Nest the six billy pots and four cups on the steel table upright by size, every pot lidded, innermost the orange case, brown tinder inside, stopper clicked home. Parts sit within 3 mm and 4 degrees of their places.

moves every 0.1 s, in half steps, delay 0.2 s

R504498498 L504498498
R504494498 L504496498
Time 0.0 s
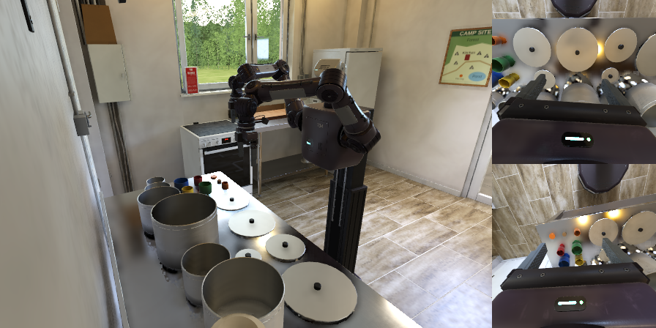C522 R489590610500600500542500409110e549523657 L501604512500600500542500409110e575529491

R504486500e496488496 L504488500e496490502
R504476500e494474498 L504476500e496478502
R504464498e494464498 L504464498e494466502
R504454498e496458494 L504456498e496462504
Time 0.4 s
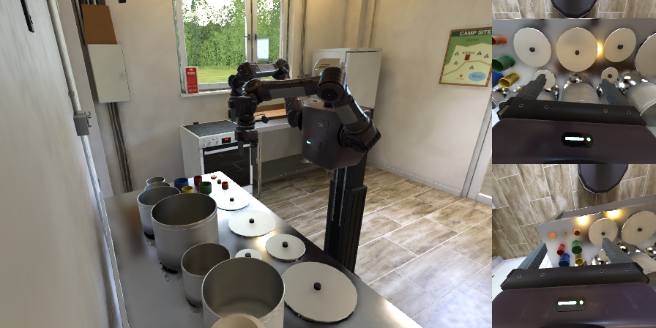C522 R489587610500600500542500409110e549521657 L501601512500600500542500409110e575526491

R502446498e498454490 L504446498e498458508
R502448500e498454490 L504448500e498458508
R504456500e496456494 L502456500e496460506
R504458498e496458496 L502460498e494462504
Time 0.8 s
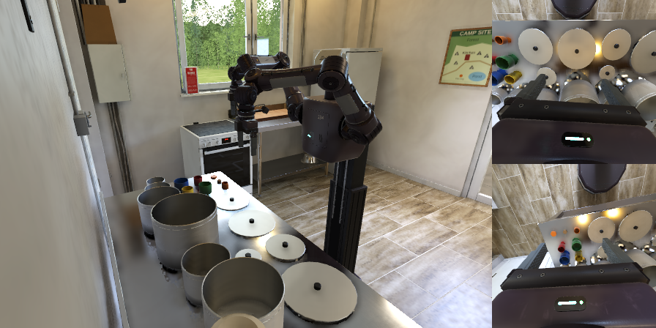C522 R489576610500600500542500409110e550511656 L501590512500600500542500409110e575517491

R504458498e494458496 L504460498e496462502
R504458498e494458496 L504458500e496462502
R504458498e494458496 L504456498e496460504
R504456498e494458496 L504458498e496462504
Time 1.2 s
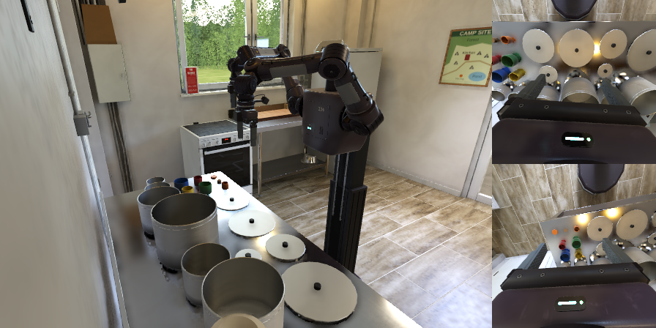C522 R489567610500600500542500409110e550502656 L501581512500600500542500409110e575508491

R504460498e494460498 L504462500e494464502
R504460500e494458496 L504460500e496462502
R502456500e496458494 L504456498e496460504
R504458498e494458496 L504460498e496462502
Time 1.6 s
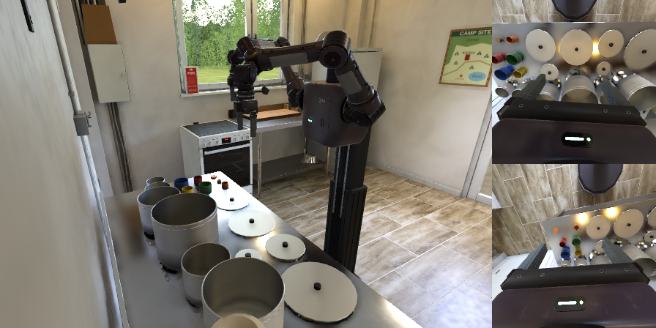C522 R489557610500600500542500409110e550493656 L501571512500600500542500409110e575499491

R504458498e494458496 L504460498e496462502
R504458498e494458496 L504458498e496462502
R504462498e494460498 L504460498e494462502
R504470498e492464502 L504470500e492466498
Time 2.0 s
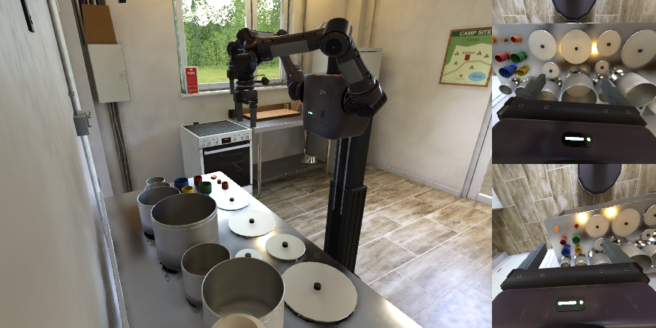C522 R489549610500600500542500409110e550483656 L501563511500600500542500409110e575489491

R504482500e492476502 L504482500e494478498
hold
hold
hold
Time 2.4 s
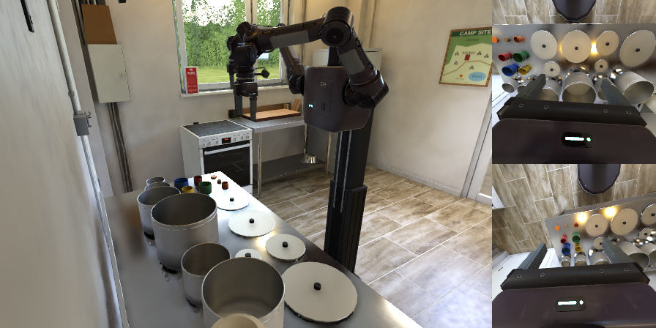C522 R489545610500600500542500409110e549478657 L501559512500600500542500409110e575484490

hold
hold
hold
B499496504
B499489511
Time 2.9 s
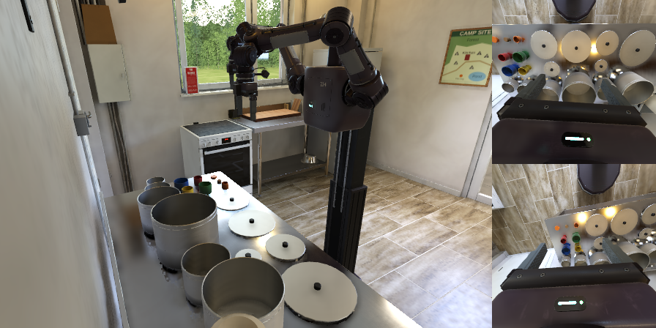C522 R489545610500600500542500409110e549478657 L501559512500600500542500409110e575484490

B498483518
B497477524
B496471529
B496465535
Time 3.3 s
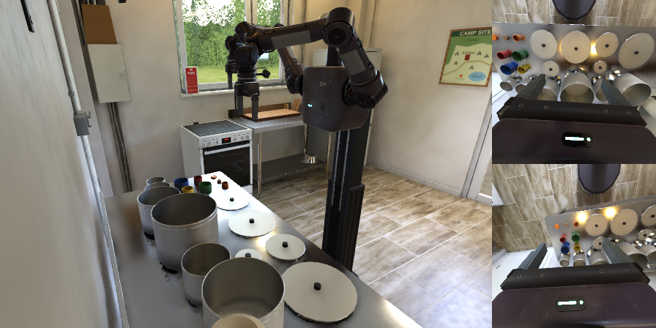C522 R485545610500600500547500411110e543478660 L502559512500600500546500411110e577484495

R502498504 B496460540
B495456545
B495452549
B495448553
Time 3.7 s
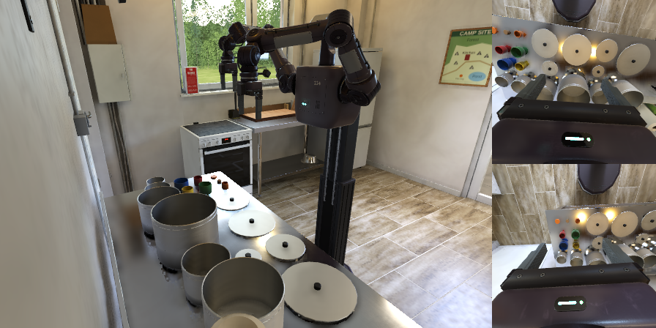C522 R475545611500600500558500419110e527478667 L505559517500600500558500419110e581484508

B495446555
B495444557
B495443558
B494442559
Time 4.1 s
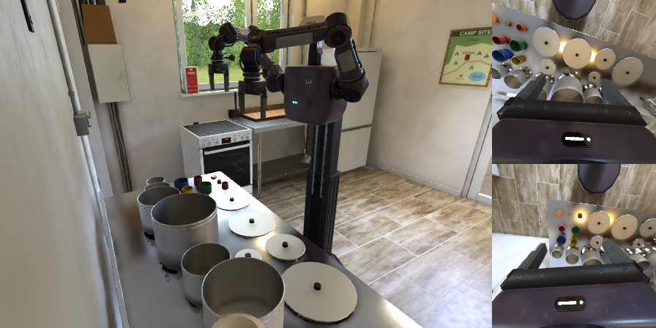C522 R463545610500600500570500428110e504478674 L507559521500600500570500428110e584484526

B494442559
B495443558
B495446556
L504500498 B495448554
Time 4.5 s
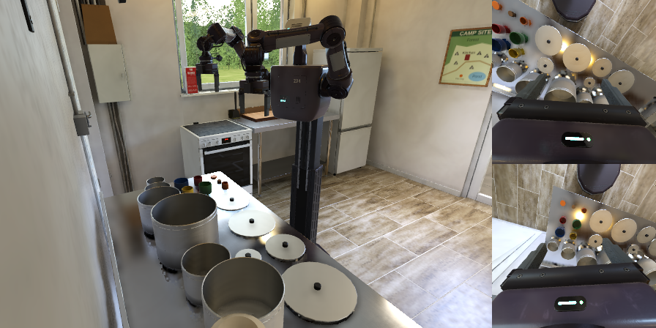C522 R450545607500600500582500442110e479478677 L509559527500600500582500442110e584484546

B495451550
B495454547
B496459542
B496464537
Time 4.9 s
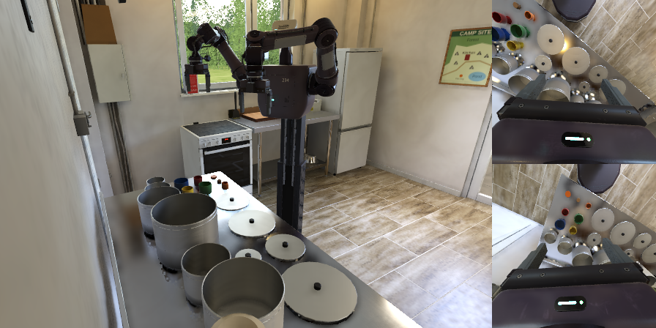C522 R439545601500600500590500456110e457478675 L510559532500600500590500456110e581484562

B496469531
B497474526
B498481520
B498488513
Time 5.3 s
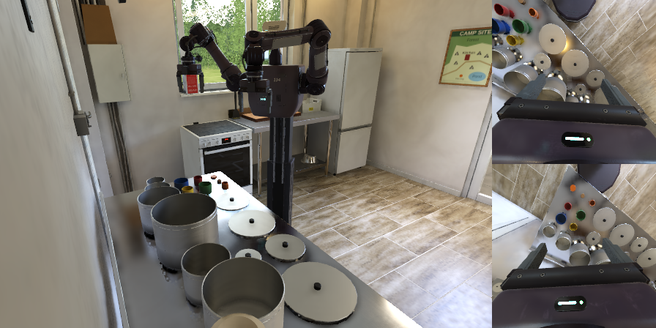C522 R432545598500600500594500465110e443478673 L510559535500600500594500465110e578484572

B499494507
hold
hold
hold
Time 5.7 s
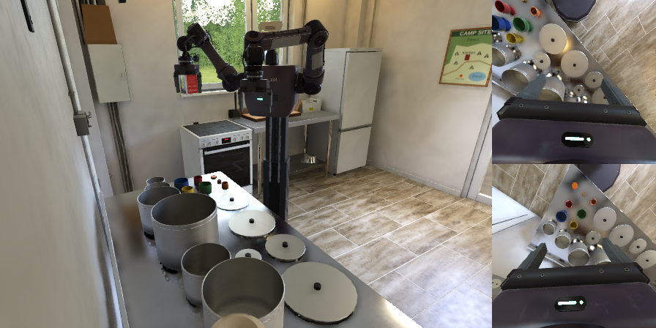C522 R431545596500600500595500467110e439478671 L510559536500600500595500467110e578484575

hold
hold
hold
hold
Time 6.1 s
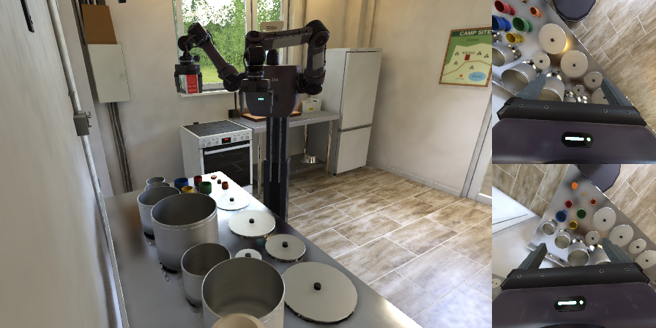C522 R431545596500600500595500467110e439478672 L511559536500600500594500467110e577484575

hold
L508500500
L522500501
L542498500
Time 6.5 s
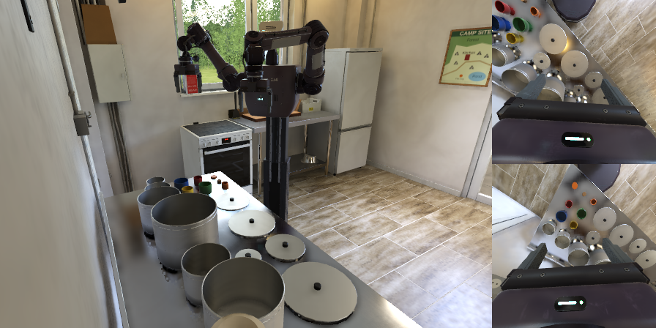C522 R431545596500600500595500467110e439478672 L511559536500600500595500467110e577484575

L570498499
L594498496
L608498495e582496508
L610498495e579496514
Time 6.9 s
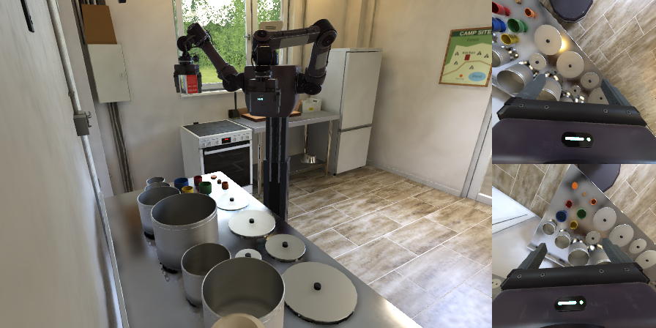C522 R431545596500600500595500467110e439478672 L524559535500600500594500467110e591484574

L606498497e575502516
L598500497e567506515
L576500498e549506512
L548498498e528502507
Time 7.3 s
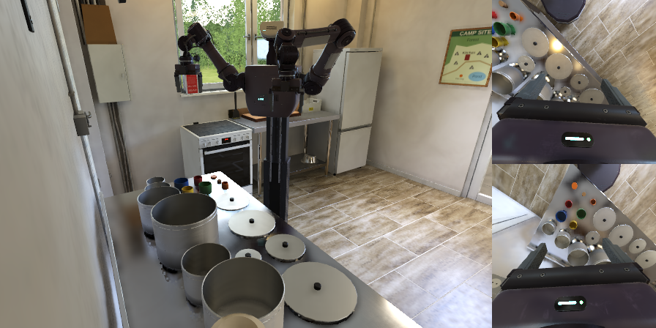C522 R431545596500600500595500467110e439479672 L547559534500600500594500467110e609484578

L522498501
L506500502
hold
hold
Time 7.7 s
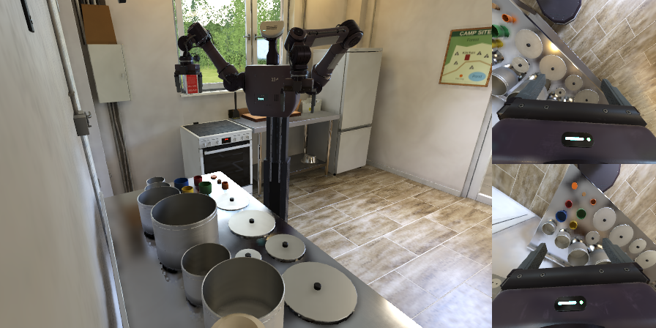C522 R431545596500600500595500467110e439478672 L554559533500600500594500467110e614484579

hold
hold
L506498504
hold
L504498504
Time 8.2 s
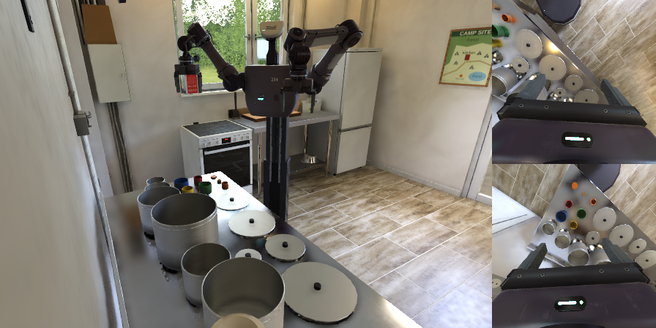C522 R431545596500600500595500467110e439478672 L553559533500600500595500467110e614484579

hold
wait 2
R500498504
R500498506498502498500
R498498508496502496500
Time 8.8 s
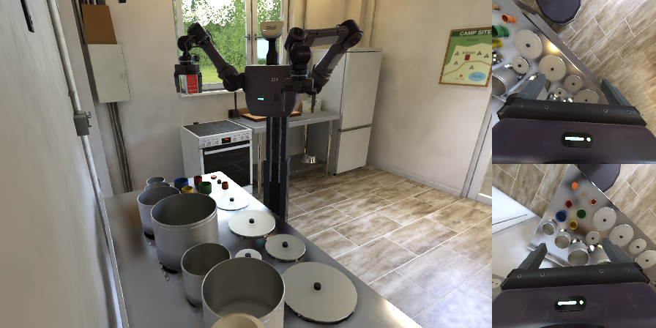C522 R431545596500600500595500467110e439478672 L554559534500600500595500467110e614484580

R495498512494502494500
R491498516492504492500
R491498518490506490500
R491500518489506487500e483524531
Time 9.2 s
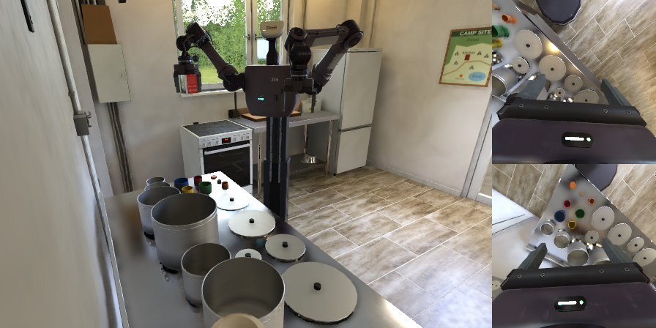C522 R430545597504600497594495466110e437481676 L554559533500600500595500467110e614484580

R493502518489504485500e482528533
R497504518487502481500e476538535
R499506518485502479500e472546537
R503510514485502477500e468554537
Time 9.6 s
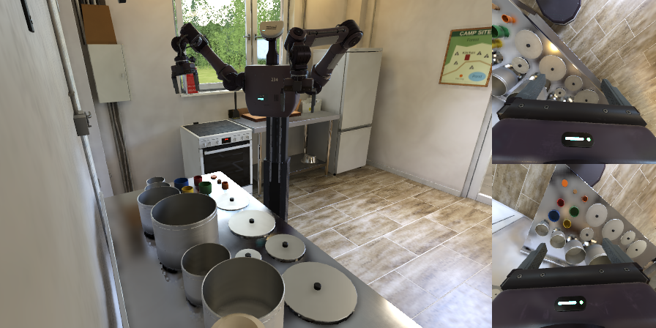C522 R428545601514598488591482463110e432489685 L554559534500600500594500467110e614484580

R508514510483500477500e467560530
R512516507483498475500e467566526
R518518501483496475500e467570520
R522522497485494475500
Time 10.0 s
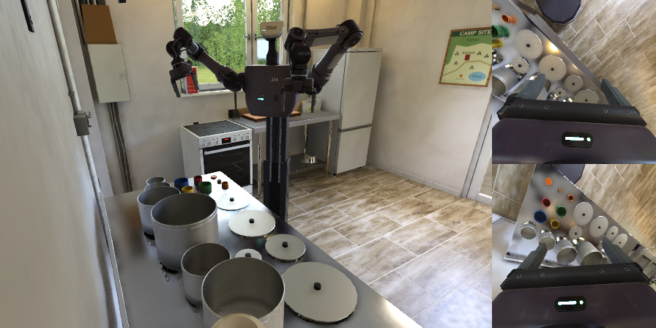C522 R428548603531592475586462467110e425502693 L554559534500600500594500467110e614484580

R522526491487496477500
R523532487489496479500
R523538485493498484500e476564489
R519546485499500488500e475564481
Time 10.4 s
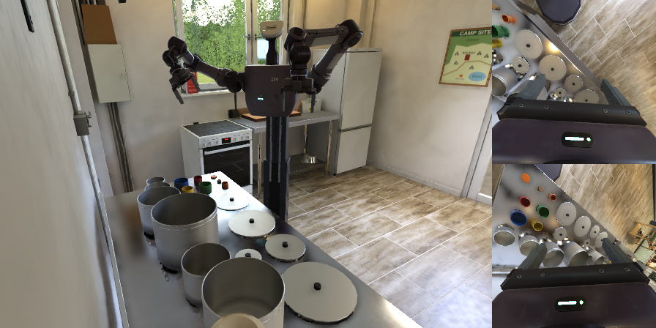C522 R432553601548581467578443475110e419518695 L554559534500600500594500467110e614484579

R517552483502502490500e479554475
R519554481506502494500e479548471
R521556481508502496500e480546467
R525554479508500498500e480540463
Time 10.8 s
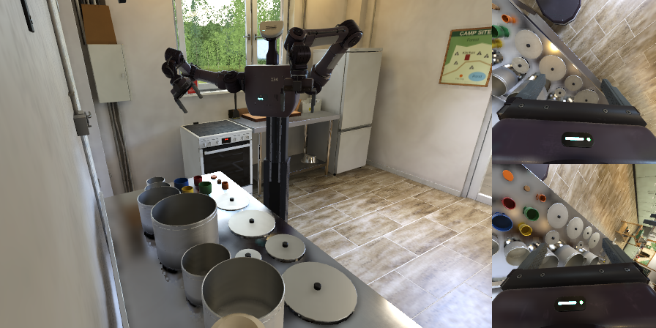C522 R435564597556576467572436475110e414530691 L554559534500600500595500467110e614484580

R527552479508498500500e484532459
R529550479510496504500e486526457
R531550479510496506500e486522455
R531548481510496508500e488512451 Le496500496
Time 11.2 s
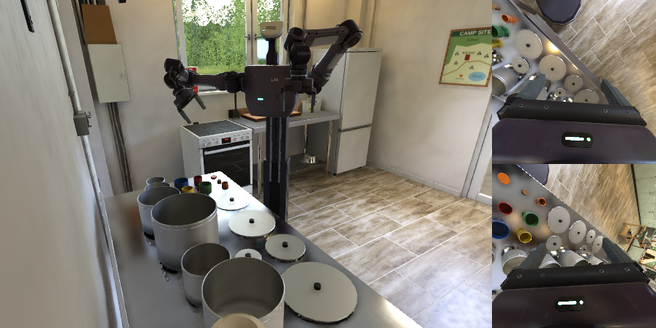C522 R440576592557577472572437471110e411537683 L554559534500600500595500467110e614484580

R527542483509494512500e492506454
R523540485511494517500e488500447
R519540489511494517500e492492452
R512536493509494518500e496486456
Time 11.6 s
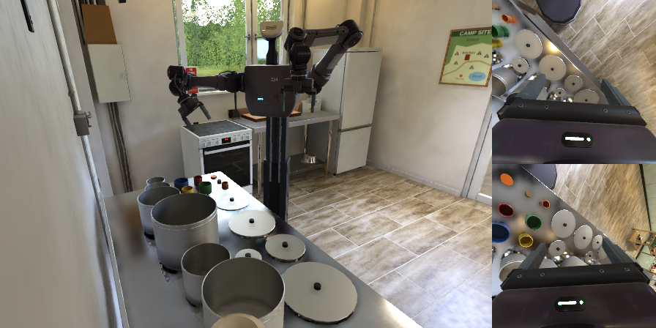C522 R446587588552583481578445470110e409538673 L554559534500600500595500467110e614484580

R508532494509494520500e496482456
R502530498509496520500e498480460
R494526500507498520500e502476464
R490522502507498522500e501470468
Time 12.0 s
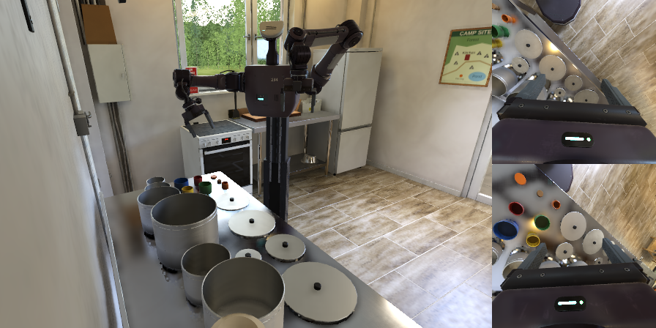C522 R448595585540591490586459470110e408535665 L554559534500600500595500467110e614484580

R486518501507498522500e504470466
R480514503505498522500e505474470
R476510505505500522500e505472476
R476508505505500520500e505472478
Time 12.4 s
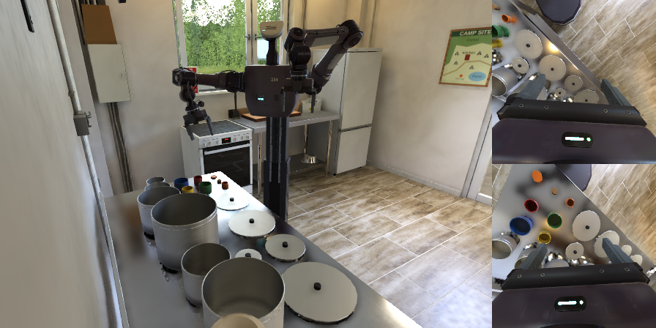C522 R444600585525597495592475469110e409529659 L554559534500600500595500467110e614484580

R476506505503500518500e507474478
R476502505503500516500e505476486
R480500507503500514500e505478488
R482500507501502512500e507482486
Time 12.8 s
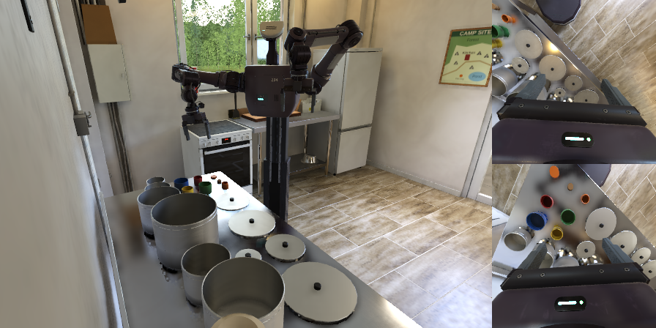C522 R438602586509600499594491469110e410523656 L554559534500600500595500467110e614484580

R486500505502502510500e504484490
R490498504502500508500e502488492
R494498504500500506500e502492494
R498498502
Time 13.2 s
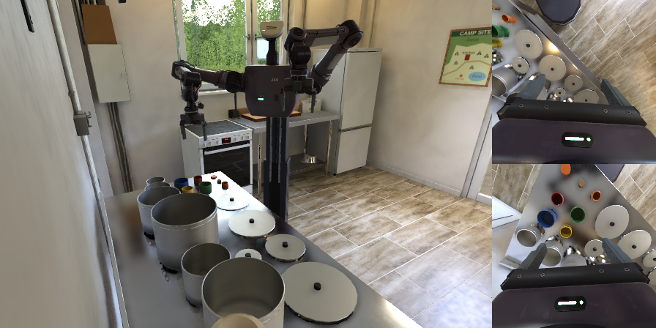C522 R434602587502600500595498468110e411520656 L554559534500600500595500467110e614484580

hold
R502498502
hold
hold
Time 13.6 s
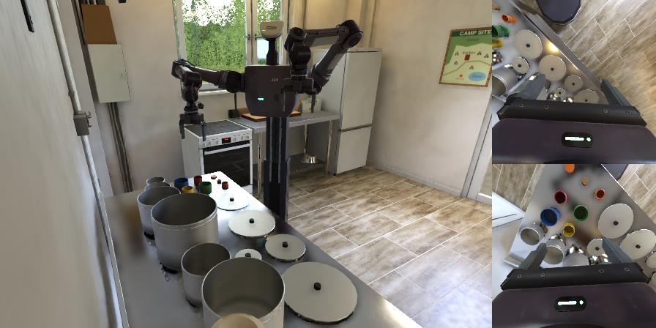C522 R433602587500600500595500468110e411520656 L554559534500600500595500467110e614484580

hold
hold
R504498504
hold
R504496504
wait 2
R496512504500500500460
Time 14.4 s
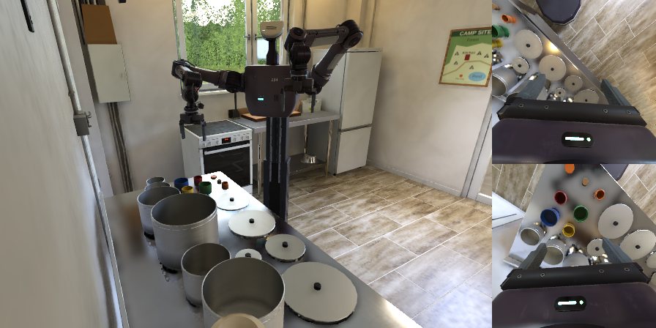C522 R433602587500600500595500468110e411520656 L554559534500600500595500467110e614484580

R488530507500500500460
R475554513500500500460
R467572516
R461582518500500500460
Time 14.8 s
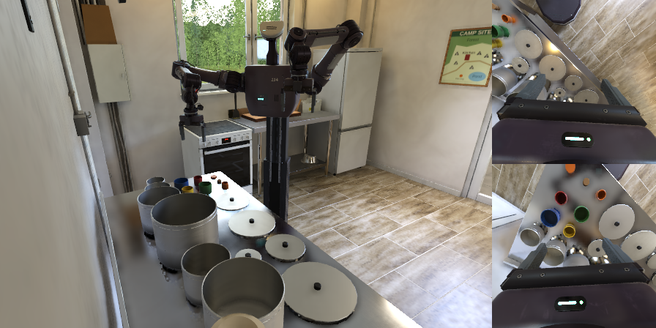C522 R431607588500600500595500468110e410523657 L554559534500600500595500467110e614484580

R459586520500500500460
R461586520500500502463e494540506
R461584520e494546508
R461584520e496542504
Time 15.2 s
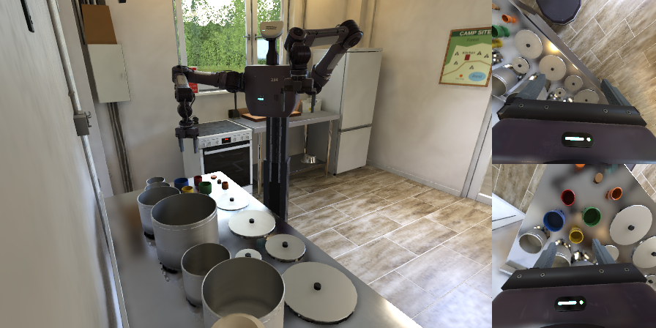C522 R422625592501600501595500468056e408531659 L554559534500600500595500467110e614484580

R461584518e498538498 Le494500498
R463582518
R465578518
R473558513
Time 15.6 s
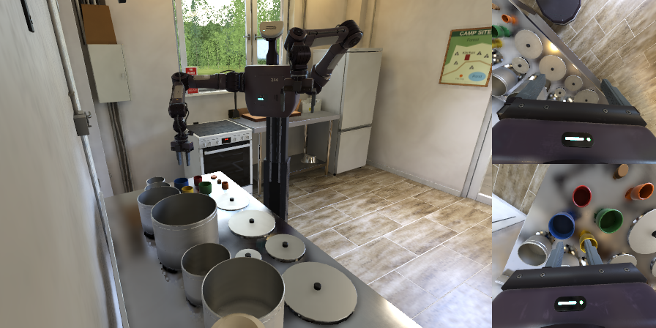C522 R413645596500600501595500468040e408539659 L554559534500600500595500467110e614484580

R486536509
R496514504
hold
R502496502
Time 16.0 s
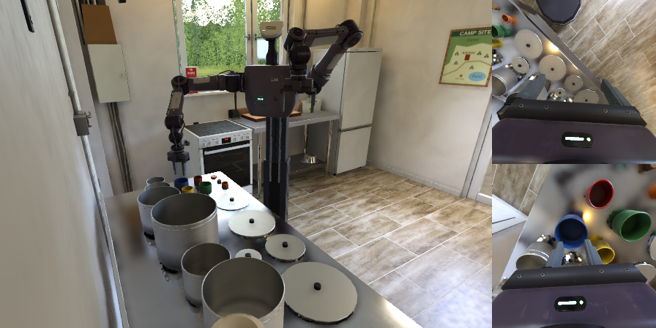C522 R408657598500600501595500468040e408542657 L554559534500600500594500467110e614484580

hold
R502500502
R502510506
R502522510500502500500
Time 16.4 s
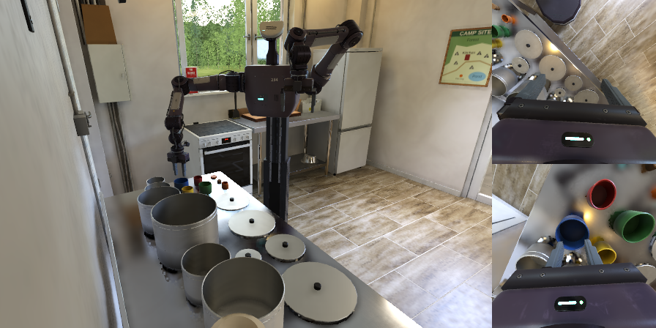C522 R408656598500600500595500468040e408542658 L554559534500600500595500467110e614484580

R502542510
R502558506498500500500
R502552504
R502532502500500500516e505524488
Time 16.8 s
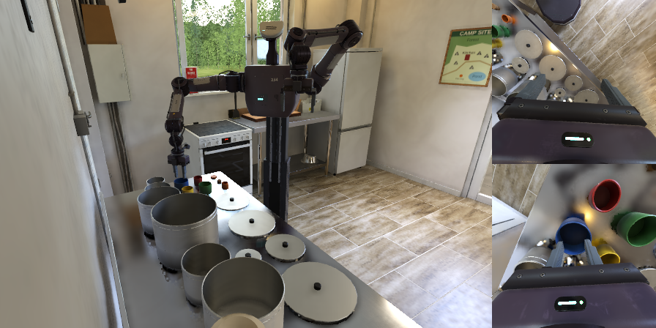C522 R407664600500600501594500467040e409545655 L554559534500600500595500467110e614484580

R504514502
R504504504
R502498500
hold
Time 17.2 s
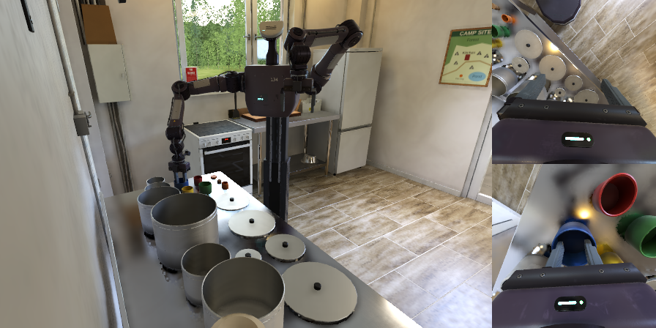C522 R407671600500600500594500467041e409549654 L554559533500600500594500467110e614484580

hold
R502496500
R502484500
R502466500
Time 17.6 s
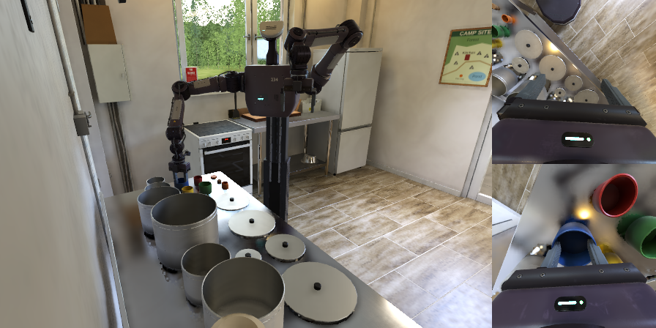C522 R407671600500600500594500467052e409549653 L554559534500600500595500467110e614484580

R494442500
R484422497
R470414493
R457422488
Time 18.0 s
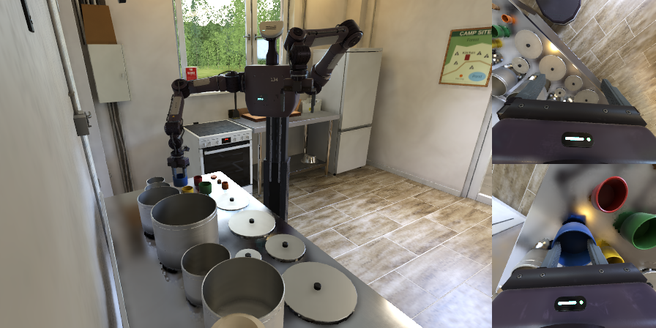C522 R405659599500600500594500467052e408545659 L554559534500600500595500467110e614484580

R435452479
R417482472500500500500
R411498472e505500442
R417504474
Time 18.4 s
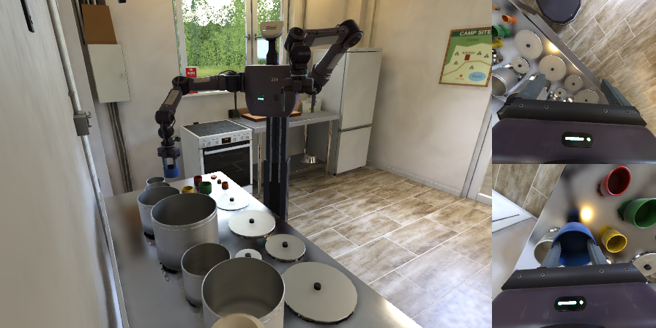C522 R391648595500600500594500467052e408542657 L554559534500600500595500467110e614484580

R437500479
R464500490
R484498497
hold
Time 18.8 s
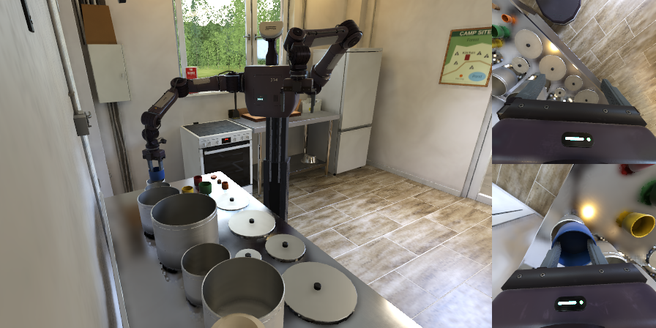C522 R377649590501600500594499467052e409543647 L553559533500600500595500467110e614484580

hold
hold
hold
R502508502
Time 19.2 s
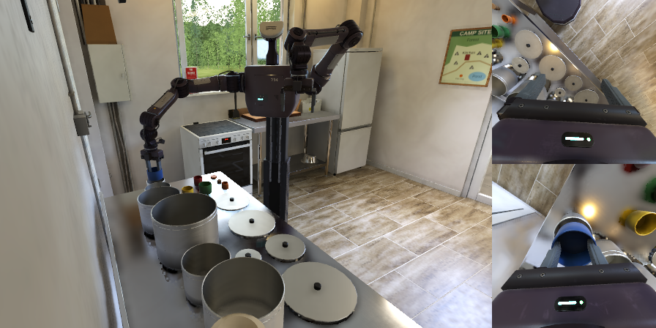C522 R376649590500600500594500467052e410544647 L554559534500600500595500467110e614484580

R500518504
R500522504
R502526502
R504542500
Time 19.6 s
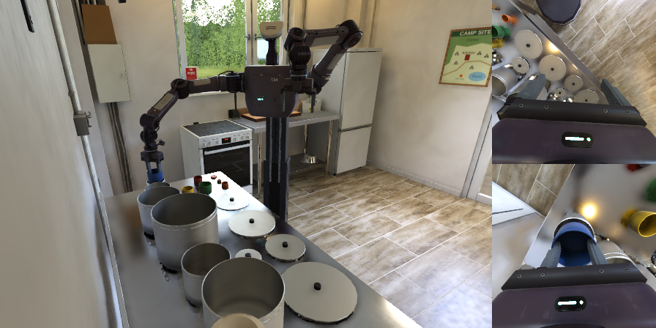C522 R375653590500600500594500467052e410545645 L554559534500600500595500467110e614484580

R504556500
R504556502
R502546502
R502532502
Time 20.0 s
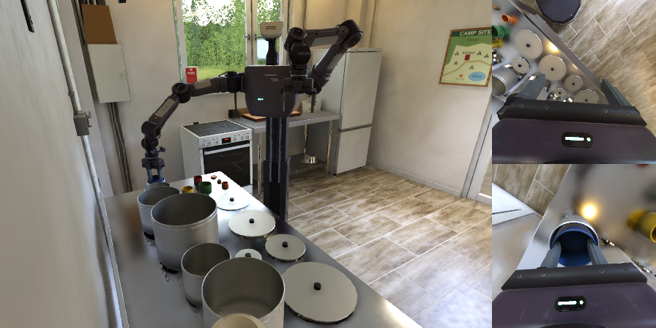C522 R376665590500600500594500467052e412552640 L554559534500600500595500467110e614484580

R504520502
R504506502500500502500
R504498502
hold
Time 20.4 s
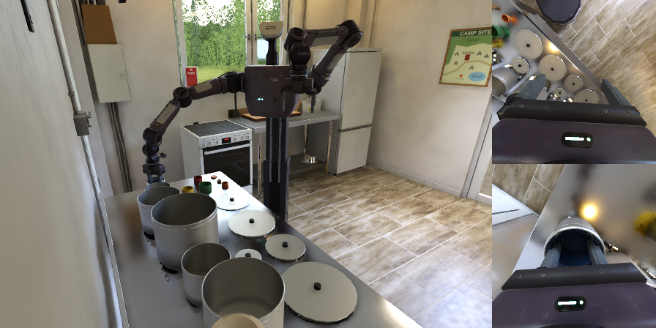C522 R375670590500600500594500467052e414555638 L554559534500600500595500467110e614484580

R502500502500500500497
hold
hold
R502500502500500500508
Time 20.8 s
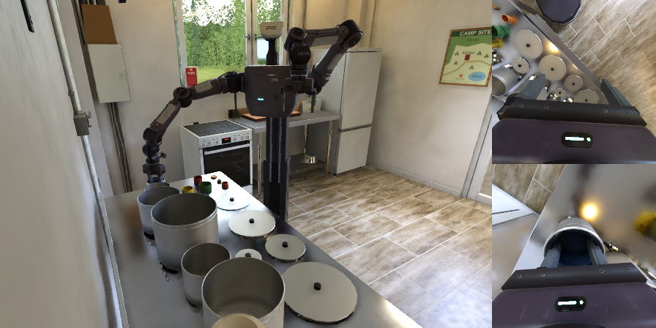C522 R375670590500600500594500467052e414555638 L554559534500600500595500467110e614484580

hold
R504496502500500502497
hold
hold
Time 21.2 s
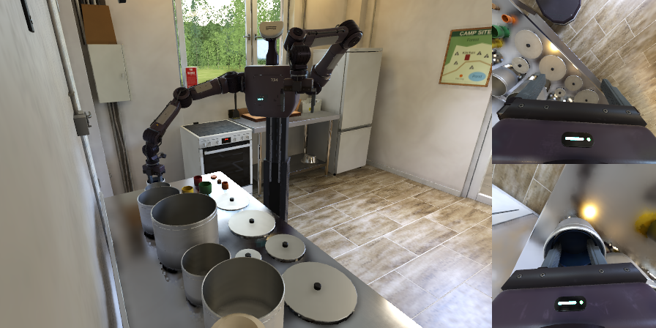C522 R375670590500600500594500467050e414555638 L553559533500600500595500467110e614484580

hold
hold
hold
hold
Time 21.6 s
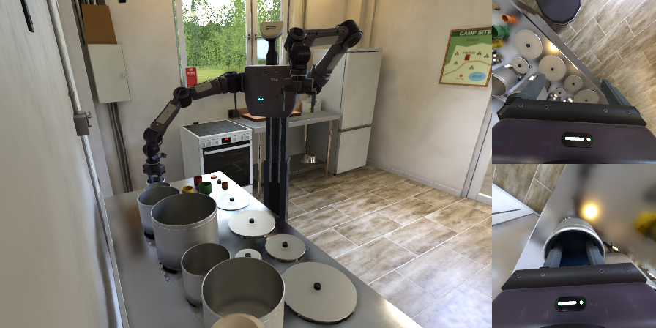C522 R375670590499600500594501467046e414555638 L554559534500600500595500467110e614484580

R502496502
R502486502
R504470502500500500497
R504450502e492468510
R506432502
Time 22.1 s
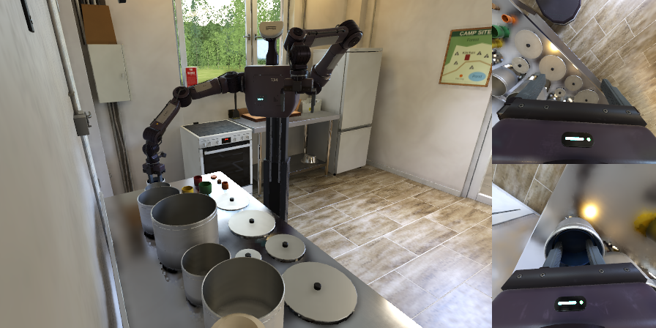C522 R375667590499600500594501467046e413553640 L554559534500600500595500467110e614484580

R522418503500496500500
R544420502500490498497
R572450501500488498500
R598486499500486500497
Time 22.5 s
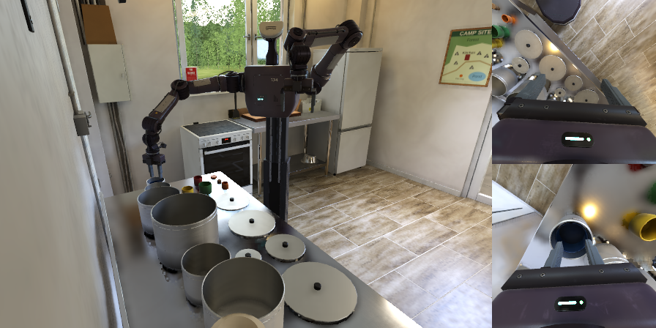C522 R380651590500600500596500470040e409544648 L554559534500600500594500467110e614484580

R608508499500486500500
R608512499502486500497e500500494
R608512499502486500500e503496488
R608512497500486500497
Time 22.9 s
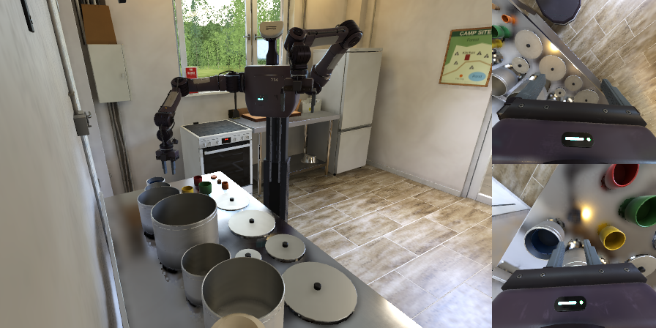C522 R402651590499600500598501481034e409543653 L554559534500600500595500467110e614484580

R608514499500486498500
R608514501500486498500
R606512501500486500500
R602510501500488500500e510508454
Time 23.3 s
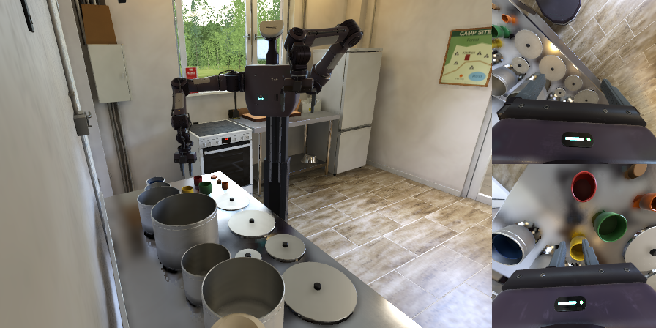C522 R425654589500600500600500491031e409544649 L554559534500600500594500467110e614484580

R578508500500490500500
R550504500
R526502501500496498500
hold
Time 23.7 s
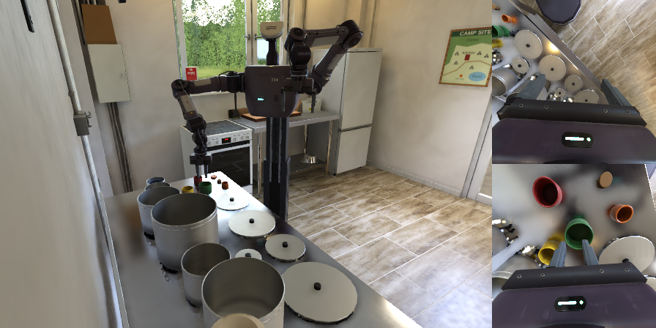C522 R442656589499600501600501499031e411546642 L554559533500600500595500467110e614484580

hold
hold
hold
hold
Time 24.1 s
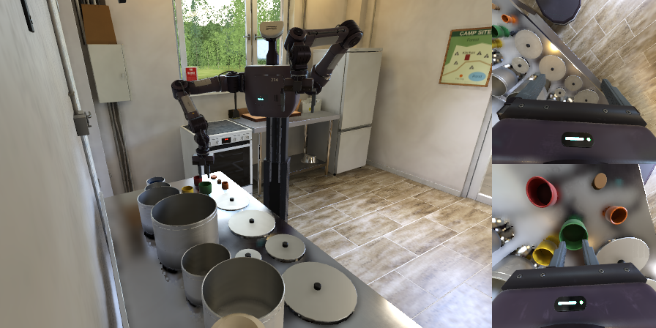C522 R443657589500600500600500500031e411546642 L554559534500600500594500467110e614484580

R502510502
R500526502
R500546502
R502560502
R502552504
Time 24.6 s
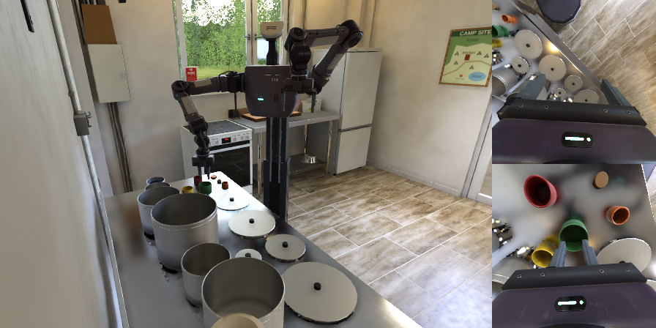C522 R443661588500600501600500500031e412549640 L554559534500600500595500467110e614484580

R502532502498500500515
R502514502
R502504502
R502500502
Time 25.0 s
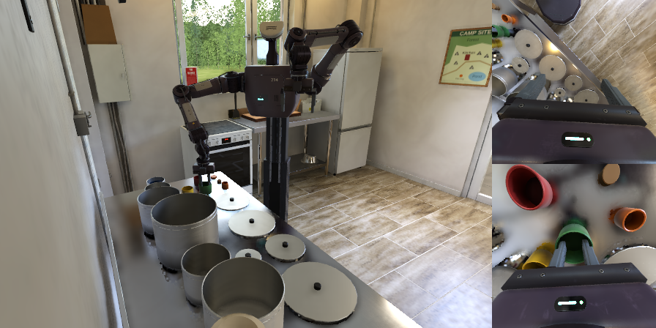C522 R443671589500600500600500500031e413553638 L554559533500600500595500467110e614484580

hold
hold
R502496500
R500484502
R498464502e496480504
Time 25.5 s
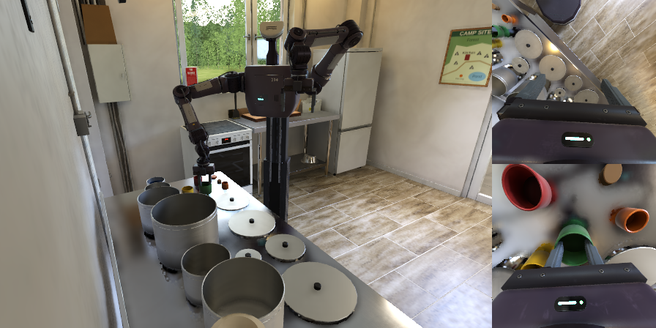C522 R443671589500600500600500500042e413553638 L554559534500600500595500467110e614484580

R486438501e489466518
R470420503e484460533
R442430503
R416452504
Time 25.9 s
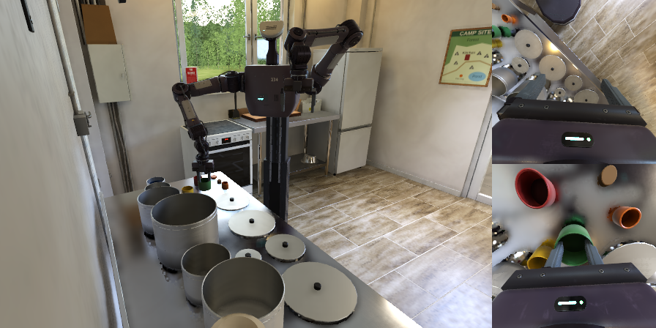C522 R440661588500600500600500500042e411546643 L554559533500600500594500467110e614484580

R402468505
R398474503
R398474503
R400474503
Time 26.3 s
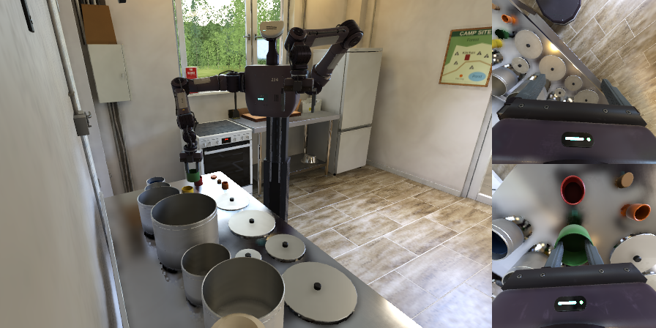C522 R421651589500600500600500500042e409542652 L554559534500600500595500467110e614484580

R400474505e498488498
R400474503e501488488
R400474503e503494484
R404482504e503498472
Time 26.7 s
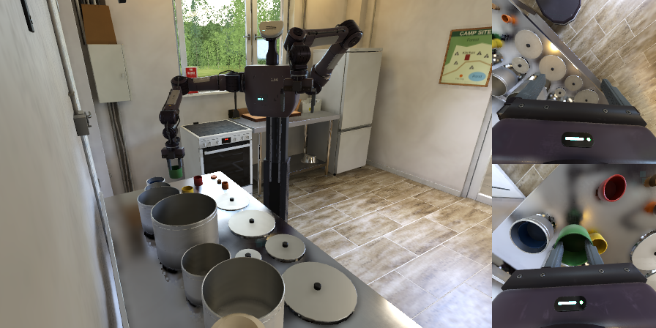C522 R398646590501600500600499500042e408540654 L554559534500600500595500467110e614484580

R416514504
R436546503
R468554503
R492540502
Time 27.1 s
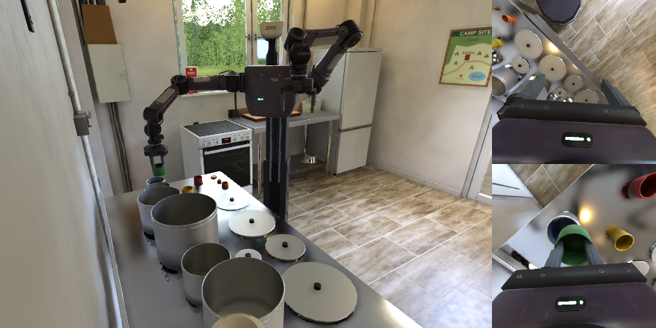C522 R378647590501600500600499500042e409542647 L554559534500600500595500467110e614484580

R504520502
hold
hold
hold
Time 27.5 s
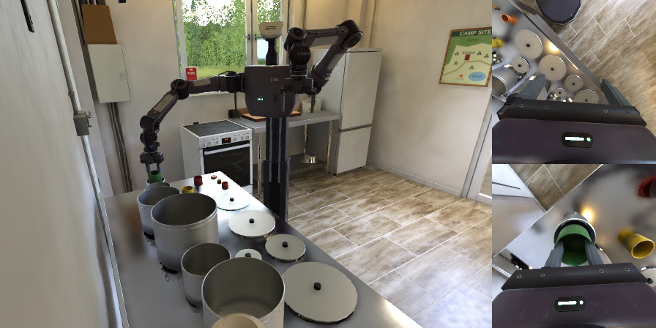C522 R375654590500600500600500500042e410545645 L554559533500600500595500467110e614484580

hold
R502510500
R502518498
R504516500500502502500
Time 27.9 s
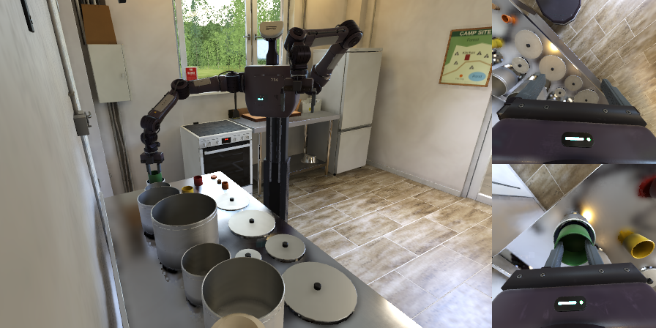C522 R375655590500600500600500500042e410546644 L554559534500600500595500467110e614484580

R504512502
R504510502
R504510500
hold
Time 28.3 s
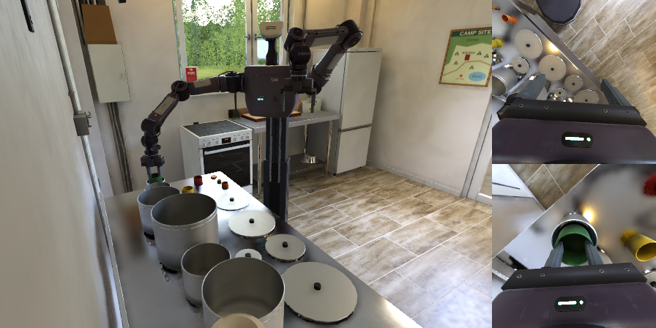C522 R375659590500600500600500499042e411548643 L554559534500600500595500467110e614484580

hold
hold
hold
hold
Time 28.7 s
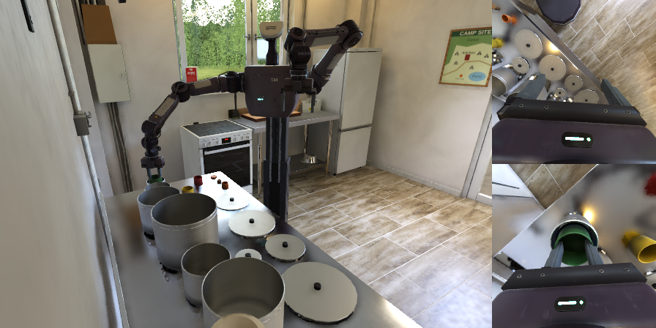C522 R375660590500600500600500499042e411548642 L554559534500600500595500467110e614484580

hold
hold
R502496502
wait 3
R504508502
R504520504502498500500
R504530504
R504534502
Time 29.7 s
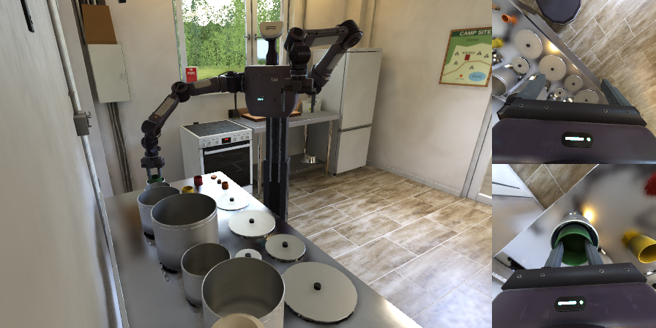C522 R375662590500600501600500499042e412550641 L554559534500600500595500467110e614484580

R504528502
R504518502
hold
hold
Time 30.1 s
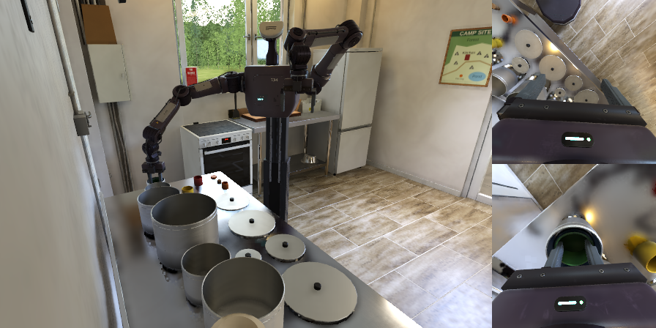C522 R375669590500600501600500500042e413554638 L554559533500600500595500467110e614484580

R504500502500500500497
hold
hold
R504500502500500500508
R504498502500500500497
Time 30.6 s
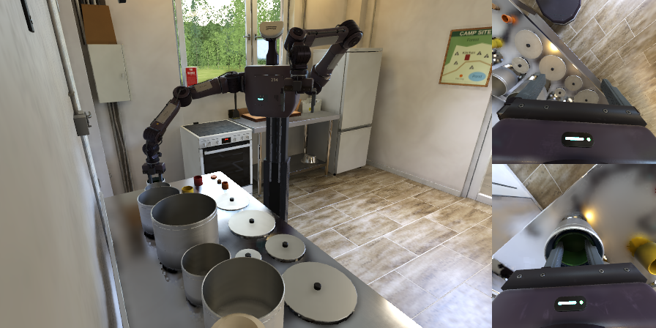C522 R375669590500600501600500500040e413554638 L554559534500600500594500467110e614484580

hold
R502496502
hold
R504498502500500500497
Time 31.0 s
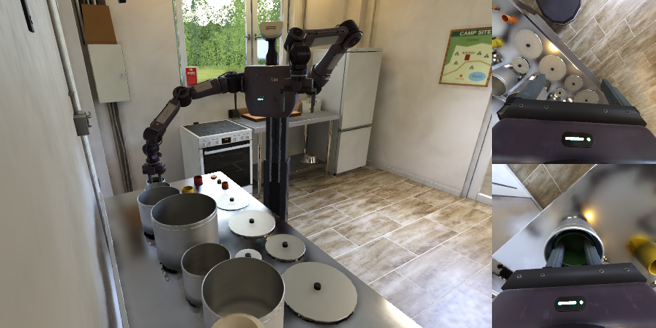C522 R375669590500600501600500500037e413554638 L554559534500600500595500467110e614484580

hold
R504490500
R502476502
R502456502
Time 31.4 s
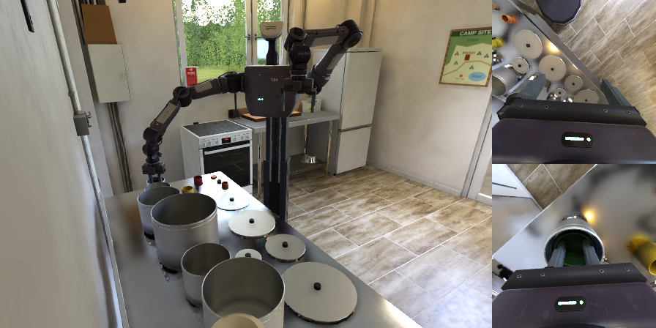C522 R376669590500600501600500500034e413554638 L554559534500600500595500467110e614484580

R504436502e489460514
R518422497500500500497
R543420490500500500496
R569444481
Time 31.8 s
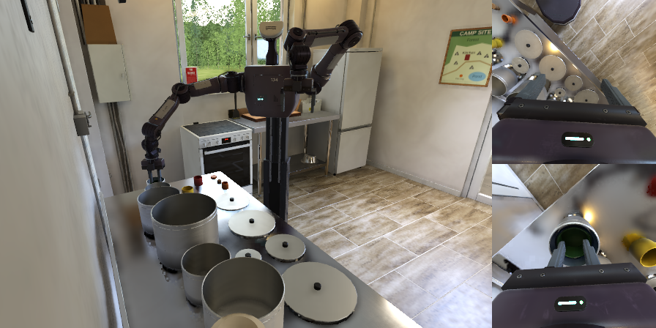C522 R377656590500600500600500500034e411546644 L553559534500600500594500467110e614484580

R593482474
R605512471502500500497
R608522469
R608522469500500498497e510508464
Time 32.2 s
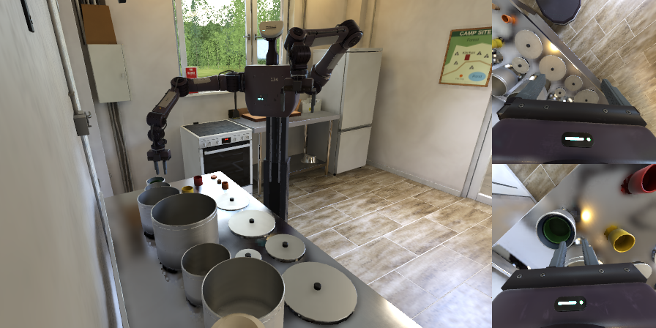C522 R392650585500600501600500500027e410543646 L554559534500600500595500467110e614484580

R605520471e512508461
R591514476498500500497e512508461
R567510485e509510472
R538506492
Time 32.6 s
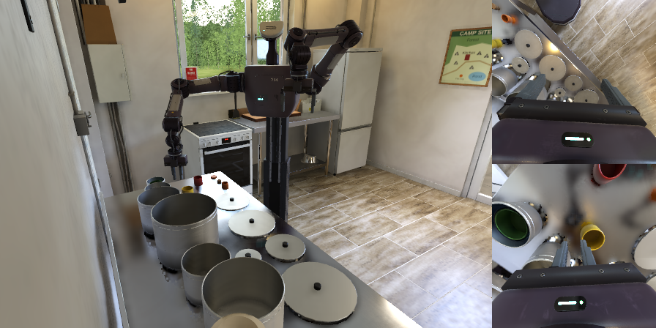C522 R415655578500600501600500500021e412545640 L554559533500600500595500467110e614484580

R516502497
hold
hold
hold
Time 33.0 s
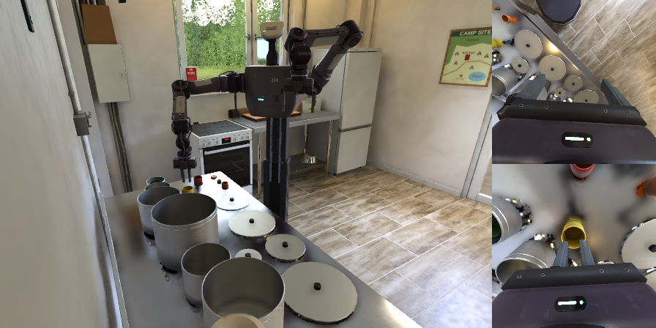C522 R422657576500600500600500499021e412546638 L554559534500600500595500467110e614485580

hold
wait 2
R500500502
hold
R502498502
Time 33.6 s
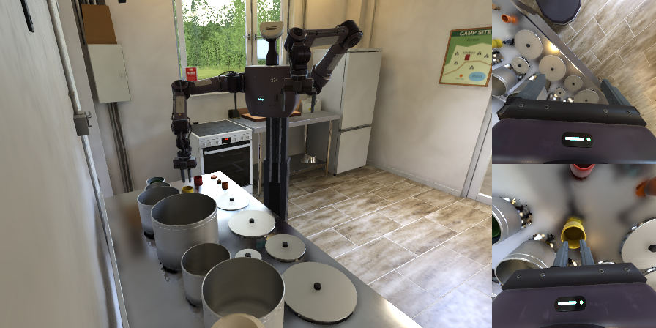C522 R421657576500600500600500500021e412546638 L554559534500600500595500467110e614485580

hold
R502500502
R502510500
R502524500
R502544500
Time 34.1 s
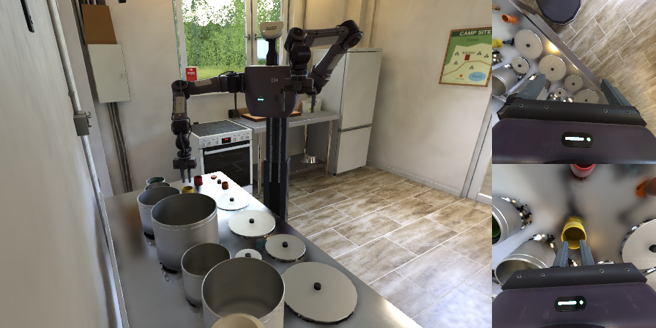C522 R421658576500600500600500500021e412547637 L554559534500600500595500467110e614485580

R502560502
R502550502
R502532502500500502514
R502516502
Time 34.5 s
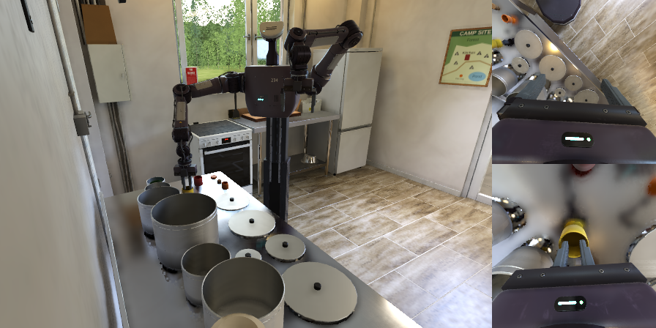C522 R421669576500600501600500500021e415552634 L554559533500600500595500467110e614485580

hold
hold
hold
hold
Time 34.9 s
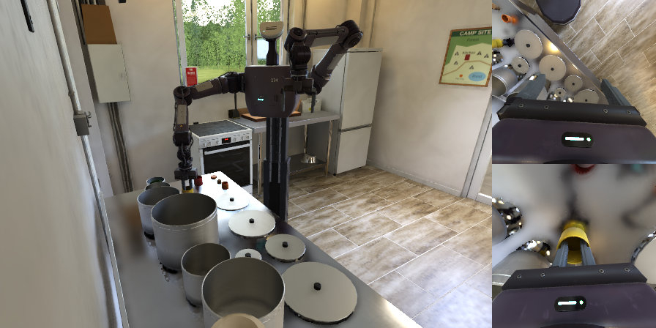C522 R421671576500600501600500499031e415553633 L554559534500600500595500467110e614485580

R502496500
R500482500
R498464502
R478440509e487466519
R459424518e483460531
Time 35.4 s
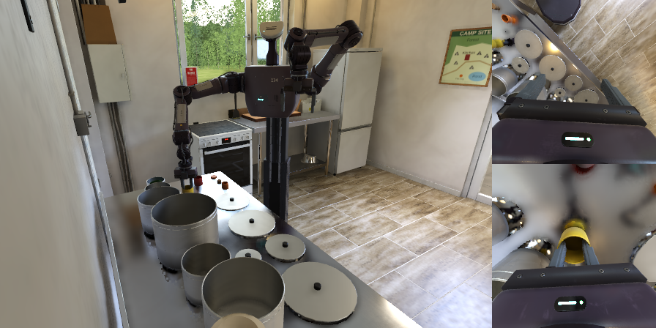C522 R421668576500600501600501499031e414552634 L554559533500600500595500467110e614485580

R447416520e484458539
R439416521
R429430523
R419452526
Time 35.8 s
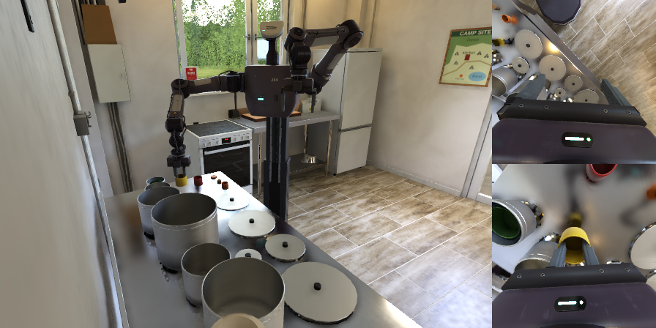C522 R409650579500600500600500500031e410542644 L554559534500600500594500467110e614484580

R411480528
R405506530
R404526532
R415534528
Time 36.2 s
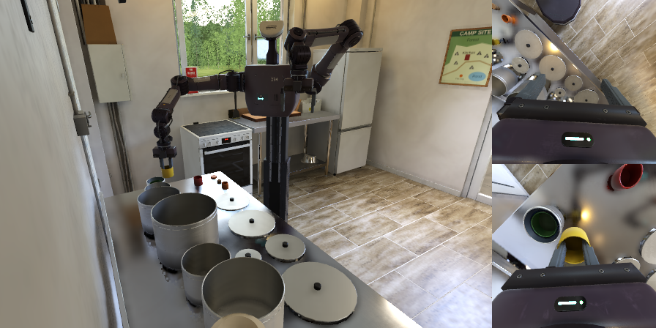C522 R390645585500600501600500499031e409541648 L554559534500600500594500467110e614484580

R443534521
R471528511e507512472
R492516506
hold
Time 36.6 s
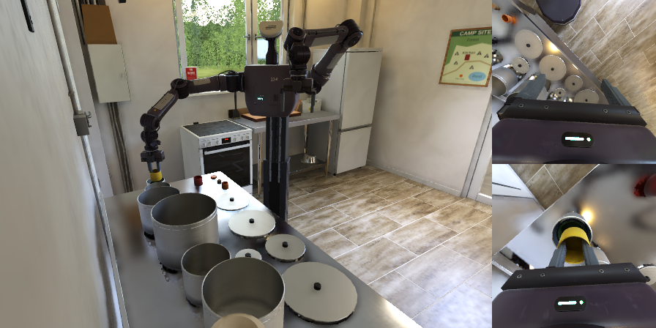C522 R375653590500600501600500500031e410545644 L553559534500600500594500467110e614484580

hold
hold
hold
R504508502
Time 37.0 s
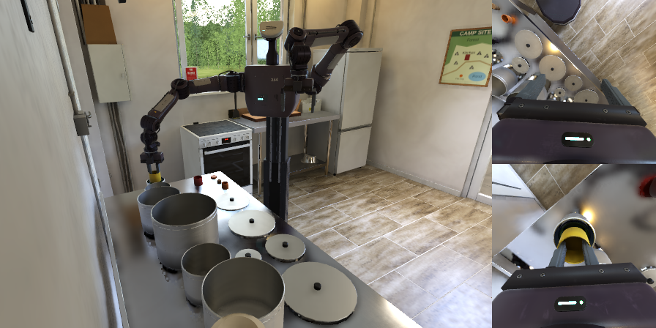C522 R375654590500600501600500500031e410545644 L554559534500600500595500467110e614484580

R504518502
R504518502498500498500
R504512500
R504510502
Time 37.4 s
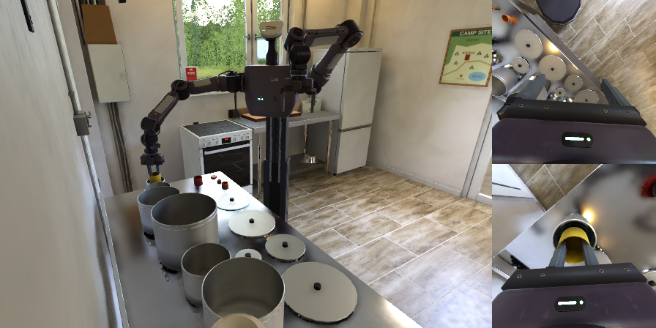C522 R375657590500600500600500499031e411547643 L554559534500600500594500467110e614484580

R502508502
R502504502
R504500502
hold
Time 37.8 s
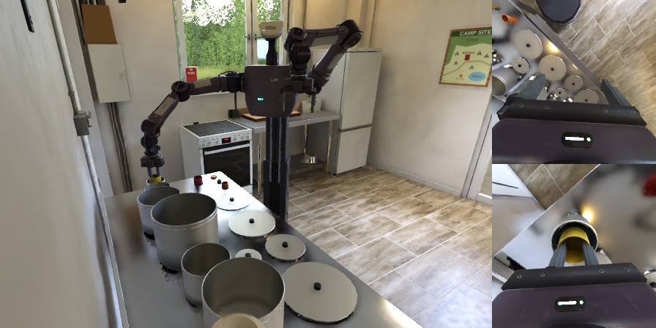C522 R375659590501600500600499499031e411548642 L554559534500600500595500467110e614484580

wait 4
R504496502
hold
hold
hold
R504510502
R504522502
R504528500502498502500
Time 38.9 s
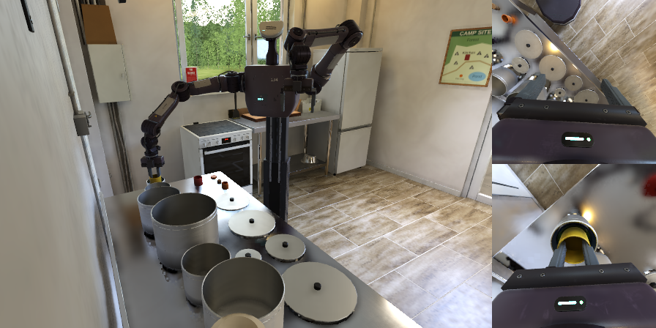C522 R375660590501600500600499499031e411548642 L554559534500600500595500467110e614484580

R502530500
R502526502500500502500
R504518502
R502508502
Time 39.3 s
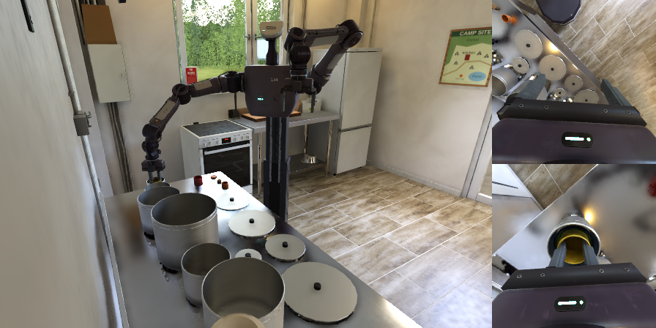C522 R375667590500600501600500500031e413553639 L554559534500600500595500467110e614484580

hold
hold
R504500502500500500497
hold
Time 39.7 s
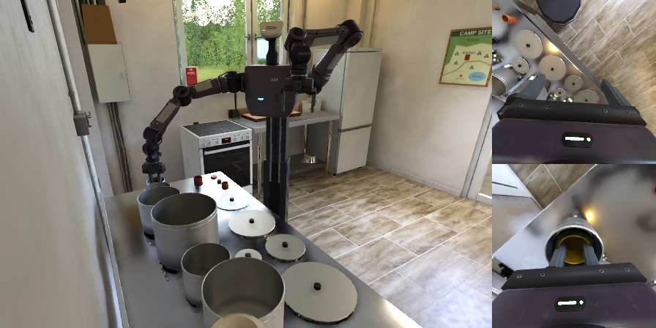C522 R375668590500600500600500500031e413554638 L554559534500600500595500467110e614484580

hold
R502498502500500500497
hold
hold
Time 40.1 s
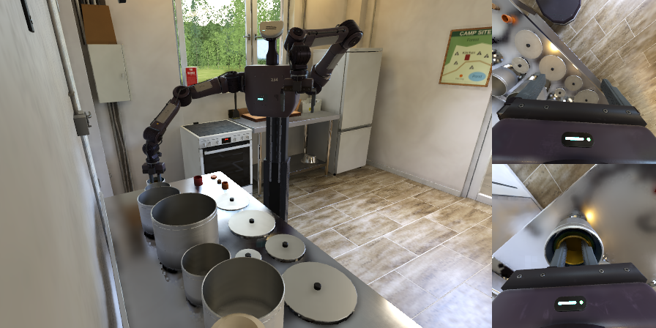C522 R375669590500600501600500500025e413554638 L553559534500600500595500467110e614484580

R504494502
R504484502
R504470502
R504448502500500500497
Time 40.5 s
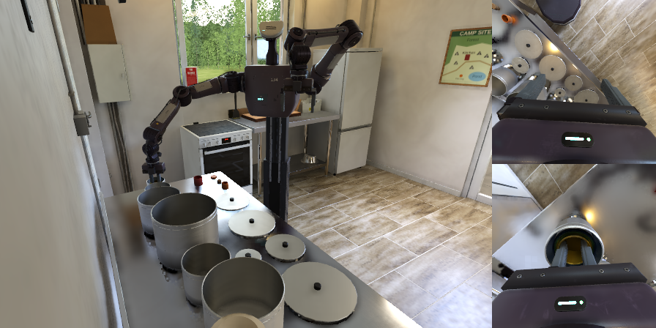C522 R375668590500600501600500500025e413553639 L554559534500600500595500467110e614484580

R506432504
R528424511
R553428522e483458555
R577460534500500500497e489472562
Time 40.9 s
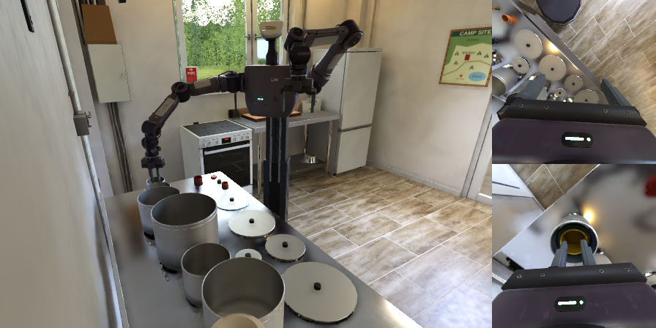C522 R378654591500600500600500500022e410545647 L553559533500600500595500467110e614484580

R594496542e493492556
R600514543502500500497e498502544
R600518541e500504538
R602518543500500498497e500506534
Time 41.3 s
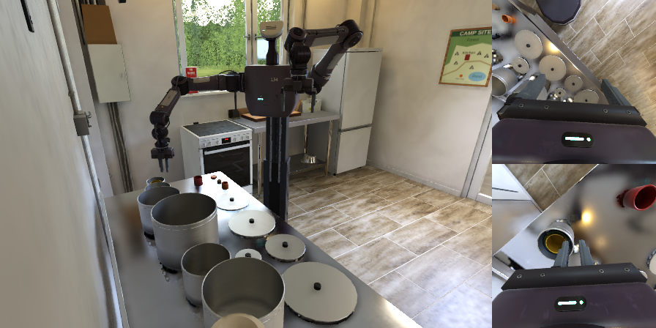C522 R394650598499600500600501500016e408542661 L554559534500600500595500467110e614484580

R602516545e501504526
R600516545e501504516
R594514540
R573512531
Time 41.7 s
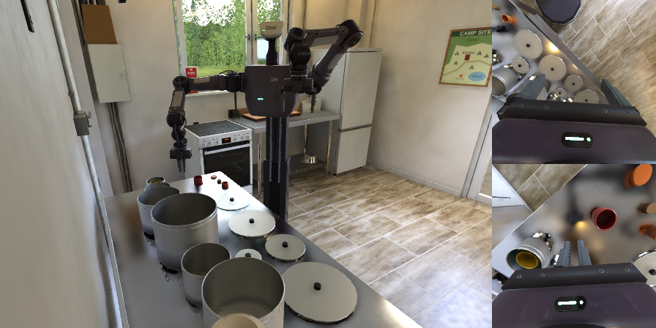C522 R415654607499600501600501500013e408542668 L554559534500600500595500467110e614484580

R547506520
R526502511
hold
hold
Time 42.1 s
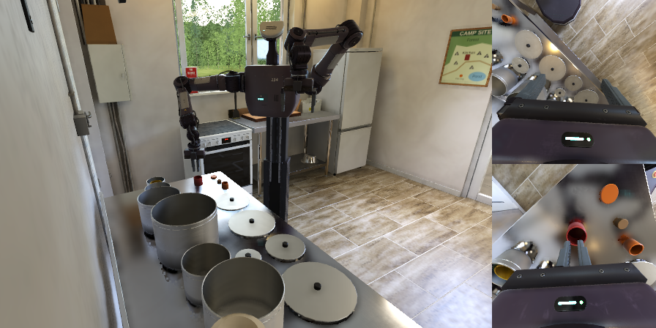C522 R429657613500600501600500500013e408543669 L554559534500600500595500467110e614484580

hold
hold
hold
R502500500
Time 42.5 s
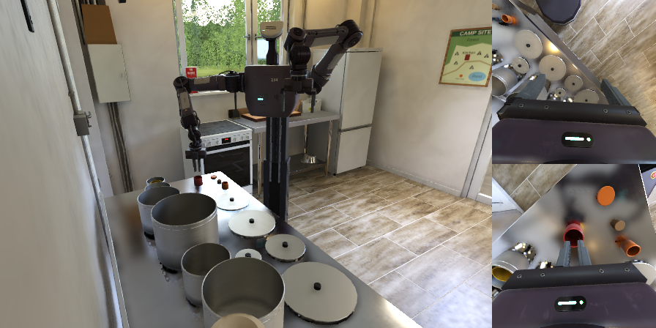C522 R429657613500600501600500500013e408543669 L554559534500600500595500467110e614484580

hold
hold
hold
R500510500
R500526500
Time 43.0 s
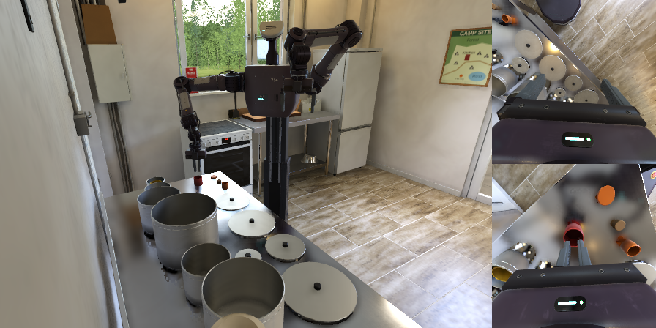C522 R429657613500600501600500500013e408543669 L554559534500600500595500467110e614484580

R500546500
R502558500
R502550502
R502534502498500500511
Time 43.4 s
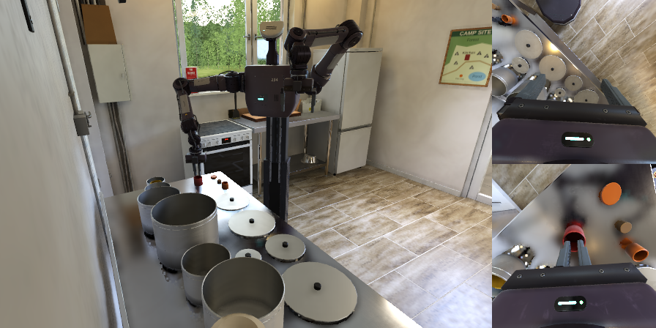C522 R429667612500600501600500500013e408546663 L554559534500600500595500467110e614484580

R502516502
R502504502
hold
hold
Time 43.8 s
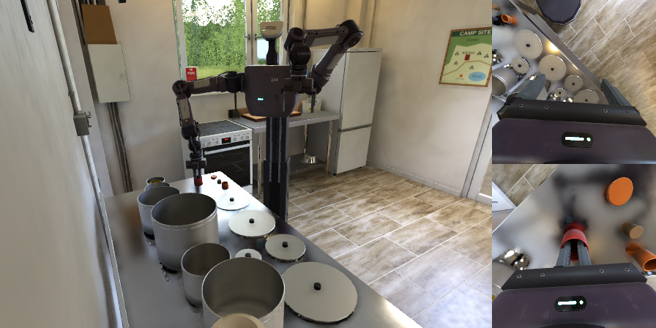C522 R429672612500600500600500500020e408548661 L554559534500600500594500467110e614484580

hold
R502496502
R502482502
R496464498
R470450489
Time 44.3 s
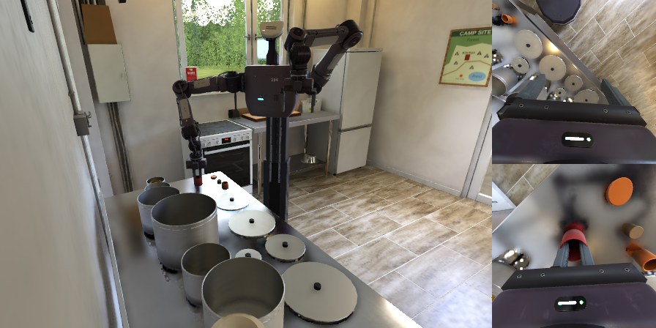C522 R429671612500600500600500500020e408548662 L554559533500600500595500467110e614484580

R443442475
R421446468
R412454464
R408458462
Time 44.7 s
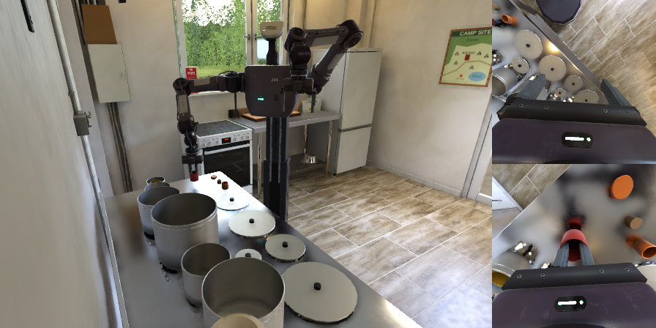C522 R420660608500600500600500500020e408544666 L554559534500600500595500467110e614484580

R410460460
R408468460
R406480462e501494440
R404490459
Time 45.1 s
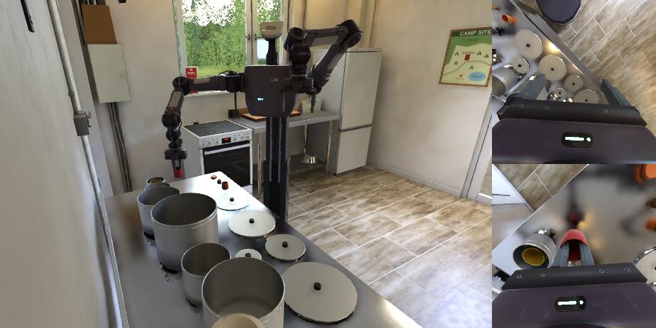C522 R399652600501600500600499500020e408543661 L553559534500600500594500467110e614484580

R410496462
R437510475
R465520486
R486514497
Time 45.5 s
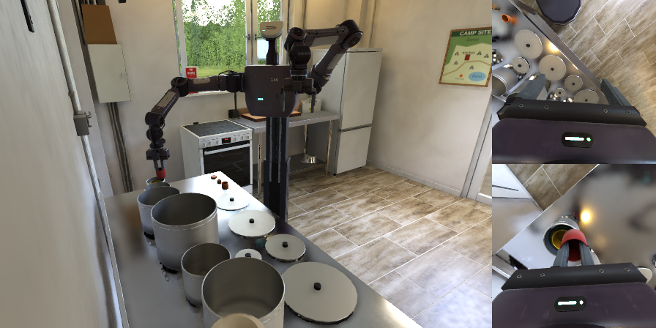C522 R377651590501600500600499500020e410544647 L553559533500600500595500467110e614484580

hold
hold
R504498502
hold
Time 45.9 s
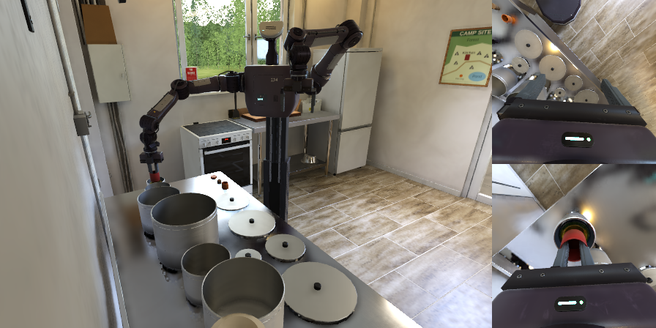C522 R375653590500600500600500500020e410545645 L554559534500600500595500467110e614484580

hold
R504508500
R504516500502502502500
R504516502
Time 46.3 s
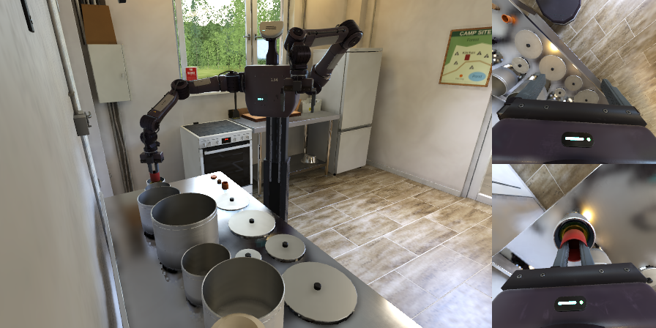C522 R375654590500600500600500500020e410546644 L554559534500600500595500467110e614484580

R504512502
R504510502
R504510502
R504506502
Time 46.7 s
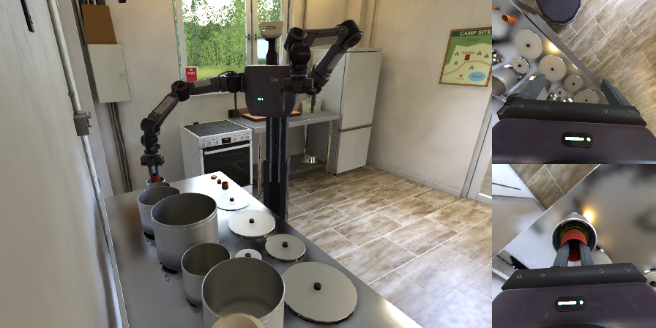C522 R375658590499600501600501499020e411548642 L554559534500600500595500467110e614484580

hold
hold
hold
hold
hold
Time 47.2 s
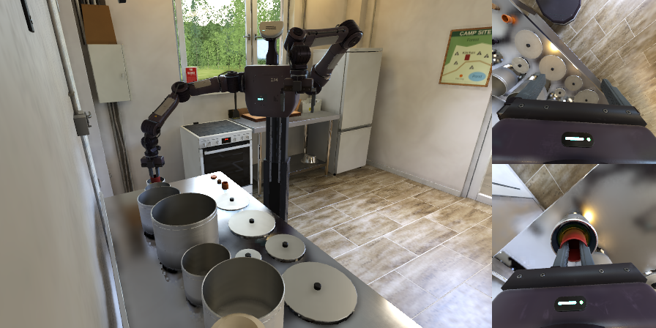C522 R375659590499600501600501499020e411548642 L554559534500600500595500467110e614484580

R504496504
hold
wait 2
R502508502
R502520502498500500500
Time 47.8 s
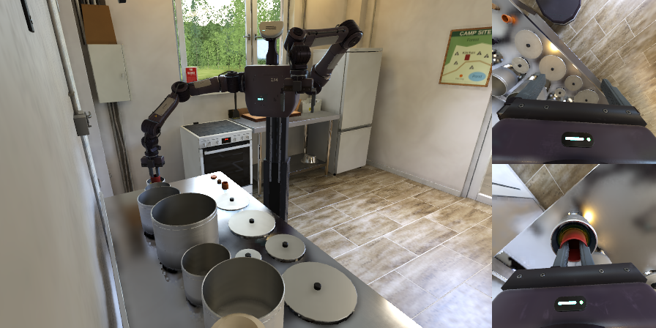C522 R376659590499600501600501499020e411548642 L554559534500600500595500467110e614484580

R502528502
R502530502
R504526502500498500500
R504518502
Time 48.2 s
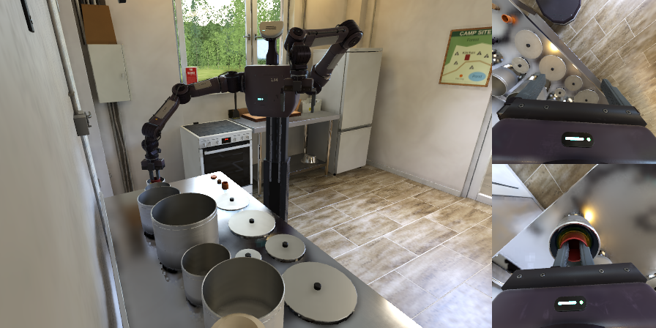C522 R375666590500600500600500499020e412552640 L554559534500600500595500467110e614484580

hold
hold
R502498502
R502498502500500500497
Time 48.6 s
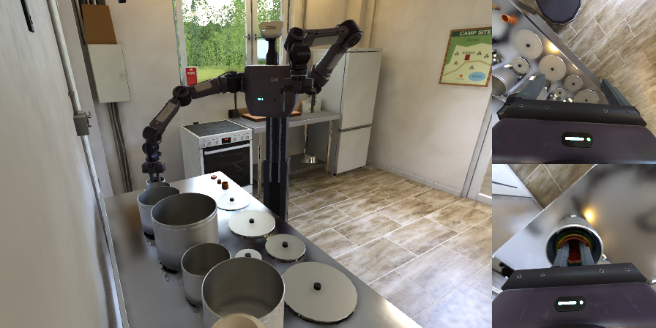C522 R375668590500600500600500500020e413554639 L554559534500600500595500467110e614484580

hold
hold
R504498502500500500496
hold
R502496502498500500497
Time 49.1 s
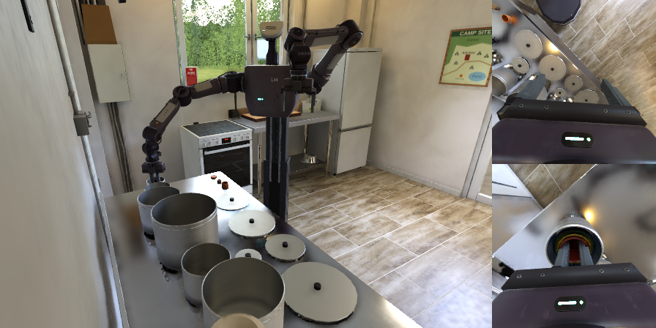C522 R375668590500600500600500500016e413554639 L554559534500600500595500467110e614484580

R502496502
hold
R504496502
R504486502
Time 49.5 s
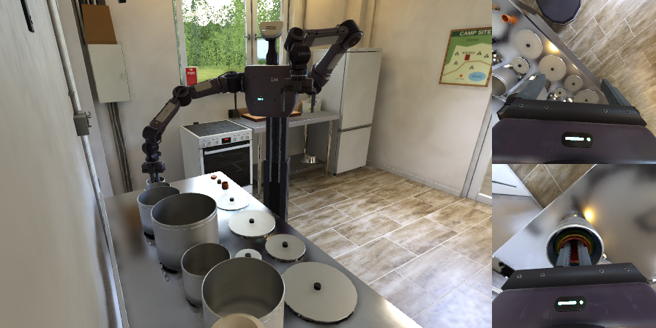C522 R375668590500600499600500500013e413554639 L554559534500600500595500467110e614484580

R504472502
R504454500
R506438502500500500527
R524426509e486454533
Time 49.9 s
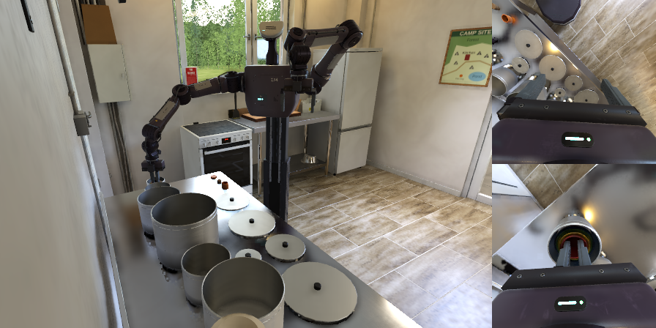C522 R375662590500600499600500500013e412550642 L554559533500600500595500467110e614484580

R547428516
R573458523
R591494528
R599514531502498500500
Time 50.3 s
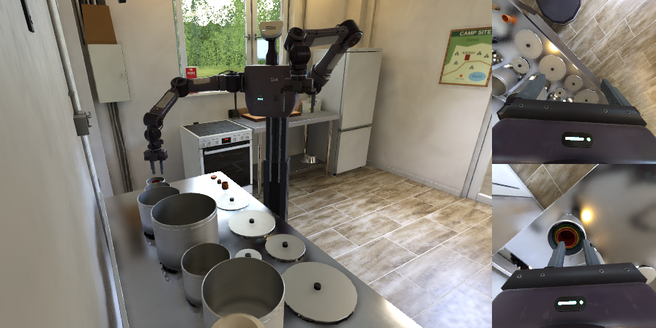C522 R387649594500600499600500500040e408542654 L554559534500600500595500467110e614484580

R599518531
R599518531
R599518533
R599516531
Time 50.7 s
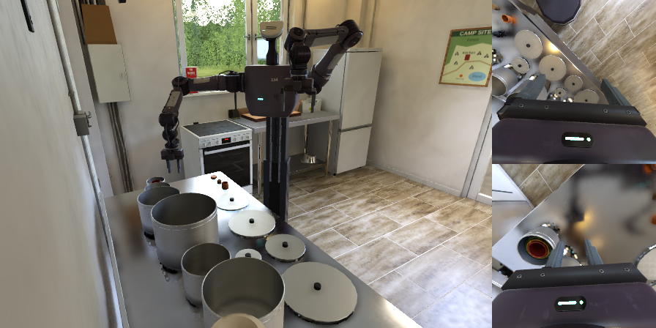C522 R406653599500600500600500501040e408543662 L554559534500600500595500467110e614484580

R599516531
R601518533500498500500e500506490
R599518531e499506486
R599516529e501512476
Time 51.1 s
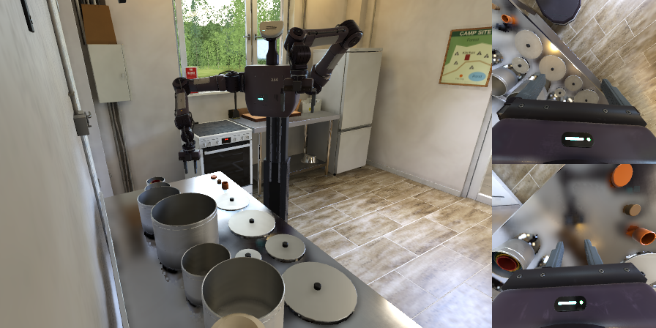C522 R427657606499600500600501501040e408544663 L554559534500600500595500467110e614484580

R599518531e501516470
R597518531500498498500e504518462
R591516530
R569510523
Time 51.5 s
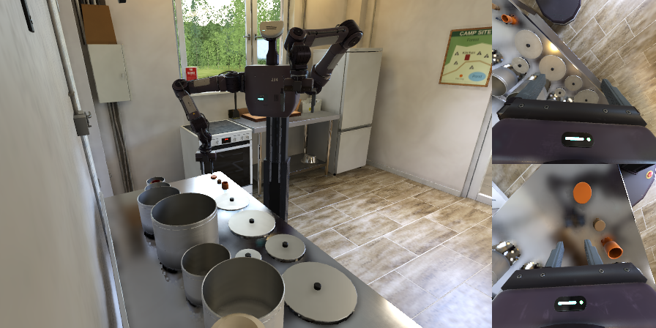C522 R448661612500600500600500502040e409548658 L554559534500600500595500467110e614484580

R545506516
R522504507
hold
hold
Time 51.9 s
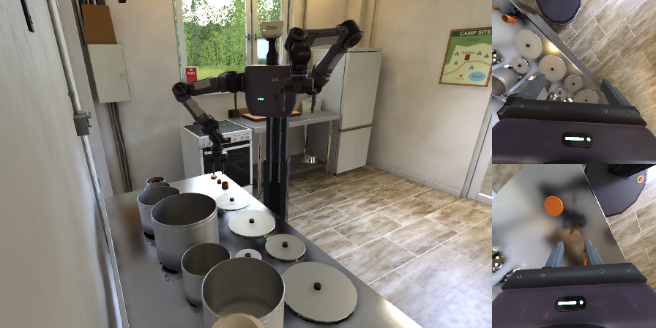C522 R459663615500600500600500502040e409551653 L554559534500600500595500467110e614484580

hold
R502498502
R502502502
R502518502
R500536500
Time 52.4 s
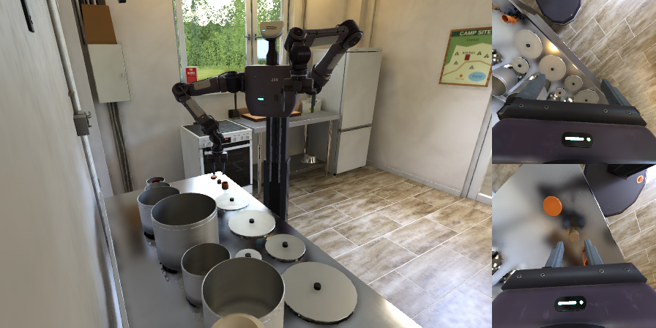C522 R459664615500600500600500502040e410551653 L554559534500600500595500467110e614484580

R500542500
R502540502
R502524502
hold
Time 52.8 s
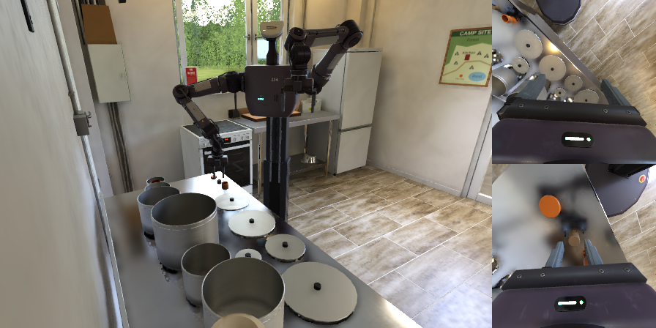C522 R459672615500600500600500502040e411555649 L554559533500600500595500467110e614484580

hold
R502498502500500502460
hold
hold
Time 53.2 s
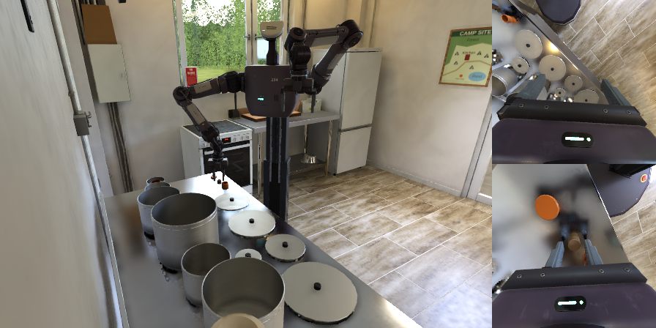C522 R459673615500600500600500502040e411556649 L554559534500600500595500467110e614484580

hold
hold
hold
R502496502
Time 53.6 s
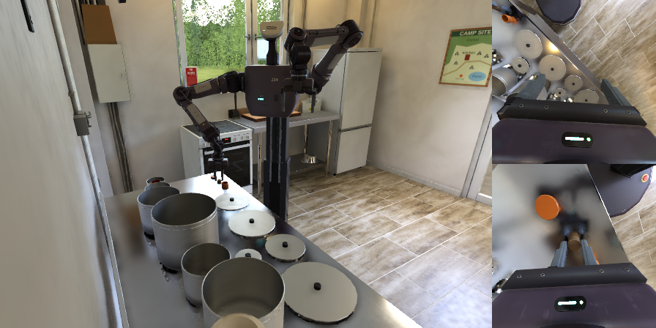C522 R459673615499600500600501502024e411556649 L554559533500600500595500467110e614484580

R502484502500498500500
R504470496498496500500e496484502
R513454479498488500500e501480482
R526446461500478500500
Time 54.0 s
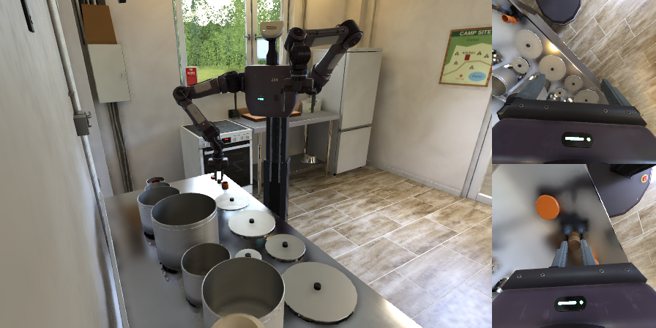C522 R459671615500600500600500503024e411554649 L554559534500600500595500467110e614484580

R537460442502472500500
R543482430502472500500
R537496444500480500500
R524498465500488500500
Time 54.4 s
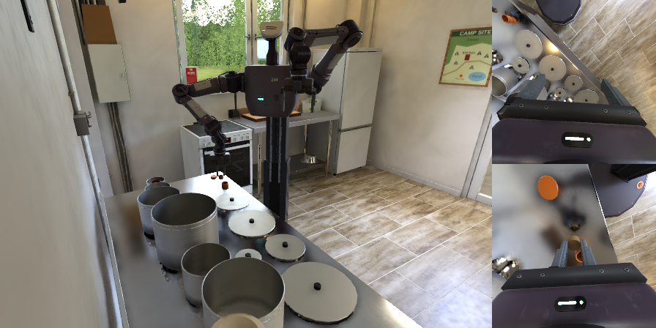C522 R466662603500600500597500523024e413552637 L554559534500600500595500467110e614484580

R511498484500494500500
hold
R500500504498500500500
hold
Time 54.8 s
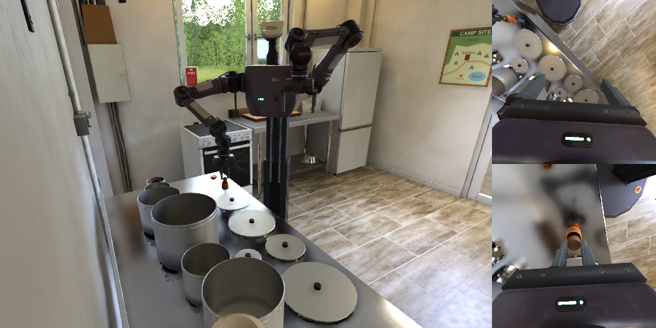C522 R469662598500600501596500528024e416553632 L554559533500600500595500467110e614484580

hold
hold
hold
hold
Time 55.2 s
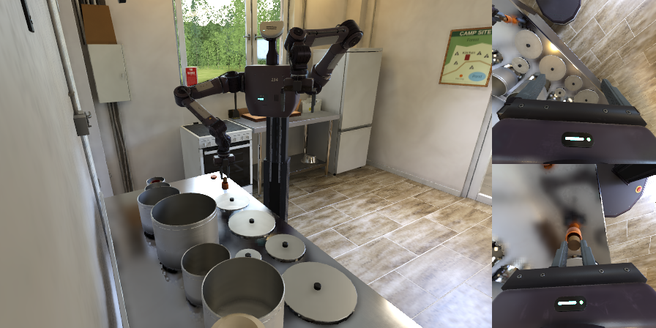C522 R469662598500600500596500528024e416553632 L554559534500600500595500467110e614484580

R500500502
hold
hold
hold
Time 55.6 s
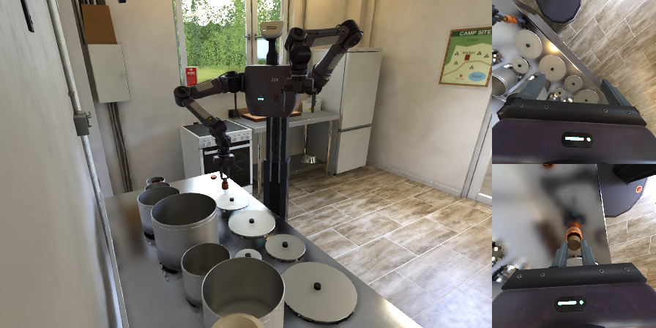C522 R469662598500600500596500528024e416553632 L554559534500600500595500467110e614484580

R500504502
R502510502502500500500
R502516504
R502518502
R500520502
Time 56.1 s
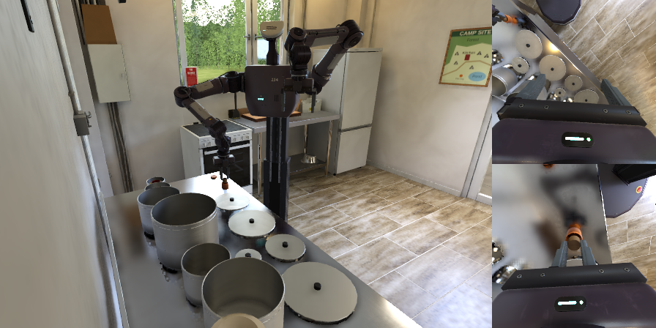C522 R469664598500600501596500528024e416555631 L554559534500600500595500467110e614484580

R500518502498500502529
hold
R502502502500500500500
hold
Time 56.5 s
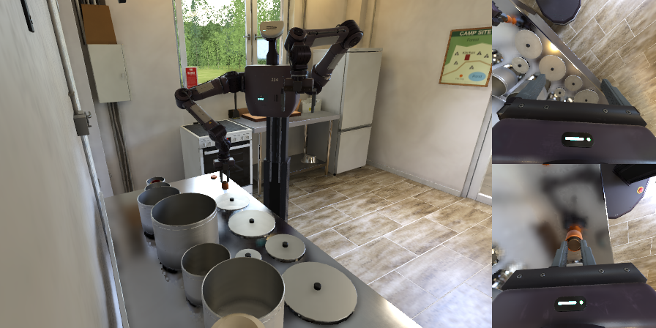C522 R469668598499600500596500528024e417557631 L554559533500600500595500467110e614484580

R500498500
hold
hold
hold
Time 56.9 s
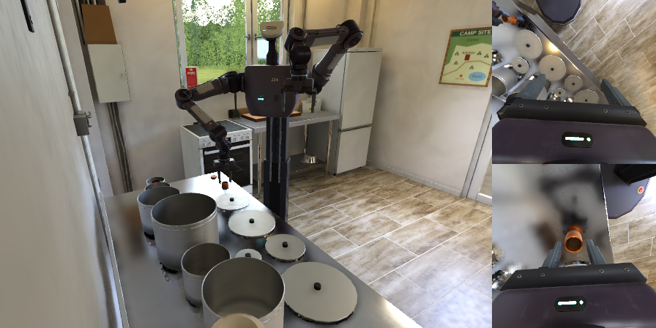C522 R469668598500600501596500528053e417557631 L554559534500600500595500467110e614484580

R500484502
R500468506e494482504
R491454524e483472523
R476450545e472466551
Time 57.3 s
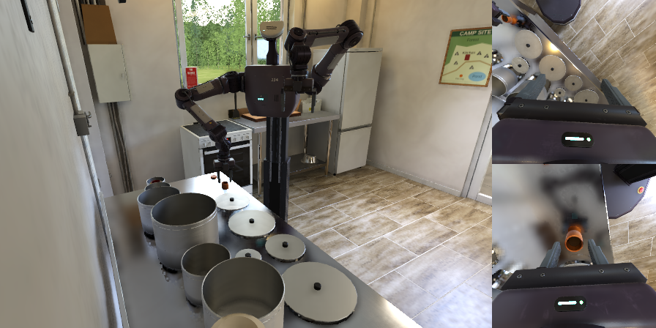C522 R469666598500600500596500528053e416555631 L554559533500600500595500467110e614484580

R463470564e469474575
R456500578e474488587
R454518584e478492595 L500498504
R454520582e485494603
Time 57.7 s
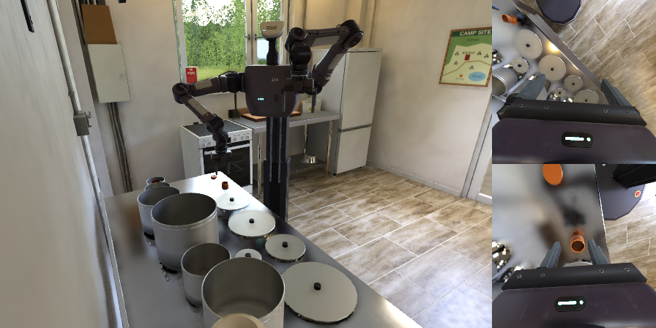C522 R463659608500600500596500528053e410549647 L554559533500600500595500467110e614484580

R456518580
R458518576
R469512557498500500500
R482508537
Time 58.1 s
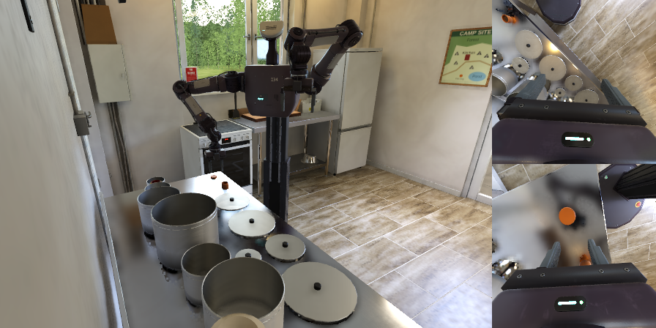C522 R453663626500600501596500528053e409547669 L554559534500600500595500467110e614484580

R493502516
hold
R502500500
hold
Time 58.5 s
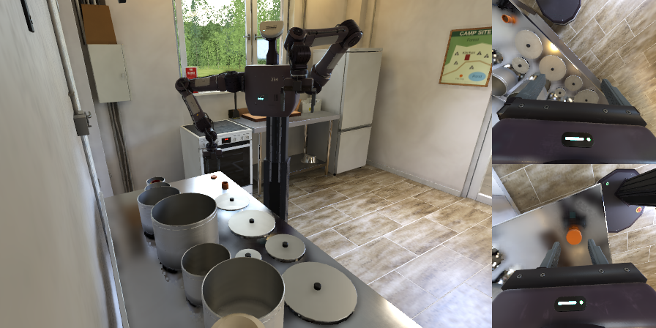C522 R449665633500600500596500529053e409546676 L554559534500600500595500467110e614484579

hold
R502506504
R502518502
R502534500502500500500
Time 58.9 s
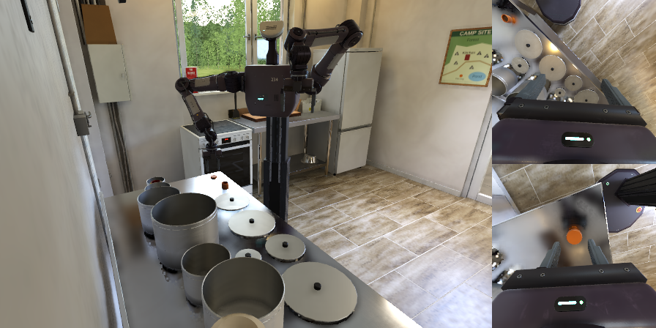C522 R449665633500600500596500528053e409546675 L554559534500600500595500467110e614484580

R504542500e499528472
R502536500e501524480
R502522502e501514486
R502510500e499504488
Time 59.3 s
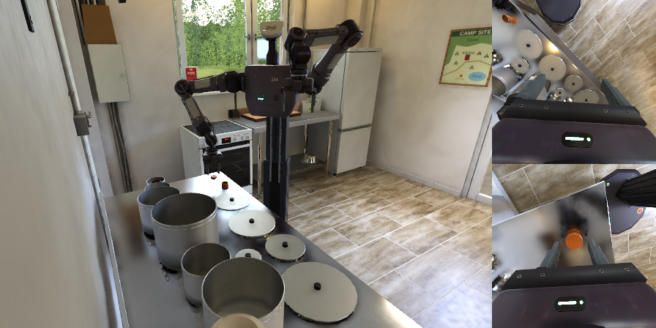C522 R449674633500600501596500528053e409550670 L554559533500600500595500467110e614484580

hold
hold
R502498502500500500460
R500498502500500500460
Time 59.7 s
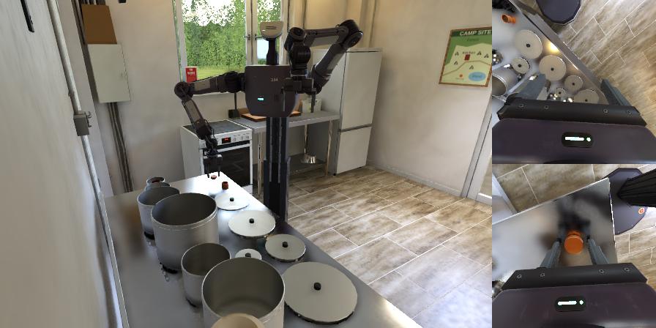C522 R449675633500600501596500528053e409551669 L554559534500600500595500467110e614484580

R500498502500500500460
hold
hold
R504498502500500500460
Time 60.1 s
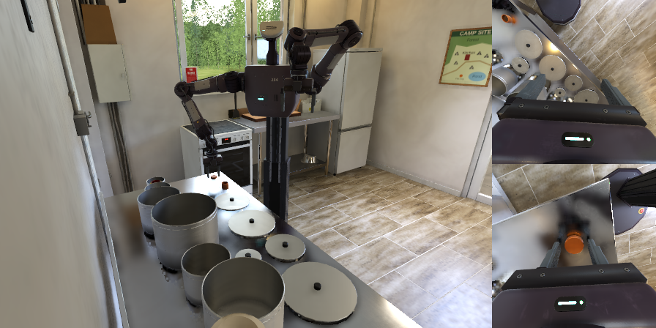C522 R449675633500600501596500528045e409551669 L554559534500600500595500467110e614484580

R504500500500500500490
R502500500500500500490
R502496502500500500490
R502486502
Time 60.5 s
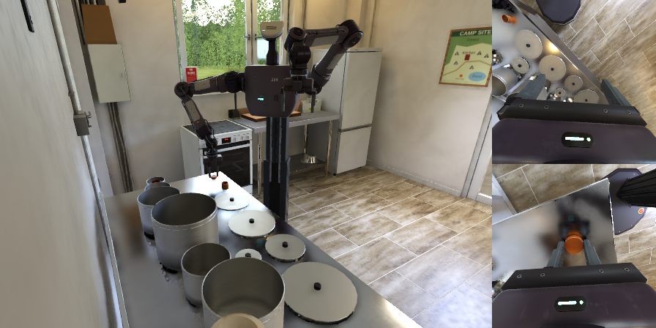C522 R449675633500600501596499528036e409551669 L554559534500600500595500467110e614484580

R504472498
R513456481
R524450461
R537462442
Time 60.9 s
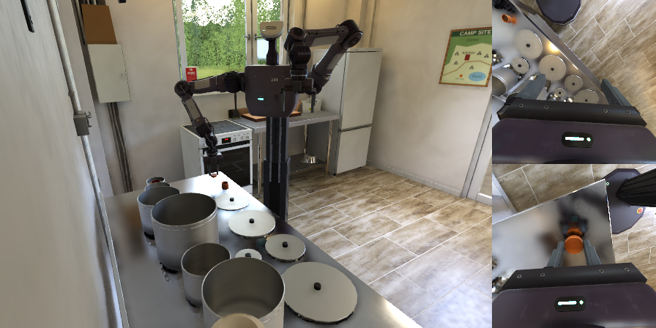C522 R451668630500600501596499528036e409549671 L554559534500600500595500467110e614484580

R546480424
R550488418
R550488418e517520395
R550490422
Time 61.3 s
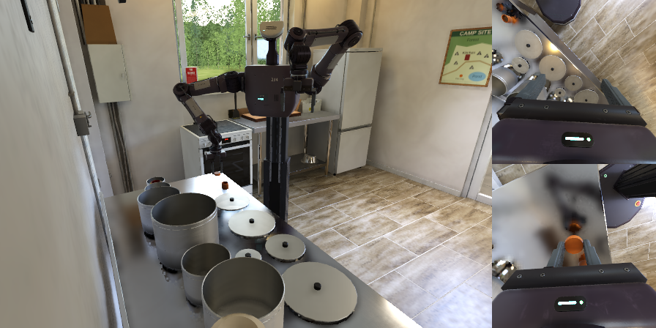C522 R459664615500600501596499528036e410553655 L554559533500600500595500467110e614484580

R545490430
R534492450
R522494467
R511498484498500500500
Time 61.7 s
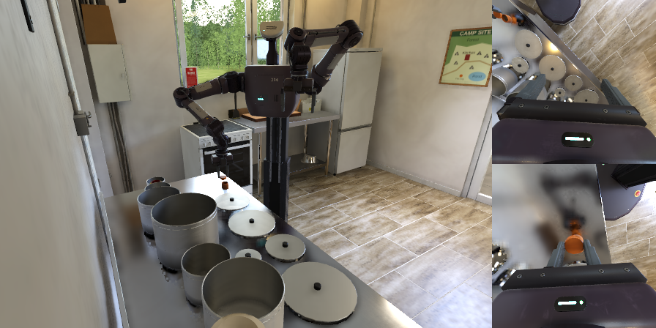C522 R468662600500600501596499528036e414556637 L554559533500600500595500467110e614484580

hold
hold
hold
hold
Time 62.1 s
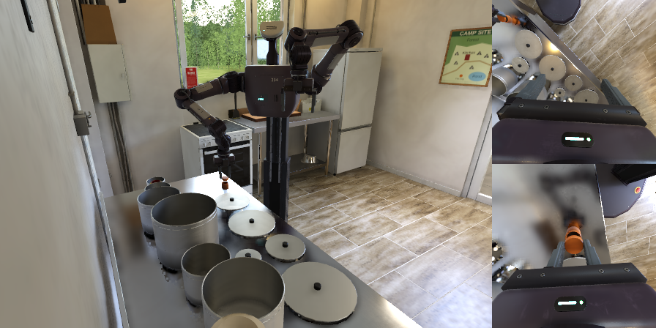C522 R469662598500600501596500528036e415557635 L554559534500600500595500467110e614484580

hold
R500512502
R500524504500500502500
R500524504
R500518502
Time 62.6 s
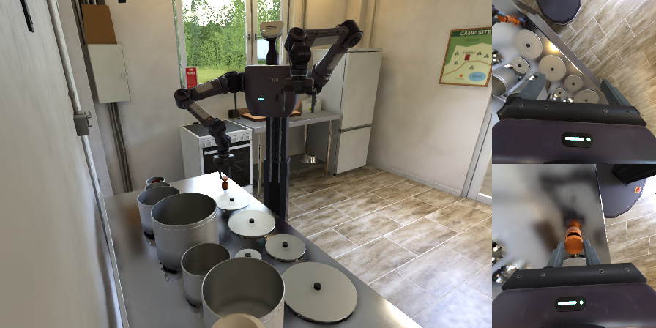C522 R469664598500600501596500528036e416558634 L554559534500600500595500467110e614484580

R500518502
R502518502
R502514502
hold
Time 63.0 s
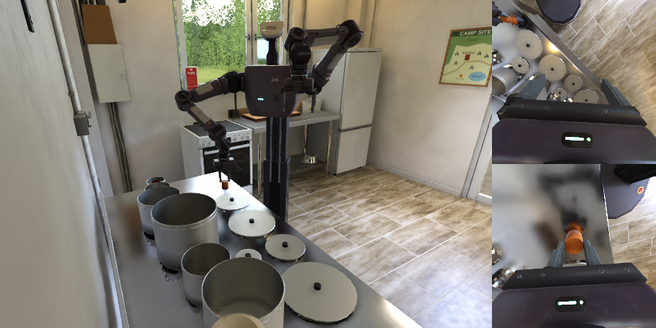C522 R469668598499600500596500529036e417560634 L554559534500600500594500467110e614484580

hold
R500498502
R500482504
R496462502e492480506
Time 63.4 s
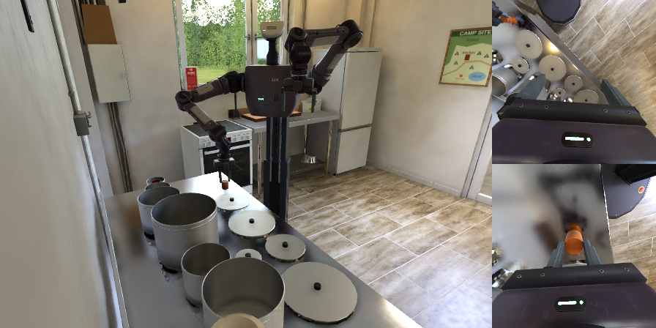C522 R469668598499600500596501529036e417560634 L554559534500600500594500467110e614484580

R486448501e485466511
R454452500
R422462496
R406472492
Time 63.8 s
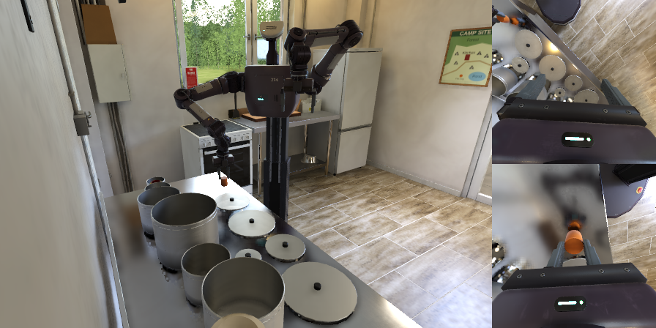C522 R466660598500600500596500528036e413554639 L554559533500600500595500467110e614484580

R400480491
R398482491
R398482491
R400482493
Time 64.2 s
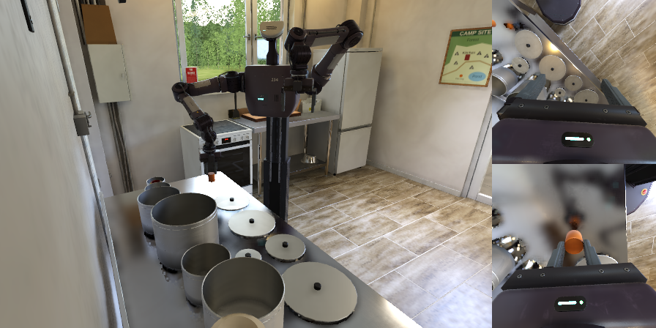C522 R445654596500600501596500528036e409548651 L554559534500600500595500467110e614484580

R400482493e495480522
R400482491
R400482491
R402482493
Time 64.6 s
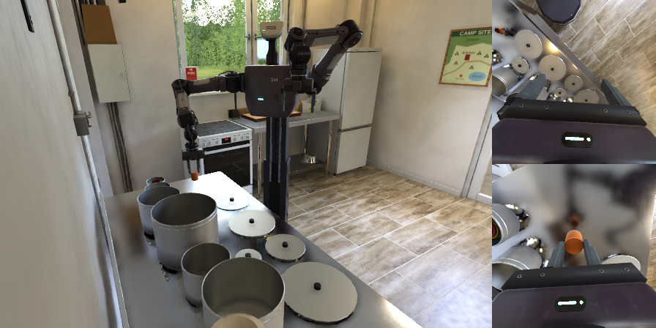C522 R419650594500600500596500529036e408544657 L554559534500600500595500467110e614485580

R402482493
R400484491
R400488491
R404496492
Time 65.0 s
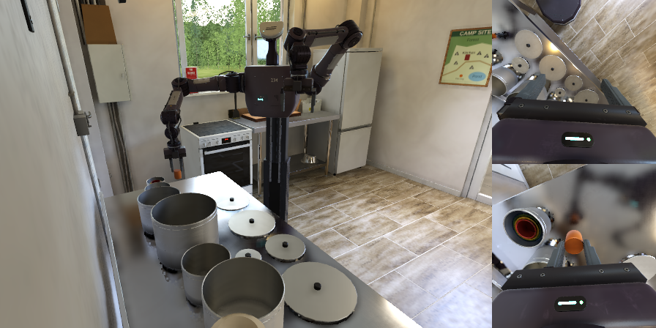C522 R400647592500600501596500528036e408544657 L554559534500600500595500467110e614484580

R410502492e508502450
R432508495
R458510496
R484508501
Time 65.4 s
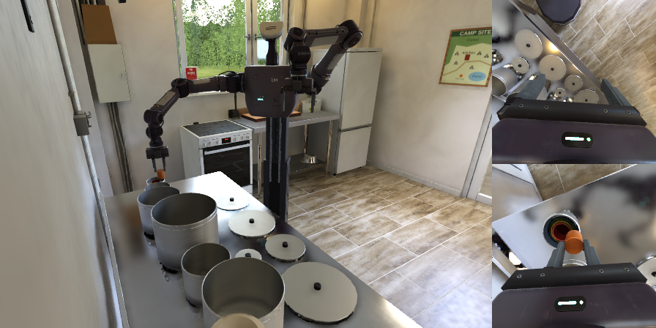C522 R379647590500600501596500528036e409544648 L553559534500600500594500467110e614484580

hold
hold
hold
hold
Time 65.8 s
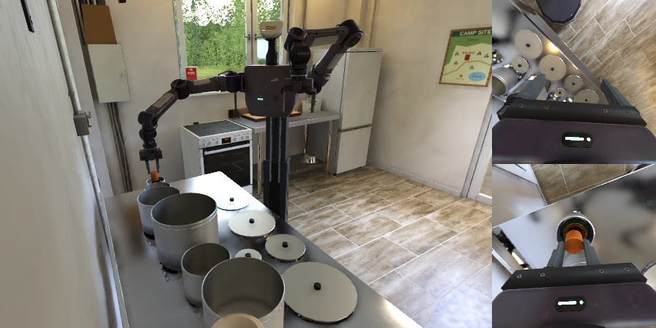C522 R375649590500600501596500528036e410545647 L554559534500600500595500467110e614484580

hold
hold
R504496502
hold
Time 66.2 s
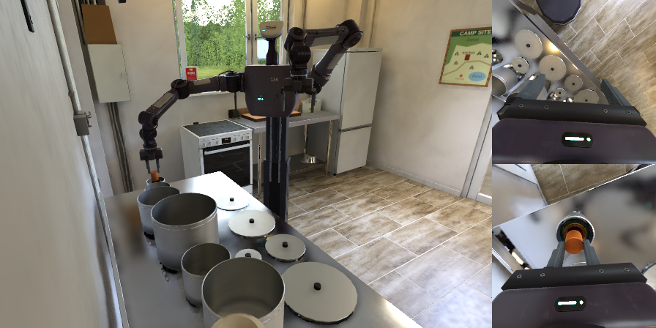C522 R375649590500600501596500528036e410545647 L554559534500600500595500467110e614484580

hold
hold
R504498502
R504504502
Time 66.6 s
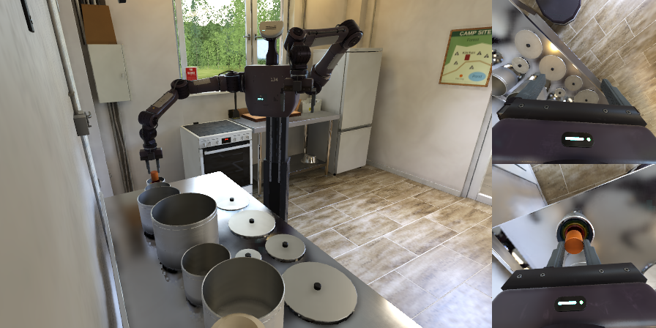C522 R375648590500600501596500528036e410545647 L554559534500600500595500467110e614484580

R506512502
R506518502498500498500
R504522502
R502526502
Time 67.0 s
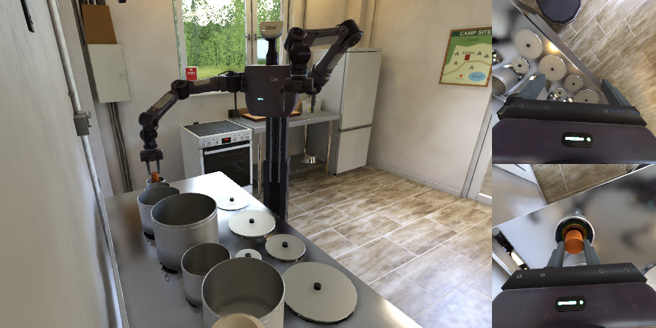C522 R375651590500600500596500528036e410546646 L554559534500600500595500467110e614484580

R502532502500500502500
R504534502
R504528502
R504516500
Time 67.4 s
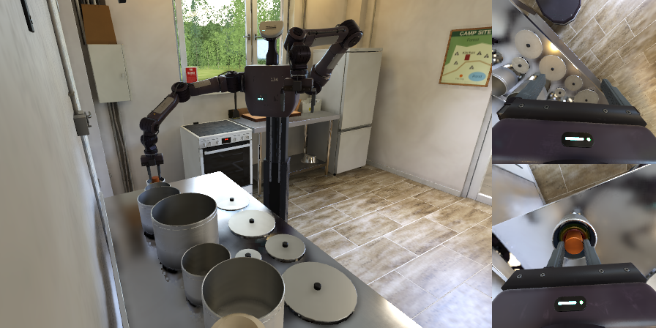C522 R375659590500600500596500528036e411550644 L554559534500600500594500467110e614484580

R504506502
hold
hold
hold
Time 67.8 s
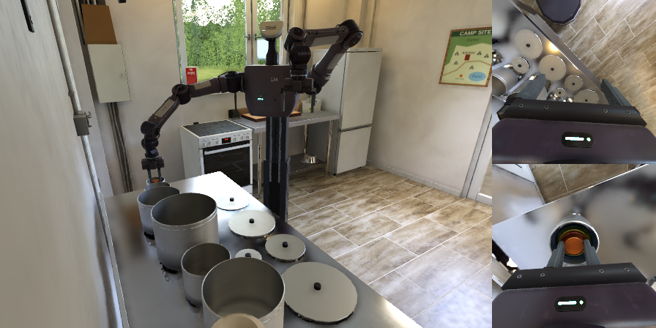C522 R375661590500600500596500528036e412552643 L554559534500600500595500467110e614484580

hold
R502496502
R502494502
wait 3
R504498502500500500510
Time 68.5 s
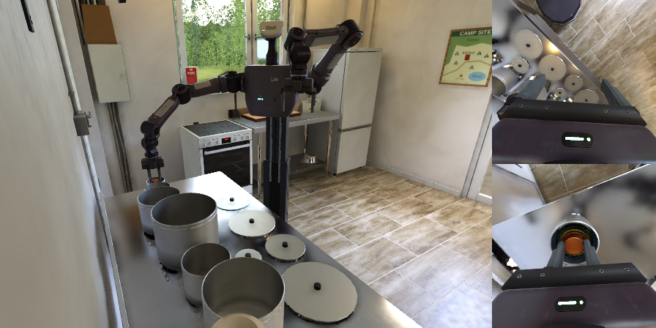C522 R375661590500600500596500528036e411551643 L554559534500600500595500467110e614484580

R504498502500500500509
hold
hold
R504492502
R504484502
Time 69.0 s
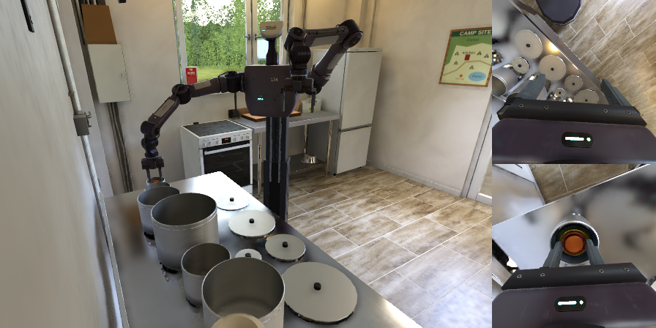C522 R375661590500600500596500528046e412551643 L554559534500600500595500467110e614484580

R504470502500500500511
R504456502
R504454502
R504466504
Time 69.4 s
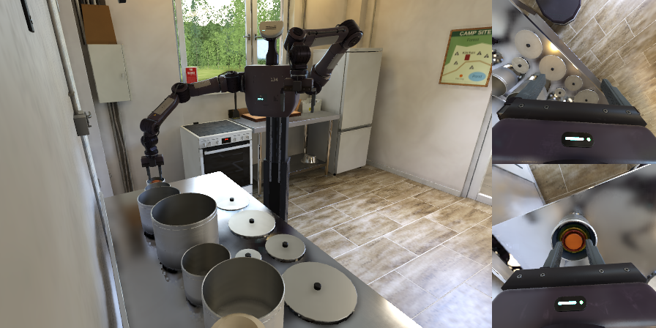C522 R375655590500600500596500528050e410549645 L554559534500600500595500467110e614484580

R504480502
hold
hold
hold
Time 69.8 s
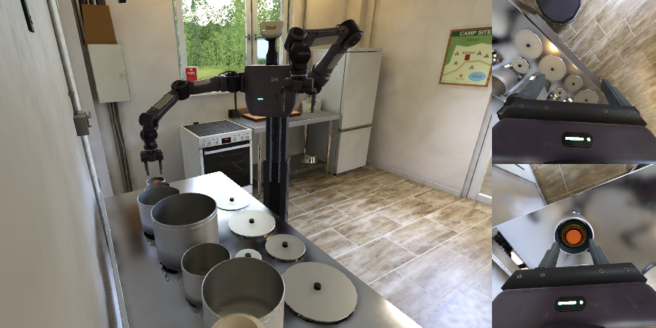C522 R375651590500600500596500528057e410547647 L554559534500600500595500467110e614484580

hold
R504506502
R504518502
R502534502
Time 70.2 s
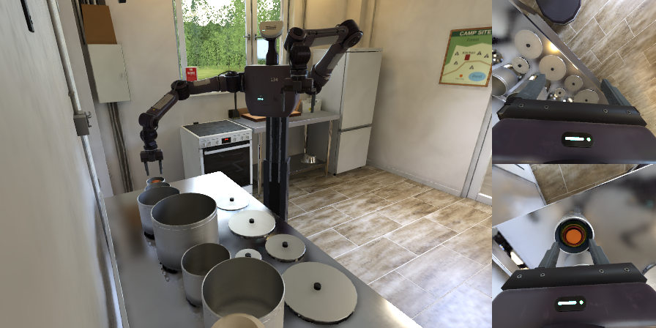C522 R376652590500600500596500528057e410547647 L554559534500600500595500467110e614484580

R502544502502500502500
R504538500
R502526500500500500517
R502512502
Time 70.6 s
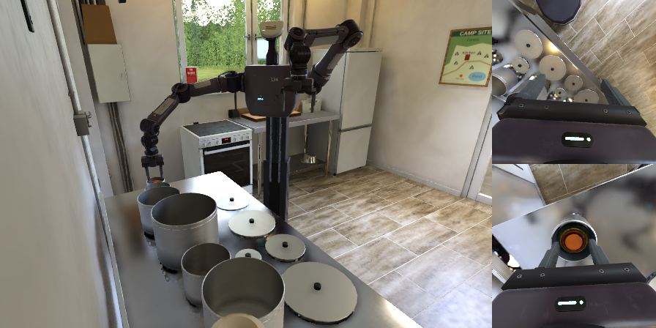C522 R376660590500600501596500528057e412551643 L554559534500600500595500467110e614484580

hold
hold
R504498502
hold
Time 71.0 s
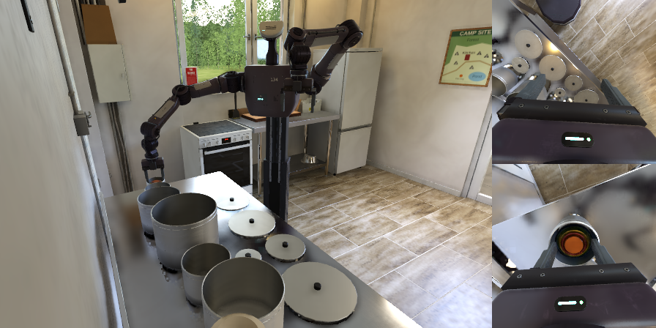C522 R375662590500600501596500528069e412552642 L554559534500600500595500467110e614484580

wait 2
R504496502
R504484502
R504466500e496482502
R504440496e494468508
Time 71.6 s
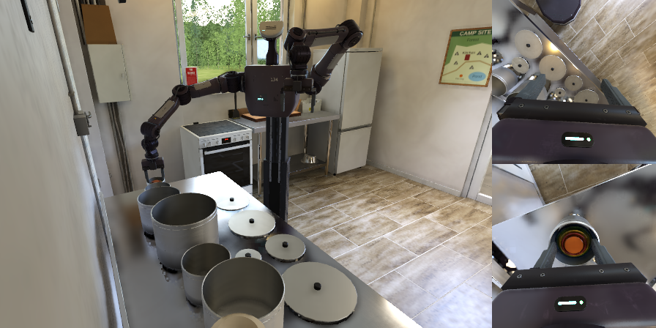C522 R375661590500600501596500529069e412552643 L553559533500600500595500467110e614484580

R506418494e491464512
R508406492e495462516
R511406486
R518424465
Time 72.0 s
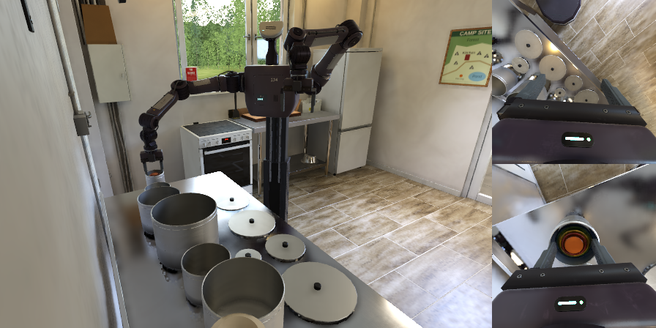C522 R376646588500600501596500529069e410544647 L554559534500600500595500467110e614484580

R529450439
R536478422
R538494412
R540502414
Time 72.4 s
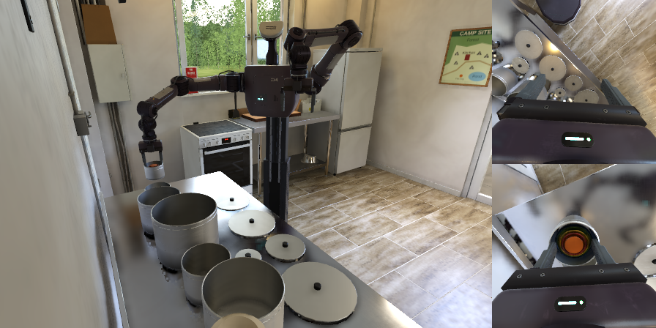C522 R382635574500600501596500528069e411541639 L554559534500600500595500467110e614484580

R538500422
R531500443
R520498467
R511496488
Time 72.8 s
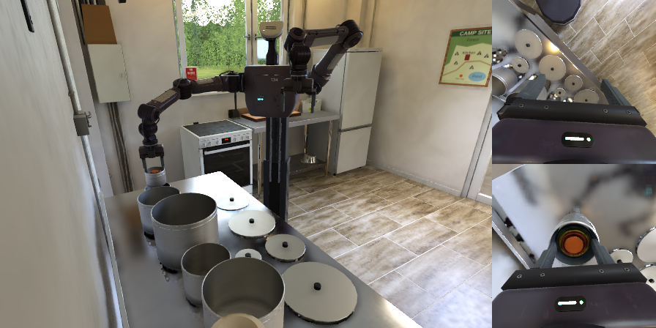C522 R388636559500600501596499528069e419543622 L554559533500600500595500467110e614484580

hold
hold
hold
hold
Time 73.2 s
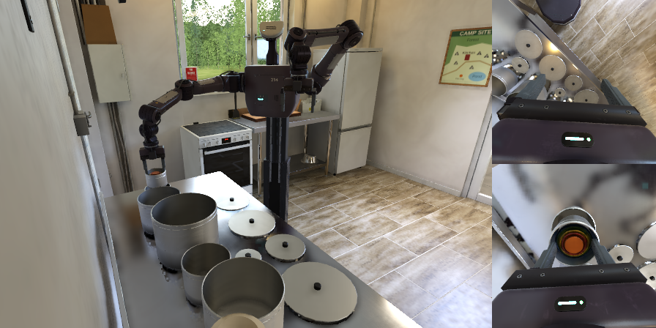C522 R389635557500600501596500528069e421544620 L554559534500600500594500467110e614484580

hold
R504506504
R502514504
R504520504
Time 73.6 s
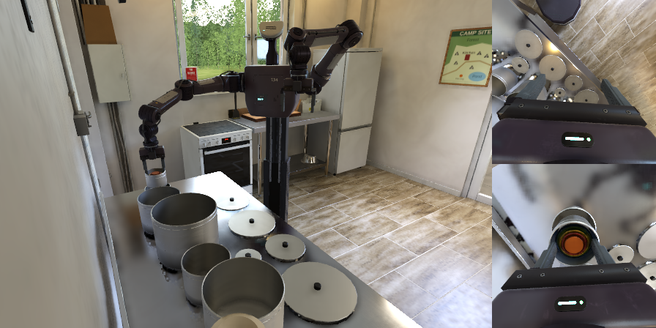C522 R389636557500600501596500528069e421544620 L554559533500600500595500467110e614484580

R504526504498500502500
R504542504
R504558504
R506564502500500500500
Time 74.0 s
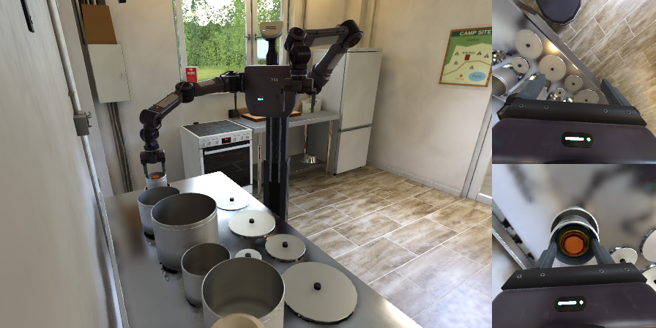C522 R388644557499600500596501528069e422548619 L554559534500600500595500467110e614484580

R504562502
R504546504
R506528504e533528474
R506510506e523516483
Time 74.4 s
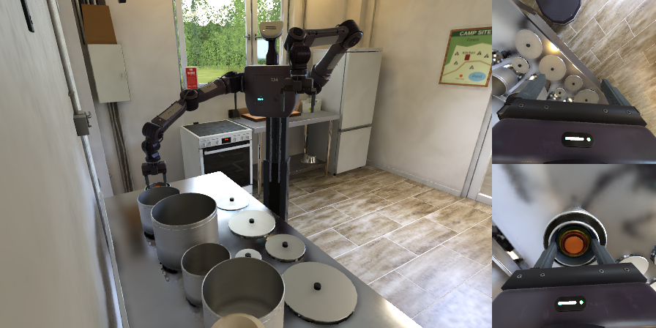C522 R388658557500600500596500528069e429558613 L554559533500600500595500467110e614484580

R506498506e513508489
Re508504492
hold
hold
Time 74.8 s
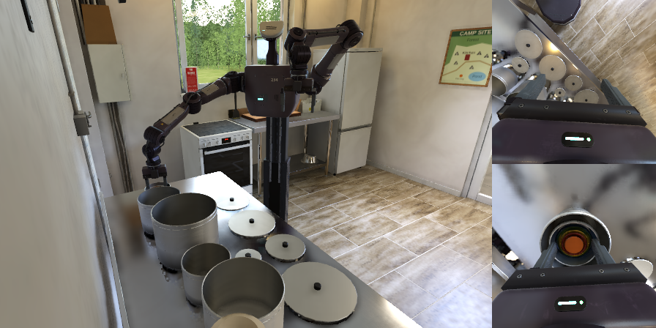C522 R388660557500600500596500528069e431559611 L554559534500600500594500467110e614484580

R508500508
R508502508
R508504508
R506502506
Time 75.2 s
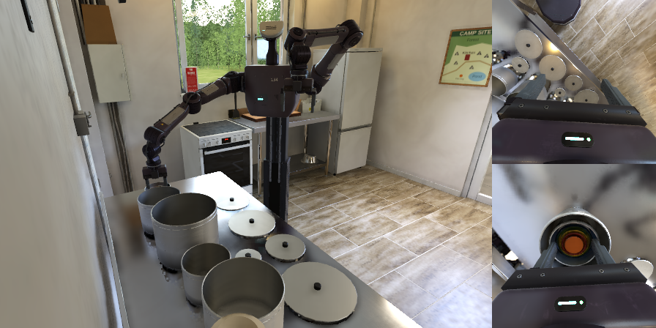C522 R388660557500600500596500528069e431559612 L554559533500600500595500467110e614484580

hold
R506498506500500500500
hold
R506498506500500500497
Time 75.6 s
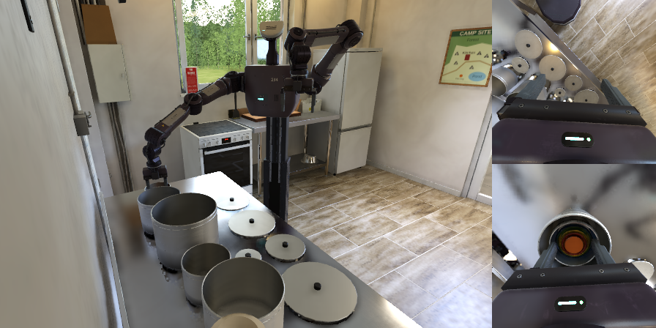C522 R389661557500600500596500528069e433561610 L554559534500600500595500467110e614484580

hold
hold
hold
R506496506498500500497
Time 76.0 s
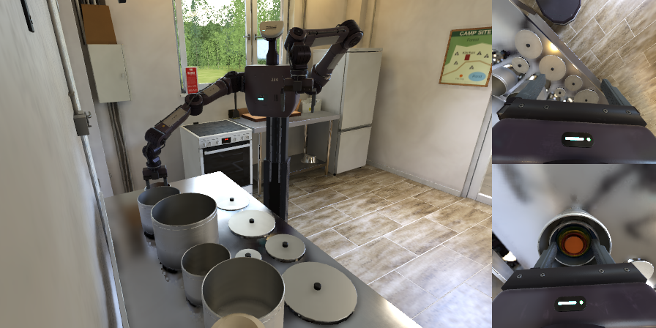C522 R389661557500600501596500528066e434561610 L554559534500600500595500467110e614484580

hold
R506492506
R506482506
R506470506500500500497
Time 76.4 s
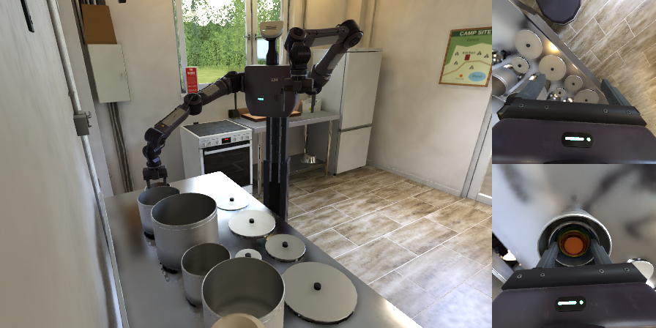C522 R389661557500600500596500528063e432560611 L554559534500600500595500467110e614484580

R506452506
R510436504500496500497
R530428495500484500500
R555430483502472500497
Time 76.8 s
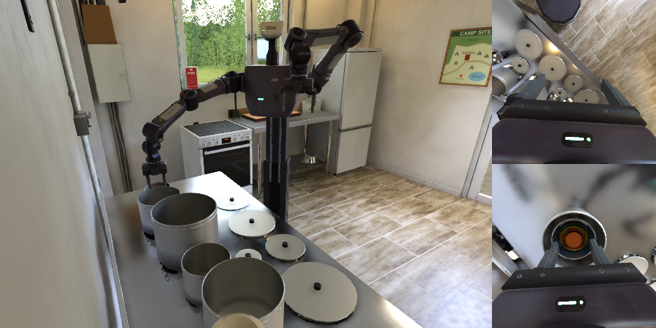C522 R390650557500600500595500531057e425553617 L554559534500600500595500467110e614484580

R577442472502464500500e501464488
R590458464500462500497e509470482
R594468462500464500500e517478475
R594470462500464500497
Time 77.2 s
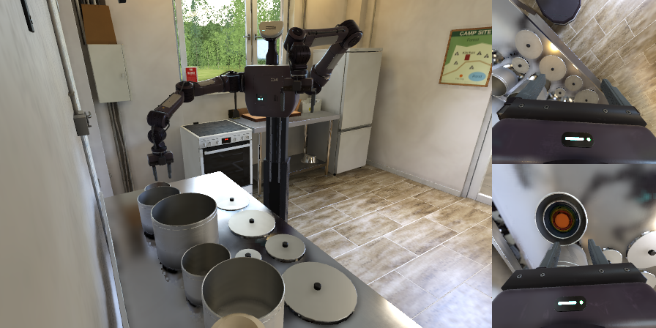C522 R404640551500600500585500552051e422544618 L554559534500600500595500467110e614484580

R594470462500464498500
R594470462500464498497e536478456
R594470460500464500500e546472452
R592470462500464500497
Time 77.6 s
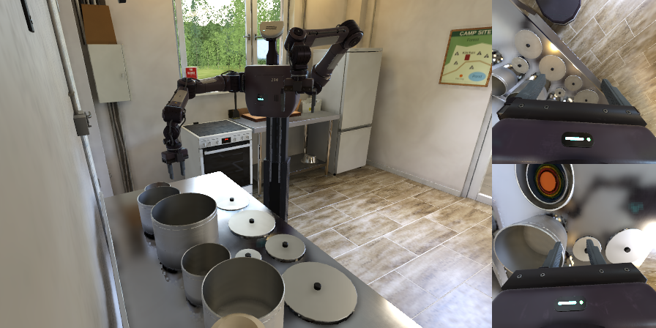C522 R424633542500600500568500574045e427539612 L554559534500600500595500467110e614484580

R592472462500464500500
R586472464500468500497
R565478475500476500500
R541486486500484500497
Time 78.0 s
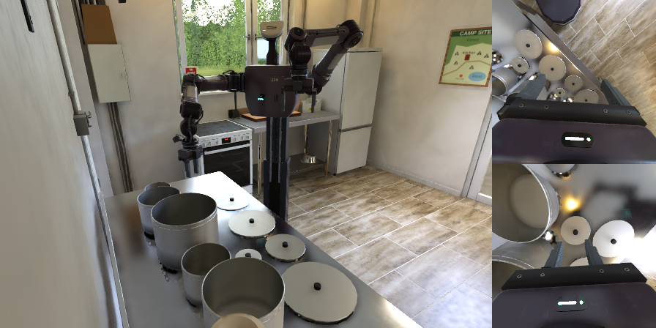C522 R444627532500600500546500589039e436535603 L554559533500600500595500467110e614484580

R520492495500492498500
R506496502500498498497
hold
R498500504500500500497
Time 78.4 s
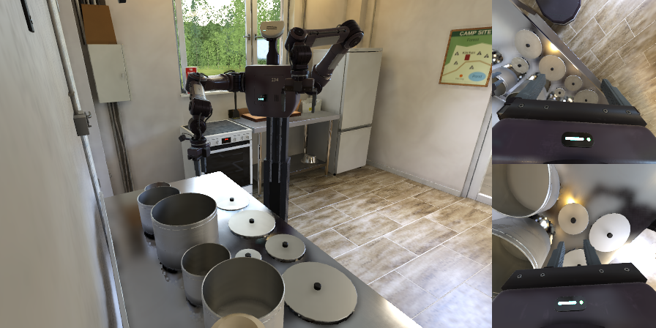C522 R450625530500600501539499592033e440535601 L554559533500600500595500467110e614484580

hold
R502498504500500500497
hold
R500498504498500500497
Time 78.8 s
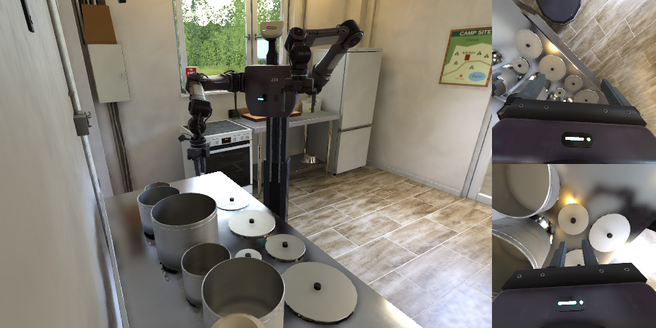C522 R449626530500600501539499592027e440535600 L554559533500600500595500467110e614484580

hold
R500498504500500500497 B501501500
B503504499
B506509497
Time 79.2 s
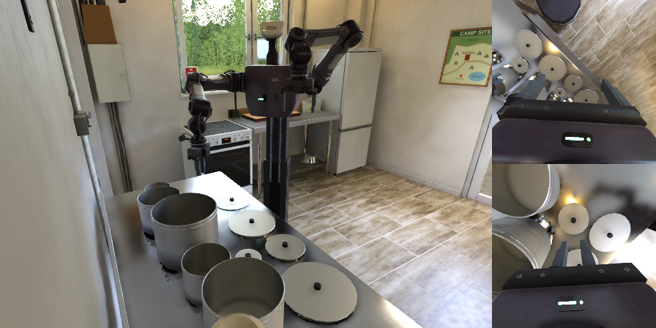C522 R449625530500600500539500592021e440535601 L554559533500600500595500467110e614484580

B509515495
B512521493
B516527492
B520531490
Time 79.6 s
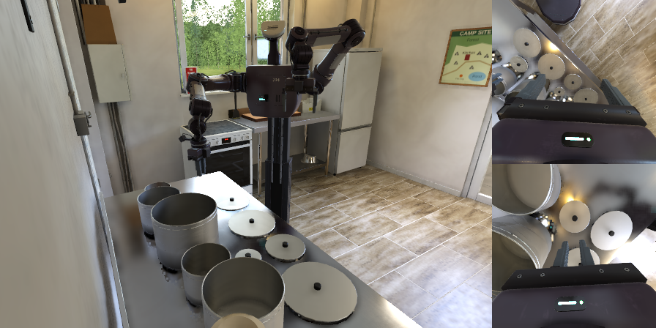C522 R451626526501600500540499592021e444535596 L556559528501600500594500466110e617484573

B523536489
B525540487
B527544486
B530547485
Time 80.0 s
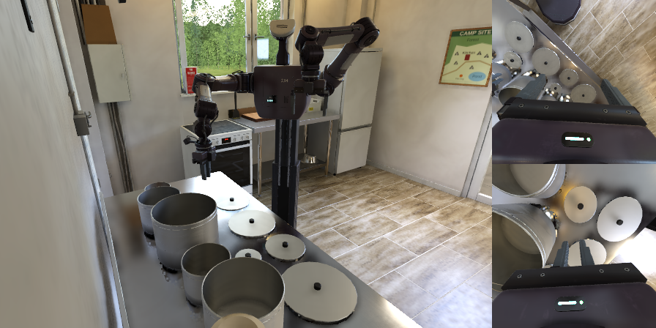C522 R459626514500600500543499590021e453535585 L563559513500600500593500463110e626484556

B532551484
B534554482
B536556482
B537558482
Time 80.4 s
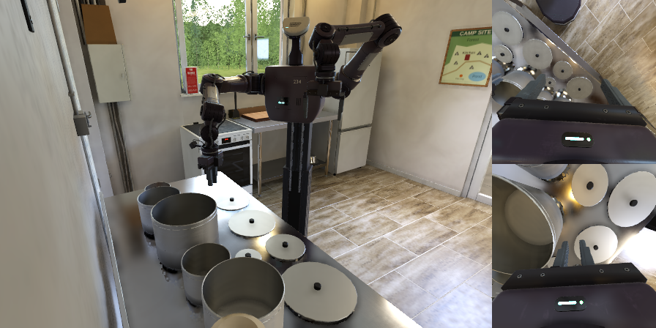C522 R468625498500600500548500588021e466535569 L572559492500600500591500458110e637484532

B537559481
B538560480
B539561480
B539561481
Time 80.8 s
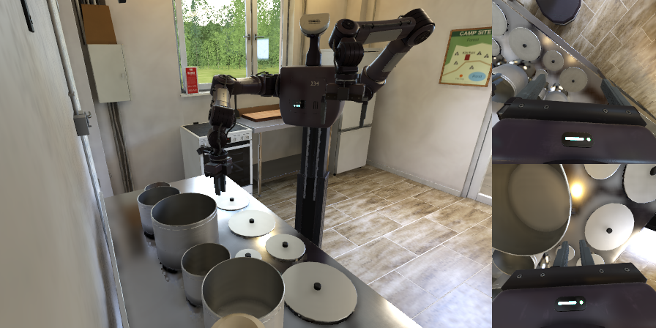C522 R479626476500600500553499585021e479535550 L583559462500600500588500452110e648484502

B538560481
B537558481
B536557481
B535555482
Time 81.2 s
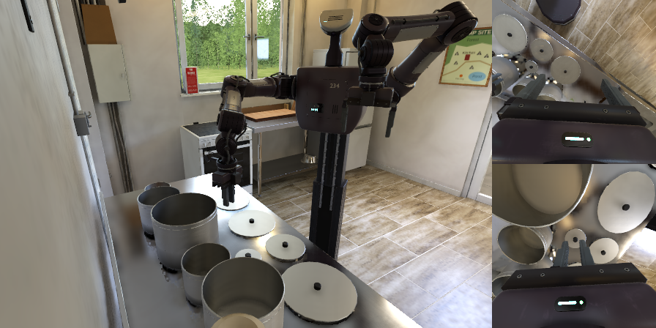C522 R486626457500600501558499582021e492535529 L589559438500600500585500448110e658484471

B533553484
B531550485
B529546485
B526542486
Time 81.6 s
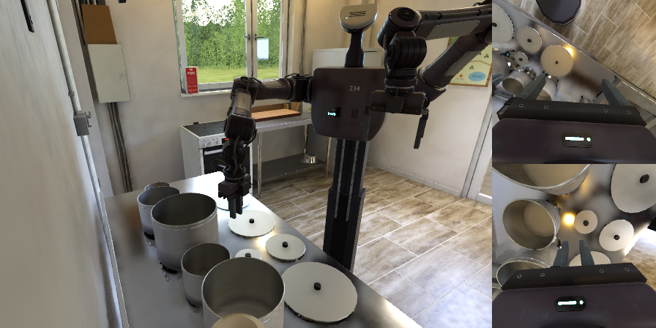C522 R493625438500600500562499579021e502535510 L595559414500600500582500443110e665484443

B524538488
B521533489
B518528491
B514523493
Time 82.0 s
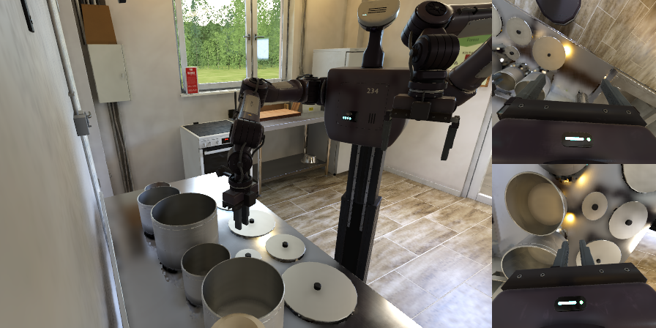C522 R497625425500600500565499576021e509535496 L598559396500600500580500440110e669484423

B511518494
B508513496
B505508498
hold
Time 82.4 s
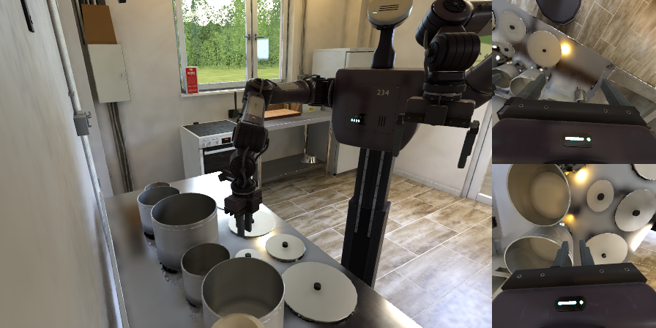C522 R499625418500600500566499575021e512535489 L599559388500600500579500439110e671484413

hold
hold
hold
R502500502
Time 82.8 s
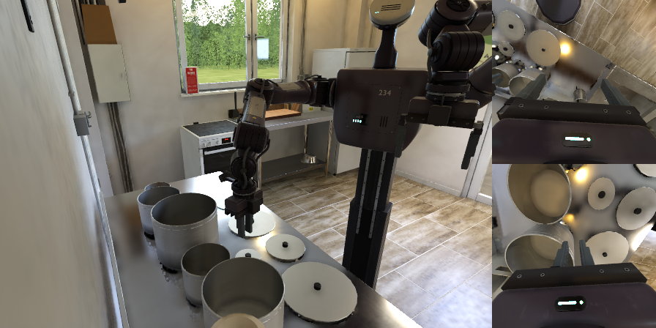C522 R499625418500600500566500575021e512535488 L599559388500600500579500439110e671484412

hold
hold
hold
hold
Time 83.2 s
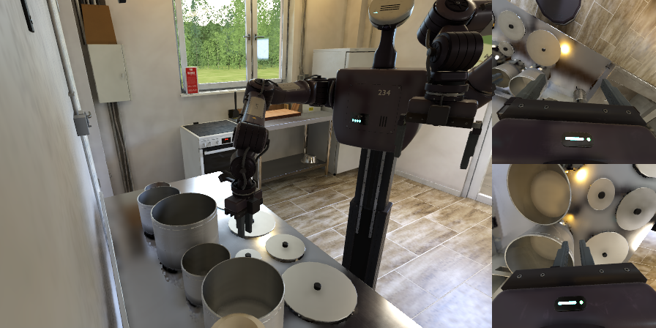C522 R499626417500600500566499575021e513535488 L599559387500600500579500439110e671484412

R508500492500494500500
R519504479500486500500
R530510459500476500500
R539512446498470502500
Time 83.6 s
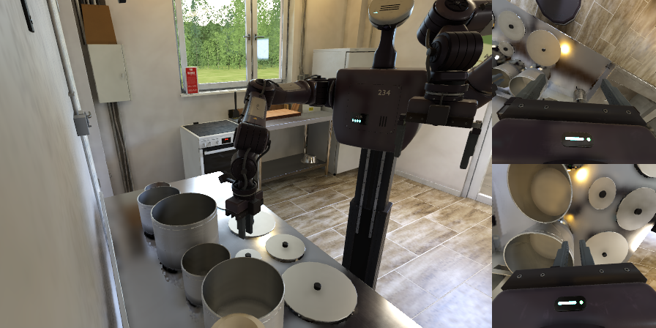C522 R500626415501600501562499578021e515535485 L599559388500600500579500439110e671484412

R534510454498474502500
R523504471498484500500
R511500488500492500500
hold
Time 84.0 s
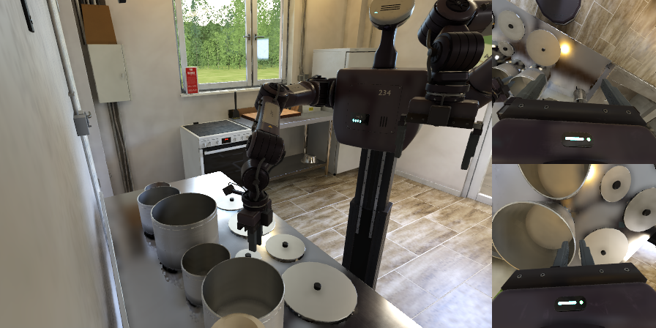C522 R507628404500600500547500588021e524538475 L599559387500600500579500439110e671484412

hold
hold
hold
hold
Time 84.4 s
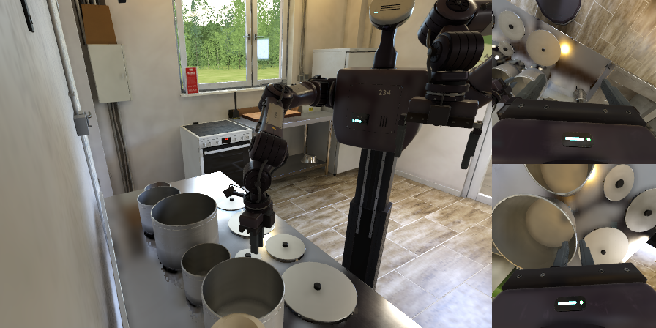C522 R507628404500600500546500589021e525538474 L599559387500600500579500439110e671484412

R502500508
R502502510
R502500510
hold
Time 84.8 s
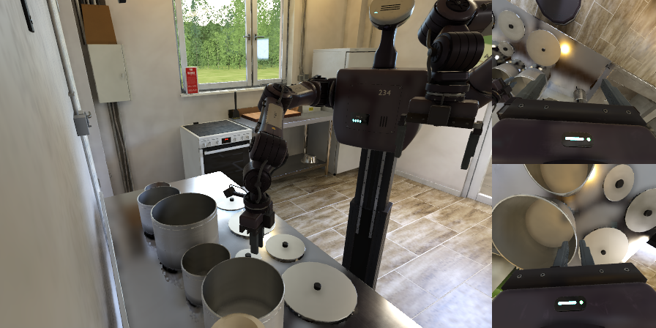C522 R507629404500600500546500589021e525538474 L599559387500600500579500439110e671484412

hold
hold
R510512504
R516528505
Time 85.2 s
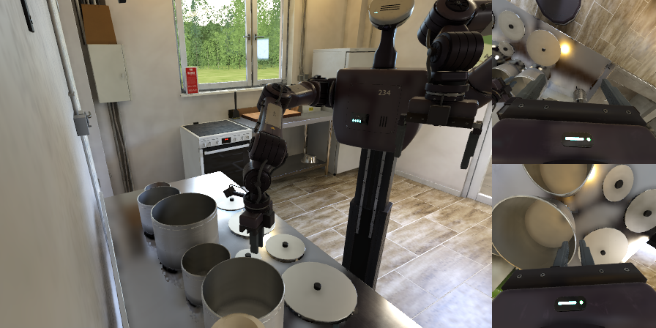C522 R507629405500600500546500589021e524538475 L599559387500600500579500439110e671484412

R514554505
R508570502
R504562504
R500540504
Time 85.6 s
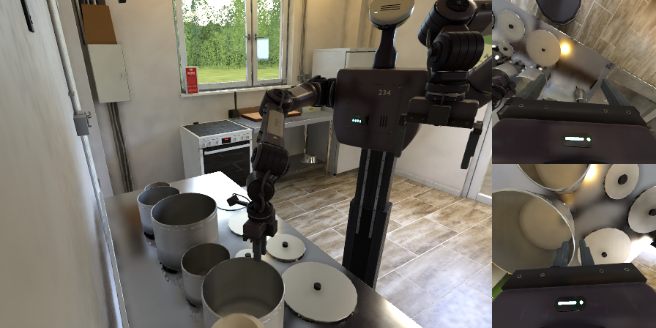C522 R509640404500600500546500589021e527545473 L599559387500600500579500439110e671484412

R502518506
hold
hold
R500496506500500500479
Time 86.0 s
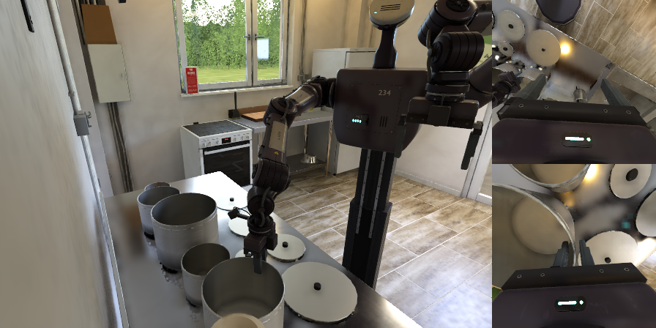C522 R509646404500600500546500589021e529548472 L599559387500600500579500439110e671484412

hold
hold
hold
hold
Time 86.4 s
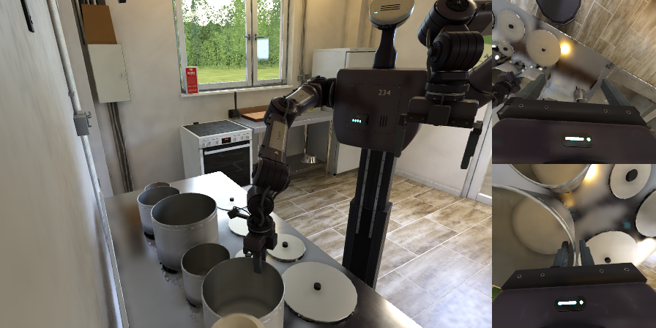C522 R509646404500600500546500589011e529548471 L599559387500600500579500439110e671484412

hold
R502496508
R502482508
R502462508
R502430504
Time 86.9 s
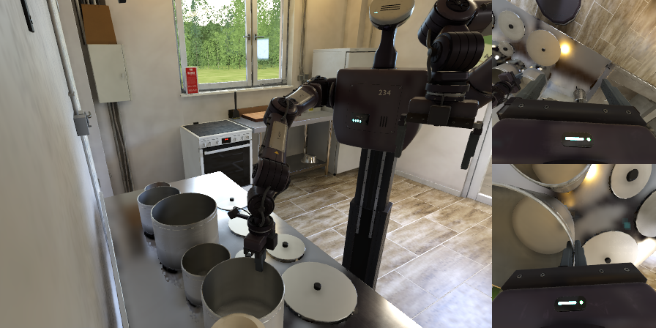C522 R509645404500600500546500589003e529548472 L599559387500600500579500439110e671484412

R502402502
R502388502496500502500e485436513
R502388506e491426512
R498390510498504502500e497426512
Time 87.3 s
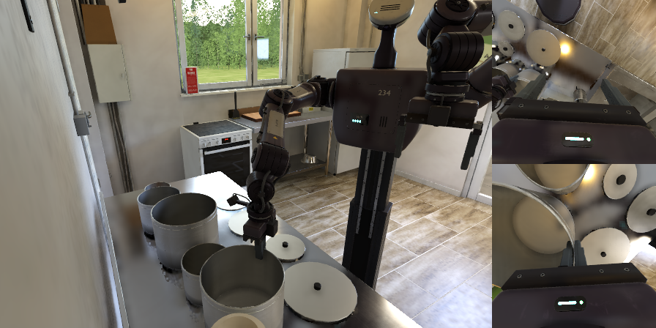C522 R510626404500600501546499589003e524536475 L599559387500600500579500439110e671484412

R489396518498510502500e499422518
R474420545498516500500e476434543
R457444574498520500500e453454570
R448458590498522502500e450462580
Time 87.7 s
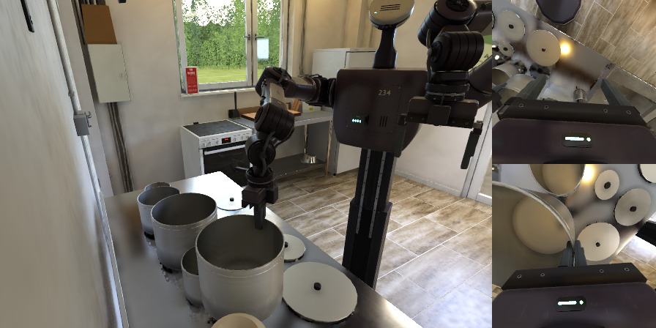C522 R508607407500600501550499586003e521519481 L599559387500600500579500439110e671484412

R446462592498520502500e458466582
R448466592498520500500e464474578
R450472590498522500500e466488577
R450482590498522502500e468498577 L504500500
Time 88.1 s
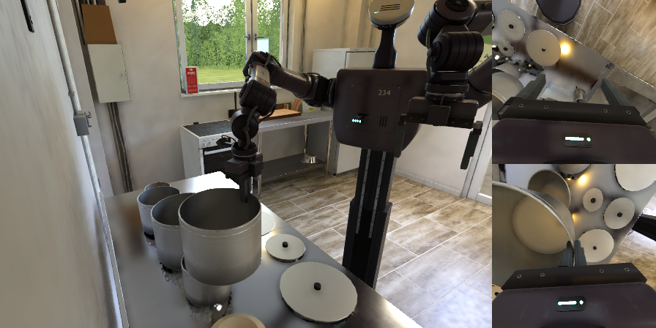C522 R497598426500600501563499577003e511511500 L599559387500600500579500439110e671484412

R448492592500520502500e474502575
R446496594500520502500e479506573
R446496594498522502500e483506573
R448496594498522502500e487510569
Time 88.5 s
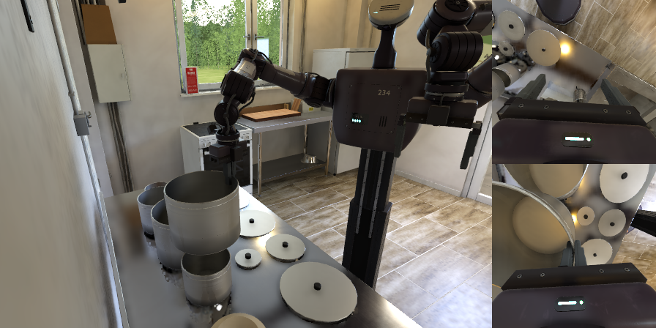C522 R485596446501600501575499566003e504511519 L599559387500600500579500439110e671484412

R448496594500522502500e491514564
R450496592500520502500e495512560
R452496584500520504500e499508554
R465496564500516504500
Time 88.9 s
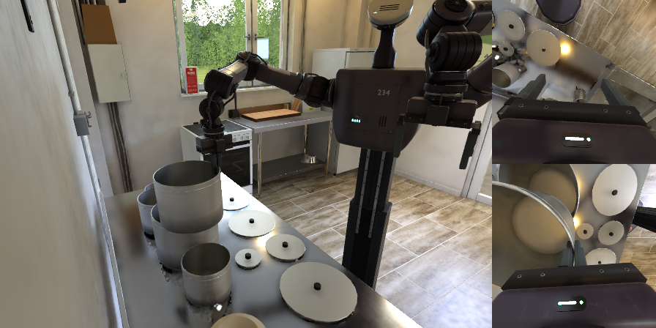C522 R472596467501600501585499552003e502514535 L599559388500600500579500439110e671484412

R478496541500510502500
R491494520
hold
hold
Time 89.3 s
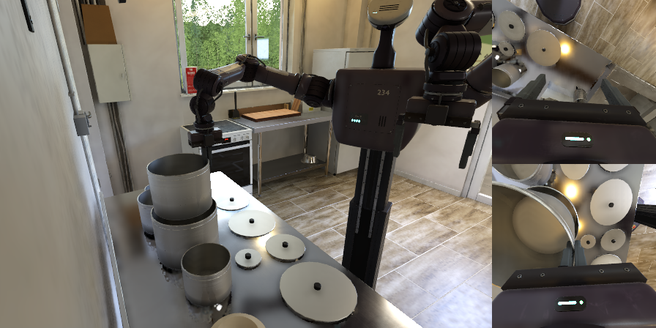C522 R465596479501600501590499543003e502515542 L599559388500600500579500439110e671484412

R504496500498500504500
hold
hold
hold
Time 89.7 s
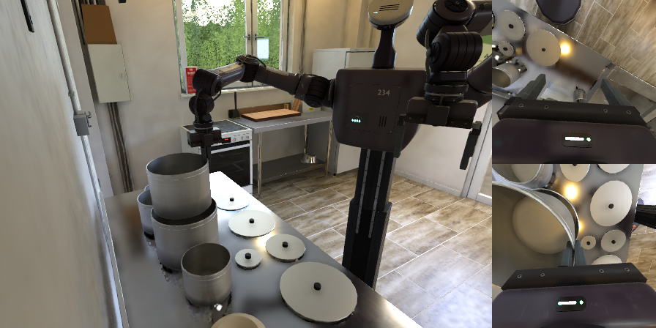C522 R465596479500600501590499543003e503516542 L599559387500600500579500439110e671484412

hold
R504494496498500504500
R504492494
R504494496
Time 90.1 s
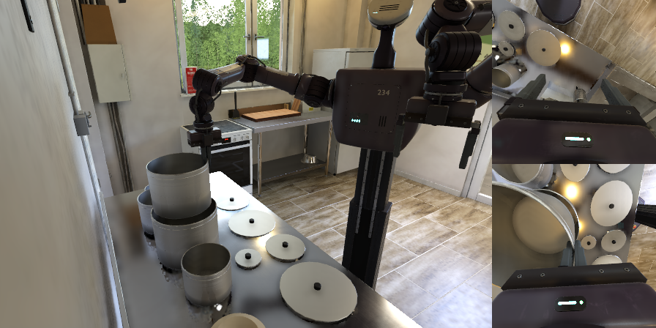C522 R465596480500600500590499543003e503516542 L599559388500600500579500439110e671484412

R504494498
hold
hold
R502506500
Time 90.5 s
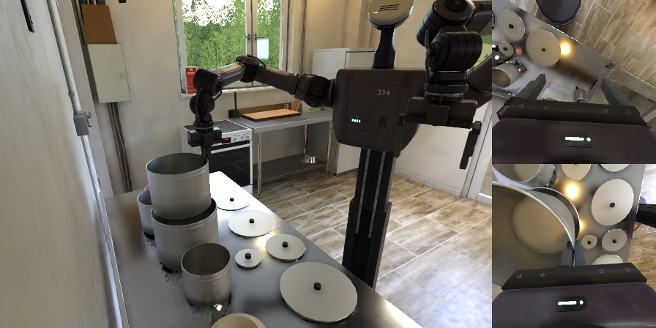C522 R465595479500600500590500543003e503515542 L599559387500600500579500439110e671484412

R502516500
R504524502
R502530500500500504500
R502550500
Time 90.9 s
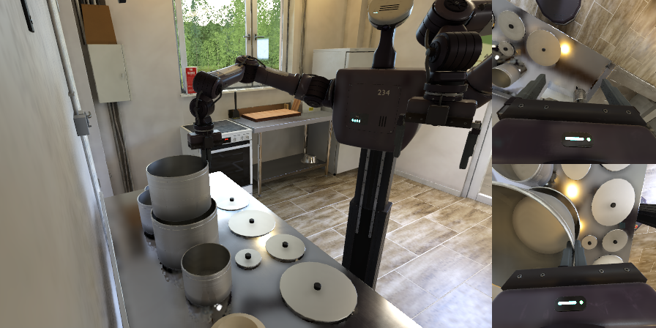C522 R465599479500600500590500543003e502517542 L599559387500600500579500439110e671484412

R504568502500500502500
R504578502
R502580500
R504580500e491542484
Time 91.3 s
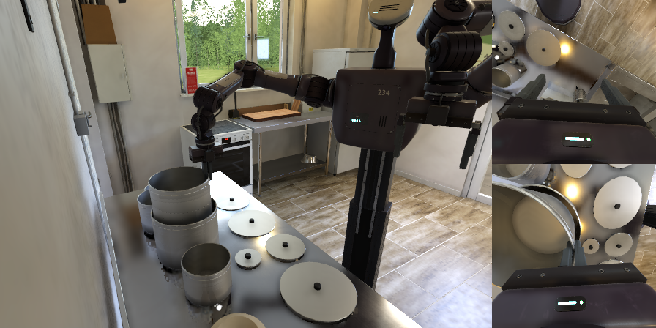C522 R465614479500600501590500543003e500522540 L599559387500600500579500439110e671484412

R504578502e491550484
R502578502e493552484
R502574500e495546480
R504556500
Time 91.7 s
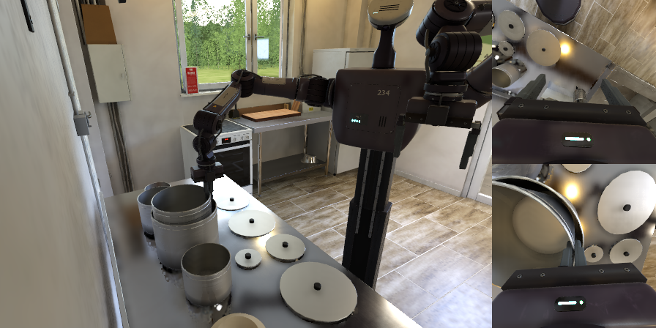C522 R464633479500600501590500543003e499532537 L599559387500600500579500439110e671484412

R504534500
R502514502
hold
R504494500
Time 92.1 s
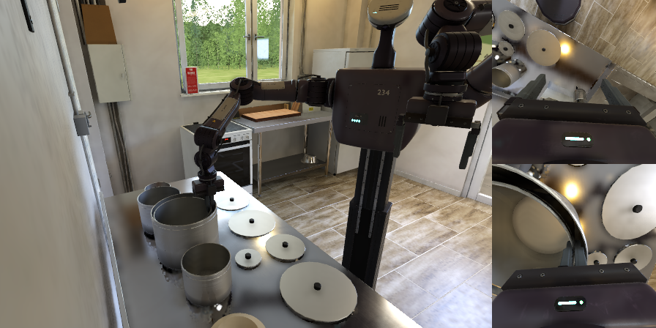C522 R464643479500600501590500543003e498537535 L599559387500600500579500439110e671484412

hold
hold
R500498500
R500500498
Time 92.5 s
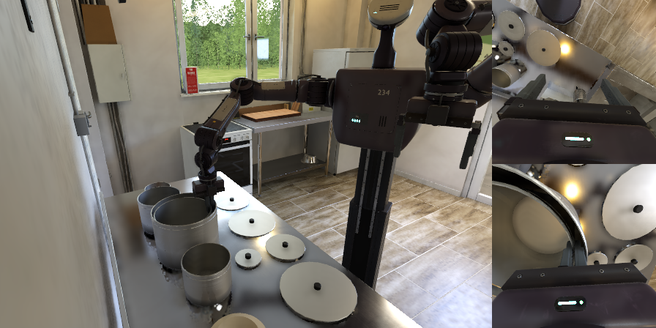C522 R465643479500600500590500543003e498537535 L599559387500600500579500439110e671484412

R502502498
R504504498500500500510
R504502500500500500506
hold
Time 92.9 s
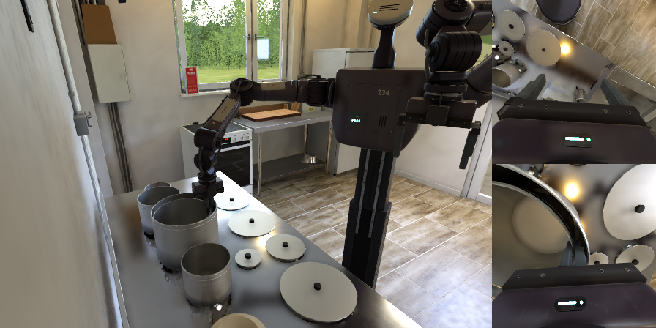C522 R464644478500600501590499543003e498538534 L599559387500600500579500439110e671484412

R502498502
hold
hold
R504494500
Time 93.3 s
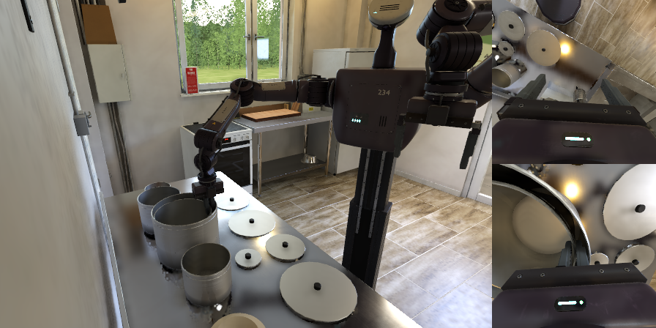C522 R464645479500600501590500543008e498538534 L599559387500600500579500439110e671484412

R504486500
R504476502
R504470502500500502503
R504472500500500500503
R504482502500500500503
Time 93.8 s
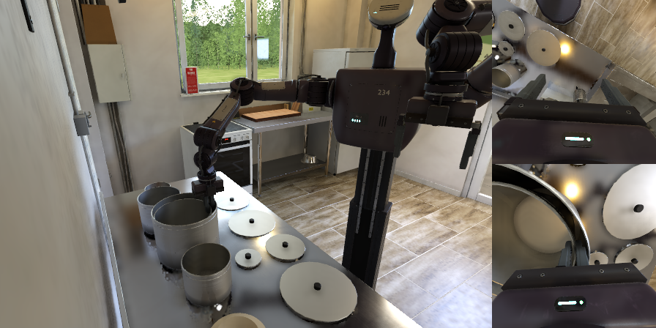C522 R464641479500600501590500543008e498536536 L599559387500600500579500439110e671484412

R506492502500500500503
R510498504500500500496
R512498503
R510498504
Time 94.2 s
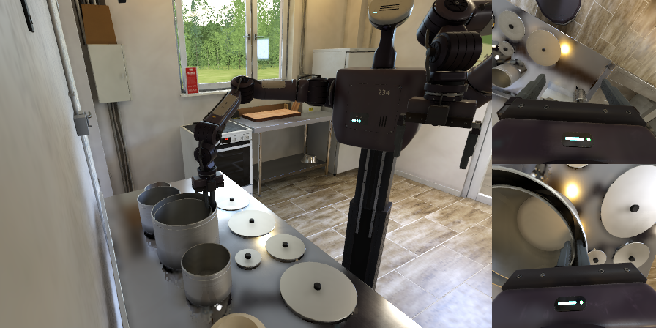C522 R465638479500600500590500543011e498536537 L599559387500600500579500439110e671484412

R508498504
hold
hold
R504494500
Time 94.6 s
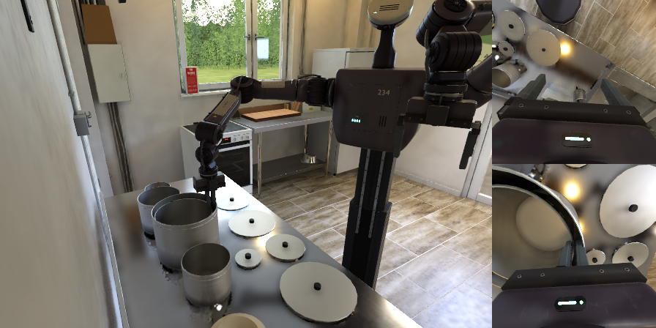C522 R466639479500600500590500543004e498536538 L599559387500600500579500439110e671484412

R504490500
R504480500
R502472502
R502464500
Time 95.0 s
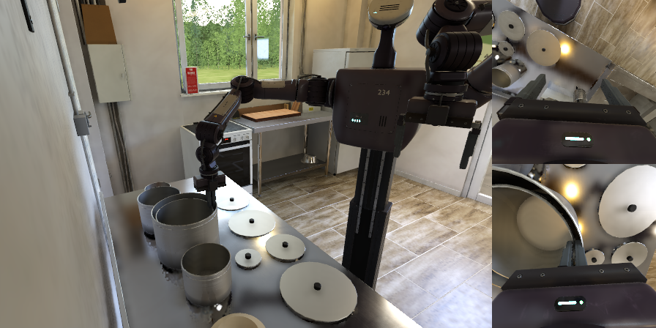C522 R466637479500600500590500543004e499535539 L599559387500600500579500439110e671484412

R502456502500502500516
R489440514500506500500
R475434529500512500500
R454462548500516500500e503486512
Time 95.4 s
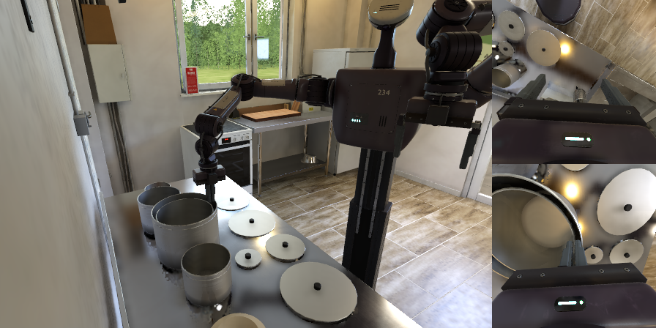C522 R466629480500600500591500542004e499532542 L599559387500600500579500439110e671484412

R437498565500516500500
R427516573500518500500
R427522573500518500500
R429526571502518502500
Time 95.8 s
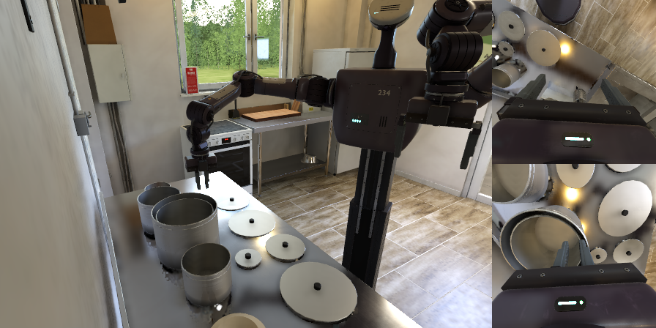C522 R454623491500600500595500531020e500532545 L599559388500600500579500439110e671484412

R431526569502518502500
R433524567500516502500
R437524565500516502500
R452520550500512502500
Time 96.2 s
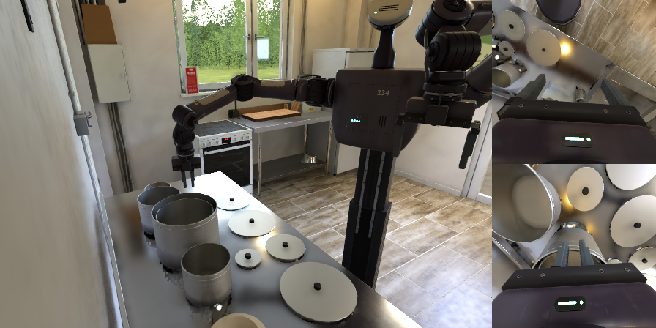C522 R437629507500600500598500518020e499536541 L599559387500600500579500439110e671484412

R470514533500508500500
R487504515
R500498504
hold
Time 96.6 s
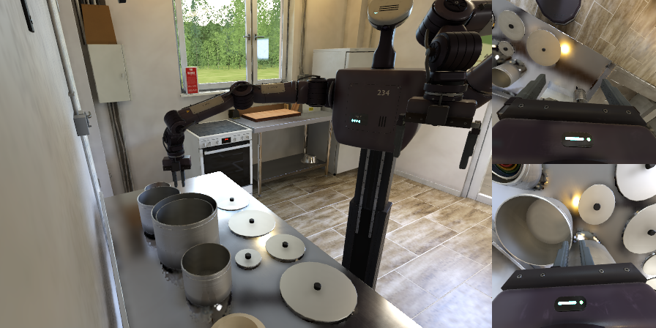C522 R427634517501600500600499510020e498542531 L599559388500600500579500439110e671484412

hold
hold
hold
R508498500
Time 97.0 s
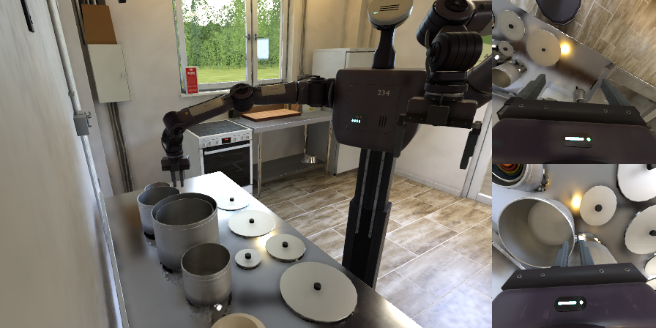C522 R427634517500600500599500510020e498542531 L599559387500600500579500439110e671484412

hold
R508496502
hold
hold
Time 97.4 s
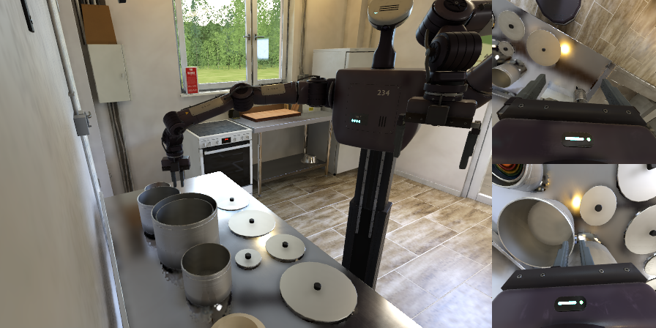C522 R427634516500600500599500510020e498542532 L599559387500600500579500439110e671484412

hold
R506512500500500502500
R506528500
R506548502
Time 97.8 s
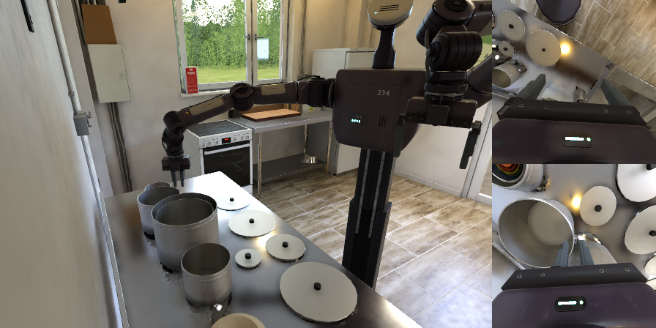C522 R427635517500600500599500510020e498542532 L599559387500600500579500439110e671484412

R504562500
R506554500
R506536500
R506514502
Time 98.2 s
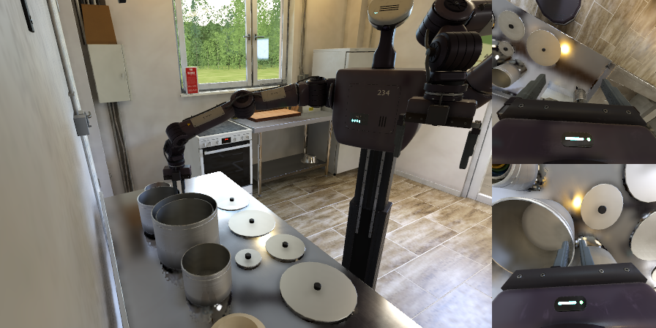C522 R427647517500600500599500510020e499551527 L599559387500600500579500439110e671484412

hold
R506496502
R506496500500500500480
hold
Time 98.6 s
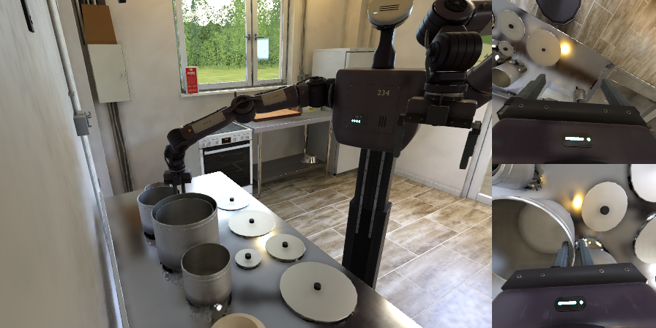C522 R427650517500600500600500510020e500553526 L599559388500600500579500439110e671484412

hold
hold
hold
R508496502
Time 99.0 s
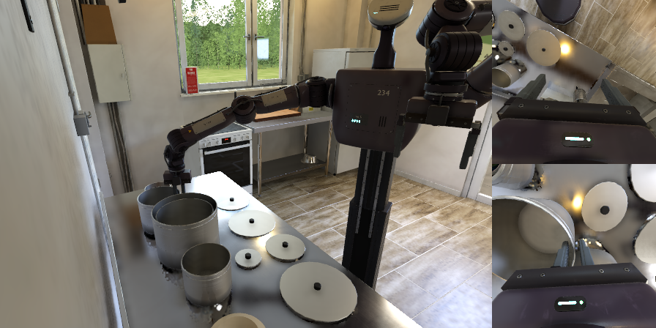C522 R427650517500600500599500510003e500554525 L599559387500600500579500439110e671484412

R508494502
R508480502
R508460500
R506432500
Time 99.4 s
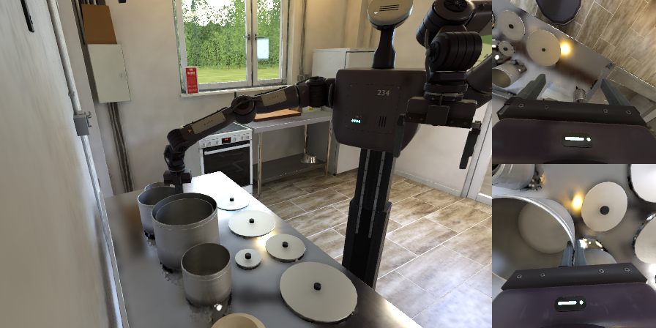C522 R427649517500600500599500510002e500552526 L599559387500600500579500439110e671484412

R508406498
R508392498
R510390498
R508392496
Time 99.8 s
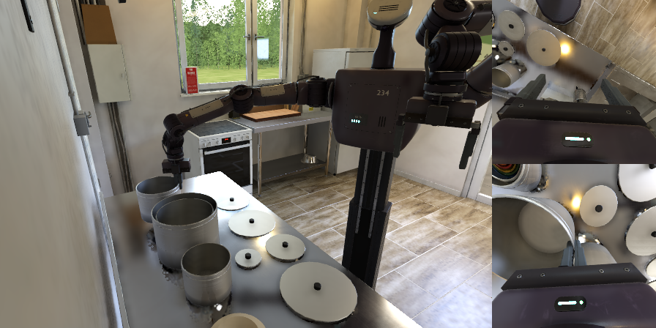C522 R427631516500600500600500510002e498540534 L599559388500600500579500439110e671484412

R508392496
R508392494500498502500e504452496
R515400489500496502500e508442498
R538434462500490502500e511448519
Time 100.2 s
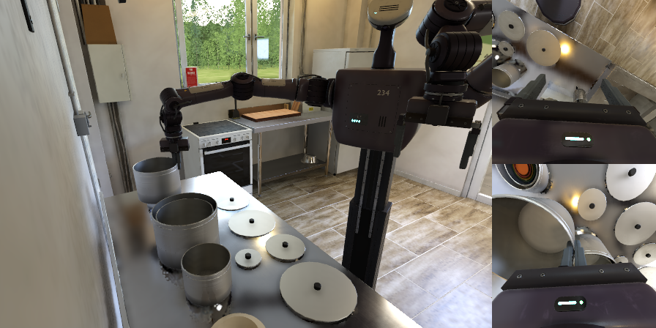C522 R428608516500600500599500511002e499529537 L599559387500600500579500439110e671484412

R561470437500484502500e511468531
R574490425500480502500e505486522
R574496423500480500500e506490510
R574500421498480500500
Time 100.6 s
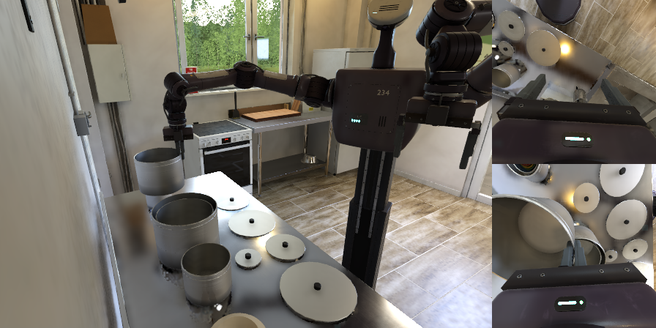C522 R441599502500600501597500523002e501521543 L599559388500600500579500439110e671484412

R574500419498480500500
R572500423500480502500
R567498429500482502500
R555498446498486500500
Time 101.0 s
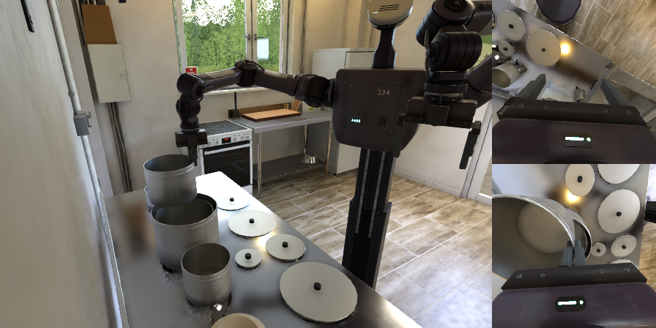C522 R456600484500600501593500538002e501520542 L599559387500600500579500439110e671484412

R536496464498490500500
R519496483
hold
hold
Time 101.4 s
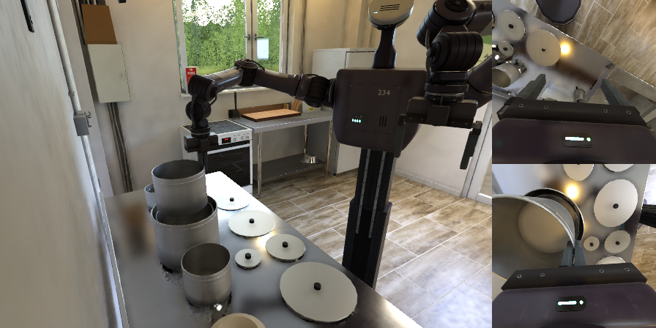C522 R462600477500600501590499543002e501519539 L599559387500600500579500439110e671484412

hold
hold
R504496500500500504500
R502500500
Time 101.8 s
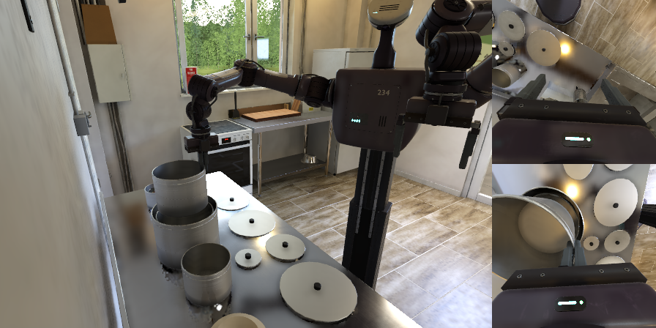C522 R462600478501600501590499543002e501520539 L599559388500600500579500439110e671484412

R500510498498498504500
R498520498
R500524500
R502538500e497508486
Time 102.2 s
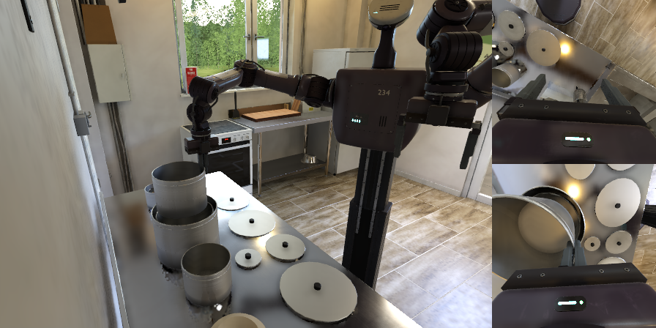C522 R461603477499600500590501544002e501521539 L599559387500600500579500439110e671484412

R504558502e495514484
R504572502
R502578502
R502578500e493540482
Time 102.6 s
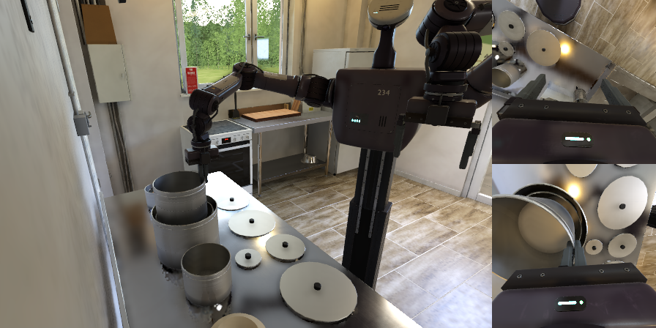C522 R461616477499600500590501544002e500524538 L599559387500600500579500439110e671484412

R502578500e493546480
R502578500e495548478
R502576500e497546476
R504564500
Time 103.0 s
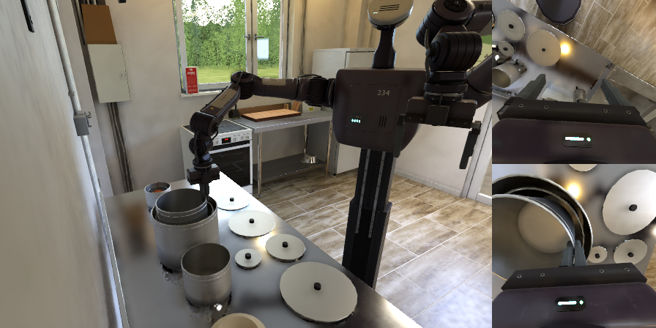C522 R461634477499600500590500544002e498533534 L599559387500600500579500439110e671485412

R502542500
R504522502
R504506502
hold
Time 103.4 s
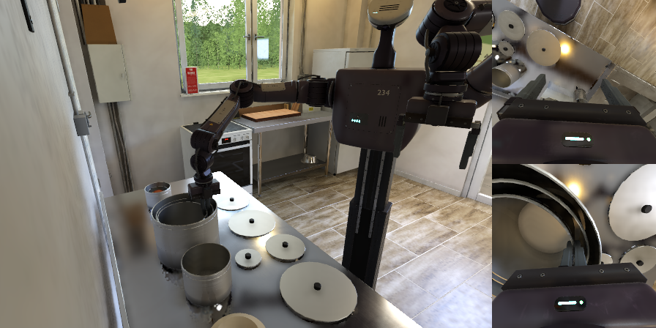C522 R461646477499600500590501544002e498539532 L599559387500600500579500439110e671484412

hold
R502494500
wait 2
R500494498
hold
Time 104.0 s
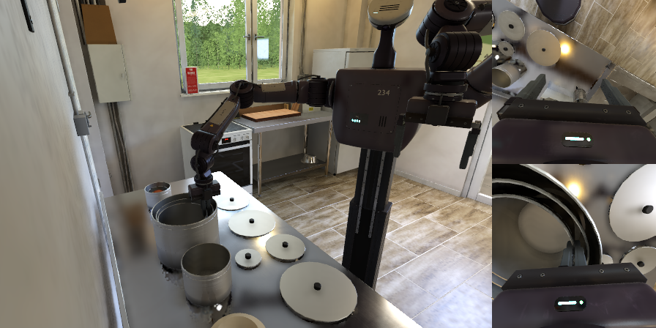C522 R461646477499600500590501544002e498539532 L599559387500600500579500439110e671484412

hold
hold
R506500502
R508504502
R506504502500502500500
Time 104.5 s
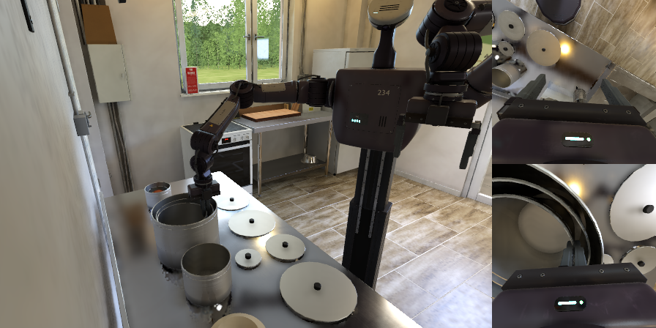C522 R461646477499600500590501544002e498539531 L599559387500600500579500439110e671484412

R504504500500502498510
R504502500500500500507
hold
hold
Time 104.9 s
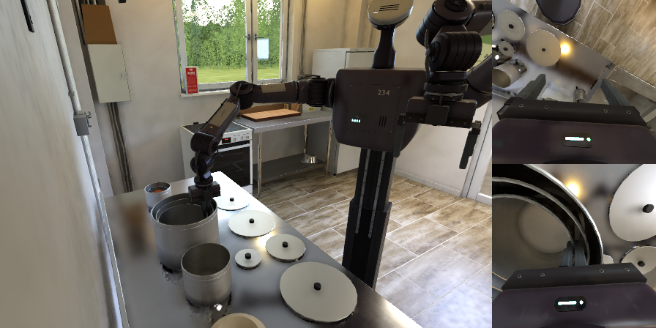C522 R461648477500600500590500543002e498540531 L599559387500600500579500439110e671484412

hold
hold
R502496502
R502488502
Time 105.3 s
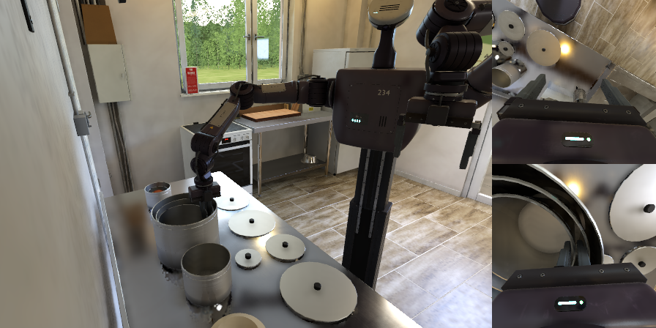C522 R461648477500600500590500543009e498540531 L599559387500600500579500439110e671484412

R504480500
R504478500
R504480502500500500503
R506486502500500500503
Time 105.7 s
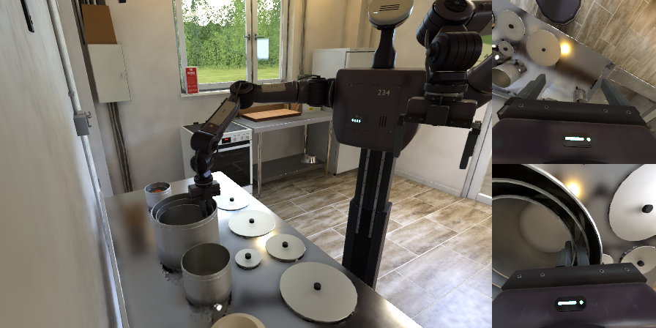C522 R461645477500600500590500543009e498539532 L599559387500600500579500439110e671484412

R508492502500500500503
R510496502500500500503
R510498502500500500503
R510498504500500500495
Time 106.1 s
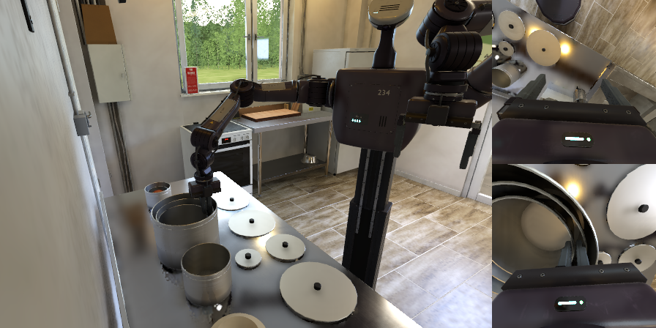C522 R462643478500600500590500543011e498538533 L599559387500600500579500439110e671484412

R510498504
hold
hold
R504496500
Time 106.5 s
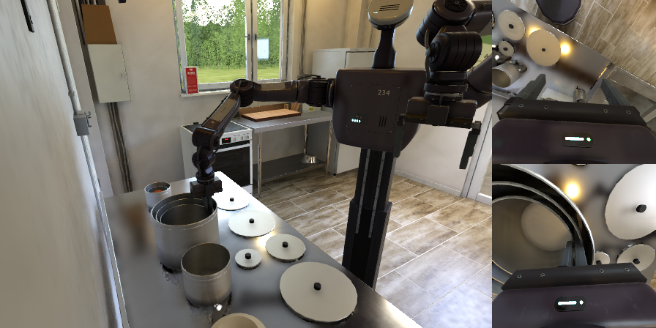C522 R463643478500600500590500543004e498538534 L599559387500600500579500439110e671484412

R504490500
R504480500
R504470502
R504462502
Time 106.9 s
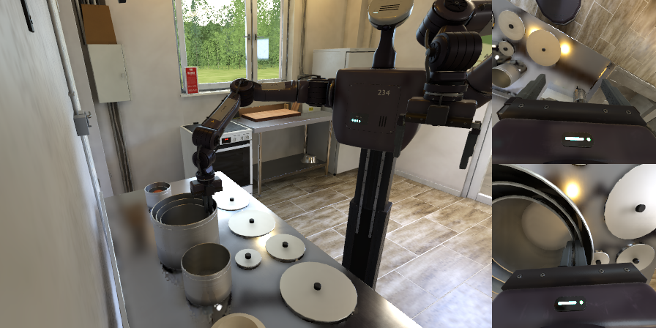C522 R463641478500600500590500543004e498537535 L599559387500600500579500439110e671484412

R504454500500500500516
R506434494500496500500e502470502
R511420484500492500500
R522438453500486500500
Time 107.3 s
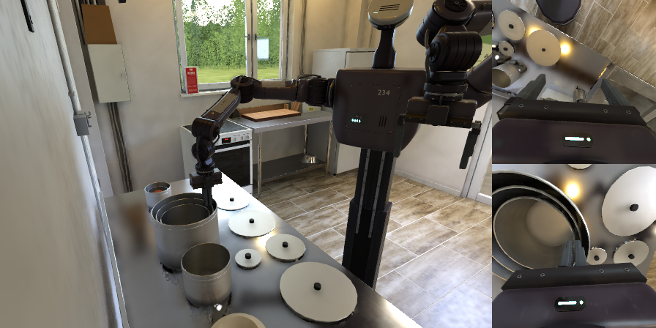C522 R463631478500600500590500544004e499533537 L599559388500600500579500439110e671484412

R536472424500482500500
R540504408502480500500
R543526404502480500500
R542534406500480500500
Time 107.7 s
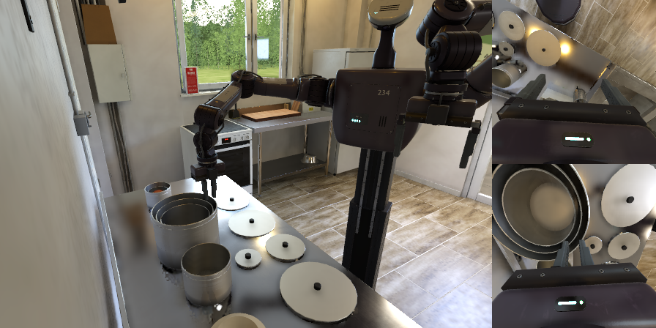C522 R470624460500600500582500557020e499530527 L599559387500600500579500439110e671484412

R540538412498480500500
R538546418498480500500e524524407
R535550426500482502500
R527540445500486502500
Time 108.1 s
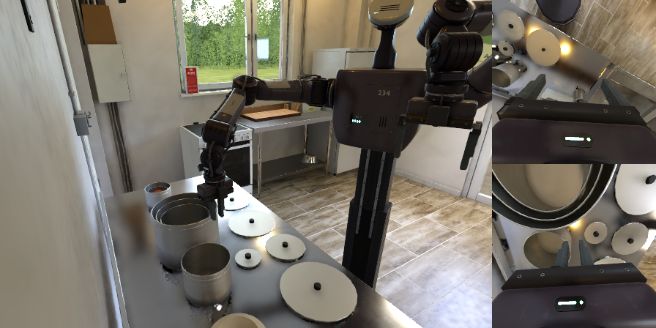C522 R477633443500600500574500567020e502535507 L599559387500600500579500439110e671484412

R518528465498490500500
R509512484
R502502498
hold
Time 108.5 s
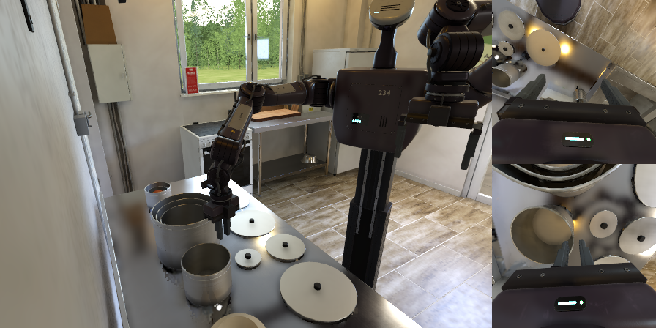C522 R481640433500600500568500573020e506539497 L599559387500600500579500439110e671484412

hold
hold
hold
hold
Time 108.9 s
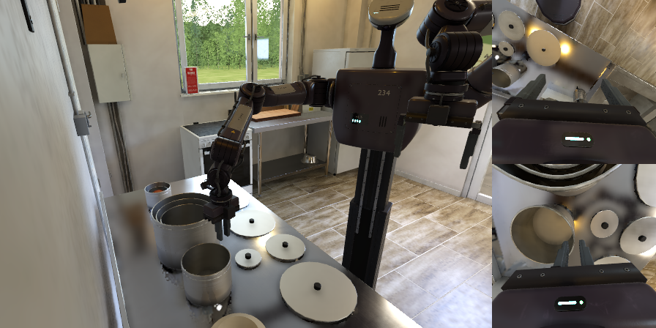C522 R481640434500600500569500573020e506539498 L599559387500600500579500439110e671484412

R504500504
hold
hold
R502498504
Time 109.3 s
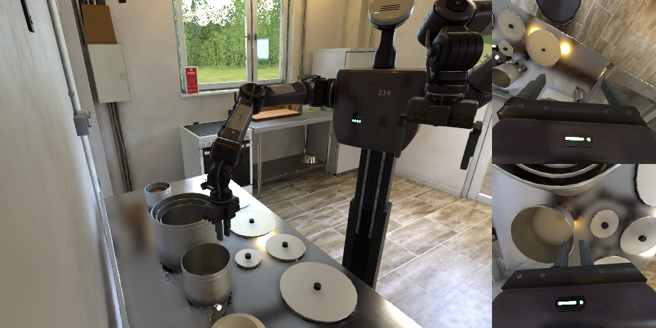C522 R481640434500600500569500573020e506539498 L599559387500600500579500439110e671484412

hold
R502504502
R502516500
R502534502502500500500
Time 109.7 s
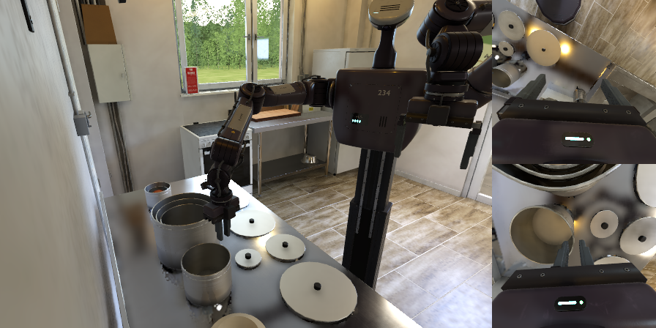C522 R481640434500600500569500573020e506539498 L599559387500600500579500439110e671484412

R502552502
R502554504
R502540504
R502522502
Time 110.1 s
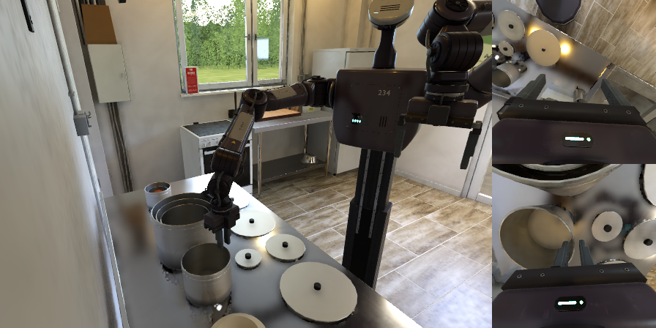C522 R481651434500600501569499573020e509546494 L599559387500600500579500439110e671484412

hold
hold
R502498504500500500480
hold
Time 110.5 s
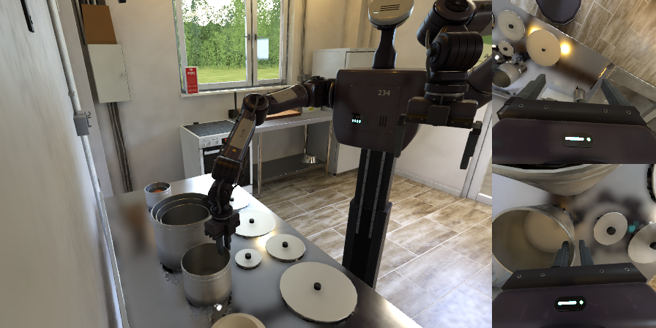C522 R481654433500600501569499573020e509548493 L599559387500600500579500439110e671484412

hold
hold
hold
hold
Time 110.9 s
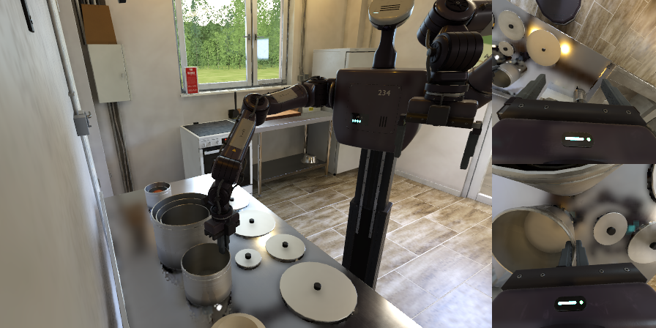C522 R481654433500600501568499573003e509548493 L599559387500600500579500439110e671484412

R504494504
R504482504
R502464504
R500436502
R502412502
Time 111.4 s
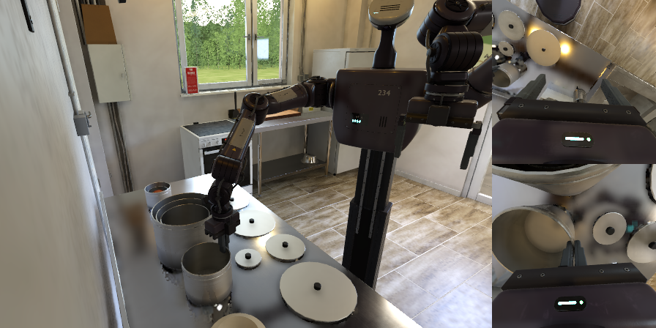C522 R481652434500600501569499573003e508546494 L599559387500600500579500439110e671484412

R502398504e491440514
R502396504
R502396504
R502396504
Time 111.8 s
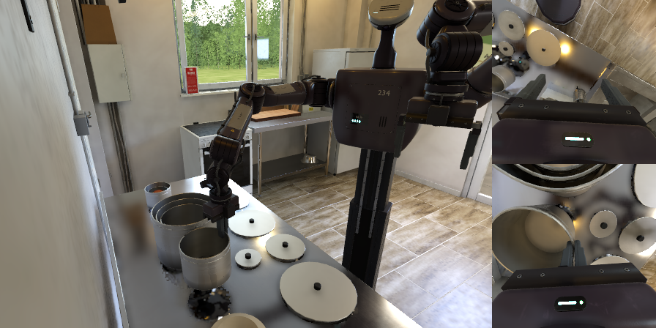C522 R481633434500600501569499573003e506533499 L599559387500600500579500439110e671484412

R502396502
R500400508500502502500e510444506
R484428537500510502500e501452526
R467458567498518500500e488474549
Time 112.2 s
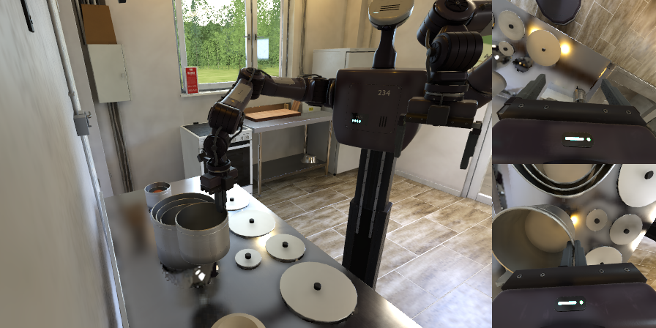C522 R481610434500600501569499573003e506522503 L599559387500600500579500439110e671484412

R458484586498520500500
R454494592500522500500
R452500594500522500500
R454500590500522502500
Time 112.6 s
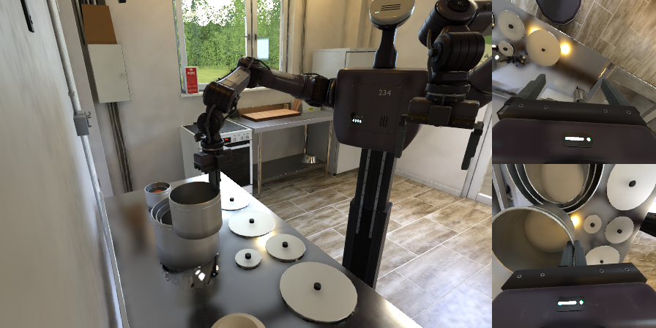C522 R473603449500600501577500563003e502518518 L599559387500600500579500439110e671484412

R458500588500522502500
R462498582500520502500
R471498565500516502500
R482500541500510500500
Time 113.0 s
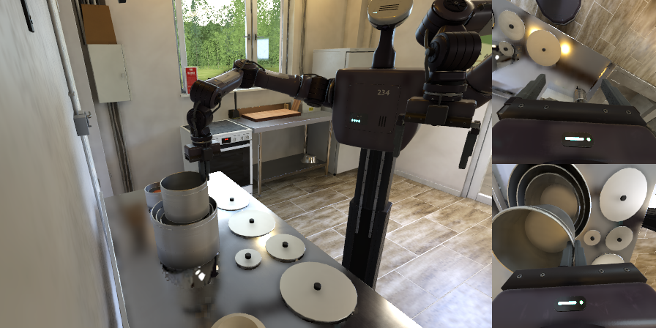C522 R462603469500600501587500549003e500521532 L599559387500600500579500439110e671484412

R493500520
R502498504500502502500
hold
hold
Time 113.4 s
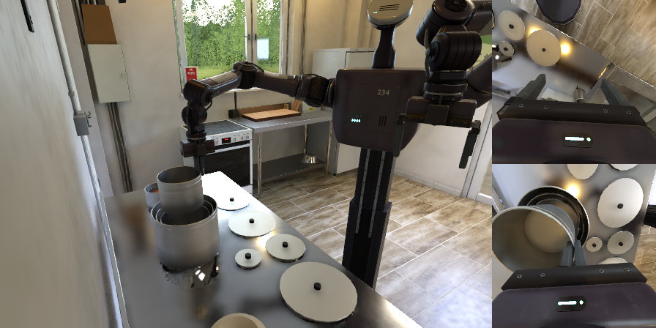C522 R458604477501600501590499543003e500522536 L599559388500600500579500439110e671484412

hold
hold
hold
R504496502
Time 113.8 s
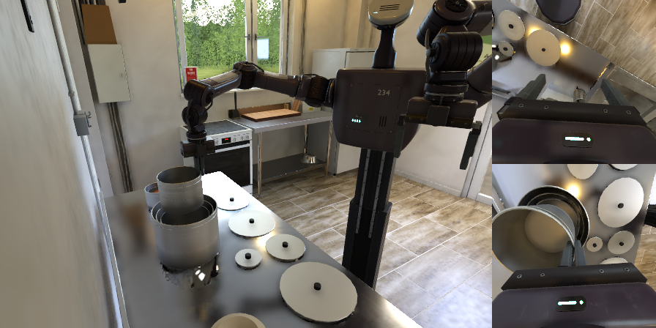C522 R458604476500600501590500543003e500522536 L599559387500600500579500439110e671484412

hold
hold
R502504498e501496486
R502516496
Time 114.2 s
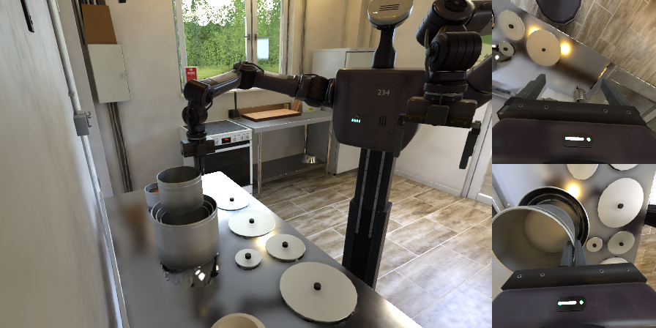C522 R458604477500600501590500543003e500522536 L599559387500600500579500439110e671484412

R502528496498500502500
R502542498
R502564500
R502584502
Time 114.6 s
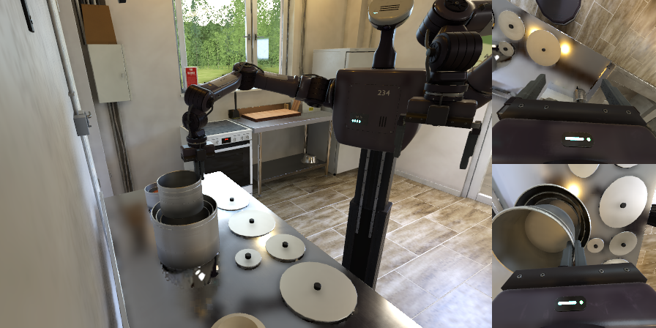C522 R458611476500600500590500543003e500524535 L599559387500600500579500439110e671484412

R504594502
R504596500
R504594500
R502590502
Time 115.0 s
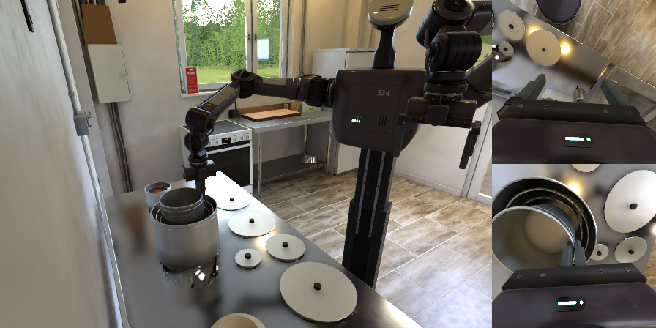C522 R458631476500600500590500543003e498532532 L599559387500600500579500439110e671484412

R504570502
R504546500
R504520500
hold
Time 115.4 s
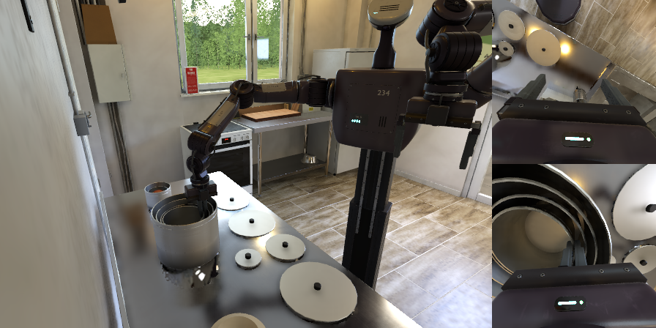C522 R458648476500600500590500543003e498540527 L599559387500600500579500439110e671484412

hold
hold
hold
hold
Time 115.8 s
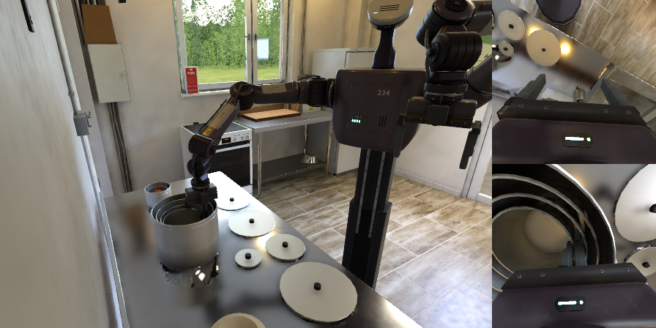C522 R458649476500600500590500543003e498540527 L599559387500600500579500439110e671484412

R502496500
R502496498
hold
hold
hold
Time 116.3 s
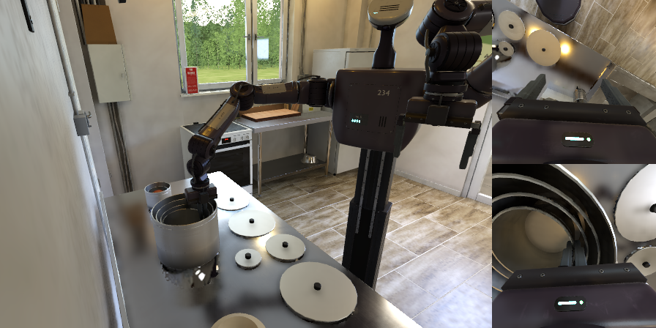C522 R458649475500600500590500543003e498540527 L599559387500600500579500439110e671484412

R502500502
R502506504
R502506502
R502504500500500500510
R504502500500500500506
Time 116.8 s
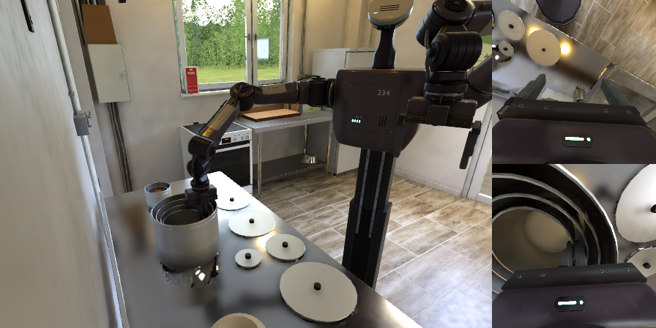C522 R458650476500600500590500543003e498541526 L599559387500600500579500439110e671484412

hold
hold
hold
hold
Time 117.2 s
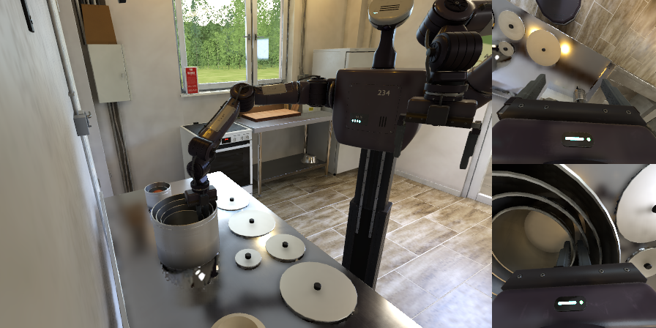C522 R458651476500600500590500543008e498542526 L599559387500600500579500439110e671484412

hold
R502490502
R502484500
R504482500500500502503
R504484502500500502503
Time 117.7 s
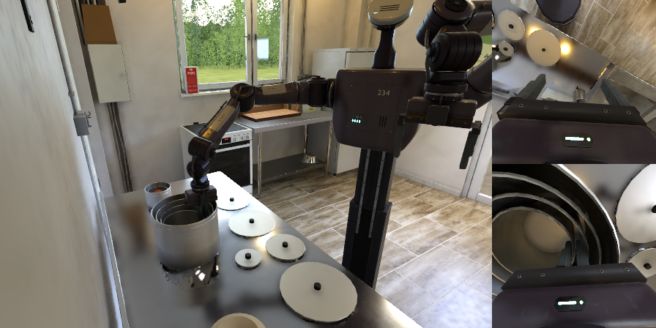C522 R458650476500600500590500543008e498541527 L599559387500600500579500439110e671484412

R506488502500500500503
R508494502500500500503
R510498504500500500496
R512498505
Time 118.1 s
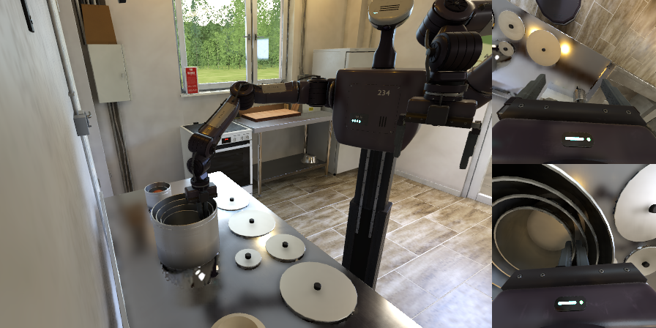C522 R458647476500600500590500543011e498540528 L599559387500600500579500439110e671484412

R512498505
R510498504
R508498504
hold
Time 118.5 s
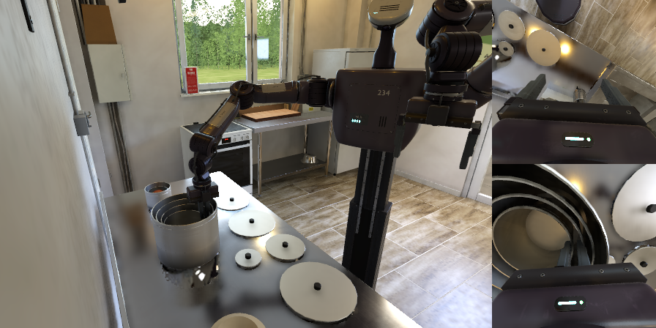C522 R460648477499600500590500543007e498540530 L599559387500600500579500439110e671484412

R504494500
R502490500
R502482500
R504474500
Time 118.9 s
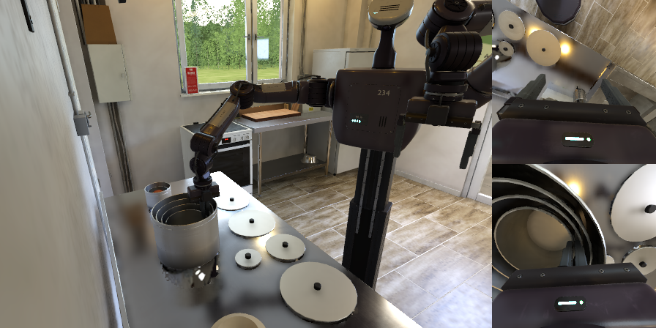C522 R460647477500600500590500543004e498539530 L599559387500600500579500439110e671484412

R504468500
R504462502
R504448502
R502438500
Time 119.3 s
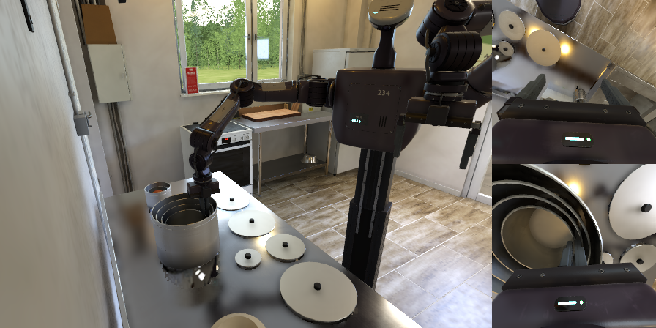C522 R460642477500600500590500543004e498537532 L599559387500600500579500439110e671484412

R502444500
R504460500
R504478500
hold
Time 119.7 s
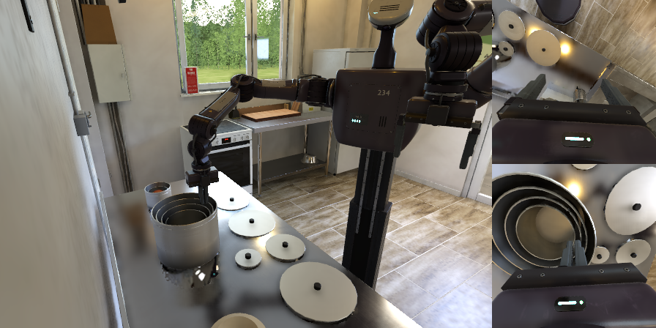C522 R460629477499600500590501543004e498533535 L599559388500600500579500439110e671484412

hold
hold
R499498516500500500540
R492498538500500500540
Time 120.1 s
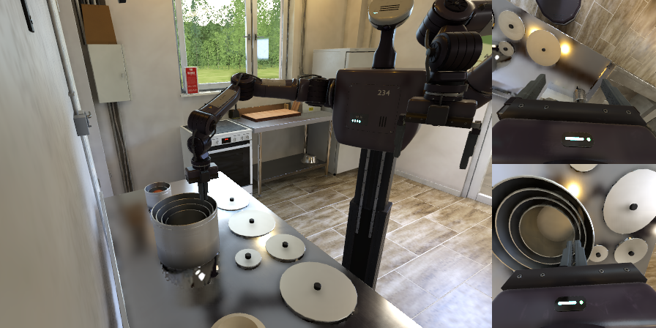C522 R460629477500600500590500543004e498532535 L599559387500600500579500439110e671484412

R481496567500500500540
R472496589500500500540e506496546
R469498601500500500540
R467498601500500500540
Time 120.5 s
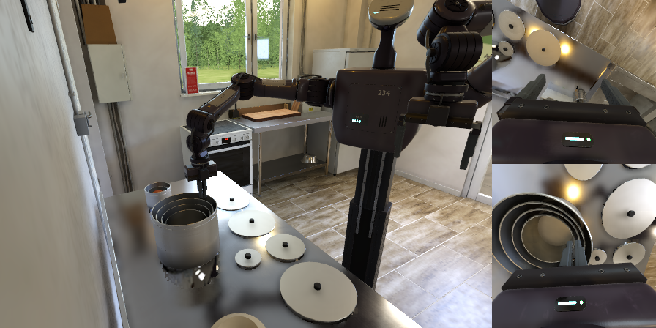C522 R456628487500600500590500543018e499532544 L599559387500600500579500439110e671484412

R467502601502500500540
R469508599502500500532
R469516597
R472524595
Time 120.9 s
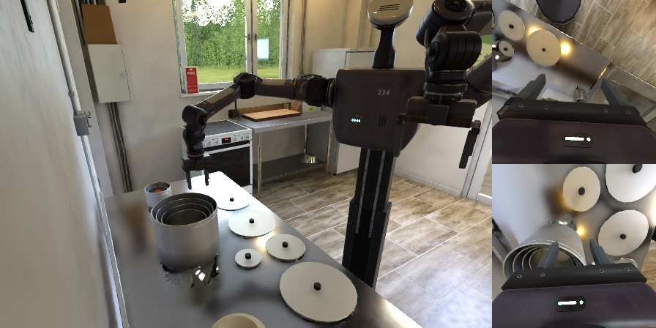C522 R449629509500600501590500543075e502534556 L599559388500600500579500439110e671484412

R471528597
R469530597e502522506
R469530597
R470528595
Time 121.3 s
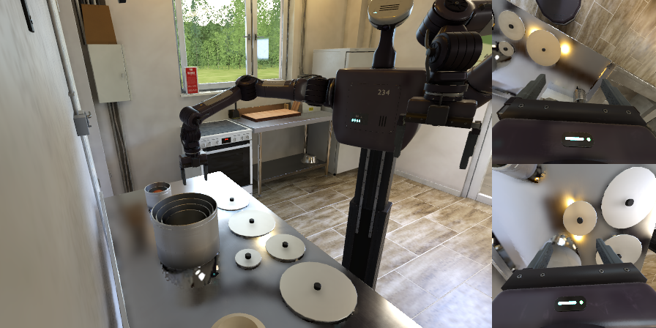C522 R441635531500600501590499543086e504538560 L599559387500600500579500439110e671485412

R472526593
R474526587
R481518567e491532468
R488510543e493532470
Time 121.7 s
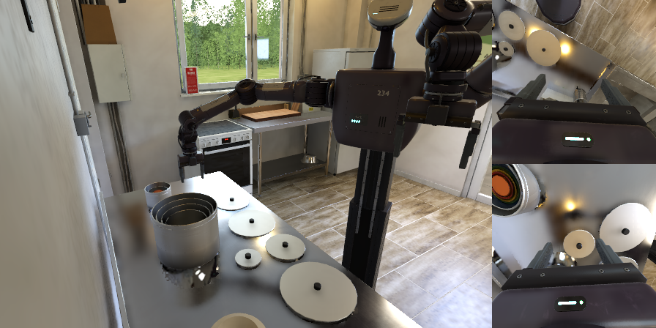C522 R434642552501600501590499543086e503542557 L599559388500600500579500439110e671485412

R497504522
hold
R504496500
hold
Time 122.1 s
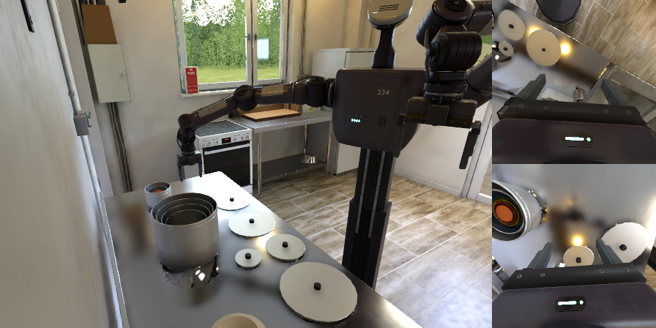C522 R431645560500600501590499543086e502546554 L599559387500600500579500439110e671484412

hold
B497495504
B493486510
B488477517
B484468522
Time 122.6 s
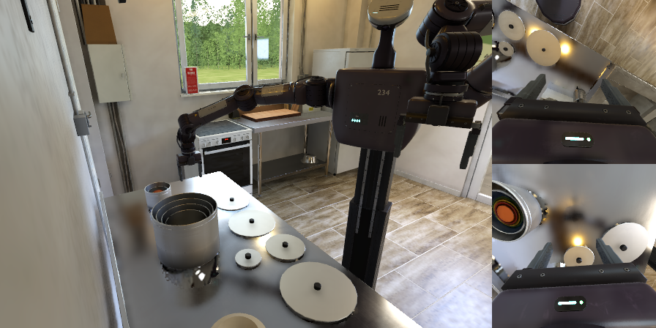C522 R430644559500600501590500544086e500546555 L600559388500600500580500439110e671484415

B480460527
B477454531
B475451535
B474449537
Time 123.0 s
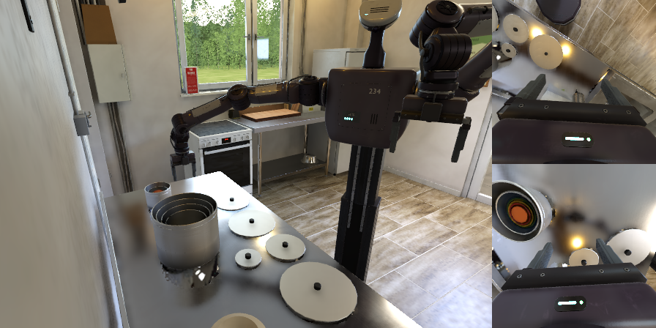C522 R420644560500600501586500550086e489546561 L601559402500600500584500445110e671484436

B475448537
B476450535
B477453533
B479458530
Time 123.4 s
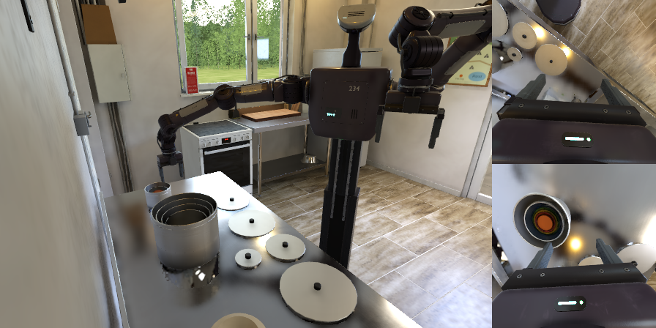C522 R404645559500600501580500560086e472546567 L602559423500600500589500455110e667484463

B482465525
B486473519
B490482513
B495491507
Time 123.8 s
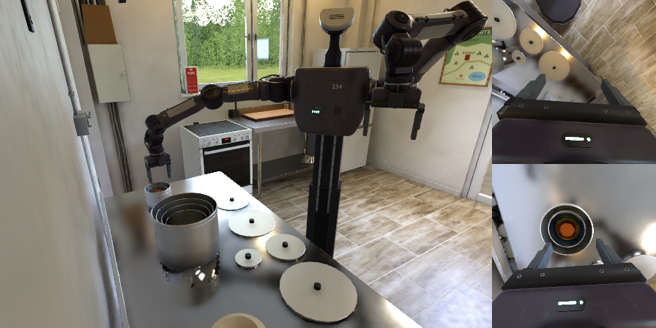C522 R390645557500600501574499567086e461546571 L600559439500600500593500463110e663484482

hold
hold
hold
hold
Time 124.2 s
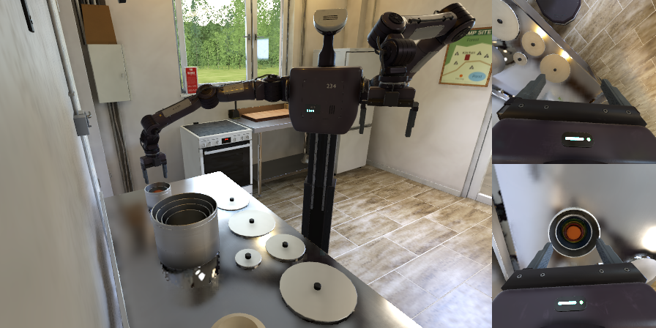C522 R389645556500600501574499568086e459546572 L600559441500600500594500465110e662485485

hold
hold
hold
hold
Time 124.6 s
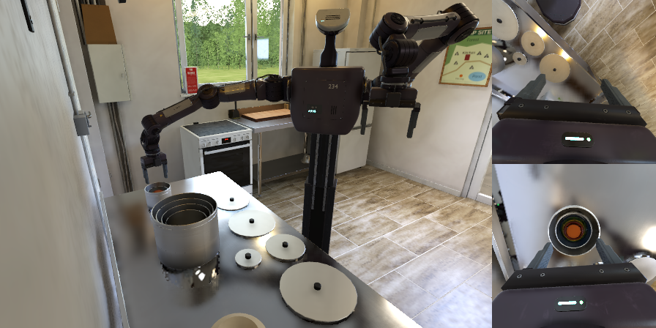C522 R389645556500600501574500568086e459546572 L600559441500600500594500465110e662484485

hold
R504498498
R502500496498500500500
L502498504
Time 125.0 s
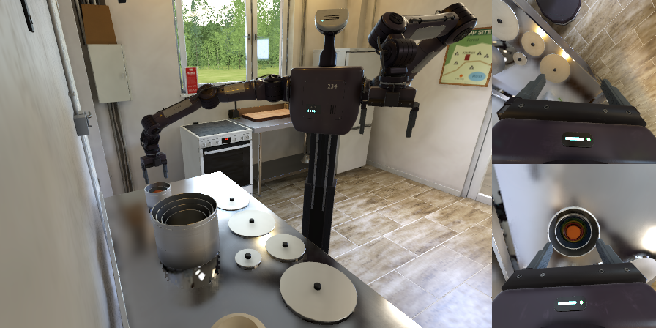C522 R389645556500600501574500568086e459546571 L600559441500600500593500465110e662484485

hold
hold
hold
hold
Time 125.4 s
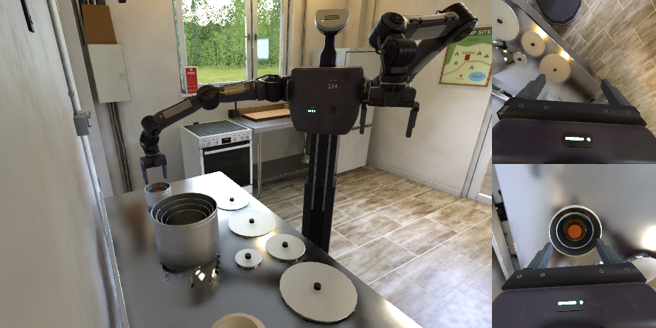C522 R389645556500600500574500568086e459547571 L600559441500600500593500465110e662484485

hold
R506496502
R508496502
hold
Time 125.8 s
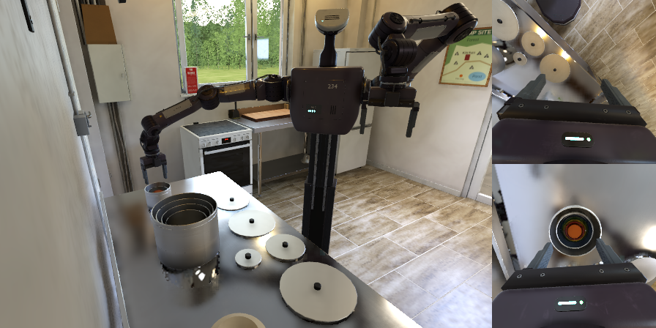C522 R389645556500600500574500568086e459547571 L600559441500600500594500465110e662484485

hold
hold
hold
R504508504
R502520508
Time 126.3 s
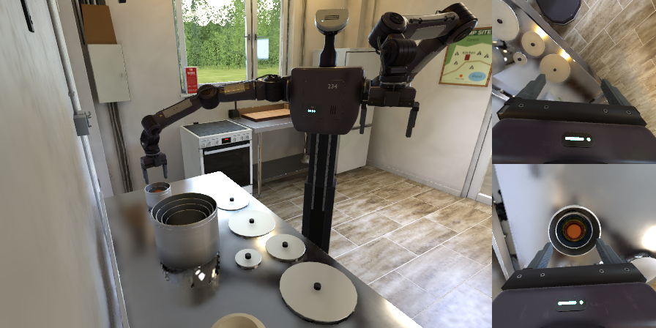C522 R389645556500600500574500568086e459546572 L600559441500600500593500465110e662484485

R502538508
R502550508
R502544504
R504528502500500502518
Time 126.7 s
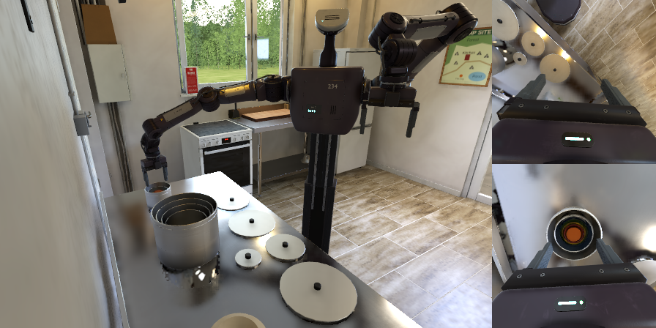C522 R389652557500600500574500568086e460553568 L600559441500600500594500465110e662484485

R506514500
hold
hold
R504496502
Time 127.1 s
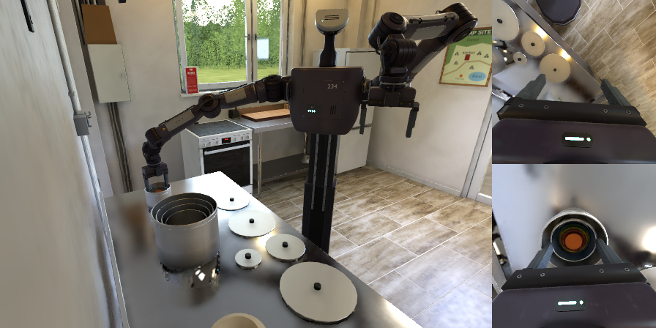C522 R389658557500600500574500568086e461556566 L600559441500600500593500465110e662484485

hold
hold
hold
R504494502
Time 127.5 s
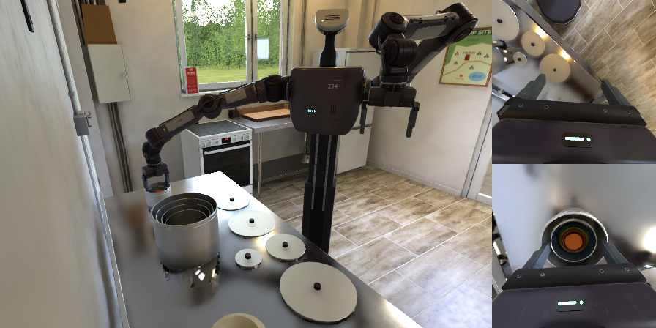C522 R389658557500600500574500568097e461556566 L600559441500600500594500465110e662484485

R506480500
R508460496
R521438475
R538426452
R549420434
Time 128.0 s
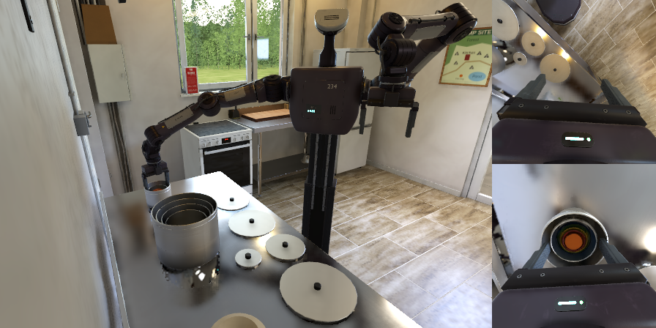C522 R389653556500600500574500568097e459549571 L600559441500600500593500465110e662484485

R551422428
R551426426
R549428428
R549426428
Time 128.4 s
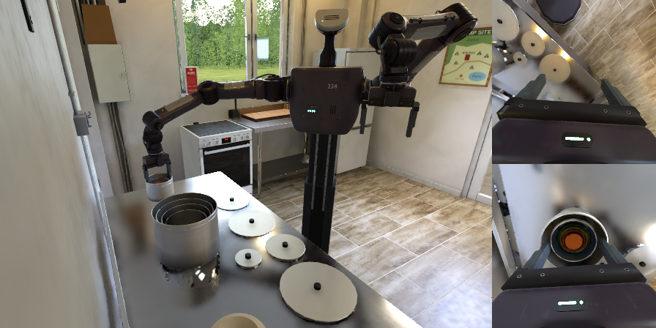C522 R399637542499600500574500568097e459541579 L601559441500600500594500465110e662484485

R549426426
R549426426e499476470
R551428426e500464460 Le494498496
R554436424e502454454
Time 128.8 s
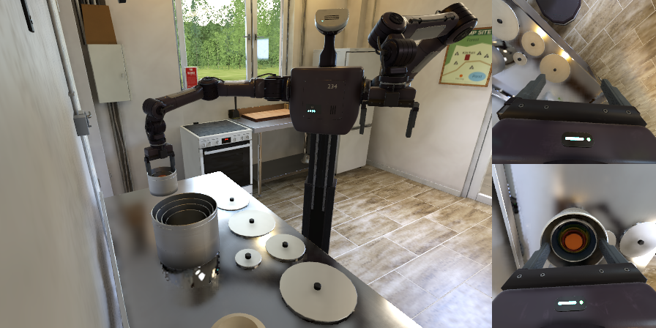C522 R408621525499600500574500568097e459536577 L600559441500600500594500465110e662484485

R554446420500500500500e505456444
R556466415
R560486409
R562496407
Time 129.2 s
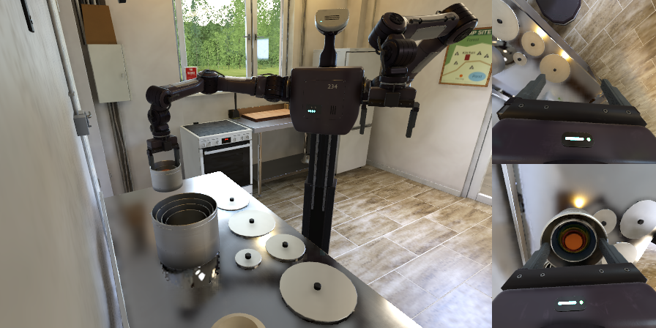C522 R419609508499600500574500568097e459528567 L600559441500600500594500465110e662484485

R562496407
R562498409e524482413
R560508413e530484411
R552534424
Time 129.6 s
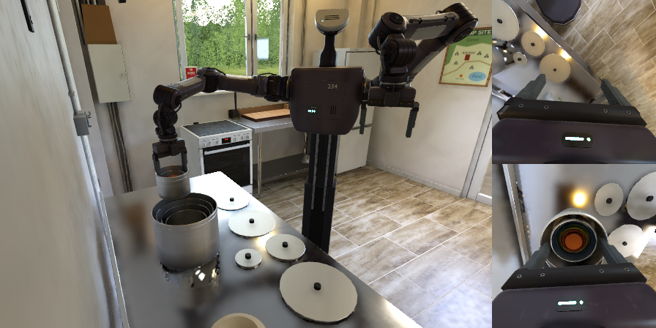C522 R432609486500600501574500568097e463525551 L600559441500600500593500464110e662484485

R543562442
R526558463
R515540481
R508518494
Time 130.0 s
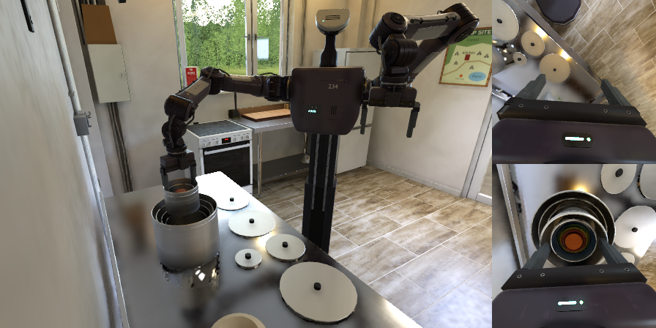C522 R442619471500600501574500568097e467529537 L601559441500600500594500465110e662484485

hold
hold
hold
hold
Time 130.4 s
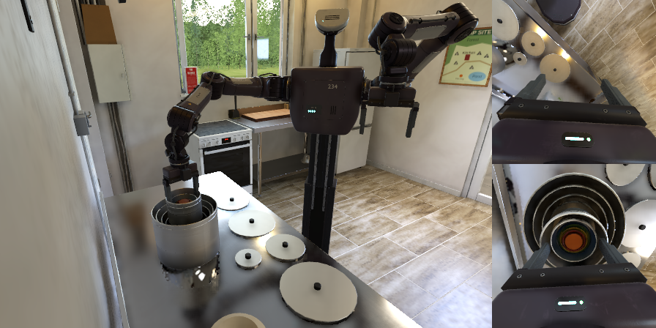C522 R443623469500600500574500568097e468531536 L600559441500600500593500465110e662484486

hold
hold
hold
hold
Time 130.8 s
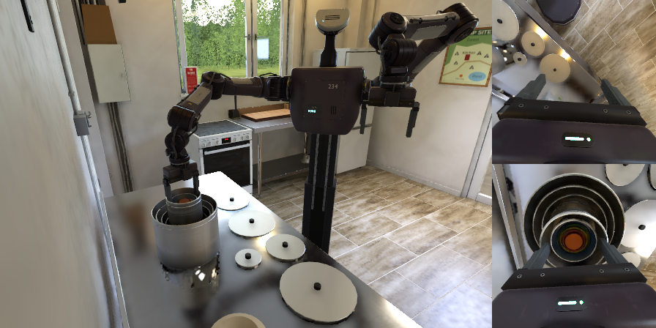C522 R443623469500600500574500568097e468531536 L600559441500600500594500465110e662484485

R504502504
R504512502
R504524502
R504532502
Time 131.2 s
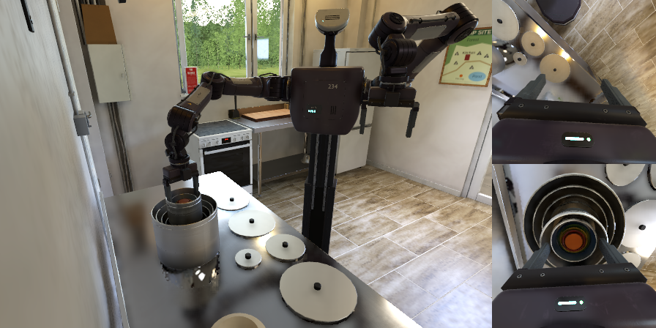C522 R443625469500600500574500568097e468532536 L600559441500600500593500465110e662484485

R502552502
R502570502
R504580504
R504576504
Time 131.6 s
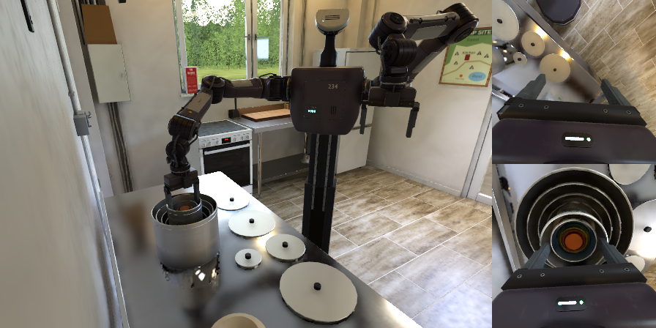C522 R443635469500600500574500568097e469538533 L600559441500600500594500465110e662484485

R506558502
R504538502
R504516502
hold
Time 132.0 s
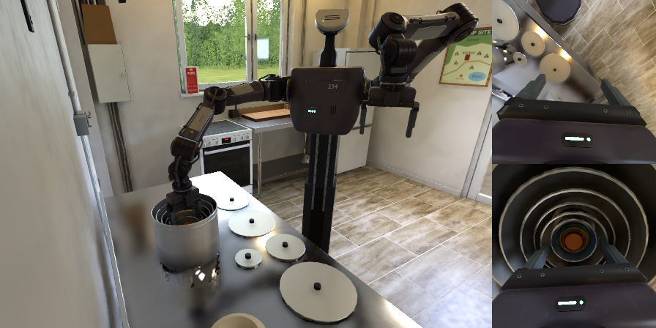C522 R443651469500600500574500568097e471547530 L600559441500600500593500465110e662484486

hold
R504498506
R504502504
R504504504
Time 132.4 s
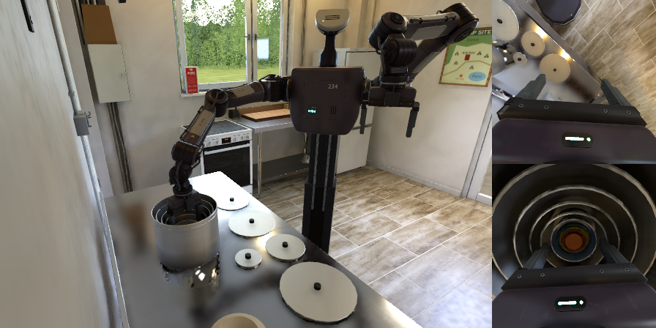C522 R443652469500600500574500568097e472547530 L600559441500600500594500465110e662484486

R504502502
hold
hold
R504496504500500500497
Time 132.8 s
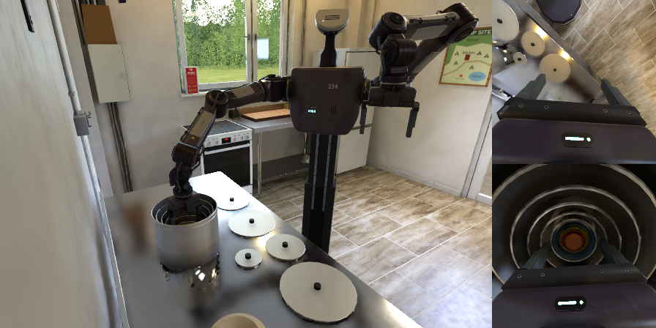C522 R443654469500600500574500568097e472548529 L600559441500600500594500465110e662484485

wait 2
R504496502500500500508
R504496502500500500497
R504498504
hold
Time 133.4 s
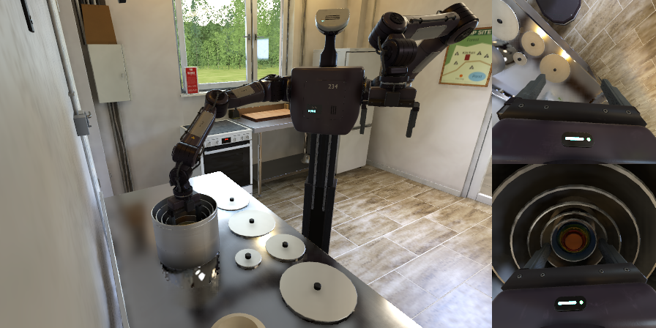C522 R443653469500600500574500568094e472548529 L600559441500600500594500465110e662484485

hold
hold
hold
hold
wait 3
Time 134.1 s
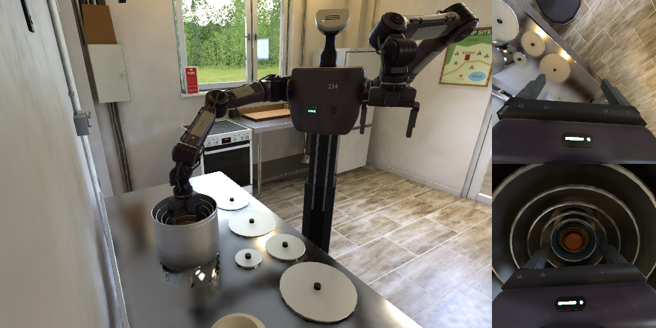C522 R443654469500600500574500568091e472548529 L600559441500600500593500465110e662484485

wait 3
R502498502500500500497
R502498504
R502498504
hold
hold
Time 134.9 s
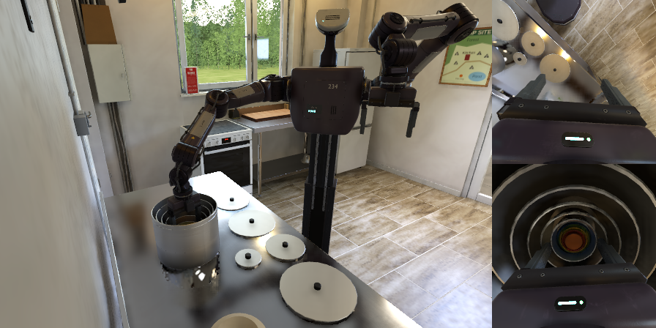C522 R443654469500600500574500568091e472548529 L600559441500600500594500465110e662484485

hold
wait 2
R504484504
R504468504500500500460e498478496
R502448502500500500460
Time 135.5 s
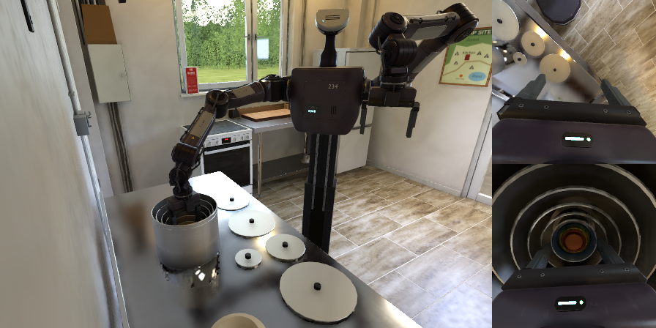C522 R443653469500600500574500568088e472547530 L600559441500600500594500465110e662484485

R506432502500500500460
R528422495
R555420489
R577430482
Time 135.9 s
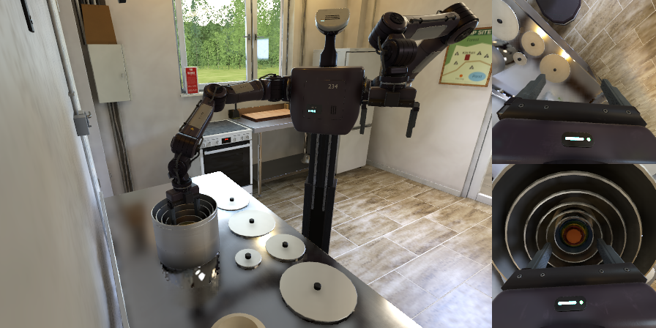C522 R444641469500600500574500568088e469538533 L600559441500600500593500465110e662484485

R589448476
R599470473500500500460
R605488471500500500471e522492467
R605500473
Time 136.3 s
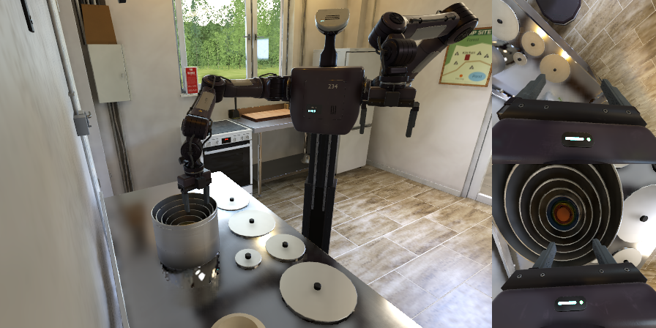C522 R461628464500600500574500568057e469533533 L600559441500600500594500465110e662484485

R601508473
R587538478
R571568483
R557586487
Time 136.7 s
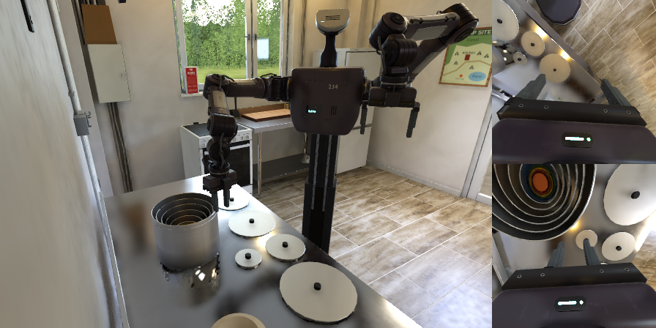C522 R483629457499600500574500568035e475535525 L601559441500600500594500465110e662484486

R551592488
R545594490
R540588492e546552464
R530568495e539540474
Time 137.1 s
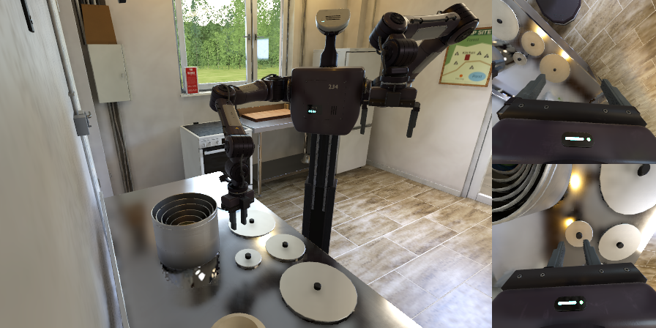C522 R496652453500600501574500568035e482547517 L601559441500600500593500465110e662484486

R520544499e529530481
R508522500
hold
hold
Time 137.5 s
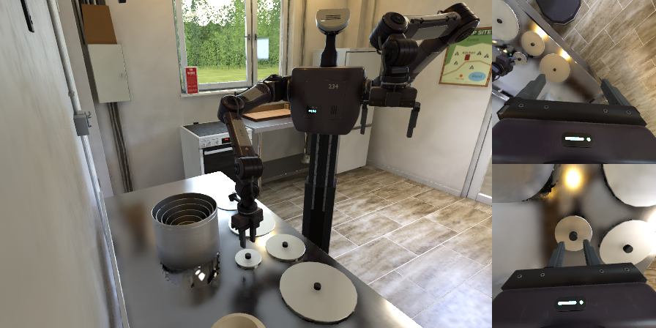C522 R501663452500600501574500568035e488553513 L601559441500600500593500465110e662484485

hold
hold
hold
hold
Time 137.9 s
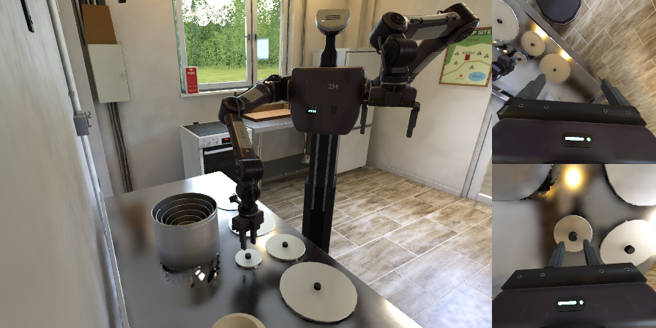C522 R501663452500600500574500568035e488553514 L601559441500600500594500465110e662484485

R498498504
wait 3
R500508502
R500520500
R500538502
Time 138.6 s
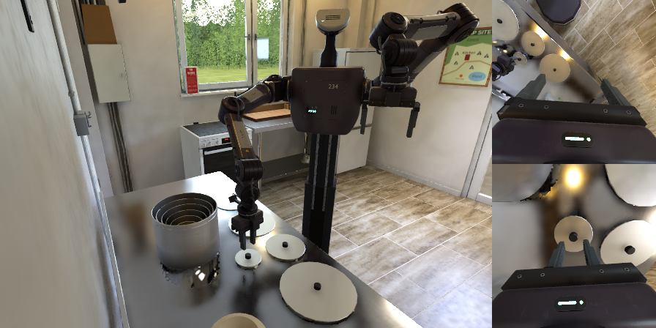C522 R501663452500600500574500568035e488553514 L601559441500600500593500465110e662484485

R502548502
R502540502
R500524504500500500500
R500512504
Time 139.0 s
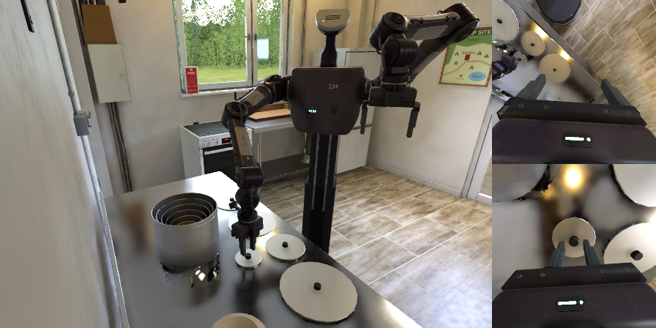C522 R501672452500600500574500568035e492559512 L601559441500600500594500465110e662484485

hold
hold
R502496504500500500464
hold
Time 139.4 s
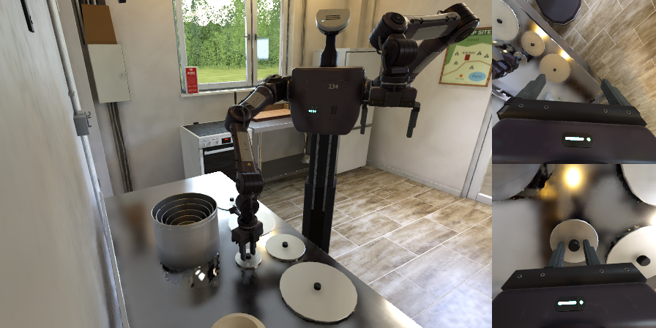C522 R501675452500600500574500568035e493561512 L601559441500600500593500465110e662484485

R500498502
hold
hold
hold
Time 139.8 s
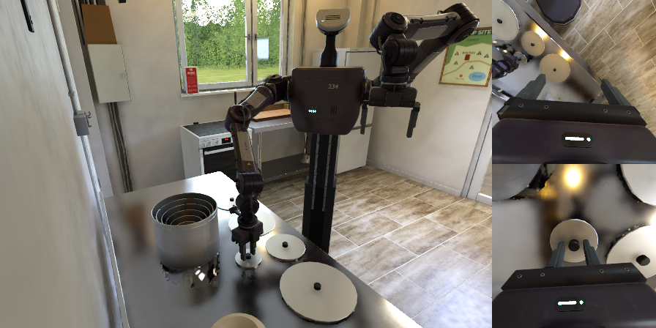C522 R501675451500600501574500568025e493561512 L601559441500600500594500465110e662484485

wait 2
R500496504
R500482504
R498462504
R492434504
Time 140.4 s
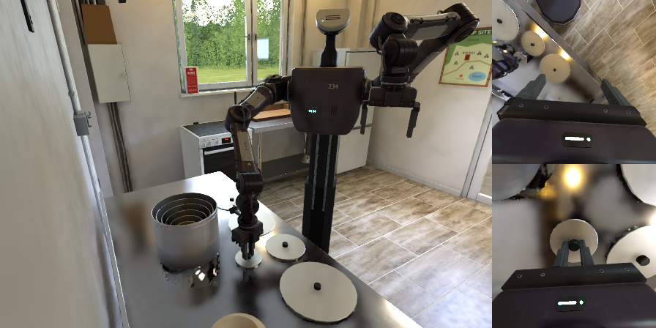C522 R501674452500600501574500568020e492560512 L601559441500600500593500465110e662484485

R488410507498500502500
R482398507e463436518
R478396509e471434517
R474394509500500502500
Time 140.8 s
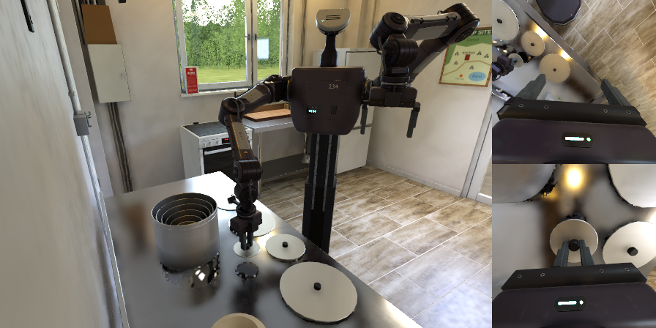C522 R499658452499600499574502568020e484548516 L601559441500600500593500465110e662484485

R471396511498500502500
R465400512498500502500
R457406514
R437432519500500502500
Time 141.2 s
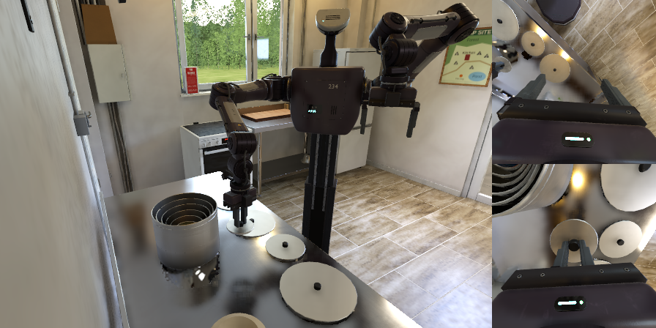C522 R492636454498600497573503568020e476536523 L601559441500600500594500465110e662484485

R415460526498500502500
R401486529498500502500e476488537
R396500531498500502500e483496527
R398508531498500502500e485502525
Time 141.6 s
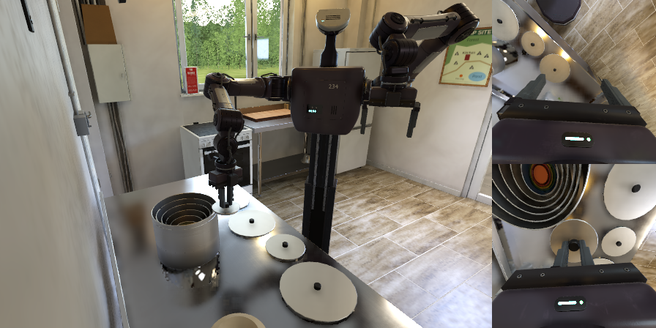C522 R477623458497600496573505568020e470530532 L601559441500600500593500465110e662484485

R403516530498500504500
R415538526498500504500
R429564525498500504500
R443580519
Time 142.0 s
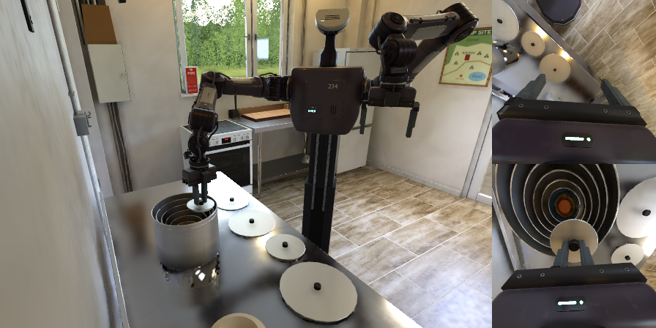C522 R454626464495600495573507568020e467532537 L600559441500600500593500465110e662484485

R457582514496500502500
R478566509
R496546504
R504520502
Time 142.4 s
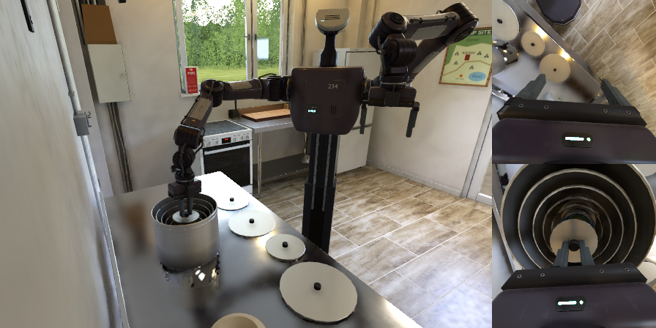C522 R442644468494600494573509568020e467541536 L600559441500600500594500465110e662484485

hold
R504496502
hold
R504500502
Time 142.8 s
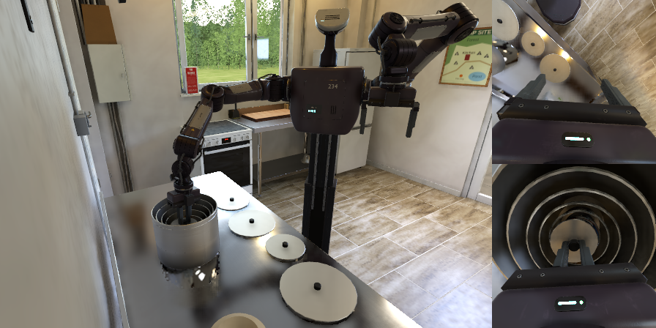C522 R442648468494600493573509568020e468543536 L600559441500600500594500465110e662484485

R504506502
R506510502
R506512504
R504510504500502502500
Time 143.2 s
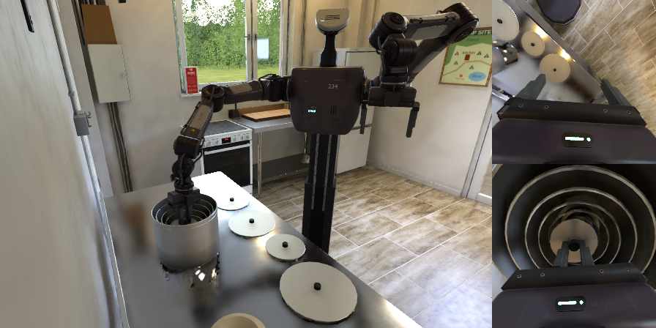C522 R442649468494600493573509568020e468544535 L600559441500600500594500465110e662484485

R506506504
R508500506500500500500
R508498508
R506498506502500498500
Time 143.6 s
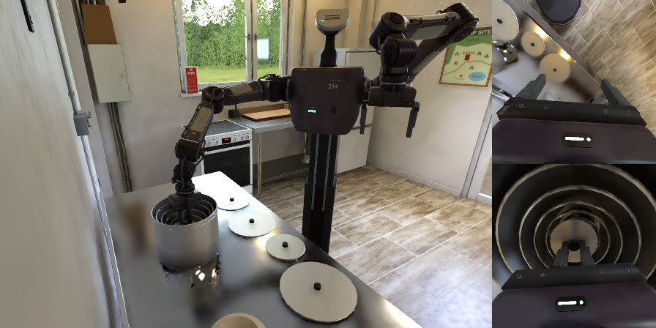C522 R443652468493600493574510567020e468545536 L600559441500600500593500465110e662484485

R504502504506500494500
R504504504508500492500
R502506502508500492500
R502504500508500494500
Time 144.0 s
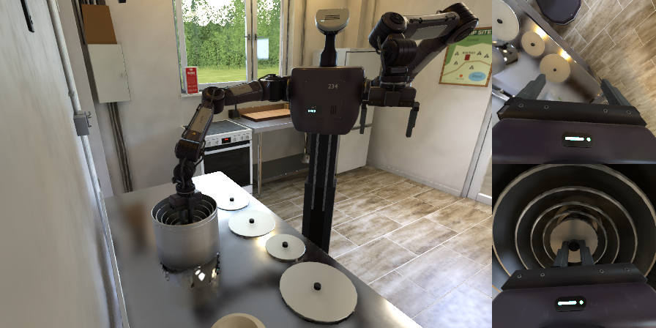C522 R443652469496600496574505567020e470546533 L600559441500600500594500465110e662484485

R504502502
R504500502
hold
R502500504
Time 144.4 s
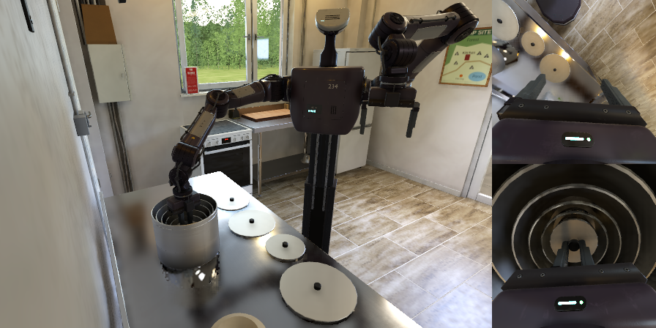C522 R443653468499600501574500568020e473548529 L600559441500600500593500465110e662484485

hold
hold
R502500504500500500513
hold
hold
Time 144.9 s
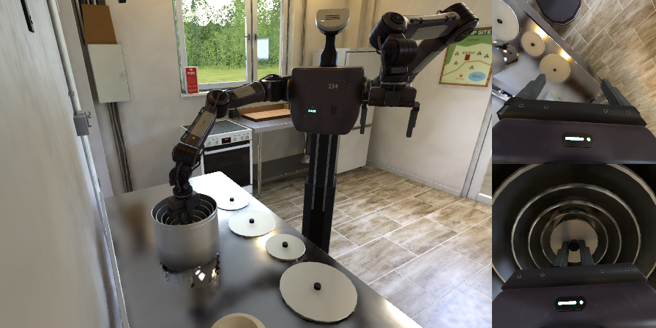C522 R443653468500600501574500568020e473548528 L601559441500600500594500465110e662484485

hold
R502498502
hold
R504486502
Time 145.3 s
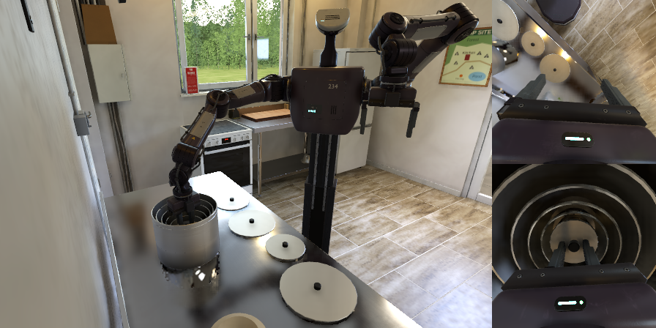C522 R443654469500600501574500568033e473548528 L600559441500600500594500465110e662484485

R504468504
R503446516500500500503
R506426538e470448547
R507416562e461438570
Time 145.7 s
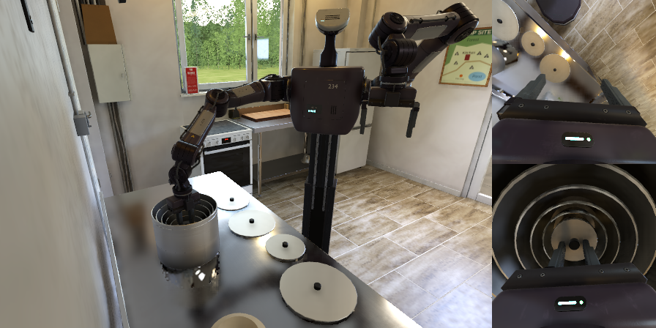C522 R443649469500600501574500568033e470544532 L600559441500600500594500465110e662484485

R508420580
R508436592
R507456602
R509476609
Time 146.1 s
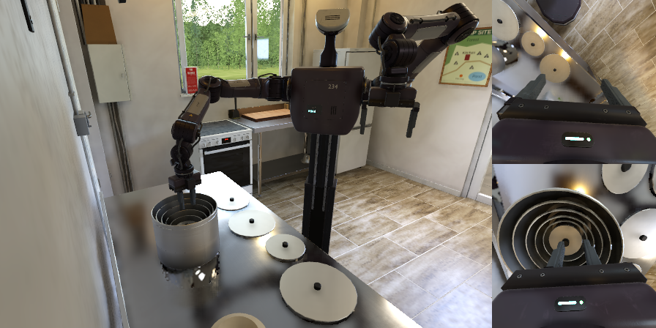C522 R444632483499600500574500568036e461533552 L600559441500600500594500465110e662484485

R509492611
R509520603
R510554587
R509578572500500500500
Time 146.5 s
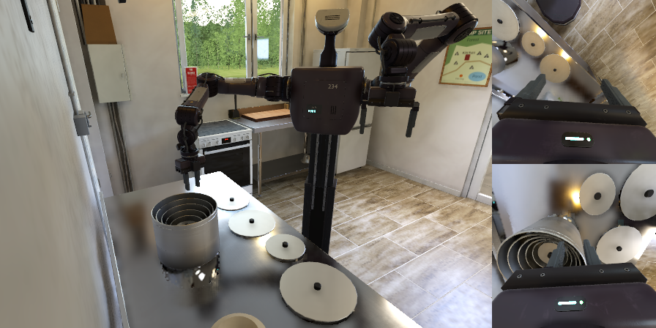C522 R445629506500600500574500568036e459535577 L600559441500600500594500465110e662484485

R507590562
R505594556
R505594556
R506578548e502518502
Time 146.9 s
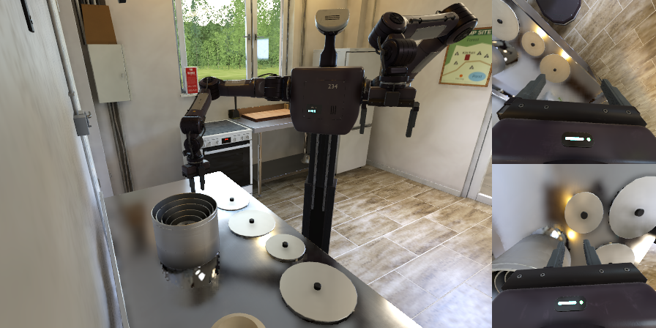C522 R447647521500600501574500568036e460540584 L600559441500600500594500465110e662484485

R504556536e502516498
R503530520e500510494
R504510508e500504496
hold
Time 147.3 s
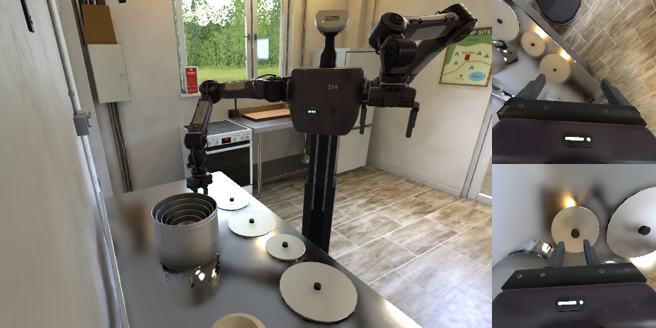C522 R447663531500600501574500568036e460543585 L600559441500600500593500465110e662484485

hold
hold
hold
hold
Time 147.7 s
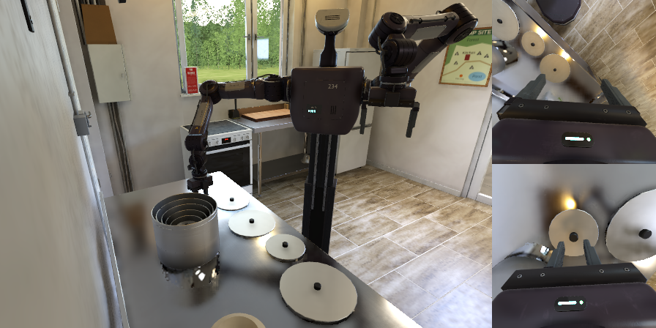C522 R447663531500600500574500568036e460543585 L600559441500600500594500465110e662484485

R504498500
hold
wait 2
R504508500
R504520500
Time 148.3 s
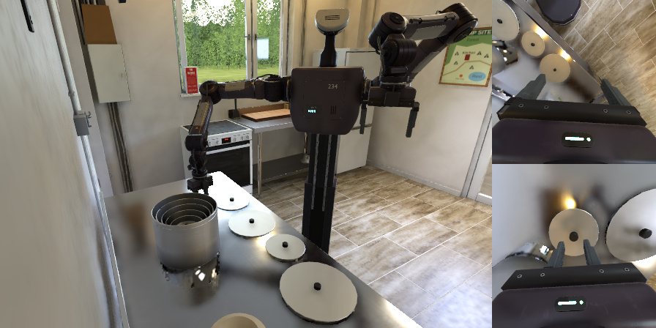C522 R447663531500600500574500568036e460543585 L600559441500600500593500465110e662484485

R502536502
R502546502
R502538502
R502524502
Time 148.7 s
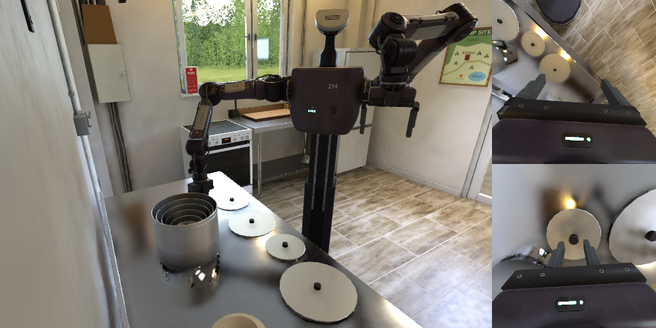C522 R448671530500600501574500568036e459546580 L600559441500600500594500465110e662484485

R504510502
hold
hold
R502498500500500500463
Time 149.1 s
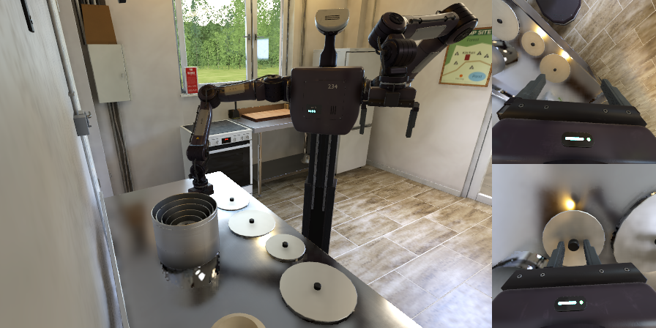C522 R448675531500600500574500568036e459547578 L600559441500600500593500465110e662484485

hold
hold
hold
hold
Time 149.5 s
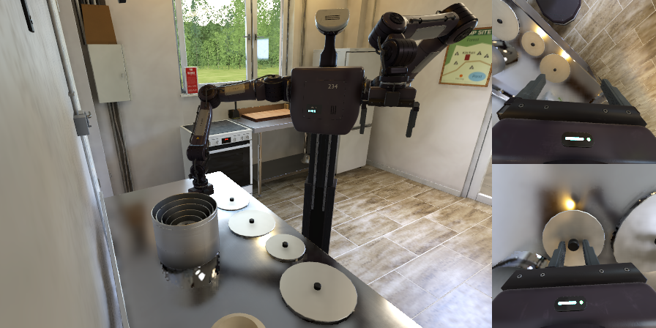C522 R448675530500600501574500568021e459547577 L600559441500600500594500465110e662484485

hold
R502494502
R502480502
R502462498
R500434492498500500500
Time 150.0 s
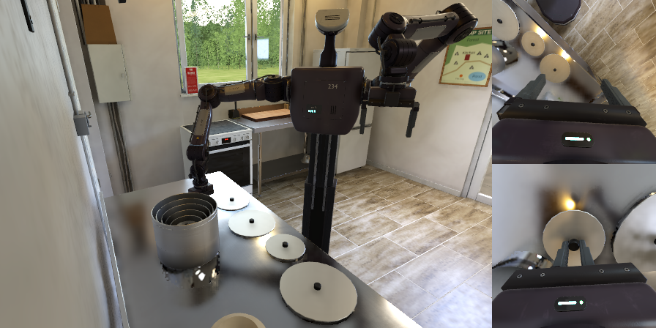C522 R448673531500600500574500568020e459547579 L600559441500600500593500465110e662484485

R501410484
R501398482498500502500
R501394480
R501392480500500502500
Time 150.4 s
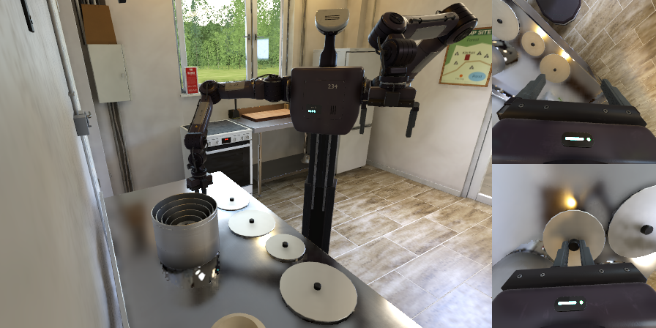C522 R447655527499600499574502568021e460542588 L600559441500600500594500465110e662484485

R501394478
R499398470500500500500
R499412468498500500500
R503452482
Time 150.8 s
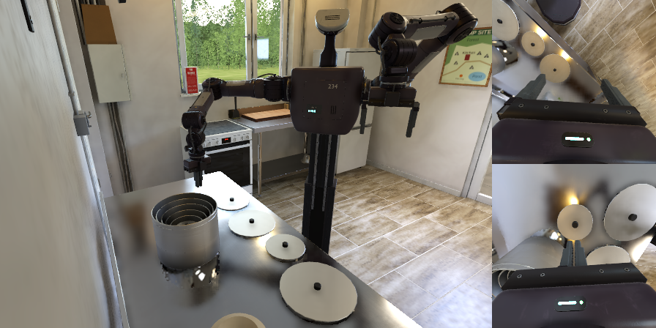C522 R447632522498600498573503568000e461540592 L600559441500600500594500465110e662484485

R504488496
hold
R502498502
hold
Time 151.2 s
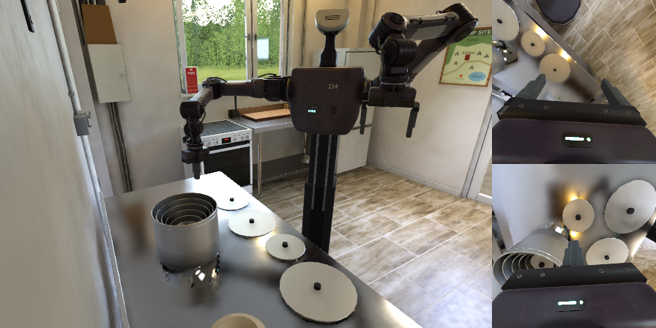C522 R447627519498600497574503568000e461540592 L600559441500600500593500465110e662484485

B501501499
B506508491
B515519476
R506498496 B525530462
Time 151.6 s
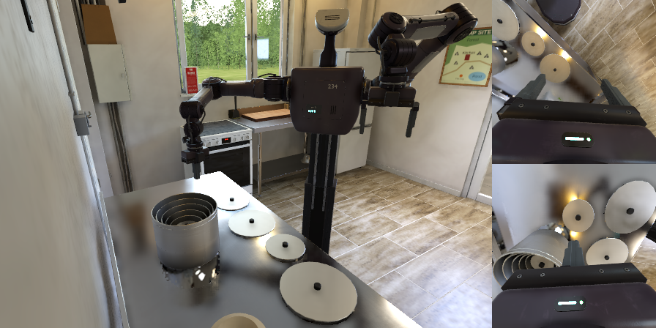C522 R447626520498600497574503567000e462540591 L600559440500600500593500464110e662484483

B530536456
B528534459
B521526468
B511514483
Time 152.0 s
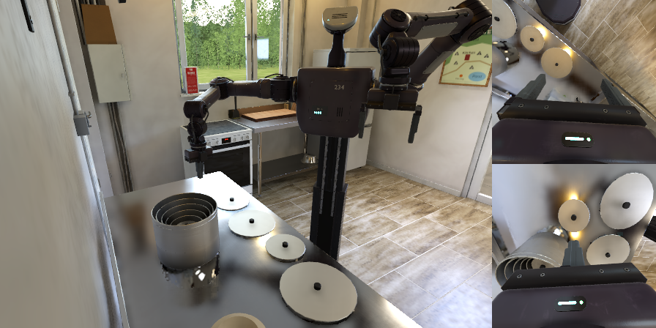C522 R451626520498600498582503557000e474540590 L594560422500600501588500453110e660485459

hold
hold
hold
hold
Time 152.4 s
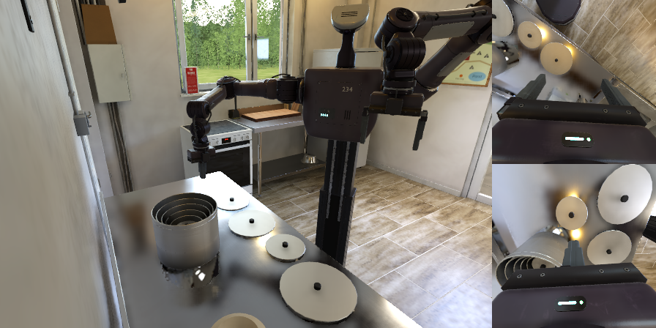C522 R452626522498600497584503555000e478540592 L591559420500600500586500450110e659484454

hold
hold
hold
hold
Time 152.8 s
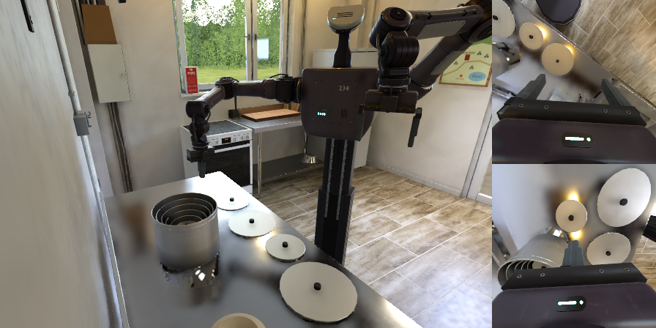C522 R452627522498600498584503555000e478540590 L591559419500600500587500450110e659484454

hold
R500512508500500500536 L502496508
R496530504
R492554502
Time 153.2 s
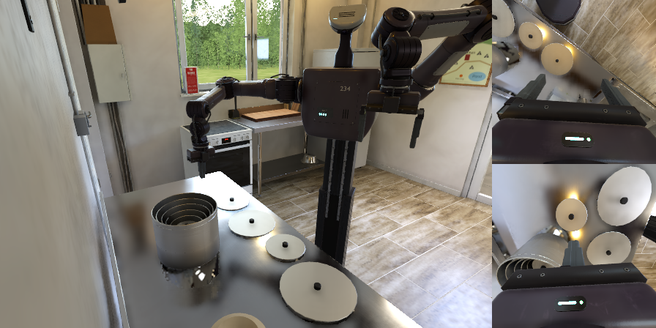C522 R452628523498600498584503555000e478540591 L591559421500600500587500450110e659484454

R492574502502500498500
R490586508
R487588511
R487586513500500500500
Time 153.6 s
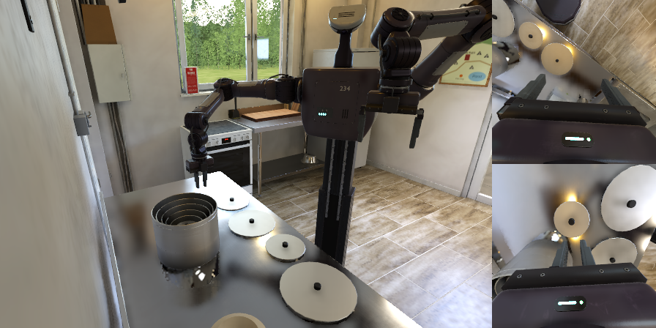C522 R449643523499600499584501555036e476542586 L591559419500600500587500450110e659484454

R489580512
R492560508500500500500
R496536504
R500514500500500500500
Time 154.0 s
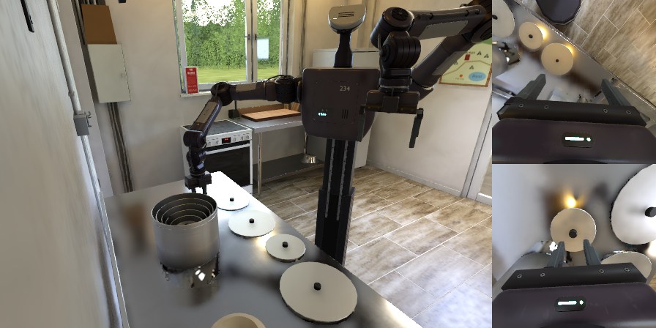C522 R446661525500600500584500555036e474546578 L591559420500600500587500450110e659484454

R502502500
hold
hold
R504508500
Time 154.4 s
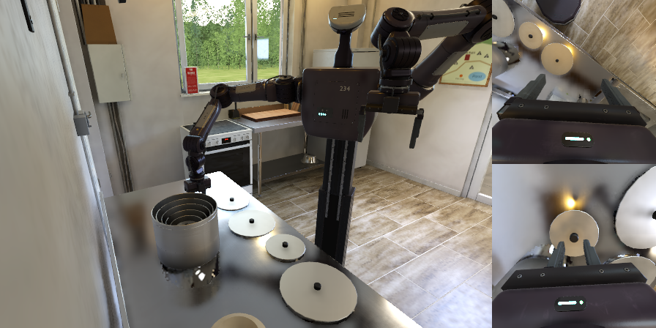C522 R446663525500600500584500555036e473547577 L591559420500600500587500450110e659484454

R506520498
R506536498e493514468
R504546498e494516462
R502538498
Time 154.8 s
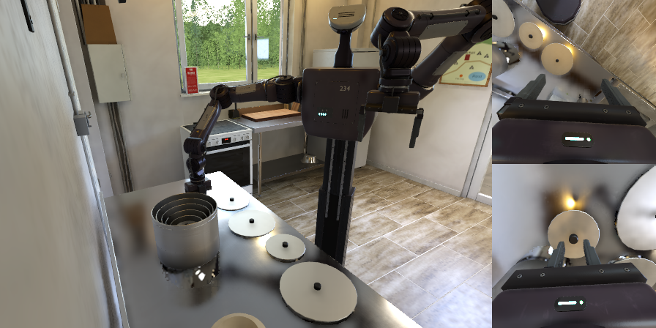C522 R446668525500600500584500555036e473548574 L591559420500600500587500450110e659484454

R504526502
hold
R504500502
R502498500
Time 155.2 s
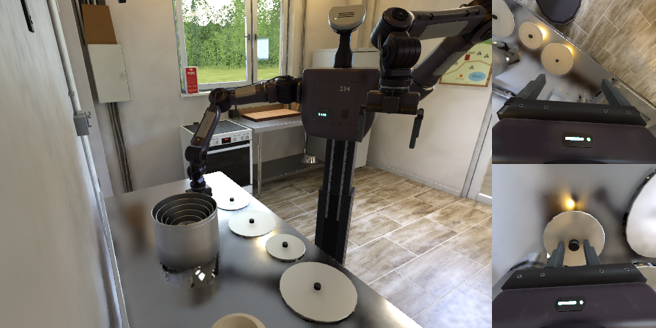C522 R446674525500600500584500555036e473550570 L591559420500600500587500450110e659484454

R502498500502500502464
hold
R502498500500500500500
hold
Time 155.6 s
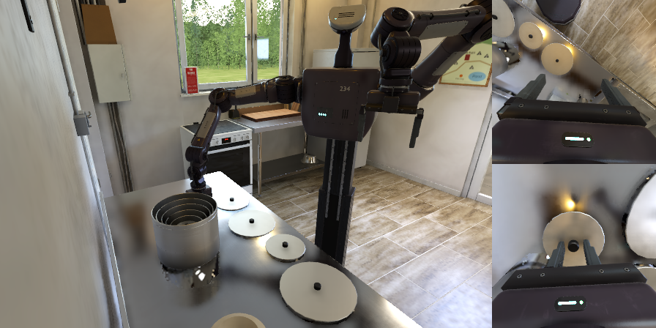C522 R446674525499600501584500555036e472551570 L591559420500600500587500450110e659484454

hold
hold
R504494500
R504482500
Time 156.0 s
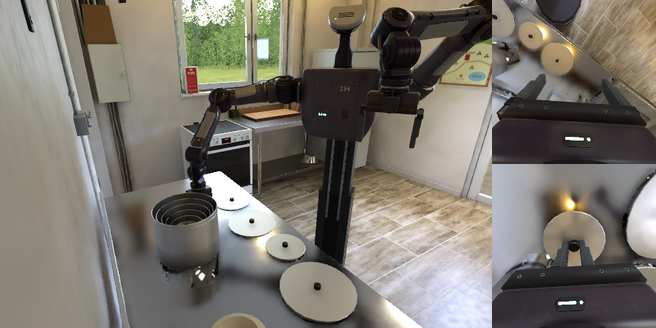C522 R446675525500600500584500555021e473551570 L591559420500600500587500450110e659484454

R502462498
R502434496
R502410494498500502500
R502398492
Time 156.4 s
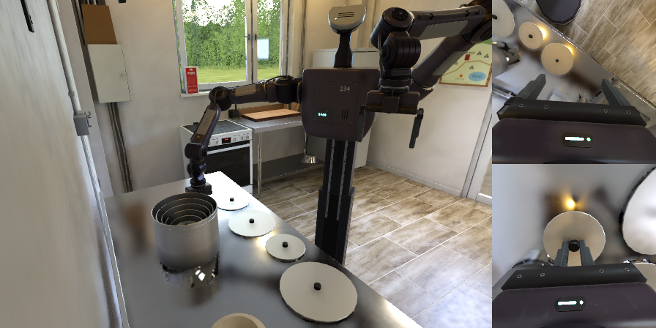C522 R446666524500600500584500555021e473547574 L591559420500600500587500450110e659484454

R502392492
R502392492500500502500
R503394488498500502500
R501398480
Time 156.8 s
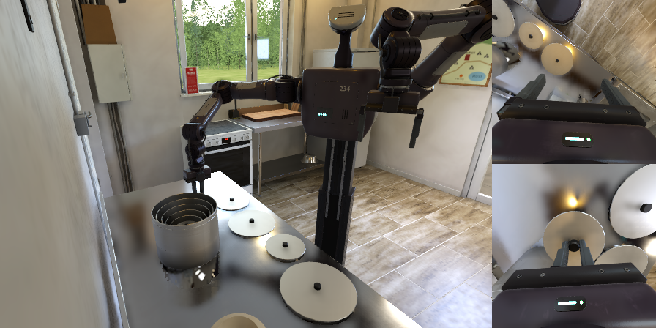C522 R446641522497600498583503555021e475542584 L591559420500600500587500450110e659484454

R499404468500500500500
R499430440500500502500
R498462412e478486423 L504500500
R497486396498500502500e478484403
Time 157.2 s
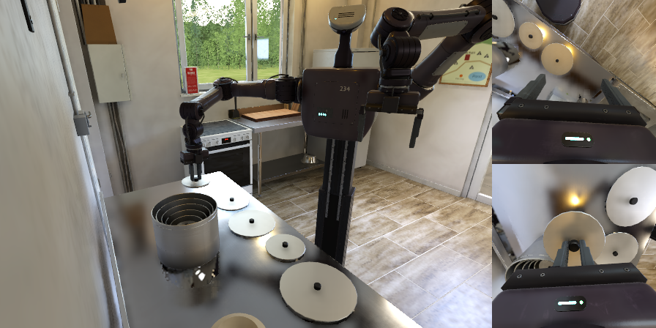C522 R445624515497600497583504555021e475540583 L591559420500600500587500450110e659484454

R495498394
R497506396498500502500e493490392
R499510398498500504500e499492392
R497520402
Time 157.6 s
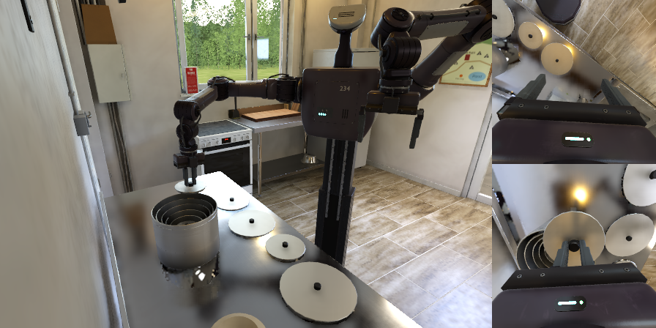C522 R444624491496600497583505555021e471537561 L591559419500600500587500450110e659484454

R498542414498500502500
R499562430498500502500
R500574448498500504500
R499564474
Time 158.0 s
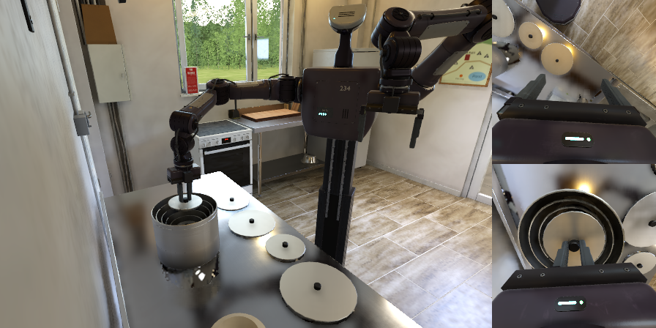C522 R442633472495600496583507555021e473540540 L591559420500600500587500450110e659484454

R500544496
R504522506
hold
hold
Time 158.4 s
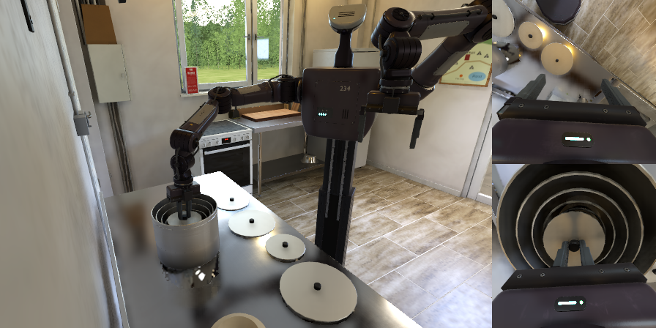C522 R442643468493600495583508555021e475545535 L591559420500600500587500450110e659484454

R502498502
hold
hold
R502504502
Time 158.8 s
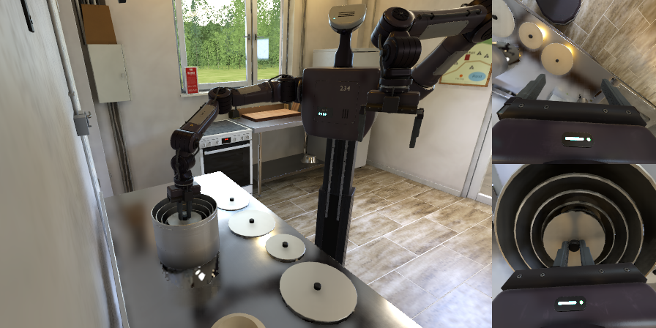C522 R442643468493600495583508555021e475546534 L591559420500600500587500450110e659484454

R502510502498500500500
R504514502
R504510502
R506506504
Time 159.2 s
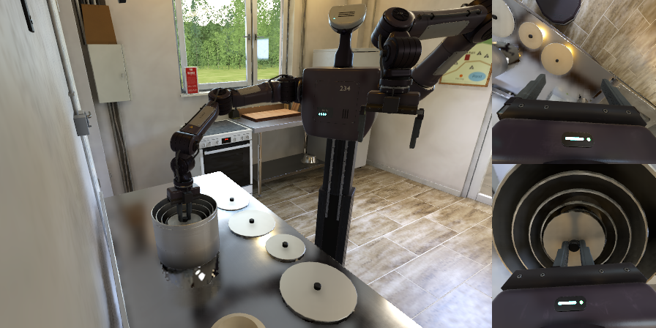C522 R442646468494600495583508555021e476547534 L591559420500600500587500450110e659484454

R508500506
R508498506500500498500
R508498506502500498500
R506502506504498496500
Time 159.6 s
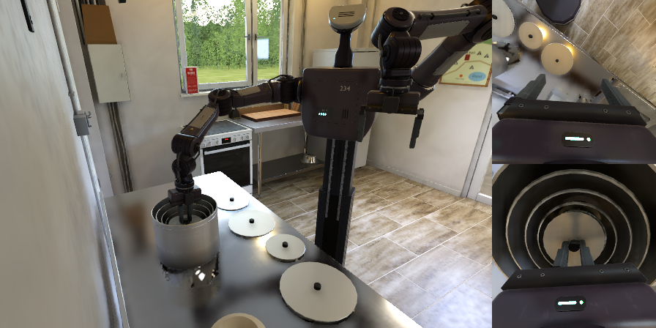C522 R443647469494600494583508555021e475547535 L591559420500600500587500450110e659484454

R504504502506498492500
R502506500506500492500
R502504500506502494500
R504502502
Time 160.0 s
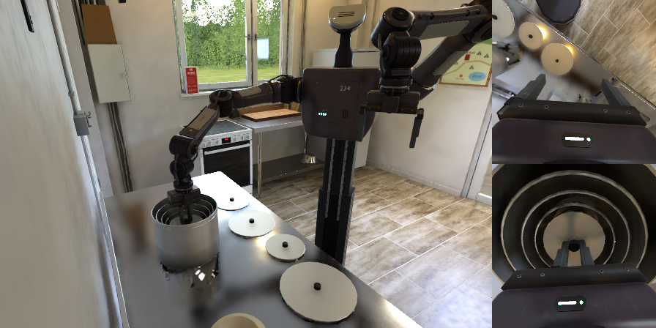C522 R443648469499600499583502555021e478549530 L591559420500600500587500450110e659484454

R504500502
hold
hold
hold
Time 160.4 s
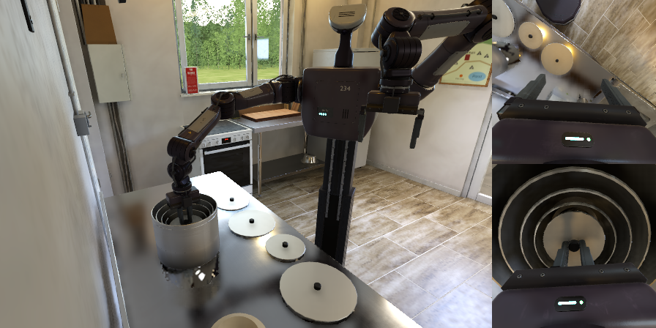C522 R443649469500600500584500555021e479549528 L591559420500600500587500450110e659484454

hold
R504502502500500500513
hold
hold
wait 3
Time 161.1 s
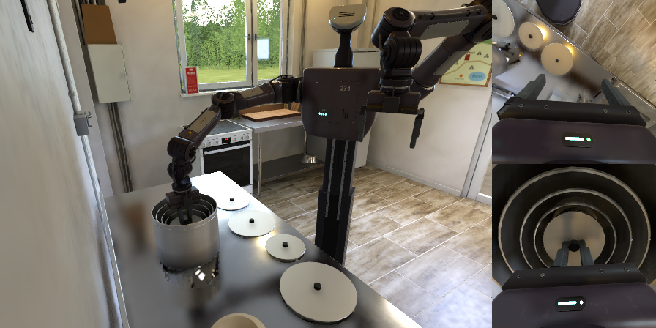C522 R443649469500600500584500555030e479550527 L591559420500600500587500450110e659484454

R504486504
R504468504
R516448503
R536430502500500500503
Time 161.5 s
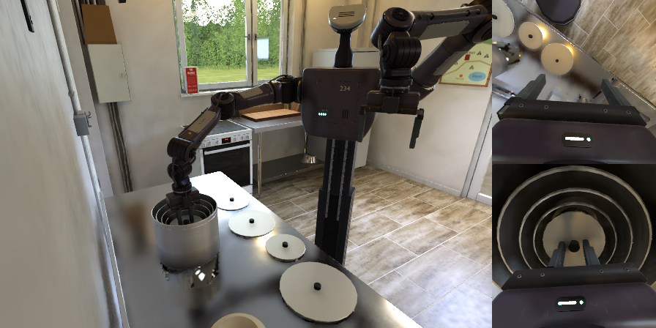C522 R443647469500600500584500555034e478548529 L591559420500600500587500450110e659484454

R562426501e487458529
R584436500e491450524
R598456503e495450514
R606472501
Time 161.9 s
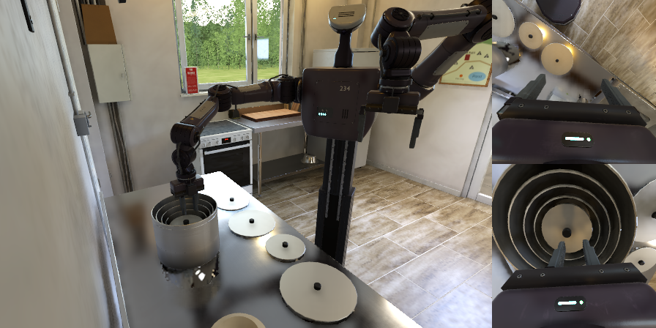C522 R452634469500600500584500555034e474539537 L591559420500600500587500450110e659485454

R610486501
R610496499e505490488
R606510501e509488474
R602526501e512504467
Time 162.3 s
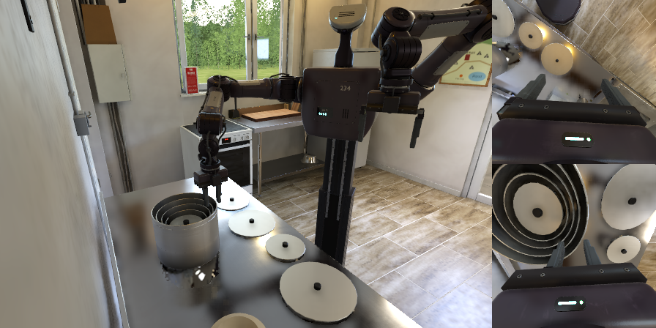C522 R475629469500600500584500555037e474534538 L591559420500600500587500450110e659484454

R598544501
R594556500
R590558500
R590560502
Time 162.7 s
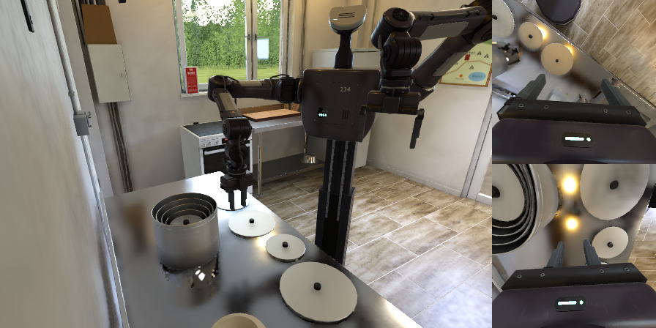C522 R497636468500600500584500555037e476537531 L591559420500600500587500450110e659485454

R590560502
R590560500
R588560500
R586560502
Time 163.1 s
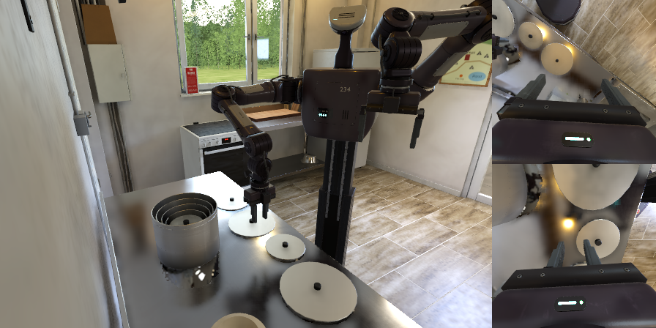C522 R517650468500600500584500555037e482546521 L591559420500600500587500450110e659485454

R574550503
R552534502
R530518501
R512506503
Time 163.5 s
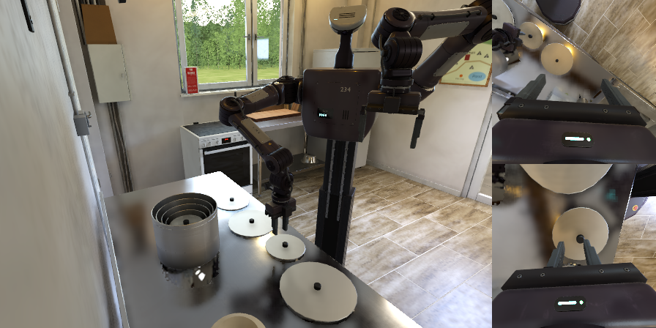C522 R534662468500600500584500555037e489555512 L591559419500600500587500450110e659485454

hold
hold
hold
hold
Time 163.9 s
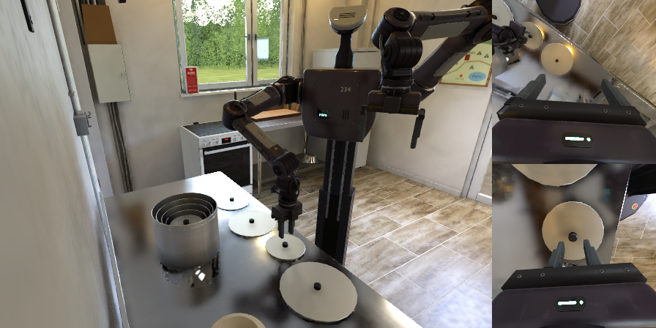C522 R537663468500600500584500555037e490556512 L591559420500600500587500450110e659485454

R498500502
hold
hold
hold
R498508502
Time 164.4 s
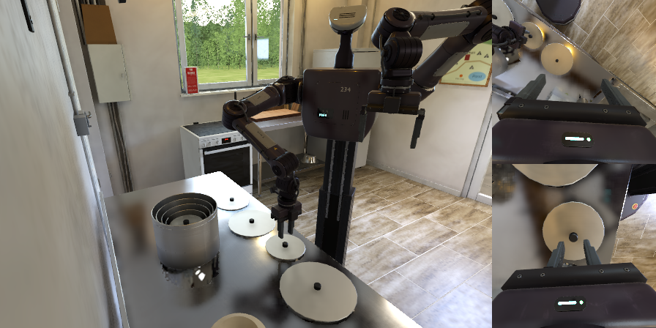C522 R536663468500600500584500555037e490556512 L591559420500600500587500450110e659485454

R498520500
R500536502500498502500
R500544502
R500538500500500500500
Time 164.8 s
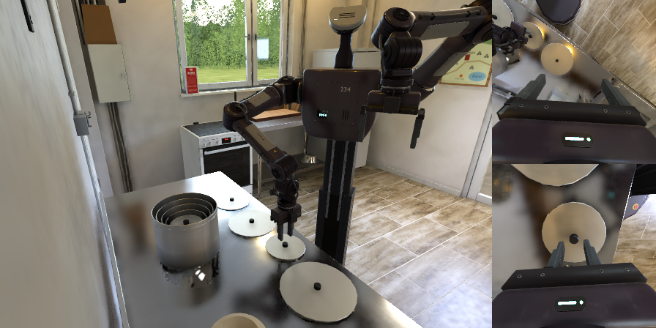C522 R536668467500600500583500555037e492559511 L591559420500600500587500450110e659485454

R500526502
hold
R500502502
hold
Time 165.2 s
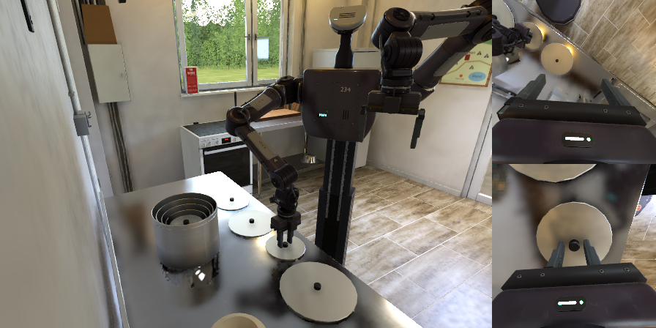C522 R536674467500600501583500555037e493563511 L591559420500600500587500450110e659485454

R502498502500500500463
hold
R500498502
hold
hold
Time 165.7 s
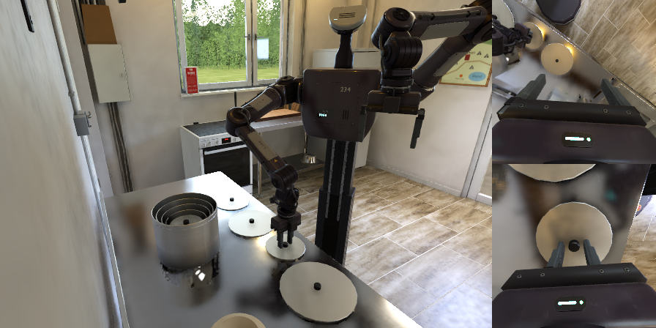C522 R536674467500600501583500555037e494563511 L591559420500600500587500450110e659485454

hold
hold
hold
R500496502
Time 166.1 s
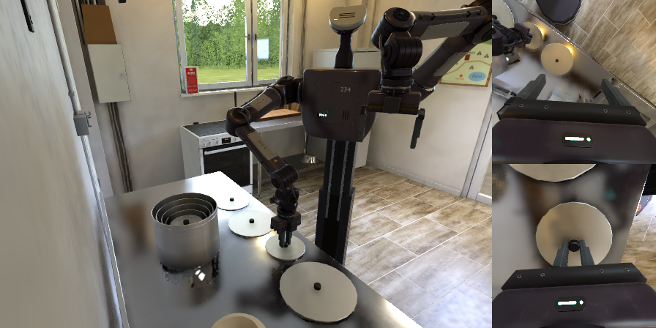C522 R536674467500600501583500555021e493563511 L591559420500600500587500450110e659485454

R500482502
R494464502e492474500
R472442503
R450424504498500502500
R436418503
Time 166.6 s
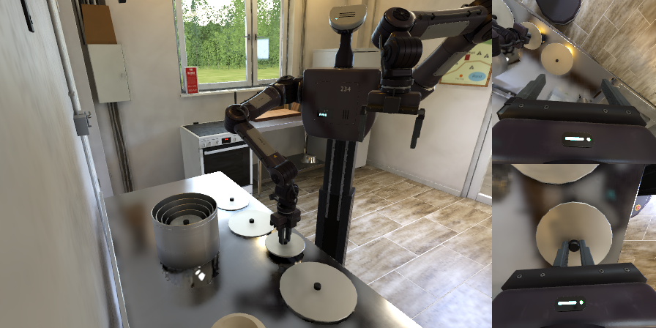C522 R533667467499600500583500555021e490557512 L591559419500600500587500450110e659484454

R428418501
R428418503500500502500
R428416503e472444537
R430416503
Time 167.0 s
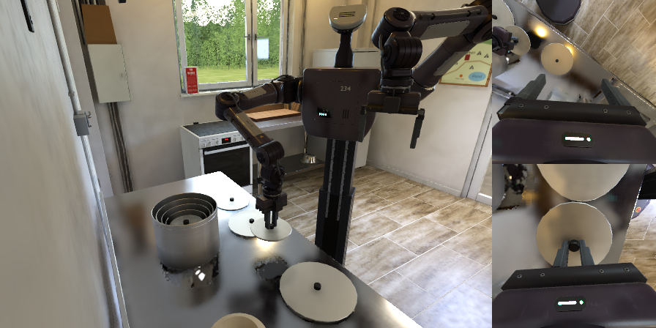C522 R518649467498600499583502555021e481546522 L591559420500600500587500450110e659484454

R430418501500500502500
R428420501498500502500
R424424502e491448532
R412448502498500502500e495452526
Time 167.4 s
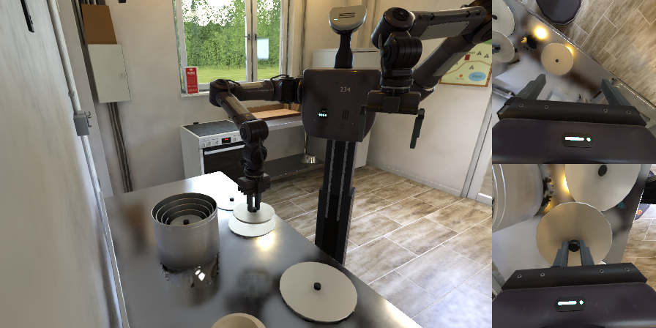C522 R502631467497600498583503555021e476536532 L591559420500600500587500450110e659485454

R400472501
R394490503
R392496501498500502500
R392500503
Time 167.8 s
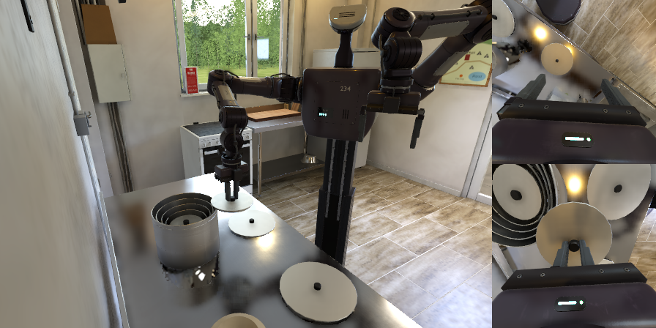C522 R478623467497600498583504555021e475529538 L591559420500600500587500450110e659484454

R394500503498500504500
R394502503
R398510501
R416538500
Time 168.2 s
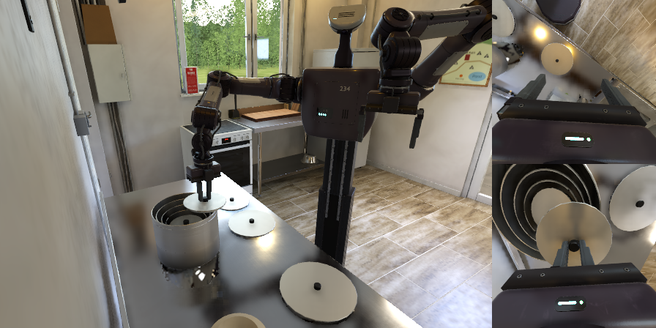C522 R453624468496600497583505555021e474531539 L591559420500600500587500450110e659484454

R442564501498500504500
R470562503
R494544502
R506522500
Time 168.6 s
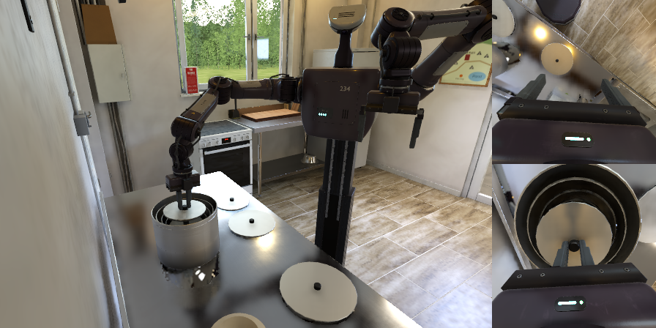C522 R442635468495600496583506555021e475537534 L591559420500600500587500450110e659484454

hold
hold
hold
hold
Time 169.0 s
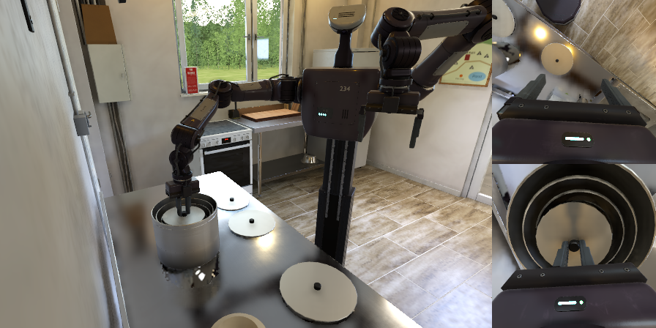C522 R442638468494600496583507555021e476539533 L591559420500600500587500450110e659484454

R502498502
R504498502
hold
hold
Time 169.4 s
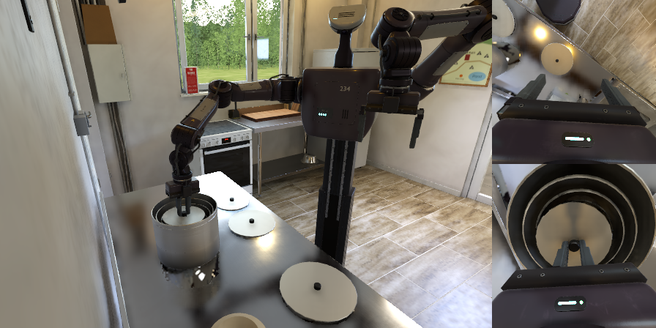C522 R442639467494600496583507555021e476539533 L591559420500600500587500450110e659484454

hold
R506504504500502500500
R506512506
R504514506
R504512504
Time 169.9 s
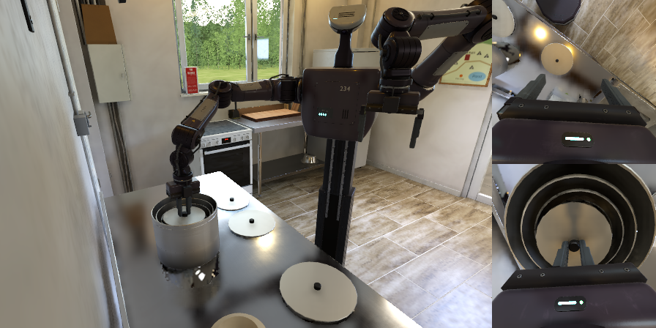C522 R442640468494600496584507555021e476540533 L591559420500600500587500450110e659484454

R506506504
R508500506
R510498508
R508498506502500498500
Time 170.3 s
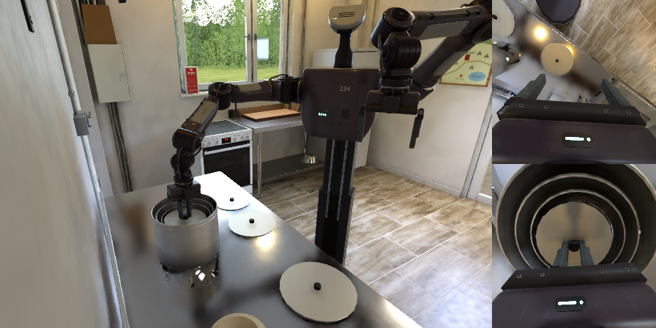C522 R443642469494600496584507555021e475541534 L591559420500600500587500450110e659484454

R504500504504500496500
R504504502506500494500
R504506502506500494500
R504506502504500494500
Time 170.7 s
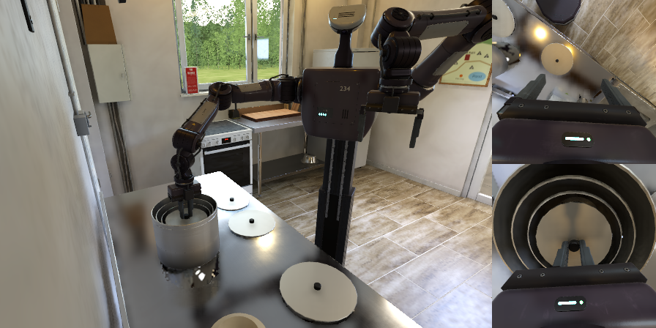C522 R443643469497600498584503555021e476541531 L591559420500600500587500450110e659484454

R504504502
hold
R504500502
hold
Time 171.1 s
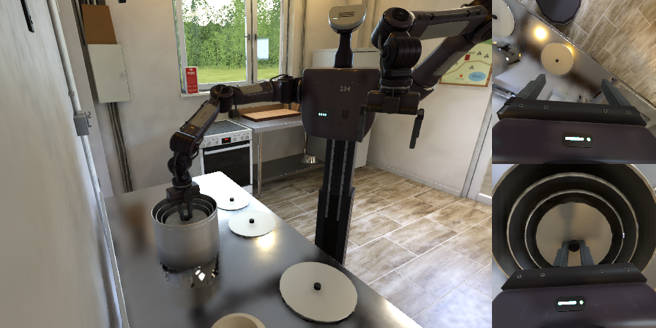C522 R443644469500600501584500555021e478543528 L591559420500600500587500450110e659484454

hold
R504500502500500500513
hold
hold
hold
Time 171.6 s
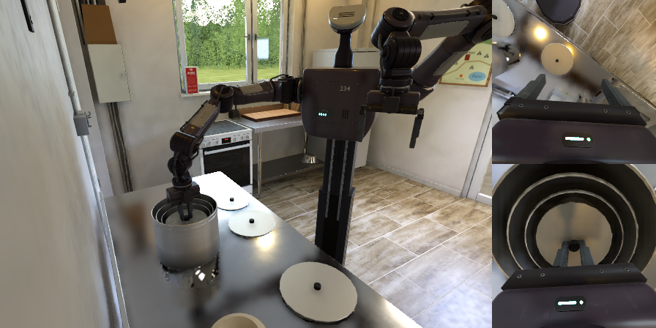C522 R444644469500600501584500555023e478543528 L591559420500600500587500450110e659484454

hold
hold
R502494504
R502482502
R504466504
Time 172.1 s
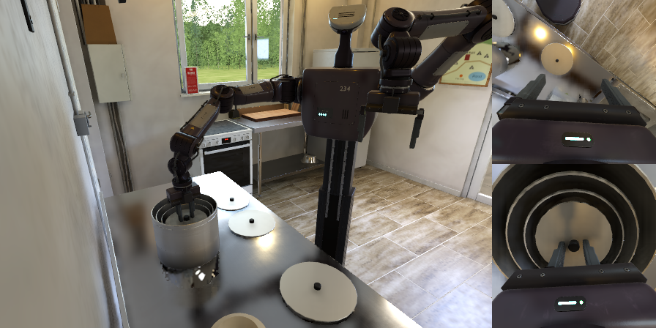C522 R444645469500600501584500555034e478543528 L591559420500600500587500450110e659484454

R513444515
R523428531e484454543
R534436552
R543454566
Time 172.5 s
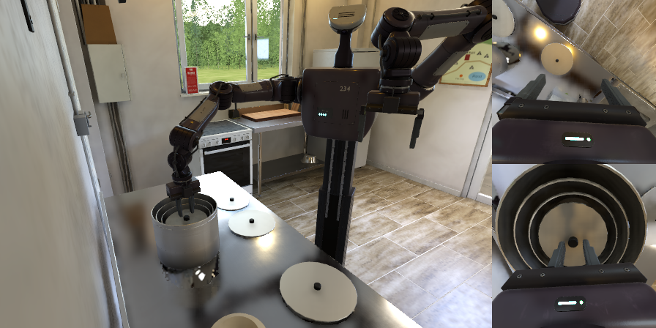C522 R445636471500600500584500555034e475536535 L591559419500600500587500450110e659484454

R537470556
R524480535
R513492517
hold
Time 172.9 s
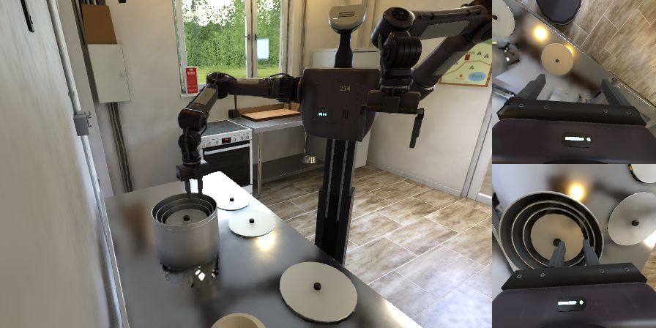C522 R452626483500600500584500555034e472532550 L591559420500600500587500450110e659484454

hold
hold
hold
hold
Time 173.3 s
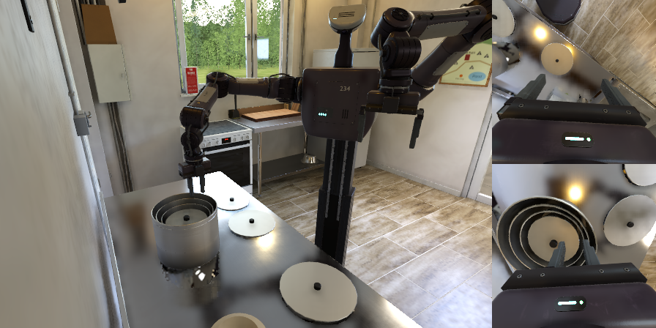C522 R453626483500600501584500555034e472532551 L591559419500600500587500450110e659484454

R504496504
hold
hold
hold
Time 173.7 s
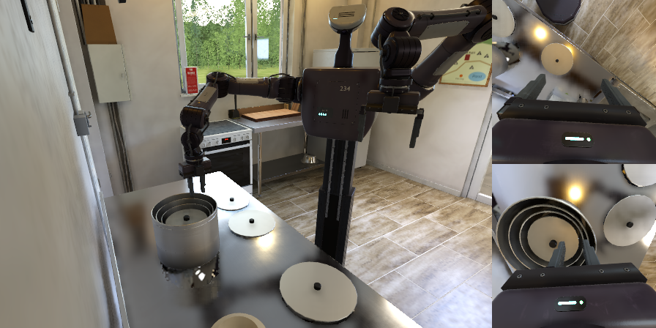C522 R453626484500600500584500555034e472532551 L591559420500600500587500450110e659484454

R504498502
hold
B500500496
B500501482
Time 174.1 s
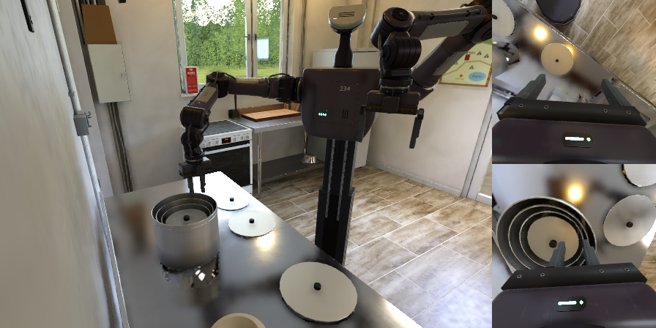C522 R453626484500600501584500555034e472532551 L591559420500600500587500450110e659484454

B500501464
B501501449
B501501442
B500502442
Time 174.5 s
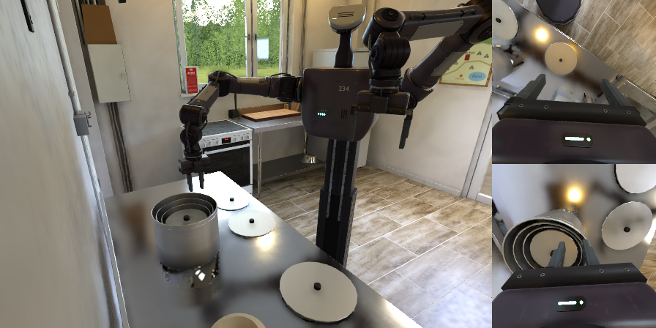C522 R449626498500600501589500546034e473532564 L579559421500600500581500442110e650484448

B500501450
B500501464
B500500483
hold
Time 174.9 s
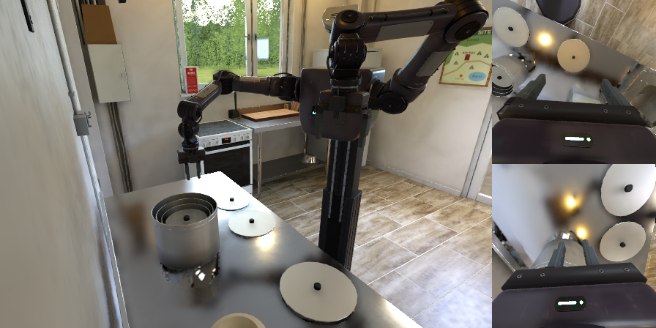C522 R443626523500600500595500532034e478532583 L560559427501600500572499430110e635484442

hold
hold
hold
hold
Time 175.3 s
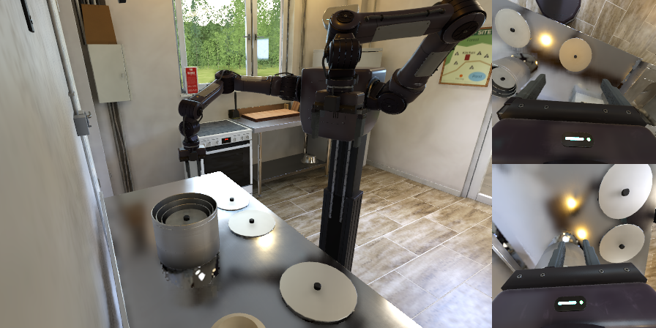C522 R443626523500600501595500532034e478532584 L560559426500600500571500430110e634484442

hold
hold
hold
hold
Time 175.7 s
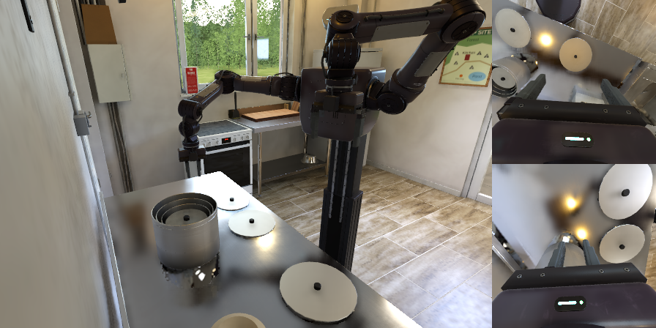C522 R443626523500600500595500532034e478532584 L560559427500600500571500430110e634484442

R514508509
R525520521
R540534538
R554548551
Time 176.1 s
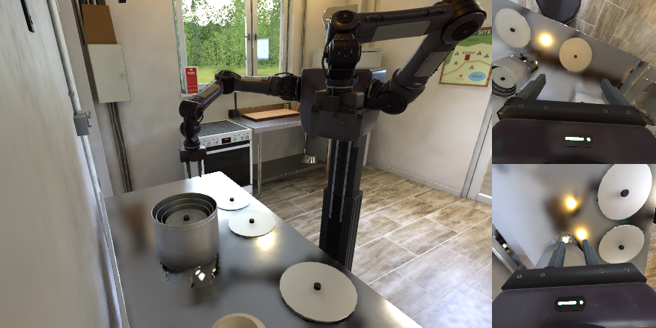C522 R445628525500600501595500532034e478533586 L560559426500600500571500430110e634484442

R561556557
R563556557
R564558555
R564558555
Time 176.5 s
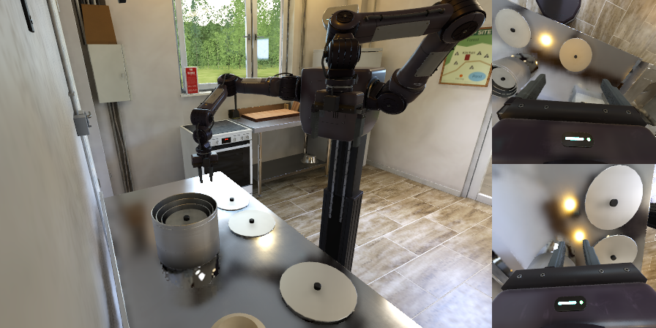C522 R457640537500600500595500532034e481538599 L560559427500600500571500430110e634484442

R564558555
R563558557
R561556557
R558550553498500500500
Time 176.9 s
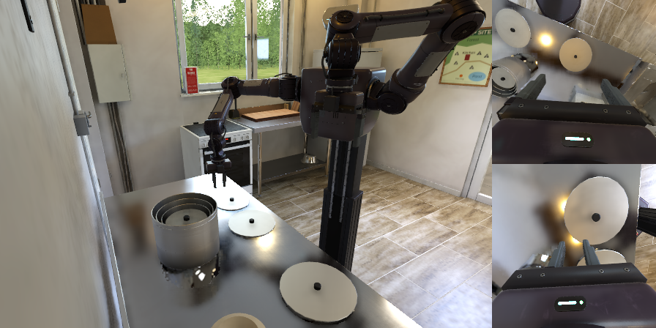C522 R471653549500600501595500532034e486542608 L560559426500600500571500430110e634484442

R544538540
R529524523
R516512511
R506502502
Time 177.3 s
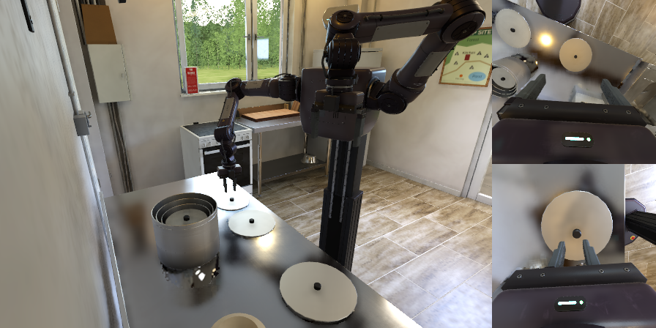C522 R480662558500600500595500532034e489544614 L560559427500600500571500430110e634484442

hold
hold
hold
hold
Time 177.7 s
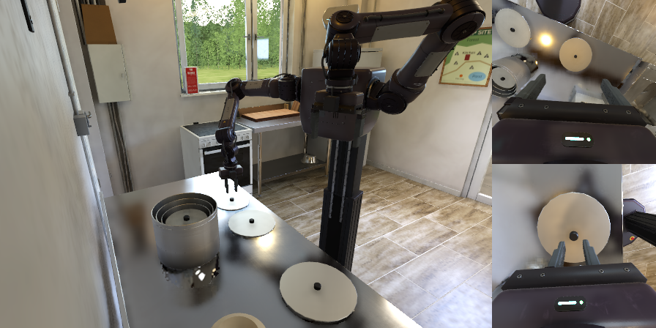C522 R480663558500600500595500532034e489544614 L560559426500600500571500430110e634484442

hold
R502500500
hold
hold
hold
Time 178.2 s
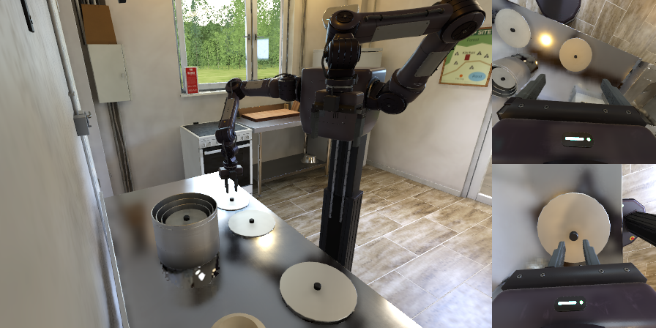C522 R480663558500600500595500532034e489544614 L560559426500600500571500430110e634484442

R502508500
R502520500
R502536500
R502546502502500502500
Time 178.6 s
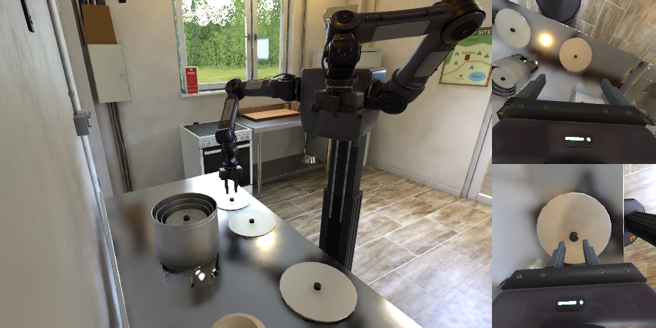C522 R480665558500600500595500532034e488544612 L560559426500600500571500430110e634484442

R504538502
R504524500
R502510500
R502502500
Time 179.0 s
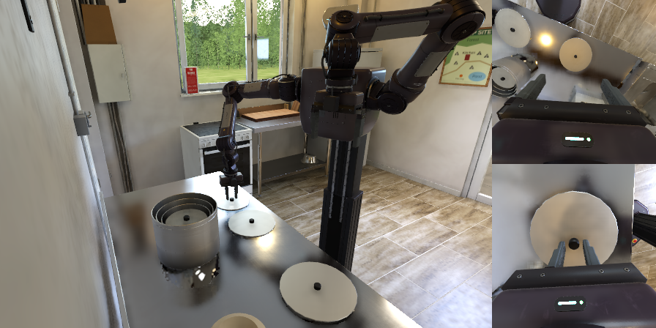C522 R480674558500600501595500532034e485547607 L560559426500600500571500430110e634484442

hold
R504498500500500500466
hold
R502498500
hold
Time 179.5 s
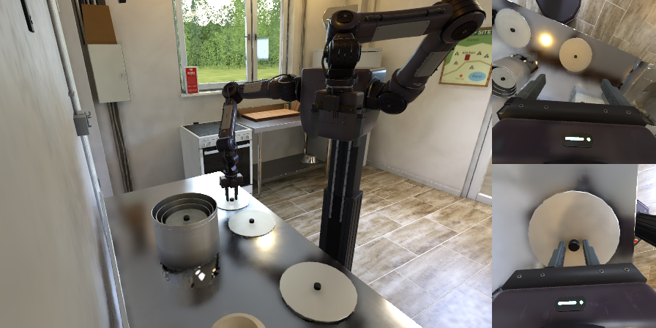C522 R480674558500600501595500532034e485548607 L560559426500600500571500430110e634484442

hold
hold
hold
hold
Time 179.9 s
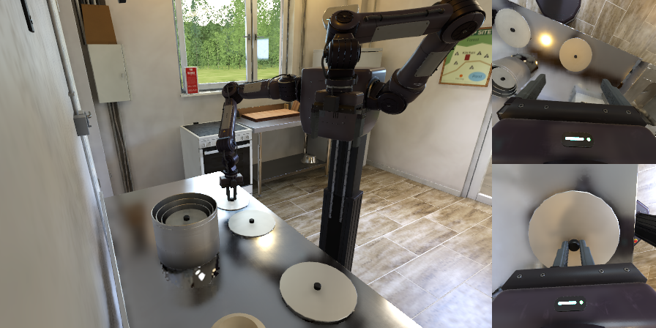C522 R480674558500600501595500532021e485548607 L560559426500600500571500430110e634484442

R502494500
R502482500
R498466496
R477448483
R453436470498500502500
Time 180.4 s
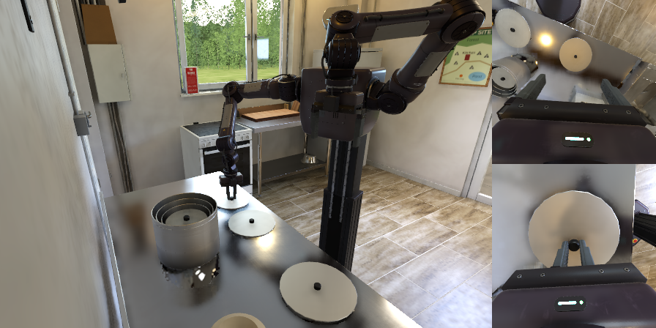C522 R479670558500600501595500532021e486546609 L560559426500600500571500430110e634484442

R438434459
R430438453500500502500
R426438451500500504500
R426438451
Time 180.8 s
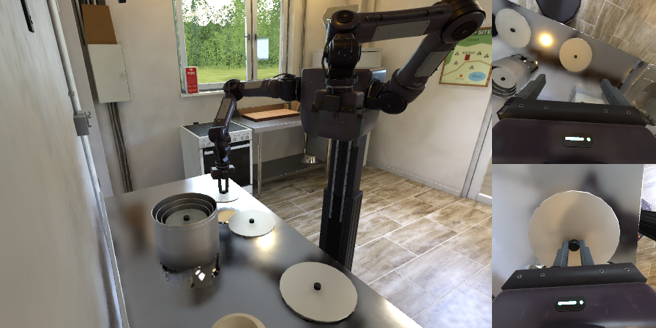C522 R467657550499600500595501532021e485544608 L560559427500600500571500430110e634484442

R426440453
R428440453500500502500
R428438453500500504500
R428438453
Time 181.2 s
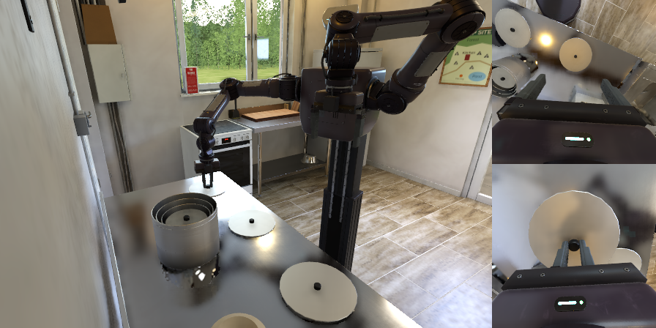C522 R450644539497600499595503532021e481541599 L560559426500600500571500430110e634484442

R428438453500500504500
R428440453e483478427
R428440453498500504500e488476421
R434442457
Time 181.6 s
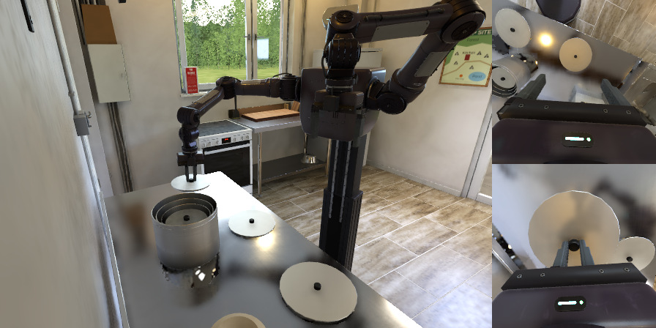C522 R433632529496600499595505532021e478537586 L560559426500600500571500430110e634484442

R451456468
R469470479
R486484491
R500492498500500502500
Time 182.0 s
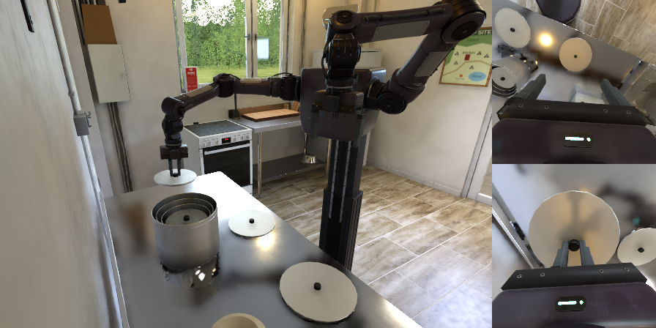C522 R421622521495600498595506532021e477534573 L560559426500600500571500430110e635484442

R504496502
hold
hold
hold
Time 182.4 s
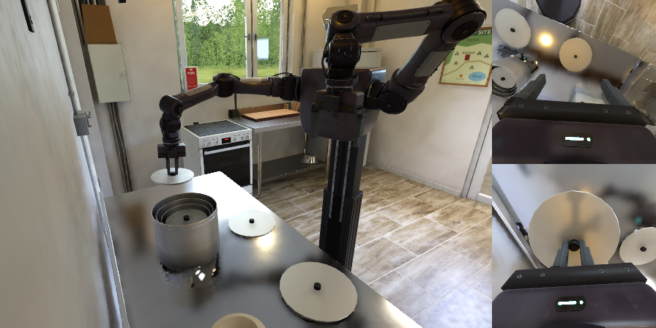C522 R420621521494600498595507532021e477534573 L560559427500600500571500430110e635484442

hold
R506500500
hold
hold
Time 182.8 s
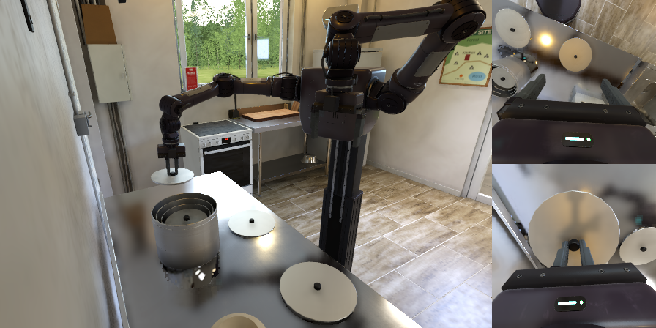C522 R420622521494600498595506532021e477534573 L560559426500600500571500430110e635484442

hold
R504496500 B501504503
B505515512
B509530524
B512542533
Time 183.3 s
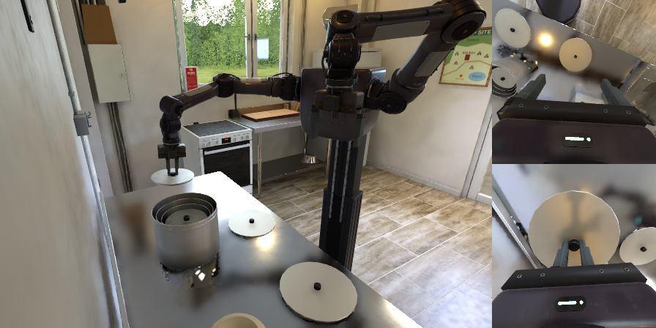C522 R421622519494600498594506533021e478534568 L561559426501600500572499430110e637484440

B513548537
B513547536
B510538530
B506524519
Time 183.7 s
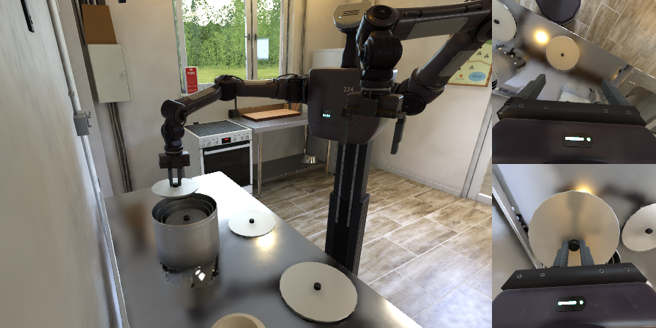C522 R438621477494600498590507543021e486534537 L588560400500600501579501439110e660485427

hold
hold
hold
hold
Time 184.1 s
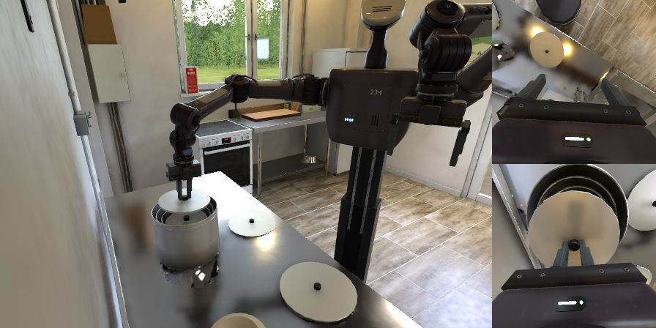C522 R444621467494600498588507546021e490534529 L597559395500600500581501442110e666484424

hold
hold
hold
hold
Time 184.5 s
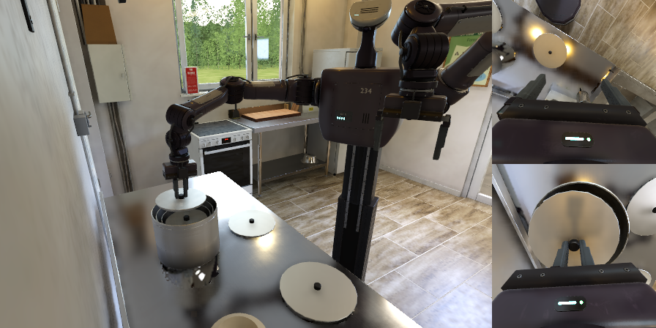C522 R442622468494600497589506546021e490534528 L594559396500600500581500441110e666484423

hold
hold
R498510504
R502522500
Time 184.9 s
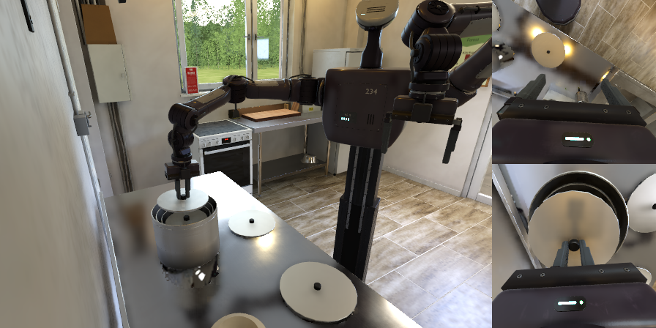C522 R443622468494600497589507546021e490534529 L595559396500600500581500441110e666484423

R504540498
R502550500498500500500
R502544502
R502528504
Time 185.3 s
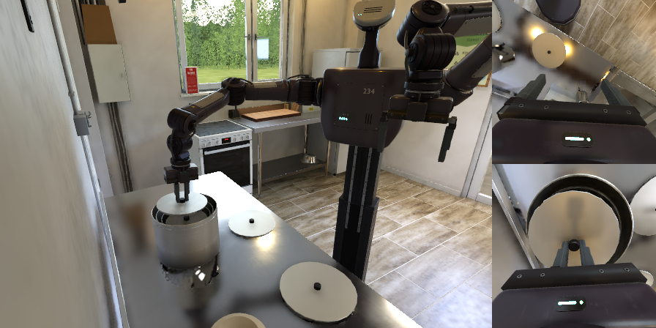C522 R442629469494600497589506546021e490538527 L594559396500600500581500441110e666484423

R502512504
hold
hold
hold
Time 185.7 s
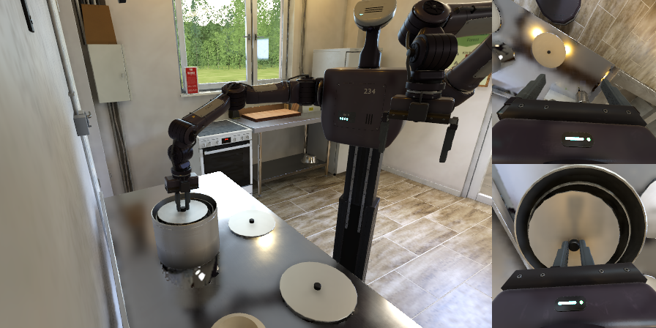C522 R441635469495600496589506546021e490541526 L594559397500600500581500441110e666484423

hold
hold
hold
R506496500
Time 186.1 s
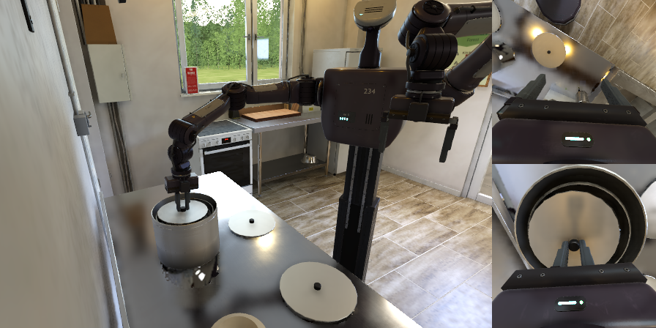C522 R441635469495600496589506546021e490541526 L594559396500600500581500441110e666484423

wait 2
R504496502
hold
R506498502502500500500
R508502500504500502500
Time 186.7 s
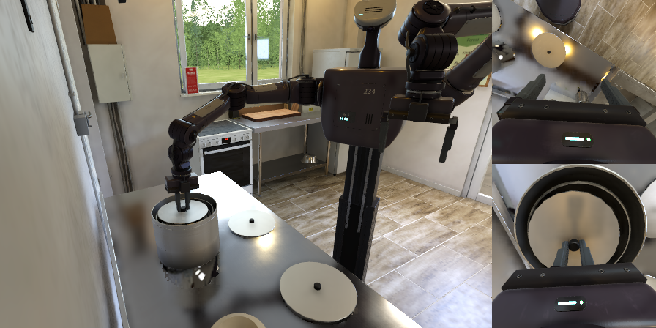C522 R442634469495600496589506546021e490540526 L594559397500600500581500441110e666484423

R508508500506500502500
R508510500
R508508502
R510502504
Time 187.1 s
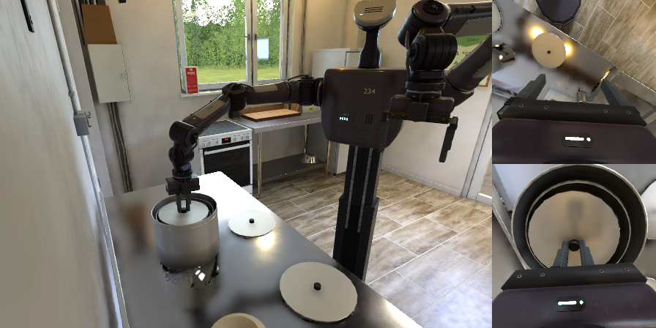C522 R442636468494600500589506546021e491541524 L594559397500600500581500441110e666484423

R510498506
R510496506
R508498504500500498500
R504502502502500496500
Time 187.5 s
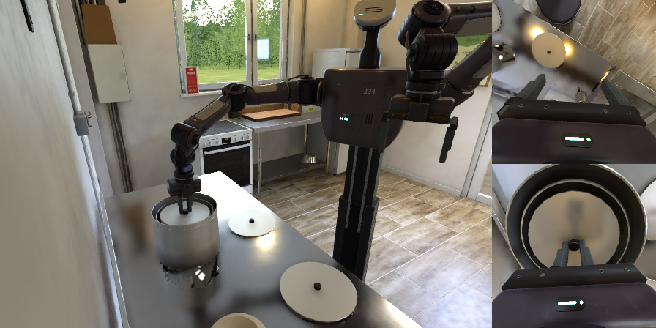C522 R443637469494600499589506546021e490541526 L594559397500600500581500441110e666484423

R504506500504500494500
R504508500504500494500
R504506500502500496500
R502502502
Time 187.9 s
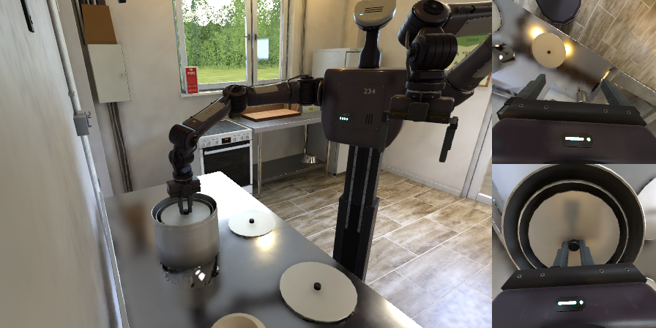C522 R444639469499600502589500546021e491543521 L594559396500600500581500441110e666484423

hold
R504498504
hold
hold
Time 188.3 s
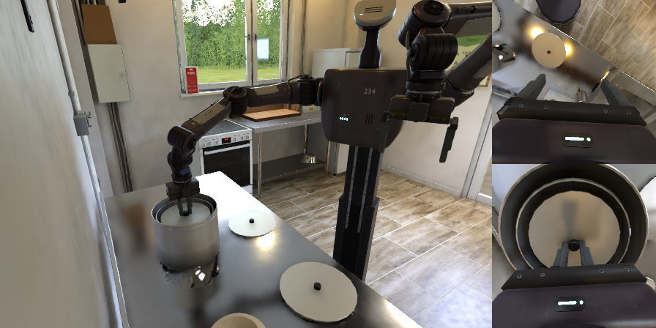C522 R443639469499600502589500546021e492543520 L594559397500600500581500441110e666484423

hold
R504498502500500500513 L504500500
hold
hold
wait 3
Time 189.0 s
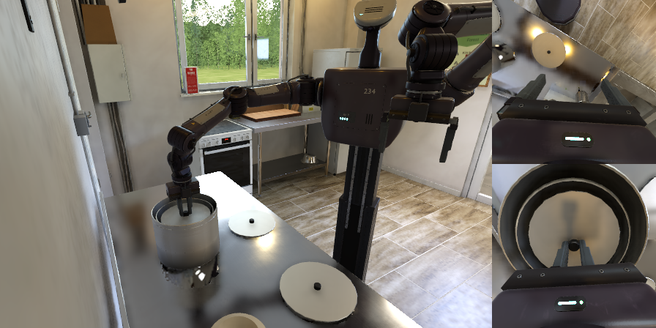C522 R443639469499600502589500546023e492543520 L594559396500600500581500441110e666484423

R506488500
R506474500
R514454509
R529434519
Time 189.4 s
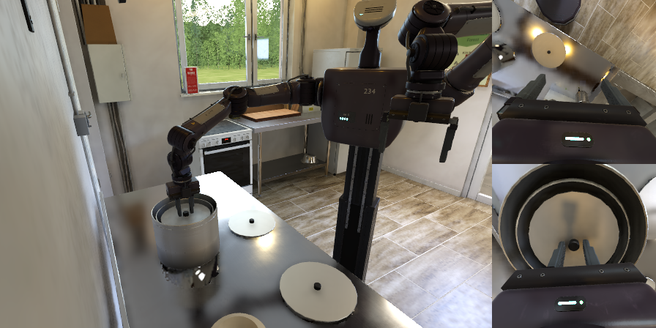C522 R443638469499600502589500546034e491542520 L594559396500600500581500441110e666484423

R551438532e489458562 Le490500498
R574468549e492466578
R587494558e496488584
R589502558500500498500e500504580
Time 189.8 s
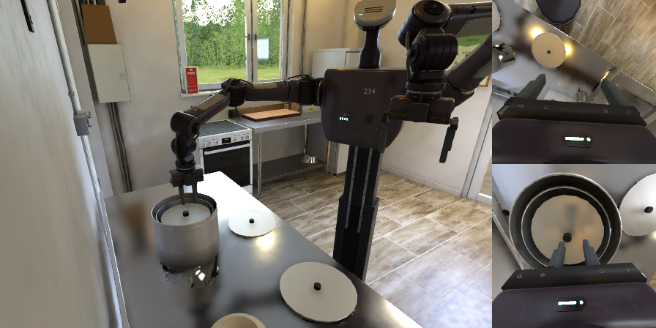C522 R451627474498600502589501546034e489534537 L594559396500600500581500441110e666484423

R589504556e507504572 Le492502498
R589506556
R586516554
R578536550
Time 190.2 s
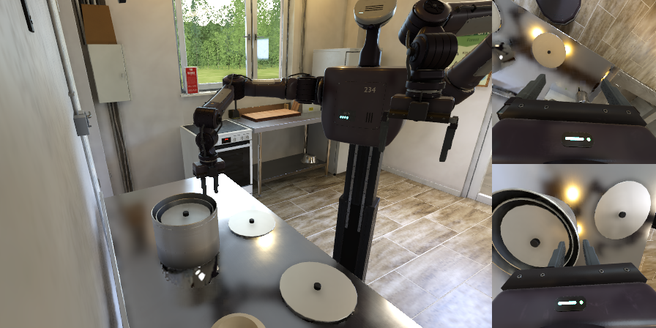C522 R473628488499600502589500546034e490535555 L594559397500600500581500441110e666485423

R570558545500500498500
R564570541
R558576537
R558576537
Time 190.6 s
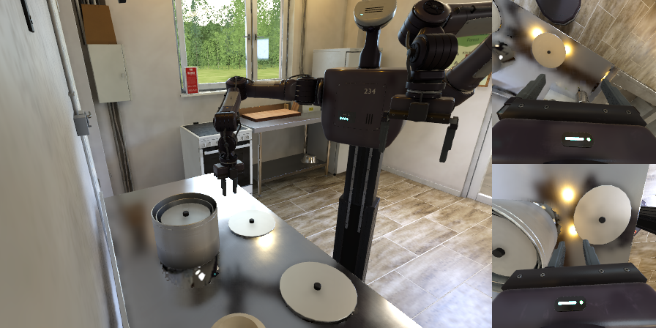C522 R486637497499600502589500546034e493539564 L595559397500600500581500441110e666484423

R558574539498498498500
R558572537
R551562532498500500500
R535542522
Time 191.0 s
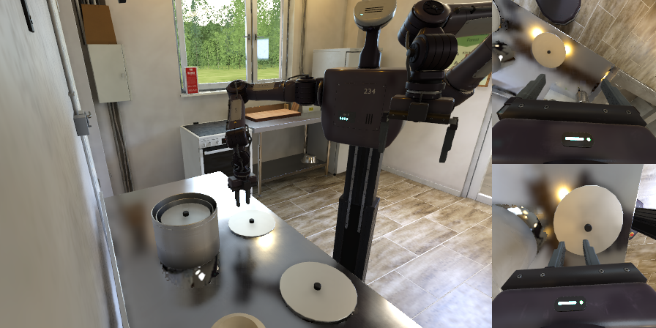C522 R499654505500600501588499547034e494543566 L594559396500600500581500441110e665484423

R519522513
R510508504
hold
hold
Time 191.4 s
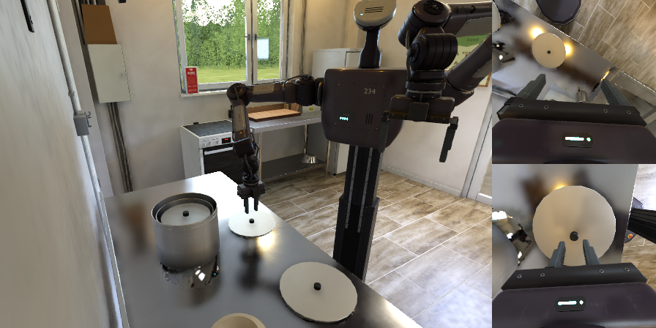C522 R505663509500600501589500546034e494545566 L595559397500600500581500441110e665484423

R502498502
hold
hold
R500500502
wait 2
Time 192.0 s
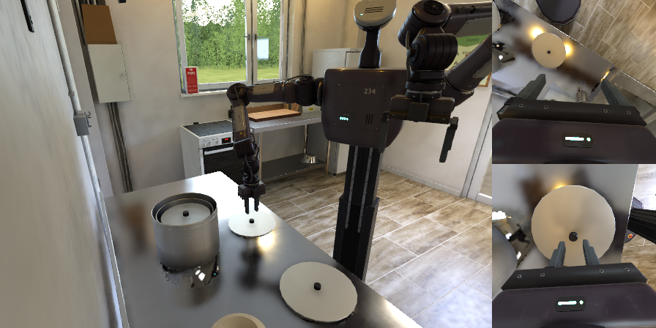C522 R505663509500600501589500546034e494545566 L595559397500600500581500441110e665484423

hold
R502508500
R502520498
R504536498
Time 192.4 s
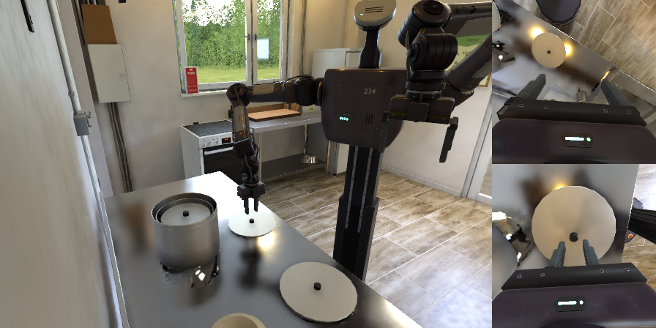C522 R505664509500600501589500546034e493546565 L594559397500600500581500441110e665484423

R504546498
R502540500
R502526500
R502512500
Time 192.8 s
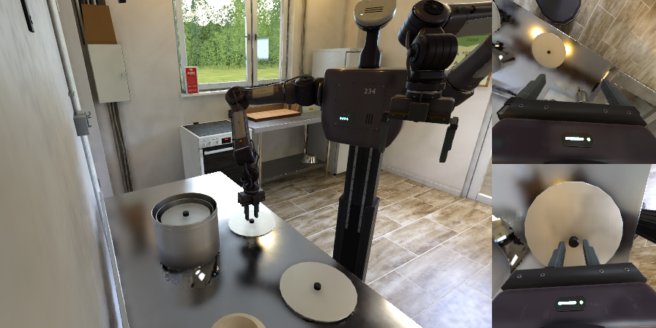C522 R505673509500600501589499547034e492549560 L594559396500600500581500441110e665484423

R502502502
hold
R504498500500500502466
R502498500
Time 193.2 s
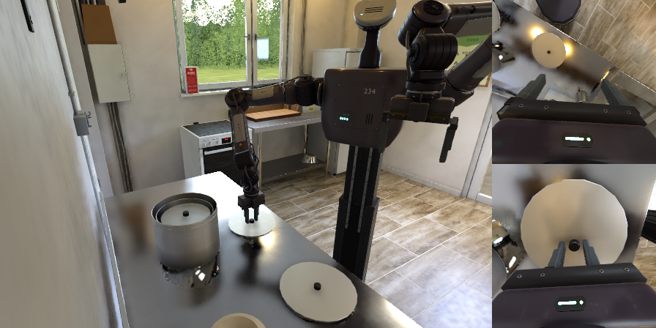C522 R505674509500600501589500546034e492550559 L595559397500600500581500441110e666484423

hold
hold
hold
hold
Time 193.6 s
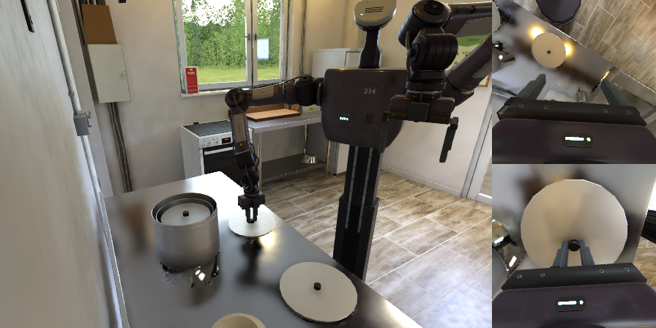C522 R505674509500600501589500546021e492550559 L594559396500600500581500441110e665484423

R502496500
R502482500
R500464498
R492438494
R486414489
R483402487
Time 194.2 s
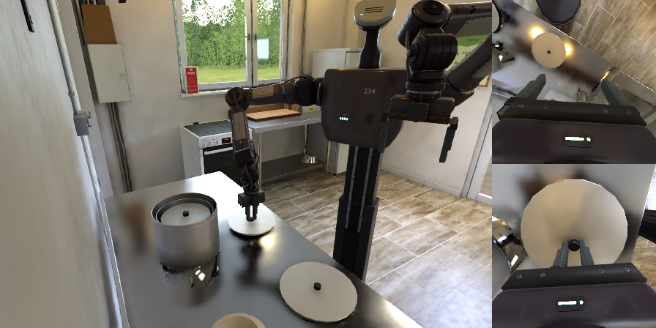C522 R504669509499600501589500547021e493547563 L594559396500600500581500441110e665484423

R481400487500500502500
R481398485
R481398485
R477398483500500500500
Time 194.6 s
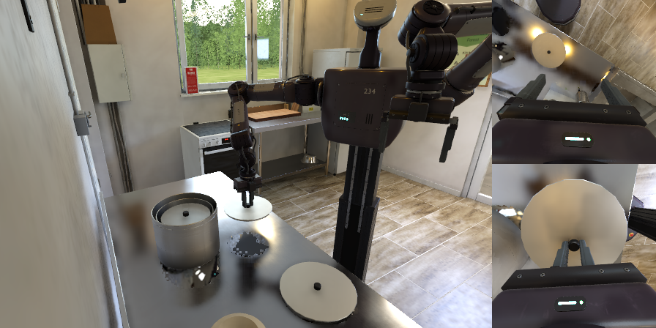C522 R500648506498600500589501546021e496542571 L594559397500600500581500441110e665484423

R471402479
R455422468500500502500
R436446455
R422468446500500502500
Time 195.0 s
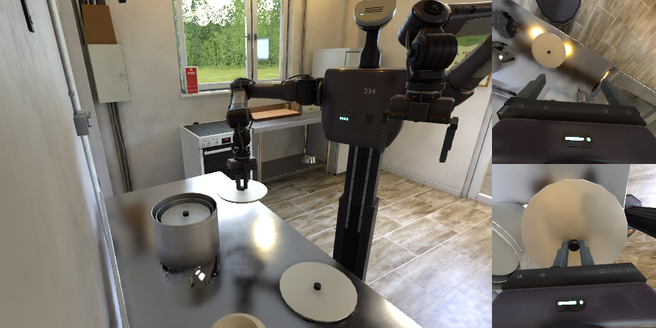C522 R493627501498600499589502546021e496539572 L595559397500600500581500441110e665484423

R417482444e479484435
R417486444498500502500e481476431
R417486444e484472423
R419486444498500504500e488470419
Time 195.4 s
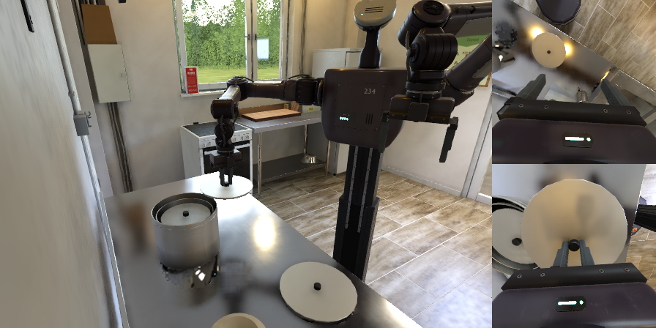C522 R475621489498600499588502547021e491536558 L594559396500600500581500441110e665484423

R419486444e492470410
R415488444e498474404
R418494446498502504500
R432524455
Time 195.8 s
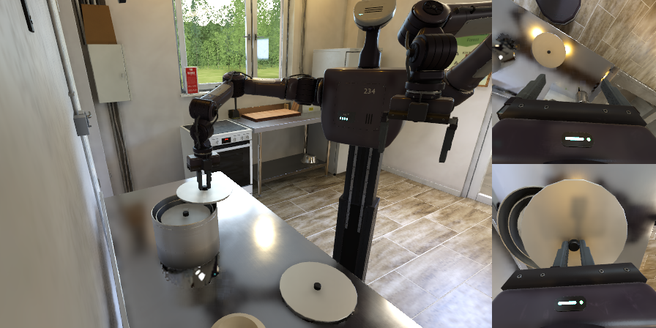C522 R456618477497600498588503546021e489529540 L594559397500600500581500441110e666484423

R453554468
R477556485
R496542498
R506522506
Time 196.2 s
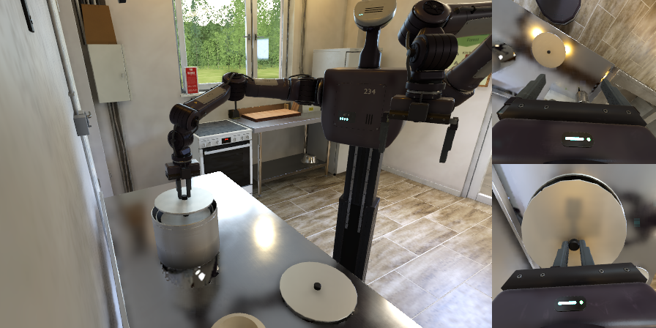C522 R442625467496600498589505546021e491534524 L594559396500600500581500441110e666484423

hold
R506498502
hold
R504500500
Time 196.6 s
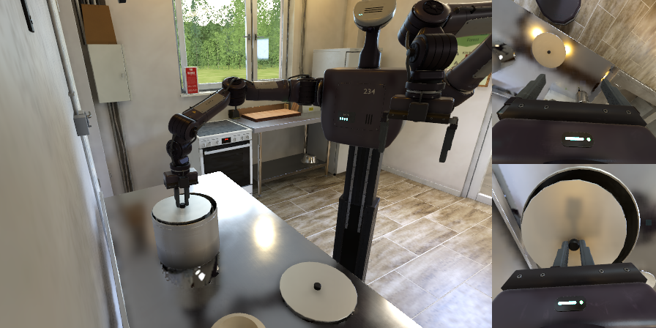C522 R442630468495600497589505546021e490536524 L595559397500600500581500441110e666484423

R506504502500498502500
R506506504
R506508504
R506508504
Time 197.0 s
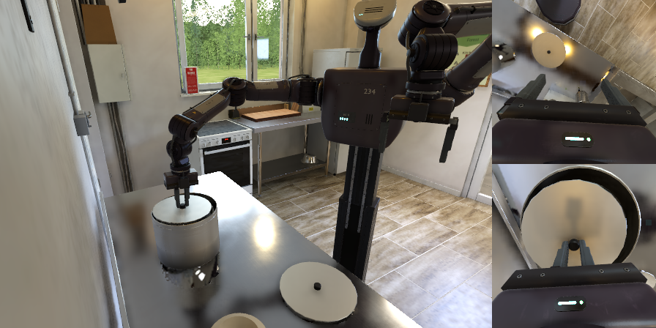C522 R442631468495600497588506547021e490536525 L594559396500600500581500441110e666484423

R508504504
R510500504
R510498504
R508498502500500498500
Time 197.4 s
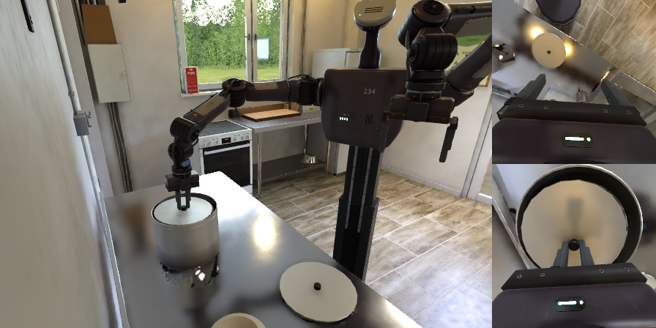C522 R443633468495600497588506546021e490537526 L594559397500600500581500441110e666484423

R506500502502500496500
R506504502504500494500
R504506502504500494500
R502506500504500496500
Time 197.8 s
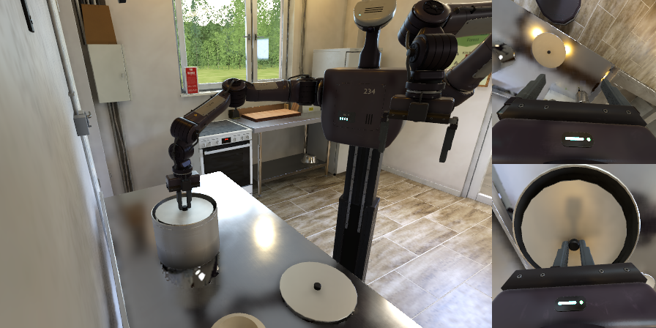C522 R443633469497600498588504546021e491538523 L594559397500600500581500441110e666484423

R504504500
hold
hold
R504502502
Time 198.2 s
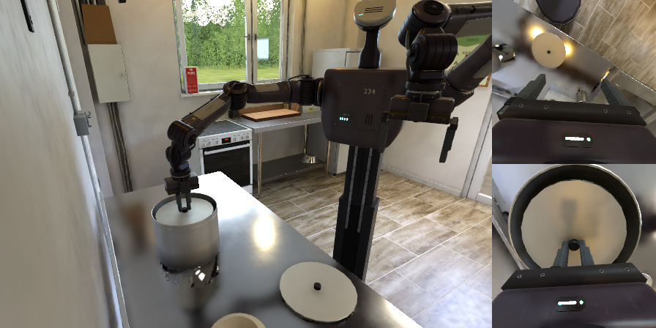C522 R443635468499600501589500546021e491539520 L594559396500600500581500441110e666484423

hold
hold
R504502504
R504502506500500500513
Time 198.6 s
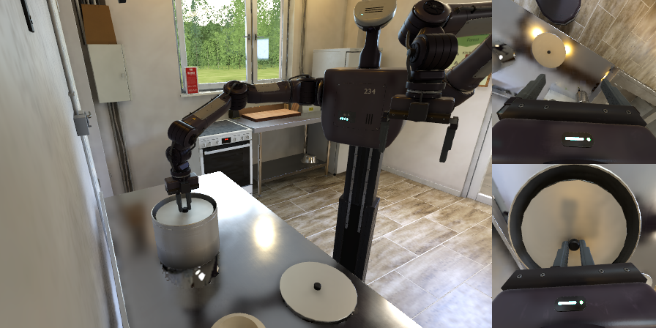C522 R443635469499600501589500546021e492539520 L595559396500600500581500441110e666484423

hold
hold
hold
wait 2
R504494502
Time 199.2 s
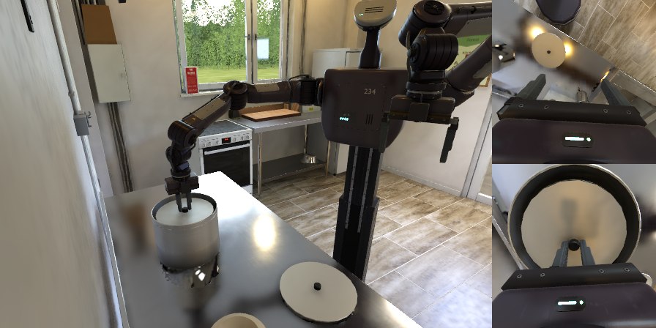C522 R443635469500600501589500546034e491539520 L595559396500600500581500441110e666484423

R504478502
R508460500
R529442489
R553436478
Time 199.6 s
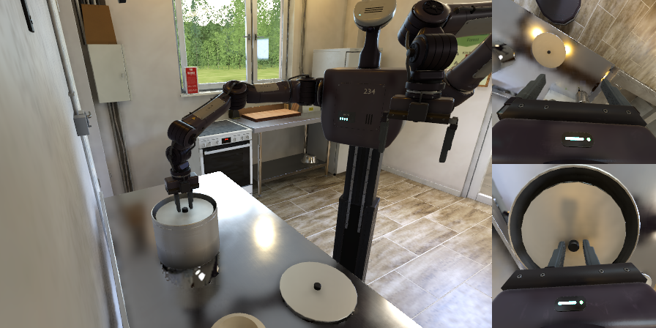C522 R443632469500600501589500546034e491537522 L594559396500600500581500441110e666484423

R578464468
R594500460
R600518457
R598520455
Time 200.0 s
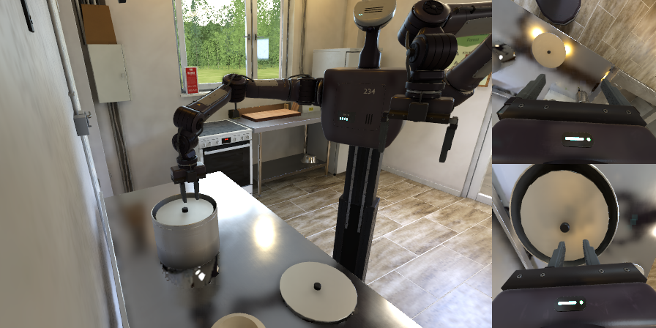C522 R458624462499600501589500546034e490533525 L595559397500600500581500441110e666484423

R598522455e505510470
R598524457e510510460
R596530458e512512455
R596536458
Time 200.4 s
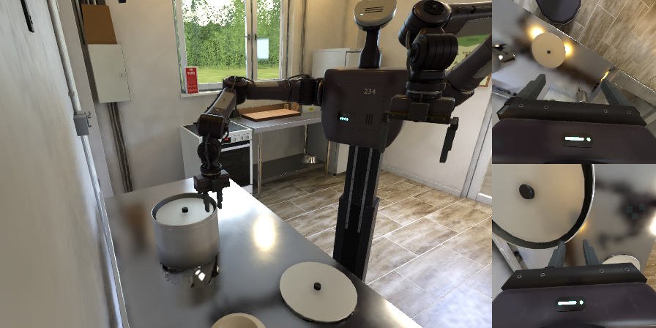C522 R477628453499600501589500546034e491535520 L594559396500600500581500441110e666484423

R594538458
R592540458
R592540458
R592540460498500498500
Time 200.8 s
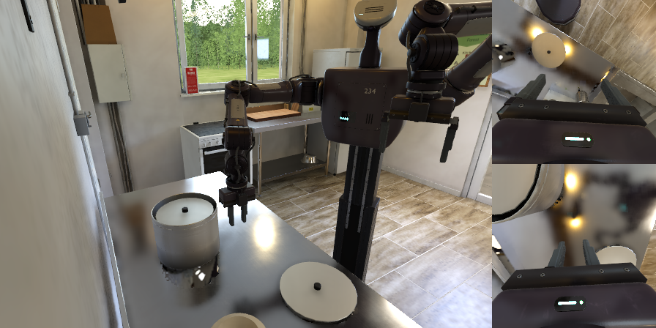C522 R497637443499600501589500546034e495540510 L595559396500600500581500441110e666484423

R592540460
R592540460e543528436
R592540460
R590538458
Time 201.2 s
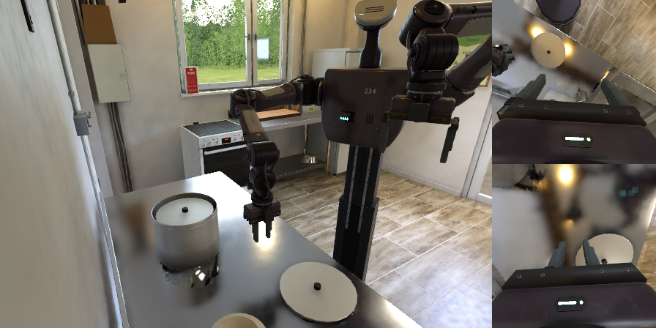C522 R518646434500600500589500546034e503547497 L595559396500600500581500441110e666484423

R592538458
R592540460
R590540462
R584536464
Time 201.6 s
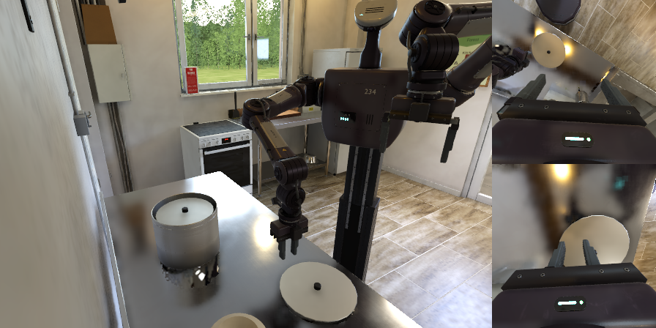C522 R538655424500600501589499546034e516554485 L595559396500600500581500441110e666484423

R565528471
R543518482e549508476
R518508495e527502487
hold
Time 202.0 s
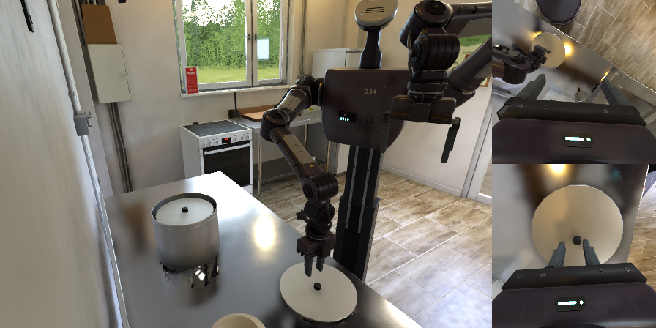C522 R554663416500600501589499546034e529560477 L595559396500600500581500441110e666484423

R498498504
hold
R502498504
R500506502
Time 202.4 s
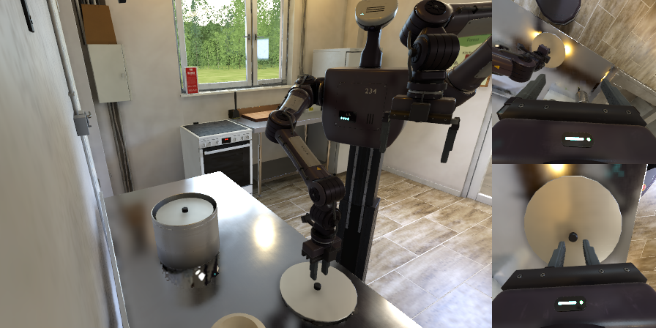C522 R555663415500600500589500546034e530560476 L595559396500600500581500441110e666484423

R498518502
R498536502
R498546504
R498538504
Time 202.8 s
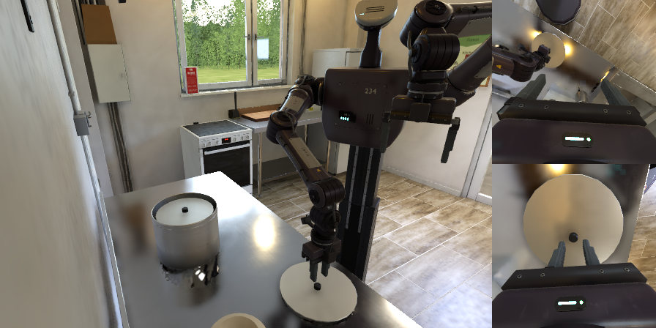C522 R555666415500600500589500546034e532562476 L595559396500600500581500441110e666484423

R498524504498500502500
R500510504
hold
hold
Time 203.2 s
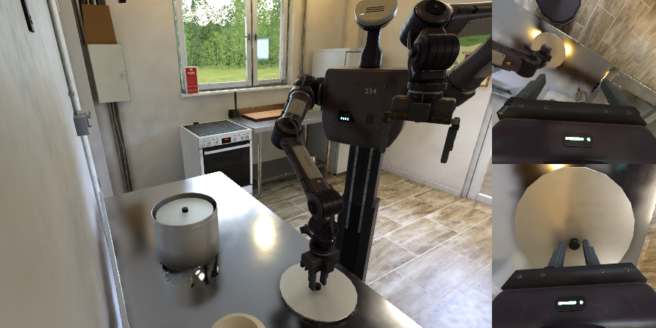C522 R555674415500600500589500546034e535566476 L595559396500600500581500441110e666484423

R500498504500500500466
hold
hold
hold
hold
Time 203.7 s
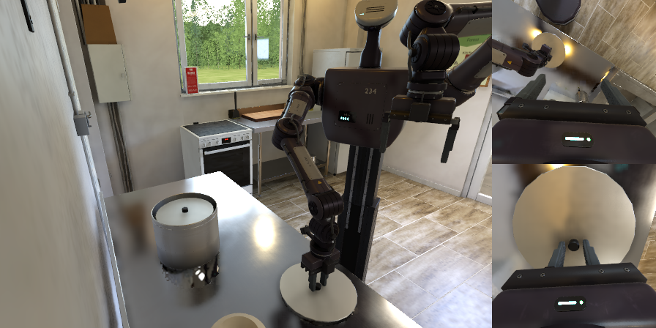C522 R555674415500600500589500546022e536566476 L595559396500600500581500441110e666484423

hold
R498496504
R498482504
R494464506
R475446517
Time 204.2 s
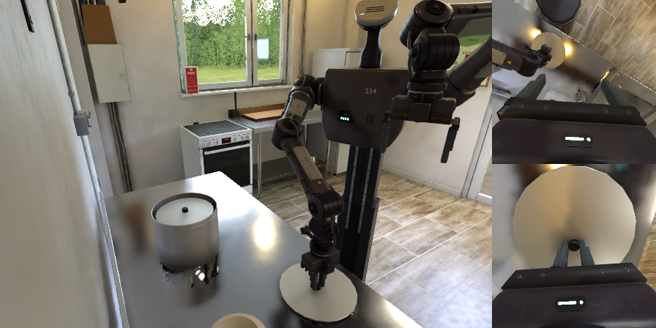C522 R555673415499600500589501546021e535565476 L595559396500600500581500441110e666484423

R453434530500500498500
R434432539e422452534
R426434545
R424436545502500498500
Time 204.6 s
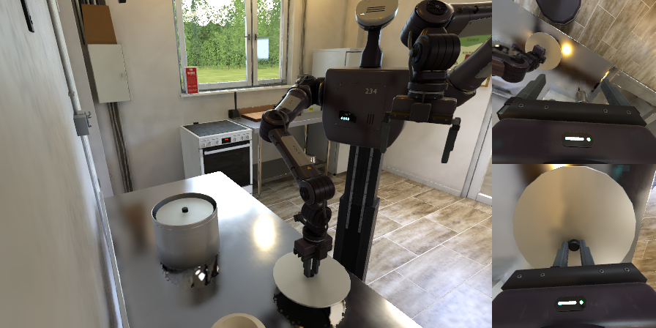C522 R546660420500600500589500547021e520557482 L595559396500600500581500441110e666484423

R426436543
R428436543500500498500
R426436543
R426436545
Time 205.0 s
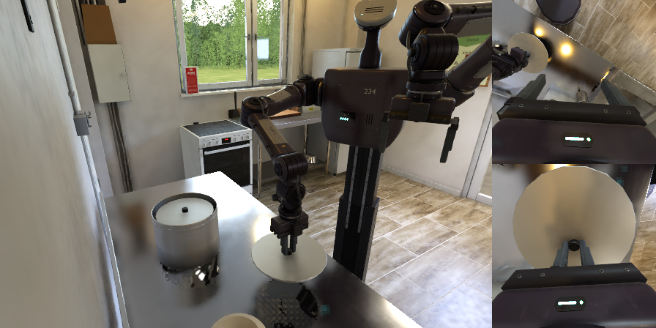C522 R529646429501600500588499547021e505548494 L595559396500600500581500441110e666484423

R426436545502500498500e468446549
R426438543e474438543
R424438541e480440543
R422448544e482452547
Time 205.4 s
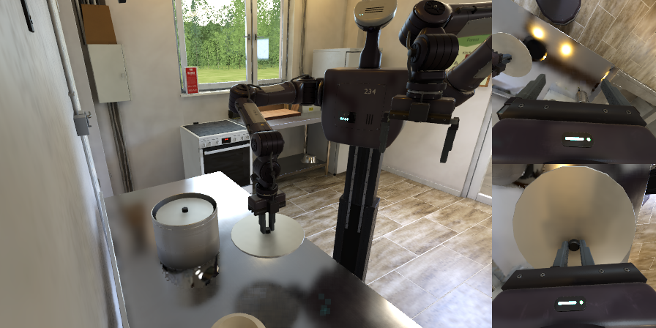C522 R510631439503600500588498547021e497537506 L595559396500600500581500441110e666484423

R420460546500500498500e484470547
R414478550e486486543
R407492552e488498537
R407500552e490500534
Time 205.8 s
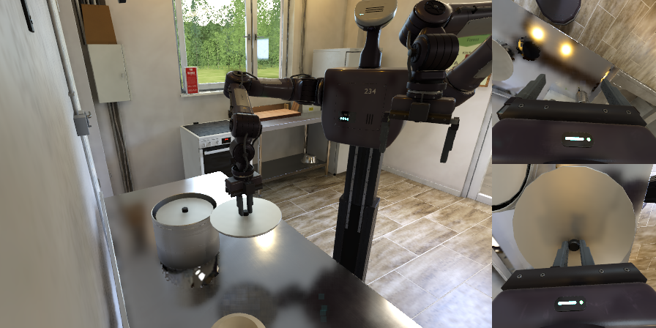C522 R494624448504600500588497547021e493529518 L595559396500600500581500441110e666484423

R409500552500500500500
R409498552500500498500
R411498552
R412498550
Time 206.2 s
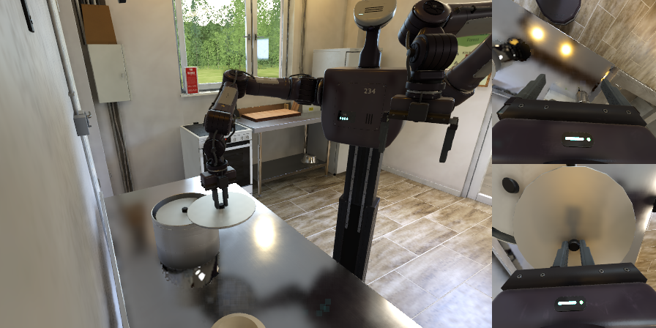C522 R473625459505600500588495547021e491529526 L594559396500600500581500441110e666484423

R418498546
R438498537
R461498524
R483496511
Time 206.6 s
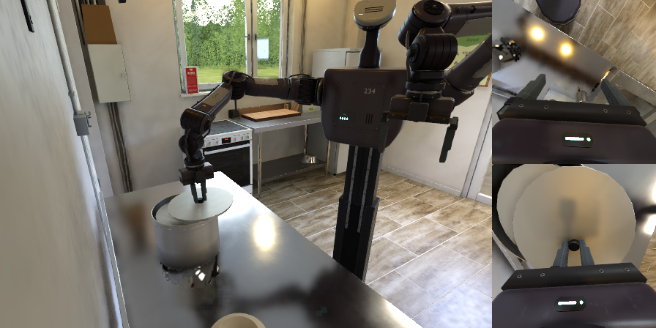C522 R455625469505600500588495547021e490530528 L594559397500600500581500441110e666484423

hold
hold
hold
hold
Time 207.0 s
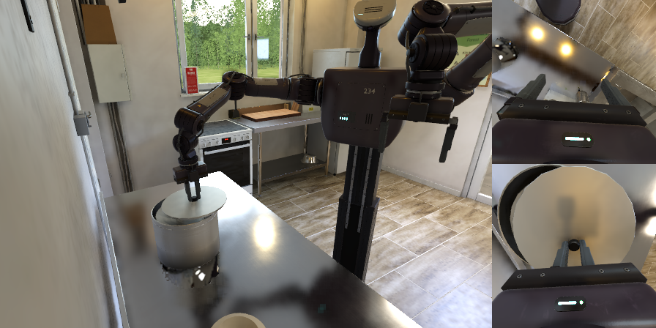C522 R453625470505600501588495547021e490531528 L594559396500600500581500441110e666484423

hold
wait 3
R494498500502502498500
R480500497
R474504495
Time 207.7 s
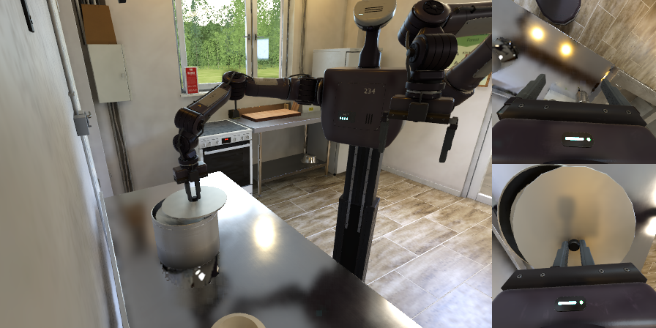C522 R452625470505600501589495546021e490531527 L594559397500600500581500441110e666484423

R472504497
R480502499
R490502500500500502500
R498506502
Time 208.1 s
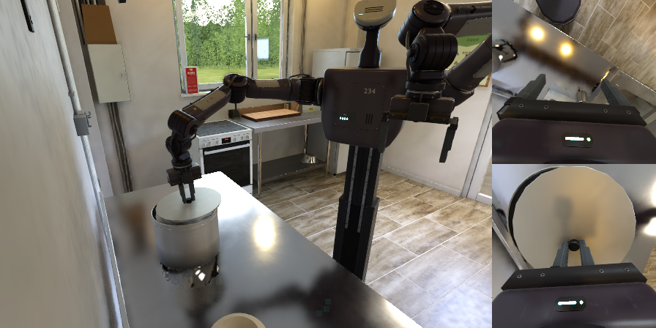C522 R446626469506600502589494546021e492533520 L594559396500600500581500441110e666484423

R504510502
R502506502
R496500502
R496496502
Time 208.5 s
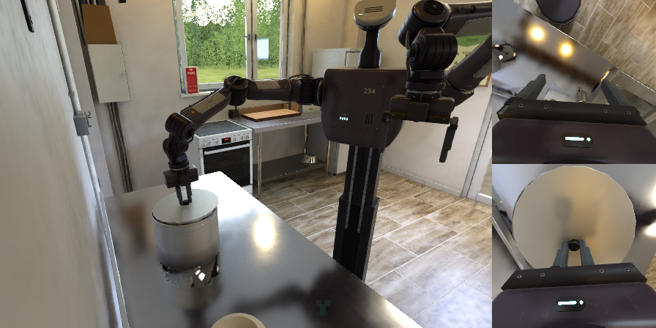C522 R444628469505600501589495546021e492535518 L595559397500600500581500441110e666484423

R500498502500500502500
R504502502500500504500
R504504502500500506500
R504504502498500506500
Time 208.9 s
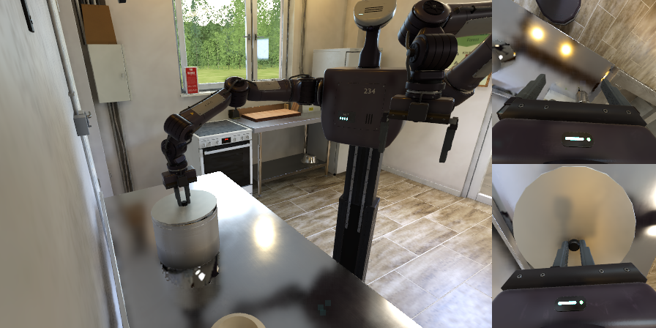C522 R443629469505600501589495546021e492535518 L594559396500600500581500441110e666484423

R506506502498500506500
R506504502
R506502502
hold
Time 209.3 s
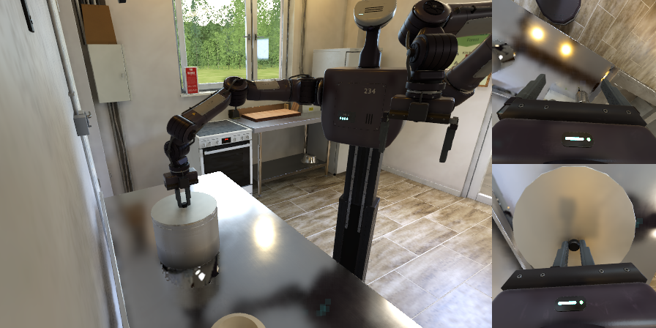C522 R443631469500600500589500546021e491535521 L595559397500600500581500441110e666484423

hold
R504500502502500500513
hold
hold
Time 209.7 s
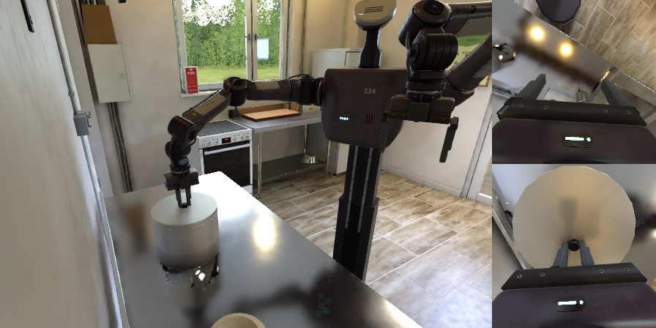C522 R443631469500600501589500546021e491535520 L595559397500600500581500441110e666484423

hold
hold
R504500502
R506488502
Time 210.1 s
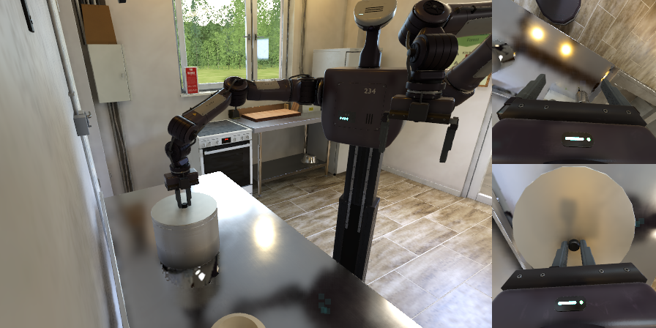C522 R443631469500600501589499546034e492535520 L595559396500600500581500441110e666484423

R506470502
R516450503498500500540
R538432504500500500540
R566436505500500500540
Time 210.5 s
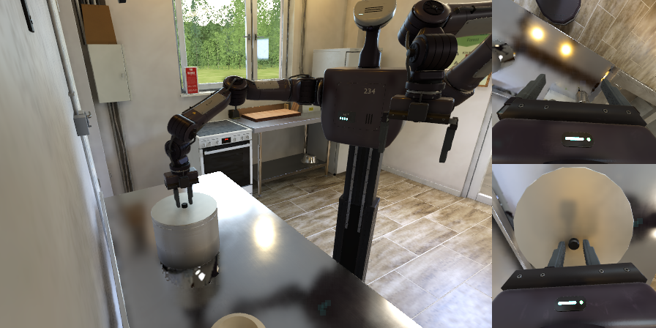C522 R444627469500600501589499546041e491532523 L594559396500600500581500441110e666484423

R592462504500500500540e496476546
R606482505500500500533e498484544
R610486505
R608486503
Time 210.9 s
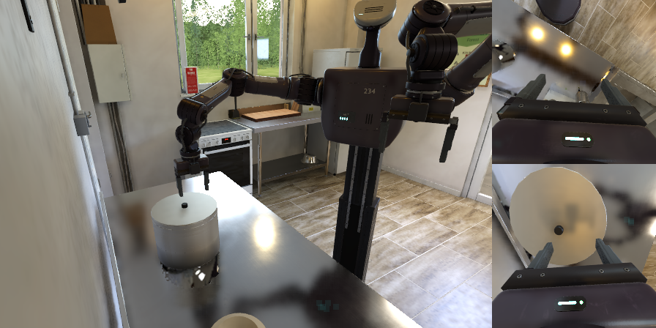C522 R459617469500600500589500546098e490526535 L595559397500600500581500441110e666484423

R606488503e504482510
R592490504
R566492505
R538494504
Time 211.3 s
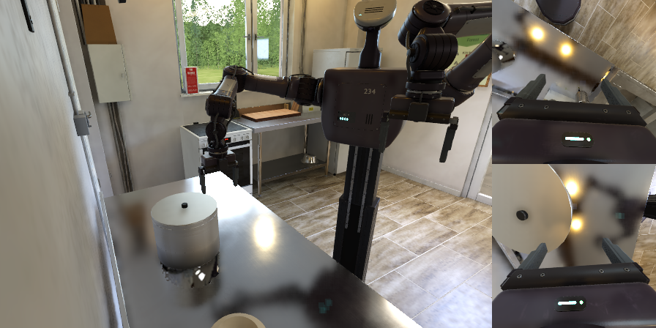C522 R482614470499600500589500546110e490524541 L594559397500600500581500441110e666485423

R516498503
hold
R502500500
hold
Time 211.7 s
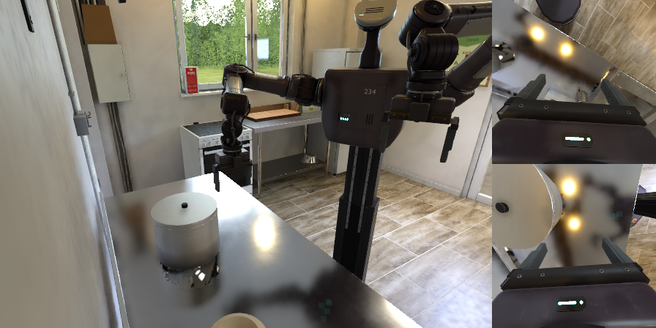C522 R488613470500600500589500546110e490524541 L595559396500600500581500441110e666485423

hold
hold
hold
hold
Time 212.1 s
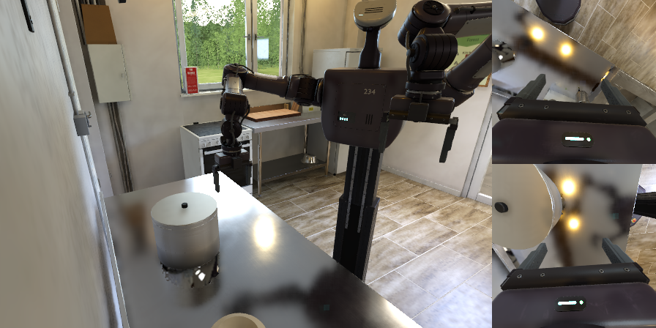C522 R488613470500600500589500546110e490524541 L594559396500600500581500441110e666485423

R502498502
hold
hold
hold
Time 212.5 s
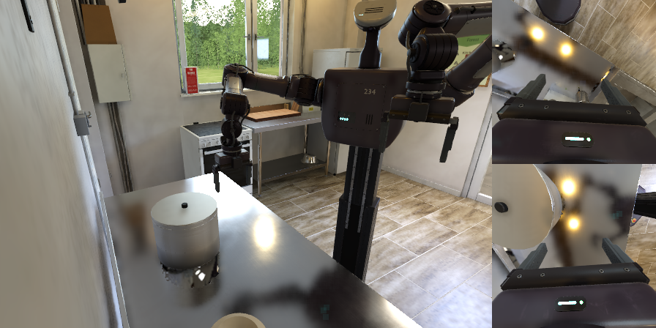C522 R488613470500600500589500546110e490524541 L595559396500600500581500441110e666485423

hold
hold
hold
hold
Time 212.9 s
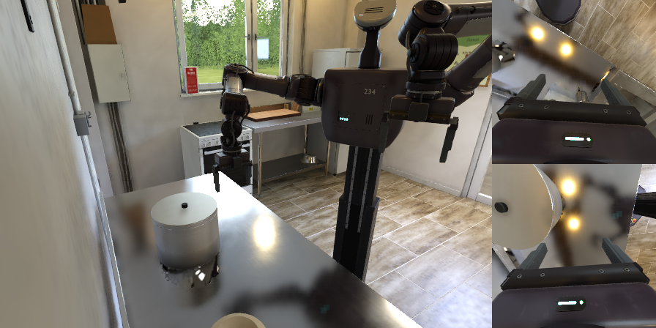C522 R488613470500600500589500546110e490524541 L595559396500600500581500441110e666485423

done
